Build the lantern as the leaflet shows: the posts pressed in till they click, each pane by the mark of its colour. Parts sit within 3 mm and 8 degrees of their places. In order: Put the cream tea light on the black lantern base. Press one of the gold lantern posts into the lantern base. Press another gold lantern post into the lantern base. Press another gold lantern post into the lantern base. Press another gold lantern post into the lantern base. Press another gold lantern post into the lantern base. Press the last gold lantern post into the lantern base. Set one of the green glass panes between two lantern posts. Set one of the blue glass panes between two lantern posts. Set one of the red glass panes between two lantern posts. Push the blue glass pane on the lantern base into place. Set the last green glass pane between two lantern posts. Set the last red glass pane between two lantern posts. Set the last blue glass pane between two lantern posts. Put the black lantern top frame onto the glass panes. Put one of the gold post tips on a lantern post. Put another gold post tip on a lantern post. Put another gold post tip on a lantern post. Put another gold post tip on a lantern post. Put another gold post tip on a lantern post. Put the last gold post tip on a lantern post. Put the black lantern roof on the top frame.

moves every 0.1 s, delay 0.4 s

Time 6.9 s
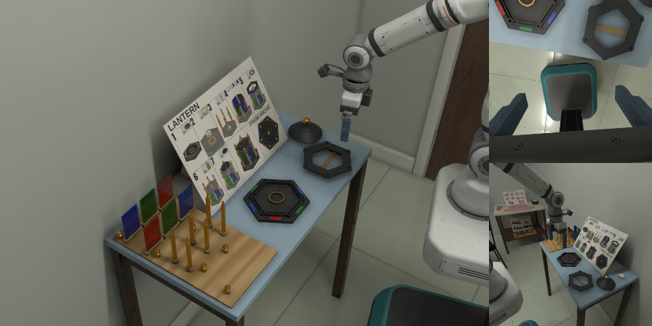C542 R567760575500600500533500595110e636647542

hold
B500500502
B500500508
B500500518
B500500531
R500500499 B500500543
B500501554
B500501565
R500500499 B501501575
B501501584
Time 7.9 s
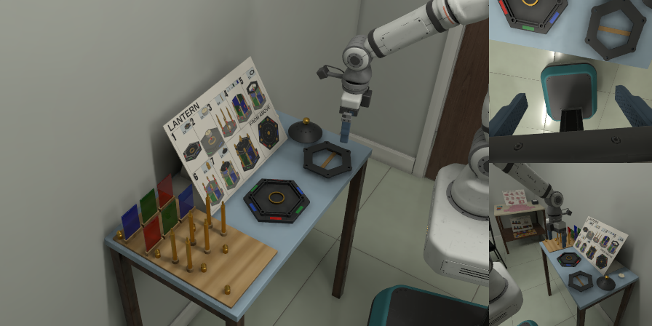C542 R566760572500600500530500595110e636647542

B500502594
B500502603
B501504610
R499500498500499500500 B501504613
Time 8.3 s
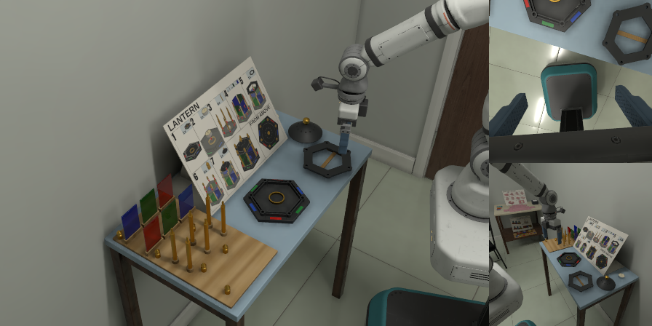C542 R562760561500600500519500598110e635647539

B500503618
B501505619
B502508617
B498503614
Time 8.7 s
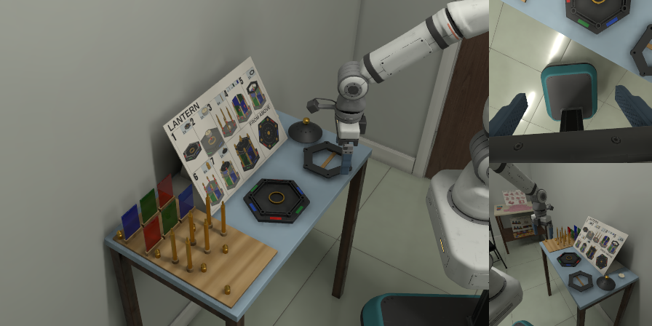C542 R558760540500600500500500600110e634647533

B499505616
B502511605
B499508600
B498506598
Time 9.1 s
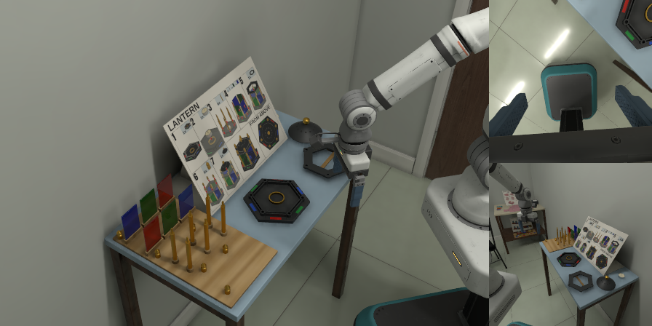C542 R558760512501600500474500596110e634647526

R501498505 B501512590
B500511583
B497508577
B498512568
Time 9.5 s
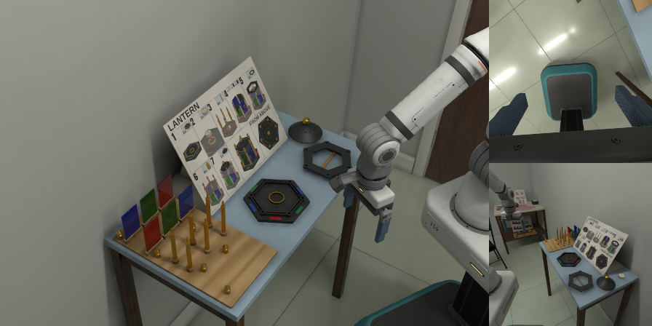C542 R566760486501600500449500586110e636647519

R500501496 B498513559
B497512552
B497513545
R500500499500501500500 B497514534
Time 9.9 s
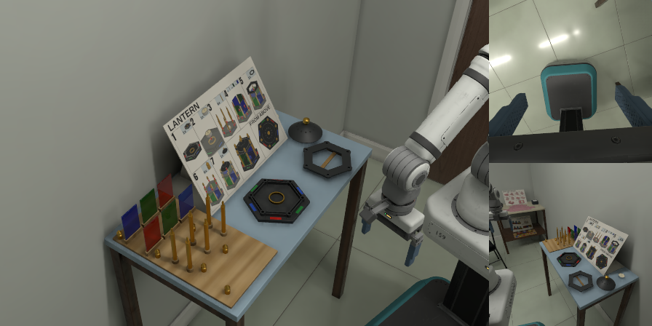C542 R577759470500600500433501574110e638647514

B496514525
B497514516
R499500502 B502515502
B509515486
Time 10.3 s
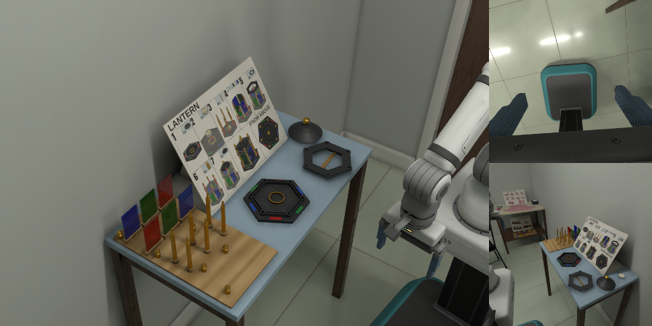C542 R584759459500600500425501566110e640647510

B517514464
B524512438
B530511414
R498500500 B535509395
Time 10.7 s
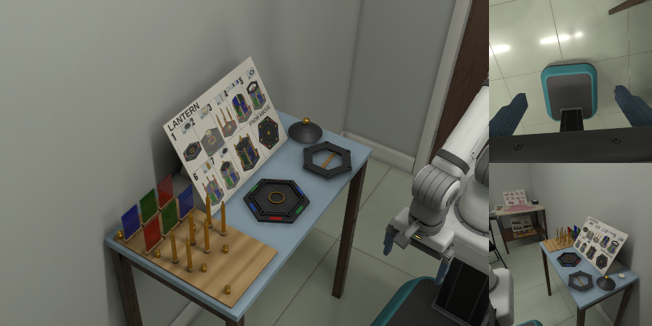C542 R587759455500600500422500563110e641647509

R498500501 B539506379
R499500501500501500500 B543504368
R499501501 B545502360
B545499356
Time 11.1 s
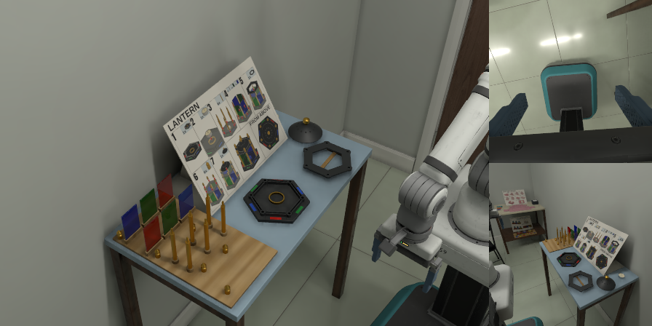C542 R577759451500600500425500567110e634647503

B544496356
B541494362
B538491379
B534488401
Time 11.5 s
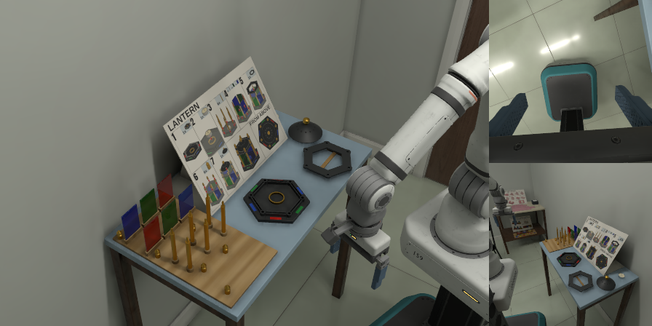C542 R552760456500600500440500580110e618647496

B529486424
R501499499 B522484451
R501499499500499500500 B515482477
R501499499 B508481497
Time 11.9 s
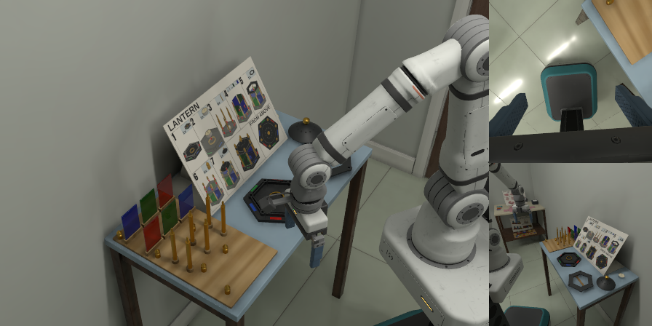C542 R526760473500600500464500593110e600647493

hold
hold
hold
hold
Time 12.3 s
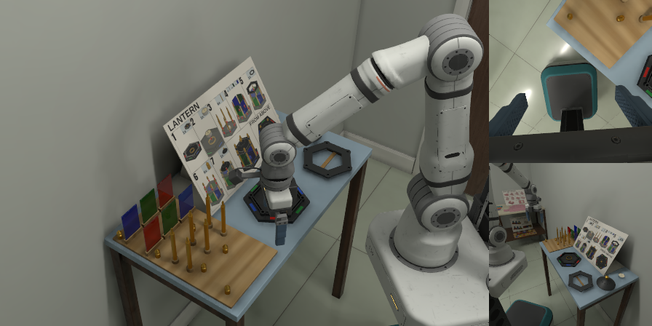C542 R513760487501600500481500598110e590647493

R501496507500500500460 B500500500
R502493516500500501460
R503493531500500501460
R504496544500500501460
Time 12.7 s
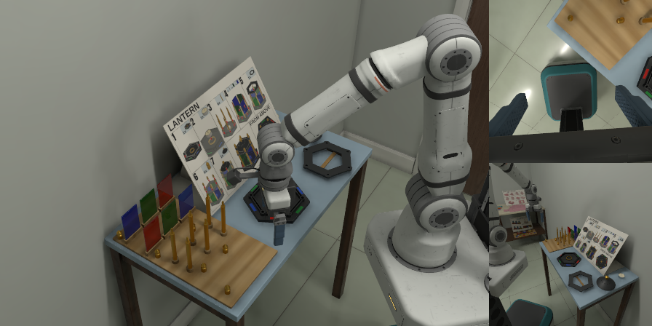C542 R513759486500600500480500598110e589647493

R504499553500500502464
R505500556500500502500
R506502556500500502500
R505503557
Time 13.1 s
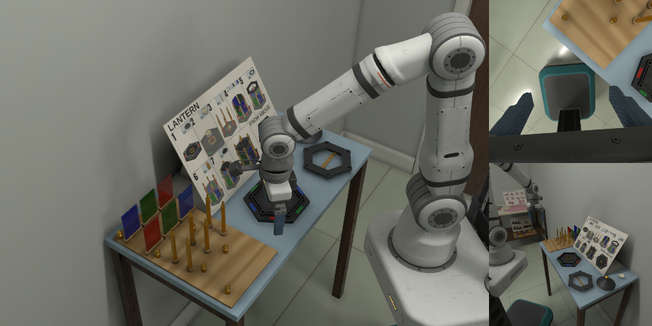C542 R514757492499600500480500598090e591647494

R504505557500500501500
R504505557501500501500
R505506557501500502500
R505507556
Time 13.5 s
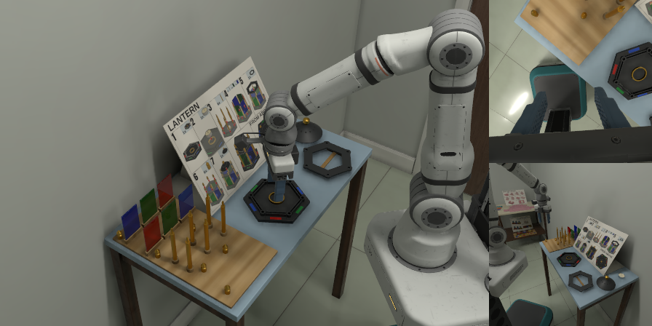C542 R515757514497600498480501598055e593647497

R505508556500500501500
R504508557500500501500
R504508557
R504509556501500502500
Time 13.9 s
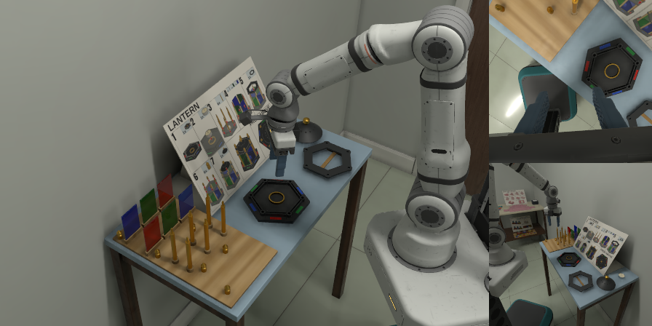C542 R517759537495600498480501598054e588647503

R504510556
R504510556
R504510556500500501500
R504511555500500502500
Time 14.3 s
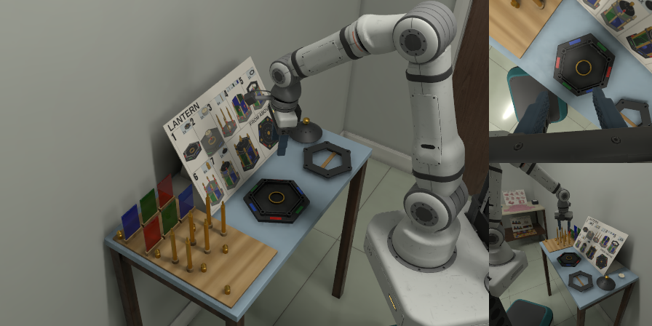C542 R519763559493600497480501598054e582650513

R504511555
R504512555501500501500
R503513555501500501500
R504514554500500502500
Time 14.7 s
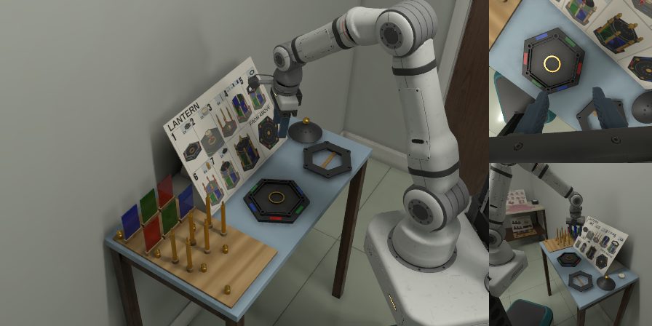C542 R520767582491600497480501598054e577655526

R504515554
R504515554
R503517554501500501500
R502518553501500502500
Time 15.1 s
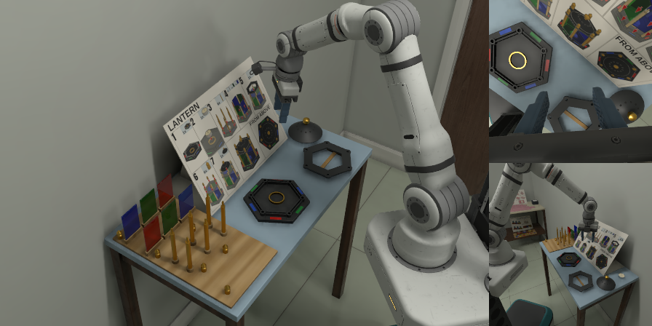C542 R522772604489599497480501598054e573663541

R502520552
R502522551500501502500
R501525550
R501528549500500502500
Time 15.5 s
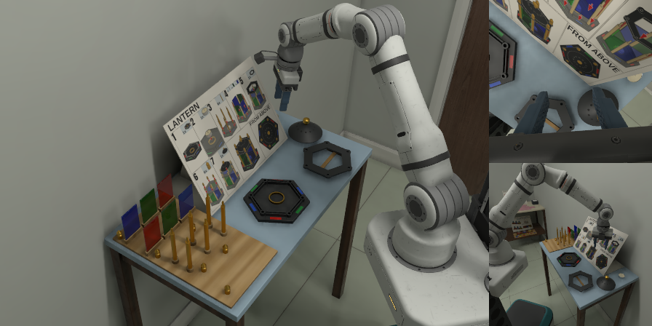C542 R523778626488599497480501598054e570675556

R499534544
R498539537501500502500
R495541523
R494538511
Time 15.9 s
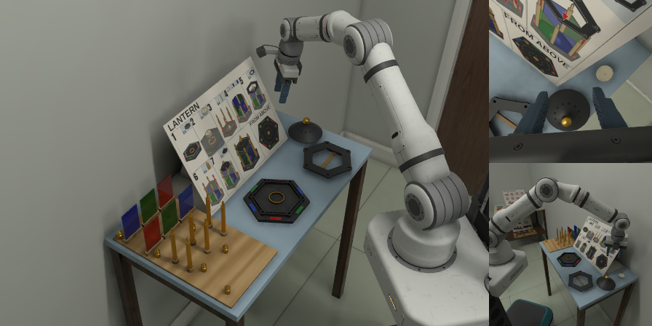C542 R524787647485599496481501598054e569692571

R494528503
R496518500
R498508500
hold
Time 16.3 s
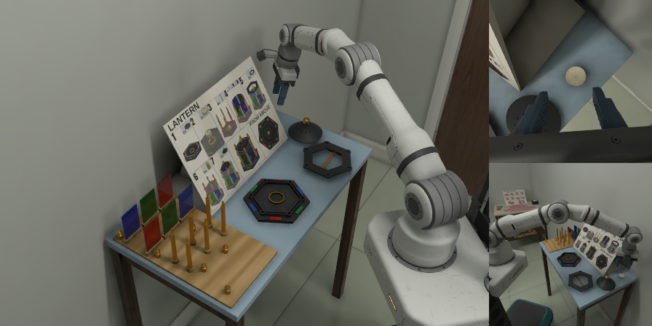C542 R523802662483599496480501598054e568715582

hold
hold
R499504500
R498510501499500500500
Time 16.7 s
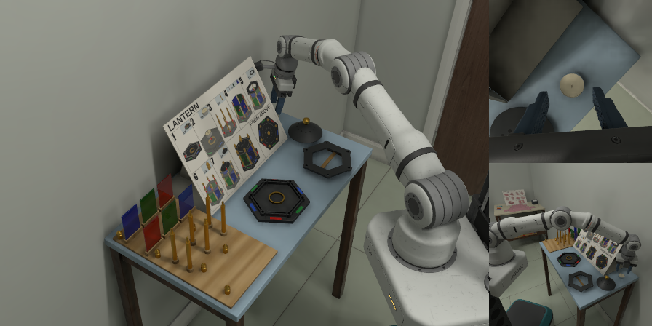C542 R521811662483599497480500598054e566721584

R496518500
R496523500
R496520499
R498514499
hold
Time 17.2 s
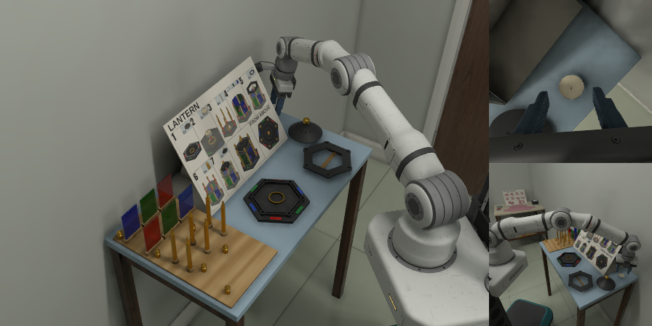C542 R521812663483599496480500598054e566723584

R500502500
hold
R500500500500500500497
R500499500500500500496
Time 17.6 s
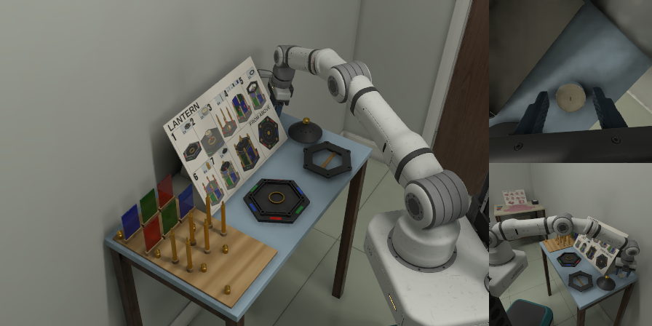C542 R519820662483598496480501598054e565729585

hold
R500500500500500500497
hold
R500500500500500500497
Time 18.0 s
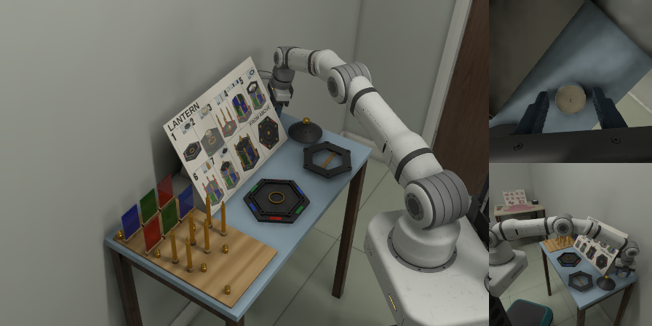C542 R519821662483598496480501598052e565730585

hold
R500499500500500500497
hold
R500500500500500500497
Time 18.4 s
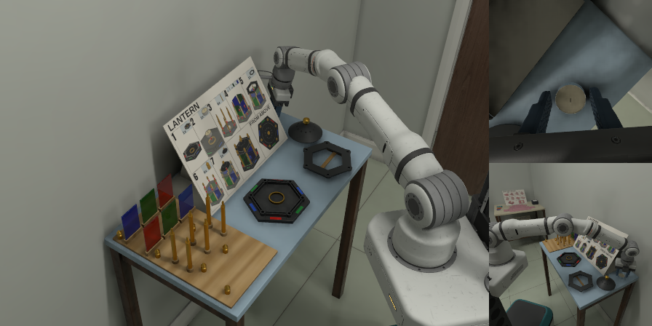C542 R519821662483598496480501598047e565730585

hold
R500500500500500500497
hold
R499499499
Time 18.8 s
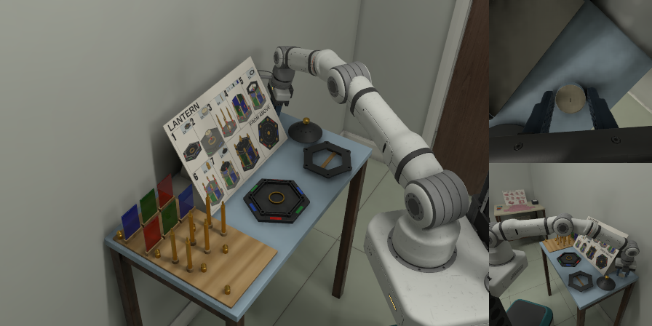C542 R519820662483598496480501598041e565730585

hold
hold
hold
hold
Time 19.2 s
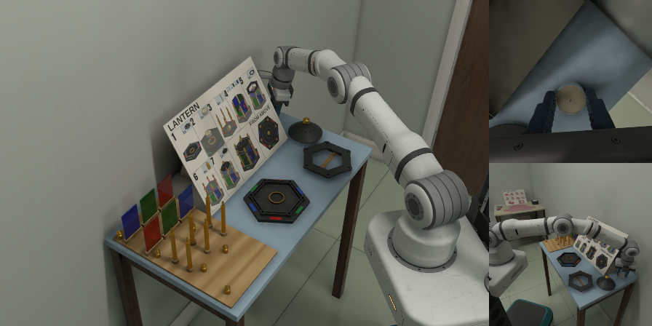C542 R519821662483598496480501598037e565730585

hold
R501500501
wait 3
R500492499
R500482499
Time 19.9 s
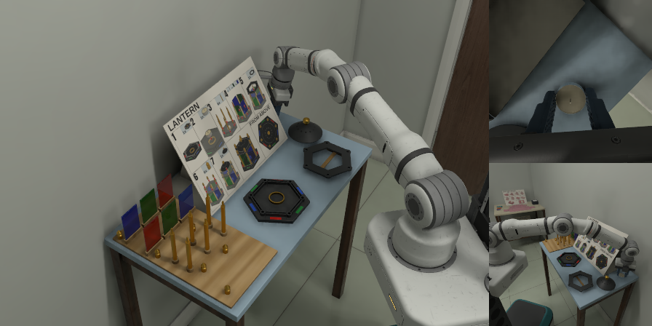C542 R519820662483598496480501598037e565729585

R502466497
R506457493
R514455484
R522462472
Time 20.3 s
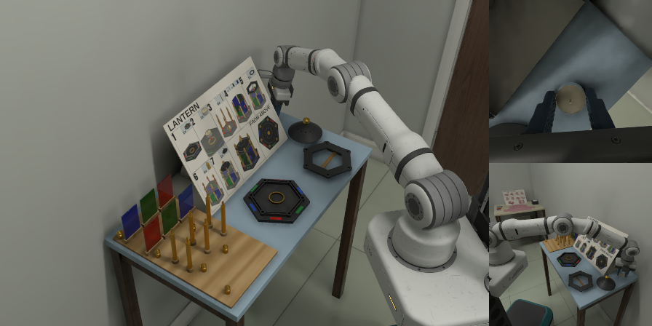C542 R519819662483598496480501598037e565729585

R527471462
R528479457
R527487453
R525492450
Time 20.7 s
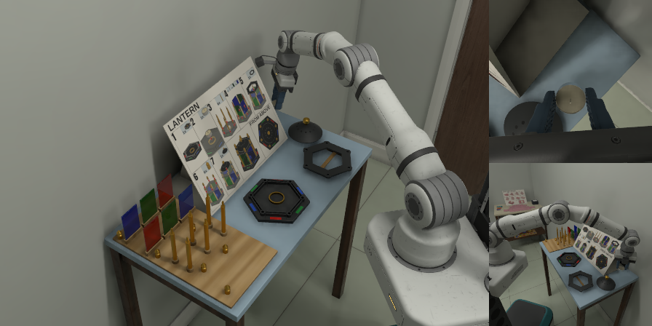C542 R523803658483598496480500598037e567714582

R521495447
R516498446
R510502445
R506504444
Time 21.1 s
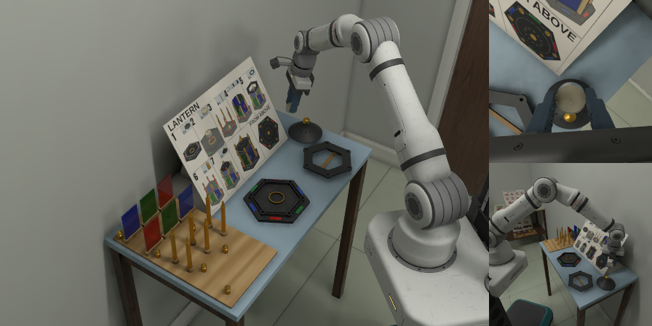C542 R534795640483598497480500598037e574689571

R500506444
R495508445
R489510446
R485511447
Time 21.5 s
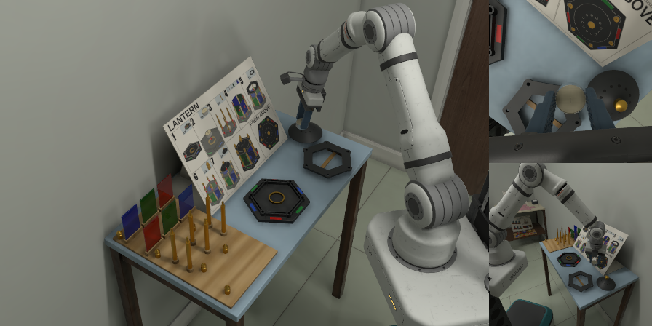C542 R540794619483598497481500598037e578674559

R480512449
R477513451
R473515453
R471516456
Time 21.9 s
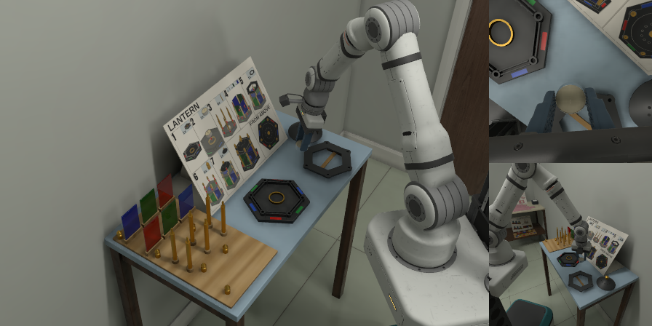C542 R538798596483599496481500598037e576667549

R473517462
R476516470
R484514480
R491511489
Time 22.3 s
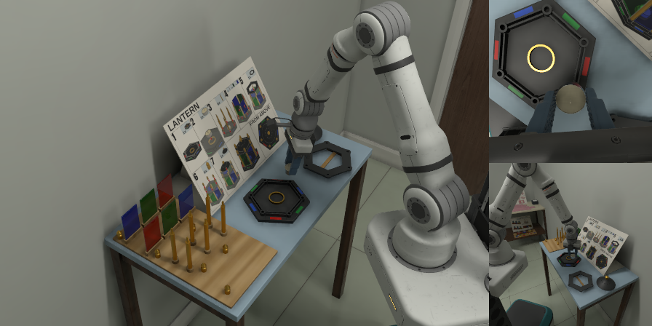C542 R528803577484599497481500598037e569665542

R497506496
hold
R500499500500500501500
hold
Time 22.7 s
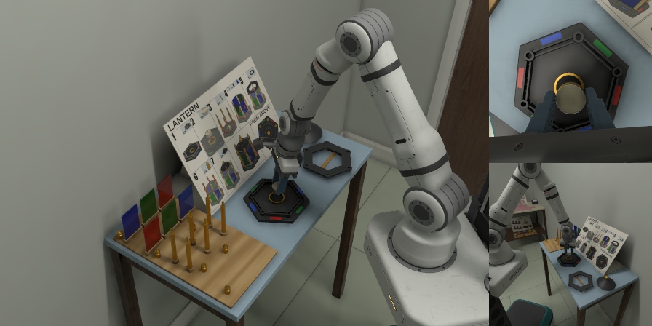C542 R520809566484599497481500598037e561668539

R500500501
hold
R500502500
R500506500
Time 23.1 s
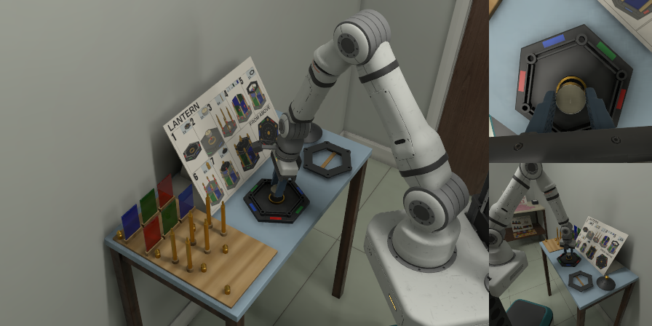C542 R520810565483599496481500598037e559668539

R500510500
R499513501
R500513500
R500510500
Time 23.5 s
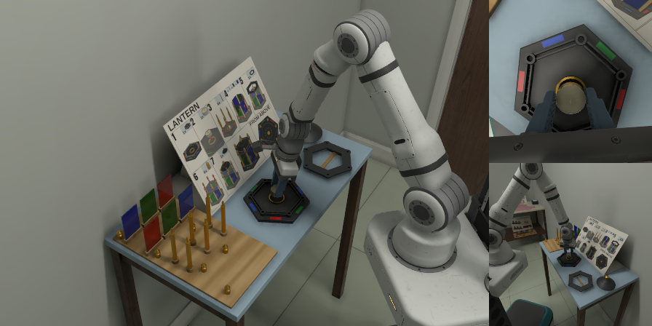C542 R520811565483598496481500598037e559669539

R500506500
hold
hold
hold
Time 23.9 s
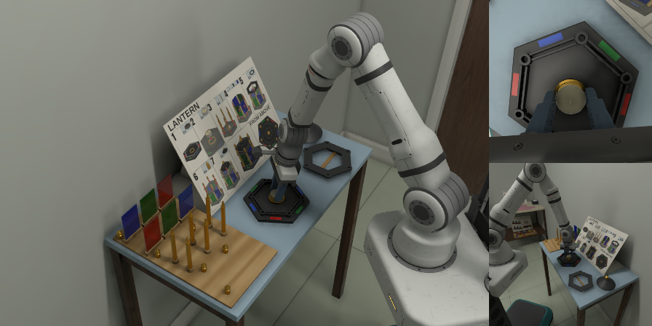C542 R520816565483599496481500598037e557672542

hold
hold
R499500500
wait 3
R500500500500500500513
hold
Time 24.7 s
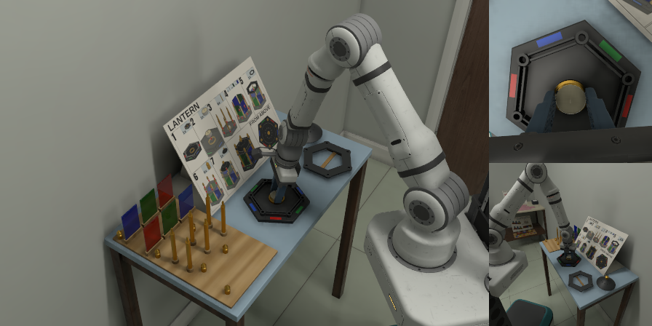C542 R520817565483599496481500598037e556673542

hold
hold
hold
hold
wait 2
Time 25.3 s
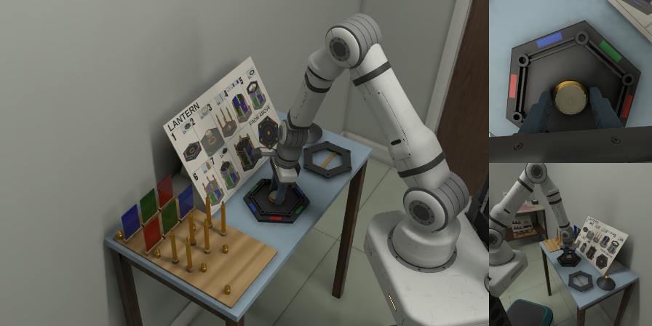C542 R520817565483599496481500598050e556673542

R500493500
R499484499500500499500
R495474495
R489468489501500498467
R480465482501500497500
R473465475501500496500
R469468472500500495500
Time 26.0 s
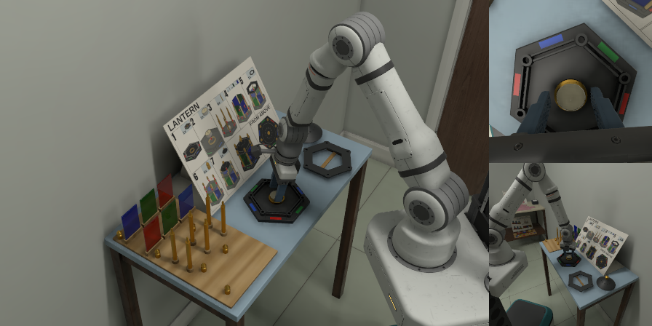C542 R519813565484599496481501598050e557671541

R467470470500500496500
R466471469500500496500
R465473468501500496500
R464475468501500496500
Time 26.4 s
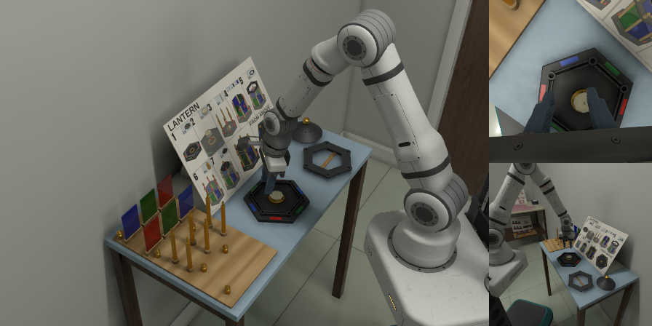C542 R511799557488599498480500598035e560664530

R464479469501500496500
R467486471500500496500
R472493475500500496500
R481501483
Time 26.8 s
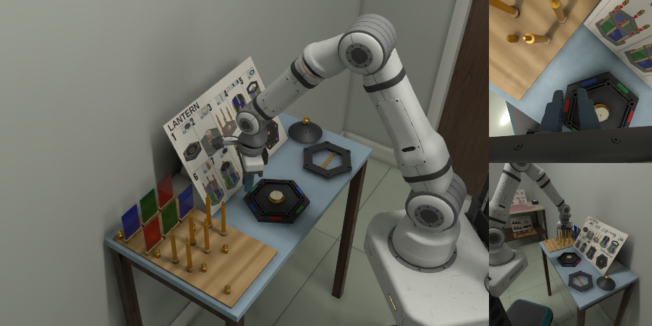C542 R497788544494600499480500598017e558661519

R490505491500500499500
R497505497
hold
hold
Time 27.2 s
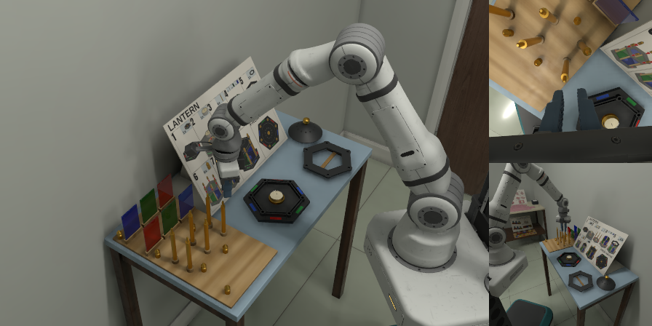C542 R484783533500600500480500598017e552662512

hold
hold
R500508500
R500516500
R500520500
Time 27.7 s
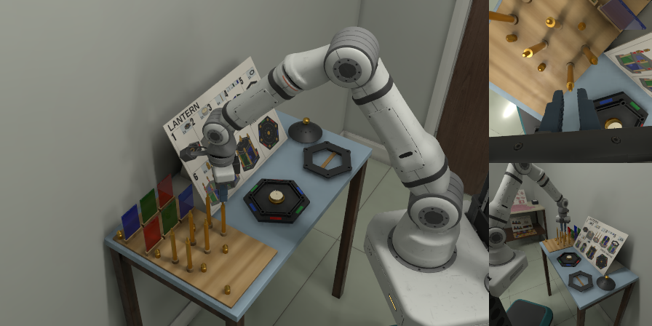C542 R483785532500600500480500598017e550664512

R499517500
R500510500
R500504500
hold
R501500500500500500483
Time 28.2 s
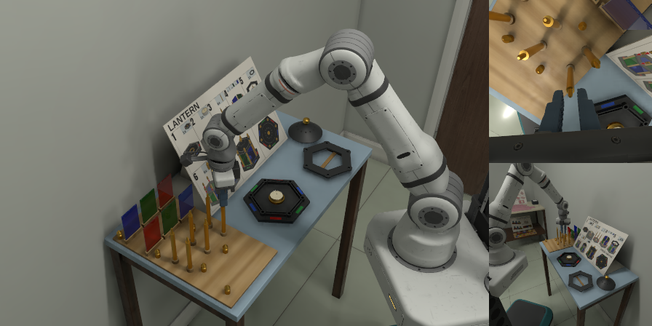C542 R483790532500600500480500598017e547666512

hold
hold
hold
hold
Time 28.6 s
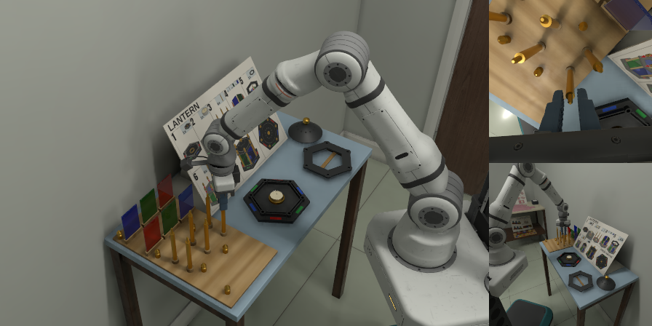C542 R483792532500600500480500598017e546667513

hold
hold
hold
R500492500
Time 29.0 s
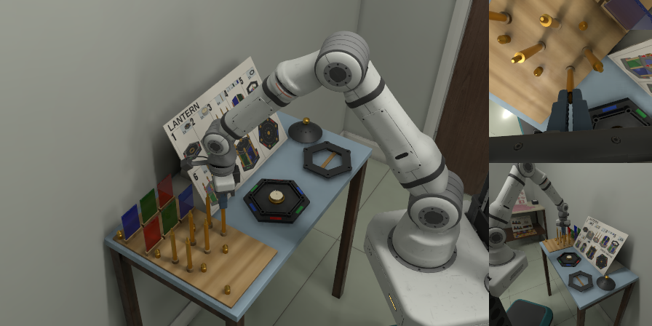C542 R483792532500600500480500598004e546667513

R500484501
R504477504
R511476510
R522479521
R532483532
R538488538
R540491540
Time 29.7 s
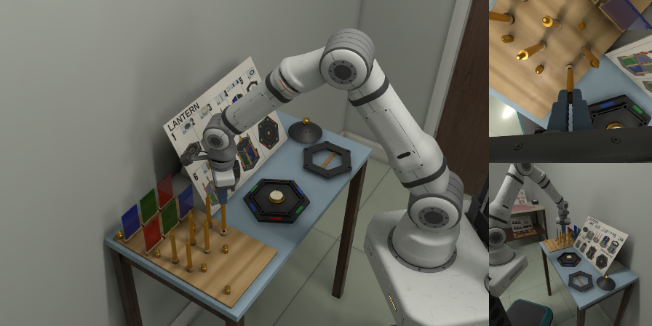C542 R483787532500600500480500598004e549665512

R540494540
R540496540
R540498540
R540500540
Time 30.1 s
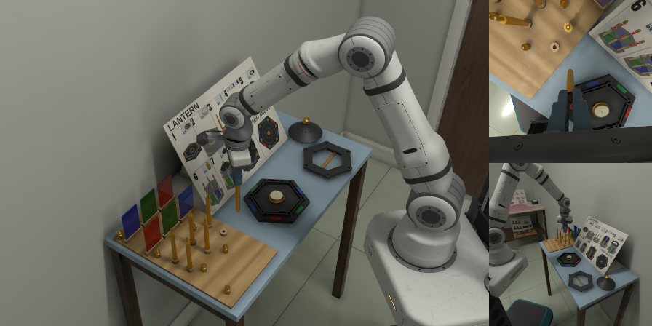C542 R494780544500600499480501598004e559659515

R540503540
R539506540
R535509535
R529512529
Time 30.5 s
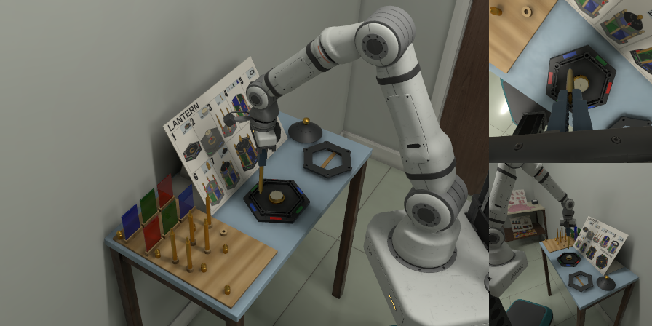C542 R510778560500600499480501598004e568657521

R518512518
R509511510
R503507503
hold
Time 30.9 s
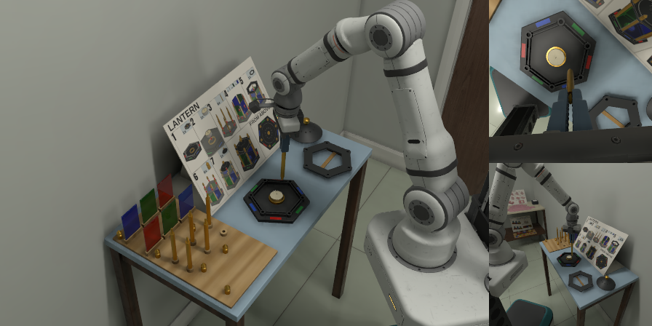C542 R526780576500600499480501598004e573657528

hold
hold
R499504500
R498508500
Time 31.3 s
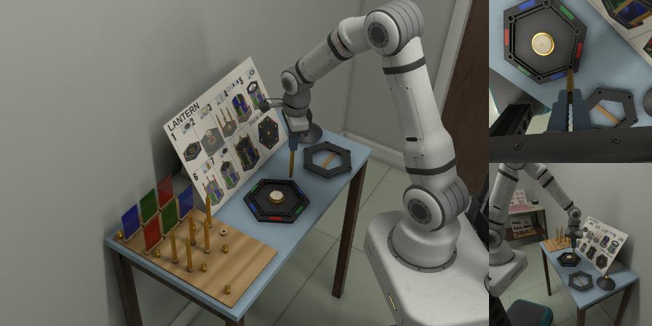C542 R531785581500600500480500598004e573658532

R498511500
R499511500
R500510500
R500508500
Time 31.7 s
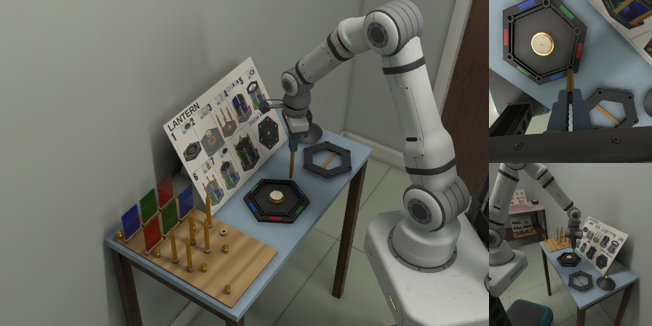C542 R531786581500600500480500598004e573659532

R500505500
hold
hold
hold
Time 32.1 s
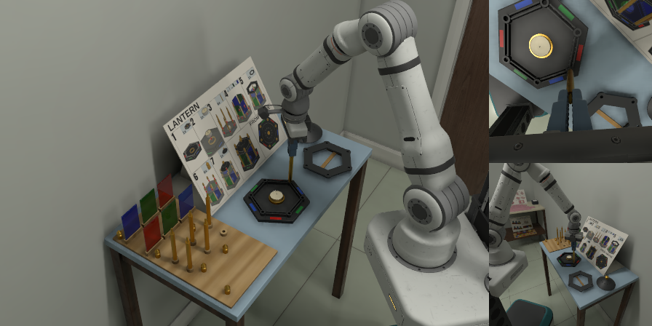C542 R530790581500600500480500598004e571661534

R500504500
R500509500
R500513500
R500518500
R501518500
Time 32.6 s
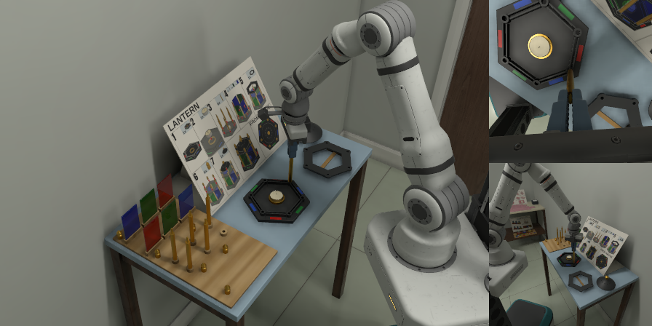C542 R530791581500600500480500598004e570661535

hold
R500511500
R500506500
R500501500500500499500
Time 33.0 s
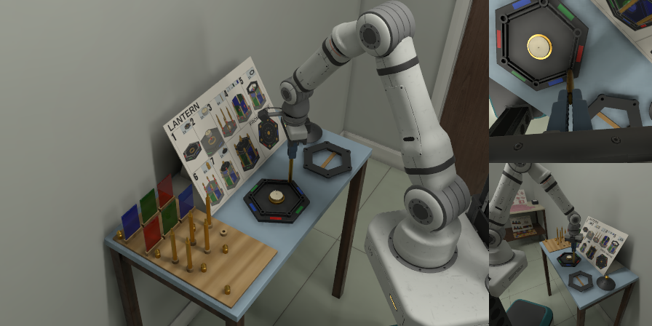C542 R530792581500600500480500598004e569662536

R500497500
R500496500
hold
hold
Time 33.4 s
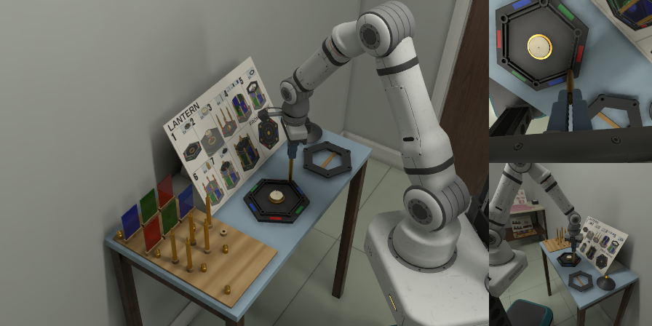C542 R530792581500600500480500598004e570662536

R500496500500500499513
hold
hold
R501498499500500500500
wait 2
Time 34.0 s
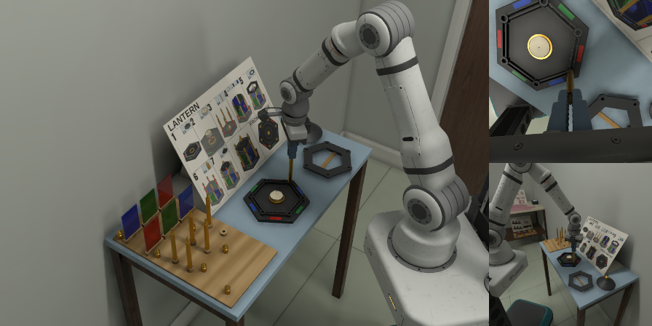C542 R530792581500600499480501598004e570661535

hold
R500501500
hold
hold
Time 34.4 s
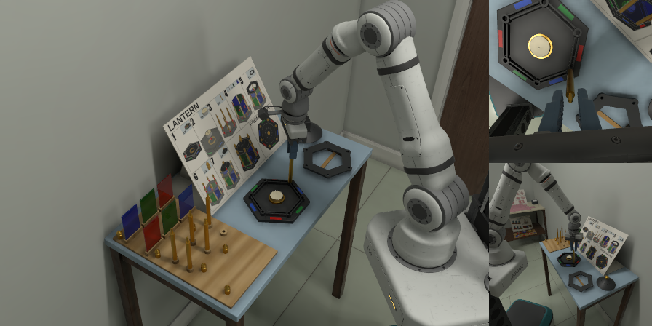C542 R530791581500600500480500598017e570661535

hold
R500492500
R499484499
R494477495
R486477490
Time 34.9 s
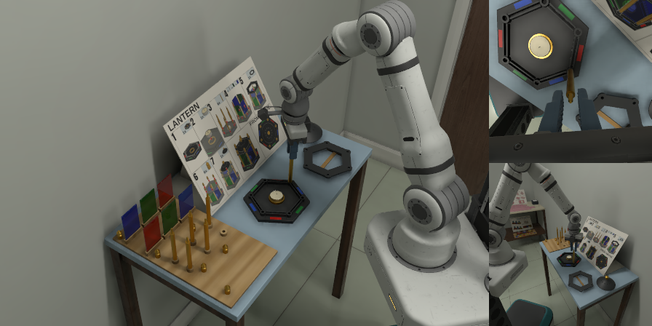C542 R530791581500600500480500598017e570661535

R472480481
R461485472
R454490467
R453493466
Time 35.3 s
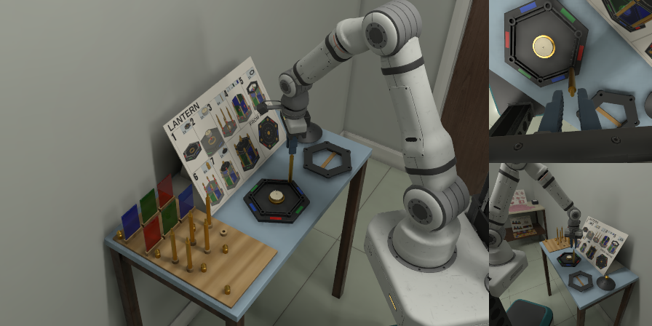C542 R529784580500600500480500598017e572659532

R453496467
R453498467
R453500466
R453501466
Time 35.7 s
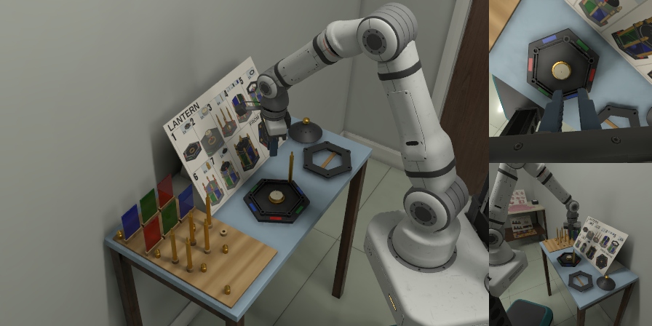C542 R513779568501600500480500598017e569658525

R453504466
R454506467
R459510471
R466512476
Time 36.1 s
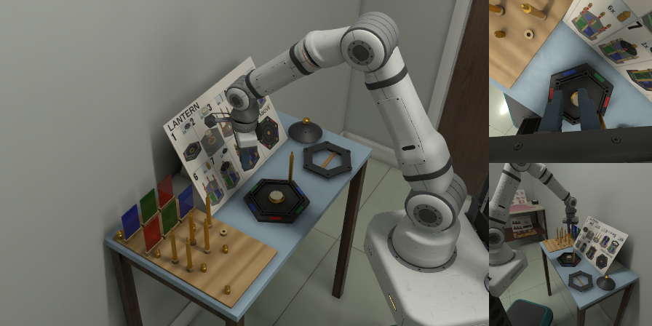C542 R494778555501600500480500598017e560660521

R478513485
R488511492
R496507497
hold
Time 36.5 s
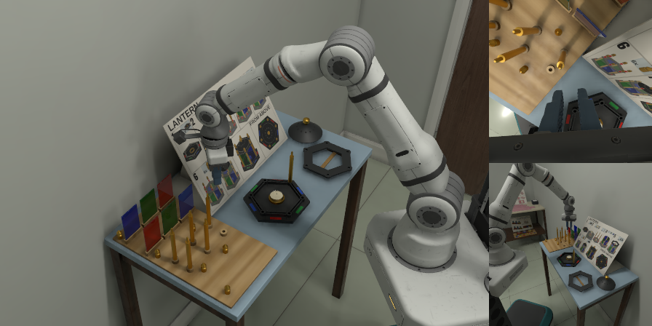C542 R477781542501600500480500598017e548666516

hold
hold
hold
R500508500
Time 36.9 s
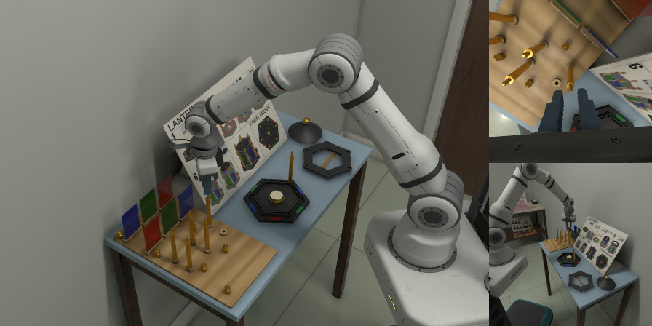C542 R472785539501600500480500598017e543670515

R500516500
R500520500
R500516500
R501510500
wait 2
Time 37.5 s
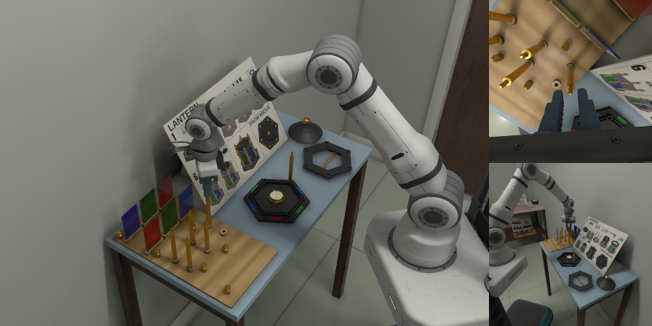C542 R472788539501600500480500598017e542671516

R500499500501500500483
hold
hold
hold
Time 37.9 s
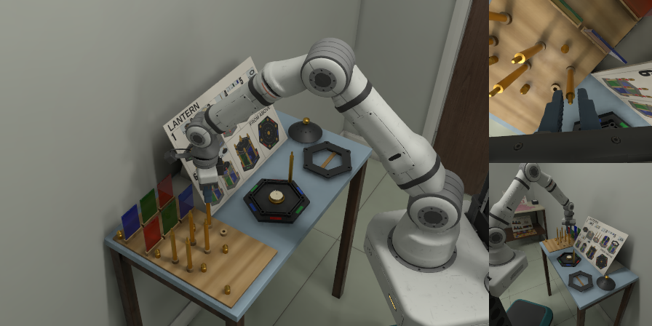C542 R472793539501600500480500598017e540673517

hold
hold
hold
hold
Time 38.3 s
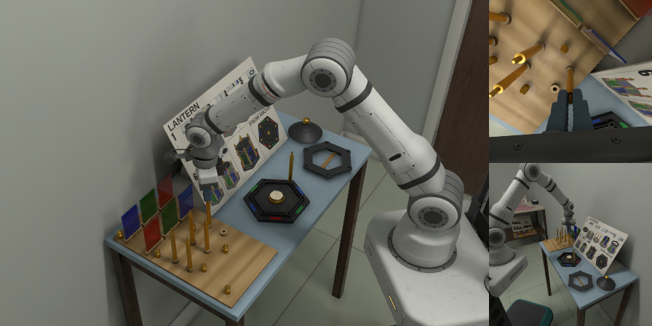C542 R472792539501600500480500598005e540673516

R501492500
R502484501
R507477503
R515476506
R530478511
R543482516
R552487519
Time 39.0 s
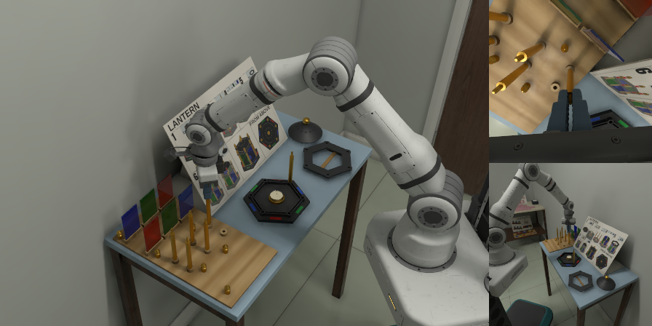C542 R472790539501600500480500598004e541672516

R554491520
R554495520
R554497520
R554498520
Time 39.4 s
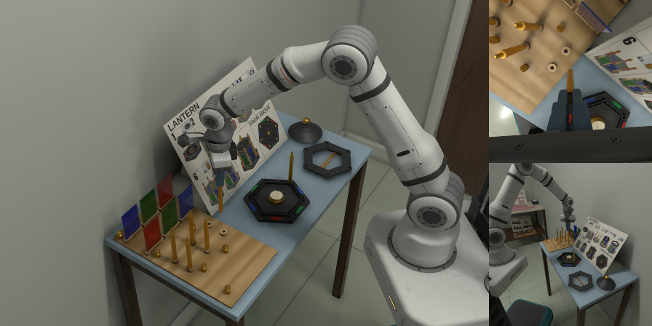C542 R483781543500600500480500598004e551664516

R554500520500500499500
R554502520
R553505520
R548508518
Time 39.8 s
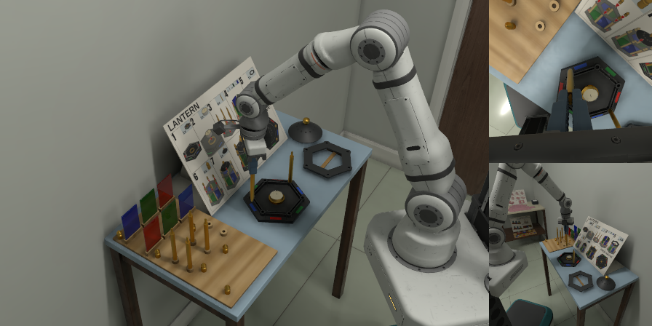C542 R505778551500600500480500598004e565657517

R540511515
R526513510
R513512505
R504507502
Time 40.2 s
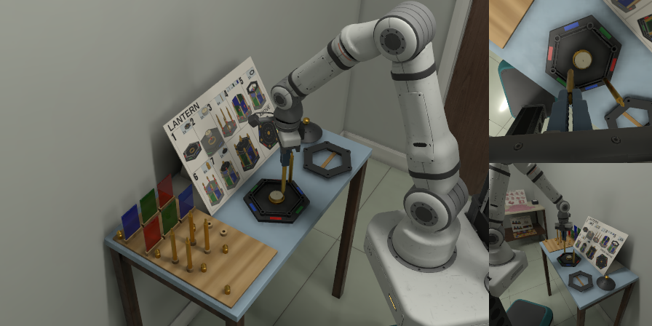C542 R526779559500600500480500598004e576653518

hold
hold
hold
R500505500
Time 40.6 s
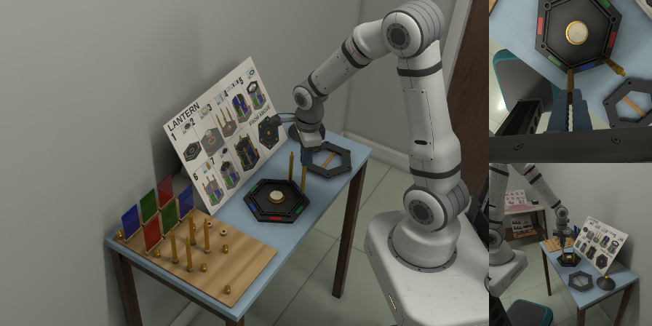C542 R538784564501600500480500598004e579653521

R500509500499500500500
R500512500
R500512500
R500510500
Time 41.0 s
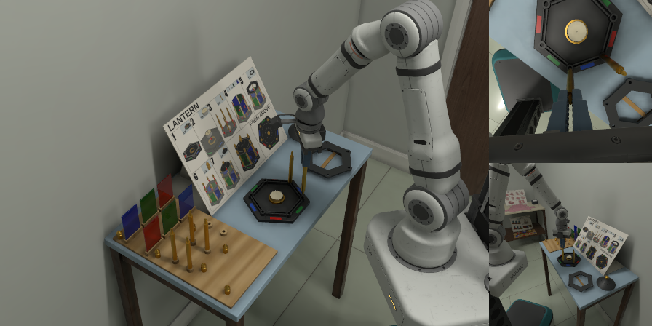C542 R538784564501600500480500598004e579653521

R500508500
R500505500
hold
hold
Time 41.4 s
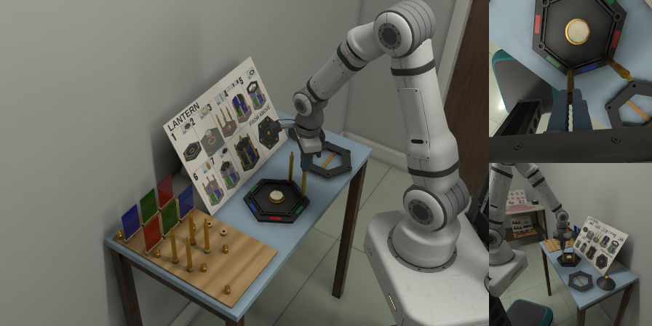C542 R539789564501600499480501598004e577655524

hold
R500504500
R500509500
R500514500
R500518500
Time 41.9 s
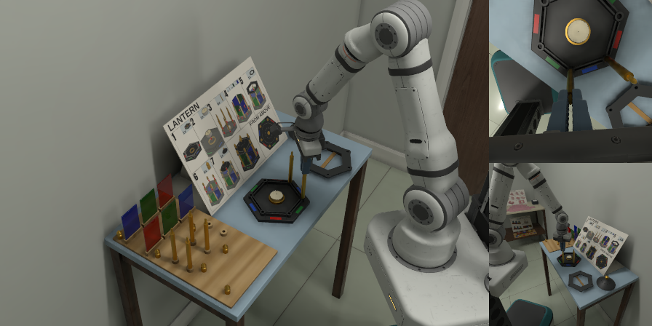C542 R539791564501600499480501598004e575655526

R500518500
R500516500
R500511500
R500506500
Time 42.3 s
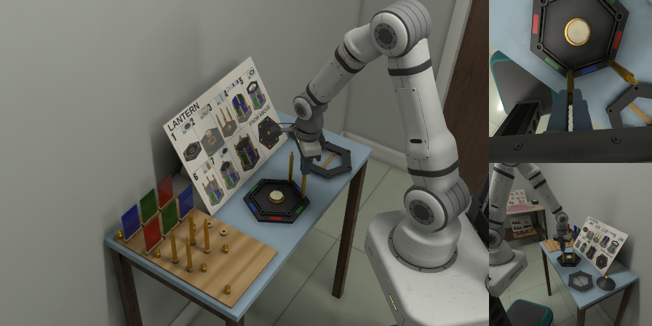C542 R539792564500600500480500598005e575656527

R500501500
R500497500
hold
R500496500
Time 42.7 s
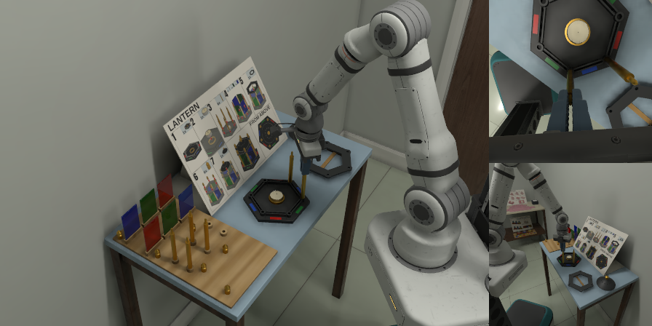C542 R539792564500600500480501598004e575656527

hold
hold
R500496500500500500513
hold
hold
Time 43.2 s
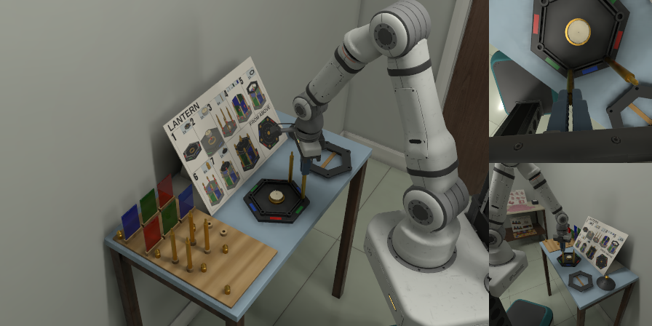C542 R539792564501600499480501598004e575656526

hold
hold
hold
R500493500
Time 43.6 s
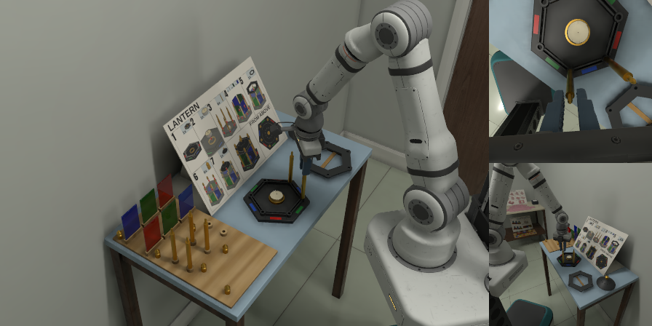C542 R539791564500600500480500598017e575655526

R499485499
R494479496
R487479490
R474481481
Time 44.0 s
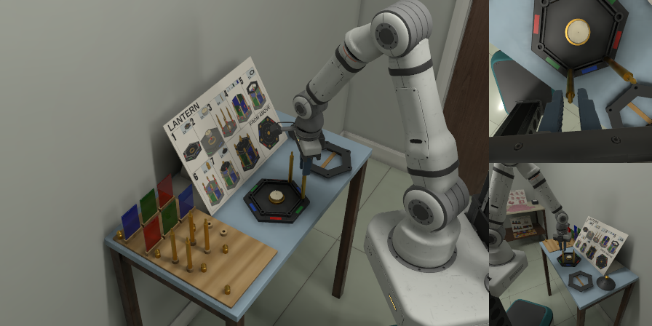C542 R539791564501600499480501598017e575655526

R463485473
R455489468
R453493467
R453495467
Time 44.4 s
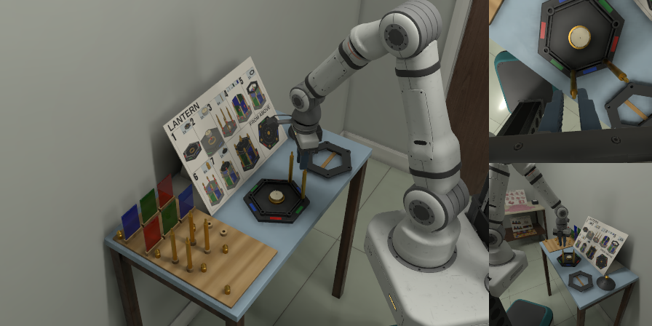C542 R535783561501600500480501598017e578653521

R454497467
R454498467
R453500467
R453501467
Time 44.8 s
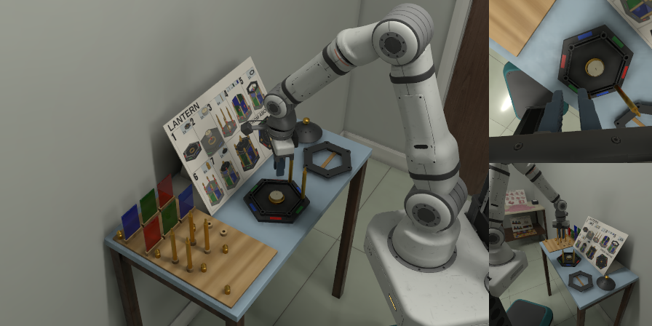C542 R517778549501600500480500598017e574653515

R453503467
R454504467
R455507468500500501500
R459510471
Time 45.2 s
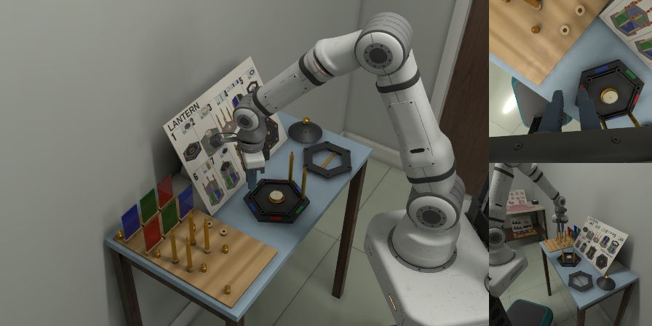C542 R499778535501600500480500598017e564656511

R466512476
R478512485
R489510492
R497506498
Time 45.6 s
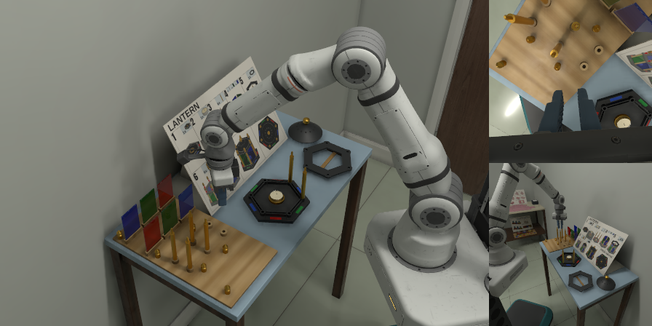C542 R480780522501600500480500598017e552661507

hold
hold
hold
R500500500
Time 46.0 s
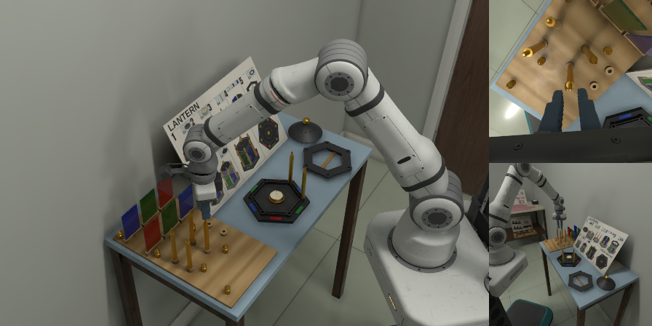C542 R472785516501600500480500598017e544667505

R500504500
R500512500
R500518500
R500519500
R500514500
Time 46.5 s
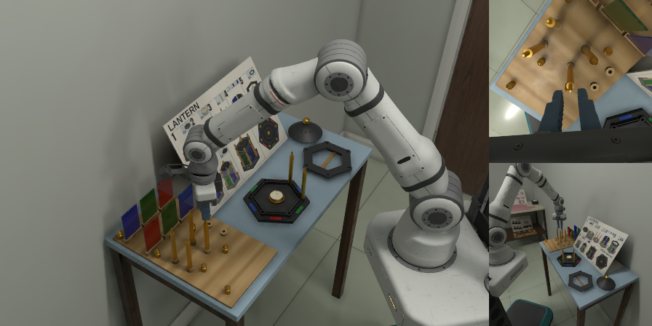C542 R472785516500600500480500598017e544667505

hold
hold
hold
R500500500500500500483
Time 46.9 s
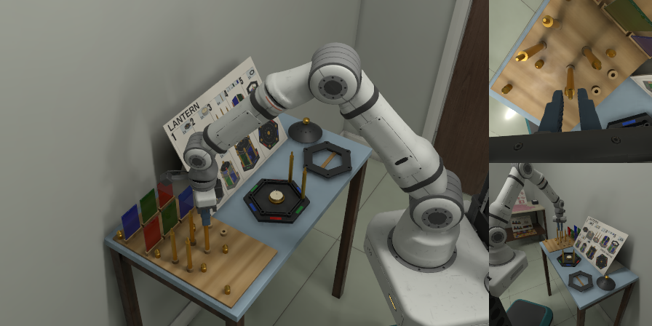C542 R472791516500600500480500598017e541670505

hold
hold
hold
hold
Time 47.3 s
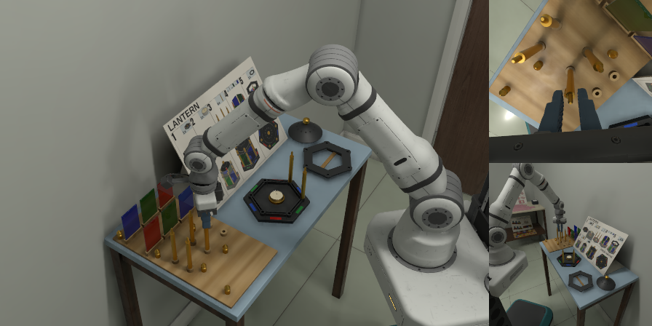C542 R472793516500600500480500598017e540670505

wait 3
R500492500
R500484501
R503478505
R507477511
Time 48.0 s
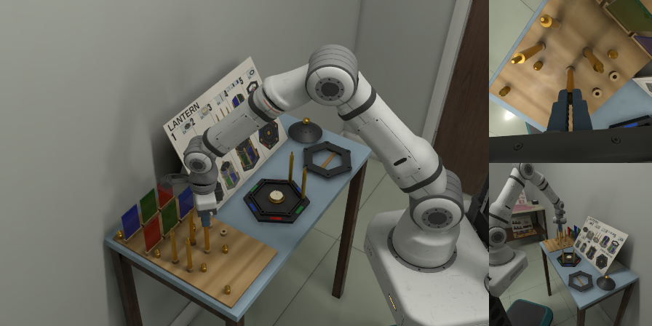C542 R472793516500600500480500598004e540670505

R515479524
R522483535
R527488544
R528490546
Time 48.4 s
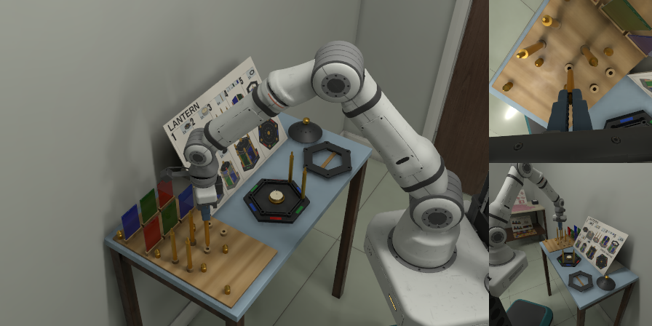C542 R473786517500600500480500598004e543668505

R529493546
R529495547
R529497547
R528498547
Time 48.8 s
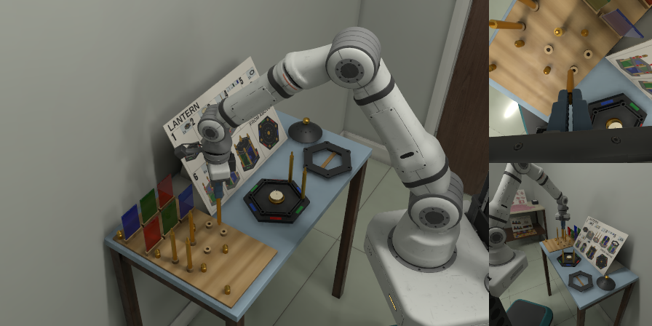C542 R481780532500600499480501598004e550663510

R528500547
R529502547
R529504547
R528506545
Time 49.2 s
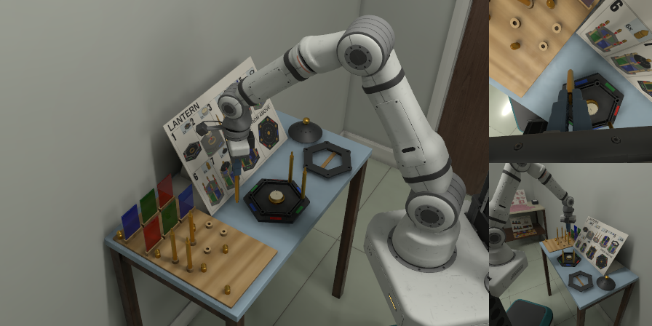C542 R493778551500600499480501598004e557661518

R524509540
R519511533
R513511521
R507510511
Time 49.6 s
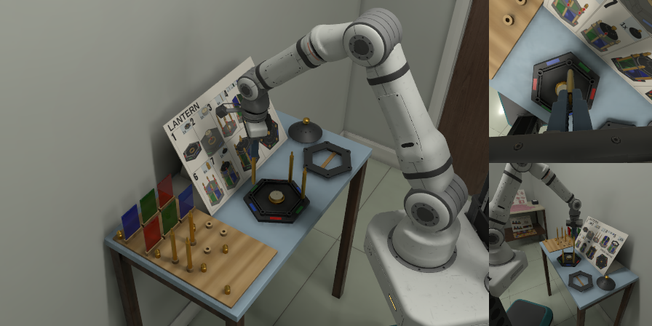C542 R504779570500600499480501598004e562661526

hold
R500502501
R500500500
hold
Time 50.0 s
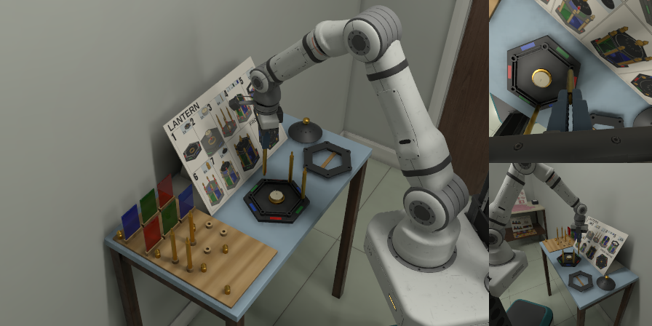C542 R511784582500600499480501598004e563663533

hold
R500504500
R500509500
R500512500
R500512500
R500510500
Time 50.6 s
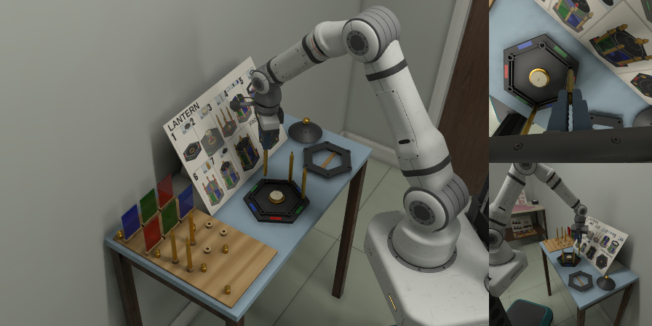C542 R512785582500600500480500598004e563664534

R500508500
R500505500
hold
hold
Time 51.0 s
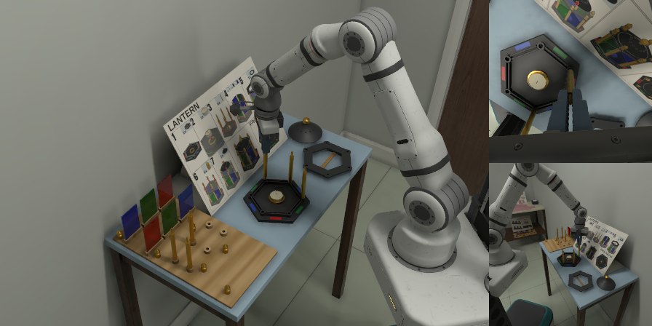C542 R512789582500600500480500598004e561666536

R500499500
hold
R500502500
R500507500
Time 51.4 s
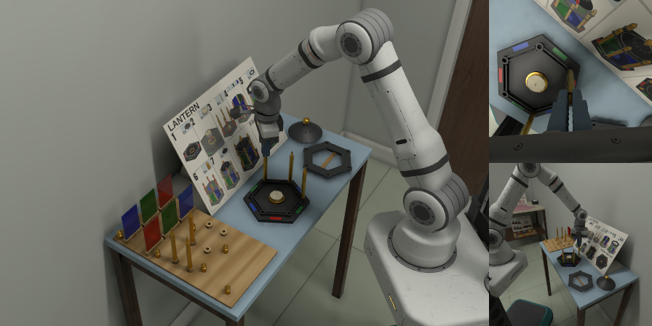C542 R512791582500600500480500598004e560667537

R500511500
R500516500
R500517500
R500517500
R500514500
R500509500
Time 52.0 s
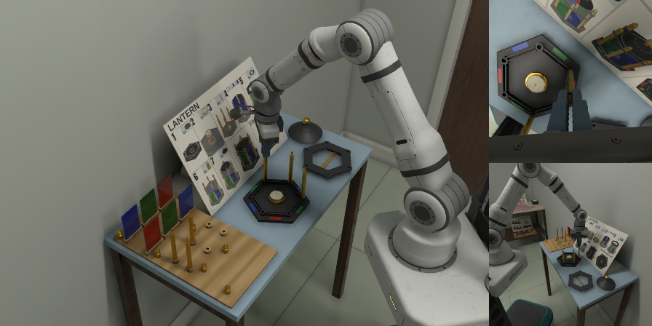C542 R512792582500600500480500598004e560667537

R500504500
R500499500
R500497500
hold
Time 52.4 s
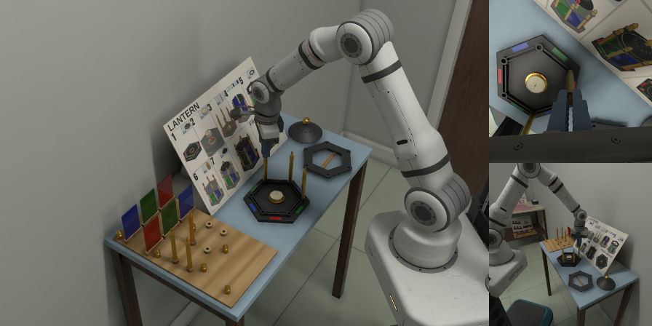C542 R512792582500600500480500598004e560667537

hold
R500497500500500499513
hold
R500497500
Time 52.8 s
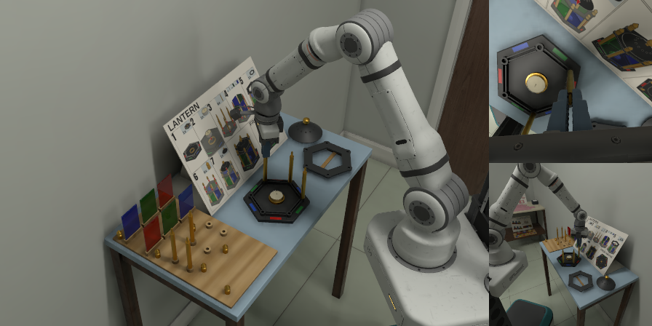C542 R512792582500600500480500598004e560667537

R500500500500500500500
hold
hold
hold
R500493500
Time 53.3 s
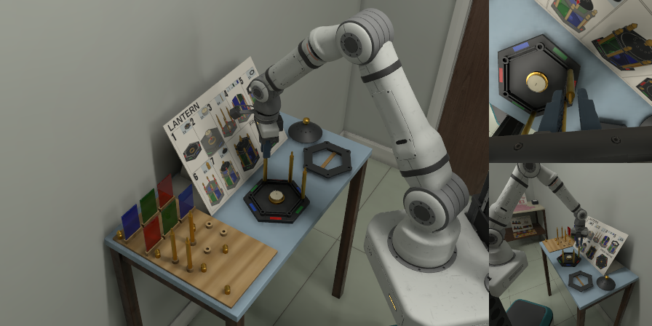C542 R511791582501600500480500598017e560667537

R500485499
R496479496
R491479489
R481481478
R472484467
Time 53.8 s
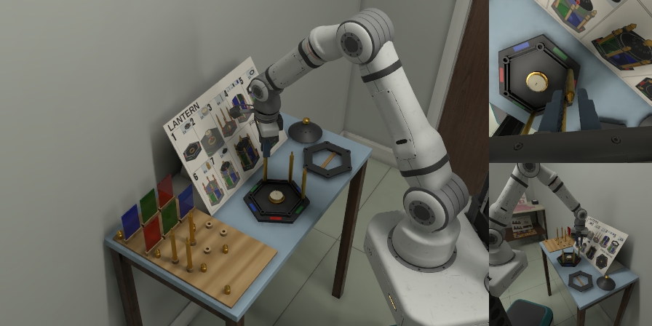C542 R511790582500600500480500598017e560666536

R466488460
R465492459
R465495459
R465497459
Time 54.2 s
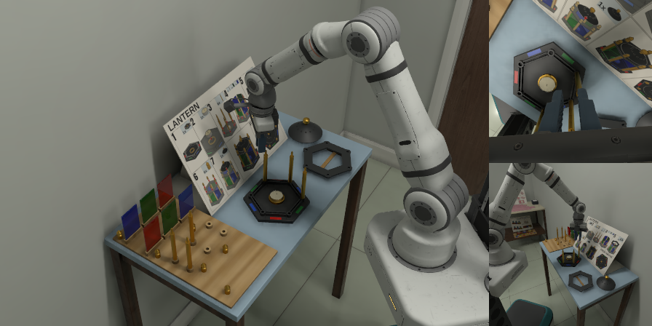C542 R506781576500600500480500598017e562663531

R464498458
R464499458
R464501458
R464503459
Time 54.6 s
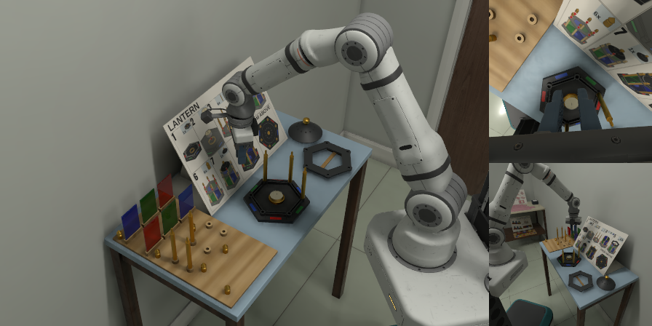C542 R492778559501600500480500598017e557663523

R465505459
R466507460
R470509464
R475511471
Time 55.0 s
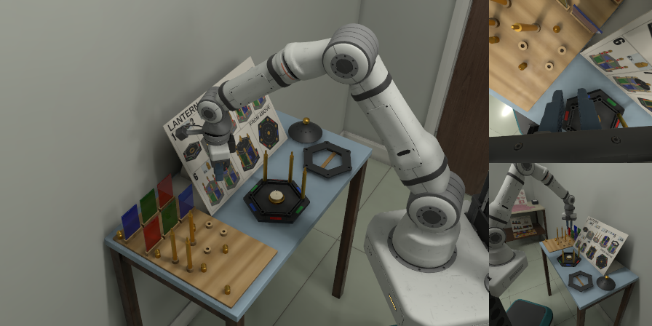C542 R478778542501600500480500598017e550665516

R485512482
R492510491
R497506497
R499502499
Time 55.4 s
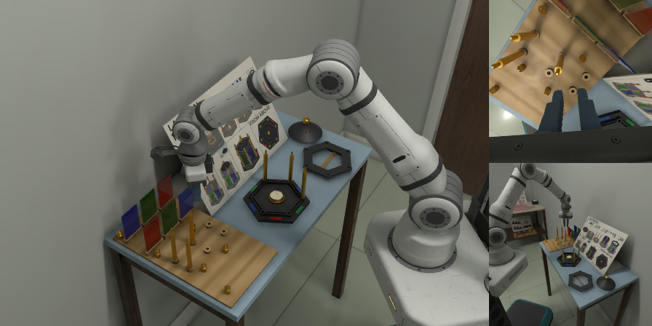C542 R465781527501600500480500598017e541670510

hold
hold
hold
R500508501
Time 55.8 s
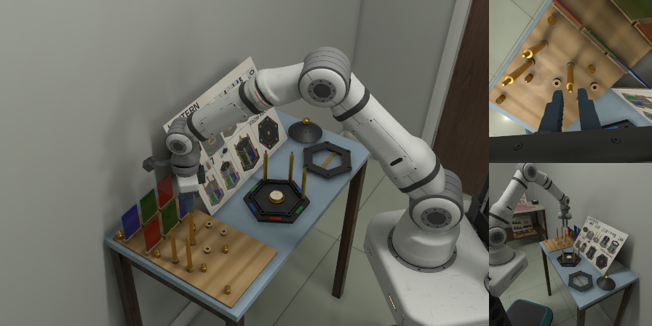C542 R462785523501600500480500598017e537673508

R500515501
R501520500
R501517500
R501510500
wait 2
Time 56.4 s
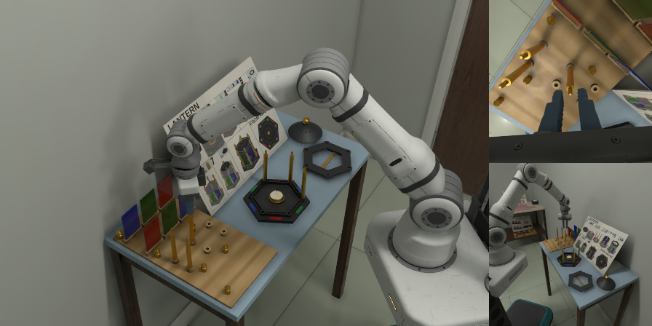C542 R462788523501600500480500598017e536675509

R500500500500500501483
hold
hold
R500499500
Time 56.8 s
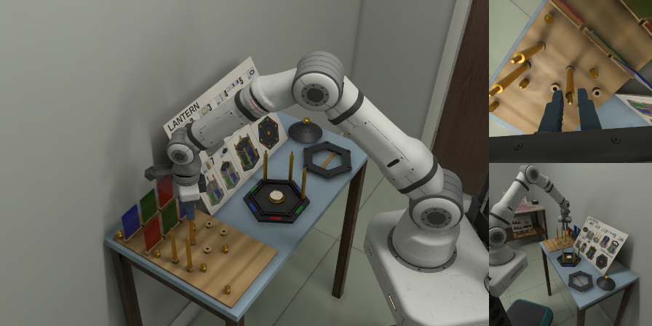C542 R462793523501600500480500598017e534676509

hold
hold
hold
hold
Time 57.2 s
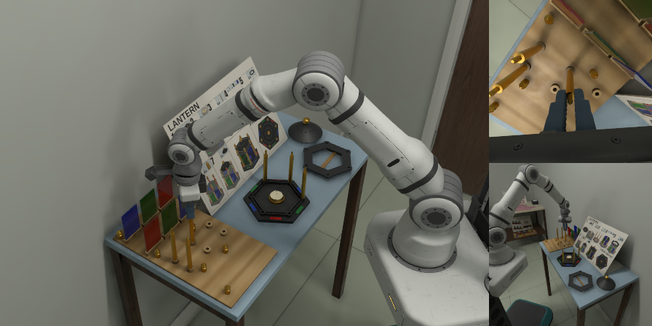C542 R462793523500600500480500598006e534676509

R500492500
R501483500
R507477502
R516476505
R531479512
R543482516
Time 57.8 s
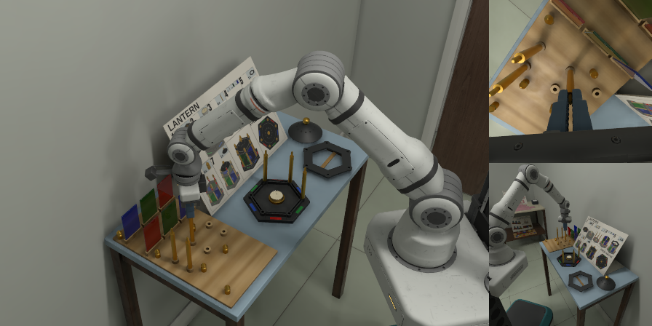C542 R462792523500600500480500598004e535676509

R552487519
R554491520
R554494520
R554496520
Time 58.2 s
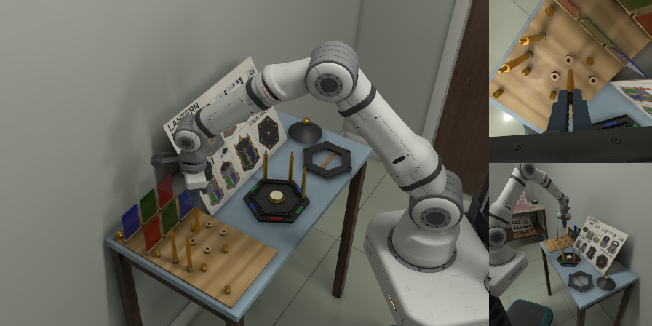C542 R468783525500600500480500598004e542669509

R555498520
R555500521
R554502521
R553505520
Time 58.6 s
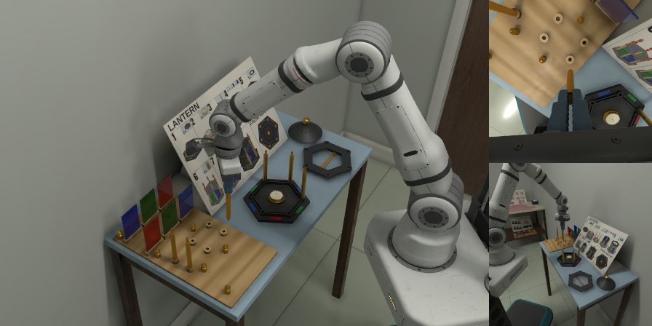C542 R489779533499600499480500598004e557659511

R547509517
R539512514
R526512510
R514511506
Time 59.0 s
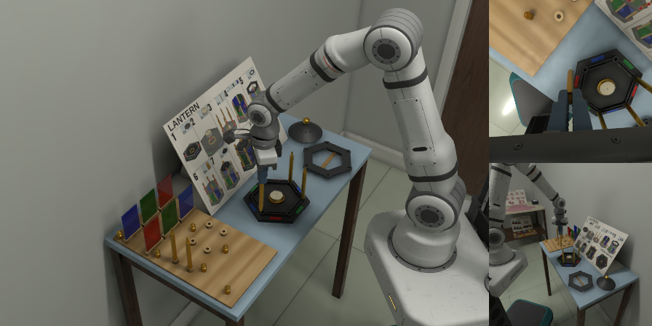C542 R511778542499600499480500598004e570654512

R505506502
R501503500
hold
hold
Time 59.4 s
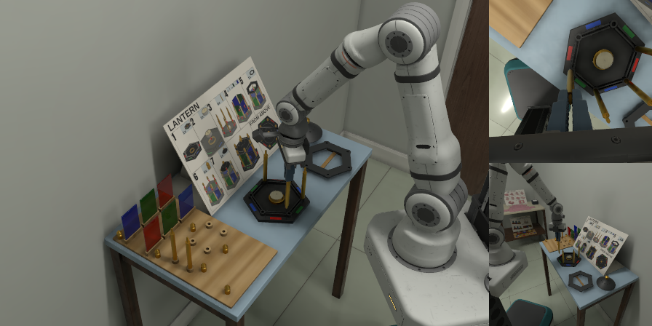C542 R527783548499600499480500598004e577652514

hold
R500504500
R500509501
R500512501
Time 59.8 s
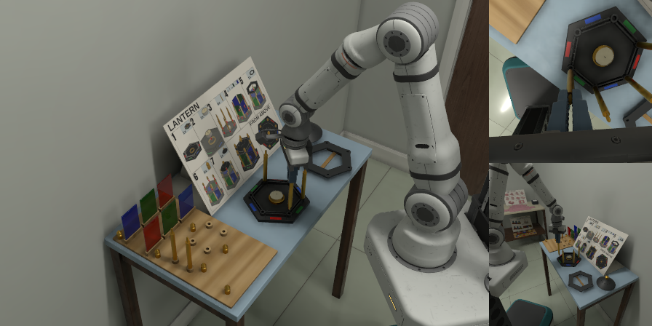C542 R528784548500600500480500598004e576652515

R500512500
R500510500
R500508500
hold
hold
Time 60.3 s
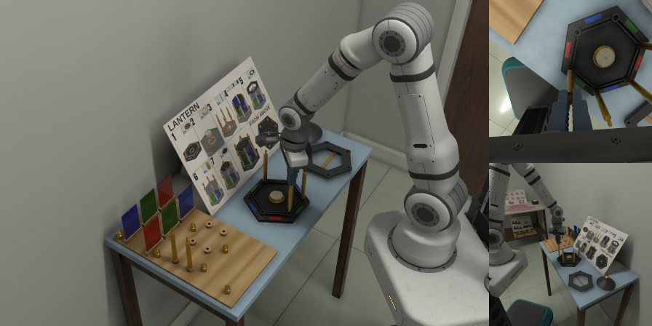C542 R528787549500600500480500598004e574653517

R500500500
hold
hold
R500504500
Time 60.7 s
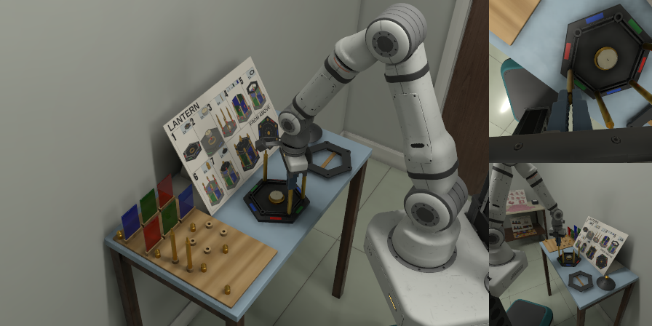C542 R528791549500600500480500598004e571655518

R500509500
R500513500
R500517500
R500517500
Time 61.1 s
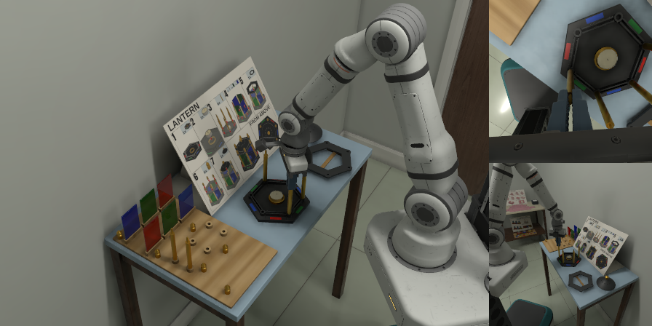C542 R528791549500600500480500598004e571655519

R500516500
R500511500
R500506500
R500501500
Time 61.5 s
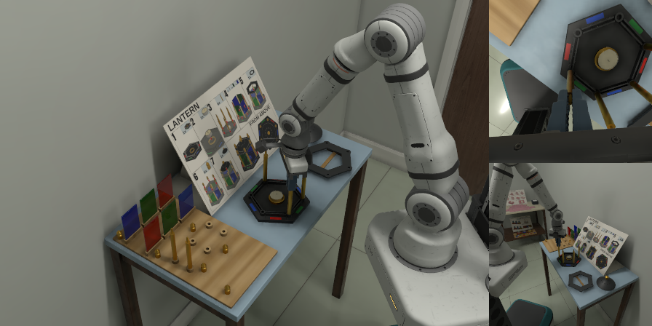C542 R528792548499600500480500598004e570655519

R500498500
R500497500
hold
hold
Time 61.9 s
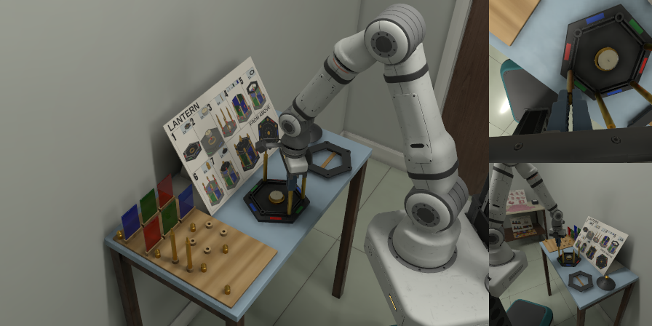C542 R528792548499600500480500598004e571655519

R500497500500500499513
hold
hold
hold
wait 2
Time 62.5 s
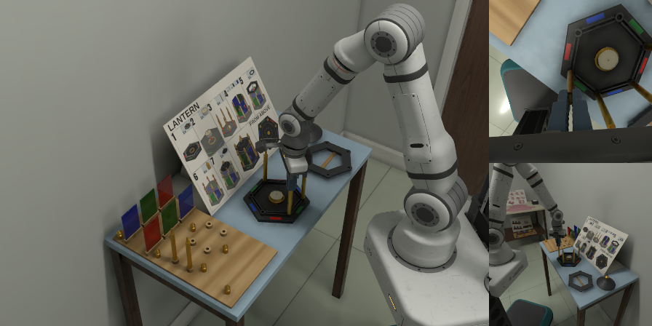C542 R528792548500600500480500598004e571655519

hold
hold
R500492500
R499484500
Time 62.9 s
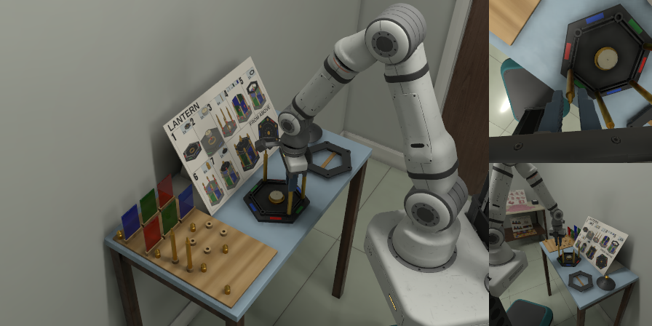C542 R528791548500600500480500598017e571655519

R494478496
R487479490
R474482481
R462485473
R455489468
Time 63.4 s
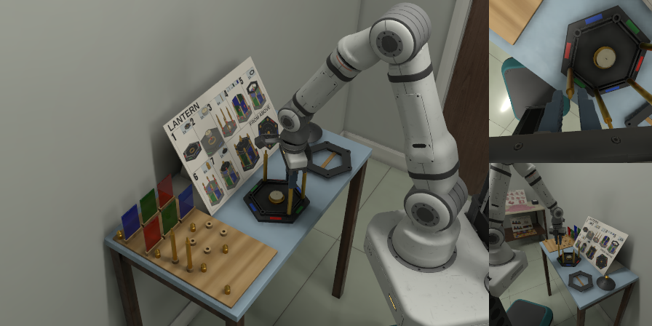C542 R528787548500600500480500598017e573654517

R453492467
R454495467
R454497467
R453499467
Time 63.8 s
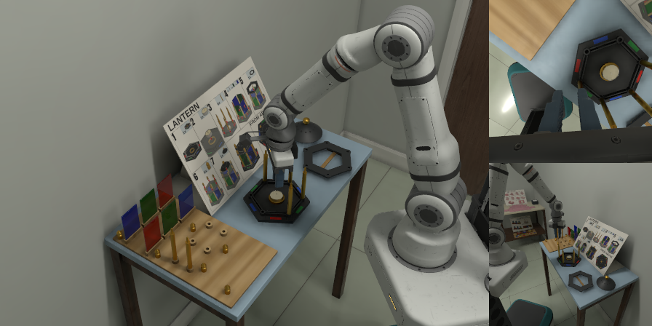C542 R516780540500600500480500598017e574652512

R453500467
R453501467
R453502467
R454504467
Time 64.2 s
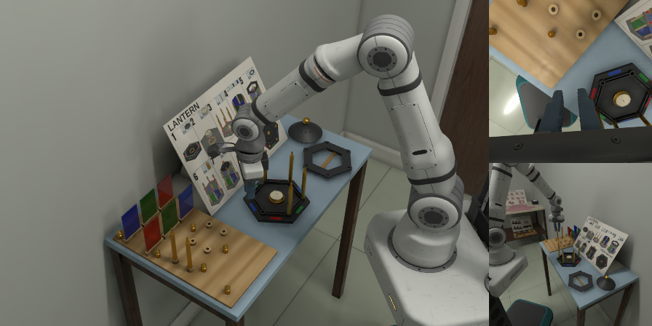C542 R498778526501600500480500598017e565655508

R455507468
R460510472
R467512477
R478512485
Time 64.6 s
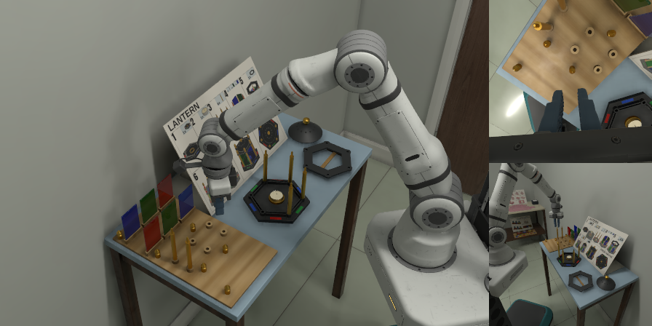C542 R479779513501600500480500598017e553661503

R488510492
R496506497
hold
hold
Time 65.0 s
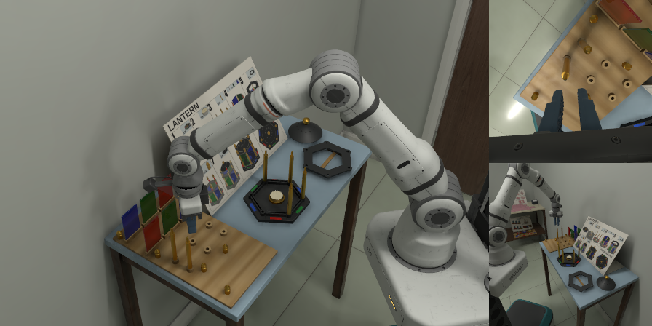C542 R464783502501600500480500598017e541669499

hold
R500508500
R500516500
R500520500
R500517500
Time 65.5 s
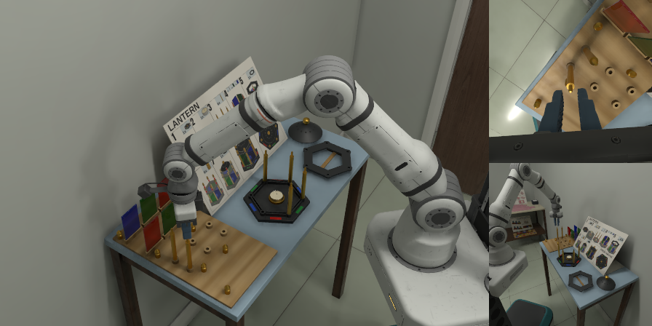C542 R462785501501600500480500598017e538672498

R501510500
hold
hold
R500499501500500500483
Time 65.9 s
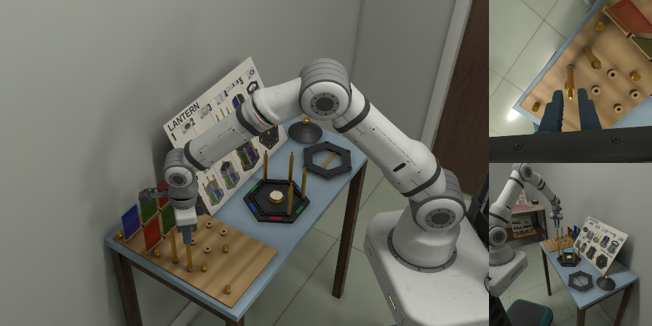C542 R462790501501600500480500598017e535674498

hold
hold
hold
hold
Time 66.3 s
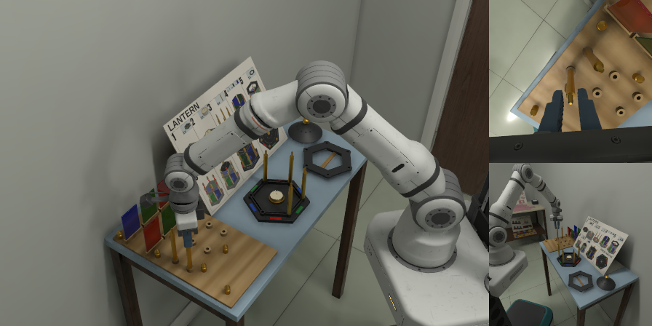C542 R462793501501600500480500598017e534675498

hold
hold
hold
R500492499
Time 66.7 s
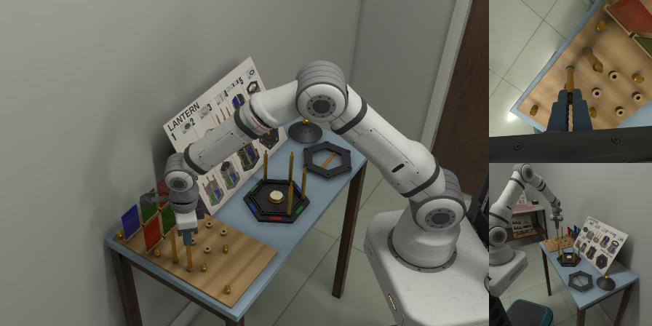C542 R462793501501600500480500598004e534675498

R500485500
R503478504
R507478511
R515479524
R522483536
R527487544
R528490546
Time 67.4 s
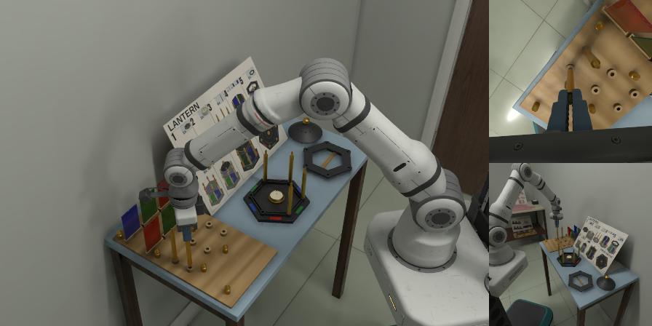C542 R462788501501600500480500598004e536673498

R529493546
R529495547
R529497547
R529498547
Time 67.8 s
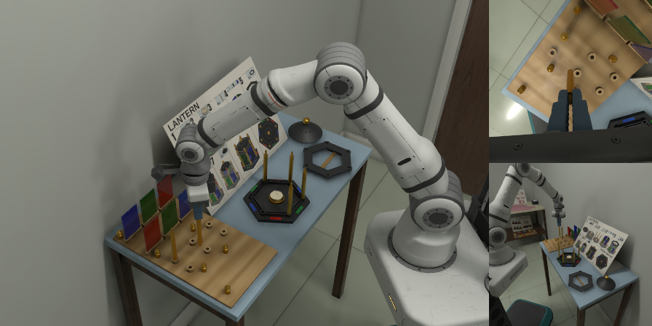C542 R470781514500600499480501598004e544667504

R529499547
R529501547
R528504547
R528506545
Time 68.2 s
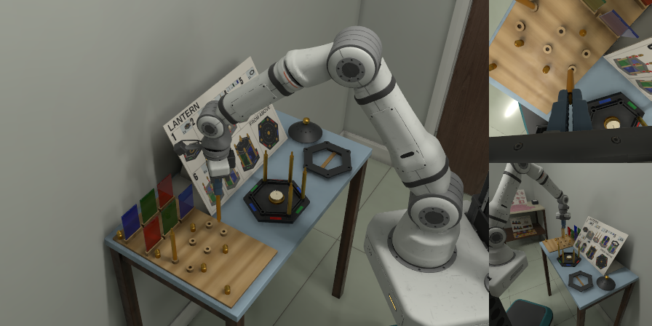C542 R481778533500600499480501598004e552663511

R524509540
R520511533
R513511521
R507510511
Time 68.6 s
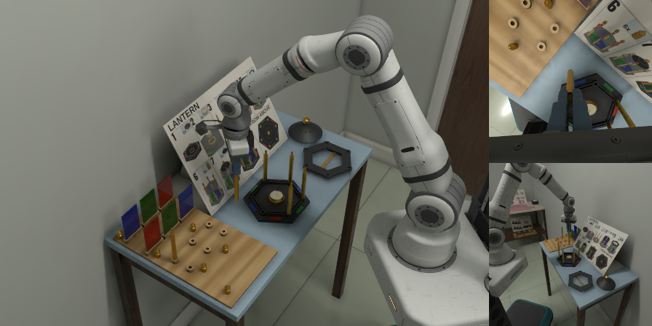C542 R493779552500600499480501598004e557661519

R502506503
hold
hold
hold
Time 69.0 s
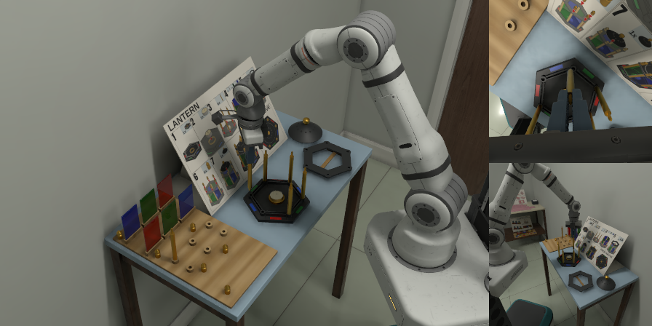C542 R501783566500600499480501598004e559663526

R500504500
R500509500
R500512500
R500512500
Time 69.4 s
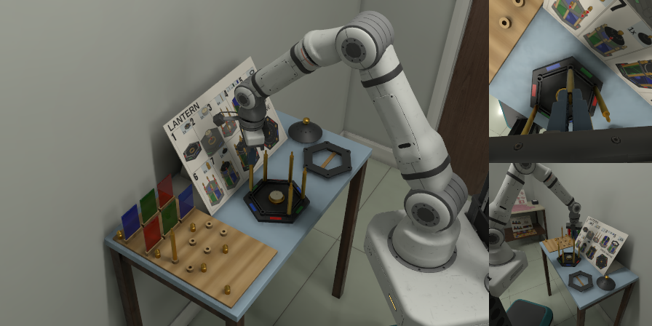C542 R501785566500600500480500598004e558663527

R500510500
R501508500
hold
hold
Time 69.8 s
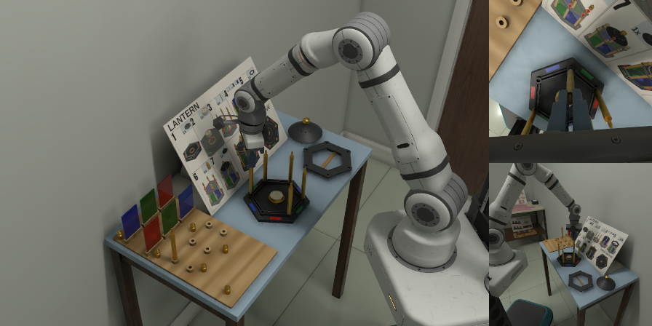C542 R501788566501600500480501598004e557664528

R500500500
hold
hold
R500504500
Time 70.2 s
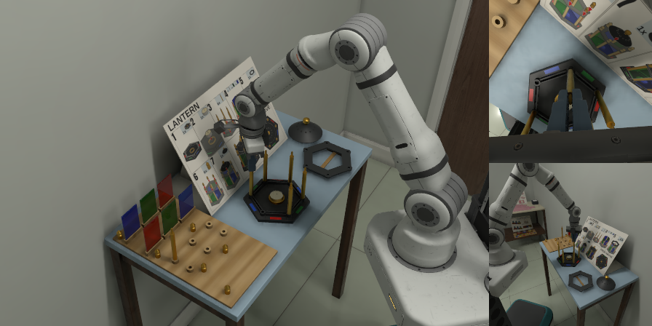C542 R501791566500600500480500598004e556666529

R500509500
R500513500
R500517500
R500518500
R500516500
R500511500
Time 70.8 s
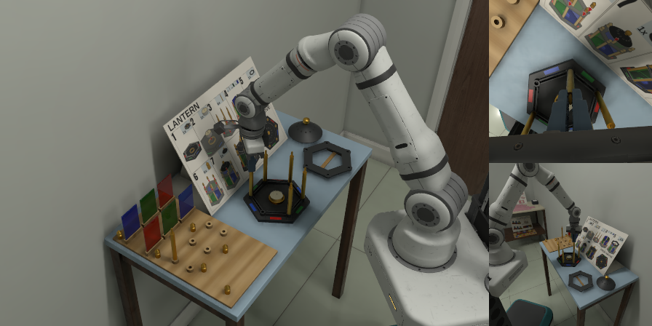C542 R501792566500600500480500598004e555666529

R501506500
R501501500
R500497500
hold
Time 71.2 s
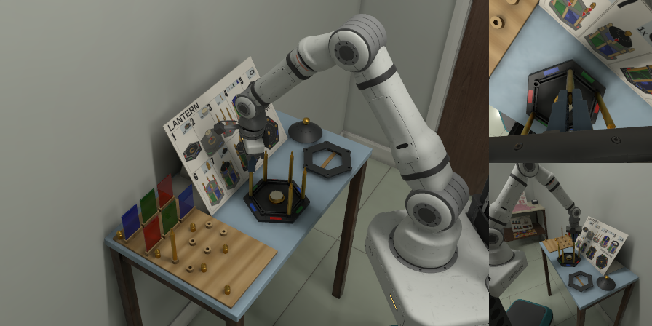C542 R501792566500600500480500598004e555667530

R500496500
hold
hold
R500496500501500500513
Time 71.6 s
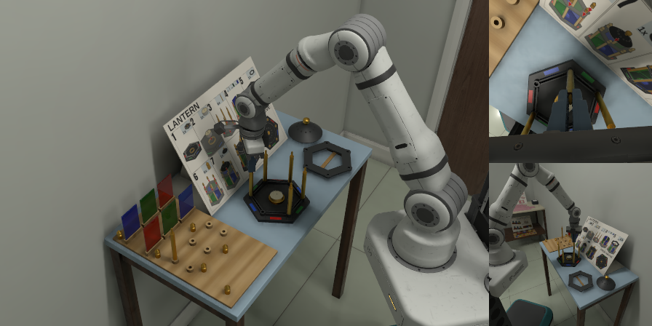C542 R501792566500600500480500598004e555666529

hold
hold
R501498500
hold
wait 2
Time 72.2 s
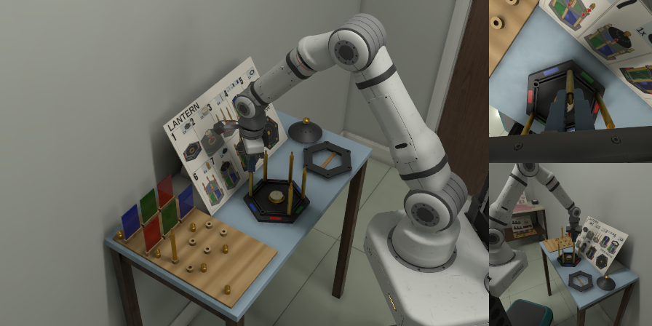C542 R501791567500600500480500598012e555666529

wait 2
R500493500
R500485499
R496479495500503500500
R491478489500505500500
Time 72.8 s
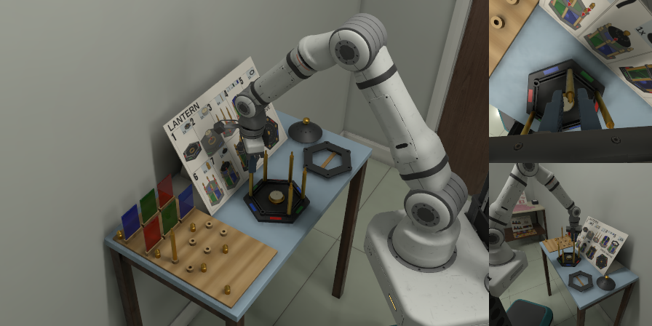C542 R501791567500600500480500598017e556666529

R481481478500509500500
R472484467500512500500
R466488461500514500500
R464492459499513500500
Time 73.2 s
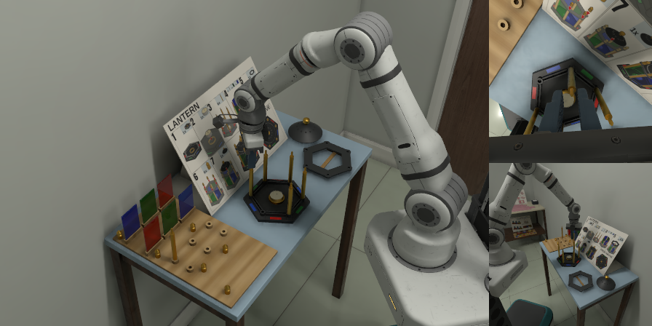C542 R500785565500600500483500599017e558664527

R464495459499513500500
R465497458499513500500
R464498458500513500500
R464500458500512501500
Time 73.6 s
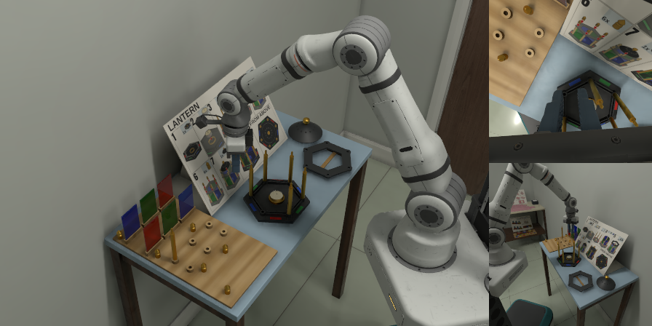C542 R489779552500600501499499600017e556662520

R464501459500512501500
R465502459499513500500
R464504459499513500500
R465507460500513501500
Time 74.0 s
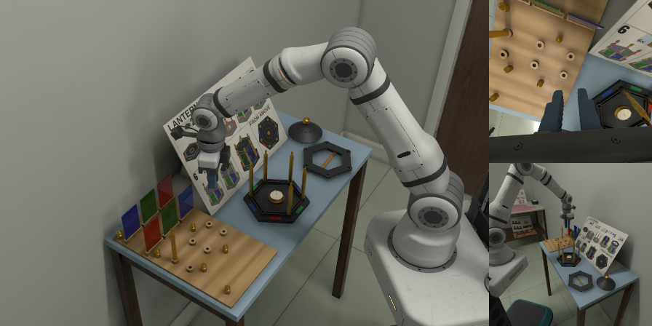C542 R475778535501600500517499598017e549665513

R470510465500512501500
R476512471500511500500
R484512482500508500500
R491510490500505501500
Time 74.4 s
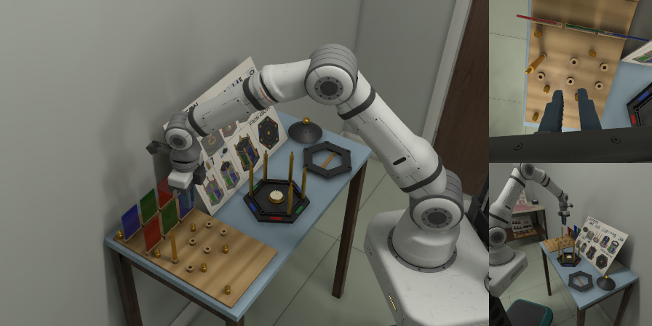C542 R460779518501600500534500594017e540671507

R498505497
hold
hold
R500500500
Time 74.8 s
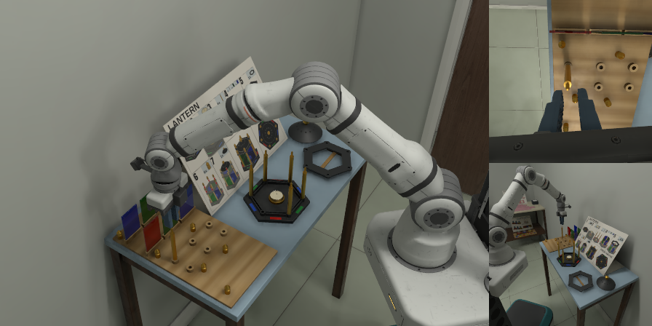C542 R452784508501600501547499588017e532678501

hold
R500504500
R500512500499500500500
R500518500
R500519500
R500513500
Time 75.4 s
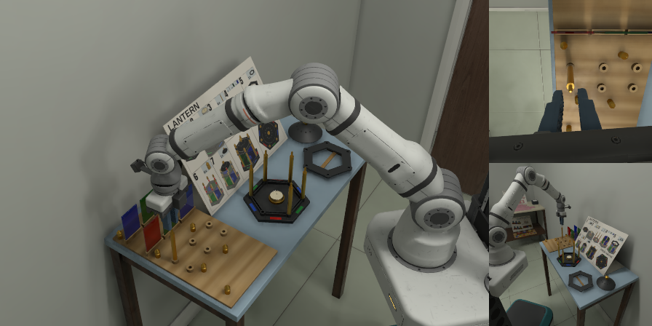C542 R451785507500600500548500588017e531678501

R501507500
hold
hold
R500499500500500500483
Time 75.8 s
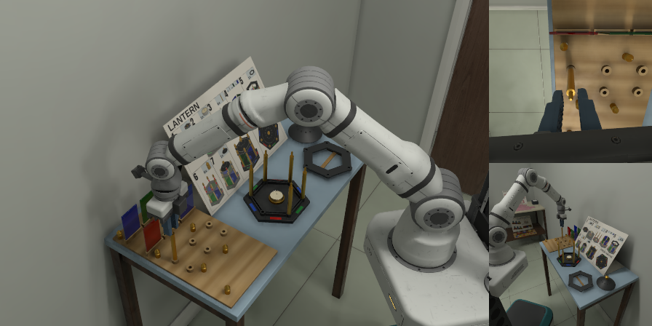C542 R451791508500600499548500588017e529681501

hold
hold
hold
hold
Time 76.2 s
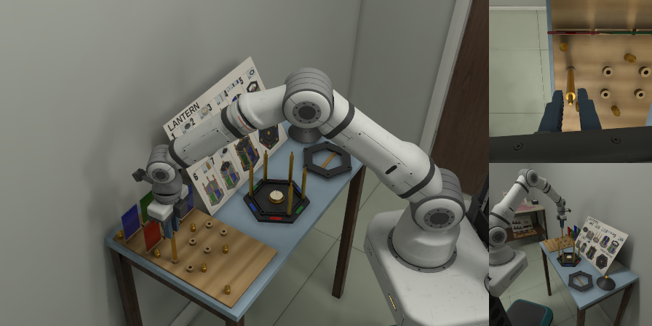C542 R451793508500600499548500588017e528681501

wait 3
R500492500
R501483501
R506476504500503500500
R514476509500506500500
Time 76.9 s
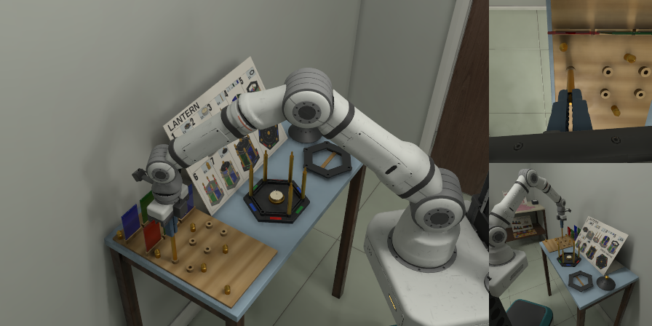C542 R451793508500600499548500588004e528681501

R527479519500511500500
R539482528500514500500
R546487533500515499500
R547490534500515499500
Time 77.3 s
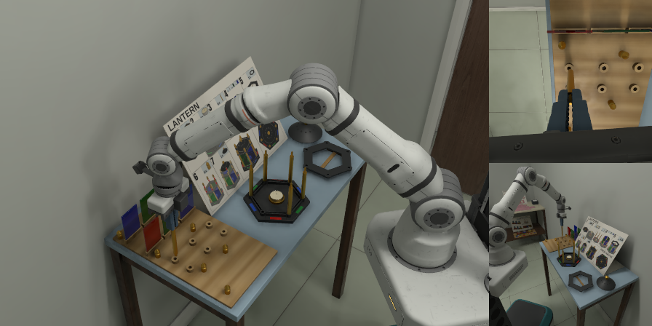C542 R453786508500600500550500586004e531679502

R547494534500515499500
R548496534500515500500
R548498534501514500500
R548500534501514499500
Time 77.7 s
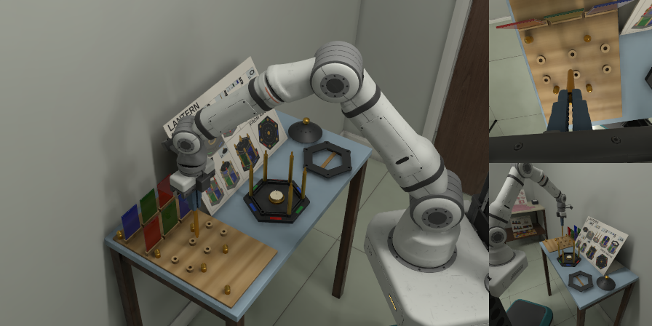C542 R468780520500600499565500576004e542669506

R547503534500515499500
R546505533500515499500
R542508529500514500500
R535511524501513500500
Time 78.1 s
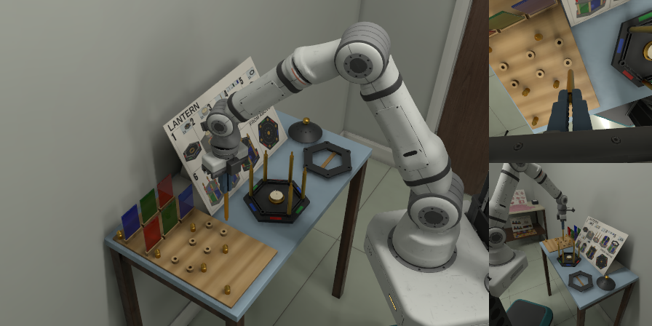C542 R487778534500600500579500561004e555661511

R523512516501510499500
R512511509500506499500
R504507503
hold
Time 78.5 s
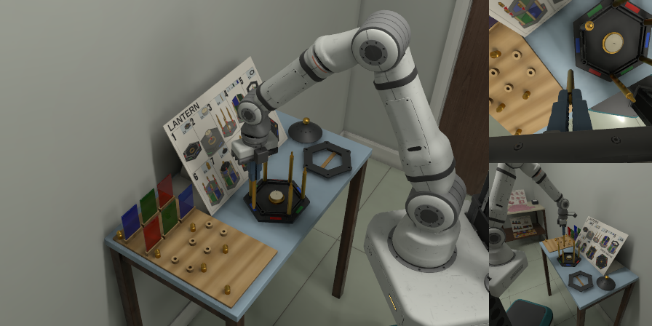C542 R505781546500600499590501543004e564657515

hold
hold
R500504501501500500500
R500509501
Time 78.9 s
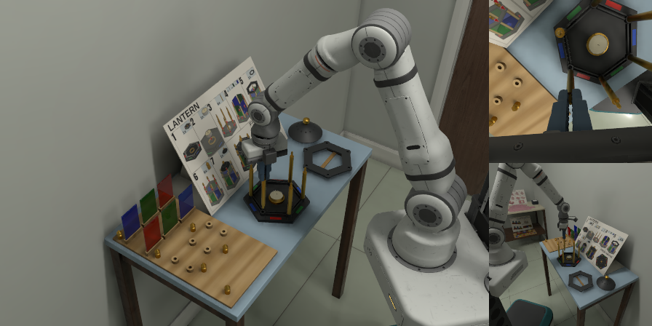C542 R510785550501600499593500536004e565657518

R500512500
R500512500
R501510500
R501508500
R500505500
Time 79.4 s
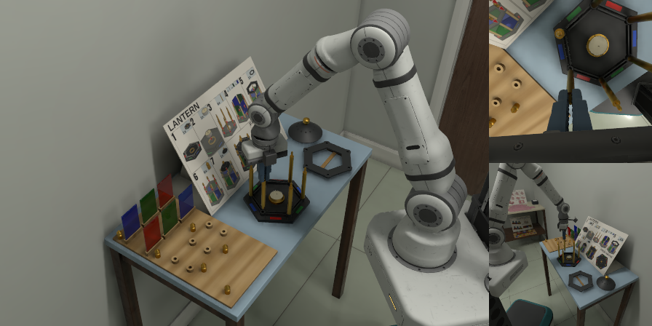C542 R510786550501600500593499536004e564658519

hold
hold
hold
R500504500
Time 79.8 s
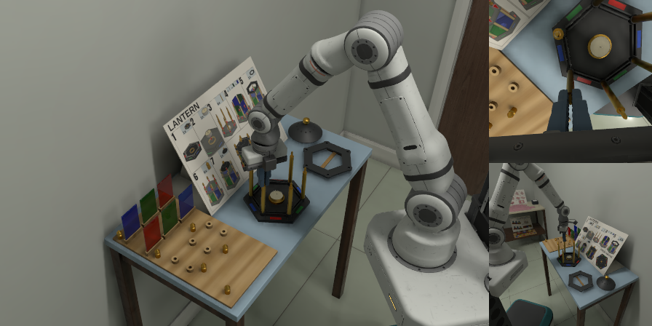C542 R510790550501600500593499536004e561659520

R500509500
R501513500
R501517500500500500500
R501517500
hold
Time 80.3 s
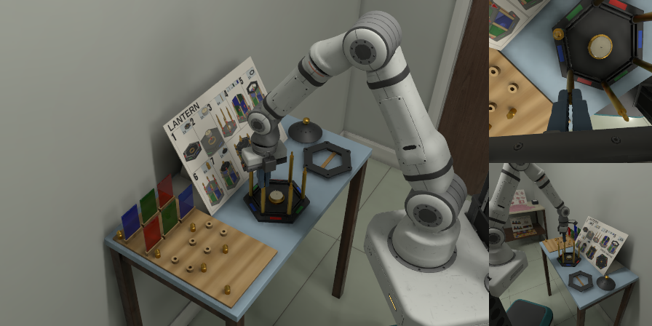C542 R510791550501600500593499536004e560660520

R501511500
R501506500
R501501500
R501498500
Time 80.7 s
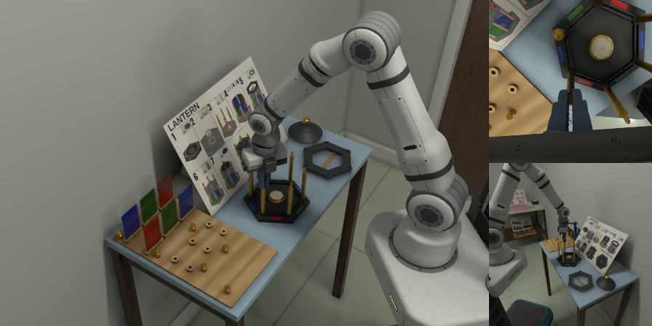C542 R510792550500600500593500536004e560660521

R501497500
hold
hold
R500497500500500500513
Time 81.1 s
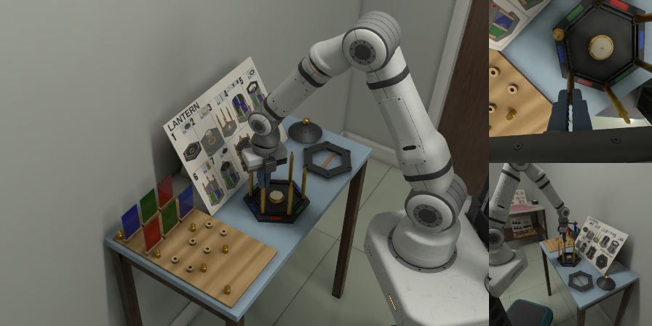C542 R510792550500600501593500536004e561660520

hold
hold
hold
hold
hold
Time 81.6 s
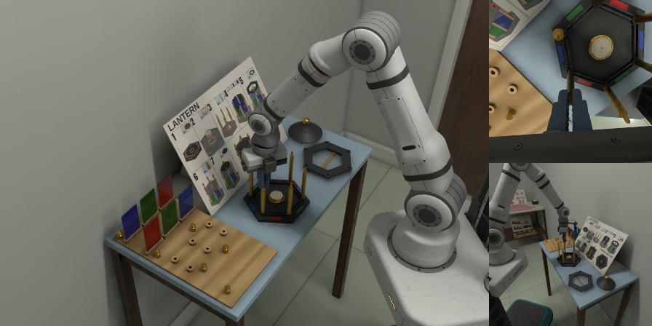C542 R510792550500600501593500536007e561660520

R501493500
R499484500
R495474498500503500500
R488469496500507500500
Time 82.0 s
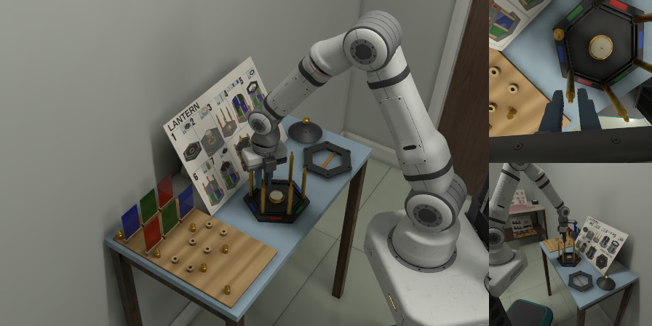C542 R510791550500600501593500536017e561660520

R476472494500512500500
R466480492500516500500
R458489490500518500500
R455495489499519500500
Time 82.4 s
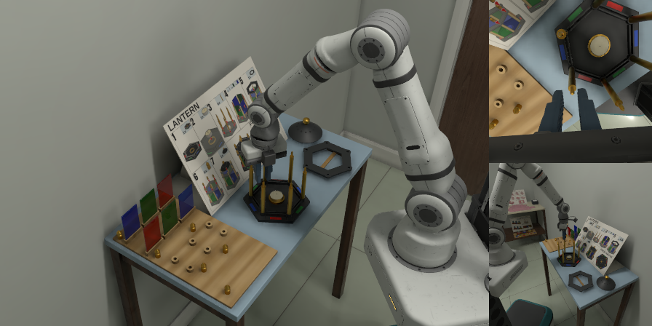C542 R508784549500600501594500534017e564658518

R453500488499519500500
R452504488500519500500
R451507488500519501500
R452508488500519501500
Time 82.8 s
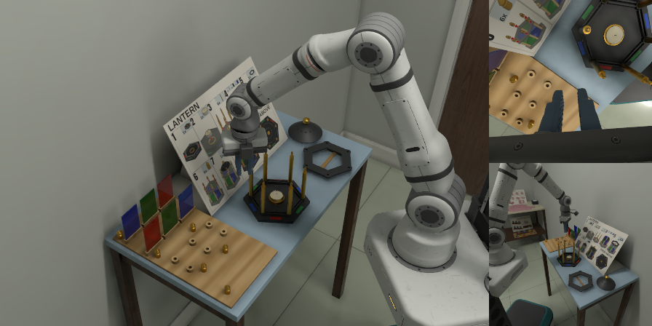C542 R494776546500600501599500512017e562658515

R453510488500518501500
R453513488500518501500
R455516489500519500500
R457518490500518500500
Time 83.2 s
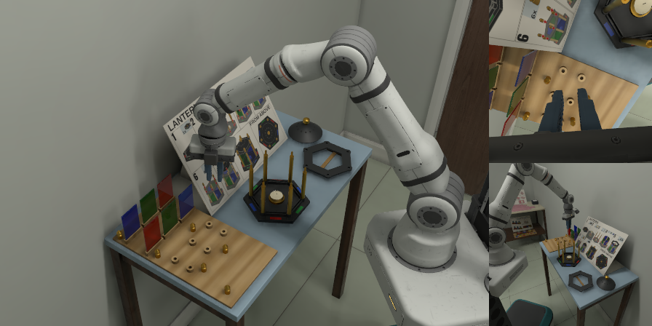C542 R475778541500600500599500485017e549665515

R465518491500516501500
R474518493500513501500
R485514496500509501500
R492511498500505501500
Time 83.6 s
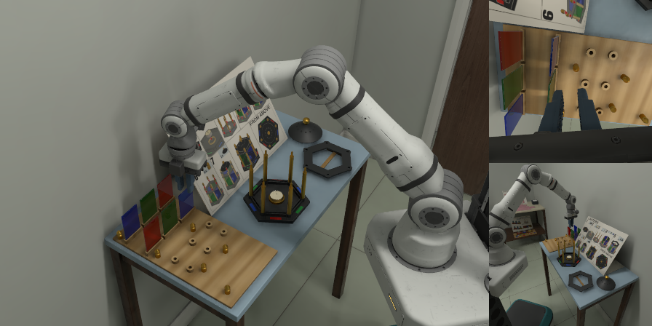C542 R456784536501600500592499460017e536676515

R497506499
hold
R500500500500500500500
hold
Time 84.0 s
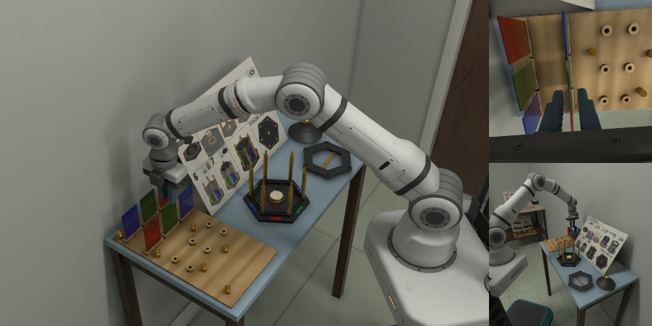C542 R447791534501600500584500446017e527686514

hold
R500503501
R501508501
R501516500
R501520500
R500517500
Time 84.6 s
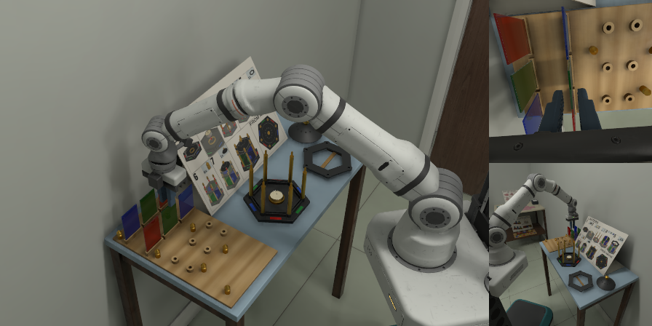C542 R446792533500600500583500445017e526688514

R500511500
R500505500
hold
hold
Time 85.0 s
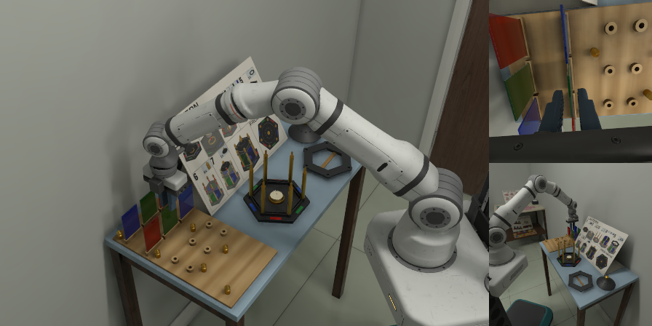C542 R446797533500600500583500445017e524690515

R500499500499500500483
hold
hold
hold
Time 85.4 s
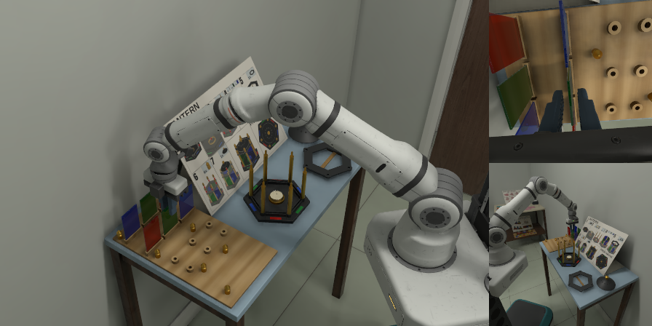C542 R446800534500600500583500445017e523691515

hold
hold
hold
hold
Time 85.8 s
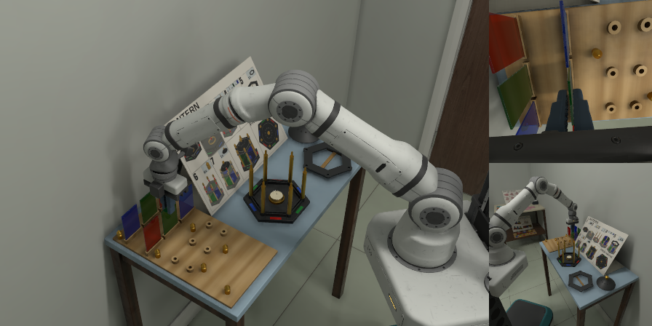C542 R446800534500600499583499445003e523692515

R500491500
R501482500
R507473501
R515470504
R528467507
R540466510
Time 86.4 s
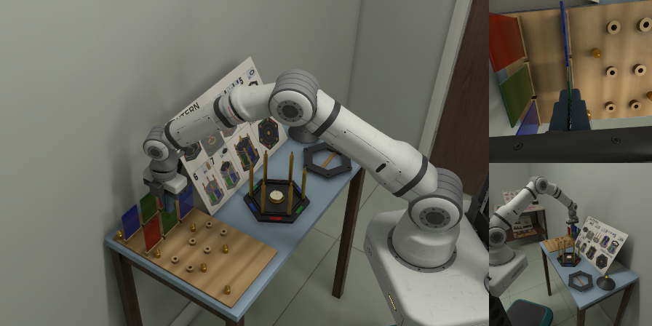C542 R446798534500600499583499445002e523691515

R548468512
R551470513
R552473513
R553474513
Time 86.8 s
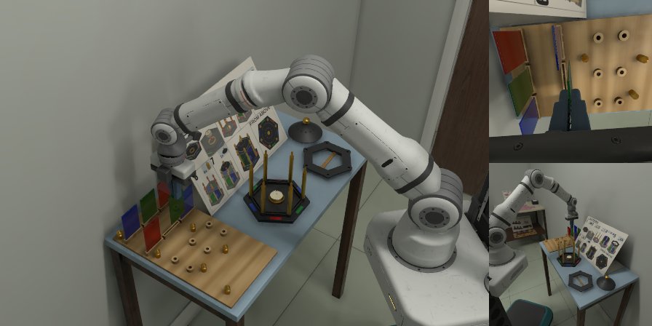C542 R454786535500600499583500445002e530682515

R554476513
R554477514
R554478514
R554479514
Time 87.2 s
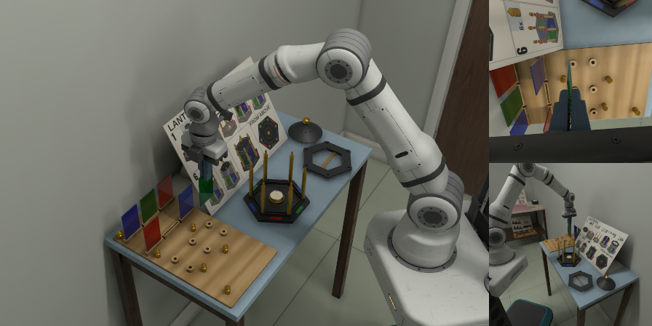C542 R474774541500600499583500445002e547667515

R555481514
R556483514
R557487514
R556492514
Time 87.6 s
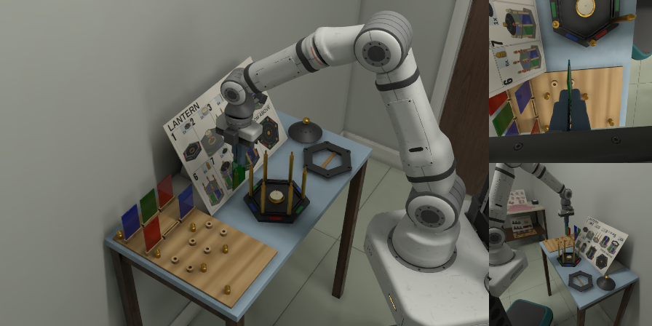C542 R496765546500600499583500445002e565656513

R551500513
R542508512
R527513508
R513513504
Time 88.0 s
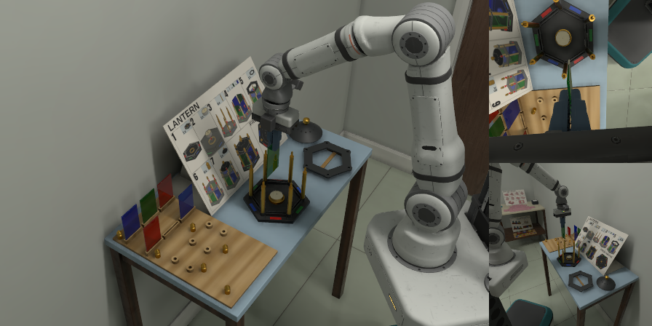C542 R518759552499600499583500445002e582650509

R503508501
hold
hold
R500500500
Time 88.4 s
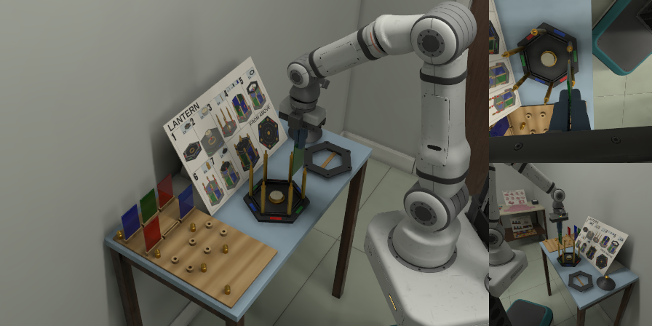C542 R533762556500600499583500445002e590648507

hold
R500503500
R500509500
R500520500
R501532500
R501542501
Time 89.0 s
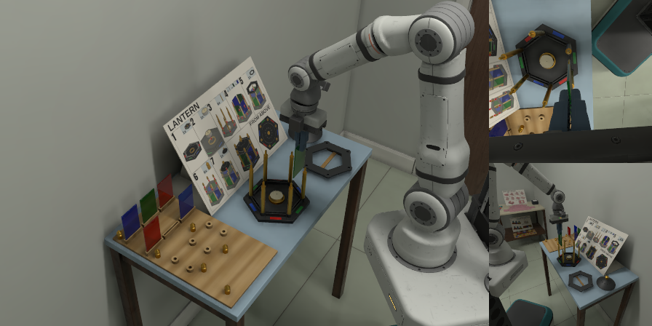C542 R533763556500600499583500445002e590648508

R500547501
R500546500
R500542500
R500533500
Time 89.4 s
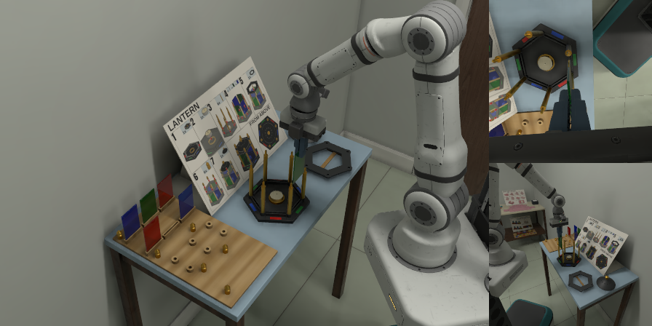C542 R533771556500600499583499445002e586649511

R500522500
R500512500
R501506500
R500502500
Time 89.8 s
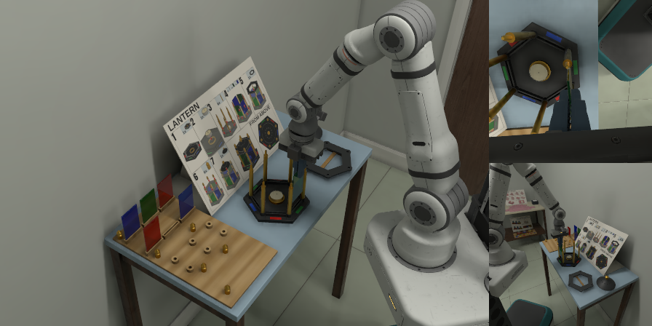C542 R534789556500600499583499445002e575654521

hold
R499501501
R498501502
hold
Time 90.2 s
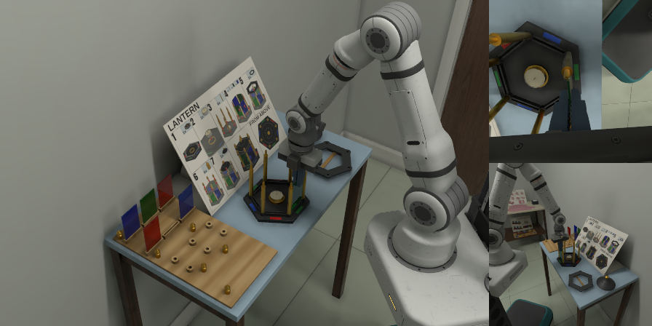C542 R534796556500600499583499445002e570657525

R500500500
R501500499
R501501499
R500502500
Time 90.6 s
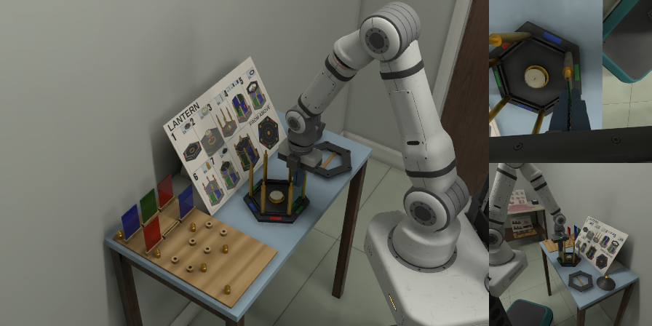C542 R534796556500600499583499444002e570657525

R500501500
hold
hold
hold
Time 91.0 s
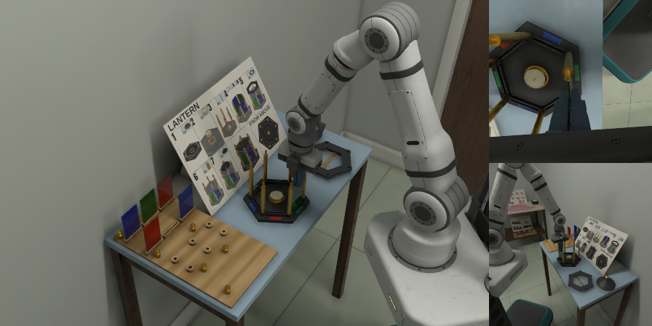C542 R534797556500600500583500445002e570657525

R500504500
R500507500
hold
R500501500500501500510
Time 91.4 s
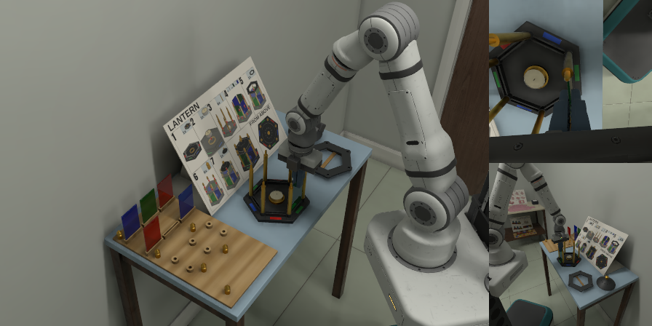C542 R534797556500600499583500445002e569657526

R500500500500501500505
R500500500500500500500
hold
hold
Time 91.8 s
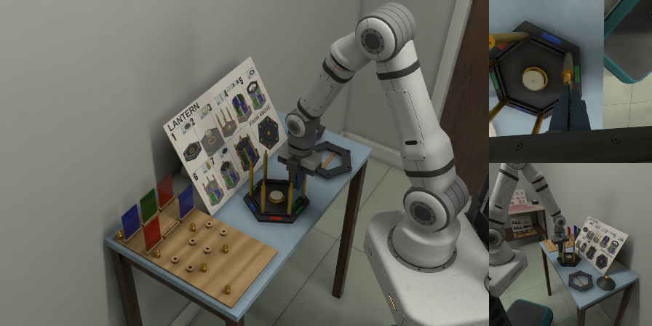C542 R534799556500600499583499445002e568658527

hold
hold
hold
R500492500
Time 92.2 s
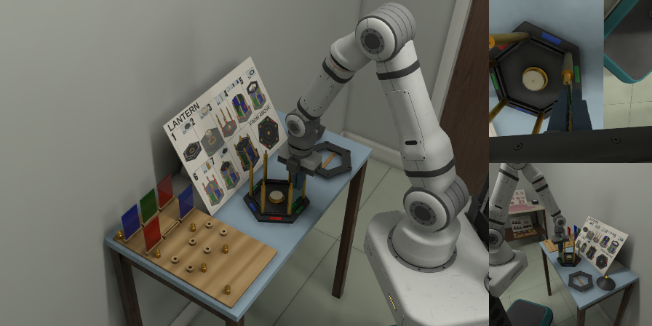C542 R534799556500600499583499444003e568658527

R500483500
R500468500
R499460499500500500514
R490459499
R480465497
R464475496500500500500
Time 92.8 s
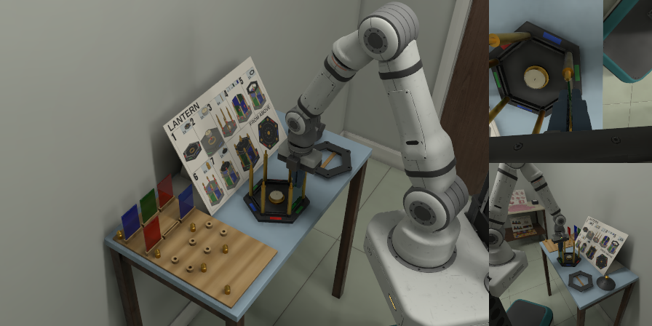C542 R534796556500600499583499444003e570657525

R453484495
R446492494
R444497494
R445501494
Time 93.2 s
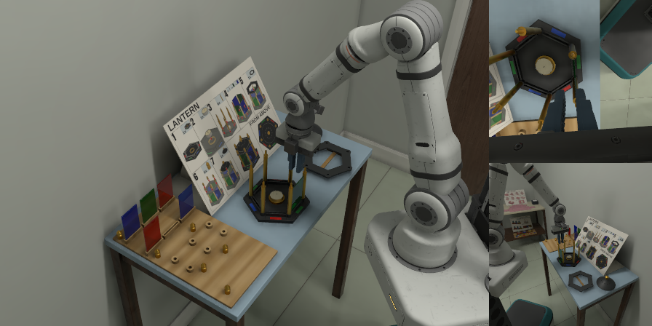C542 R530780556500600500583500444017e578652517

R445504494
R445507494
R445509494
R446511494
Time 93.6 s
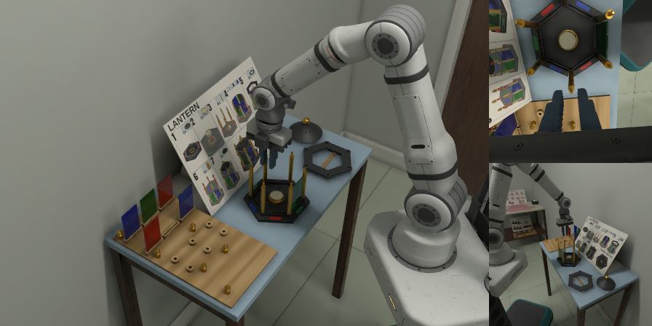C542 R509776553500600500583499444017e569655517

R447512494
R448515494
R450517494
R456518495
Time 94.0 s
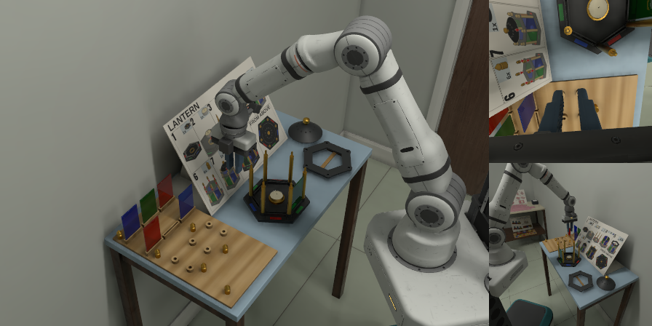C542 R487778551501600500583499444017e554663519

R464518496
R477516498
R488513499
hold
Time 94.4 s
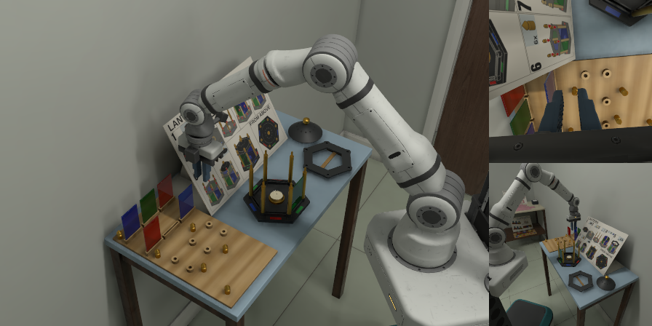C542 R466784548501600500583499444017e539675520

hold
hold
R500500500
hold
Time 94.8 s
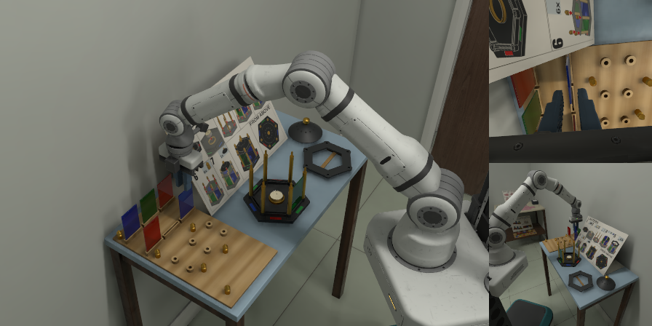C542 R455791547501600499583499444017e531684521

R500502500
R500506500
R501512500
R500518500
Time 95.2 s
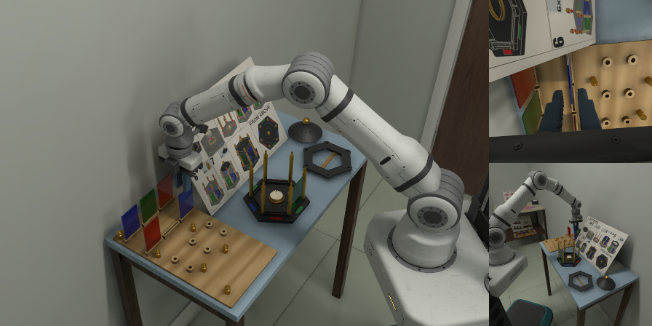C542 R455791547500600500583500444017e531684521

R500518500
R500515500
R500508501
hold
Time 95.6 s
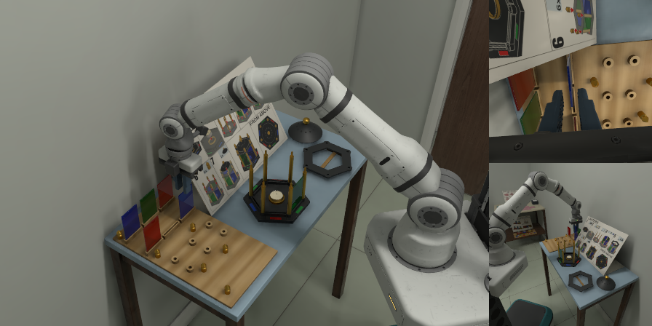C542 R455794547500600500583500444017e530685521

R501500500
R501500500501500500483
hold
hold
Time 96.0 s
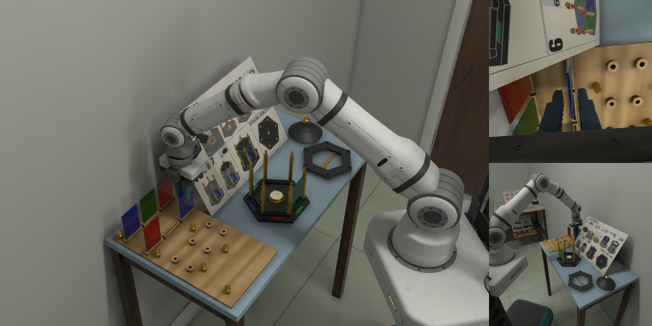C542 R455800547500600500583500444017e528688522

hold
hold
hold
hold
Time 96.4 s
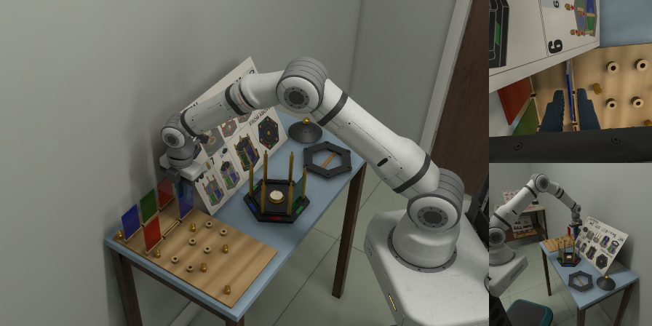C542 R455800547500600500583500444011e528688522

hold
R500492500
R500482500
R500466499
R500455499500499500500
R504451500500497500500
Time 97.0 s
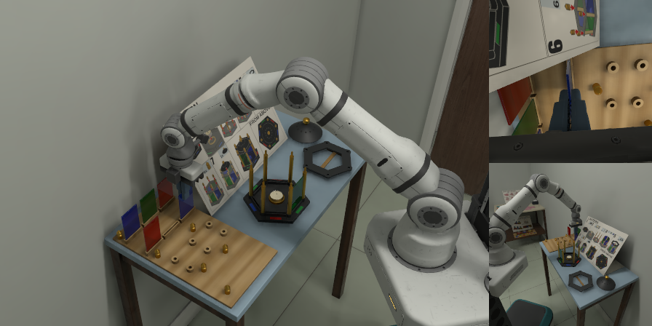C542 R455800547500600500583500444002e528688522

R511455500500495500500
R525461501500490500500
R538466501500485499500
R548472503500482499500
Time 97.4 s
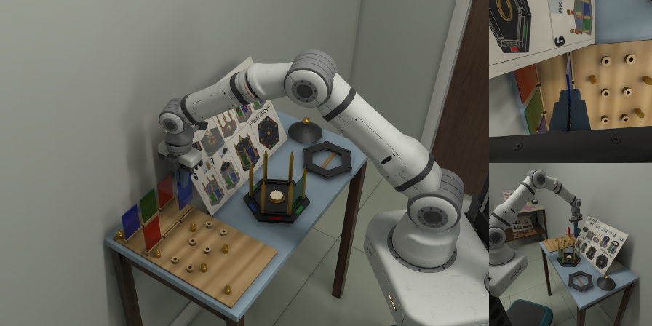C542 R455786547500600500584500445002e532682520

R551478505500482499500
R552483507499483499500
R553485509500483499500
R554487511500483500500
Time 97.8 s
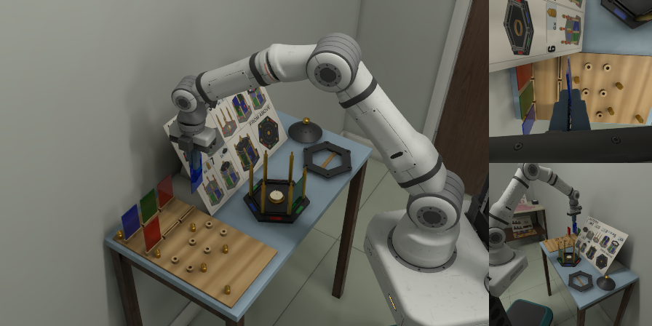C542 R466771547500600501591500459002e543671518

R554489513500482500500
R553491516500482499500
R552493518500483499500
R551495520500483499500
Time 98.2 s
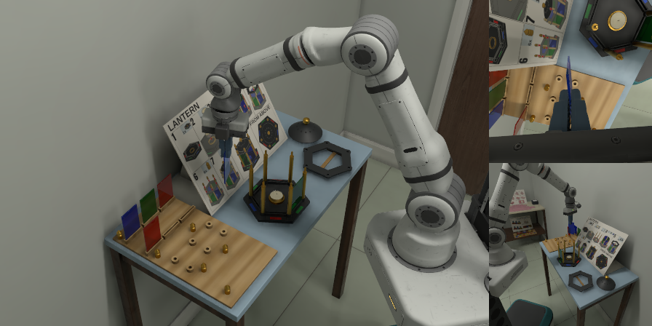C542 R487764550500600500598500483002e559659516

R551497522500482499500
R550499524500481499500
R547502524500482500500
R539505522501483500500
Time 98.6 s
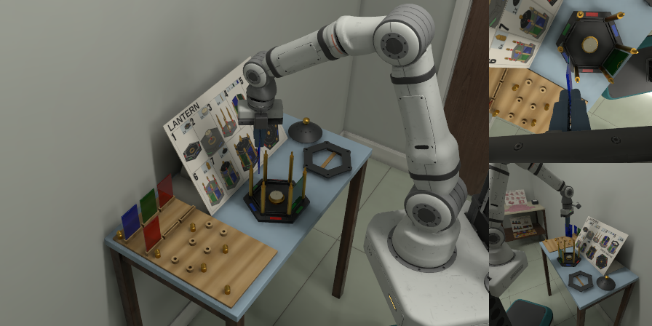C542 R509760557499600500600501507002e574653514

R530507518501486499500
R519509512501490499500
R509508507500494500500
R503505502
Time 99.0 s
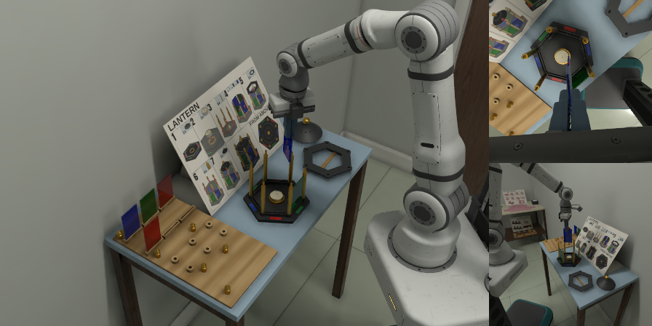C542 R528760566499600499595501532002e584650513

R501502500
hold
hold
hold
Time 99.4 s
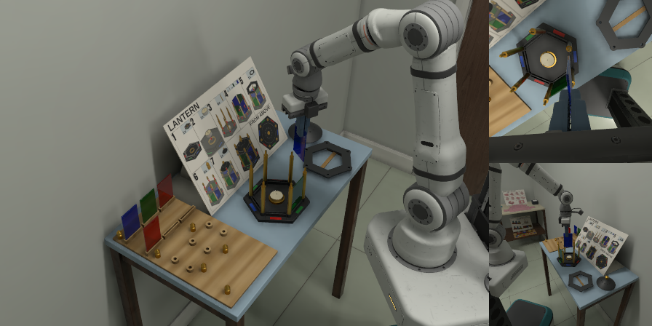C542 R535763571499600500590501544002e587649515

R500506500
R500514500
R500527501
R500537501
R500545500
R500547500
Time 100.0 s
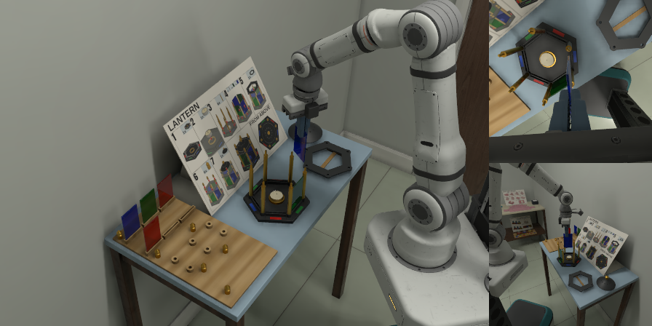C542 R535764571499600500590500544002e586650515

R500544500
R501538500
R501527500
R500517500
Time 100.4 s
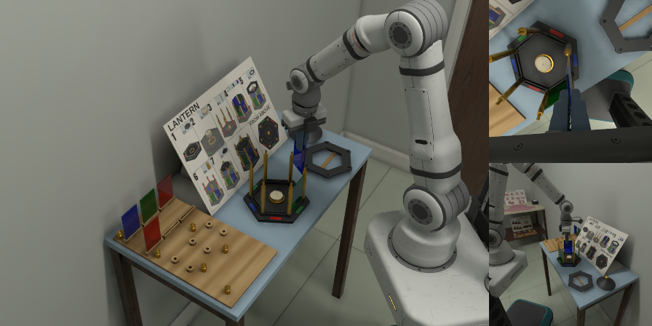C542 R535778571500600500590500544002e580653522

R500508500
R500504500
R500502500
R499501500
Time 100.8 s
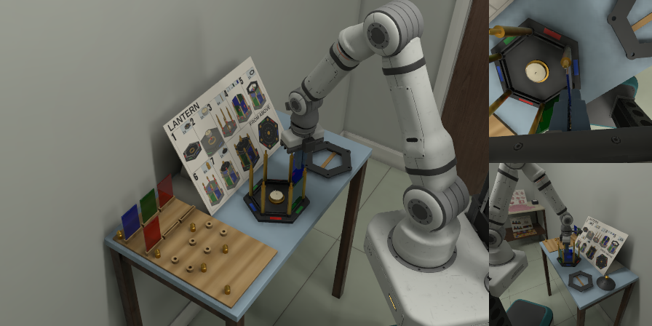C542 R536794571500600500590500544002e572659531

R498501499
R497501499
R499501499
R501500500500500500500
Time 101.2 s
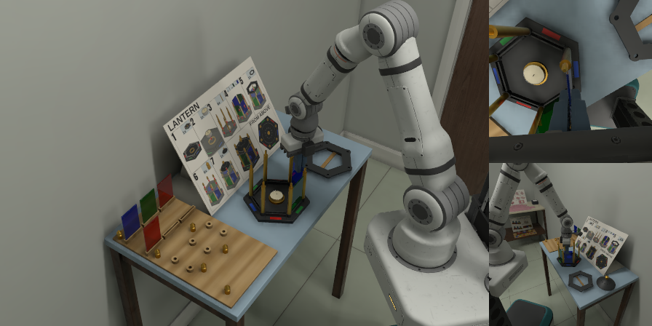C542 R536796571499600500590500544002e571660533

hold
R501501501
hold
hold
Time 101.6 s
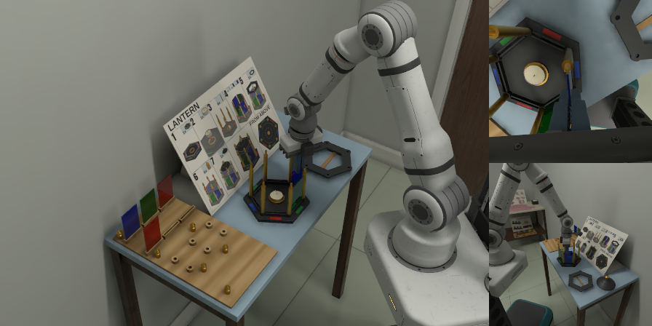C542 R535797571500600500590500544002e570660533

R500500500
hold
hold
R500503500
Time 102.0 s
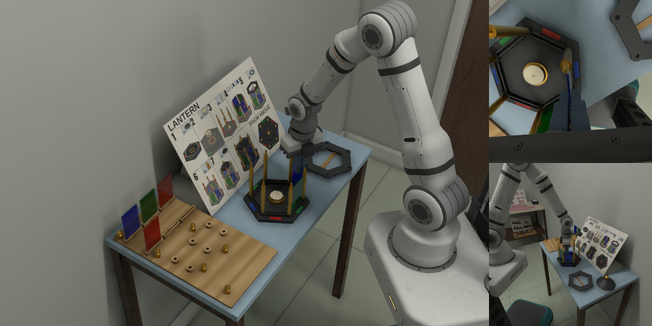C542 R536797571500600500590500544002e570660533

R500506500
R500506500
R501503500500500500510
R501500500500500500505
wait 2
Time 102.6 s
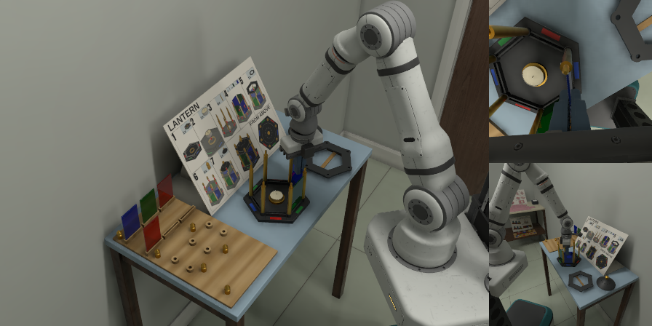C542 R535798571500600500590500544002e570661534

hold
hold
hold
R500491500
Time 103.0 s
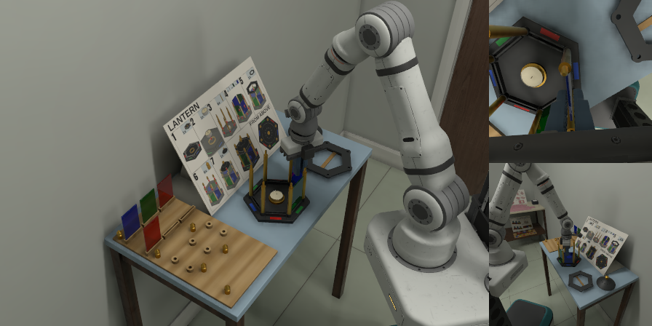C542 R536799571500600500590500544004e569661534

R500480500
R499467499
R497459498500501500514
R487460493500505500500
R476466487500510500500
R462477481500514500500
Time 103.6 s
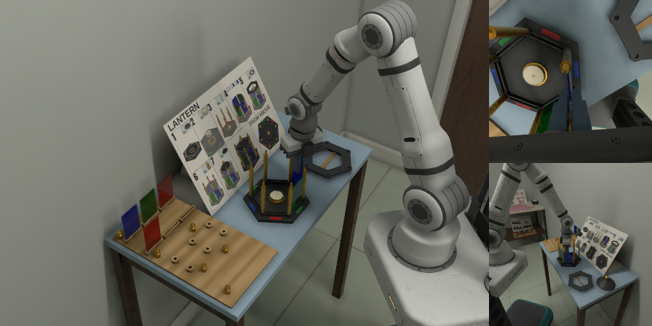C542 R536796571500600500590500544003e571659532

R453485476500516500500
R448492473500516500500
R447496473499515500500
R447499473499514500500
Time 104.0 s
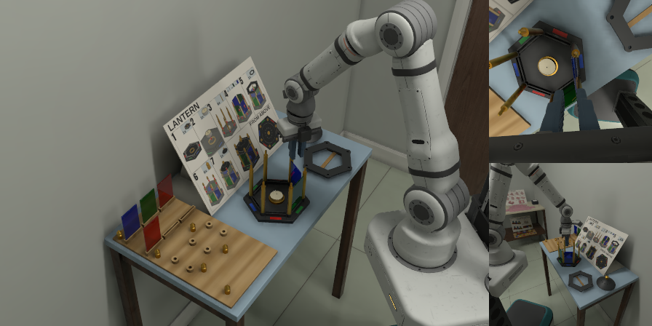C542 R531780568500600501593500538017e577654523

R447501473499514501500
R447503472500514501500
R447504472500515501500
R447506473500514500500
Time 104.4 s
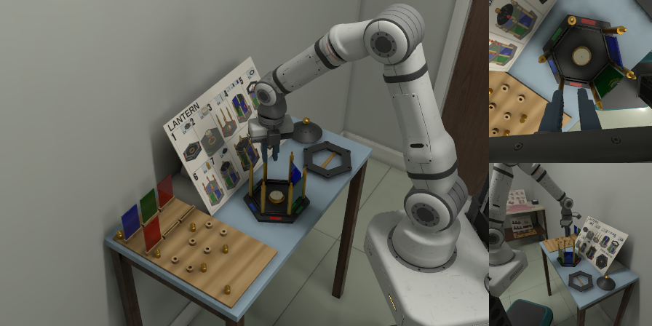C542 R511776558501600501599499517017e569655519

R448507473500514500500
R448508473500514501500
R448508473500514501500
R448509474499514501500
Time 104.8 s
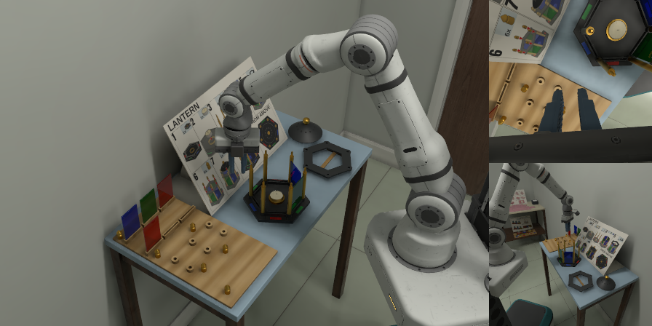C542 R490777547501600501600499497017e557661516

R448511474499515501500
R449513474500515501500
R450514474500515500500
R455516477500514500500
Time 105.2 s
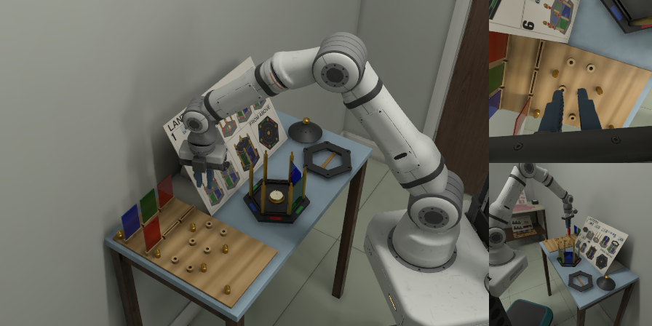C542 R468780535501600501597499477017e543669513

R463517481500513501500
R476515487500510501500
R487511493500506501500
R495506498
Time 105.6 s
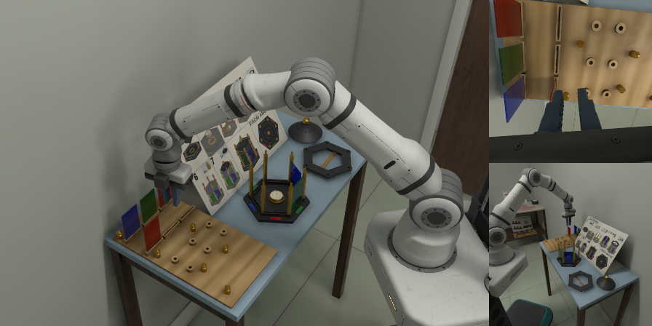C542 R448785525501600500590499457017e528683509

hold
hold
hold
hold
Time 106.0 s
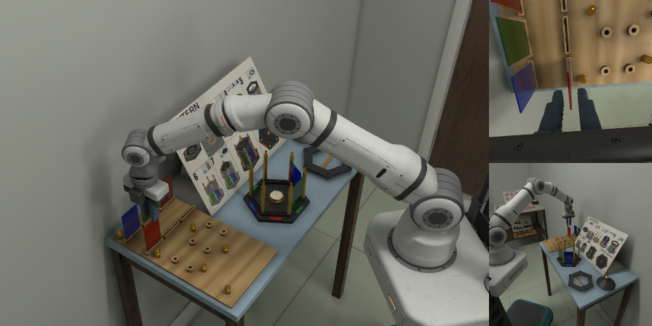C542 R437791519501600500583499445017e520693507

R500504500
R500509500
R500516500499500500500
R500519500
R501516500
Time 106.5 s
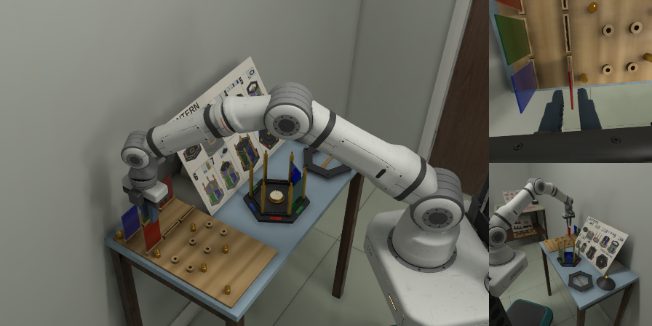C542 R436792519501600500583500445017e520694507

R501511500
R500505500
hold
hold
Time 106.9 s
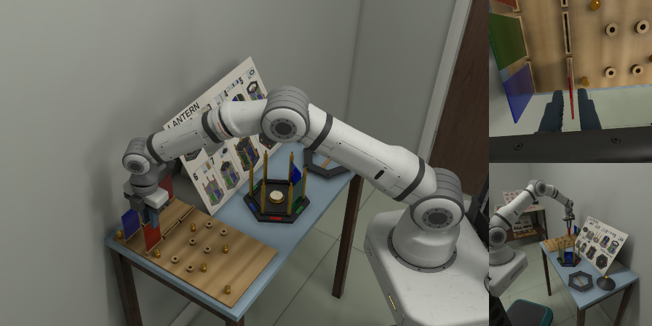C542 R436798519501600499583499445017e519696507

R500499500500500500483
hold
hold
hold
hold
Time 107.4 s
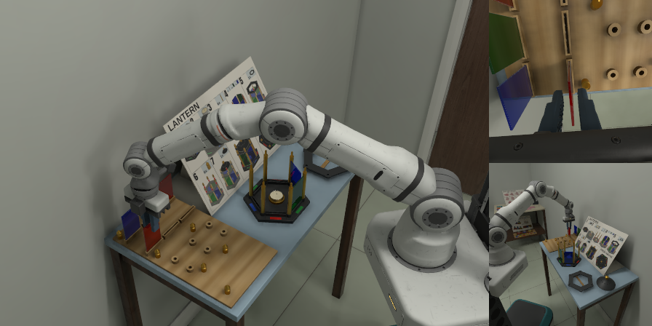C542 R436800519501600499583499445017e518698508

hold
hold
hold
R501491500
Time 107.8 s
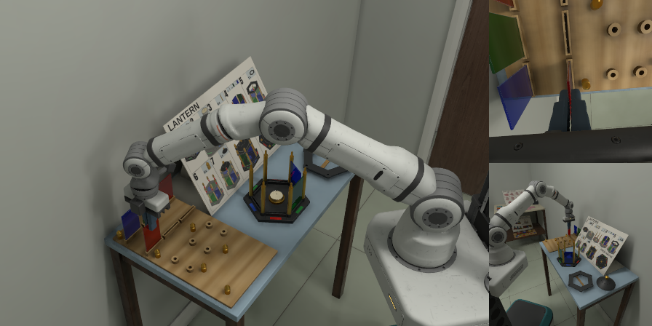C542 R436800519501600499583499445002e518698508

R502482500500501501500
R506468502500504501500
R513461504500507500500
R525458509500511500500
R538463513500515499500
R546468517500517499500
R548473518500517499500
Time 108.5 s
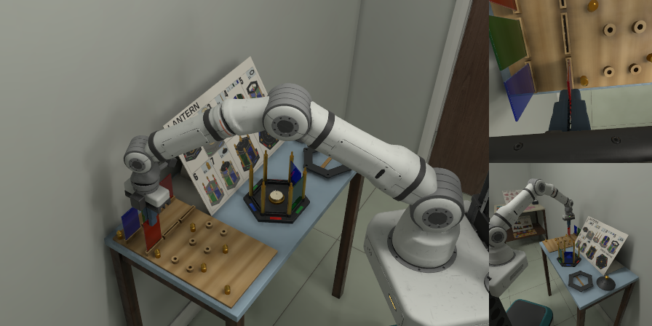C542 R437794519500600499582500443002e520694507

R550476518500517500500
R551478518500517500500
R552480518500517500500
R552483519500517499500
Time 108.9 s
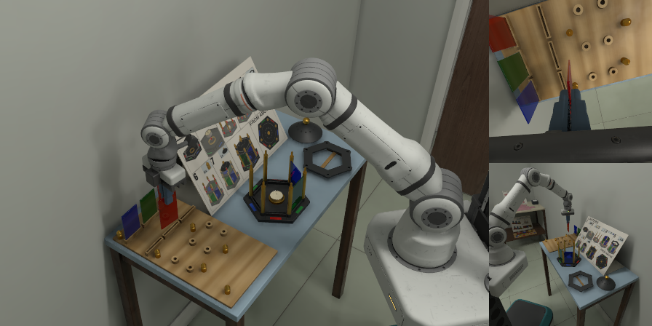C542 R450779524500600499570500428002e533678509

R552485519500517499500
R553486519500517499500
R553487519500517499500
R553488520500517499500
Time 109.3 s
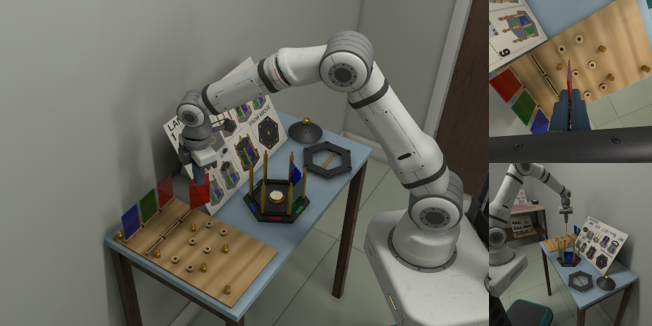C542 R471769531499600499551500414002e549664510

R554491520500518499500
R553494519500518500500
R546499516501517500500
R536502513501515499500
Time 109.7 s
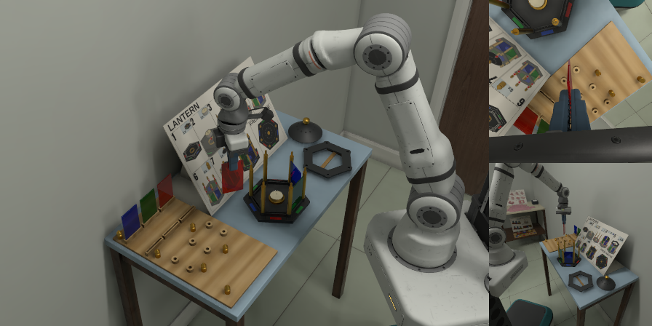C542 R492764539500600499529499404002e566655510

R522506509500511499500
R511507505500506499500
R504505502
R501502500500501500500
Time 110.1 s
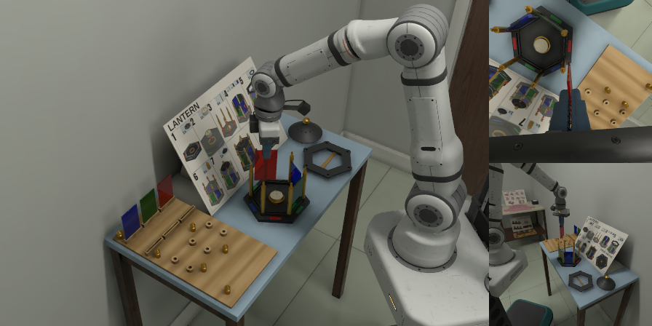C542 R513761547499600499504499400002e580650509

hold
hold
hold
R500506500
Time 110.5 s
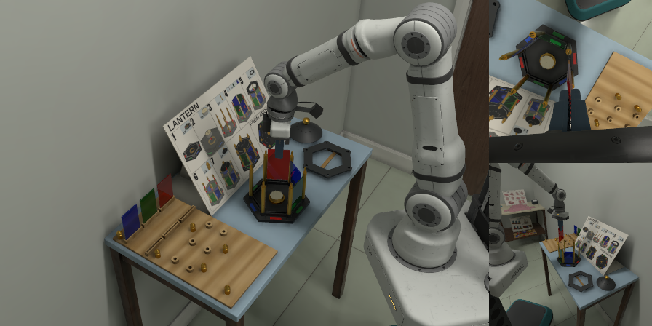C542 R519763549500600500494500400002e582649509

R500514500
R500527500
R500537500501499500500
R500545500
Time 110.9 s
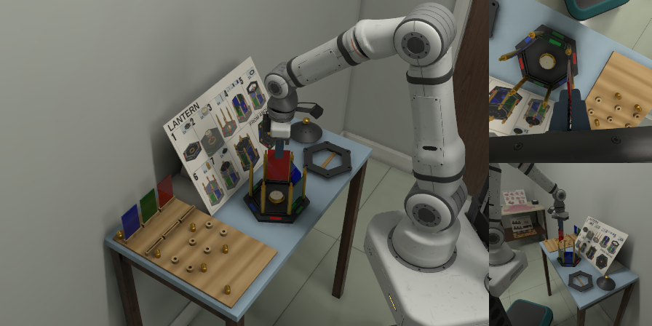C542 R519764549500600499493499400002e583649509

R500547500500500500500
R500544500
R500538500
R501527500
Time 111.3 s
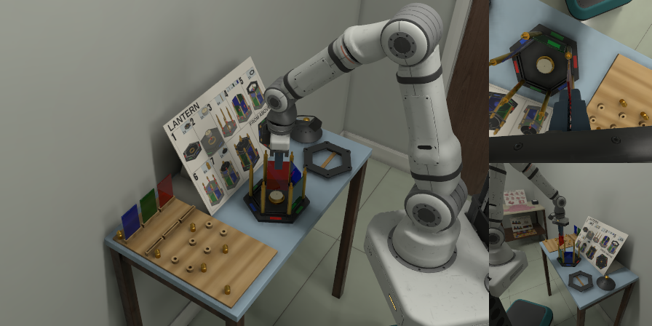C542 R519776549500600500494500400002e577651512

R501517500
R500508500
R500504500
hold
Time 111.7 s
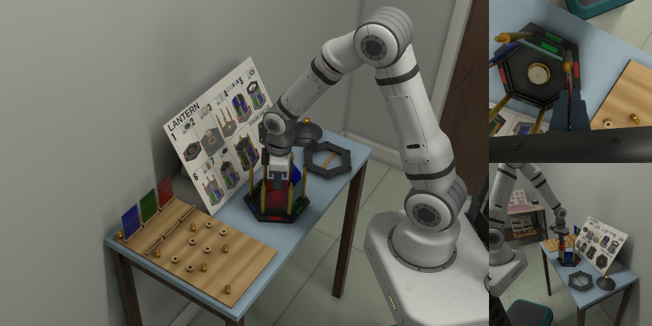C542 R519793549500600500493500400002e566657520

R500500501
R500500502
R500500503
R500500501
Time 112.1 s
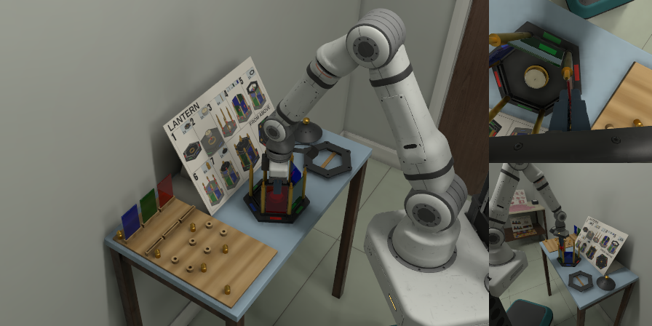C542 R519796549500600500493500400002e563659522

R500500500
R500501499
hold
R500501500
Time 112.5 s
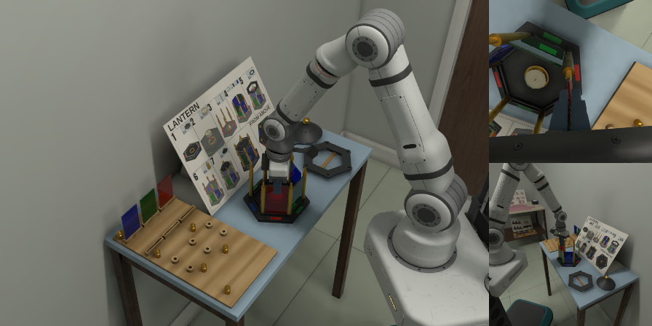C542 R519796549500600499493499400002e562659522

hold
hold
hold
R500503500
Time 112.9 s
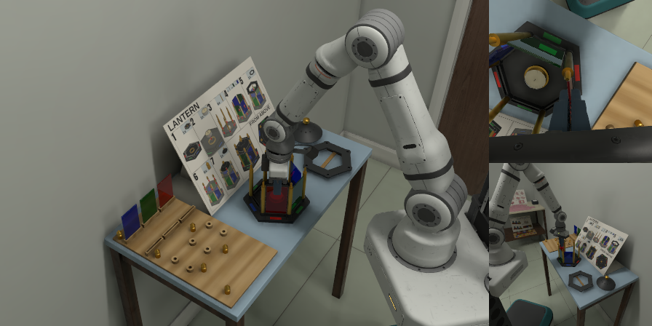C542 R519797549500600500493500400002e562659522

R500506500
R500506500
R501503500500500500510
R501500500500500500505
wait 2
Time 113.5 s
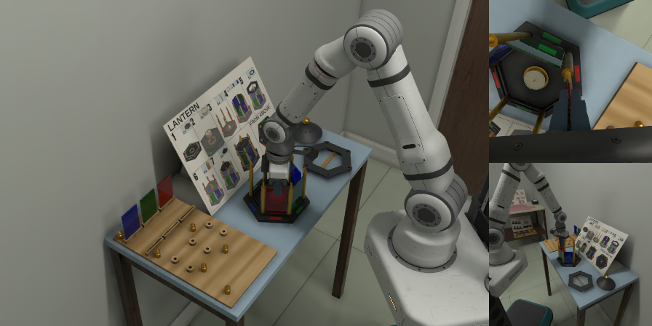C542 R519798549500600500493500400002e561660523

hold
R500500500
hold
hold
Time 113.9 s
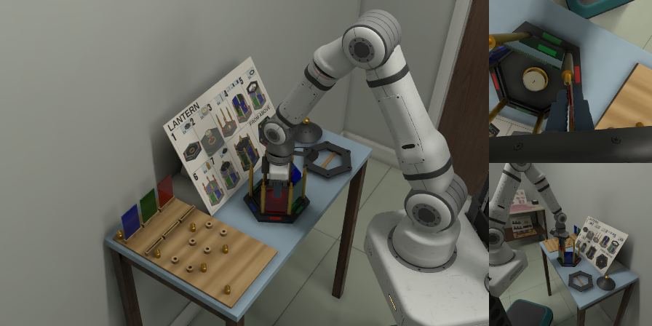C542 R519799549500600500493500400003e561660523

R500492500
R500481500
R500465500
R500454500500499500525
R501452502500493500500
R503459503500486500500
R504470505500482500500
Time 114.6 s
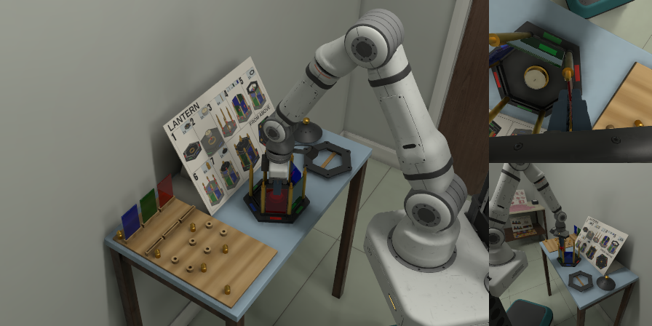C542 R519796549500600500493500400003e563659521

R504478506500481500500
R504486507500480499500
R505491508500480499500
R505495508500480500500
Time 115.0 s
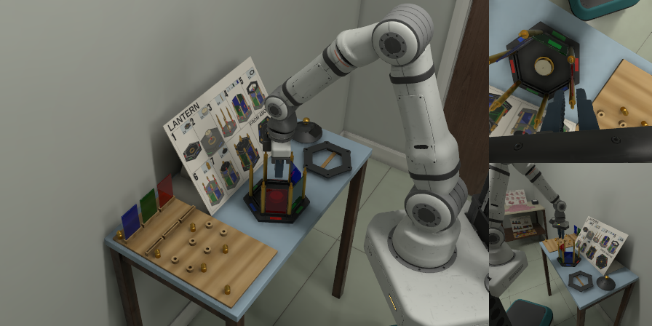C542 R520778550500600500503500400019e575652514

R505496508500480500500
R505498508500480500500
R505501509500480500500
R506503509500480500500
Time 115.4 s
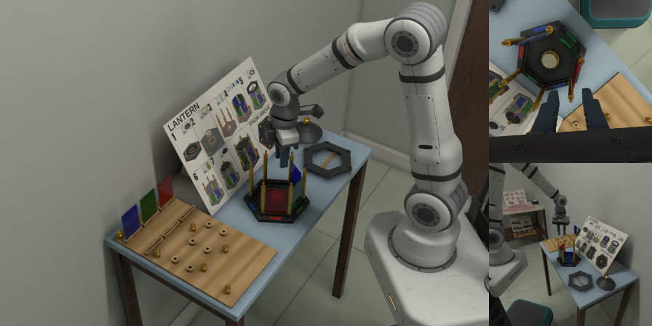C542 R521771552500600500530500405028e579651513

R506503509500480500500
R506504508500480500500
R506505509500480500500
R506507509500480500500
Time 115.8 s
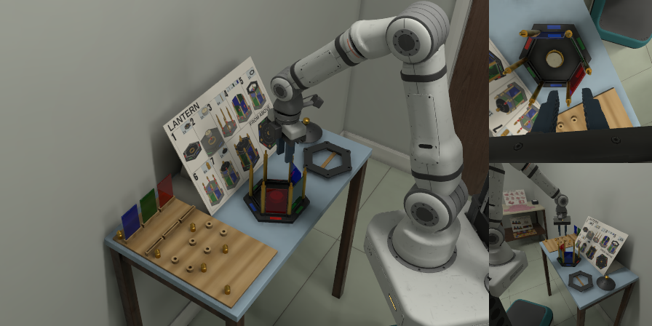C542 R523770556500600500555500417028e580651513

R506508509500480500500
R506508508500480500500
R506508508500480500500
R506509509500480500500
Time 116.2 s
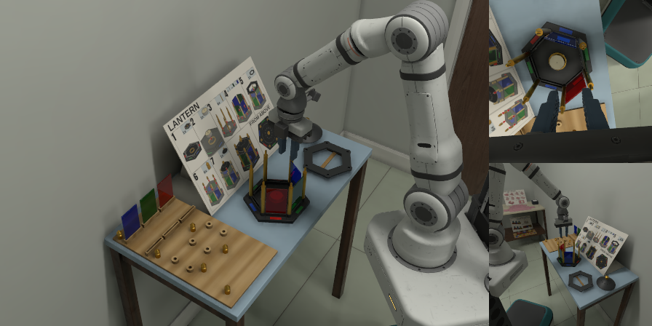C542 R526772559500600500576500436028e580651515

R506510509500480500500
R506511509501480500500
R506510508501480500500
R506511508500481500500
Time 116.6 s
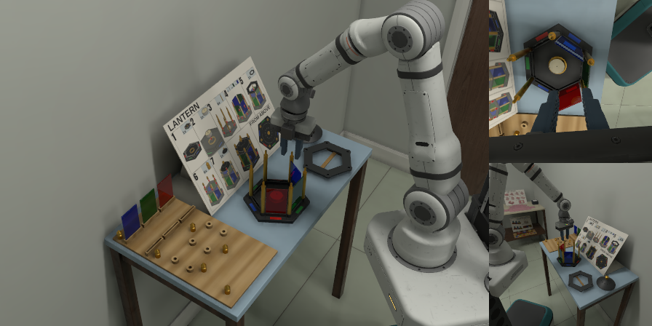C542 R528775563500600499591500460028e579652518

R505512508500481500500
R505512508500480499500
R506512508500480499500
R505512508500480500500
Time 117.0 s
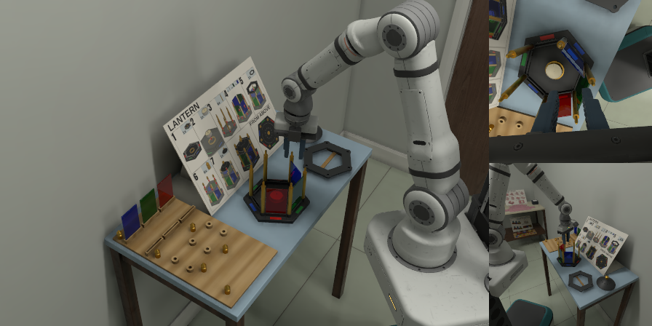C542 R531779566500600500599500487028e577653521

R505512507500480500500
R504510505500482500500
R503509504500485500500
R502507503500490500500
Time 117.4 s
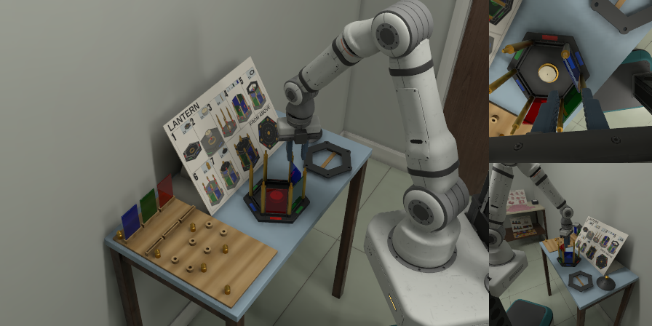C542 R533784570501600500599500515028e575655526

R501505501500494500500
R500503501500497500500
R500501500
hold
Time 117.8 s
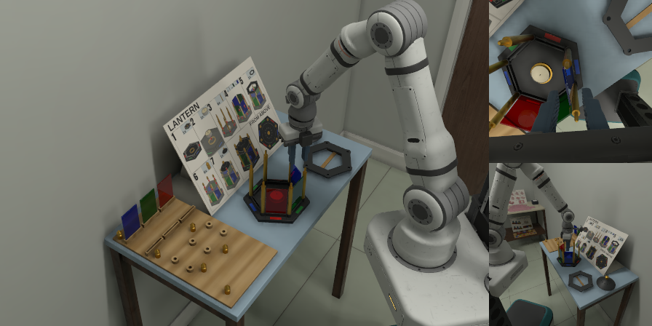C542 R534789572500600499592500539028e574657529

hold
hold
R500504500
R500509500
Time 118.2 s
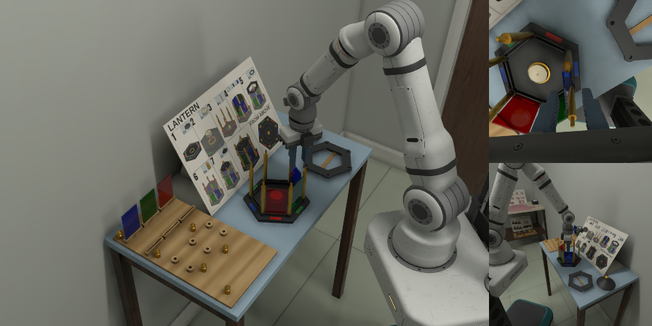C542 R535790573500600499590500544028e573658530

R500515500
R500519500
R500517500
R500511500
R500505500
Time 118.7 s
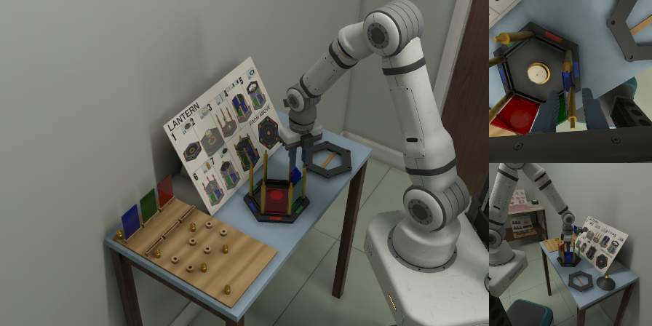C542 R535792572500600499590500544028e572658531

hold
hold
R500499500501500500472
hold
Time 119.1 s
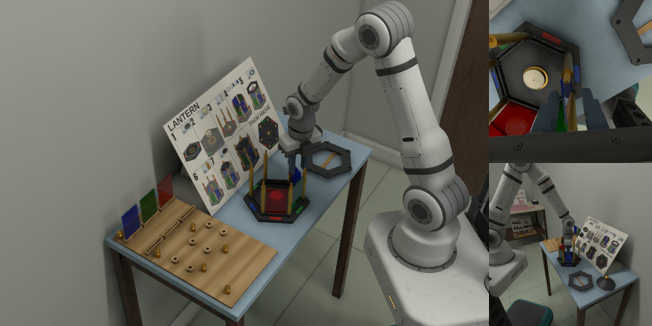C542 R535798572500600499590500544028e569661535

R500500500
hold
hold
hold
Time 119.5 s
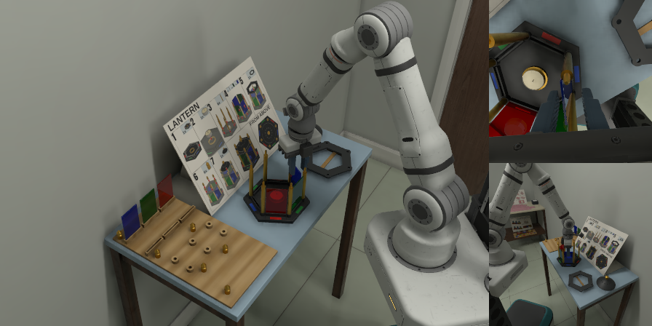C542 R535799572500600500590500544028e569662535

hold
hold
hold
hold
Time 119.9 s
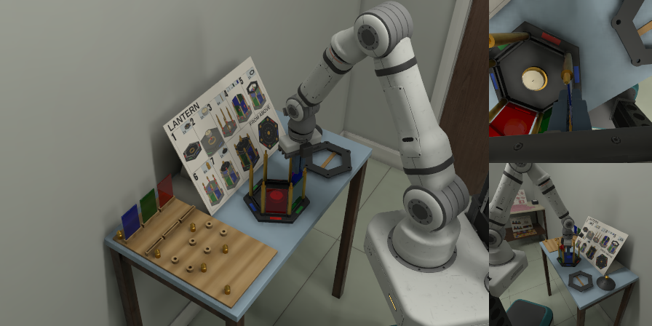C542 R535799572500600500590500544002e569661535

R500500500500500500510
R500500500500500500505
hold
hold
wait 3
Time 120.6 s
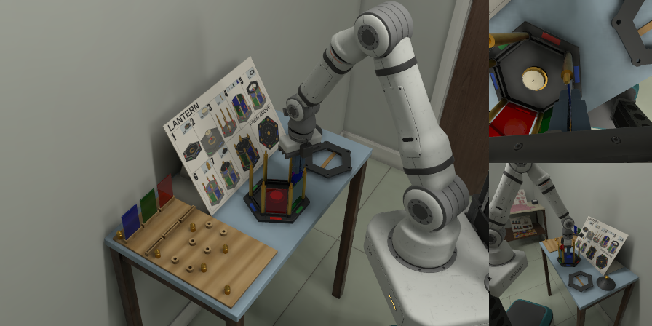C542 R535799572500600500590500544006e569662535

R500491500
R500481500
R500467500
R498460499500501500514
R488460497500505500500
R476467493500510500500
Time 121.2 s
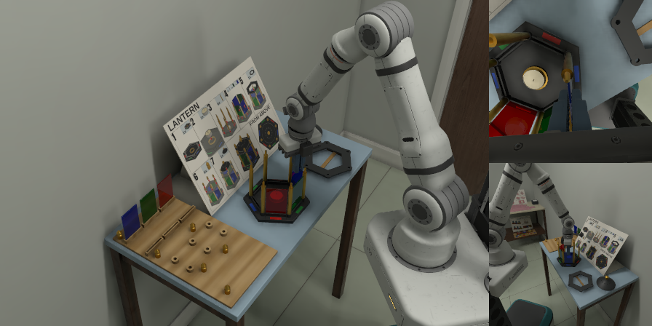C542 R535797573500600500590500544003e569661534

R461477490499514500500
R451485487499515500500
R446492485500515500500
R444495485500515500500
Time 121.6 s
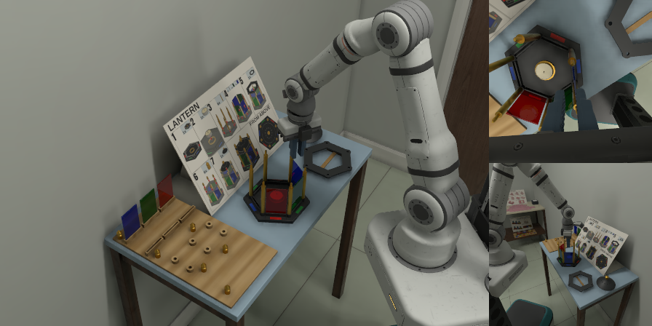C542 R532782572500600500592500540017e576655526

R444499485500515501500
R444501486500515501500
R445503485500515501500
R445504485500514501500
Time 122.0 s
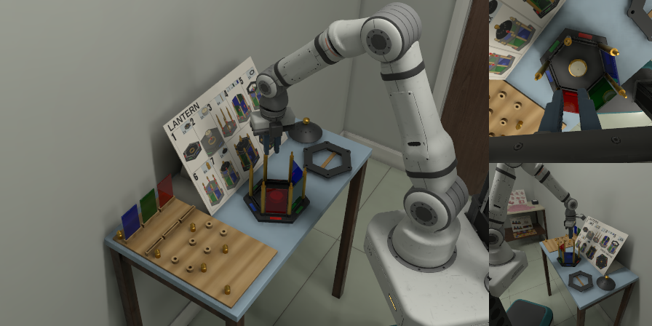C542 R512776566501600500598499520017e570656523

R445505485500514500500
R444506486500514500500
R444507485500514501500
R445509485500514501500
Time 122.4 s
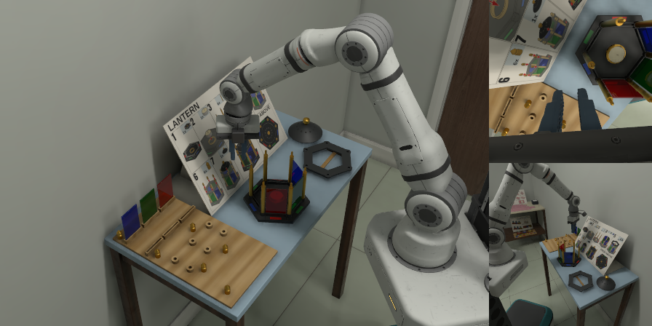C542 R490777560500600500600500499017e557662523

R446510485500515501500
R446511486500515501500
R446513486500515501500
R448514486500515501500
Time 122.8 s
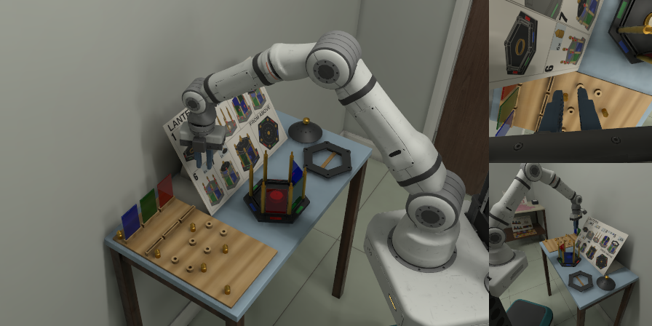C542 R467779554501600500598499480017e543672522

R453517487500514501500
R462517490500513501500
R475515494500510500500
R487511497500506500500
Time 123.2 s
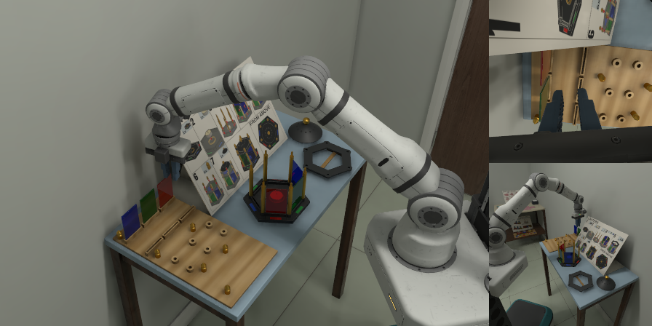C542 R445784548501600500591500460017e528687521

R495506499
hold
hold
hold
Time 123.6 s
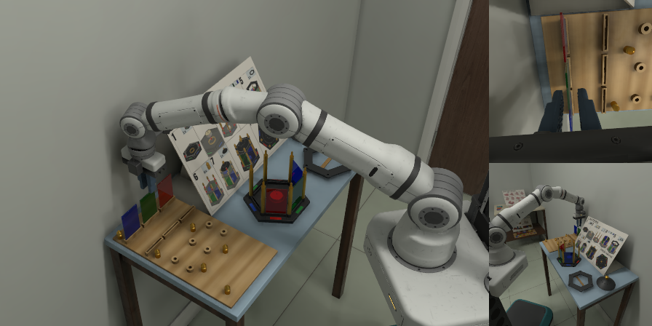C542 R431791544501600500584499445017e518703520

hold
R500503500
R500508500
R500515500
R500519500499500501500
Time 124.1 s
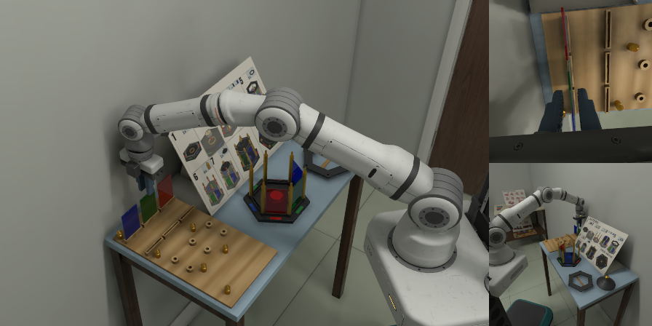C542 R431792544500600500583500444017e516706520

R500517500
R500512501500500500500
R500505500
hold
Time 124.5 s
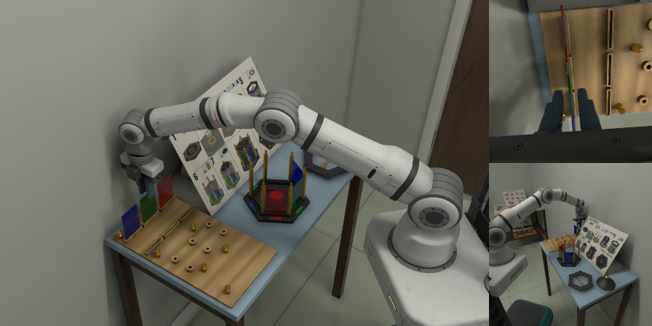C542 R431796544500600500583500444017e516707520

hold
R501499500500500500483
hold
hold
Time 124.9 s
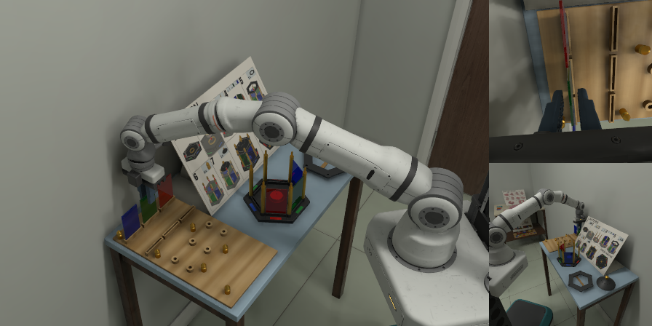C542 R431800544500600500583500445017e515709520

hold
R500500500
hold
hold
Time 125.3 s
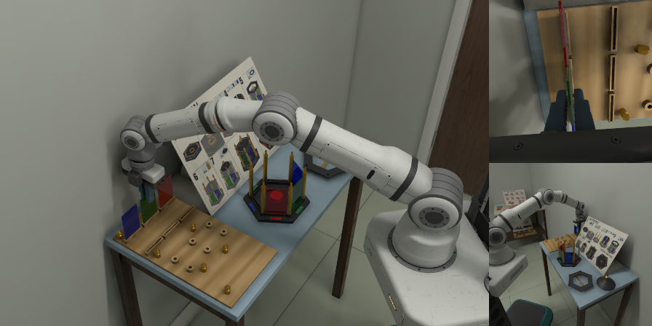C542 R431800544500600500583500445004e515709520

R500492500
R501482500
R505468501
R513460501
R525457503
R536459504
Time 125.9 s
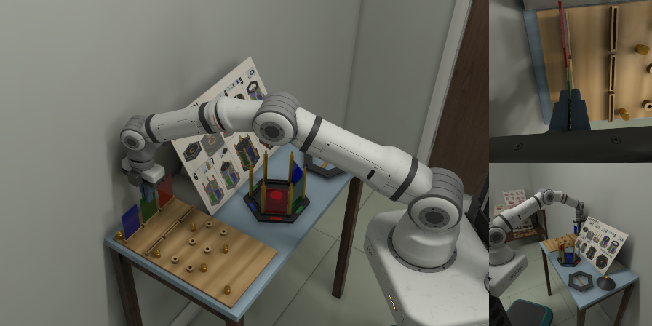C542 R431800544500600500583500445002e515709520

R543464507
R546468509
R548472510
R549473512
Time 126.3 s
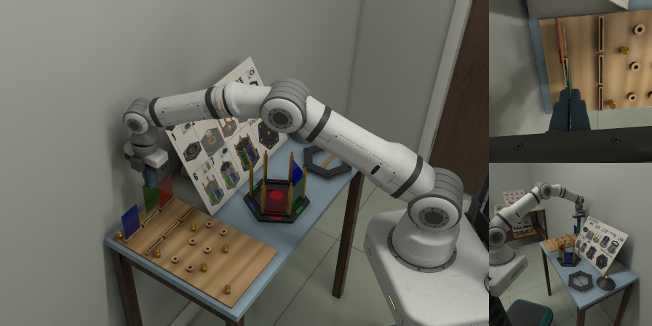C542 R435785544500600500583500445002e521697520

R550476515
R550478517
R549481519
R549482521
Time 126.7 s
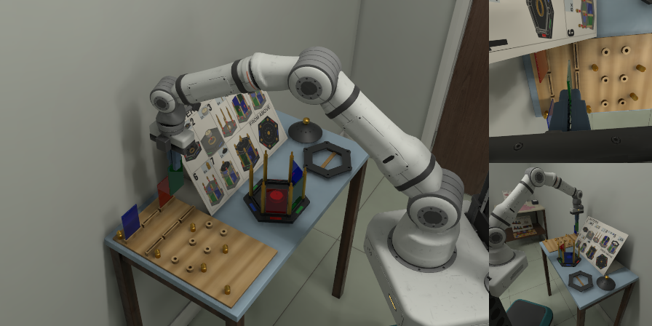C542 R453772548500600500583500445002e536678519

R549485524
R549487526
R548492528
R546497529
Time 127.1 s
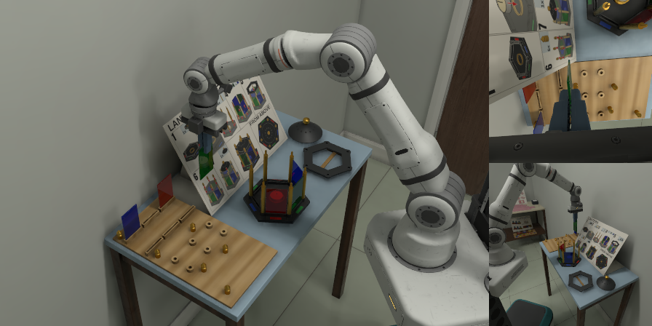C542 R473763554500600500583500445002e551665519

R539506527
R530513522
R518516514
R508513506
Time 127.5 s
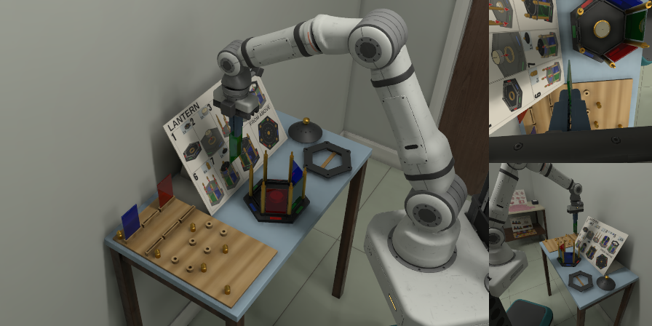C542 R493758565500600500583500445002e565658520

R502508501
hold
hold
hold
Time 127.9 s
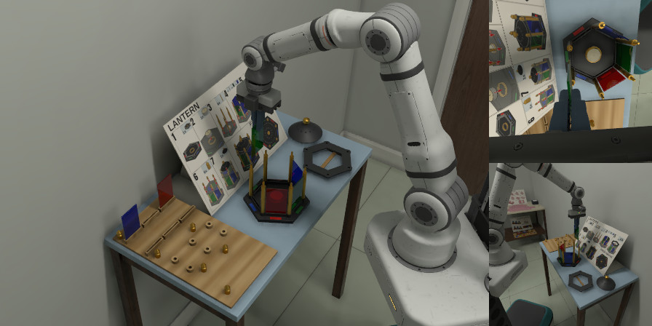C542 R506762574500600500583500444002e569657523

R500505500
R500513500
R500527501
R500538501
R500546500
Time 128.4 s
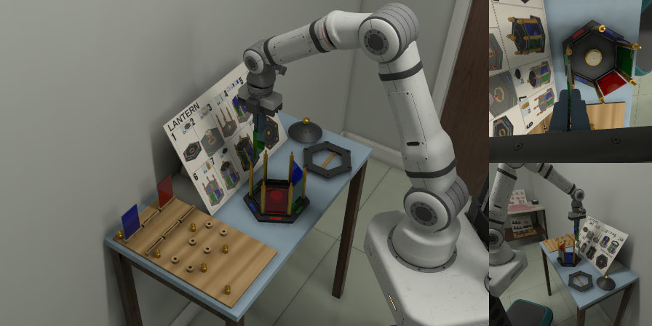C542 R506764574500600500583500444002e569657524

R500547500
R500544499
R500538500
R500527500
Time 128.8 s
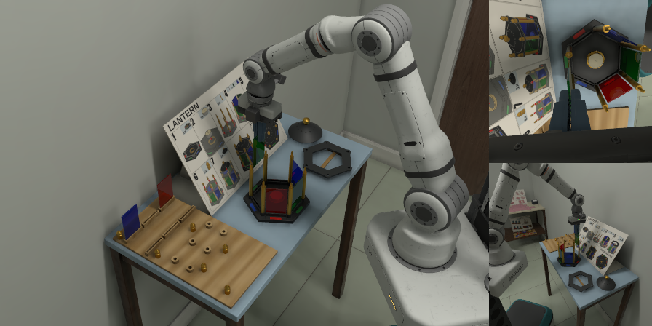C542 R506773575500600500583500444002e565660527

R501517500
R500508500
R500505500
R500502500
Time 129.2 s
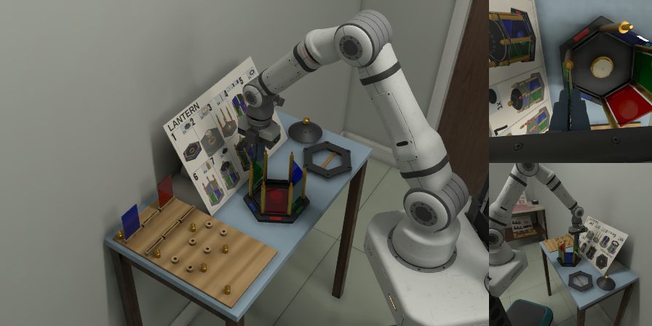C542 R506791574500600500583500444002e558666533

hold
R502501499
R503501499
R501501499
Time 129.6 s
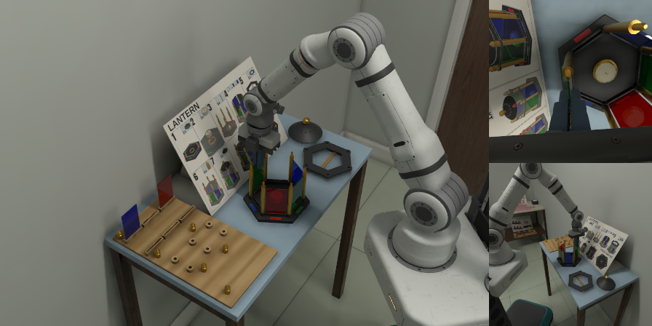C542 R506796574500600500583500444002e556668535

R499500500
R499501500
hold
R500501501
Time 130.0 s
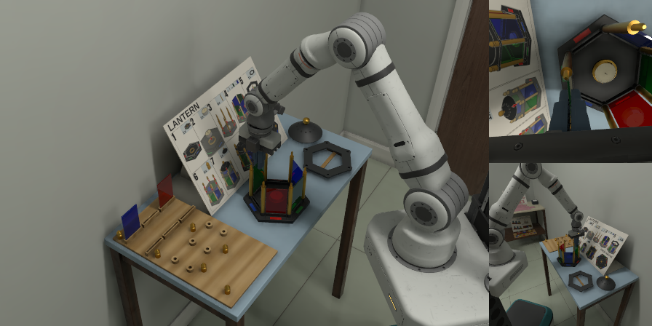C542 R507796574500600500583500444002e556668535

hold
hold
hold
hold
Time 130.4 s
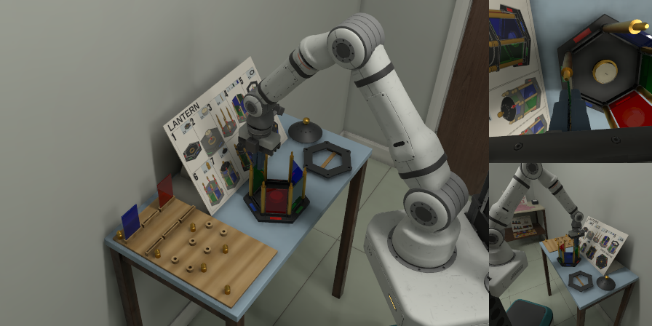C542 R507797574500600500583500444002e555669535

R500503500
R500506500
R500505500
R500502500500500500510
R500500500500500500505
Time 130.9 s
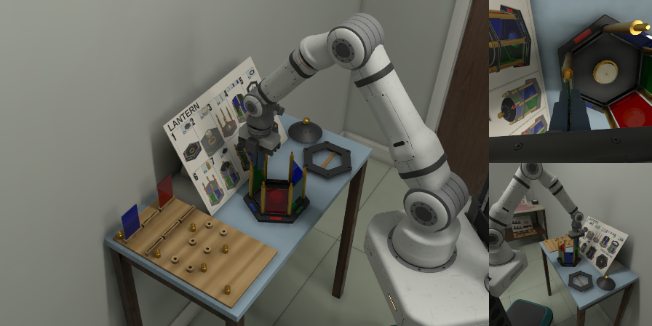C542 R507797574500600500583500444002e555669535

hold
hold
hold
hold
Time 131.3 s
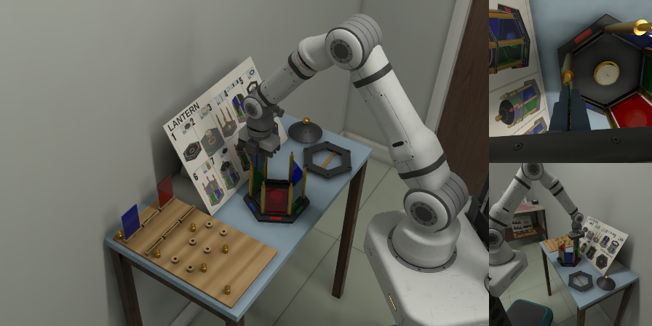C542 R507799574500600500583500444003e555670536

hold
R500493499
R500483499
R500469500
R499460499
R495459494
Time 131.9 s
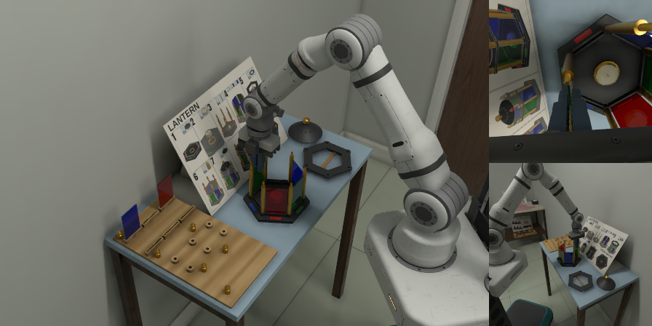C542 R507799574500600500583500444003e555670536

R488465486501500499514
R477475476502500498500
R467483469503500498500
R460490467503500498500
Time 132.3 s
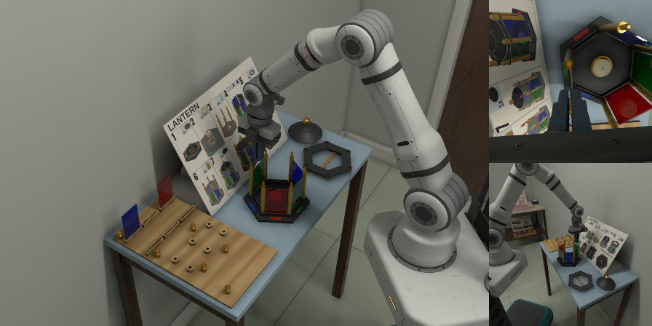C542 R506786574500600500583500444003e559665532

R457495469503500498500
R454501473502500498500
R451504478502500499500
R449507483502500499500
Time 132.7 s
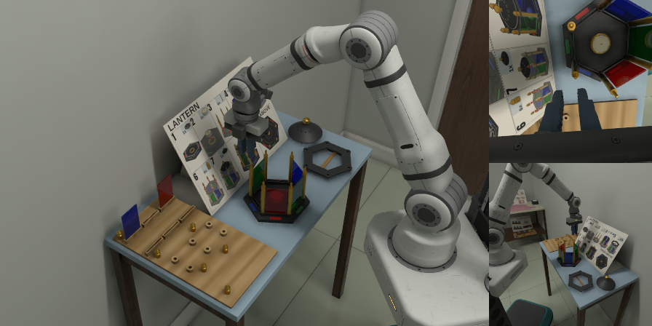C542 R496776564502600503583500444017e560661524

R449509488503500499500
R448511494503500498500
R448513500503500498500
R449515505
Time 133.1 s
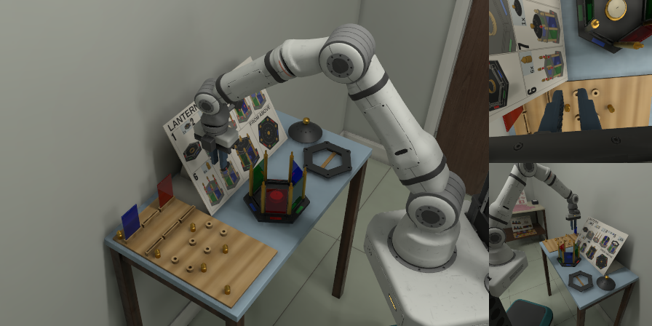C542 R477777553505600507583500444017e549667519

R452517509502500499500
R459517511502500499500
R467518511503500499500
R479515508
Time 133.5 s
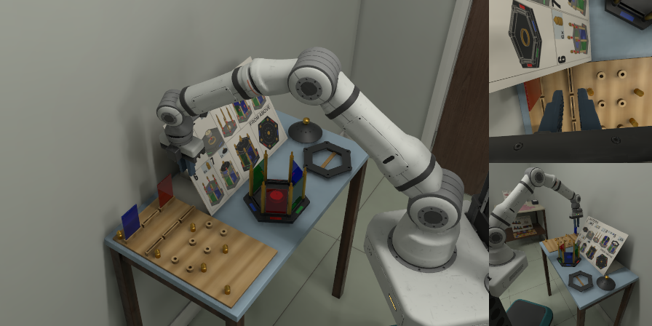C542 R456782551508599511583499444017e533680519

R489512505
hold
R500502502
hold
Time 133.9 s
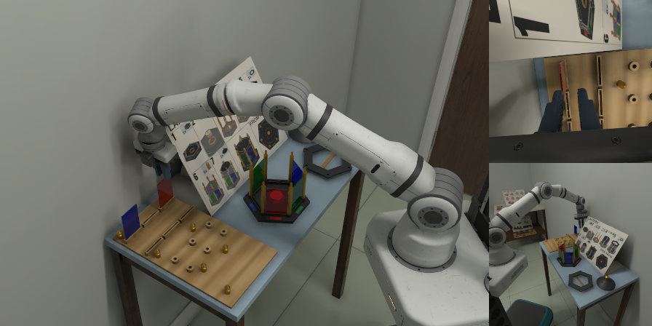C542 R440789555510599514583499444017e520699521

hold
hold
R500504500
R501509501
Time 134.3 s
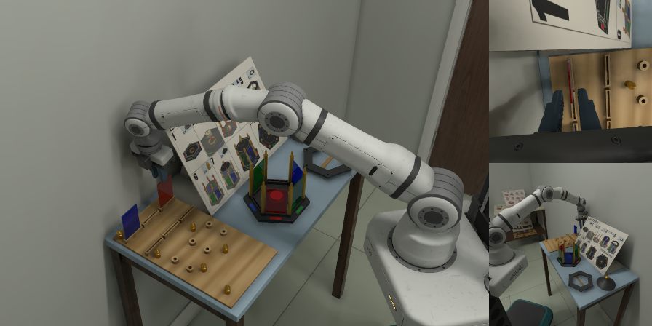C542 R439791556510599514583500444017e518704522

R502516502
R502520503
R502518503
R501512502
R501505501
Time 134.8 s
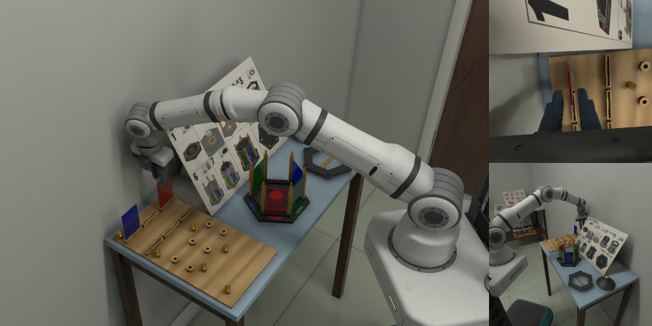C542 R439793556510599514583500444017e518704522

hold
hold
R500499500500500500483
hold
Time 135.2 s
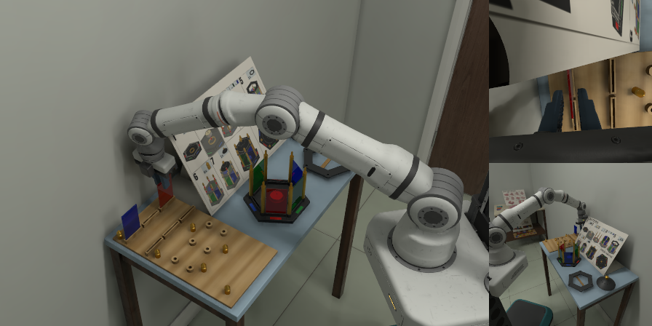C542 R440800557510599514583500444017e517707523

hold
hold
hold
hold
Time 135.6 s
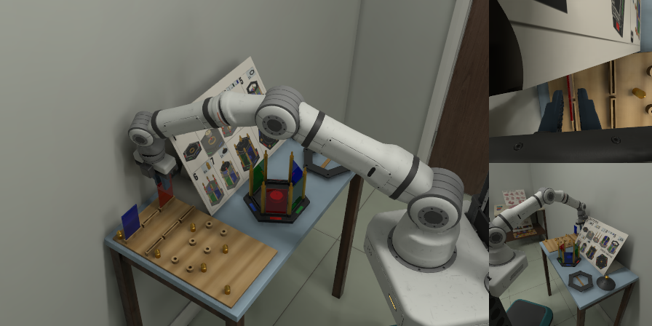C542 R440800558510599514583500444015e517707523

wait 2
R500492500
R500482500
R500465500
R500453500
R500445500
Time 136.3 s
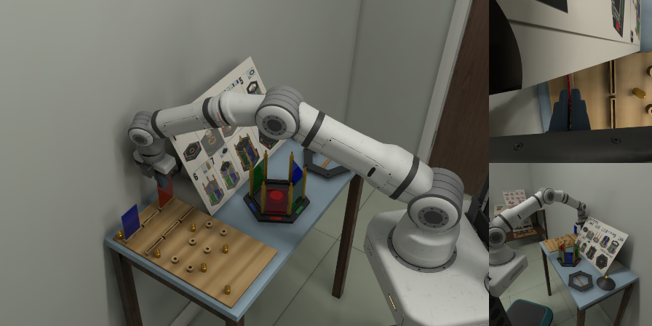C542 R440800558510599514583500444002e517707523

R501444500
R501443500
R502443499
R506444496500503499500
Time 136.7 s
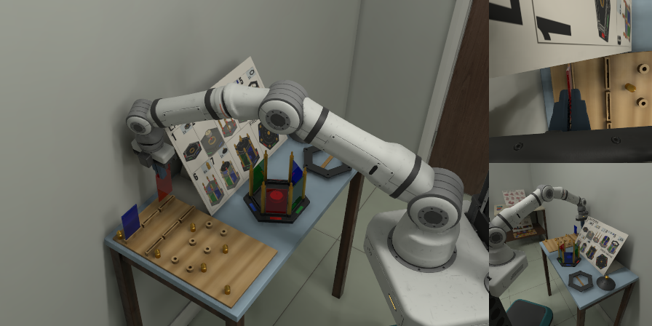C542 R440788558509599514583500444002e519702522

R513447493500506500500
R522451489500509500500
R531455486500510500500
R539462484500512500500
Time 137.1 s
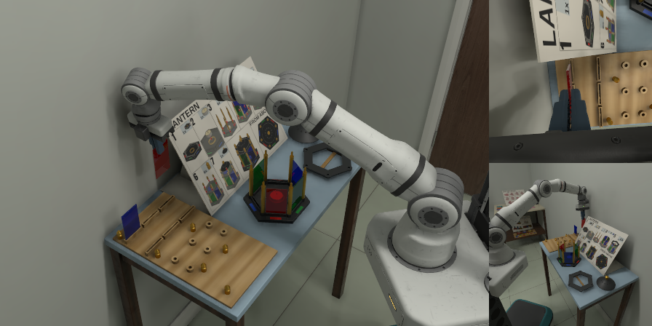C542 R440765557509599514583500444002e523695521

R544469485500514500500
R550476487500515499500
R553482490500516499500
R555489495500517499500
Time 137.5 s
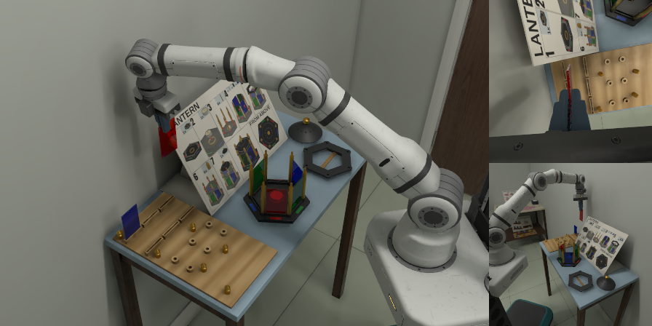C542 R448745554511599513577500436002e530683518

R556494500500517500500
R555500508499518500500
R553504514499518500500
R550509522500518499500
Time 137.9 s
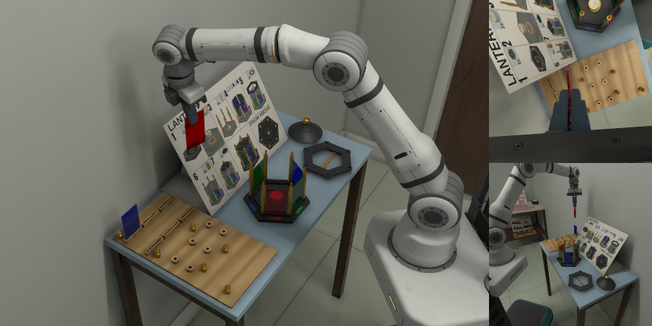C542 R467735548513598511562500422002e547666513

R547513527500517499500
R542516532500516500500
R539518536500516500500
R534521538500515500500
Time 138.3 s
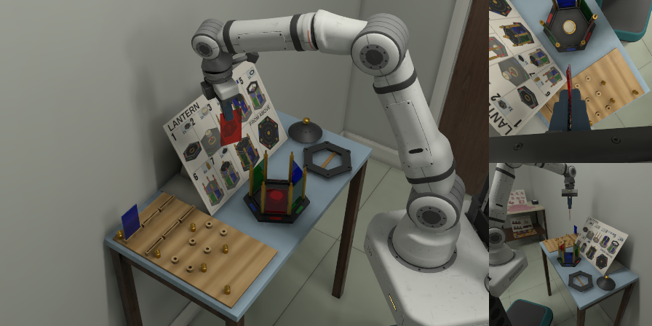C542 R489734551515599507541500409002e564656512

R530525539501514499500
R526529538501514499500
R522533534500513500500
R514535524500510500500
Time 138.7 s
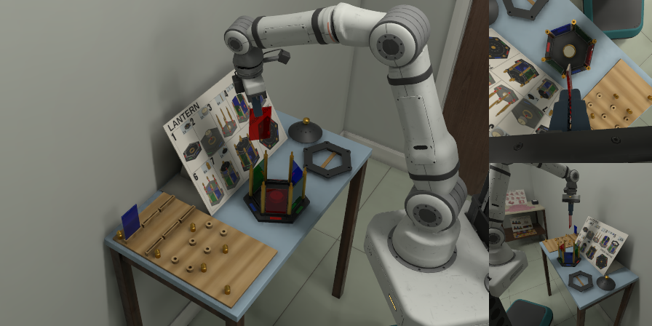C542 R507740563516599502518499402002e573653515

R506534512501505500500
R501526504501502500500
R500517500
R500508500
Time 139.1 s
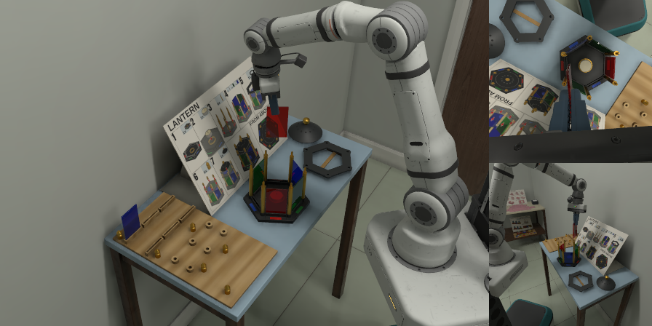C542 R518752579517599499498499400002e572656523

hold
hold
hold
hold
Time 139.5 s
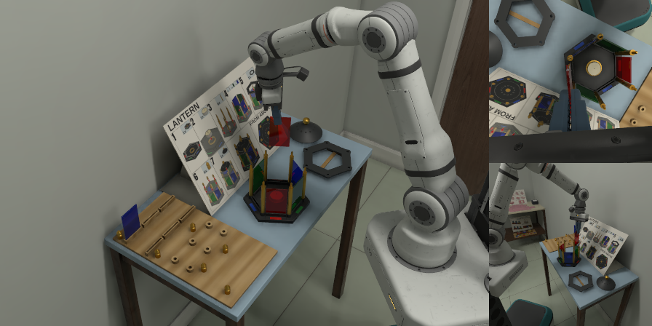C542 R519763582517599499493500400002e569658528

R500506500
R501514500
R501527501
R500537501
R500545500
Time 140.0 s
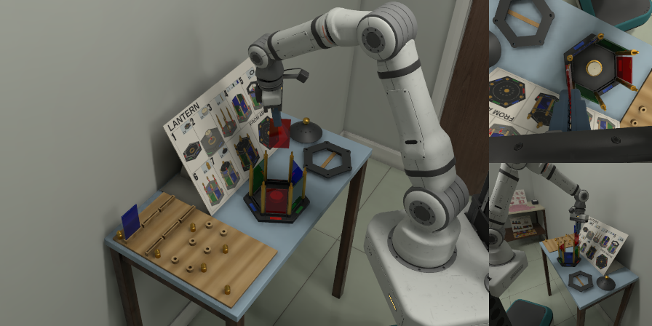C542 R519764582517599499493500400002e569658528

R500547500
R501544500
R500539500
R500528500
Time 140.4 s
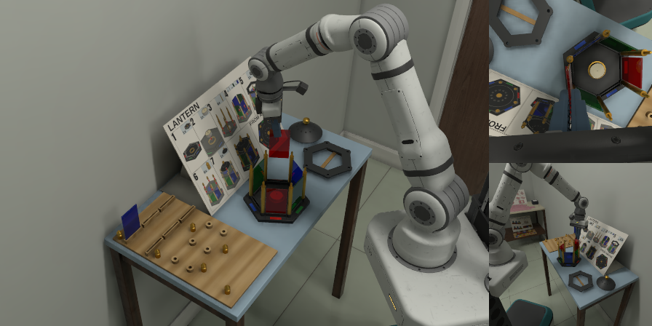C542 R520776582517599499493500400002e566661531

R500517500
R500508500500500500500
R501504500
R500502499
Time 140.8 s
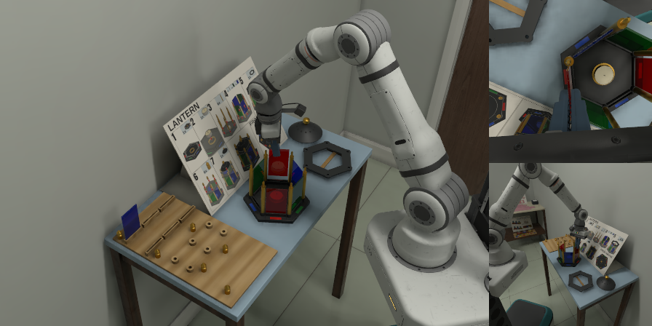C542 R520793582517599499493500400002e559668537

hold
R500501498
R500501497
R500501499
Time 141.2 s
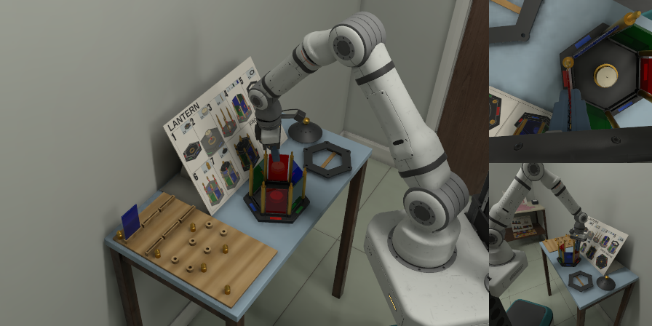C542 R520796582517599499493500400002e557670539

R500501501
R500501502
R500501501
R500501500
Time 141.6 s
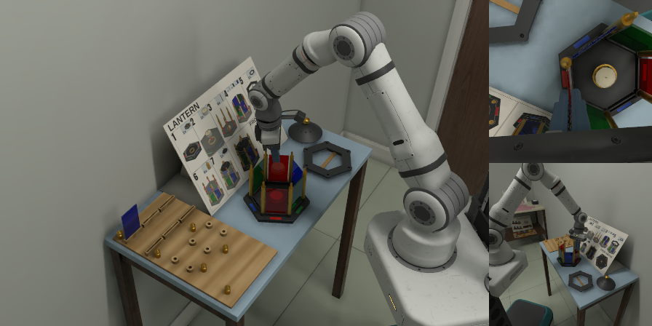C542 R520796581517598499493500400002e557670539

hold
hold
hold
R500503500
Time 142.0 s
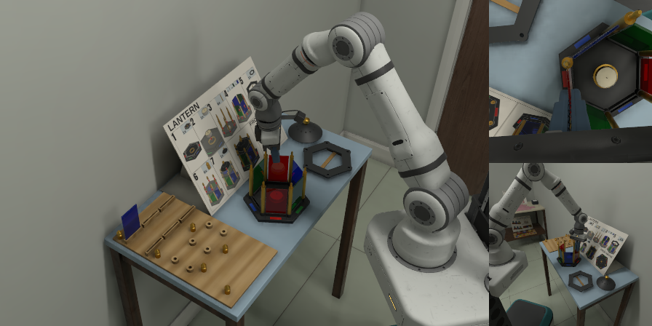C542 R520797582517598498493499400002e557670540

R500506500
hold
R500502500500500500510
R500500500500500500505
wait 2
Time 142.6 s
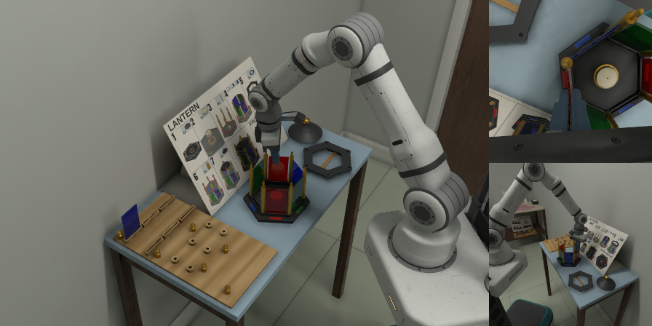C542 R520798581517598499493500400002e556671540

hold
hold
hold
R500491500
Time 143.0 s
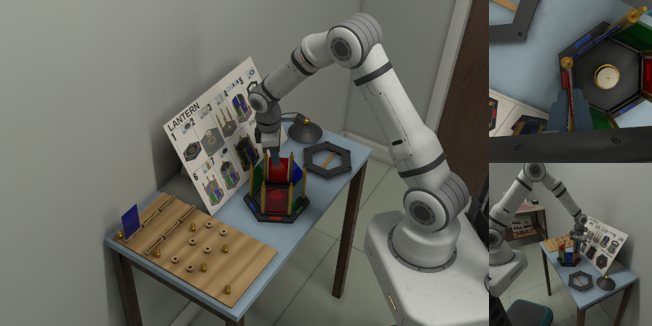C542 R520799582517598499493500400003e556671540

R500481500
R500467500
R498459499500499500514
R488459494500495501500
R476466487499490501500
R462477480499486502500
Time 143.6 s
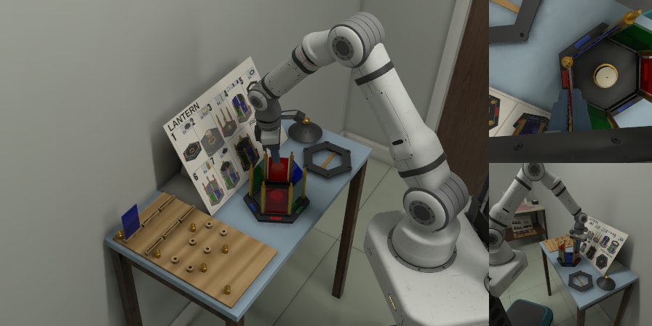C542 R520795582517598499493500400003e557670539

R453486476499484502500
R448492473499484502500
R447496473498485502500
R447499473498486503500
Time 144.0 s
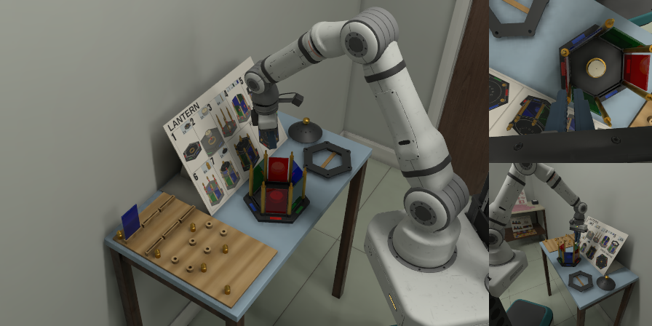C542 R515780579516599499500499400012e561664532

R448501473498486503500
R447503472499486503500
R447504472499486503500
R448505472499486503500
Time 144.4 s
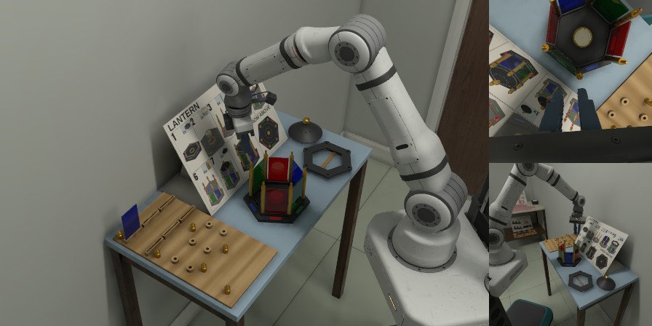C542 R495776569514599501522498402017e554666527

R448506473499486503500
R448508473499486502500
R448509473499485502500
R448510473498485503500
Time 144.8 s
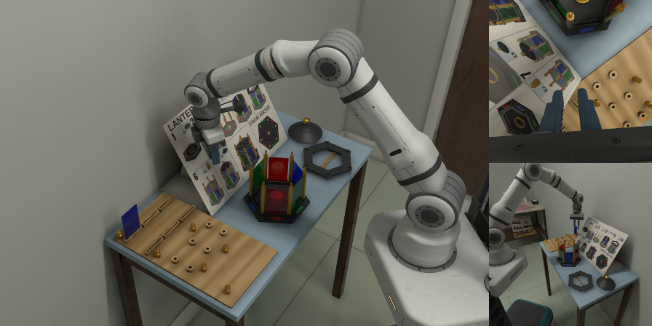C542 R474777557510599502541497409017e543673523

R449511473498486503500
R449513473499486503500
R450514473499485503500
R455516476499485503500
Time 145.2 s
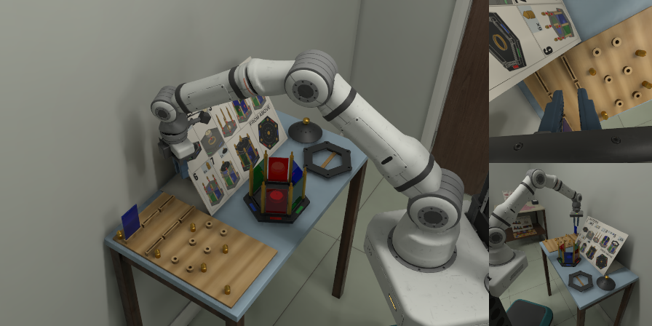C542 R453780546507600502558498419017e530684519

R463517481499487503500
R475515488499490502500
R487511494499494501500
R495506498
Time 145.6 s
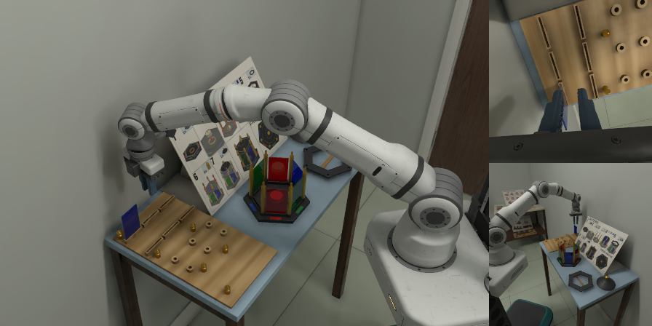C542 R432785535503600501574498433017e518700515

hold
hold
hold
hold
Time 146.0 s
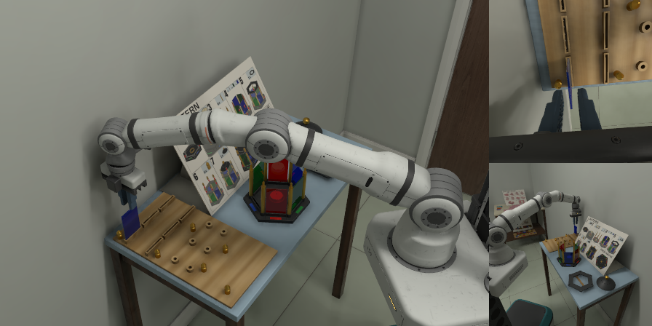C542 R421791529501600500583499444017e511716513

hold
R500503500
R500508500
R500516500
R500519500500500501500
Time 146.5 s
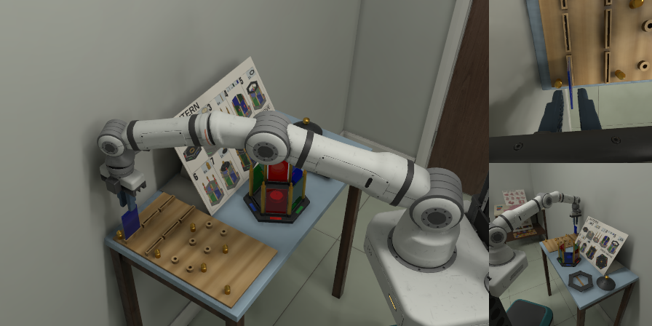C542 R421792529501600500583499444017e511717513

R500517500
R500510500
R501505500
hold
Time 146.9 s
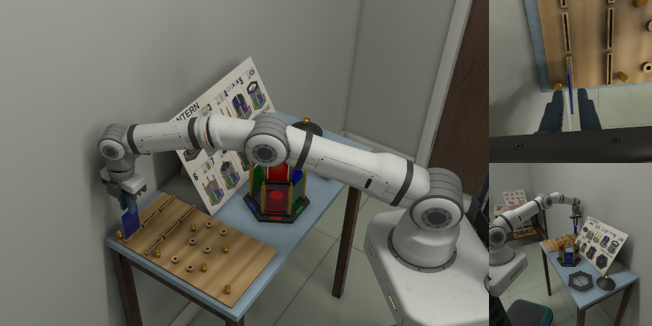C542 R421796529501600500583499444017e510718513

hold
R500499501500500500483
hold
R500500500
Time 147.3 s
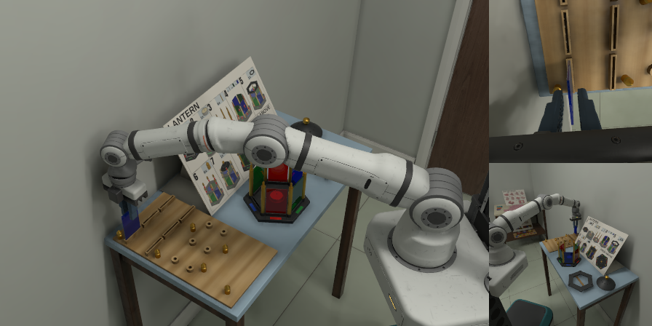C542 R421800529500600500583500444017e510719513

hold
hold
R500500500
hold
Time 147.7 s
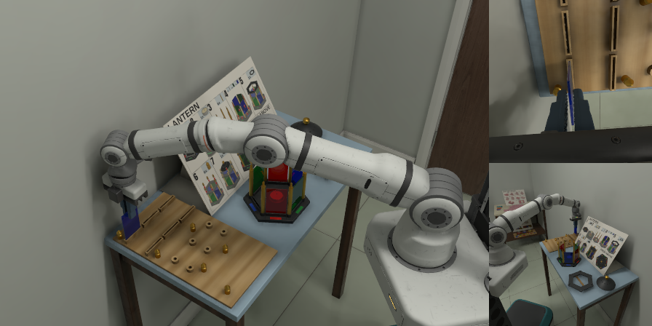C542 R421800529500600500583500444003e510719513

hold
R500492500
R501483500
R505474502500497500500
R512471504500493500500
R526470509500488500500
R540469513500485500500
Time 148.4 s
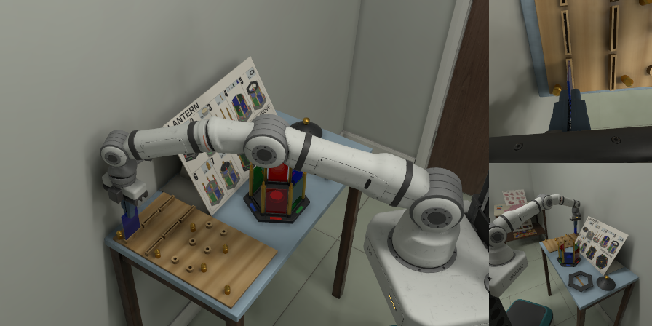C542 R421800529500600500583500444002e510719513

R549471516500483500500
R551474517500483499500
R551477517500483499500
R552478518500483499500
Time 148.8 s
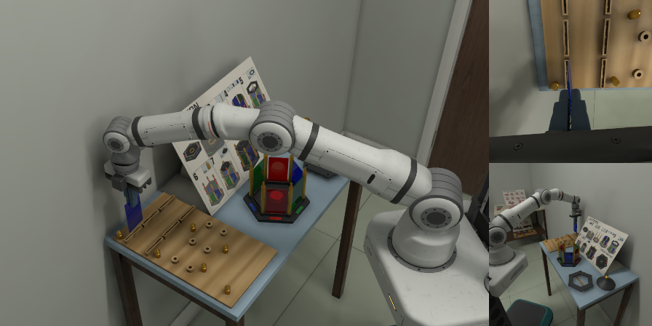C542 R425789530500600500588500452002e514707513

R554478518500483500500
R553480518500483499500
R553481518500484499500
R553482518500484499500
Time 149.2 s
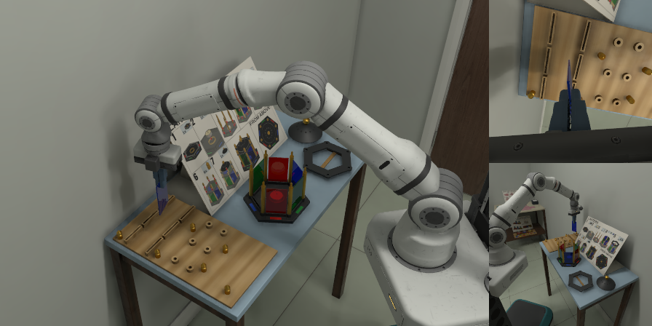C542 R445778537500600500597500474002e529684515

R554483518500483500500
R554484518500482500500
R554486518500482499500
R553489518500482499500
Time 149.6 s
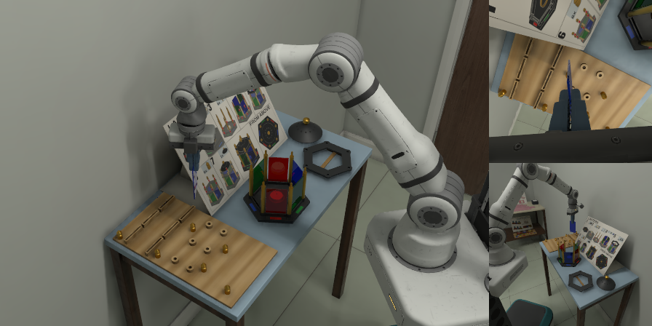C542 R467770545500600499600500498002e545668517

R547494516501483499500
R538498514501485499500
R524503509500489499500
R513506505500493500500
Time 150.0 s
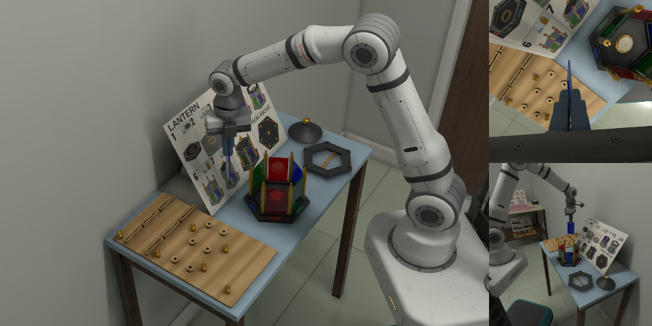C542 R488763552499600499598501522002e562658516

R504504502500497500500
R501501500
hold
hold
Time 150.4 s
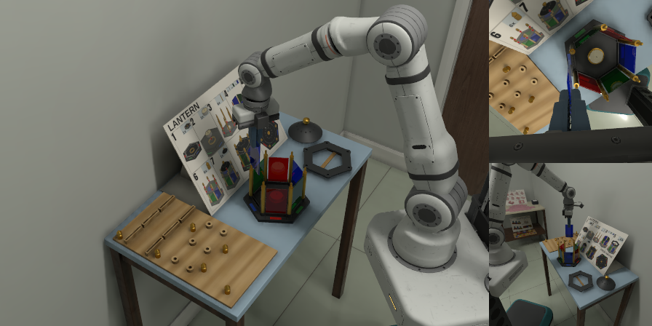C542 R504762558500600499591500542002e571654516

R500506500
R500514500
R500527500
R499537500
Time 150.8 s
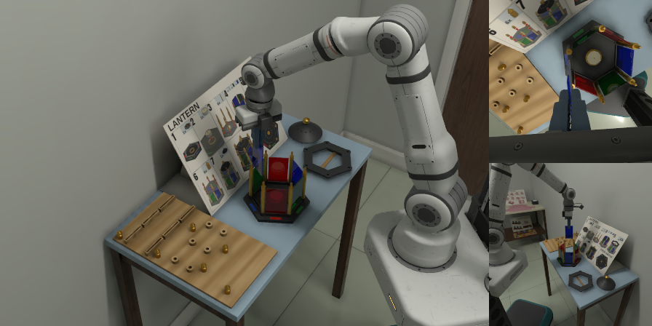C542 R505763558500600499590500544002e572654516

R500545500
R500548500
R500545500
R500538500
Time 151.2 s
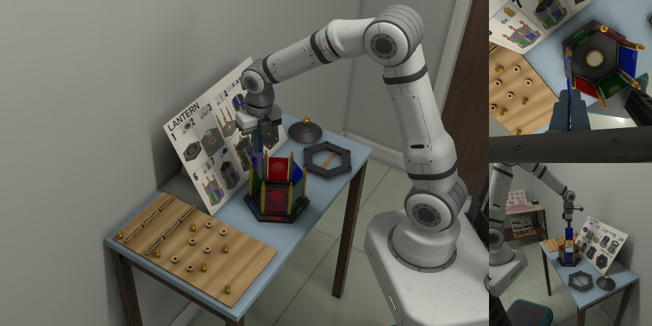C542 R505769558500600499590500544002e569655518

R500527500
R501517500
R501509500
R500504500
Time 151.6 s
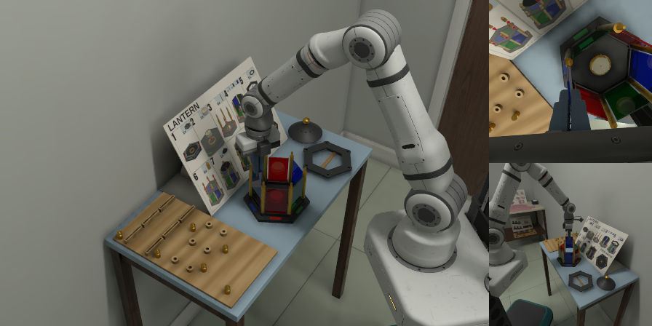C542 R505788558500600499590500544002e560661524

R500501500
R501500500
R502500501
R502499501
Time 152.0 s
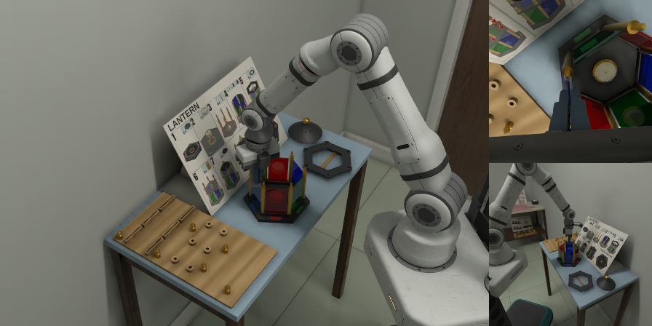C542 R505796558500600500590500544002e556665527

hold
R499500500
R499501499
R499502499
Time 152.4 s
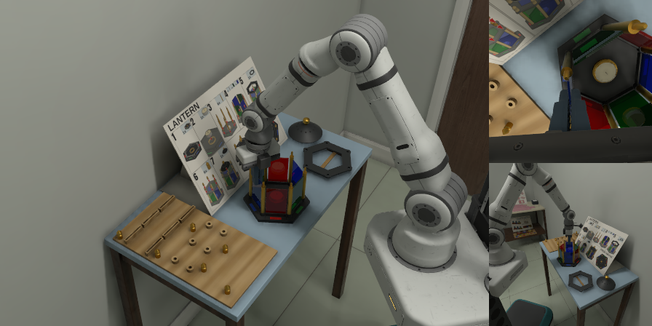C542 R506796558500600499590500544002e555665527

hold
hold
hold
R500504500
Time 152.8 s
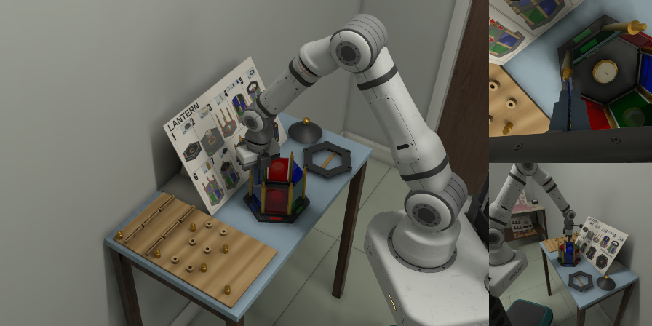C542 R506797558500600500590500544002e555665527

R500507500
hold
R500502500500500500510
R501500500500500500505
hold
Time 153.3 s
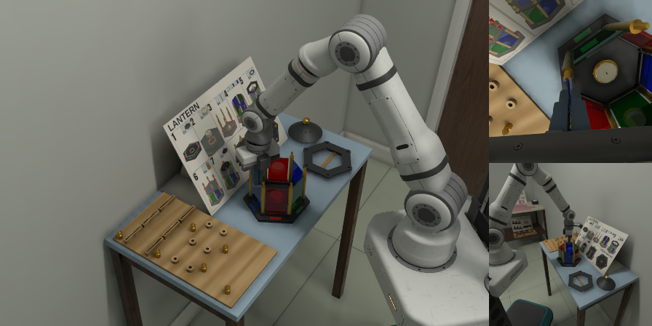C542 R506797558500600500590500544002e555665527

hold
hold
hold
hold
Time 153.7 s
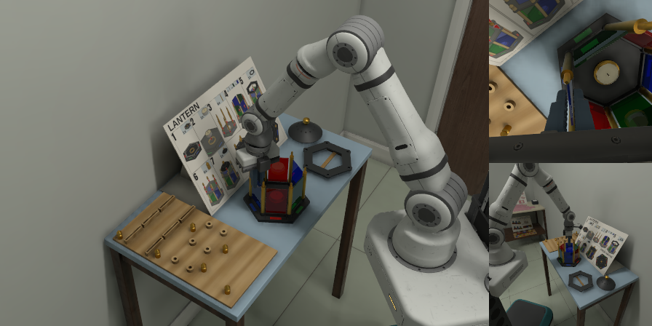C542 R506799558500600499590500544012e554666528

hold
R500492500
R500483500
R499471500
R501464501
R504466506500502500500
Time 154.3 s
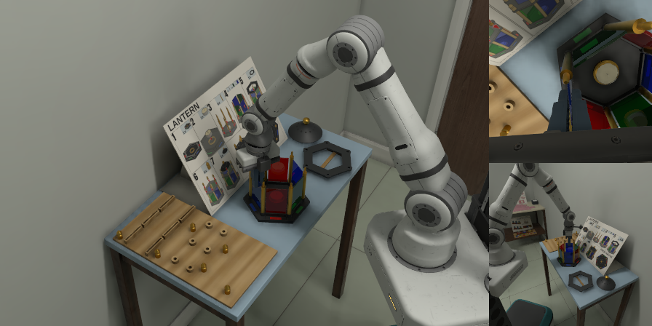C542 R506799558500600499590500544003e554666528

R510474512500505500540
R519484525500509500540
R528490536500511500540
R534497542500512499500
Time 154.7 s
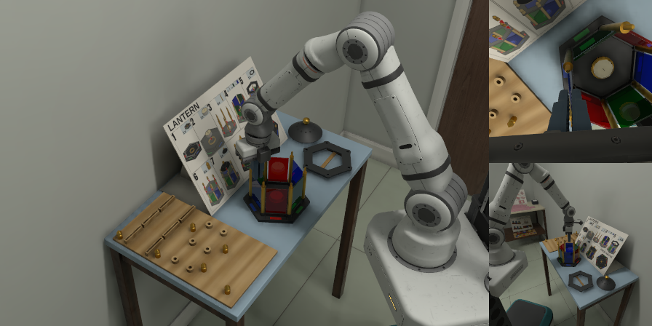C542 R506789558500600500590500544003e559662524

R535502543500512499500
R534508543500512500500
R534511543500511500500
R534515542501511500500
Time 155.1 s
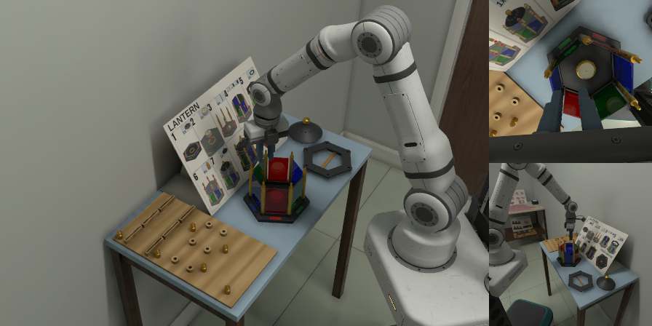C542 R512781567500600499594500534024e567658525

R533519541501511499500
R531525539501510499500
R529530537500510500500
R525537532500509500500
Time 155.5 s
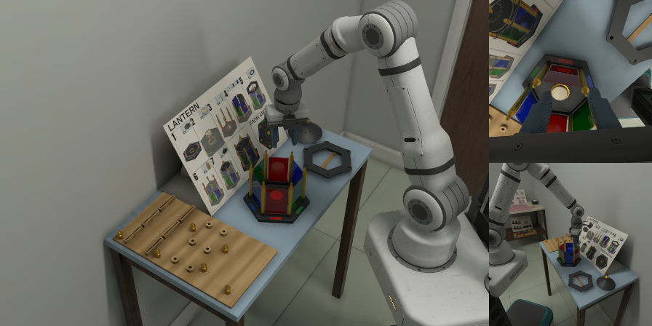C542 R526783585500600499598501518046e571660534

R522541526500509500500
R515541518501507500500
R509537511501505500500
R504528505
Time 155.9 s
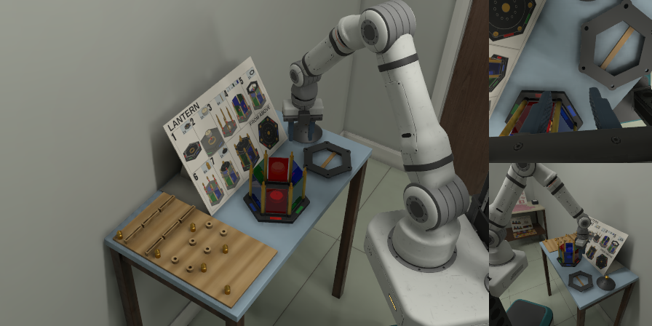C542 R539793601500600499600500504046e573666546

R501518502
R500508501
hold
R500500500
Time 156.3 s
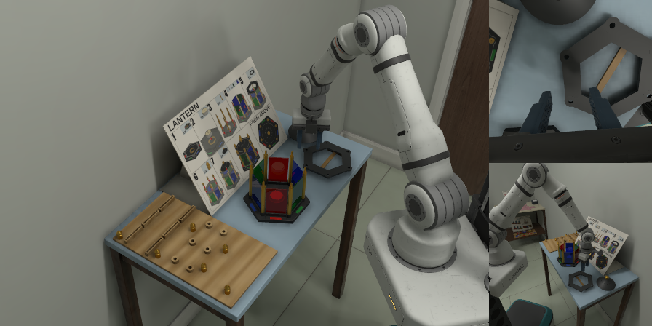C542 R546809609500600499600500493046e572676559

hold
hold
R500508500
R500515499
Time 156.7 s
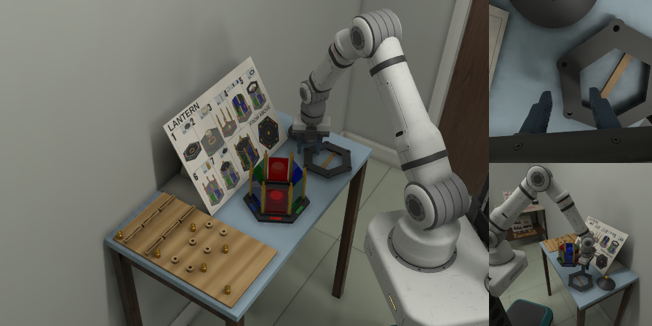C542 R546814610500600500600500493046e571679561

R500519499
R500516500
R500510500
hold
hold
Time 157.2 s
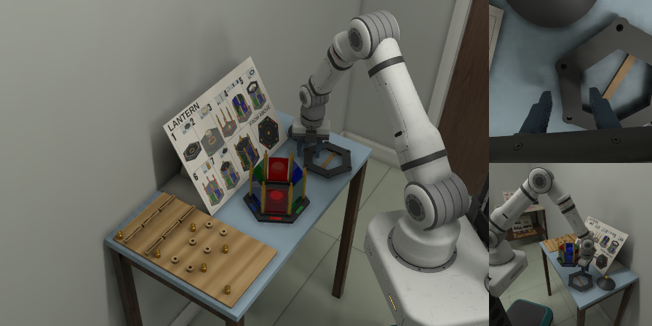C542 R546818609500600500600500493046e570681563

R500500500500500500460
R500500500500500500460
R501500500500500500460
R501499500500500500463
R500500500
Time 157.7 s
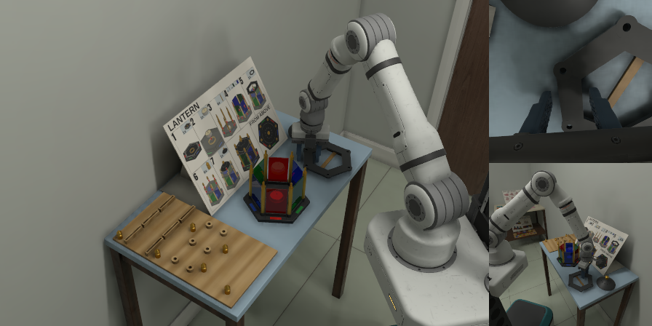C542 R546821609500600500600500493046e569684565

hold
hold
hold
R500491500
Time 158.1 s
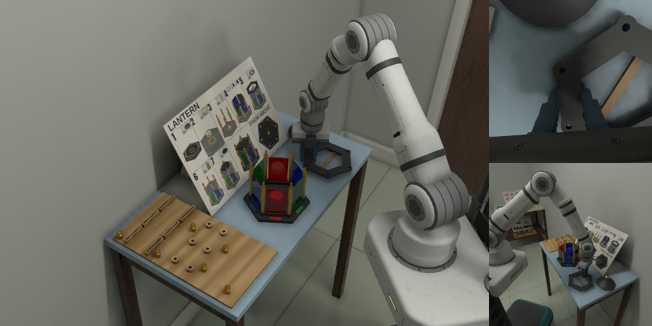C542 R546821609500600500600500493027e569684565

R500481500
R500464500
R500452499
R496444496500502499500
R491444492500504499500
R483448485500507499500
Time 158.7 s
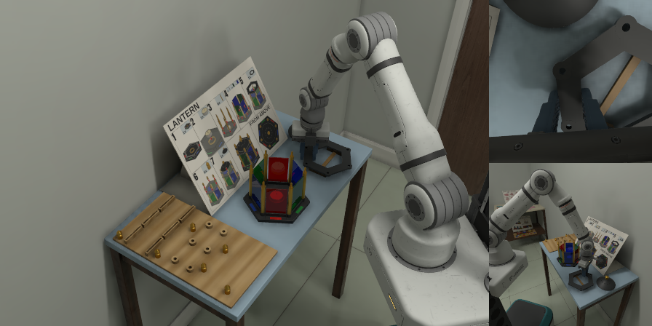C542 R546818609500600500600500493026e570682563

R476454479500510500500
R470463472500512500500
R465471467500513500500
R461480464499513500500
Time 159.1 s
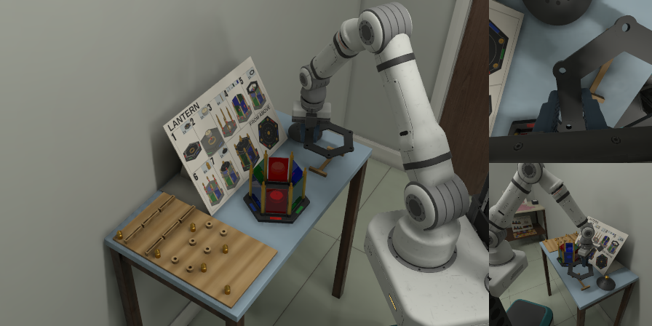C542 R544798608500600500600500490026e574670552

R459486462499514500500
R458494462500514500500
R459501462500514500500
R464509466500514500500
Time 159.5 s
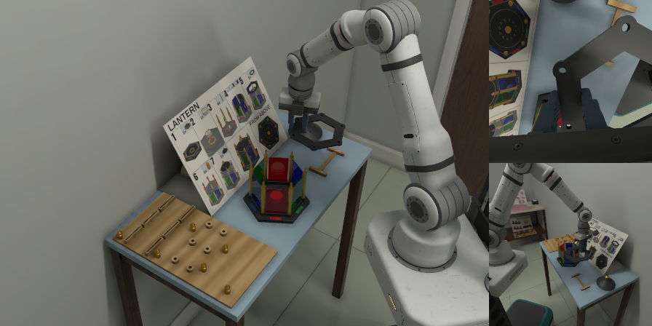C542 R533782598500600500597500474026e574662539

R470514473499512500500
R481515483499508500500
R490512492500505500500
R498507497
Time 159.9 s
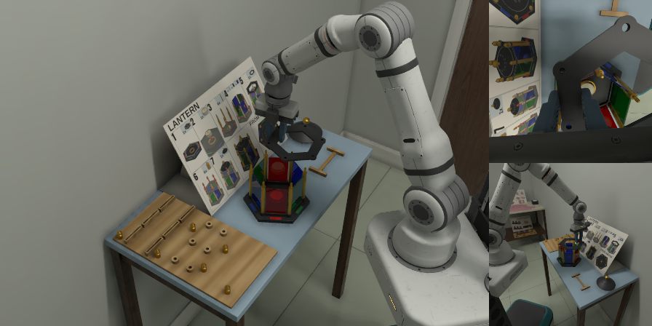C542 R516779582500600500590500456026e568660531

hold
hold
hold
hold
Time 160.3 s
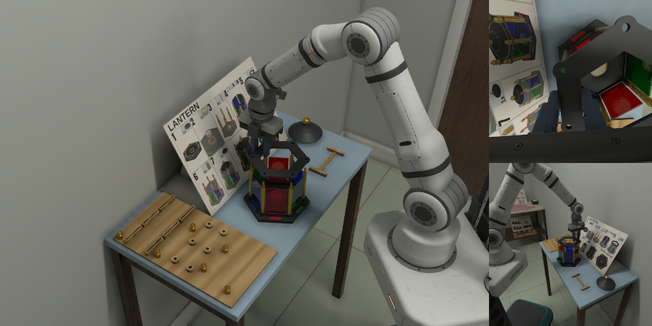C542 R508784574501600500583500445026e562663530

R500506500499500501500
R500512500
R500516500
R500514500
R501512499
R501510500
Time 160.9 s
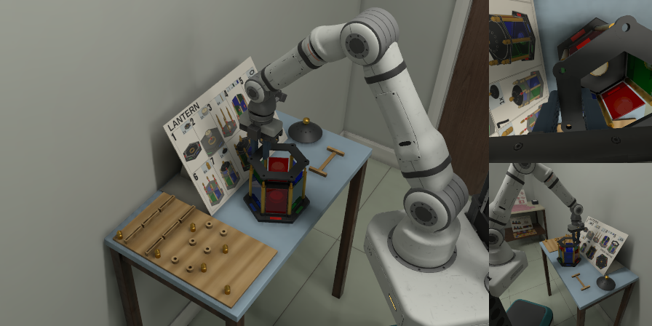C542 R508786574500600500583500444026e561663531

R500507500
hold
hold
hold
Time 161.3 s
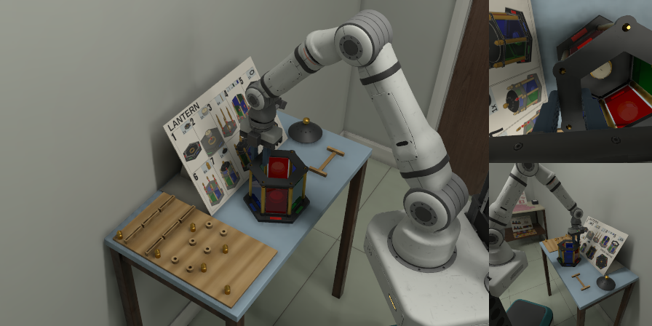C542 R508792574499600499583500444026e559666533

R501500500500500500516
hold
hold
hold
hold
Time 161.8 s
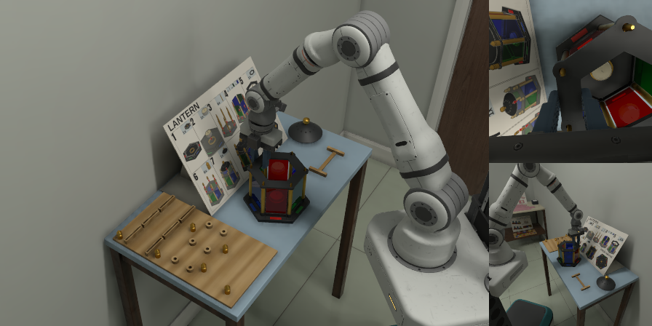C542 R508793574500600500583500444026e558666533

hold
hold
hold
R500493500
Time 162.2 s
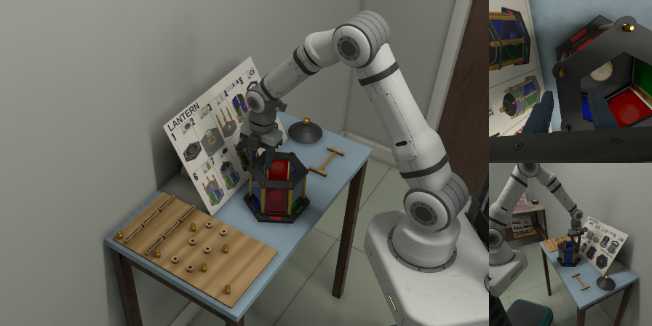C542 R508793574500600500583500444042e558666533

R499486498
R493481492500499500500
R485482484500497500485
R475488472500496500500
R470494462500496500500
R469501455500496500500
R471505453500496500500
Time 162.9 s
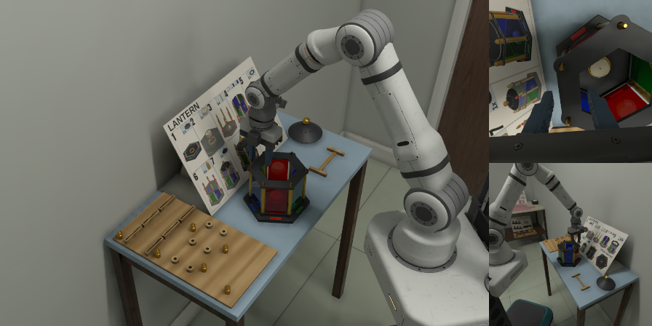C542 R507789572500600499583500444042e559665531

R476509451499496500500
R479512450499496500500
R483515449499496500500
R486518450500497501500
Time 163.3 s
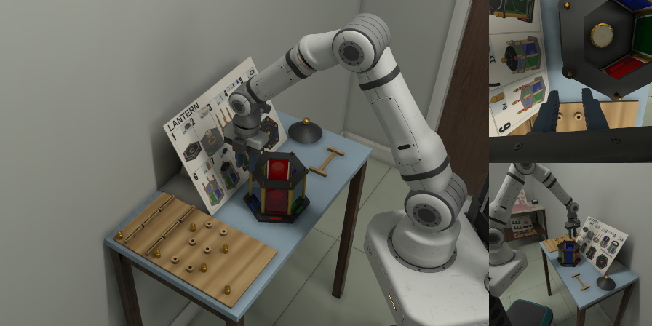C542 R496786559500600500586500449027e556664524

R490523451500497501500
R493527454500496500500
R496529463
R498529474499497500500
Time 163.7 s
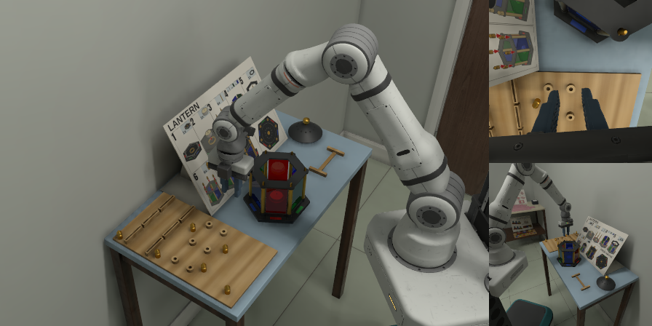C542 R487791538500600500589499454027e549665516

R500524486
R500517494
R500508498
hold
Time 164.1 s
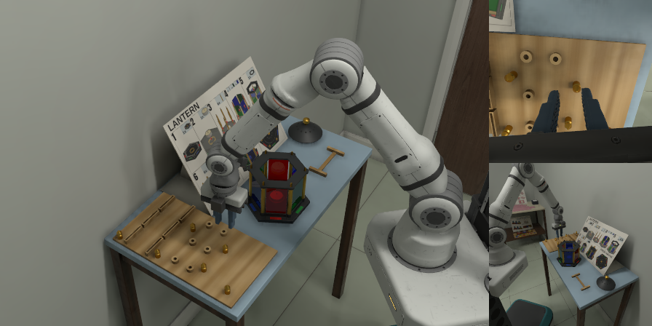C542 R484801520500600500591500458027e542669508

hold
hold
hold
R500505500
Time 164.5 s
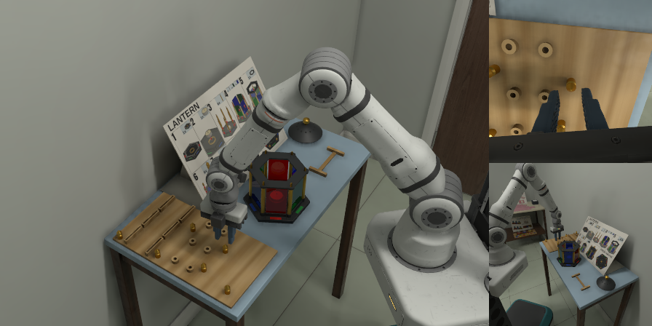C542 R484809516500600499592499460027e537673507

R501512500501500500500
R501521500
R500526499
R500523500
R500515500
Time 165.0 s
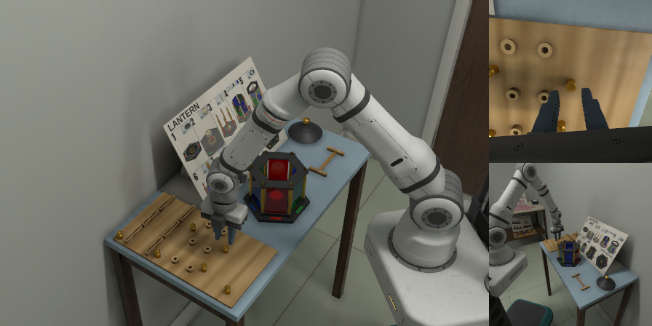C542 R484810516500600499592500460027e537673507

R501507500
R500502500
hold
R500499500500500500473
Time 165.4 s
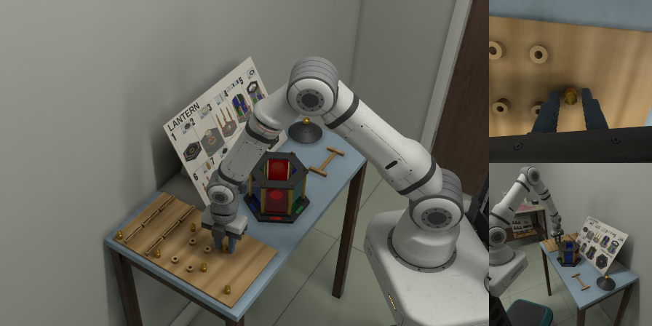C542 R485819516500600500592500460027e532679508

hold
hold
hold
hold
hold
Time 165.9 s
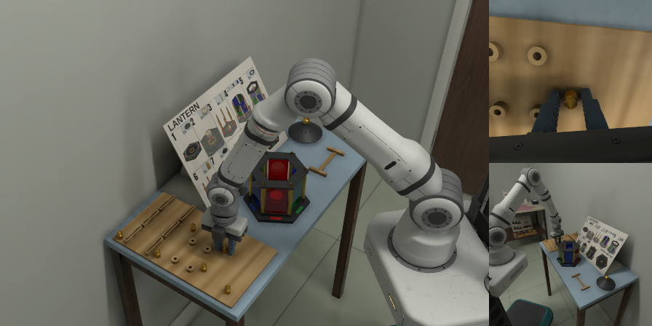C542 R485820516500600500592500460027e531680508

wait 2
R500492500
R500483501
R502469505
R504459511
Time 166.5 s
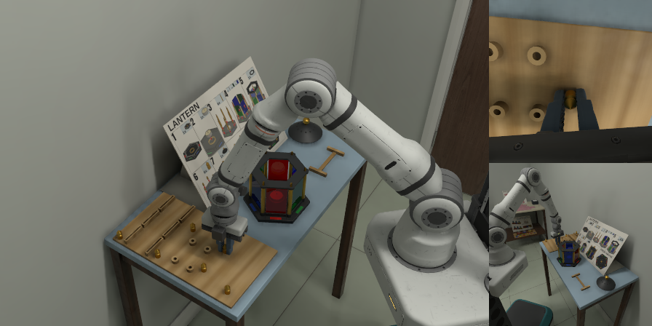C542 R485820516500600500592500460014e531680508

R508454521
R511457529
R515463535
R517467539
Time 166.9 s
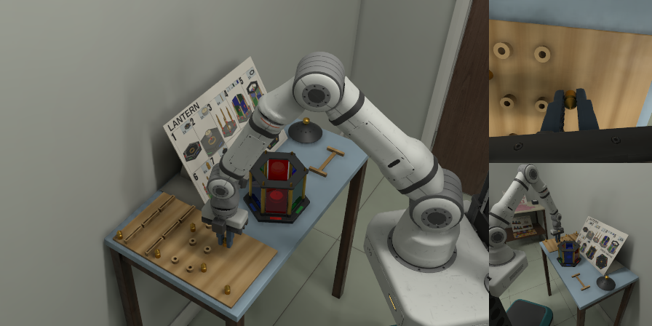C542 R485811517500600500592500460014e534676508

R521471542
R523475543
R526479543
R527482543
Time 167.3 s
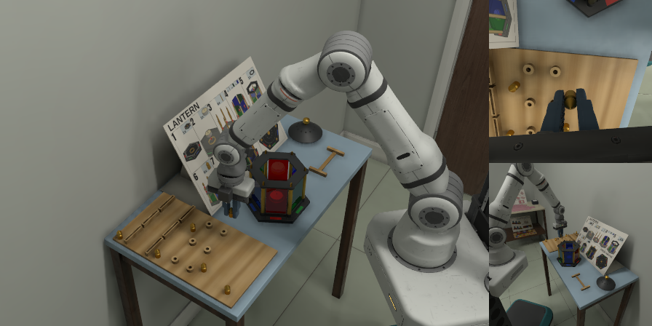C542 R489795529500600500592500460014e547666511

R530484543
R532487542
R534490541
R536492540
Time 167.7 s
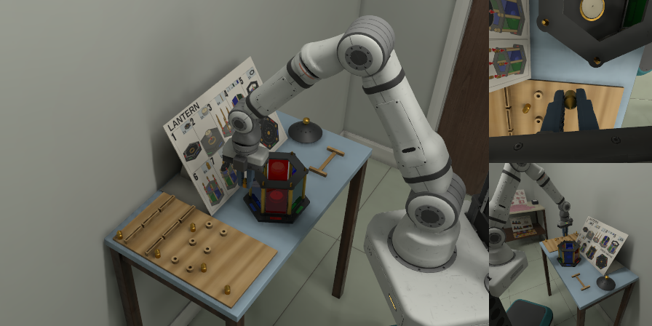C542 R499785547500600500592500460014e557661517

R538495539
R539498536
R535503531
R529506525
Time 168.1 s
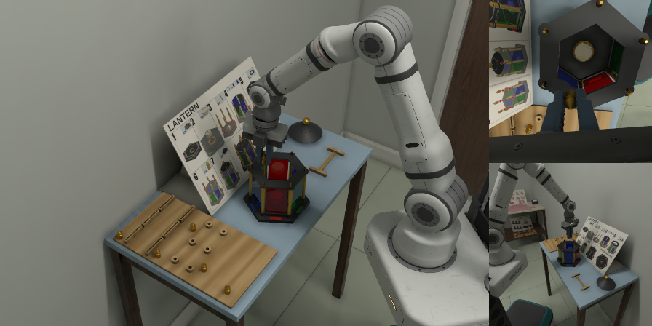C542 R512780564500600500592500460014e566658522

R519509516
R511509508
R504506502
hold
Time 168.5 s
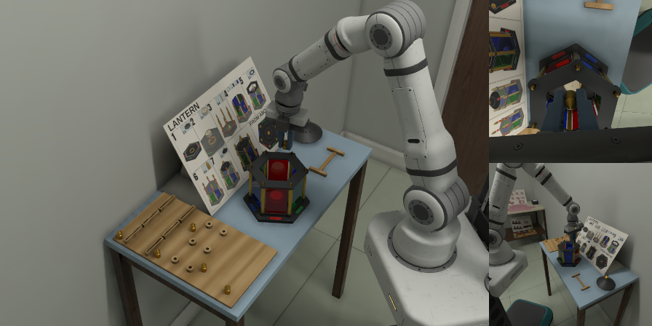C542 R526780578500600500592500460014e573657528

R500500500
hold
hold
R500505500
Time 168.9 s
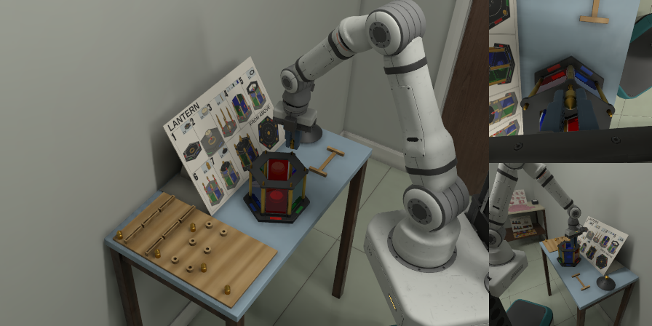C542 R530783581500600500592500460014e574658531

R500510500
R500513500
R500512500
R500510500
R500508501501500500500
R500505501
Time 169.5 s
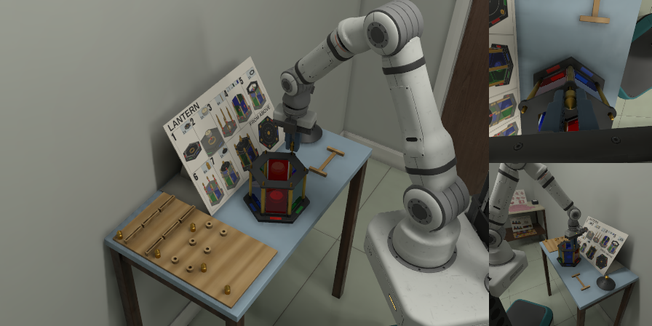C542 R530785581500600500592500460014e573659532

hold
hold
R500500500500500500510
hold
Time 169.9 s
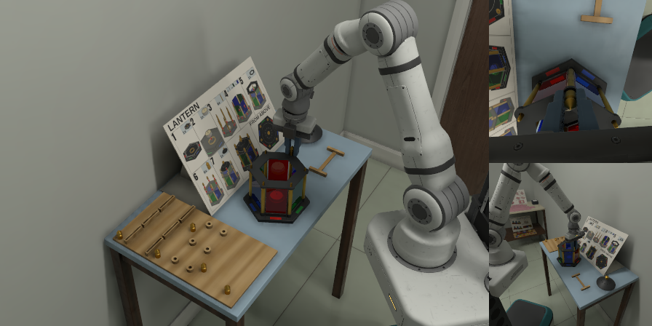C542 R530789581500600501592500460014e571660534

hold
hold
R500500500
hold
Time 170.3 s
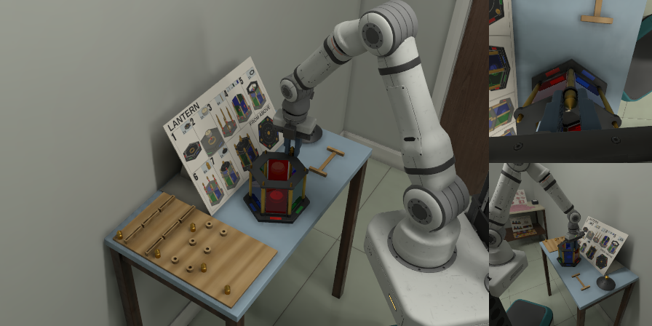C542 R530790581500600501591500460022e571660534

hold
R500492500
R500483499
R498472498
R493468496500500500503
R480473488
R468484479
R458496472
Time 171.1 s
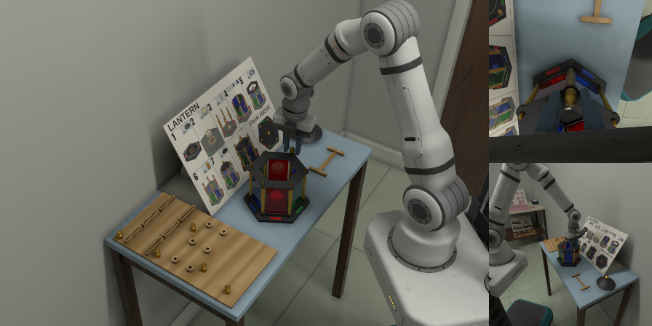C542 R530787581500600501592500460024e572659533

R454506470
R453512469499500500500
R454515470
R454517470
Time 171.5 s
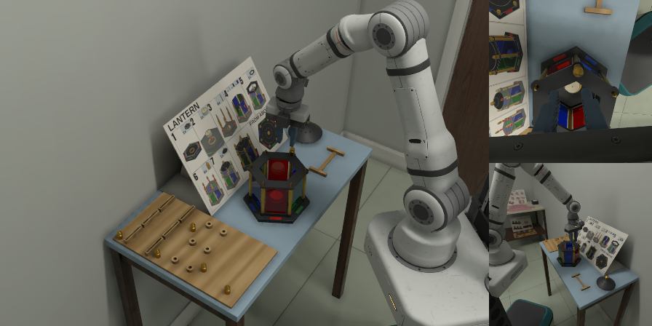C542 R523776576500600501592500460027e573656526

R455519470
R455521471
R456522471
R457523472
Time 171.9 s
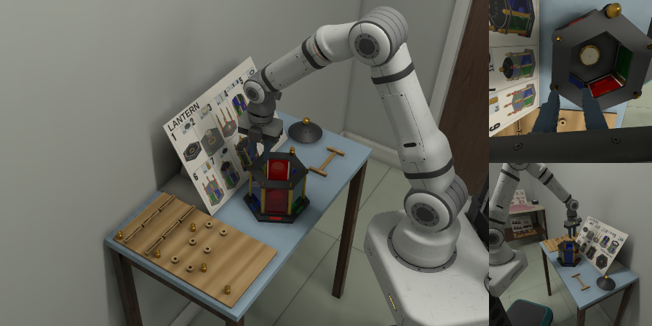C542 R505780564501600500592499460027e563660524

R458525472
R458527472
R459528473
R465527477
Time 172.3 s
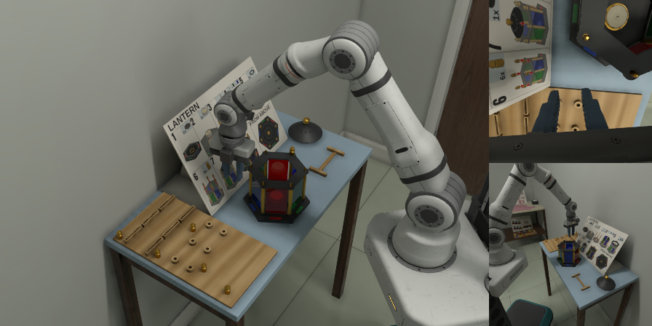C542 R487788552501600500591499460027e549667522

R472526482
R482520488
R491514494
R497507498
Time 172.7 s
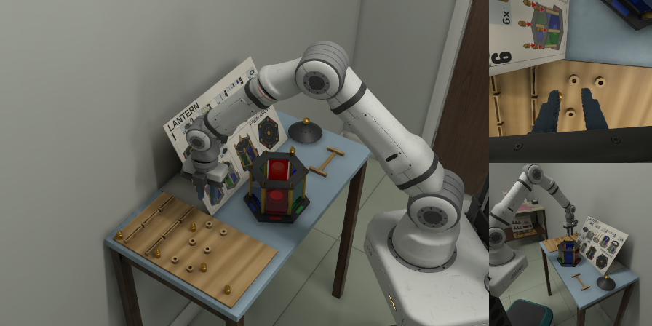C542 R470799540501600500592499460027e535678518

hold
hold
hold
hold
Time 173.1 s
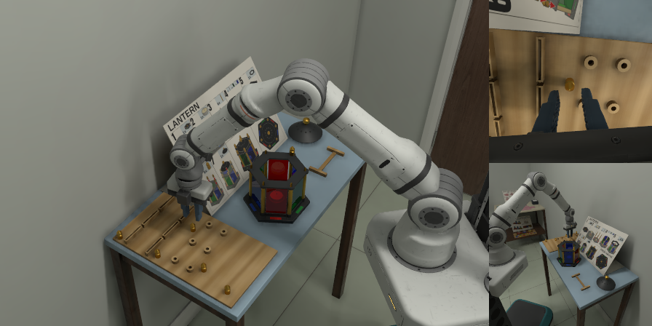C542 R462808535501600500592499460027e528686516

hold
R500505500
R500512500
R500521500499500501500
R500525500
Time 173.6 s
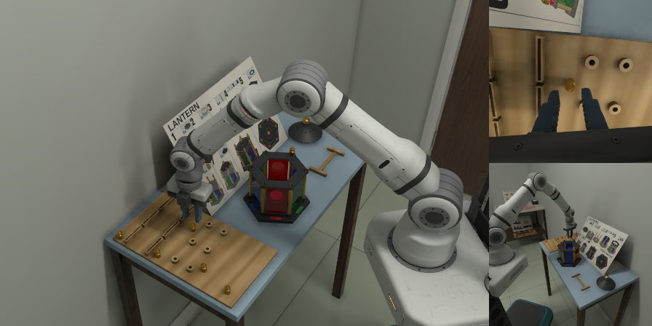C542 R462809535501600500592500460027e527686517

R500522500500500500500
R500515500
R500507500
hold
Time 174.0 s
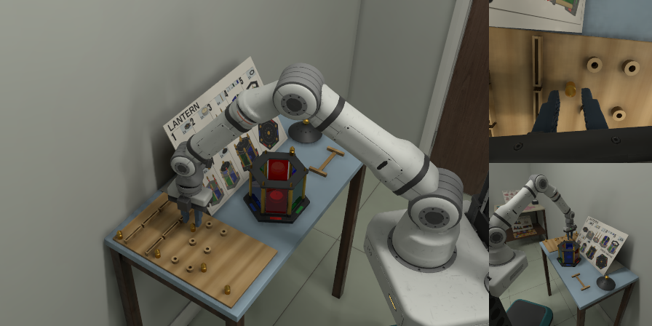C542 R461814535500600499591500460027e526689517

hold
R500500500500500500473
hold
hold
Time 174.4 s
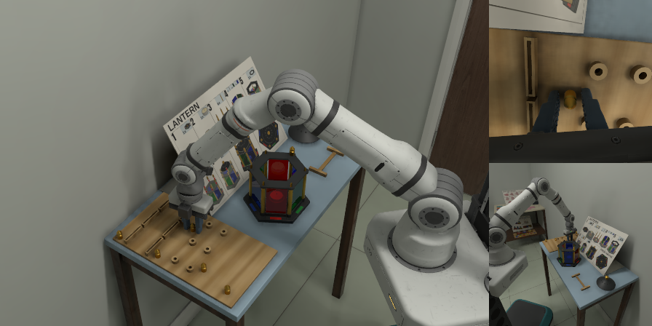C542 R462820535500600500592500460027e523693518

hold
hold
hold
hold
hold
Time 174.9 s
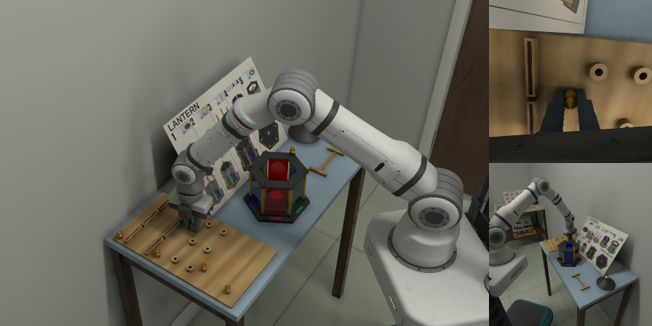C542 R462820535500600500592500460014e523693518

R500492500
R502483501
R509469503
R519462507
R530459511
R537462514
R541466515
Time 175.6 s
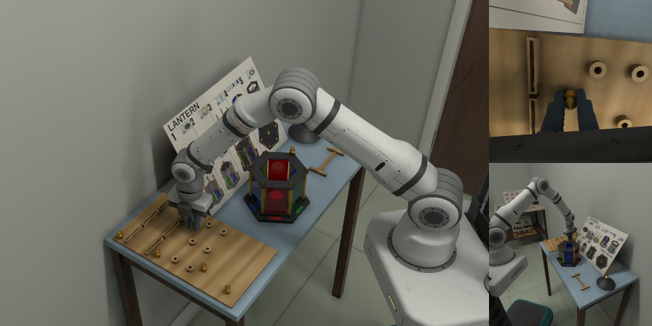C542 R462817535500600500592500460014e524691518

R543469516
R545472516
R546474517
R547476517
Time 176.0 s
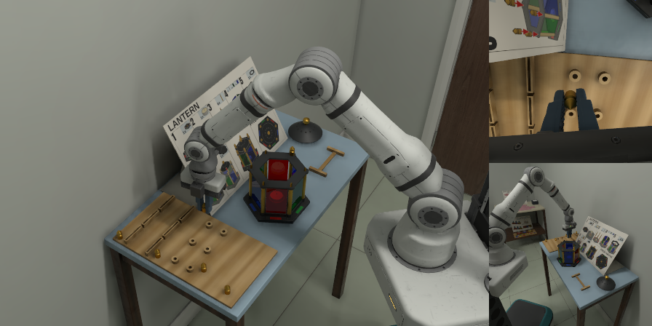C542 R472802539500600500592500460014e536677518

R547478517
R548479517
R549481518
R549483519
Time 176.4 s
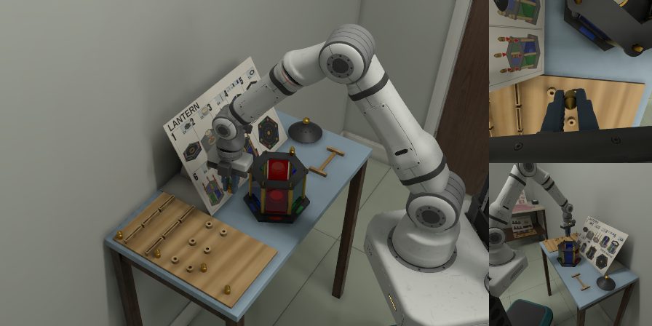C542 R490790546499600500592500460014e551665519

R550486519
R550490519
R550495518
R543504516
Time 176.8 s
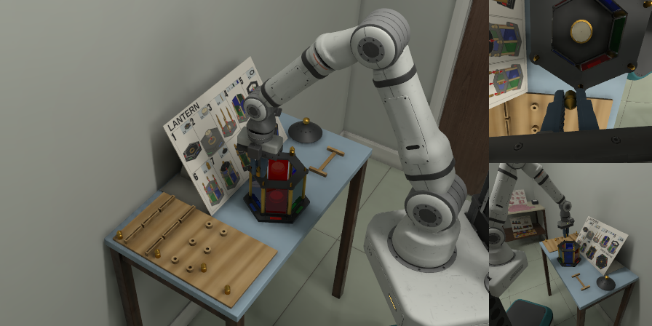C542 R509781553499600500592500460014e566657518

R534512513
R519515508
R509513503
R502508501
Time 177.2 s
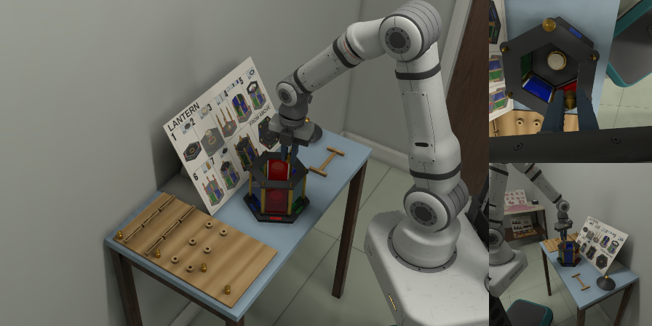C542 R529777560499600499591500460014e579652517

hold
hold
hold
R500505500
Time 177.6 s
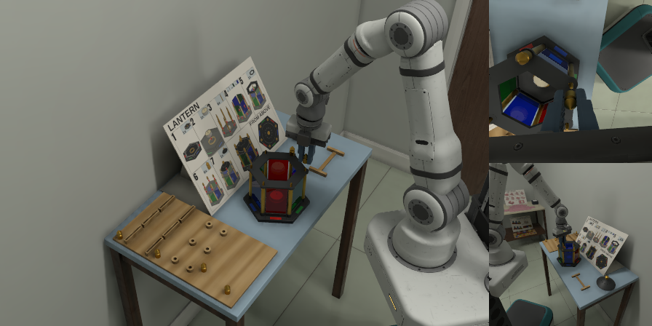C542 R539782564500600500592500460014e581652520

R500510500
R500513500
R500512500
R500511500
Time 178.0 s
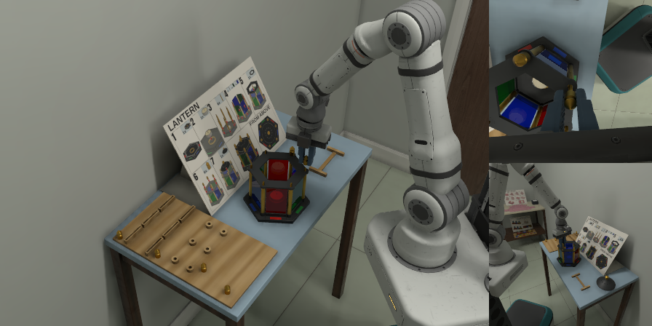C542 R539783564500600500592500460014e580652521

R500509500
hold
hold
R500501500500500500510
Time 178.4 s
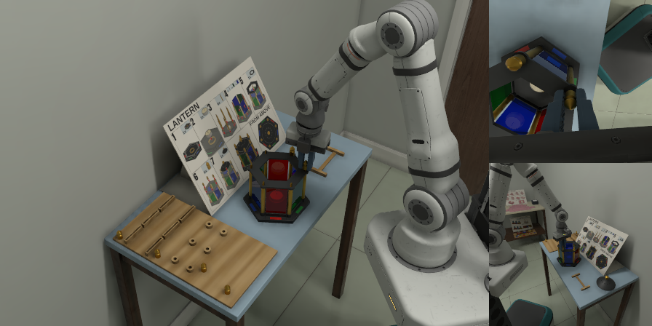C542 R539788564500600500592500460014e578654524

hold
hold
hold
hold
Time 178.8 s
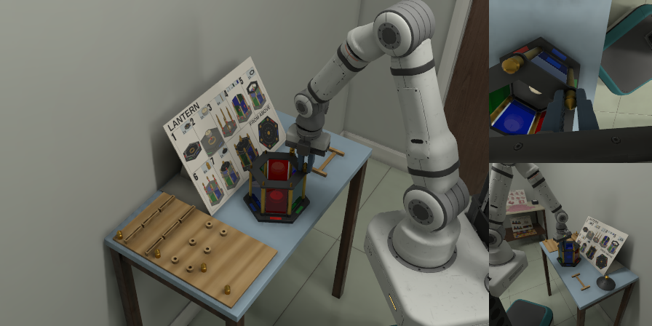C542 R539789564500600500592500460014e576655525

hold
R500492500
R500484500
R499477499
R496477496500501500503
R486483487500504500500
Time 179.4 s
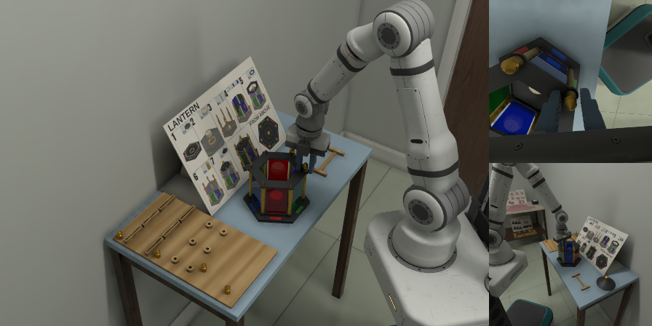C542 R539790564500600500592500460024e576655525

R476491477500507500500
R466499469500509500500
R461505465500509500500
R459509463499508500500
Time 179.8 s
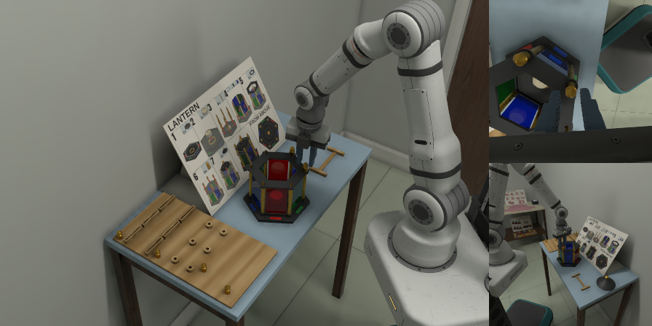C542 R538782564500600500591500459024e580652520

R459511462499508500500
R460513462499508501500
R460514463500508501500
R460515463500508501500
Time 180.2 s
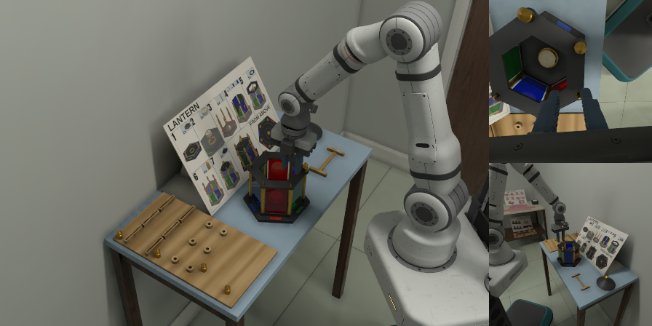C542 R526781552500600500586500449027e576652516

R459515463500508500500
R460516463499508500500
R461517464499508501500
R461518465500508501500
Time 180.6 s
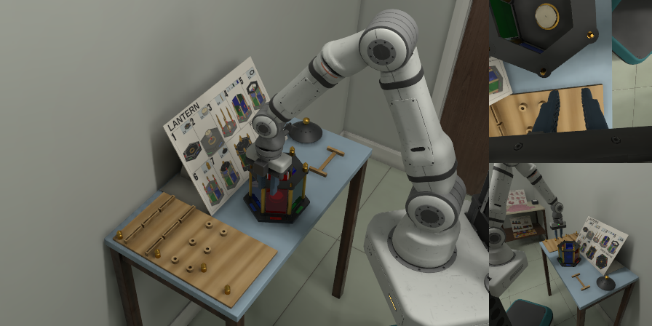C542 R510786537500600500580500440027e565656512

R461519464500508501500
R461521464500507500500
R463522466499507500500
R468522471499507501500
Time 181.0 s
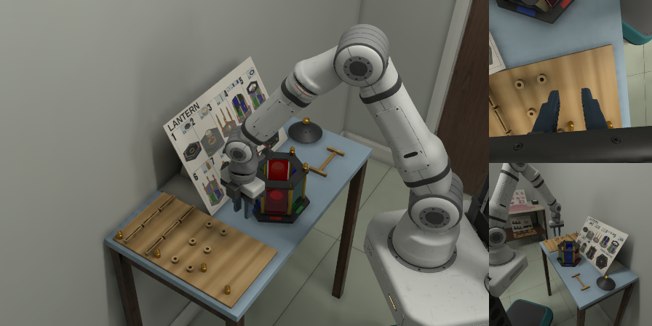C542 R494792522501600500573499432027e552662508

R474521476500507501500
R484517484500505501500
R491513492500503500500
R497507498
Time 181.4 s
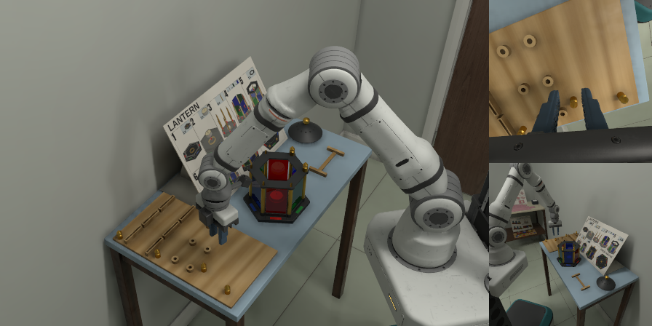C542 R479800508501600500565499424027e539671502

hold
hold
hold
hold
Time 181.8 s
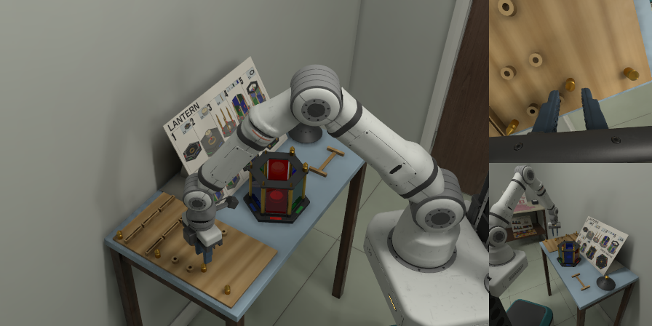C542 R471808500501600500559500420027e532678498

R500505500
R500512500
R500521500
R500526500
R501522500
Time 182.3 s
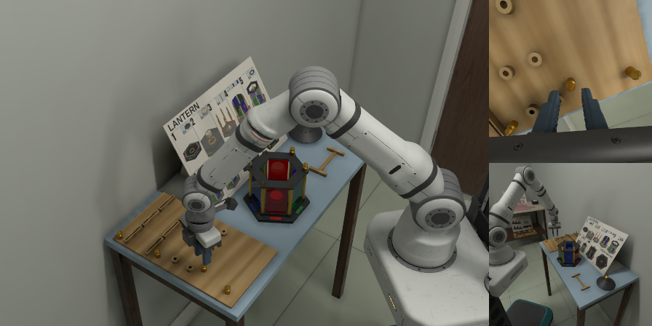C542 R471808500500600500559500419027e531678498

R501515501
R500507501
hold
hold
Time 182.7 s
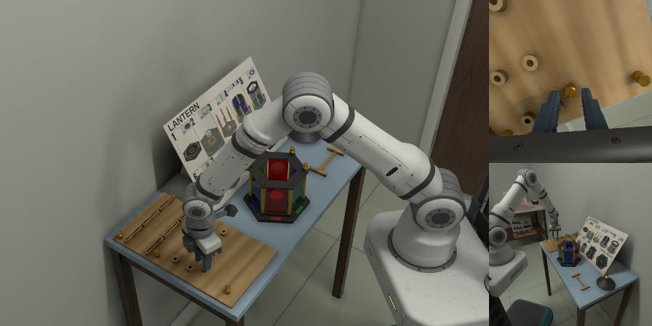C542 R471816500501600500559500419027e527682498

R501499499500500500473
hold
hold
hold
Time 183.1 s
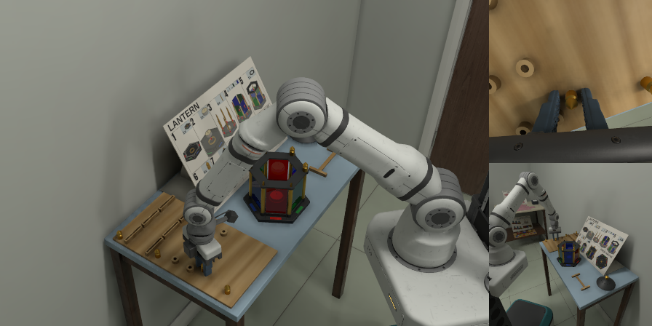C542 R471820501500600500559500419027e525685498

hold
hold
hold
hold
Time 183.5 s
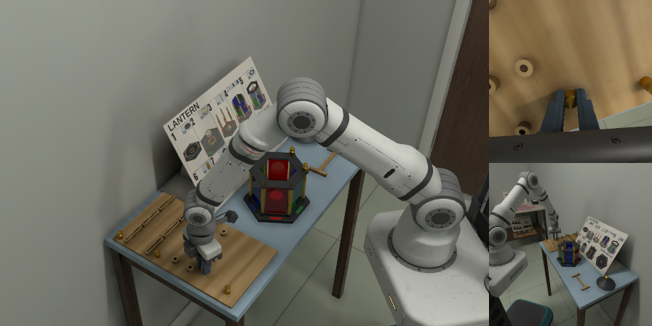C542 R471820500500600500559500419014e525685498

R500492501
R501482503
R505470511
R511463521
R517462532
R521466539
R522471543
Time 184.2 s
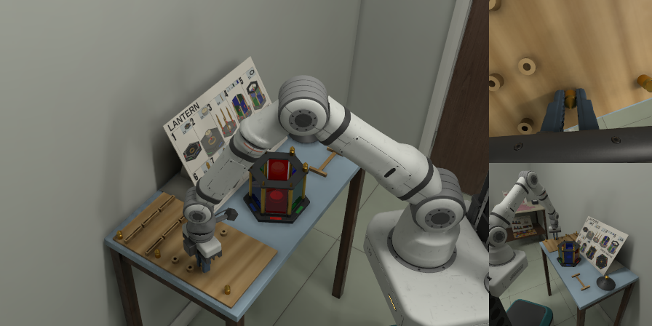C542 R471817501500600500559500419014e527683498

R523474545
R524477546
R524479547
R524480547
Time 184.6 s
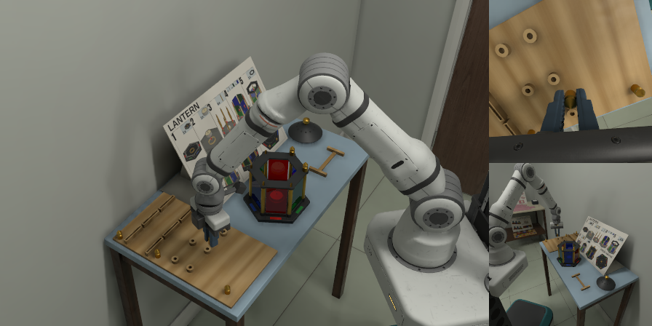C542 R477802512500600500559500419014e537673504

R524481548
R524482548
R525485549
R525486549
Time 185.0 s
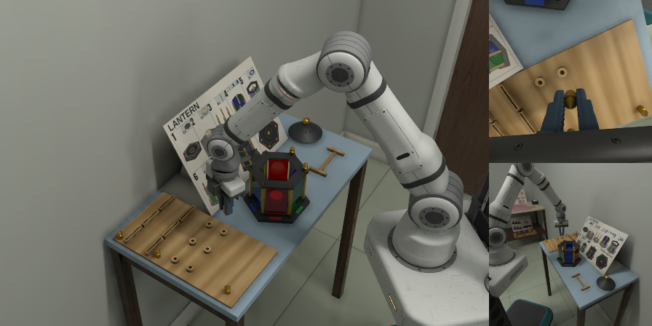C542 R486793531500600500559500419014e547666512

R526487549
R525489549
R525491549
R523496545
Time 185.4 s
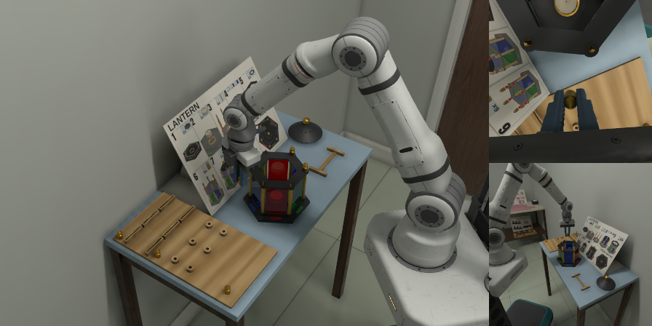C542 R496786550500600499559500419014e556662520

R519500538
R513504525
R507506514
R503505505
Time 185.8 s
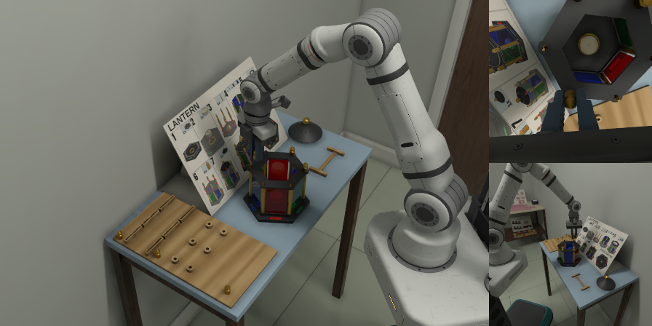C542 R506781570500600499559499419014e562661527

hold
hold
hold
R500505500
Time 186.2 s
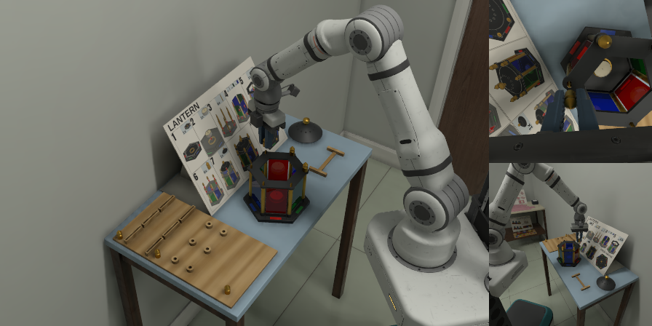C542 R511782582500600500559500419014e564663533

R500510500
R500513500
R500512500
R500510500
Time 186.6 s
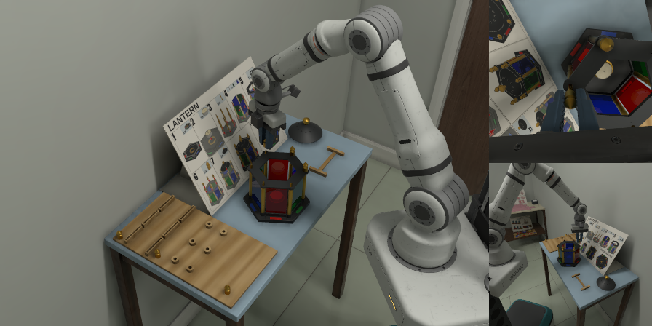C542 R512783582500600500559500419014e564663534

R500508500
R500505500
hold
hold
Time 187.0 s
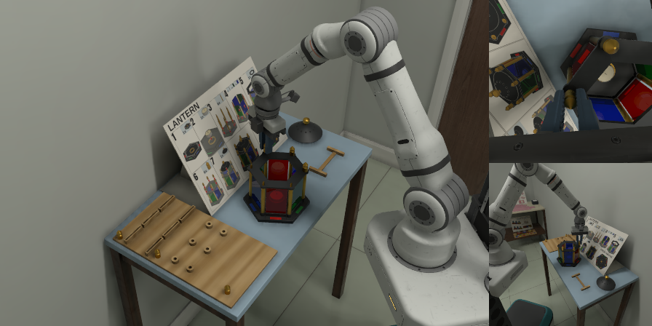C542 R512788582500600500559500419014e562665535

R500500500500500500510
hold
hold
hold
hold
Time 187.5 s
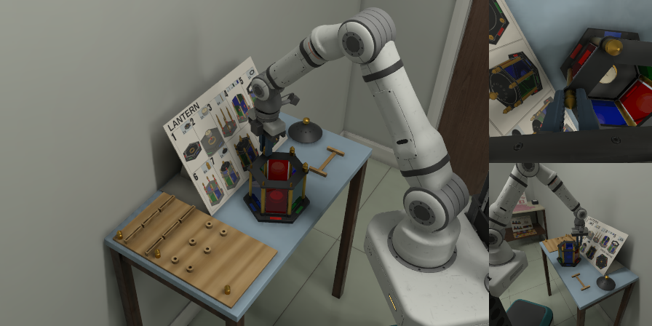C542 R512790582500600500559500419014e561666536

hold
R500491500
R500482500
R499476498
R498477493500498500503
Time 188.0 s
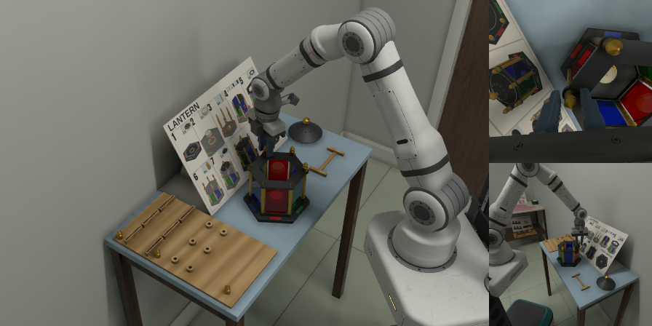C542 R512790582500600500559500419024e561666536

R494484478500493500500
R490493461500488500500
R487501449500485500500
R485506445500485500500
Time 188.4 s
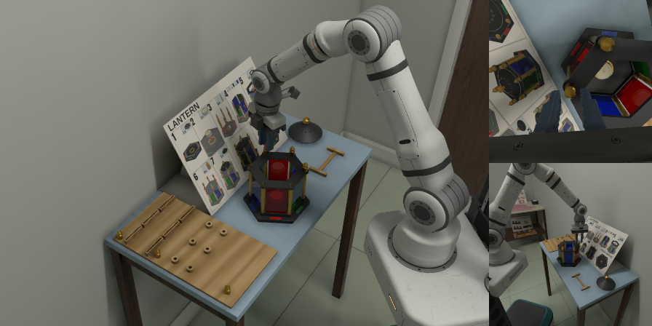C542 R512783582500600500559500420024e563664534

R485509443500486500500
R485511443499487500500
R486512443499487500500
R485513444499487500500
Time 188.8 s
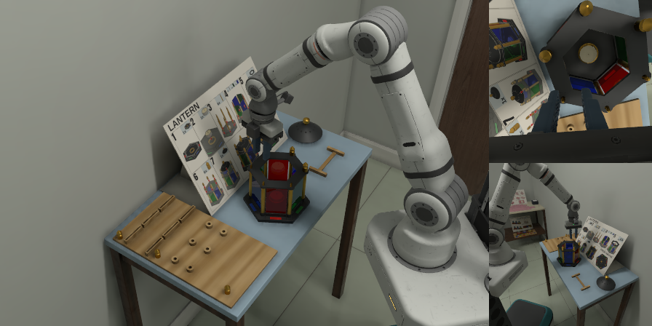C542 R507780566500600500572500431027e564660526

R485514444500488500500
R485515444500488500500
R486516444499487500500
R486517445499487500500
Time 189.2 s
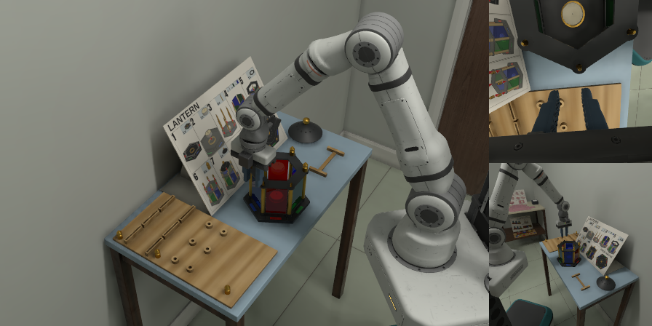C542 R502785543500600500584500445027e561659516

R485518446499488501500
R485519445499488501500
R486519446499487500500
R487521447499486500500
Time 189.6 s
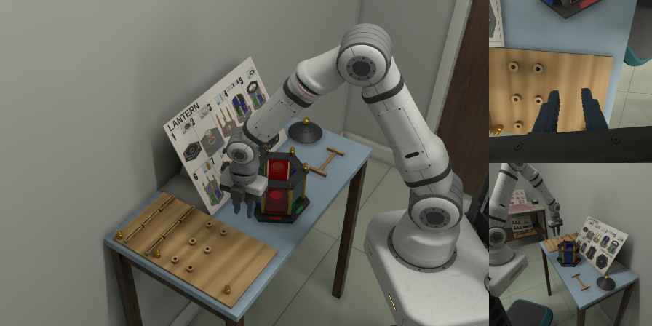C542 R496791520501600500592499461027e555660508

R487522453499487500500
R489521461500489501500
R493518474500492501500
R496514486499495500500
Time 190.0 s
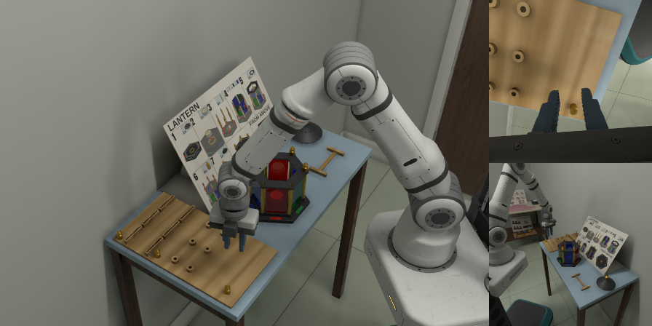C542 R491799498501600500598499478027e547664498

R499508495499497500500
hold
hold
hold
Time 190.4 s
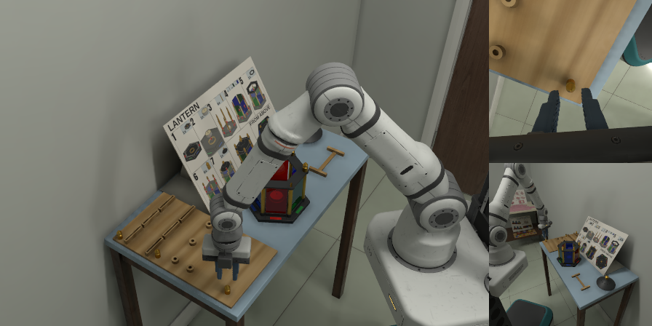C542 R487807484500600500600500492027e540670489

hold
R500505500
R500511501
R500521501
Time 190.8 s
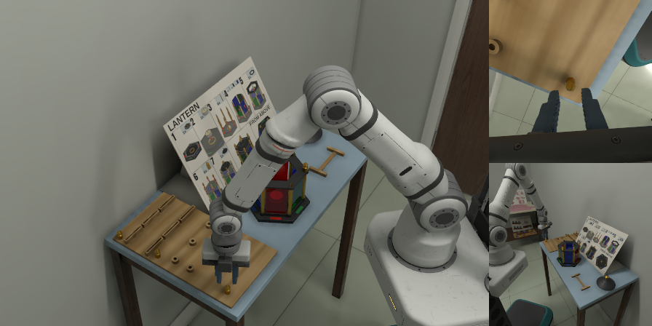C542 R487808483500600500600500494027e538671488

R500526500
R501523500
R500515500500501500500
hold
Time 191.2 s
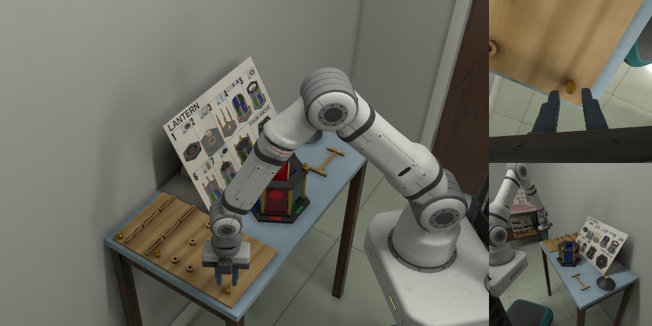C542 R487811483500600500600500494027e537673488

R500502500
hold
R501500500500500500473
hold
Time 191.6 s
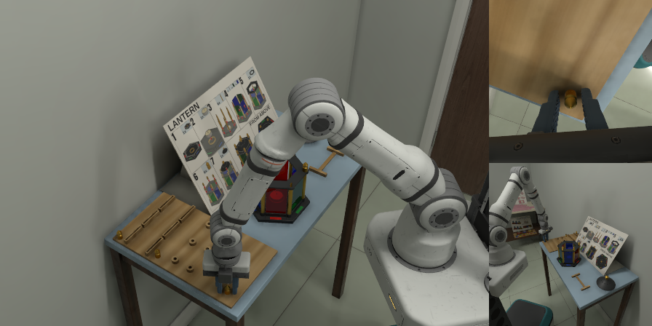C542 R487820483500600500600500493027e531678488

hold
hold
hold
hold
hold
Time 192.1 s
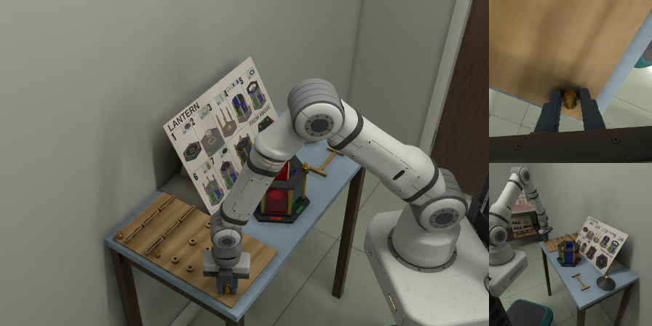C542 R487820483500600500600500493019e531678488

hold
R500493500
R501485502
R507476510
R513471521
R520469531
R524469537
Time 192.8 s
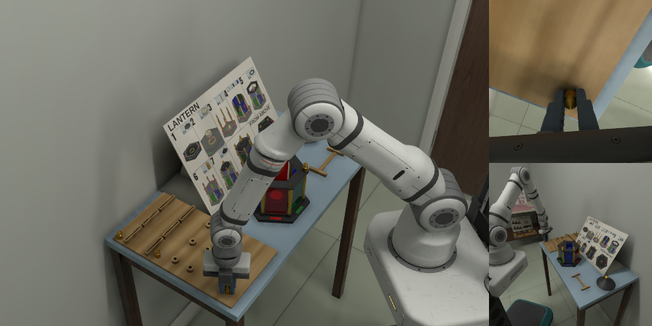C542 R487819483500600500600500493014e531678488

R526471540
R527473541
R528475541
R528475542
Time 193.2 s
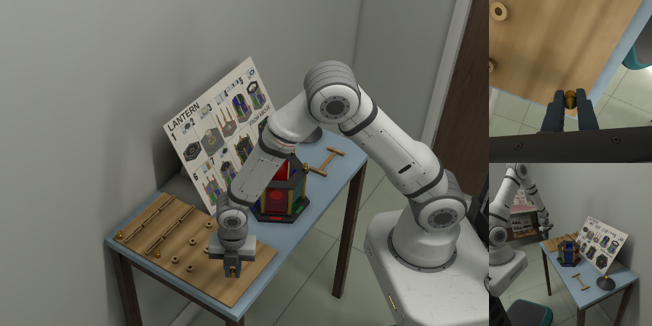C542 R491808491500600499600500493014e540669493

R527476543
R528478543
R528479544
R528480544
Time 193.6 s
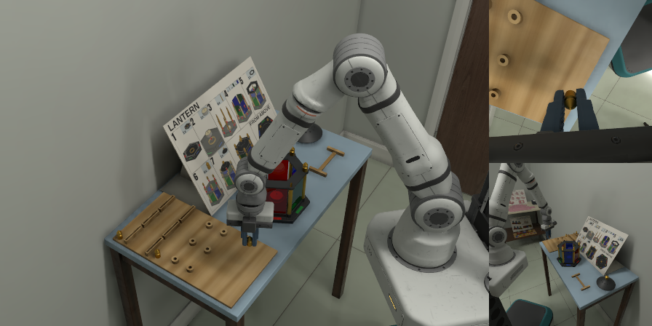C542 R502797507500600499600500493014e553660501

R529482545
R529484544
R526489541
R522494534
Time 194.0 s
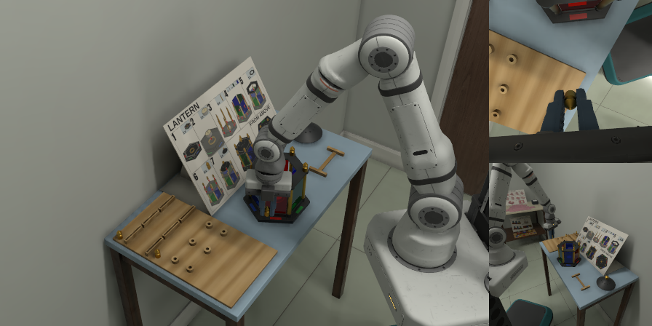C542 R513788524500600499600500493014e567654507

R514501524
R508505514
R503505506
hold
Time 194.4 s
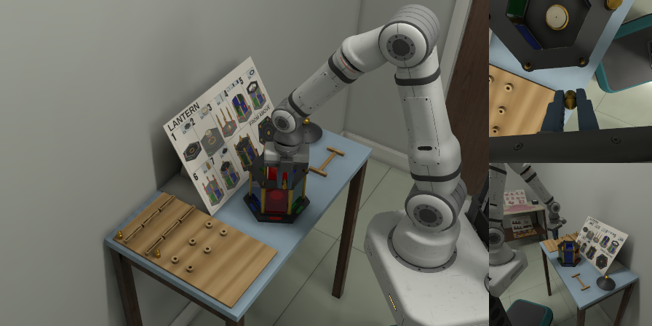C542 R524781542499600499600500493014e577651512

hold
hold
R500505500
R500510500501500500500
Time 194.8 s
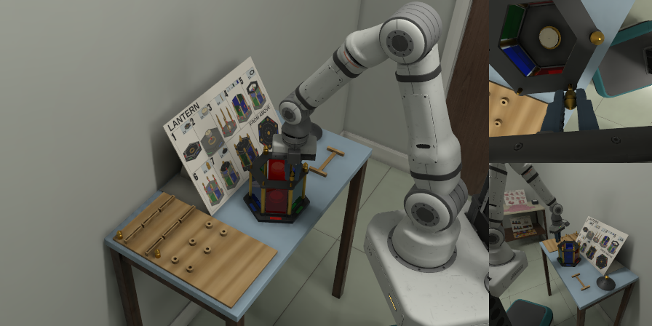C542 R528783549500600499600500493014e577652514

R500514500
R500513500
R500511500
R500508500
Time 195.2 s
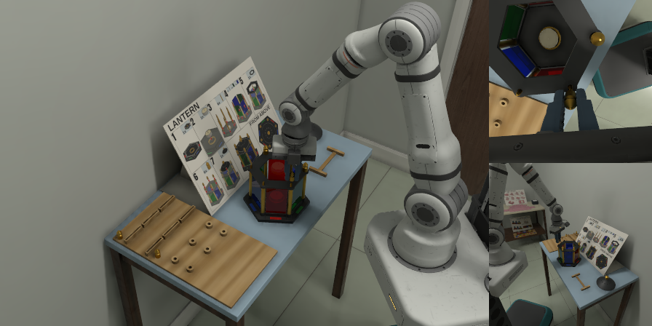C542 R529784549500600500600500493014e577652515

R500505500
hold
hold
R500501500500500500510
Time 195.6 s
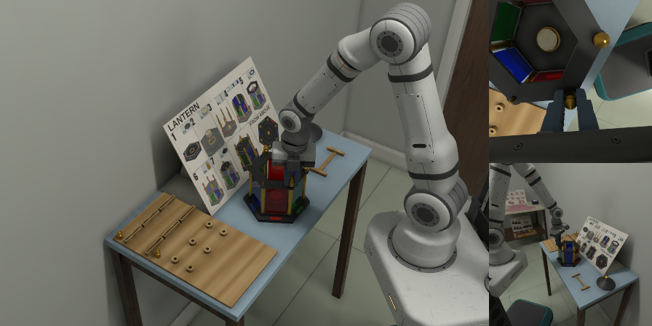C542 R529789549500600500600500493014e573654517

hold
hold
hold
hold
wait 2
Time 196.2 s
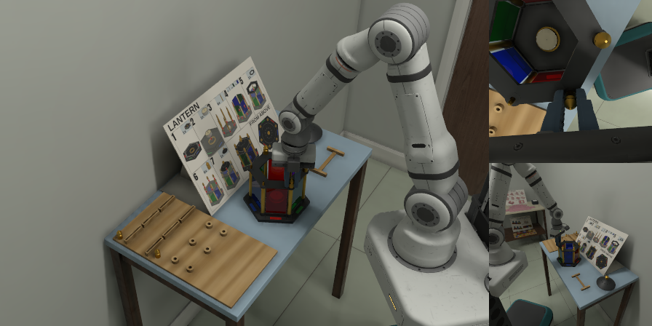C542 R529789548500600500600500493014e572654518

hold
R500492500
R499482500
R497472499500499500500
R493469497500497500503
R478474491500492500500
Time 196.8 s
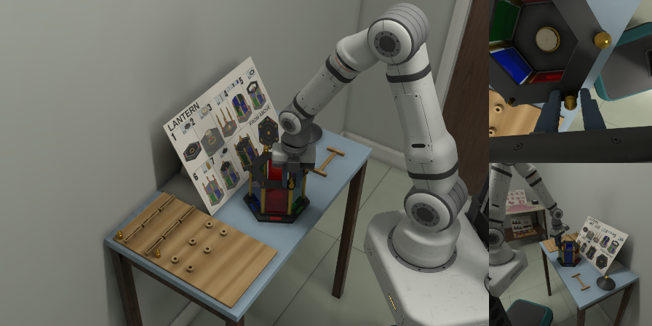C542 R529790548500600500600500493024e572654518

R463484485500488500500
R452496480500486499500
R449503479500486499500
R448508479499486500500
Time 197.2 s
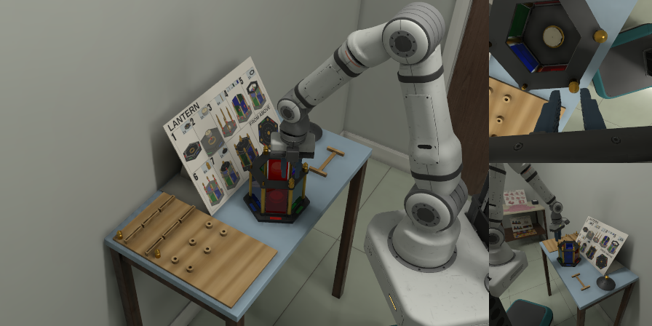C542 R526779548500600501600500496024e578651513

R448511479499486501500
R448514480499487501500
R448516480500487501500
R449517480500487500500
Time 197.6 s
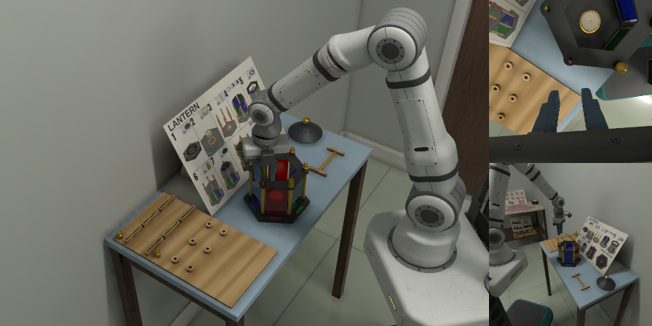C542 R507777540501600501599499515027e571653511

R450518479500487500500
R450519480500488501500
R450521480499488501500
R451522480499487500500
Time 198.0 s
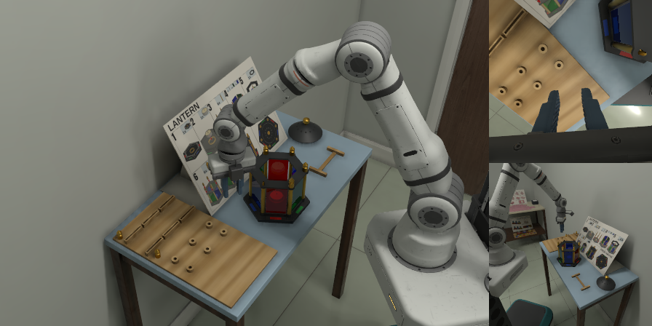C542 R487783531500600500594500533027e555661511

R451523481500487500500
R452524481500487501500
R454525481500487501500
R460525484500488501500
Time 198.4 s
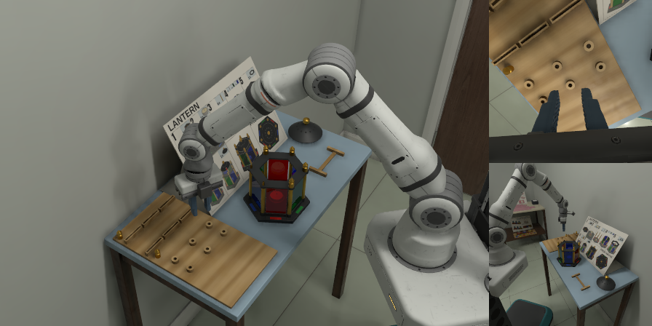C542 R466791523501600500587499549027e539672509

R467524487500489501500
R479519492499492501500
R489514496499495500500
R496507499
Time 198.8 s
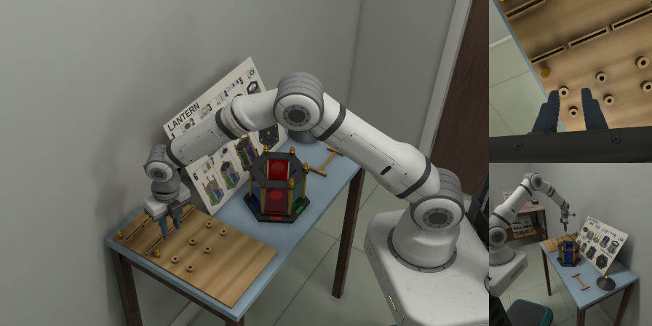C542 R447801515501600500576499565027e525687506

hold
hold
hold
hold
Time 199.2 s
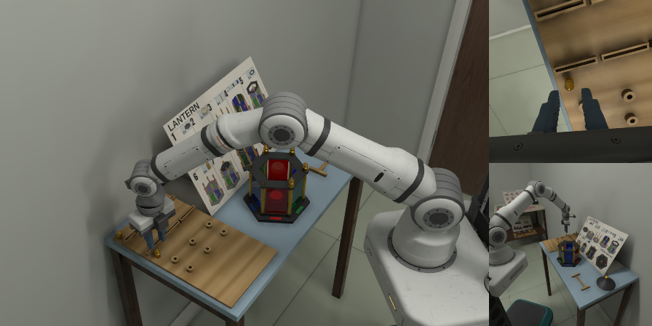C542 R440809512501600499570500572027e517698504

R500505500500500501500
R500512499
R500521499
R500526500
R500523500
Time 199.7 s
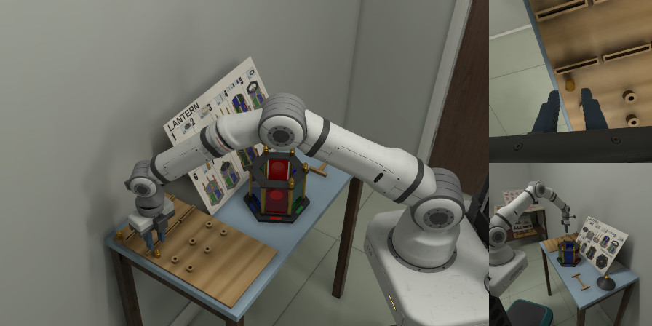C542 R439809512501600499570500572027e517699504

R501515500
R500506500
hold
hold
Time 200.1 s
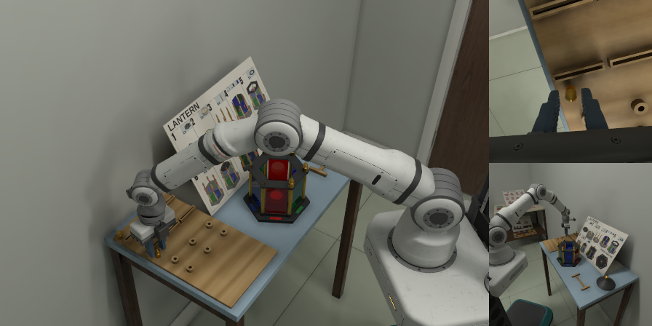C542 R440817512500600499570500572027e515702504

R500500500501500500473
hold
hold
hold
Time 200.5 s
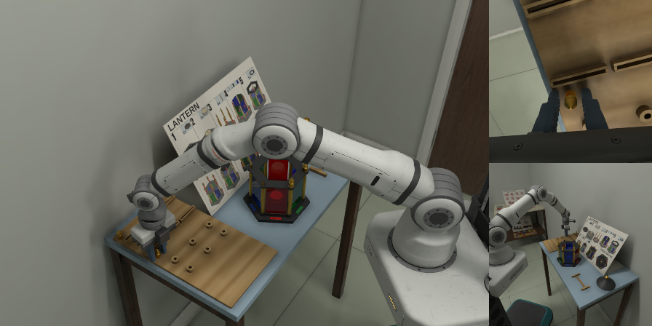C542 R439820512500600499570500572027e514705504

hold
hold
hold
hold
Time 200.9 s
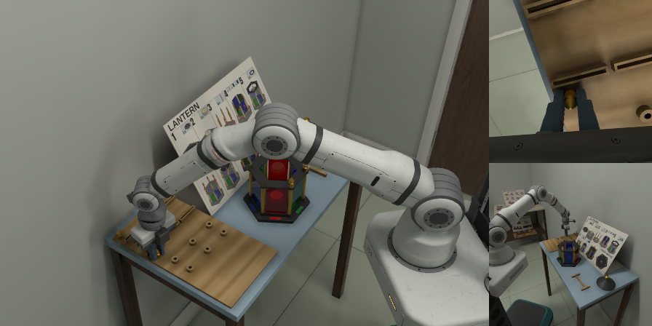C542 R439820511500600500570500572014e514705504

R501492501
R503484502
R511475509
R521470518
R530468527
R535469531
R538472533
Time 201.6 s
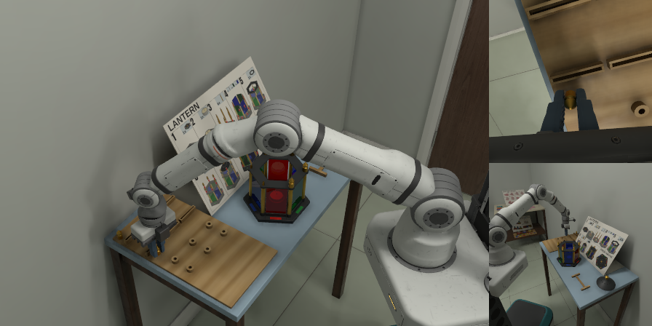C542 R440816512500600500569500572014e515703504

R540473534
R540475534
R540476535
R540477535
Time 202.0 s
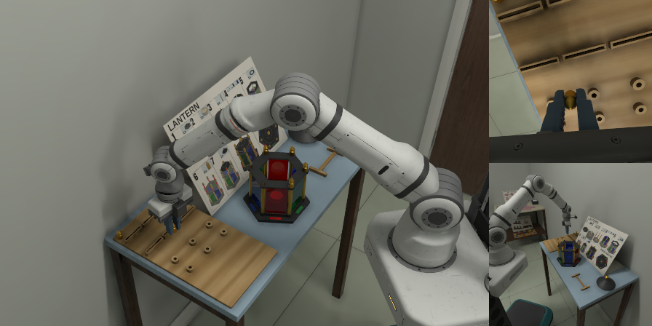C542 R452804523499600500569500572014e523689509

R541477536
R541478536
R541480536
R542482536
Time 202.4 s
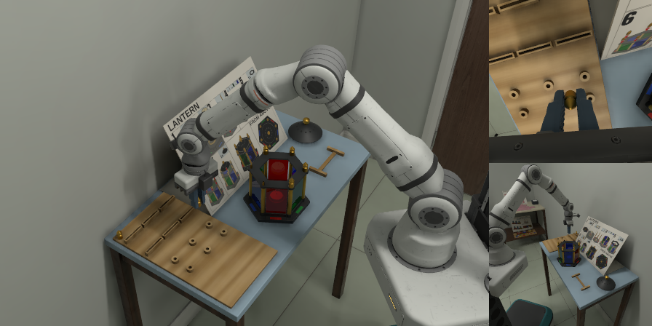C542 R468794537499600500569500572014e536676515

R542484536
R538489534
R533494529
R522501520
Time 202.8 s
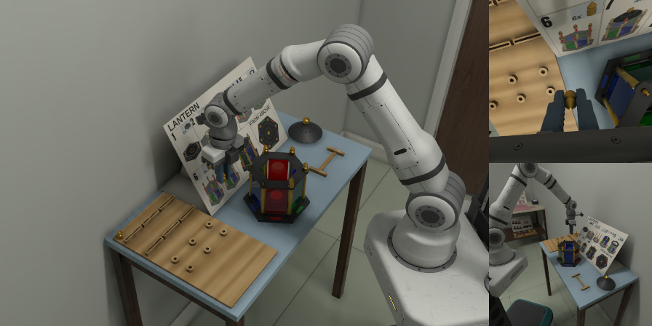C542 R485785552499600500570500572014e548667521

R513505511
R505505504
hold
hold
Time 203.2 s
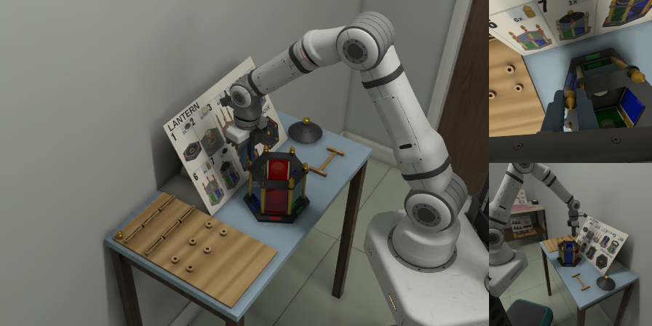C542 R499781565500600500570500572014e558663525

hold
hold
R500505500500500501500
R500510500
R500513500
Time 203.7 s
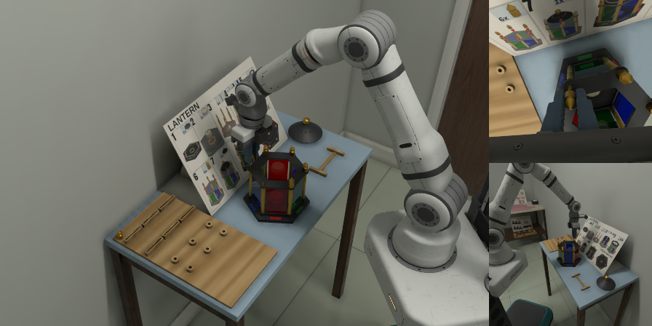C542 R501783567500600500570500572014e559663526

R499512500
R500511500
R500509500
hold
R500501500
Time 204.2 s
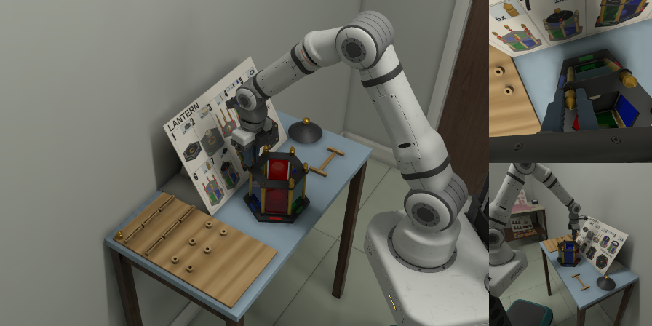C542 R501786567499600500570501572014e558664527

hold
hold
R500501500500500500510
hold
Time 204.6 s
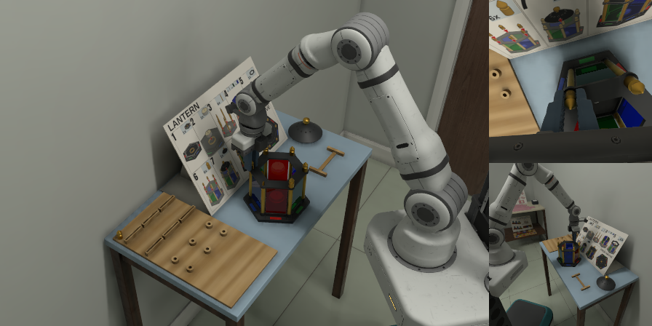C542 R501790567499600500570501572014e556665529

hold
hold
hold
hold
R500491500
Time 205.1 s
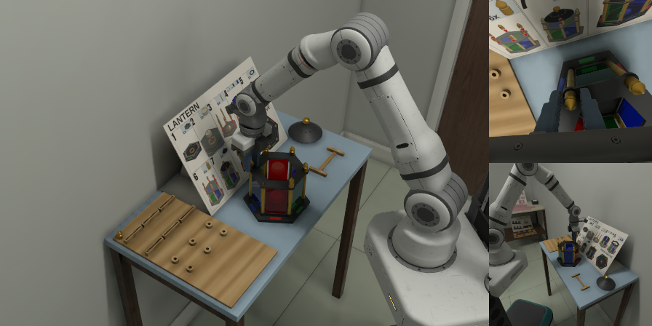C542 R501790567499600500570500572024e556665529

R500482500
R497472499
R493469496501501501503
R478474490503502502500
R465484482504503503500
R453495477504503503500
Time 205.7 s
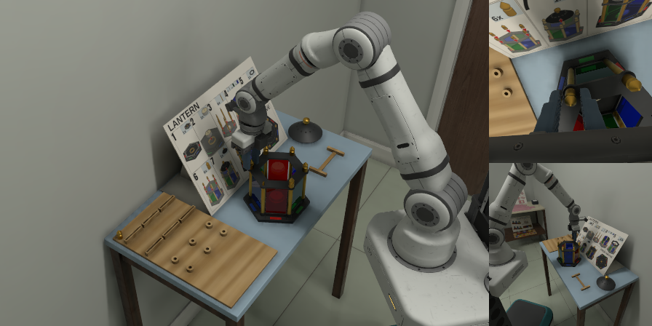C542 R501787567499600500570501572024e558664528

R450503476504503504500
R449508475504502504500
R450511475504502504500
R450514475504503504500
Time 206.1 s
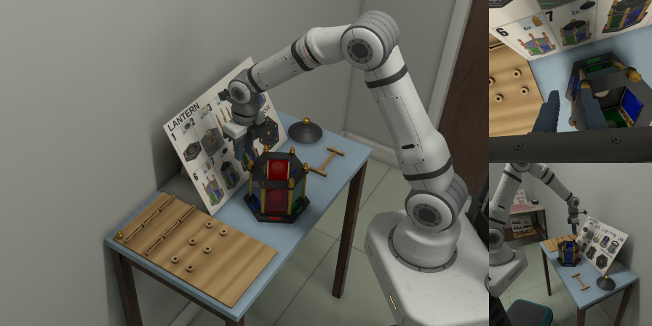C542 R493777563496600504571500570027e559661522

R450515476504503504500
R450517476504502503500
R451518476503502503500
R452519477503502504500
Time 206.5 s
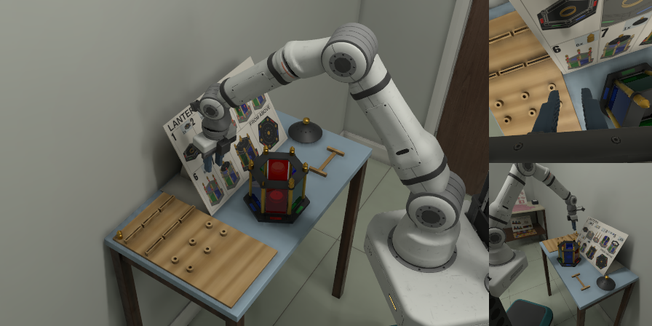C542 R473779553492599510574499568027e548667518

R452519478504502504500
R452520478504502504500
R452522478504503504500
R452524479504503504500
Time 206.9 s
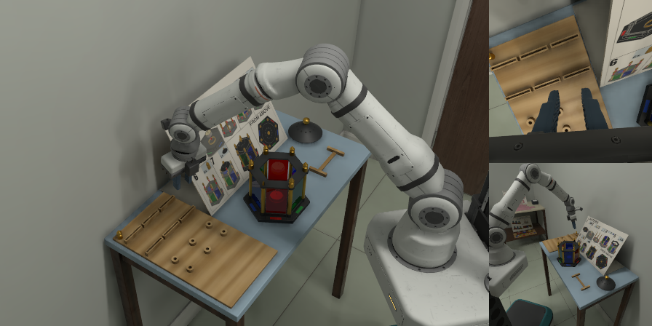C542 R453786543489598515576499565027e535677514

R454525480504502504500
R459525483503502504500
R466522488503502503500
R477517494502502503500
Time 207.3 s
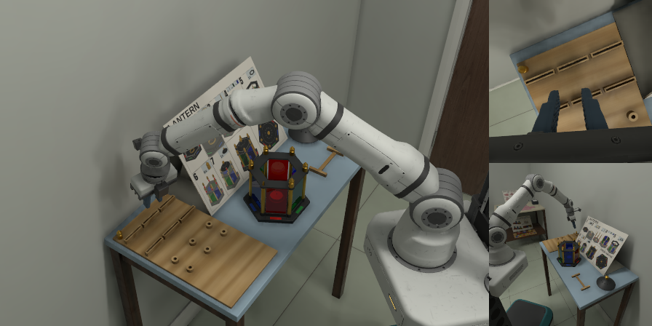C542 R433794533485597521578499562027e523690508

R487513498502501502500
R495506500
R499502500
hold
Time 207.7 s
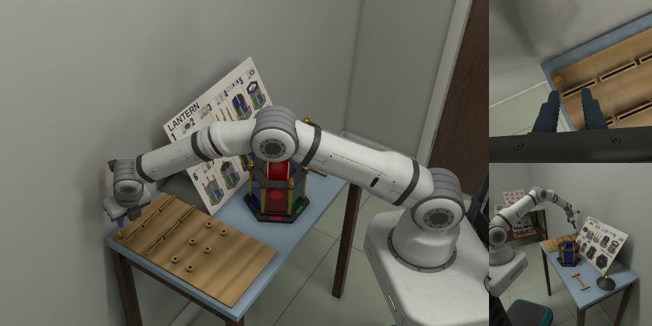C542 R417804526481595526581500559027e512709504

hold
hold
hold
R498505502
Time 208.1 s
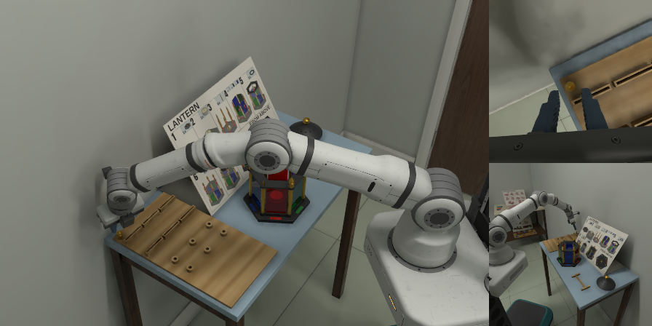C542 R413808526480594528581500558027e510714503

R496511503
R495521506
R495525507
R496523507
R497515505500499500500
hold
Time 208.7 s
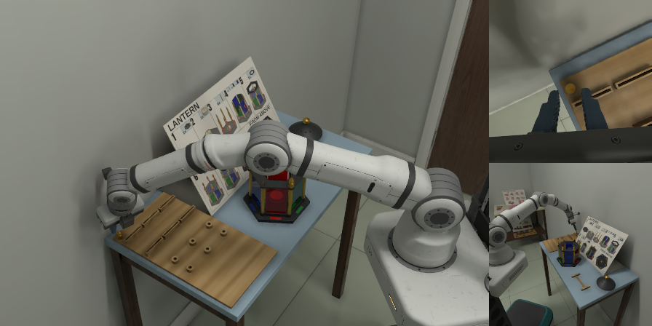C542 R413810526480594528581500559027e509716503

R500501501
R500500500
R500500500500500500473
R500500500
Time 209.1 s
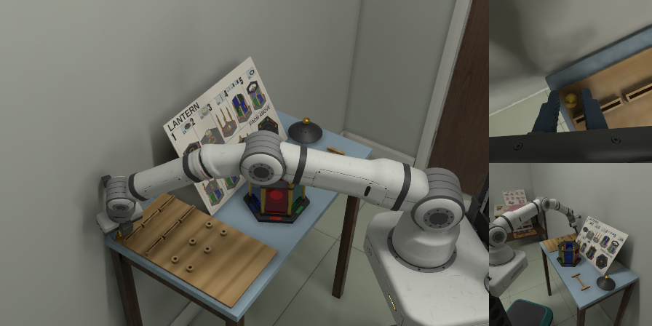C542 R411819529480594528581500559027e507725505

hold
hold
hold
hold
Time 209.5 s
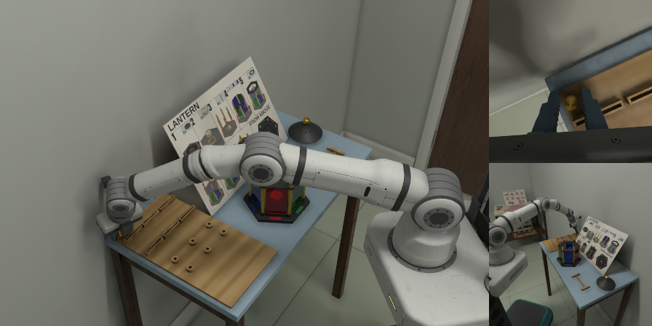C542 R411819529480594527581500559027e507725505

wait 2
R500493500
R503486500
R513478501
R526475502
R538473505
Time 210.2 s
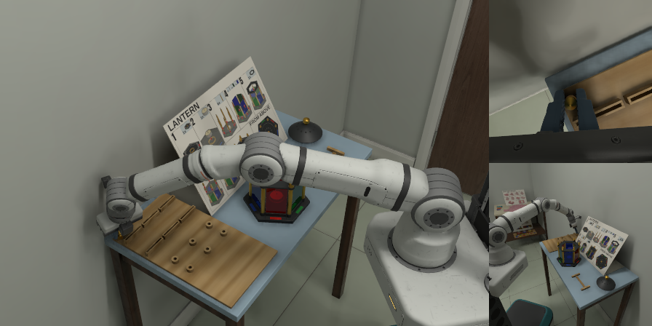C542 R411819529480594527581500559014e507725505

R545474508
R549475510
R550477510
R550478510
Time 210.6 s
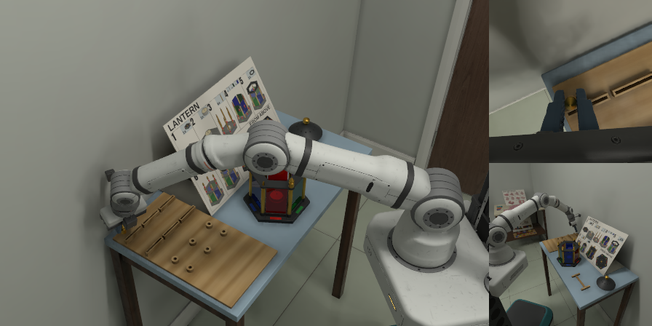C542 R415812529480594528580500559014e510714505

R550479511
R551480512
R551481512
R551482512
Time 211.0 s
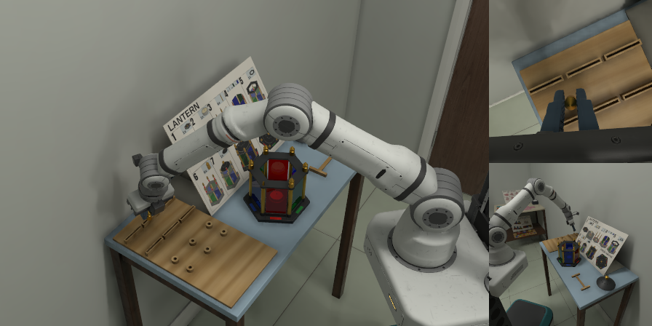C542 R434802533479594527580501559014e521691507

R551482512
R551482512
R551483513
R552484513
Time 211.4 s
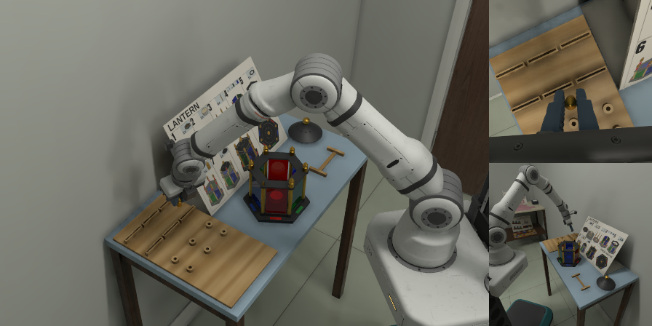C542 R455794538479594527581501559014e535675509

R552486513
R552487512
R551489512
R547492512
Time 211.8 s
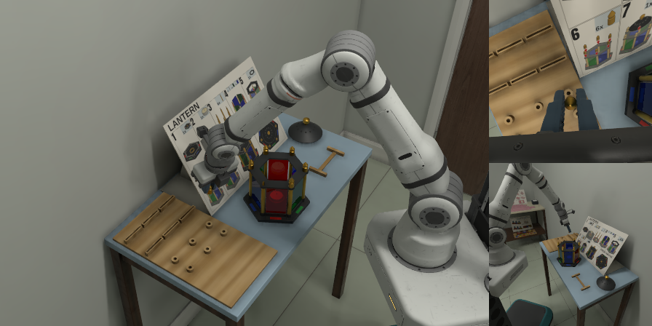C542 R475786543479594527580501559014e550664510

R540497510
R526502507
R514505504
R505504501
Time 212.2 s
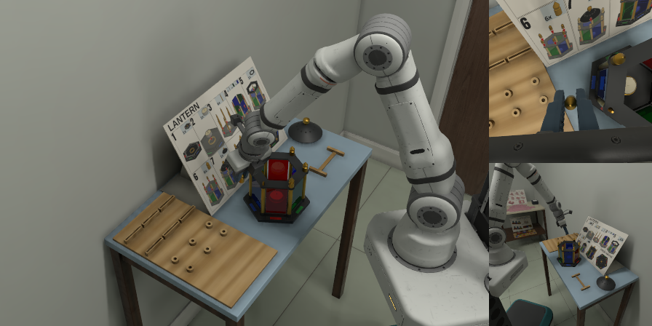C542 R496781548479594527580501559014e566655510

R502502500
hold
hold
R500505501
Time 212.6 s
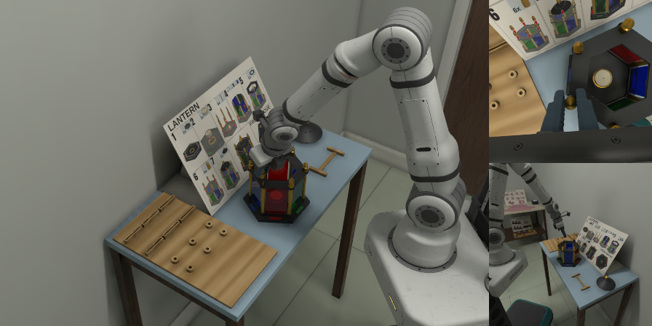C542 R508781551479594527581500559014e572652510

R500510501501500500500
R499513501
R499513500
R500511500
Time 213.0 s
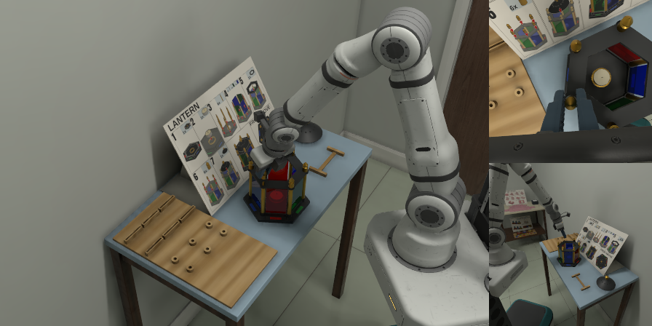C542 R509782551480594527581500559014e572652510

R500509501500500501500
R500505501
hold
hold
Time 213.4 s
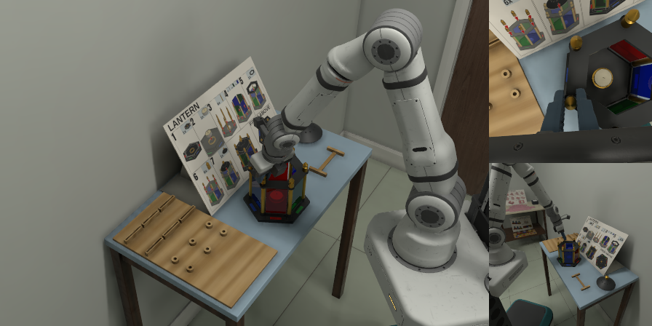C542 R509787551480594528581500559014e569654512

R500502501500500500510
hold
R499501501
hold
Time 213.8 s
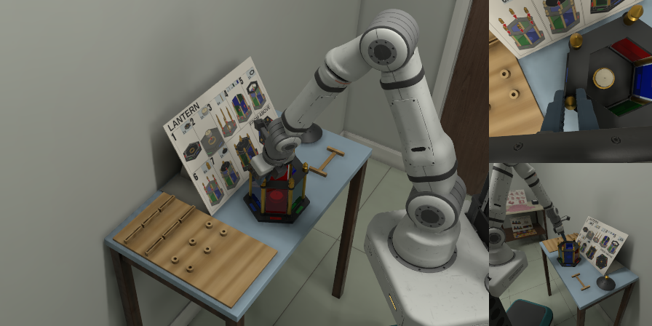C542 R509788551479594528581500559014e567655513

hold
hold
R500491500
R501481500
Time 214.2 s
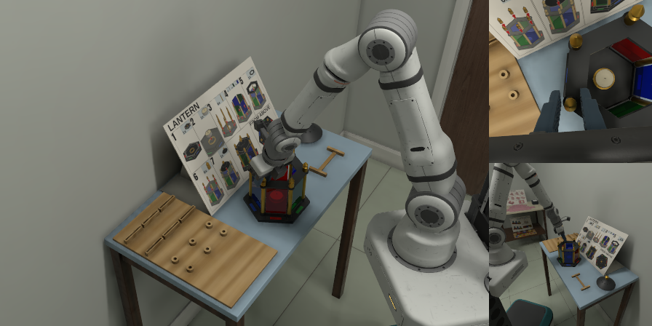C542 R509789551479594528581500559024e567655513

R502471503
R504468508499500499514
R509474523497500497500
R516483537495500496500
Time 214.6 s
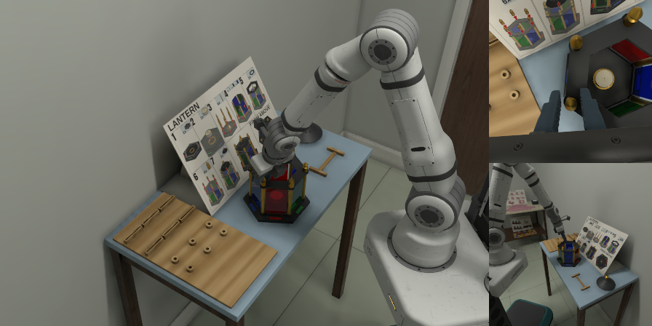C542 R508787551479594528581500559024e568655513

R520493549495500496500
R522500553495500497500
R522506553496500497500
R522508553496500497500
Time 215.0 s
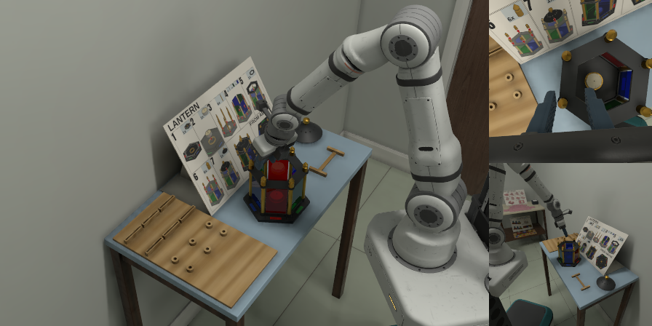C542 R511775557481595526581500559038e576651510

R522510553496499496500
R522512553496500496500
R522514552497500497500
R522515552497500497500
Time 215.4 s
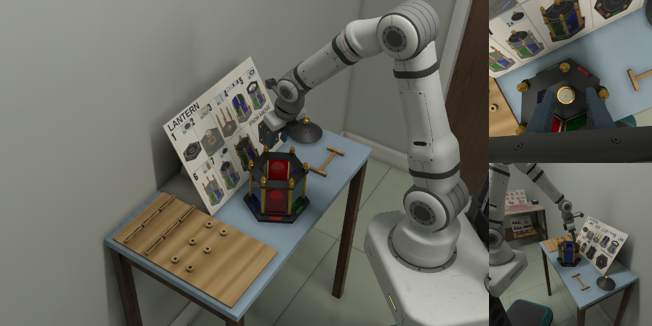C542 R519776579485597519581501559038e577653520

R522516551497500497500
R521517552496500497500
R521518551496500497500
R521519551496500497500
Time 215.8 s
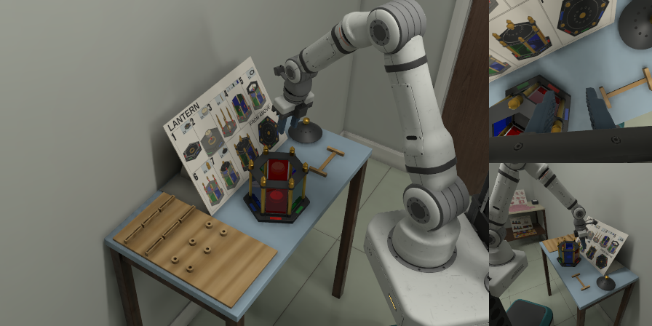C542 R528781600489599513581501559038e575659534

R521522549497500496500
R520523548497500496500
R517523542497500497500
R515522535497500497500
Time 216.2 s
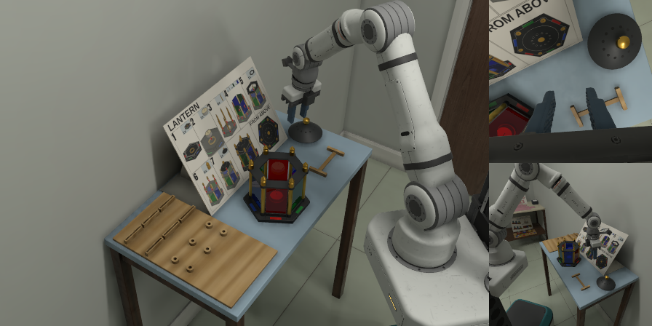C542 R537788621494600507581501559038e574669551

R510519523498500498500
R505514513499500499500
R502507504
R501502501
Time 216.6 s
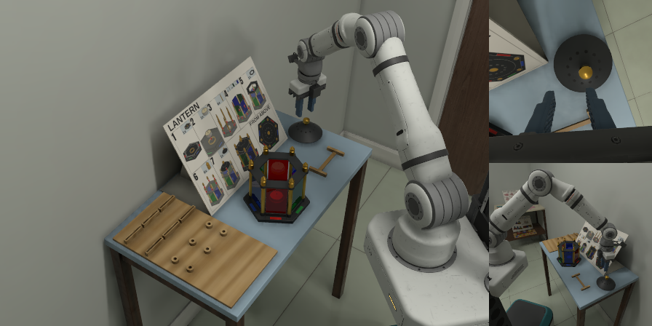C542 R544797639498600502581501559038e575683566

hold
hold
hold
R500504500
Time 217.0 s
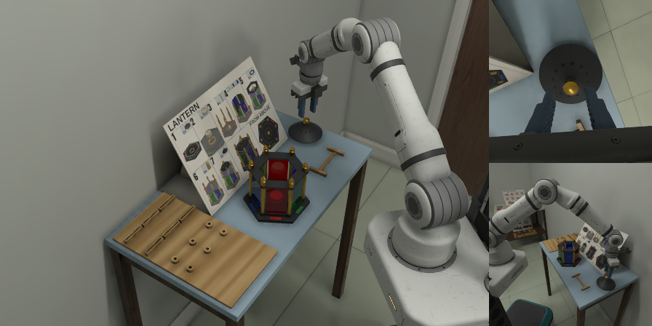C542 R546803644500600500581500559038e575690572

R499510500499500499500
R500518500
R500522501
R500518500
R500512500
R500505500
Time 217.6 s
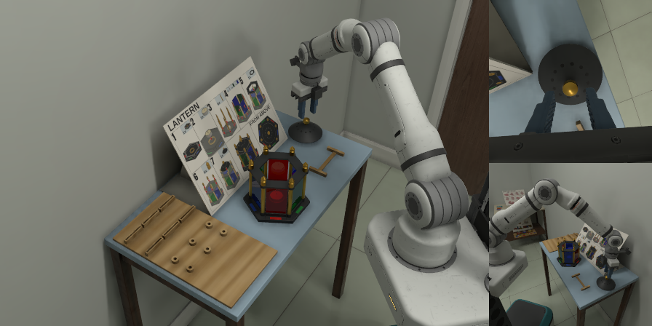C542 R546804644500600500581500559038e574692573

R500502500
hold
R500500500500500500462
hold
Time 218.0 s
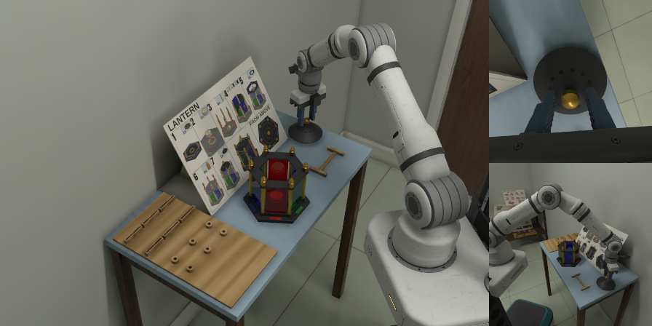C542 R546811644501600499581500559038e573696575

hold
hold
hold
hold
hold
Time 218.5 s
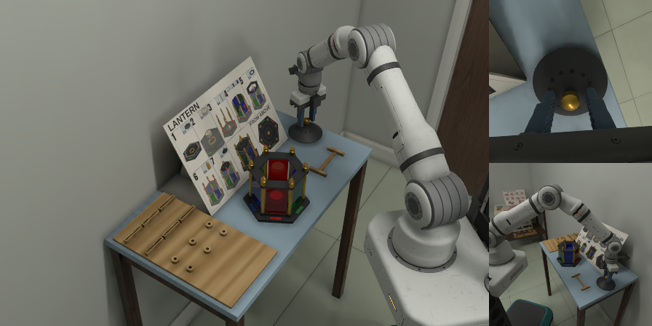C542 R546812644501600499581500559036e573696576

hold
R500492499
R499481498
R497464494
R495453487
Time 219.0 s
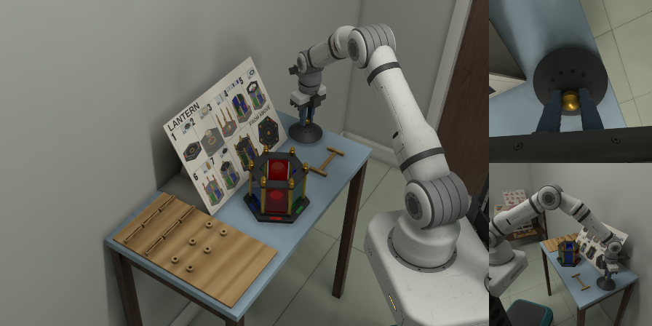C542 R546812644500600499581500559021e573696576

R492449478
R490452469
R488457463
R486461459
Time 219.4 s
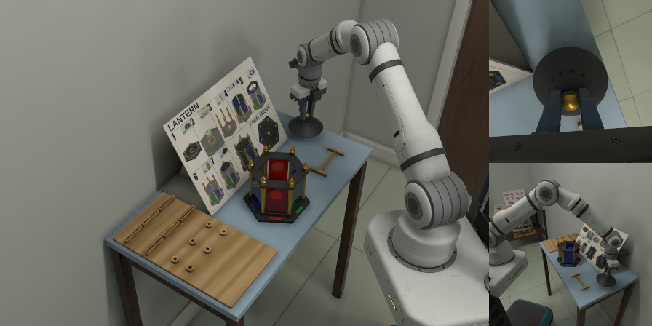C542 R545803643500600499581500559021e574692573

R484466456
R483469453
R483473451
R483475450
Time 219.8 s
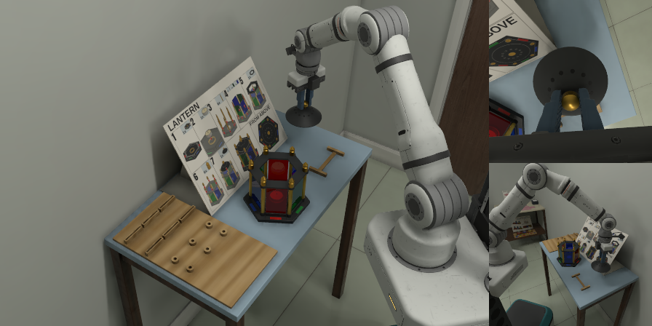C542 R541784630500600500581500559021e575677561

R483479449
R482481448
R482485447
R482488446
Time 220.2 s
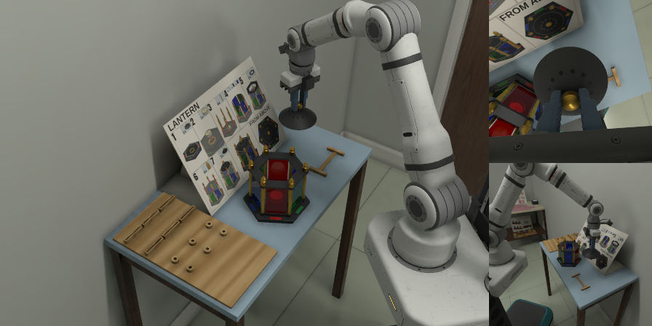C542 R535772611501600500581500559021e575665545

R481493446
R481499447
R484508453
R488515463
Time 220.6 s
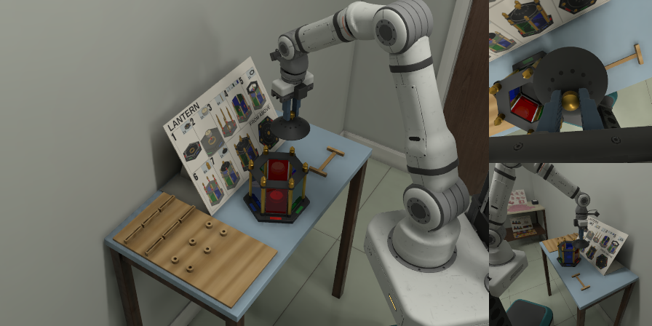C542 R528765590501600500581500559021e577657530

R493517478
R496515491
R499508498
R500503500
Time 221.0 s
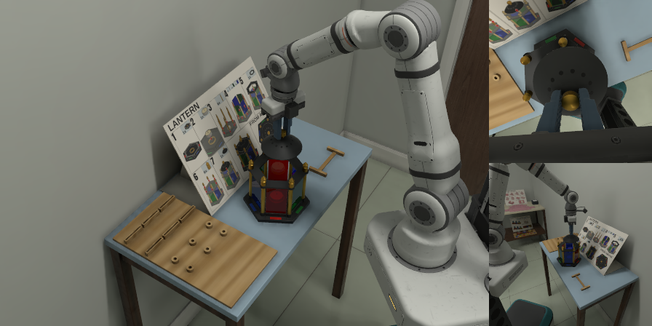C542 R521766569501600500581499559021e578653520

hold
hold
hold
R500506500
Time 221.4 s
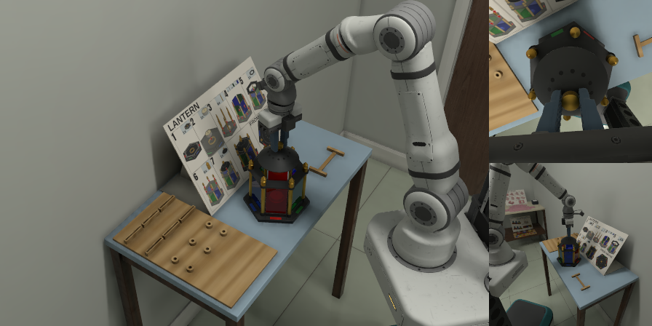C542 R520771565501600499581500559021e576653519

R500513500
R500520500500500501500
R500521500
R501518500
R500512500
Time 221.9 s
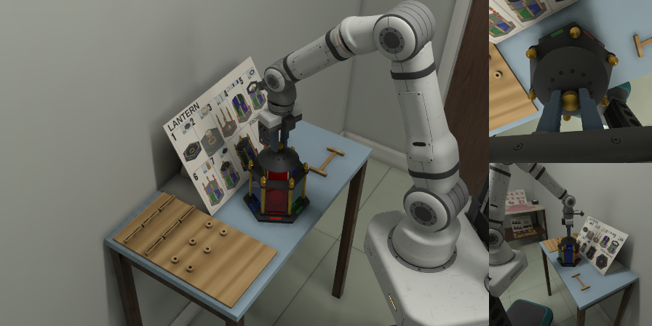C542 R520772565501600499581500559021e575654520

hold
hold
R500501500
hold
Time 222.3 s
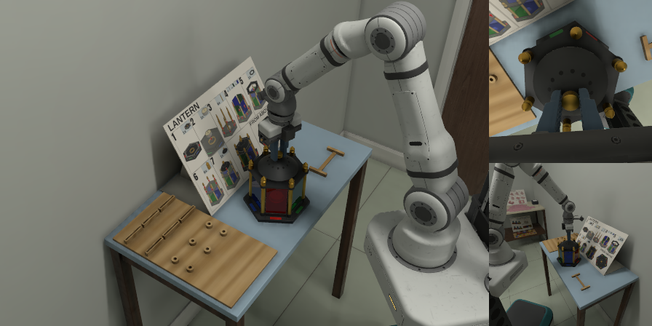C542 R520780565500600499581501559021e571656523

hold
R500502500500500500514
hold
hold
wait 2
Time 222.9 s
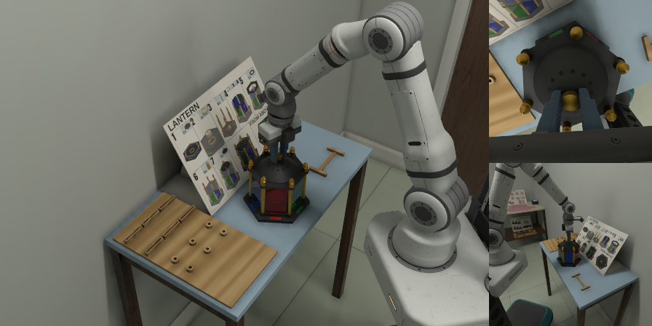C542 R520781565500600499581501559021e571656523

hold
R500491500
R501480499
R506466495
R512457490500500500515
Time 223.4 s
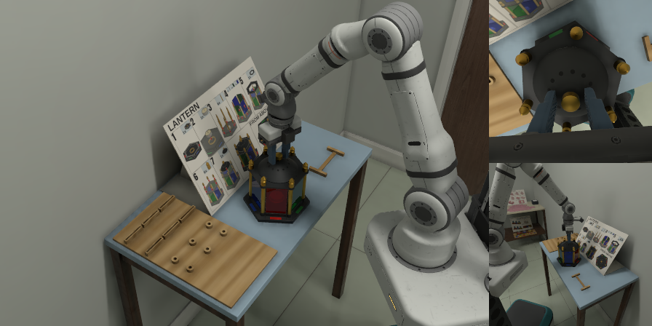C542 R520781565500600499581501559035e571656524

R521454482
R528457475
R530465473
R528474475
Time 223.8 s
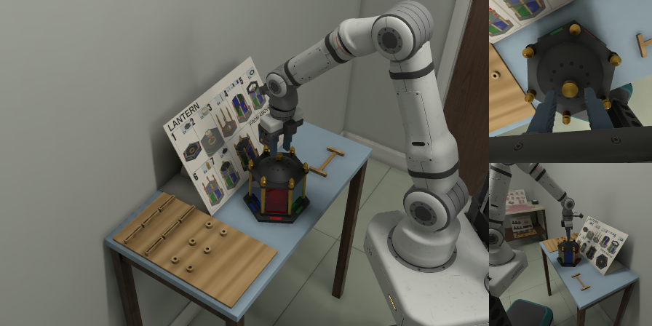C542 R521772564500600499581501559035e575654520

R521487482
R514496488
R506500495
hold
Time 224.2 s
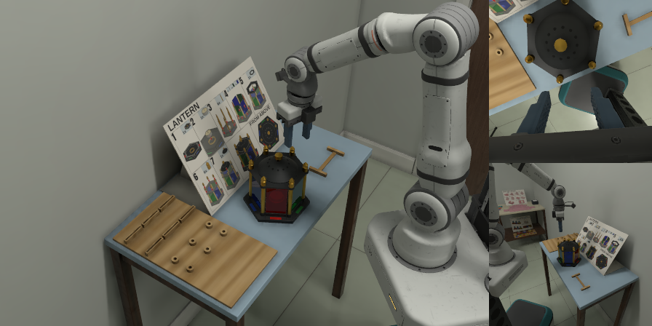C542 R532756555499600500581501559050e591647506

hold
hold
hold
hold
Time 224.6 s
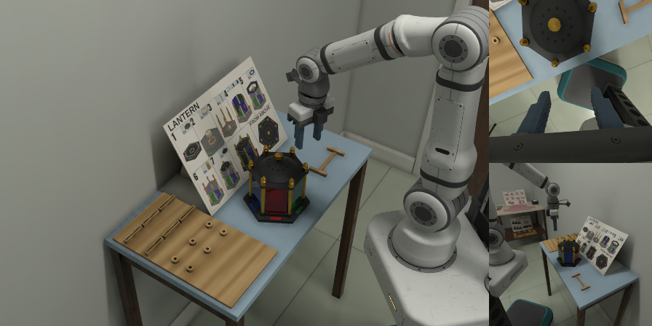C542 R537754551500600499581501559050e598646500

R500500500
hold
hold
hold
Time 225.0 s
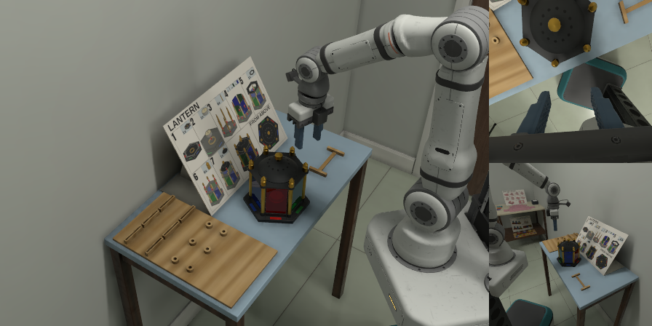C542 R537754551500600499581501559050e598646500

hold
hold
hold
hold
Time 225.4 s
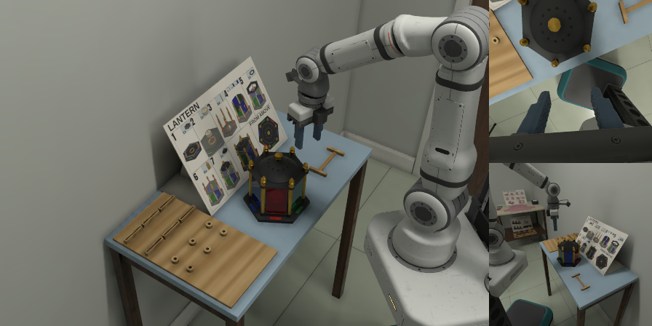C542 R537754551500600499581501559050e598646500

done
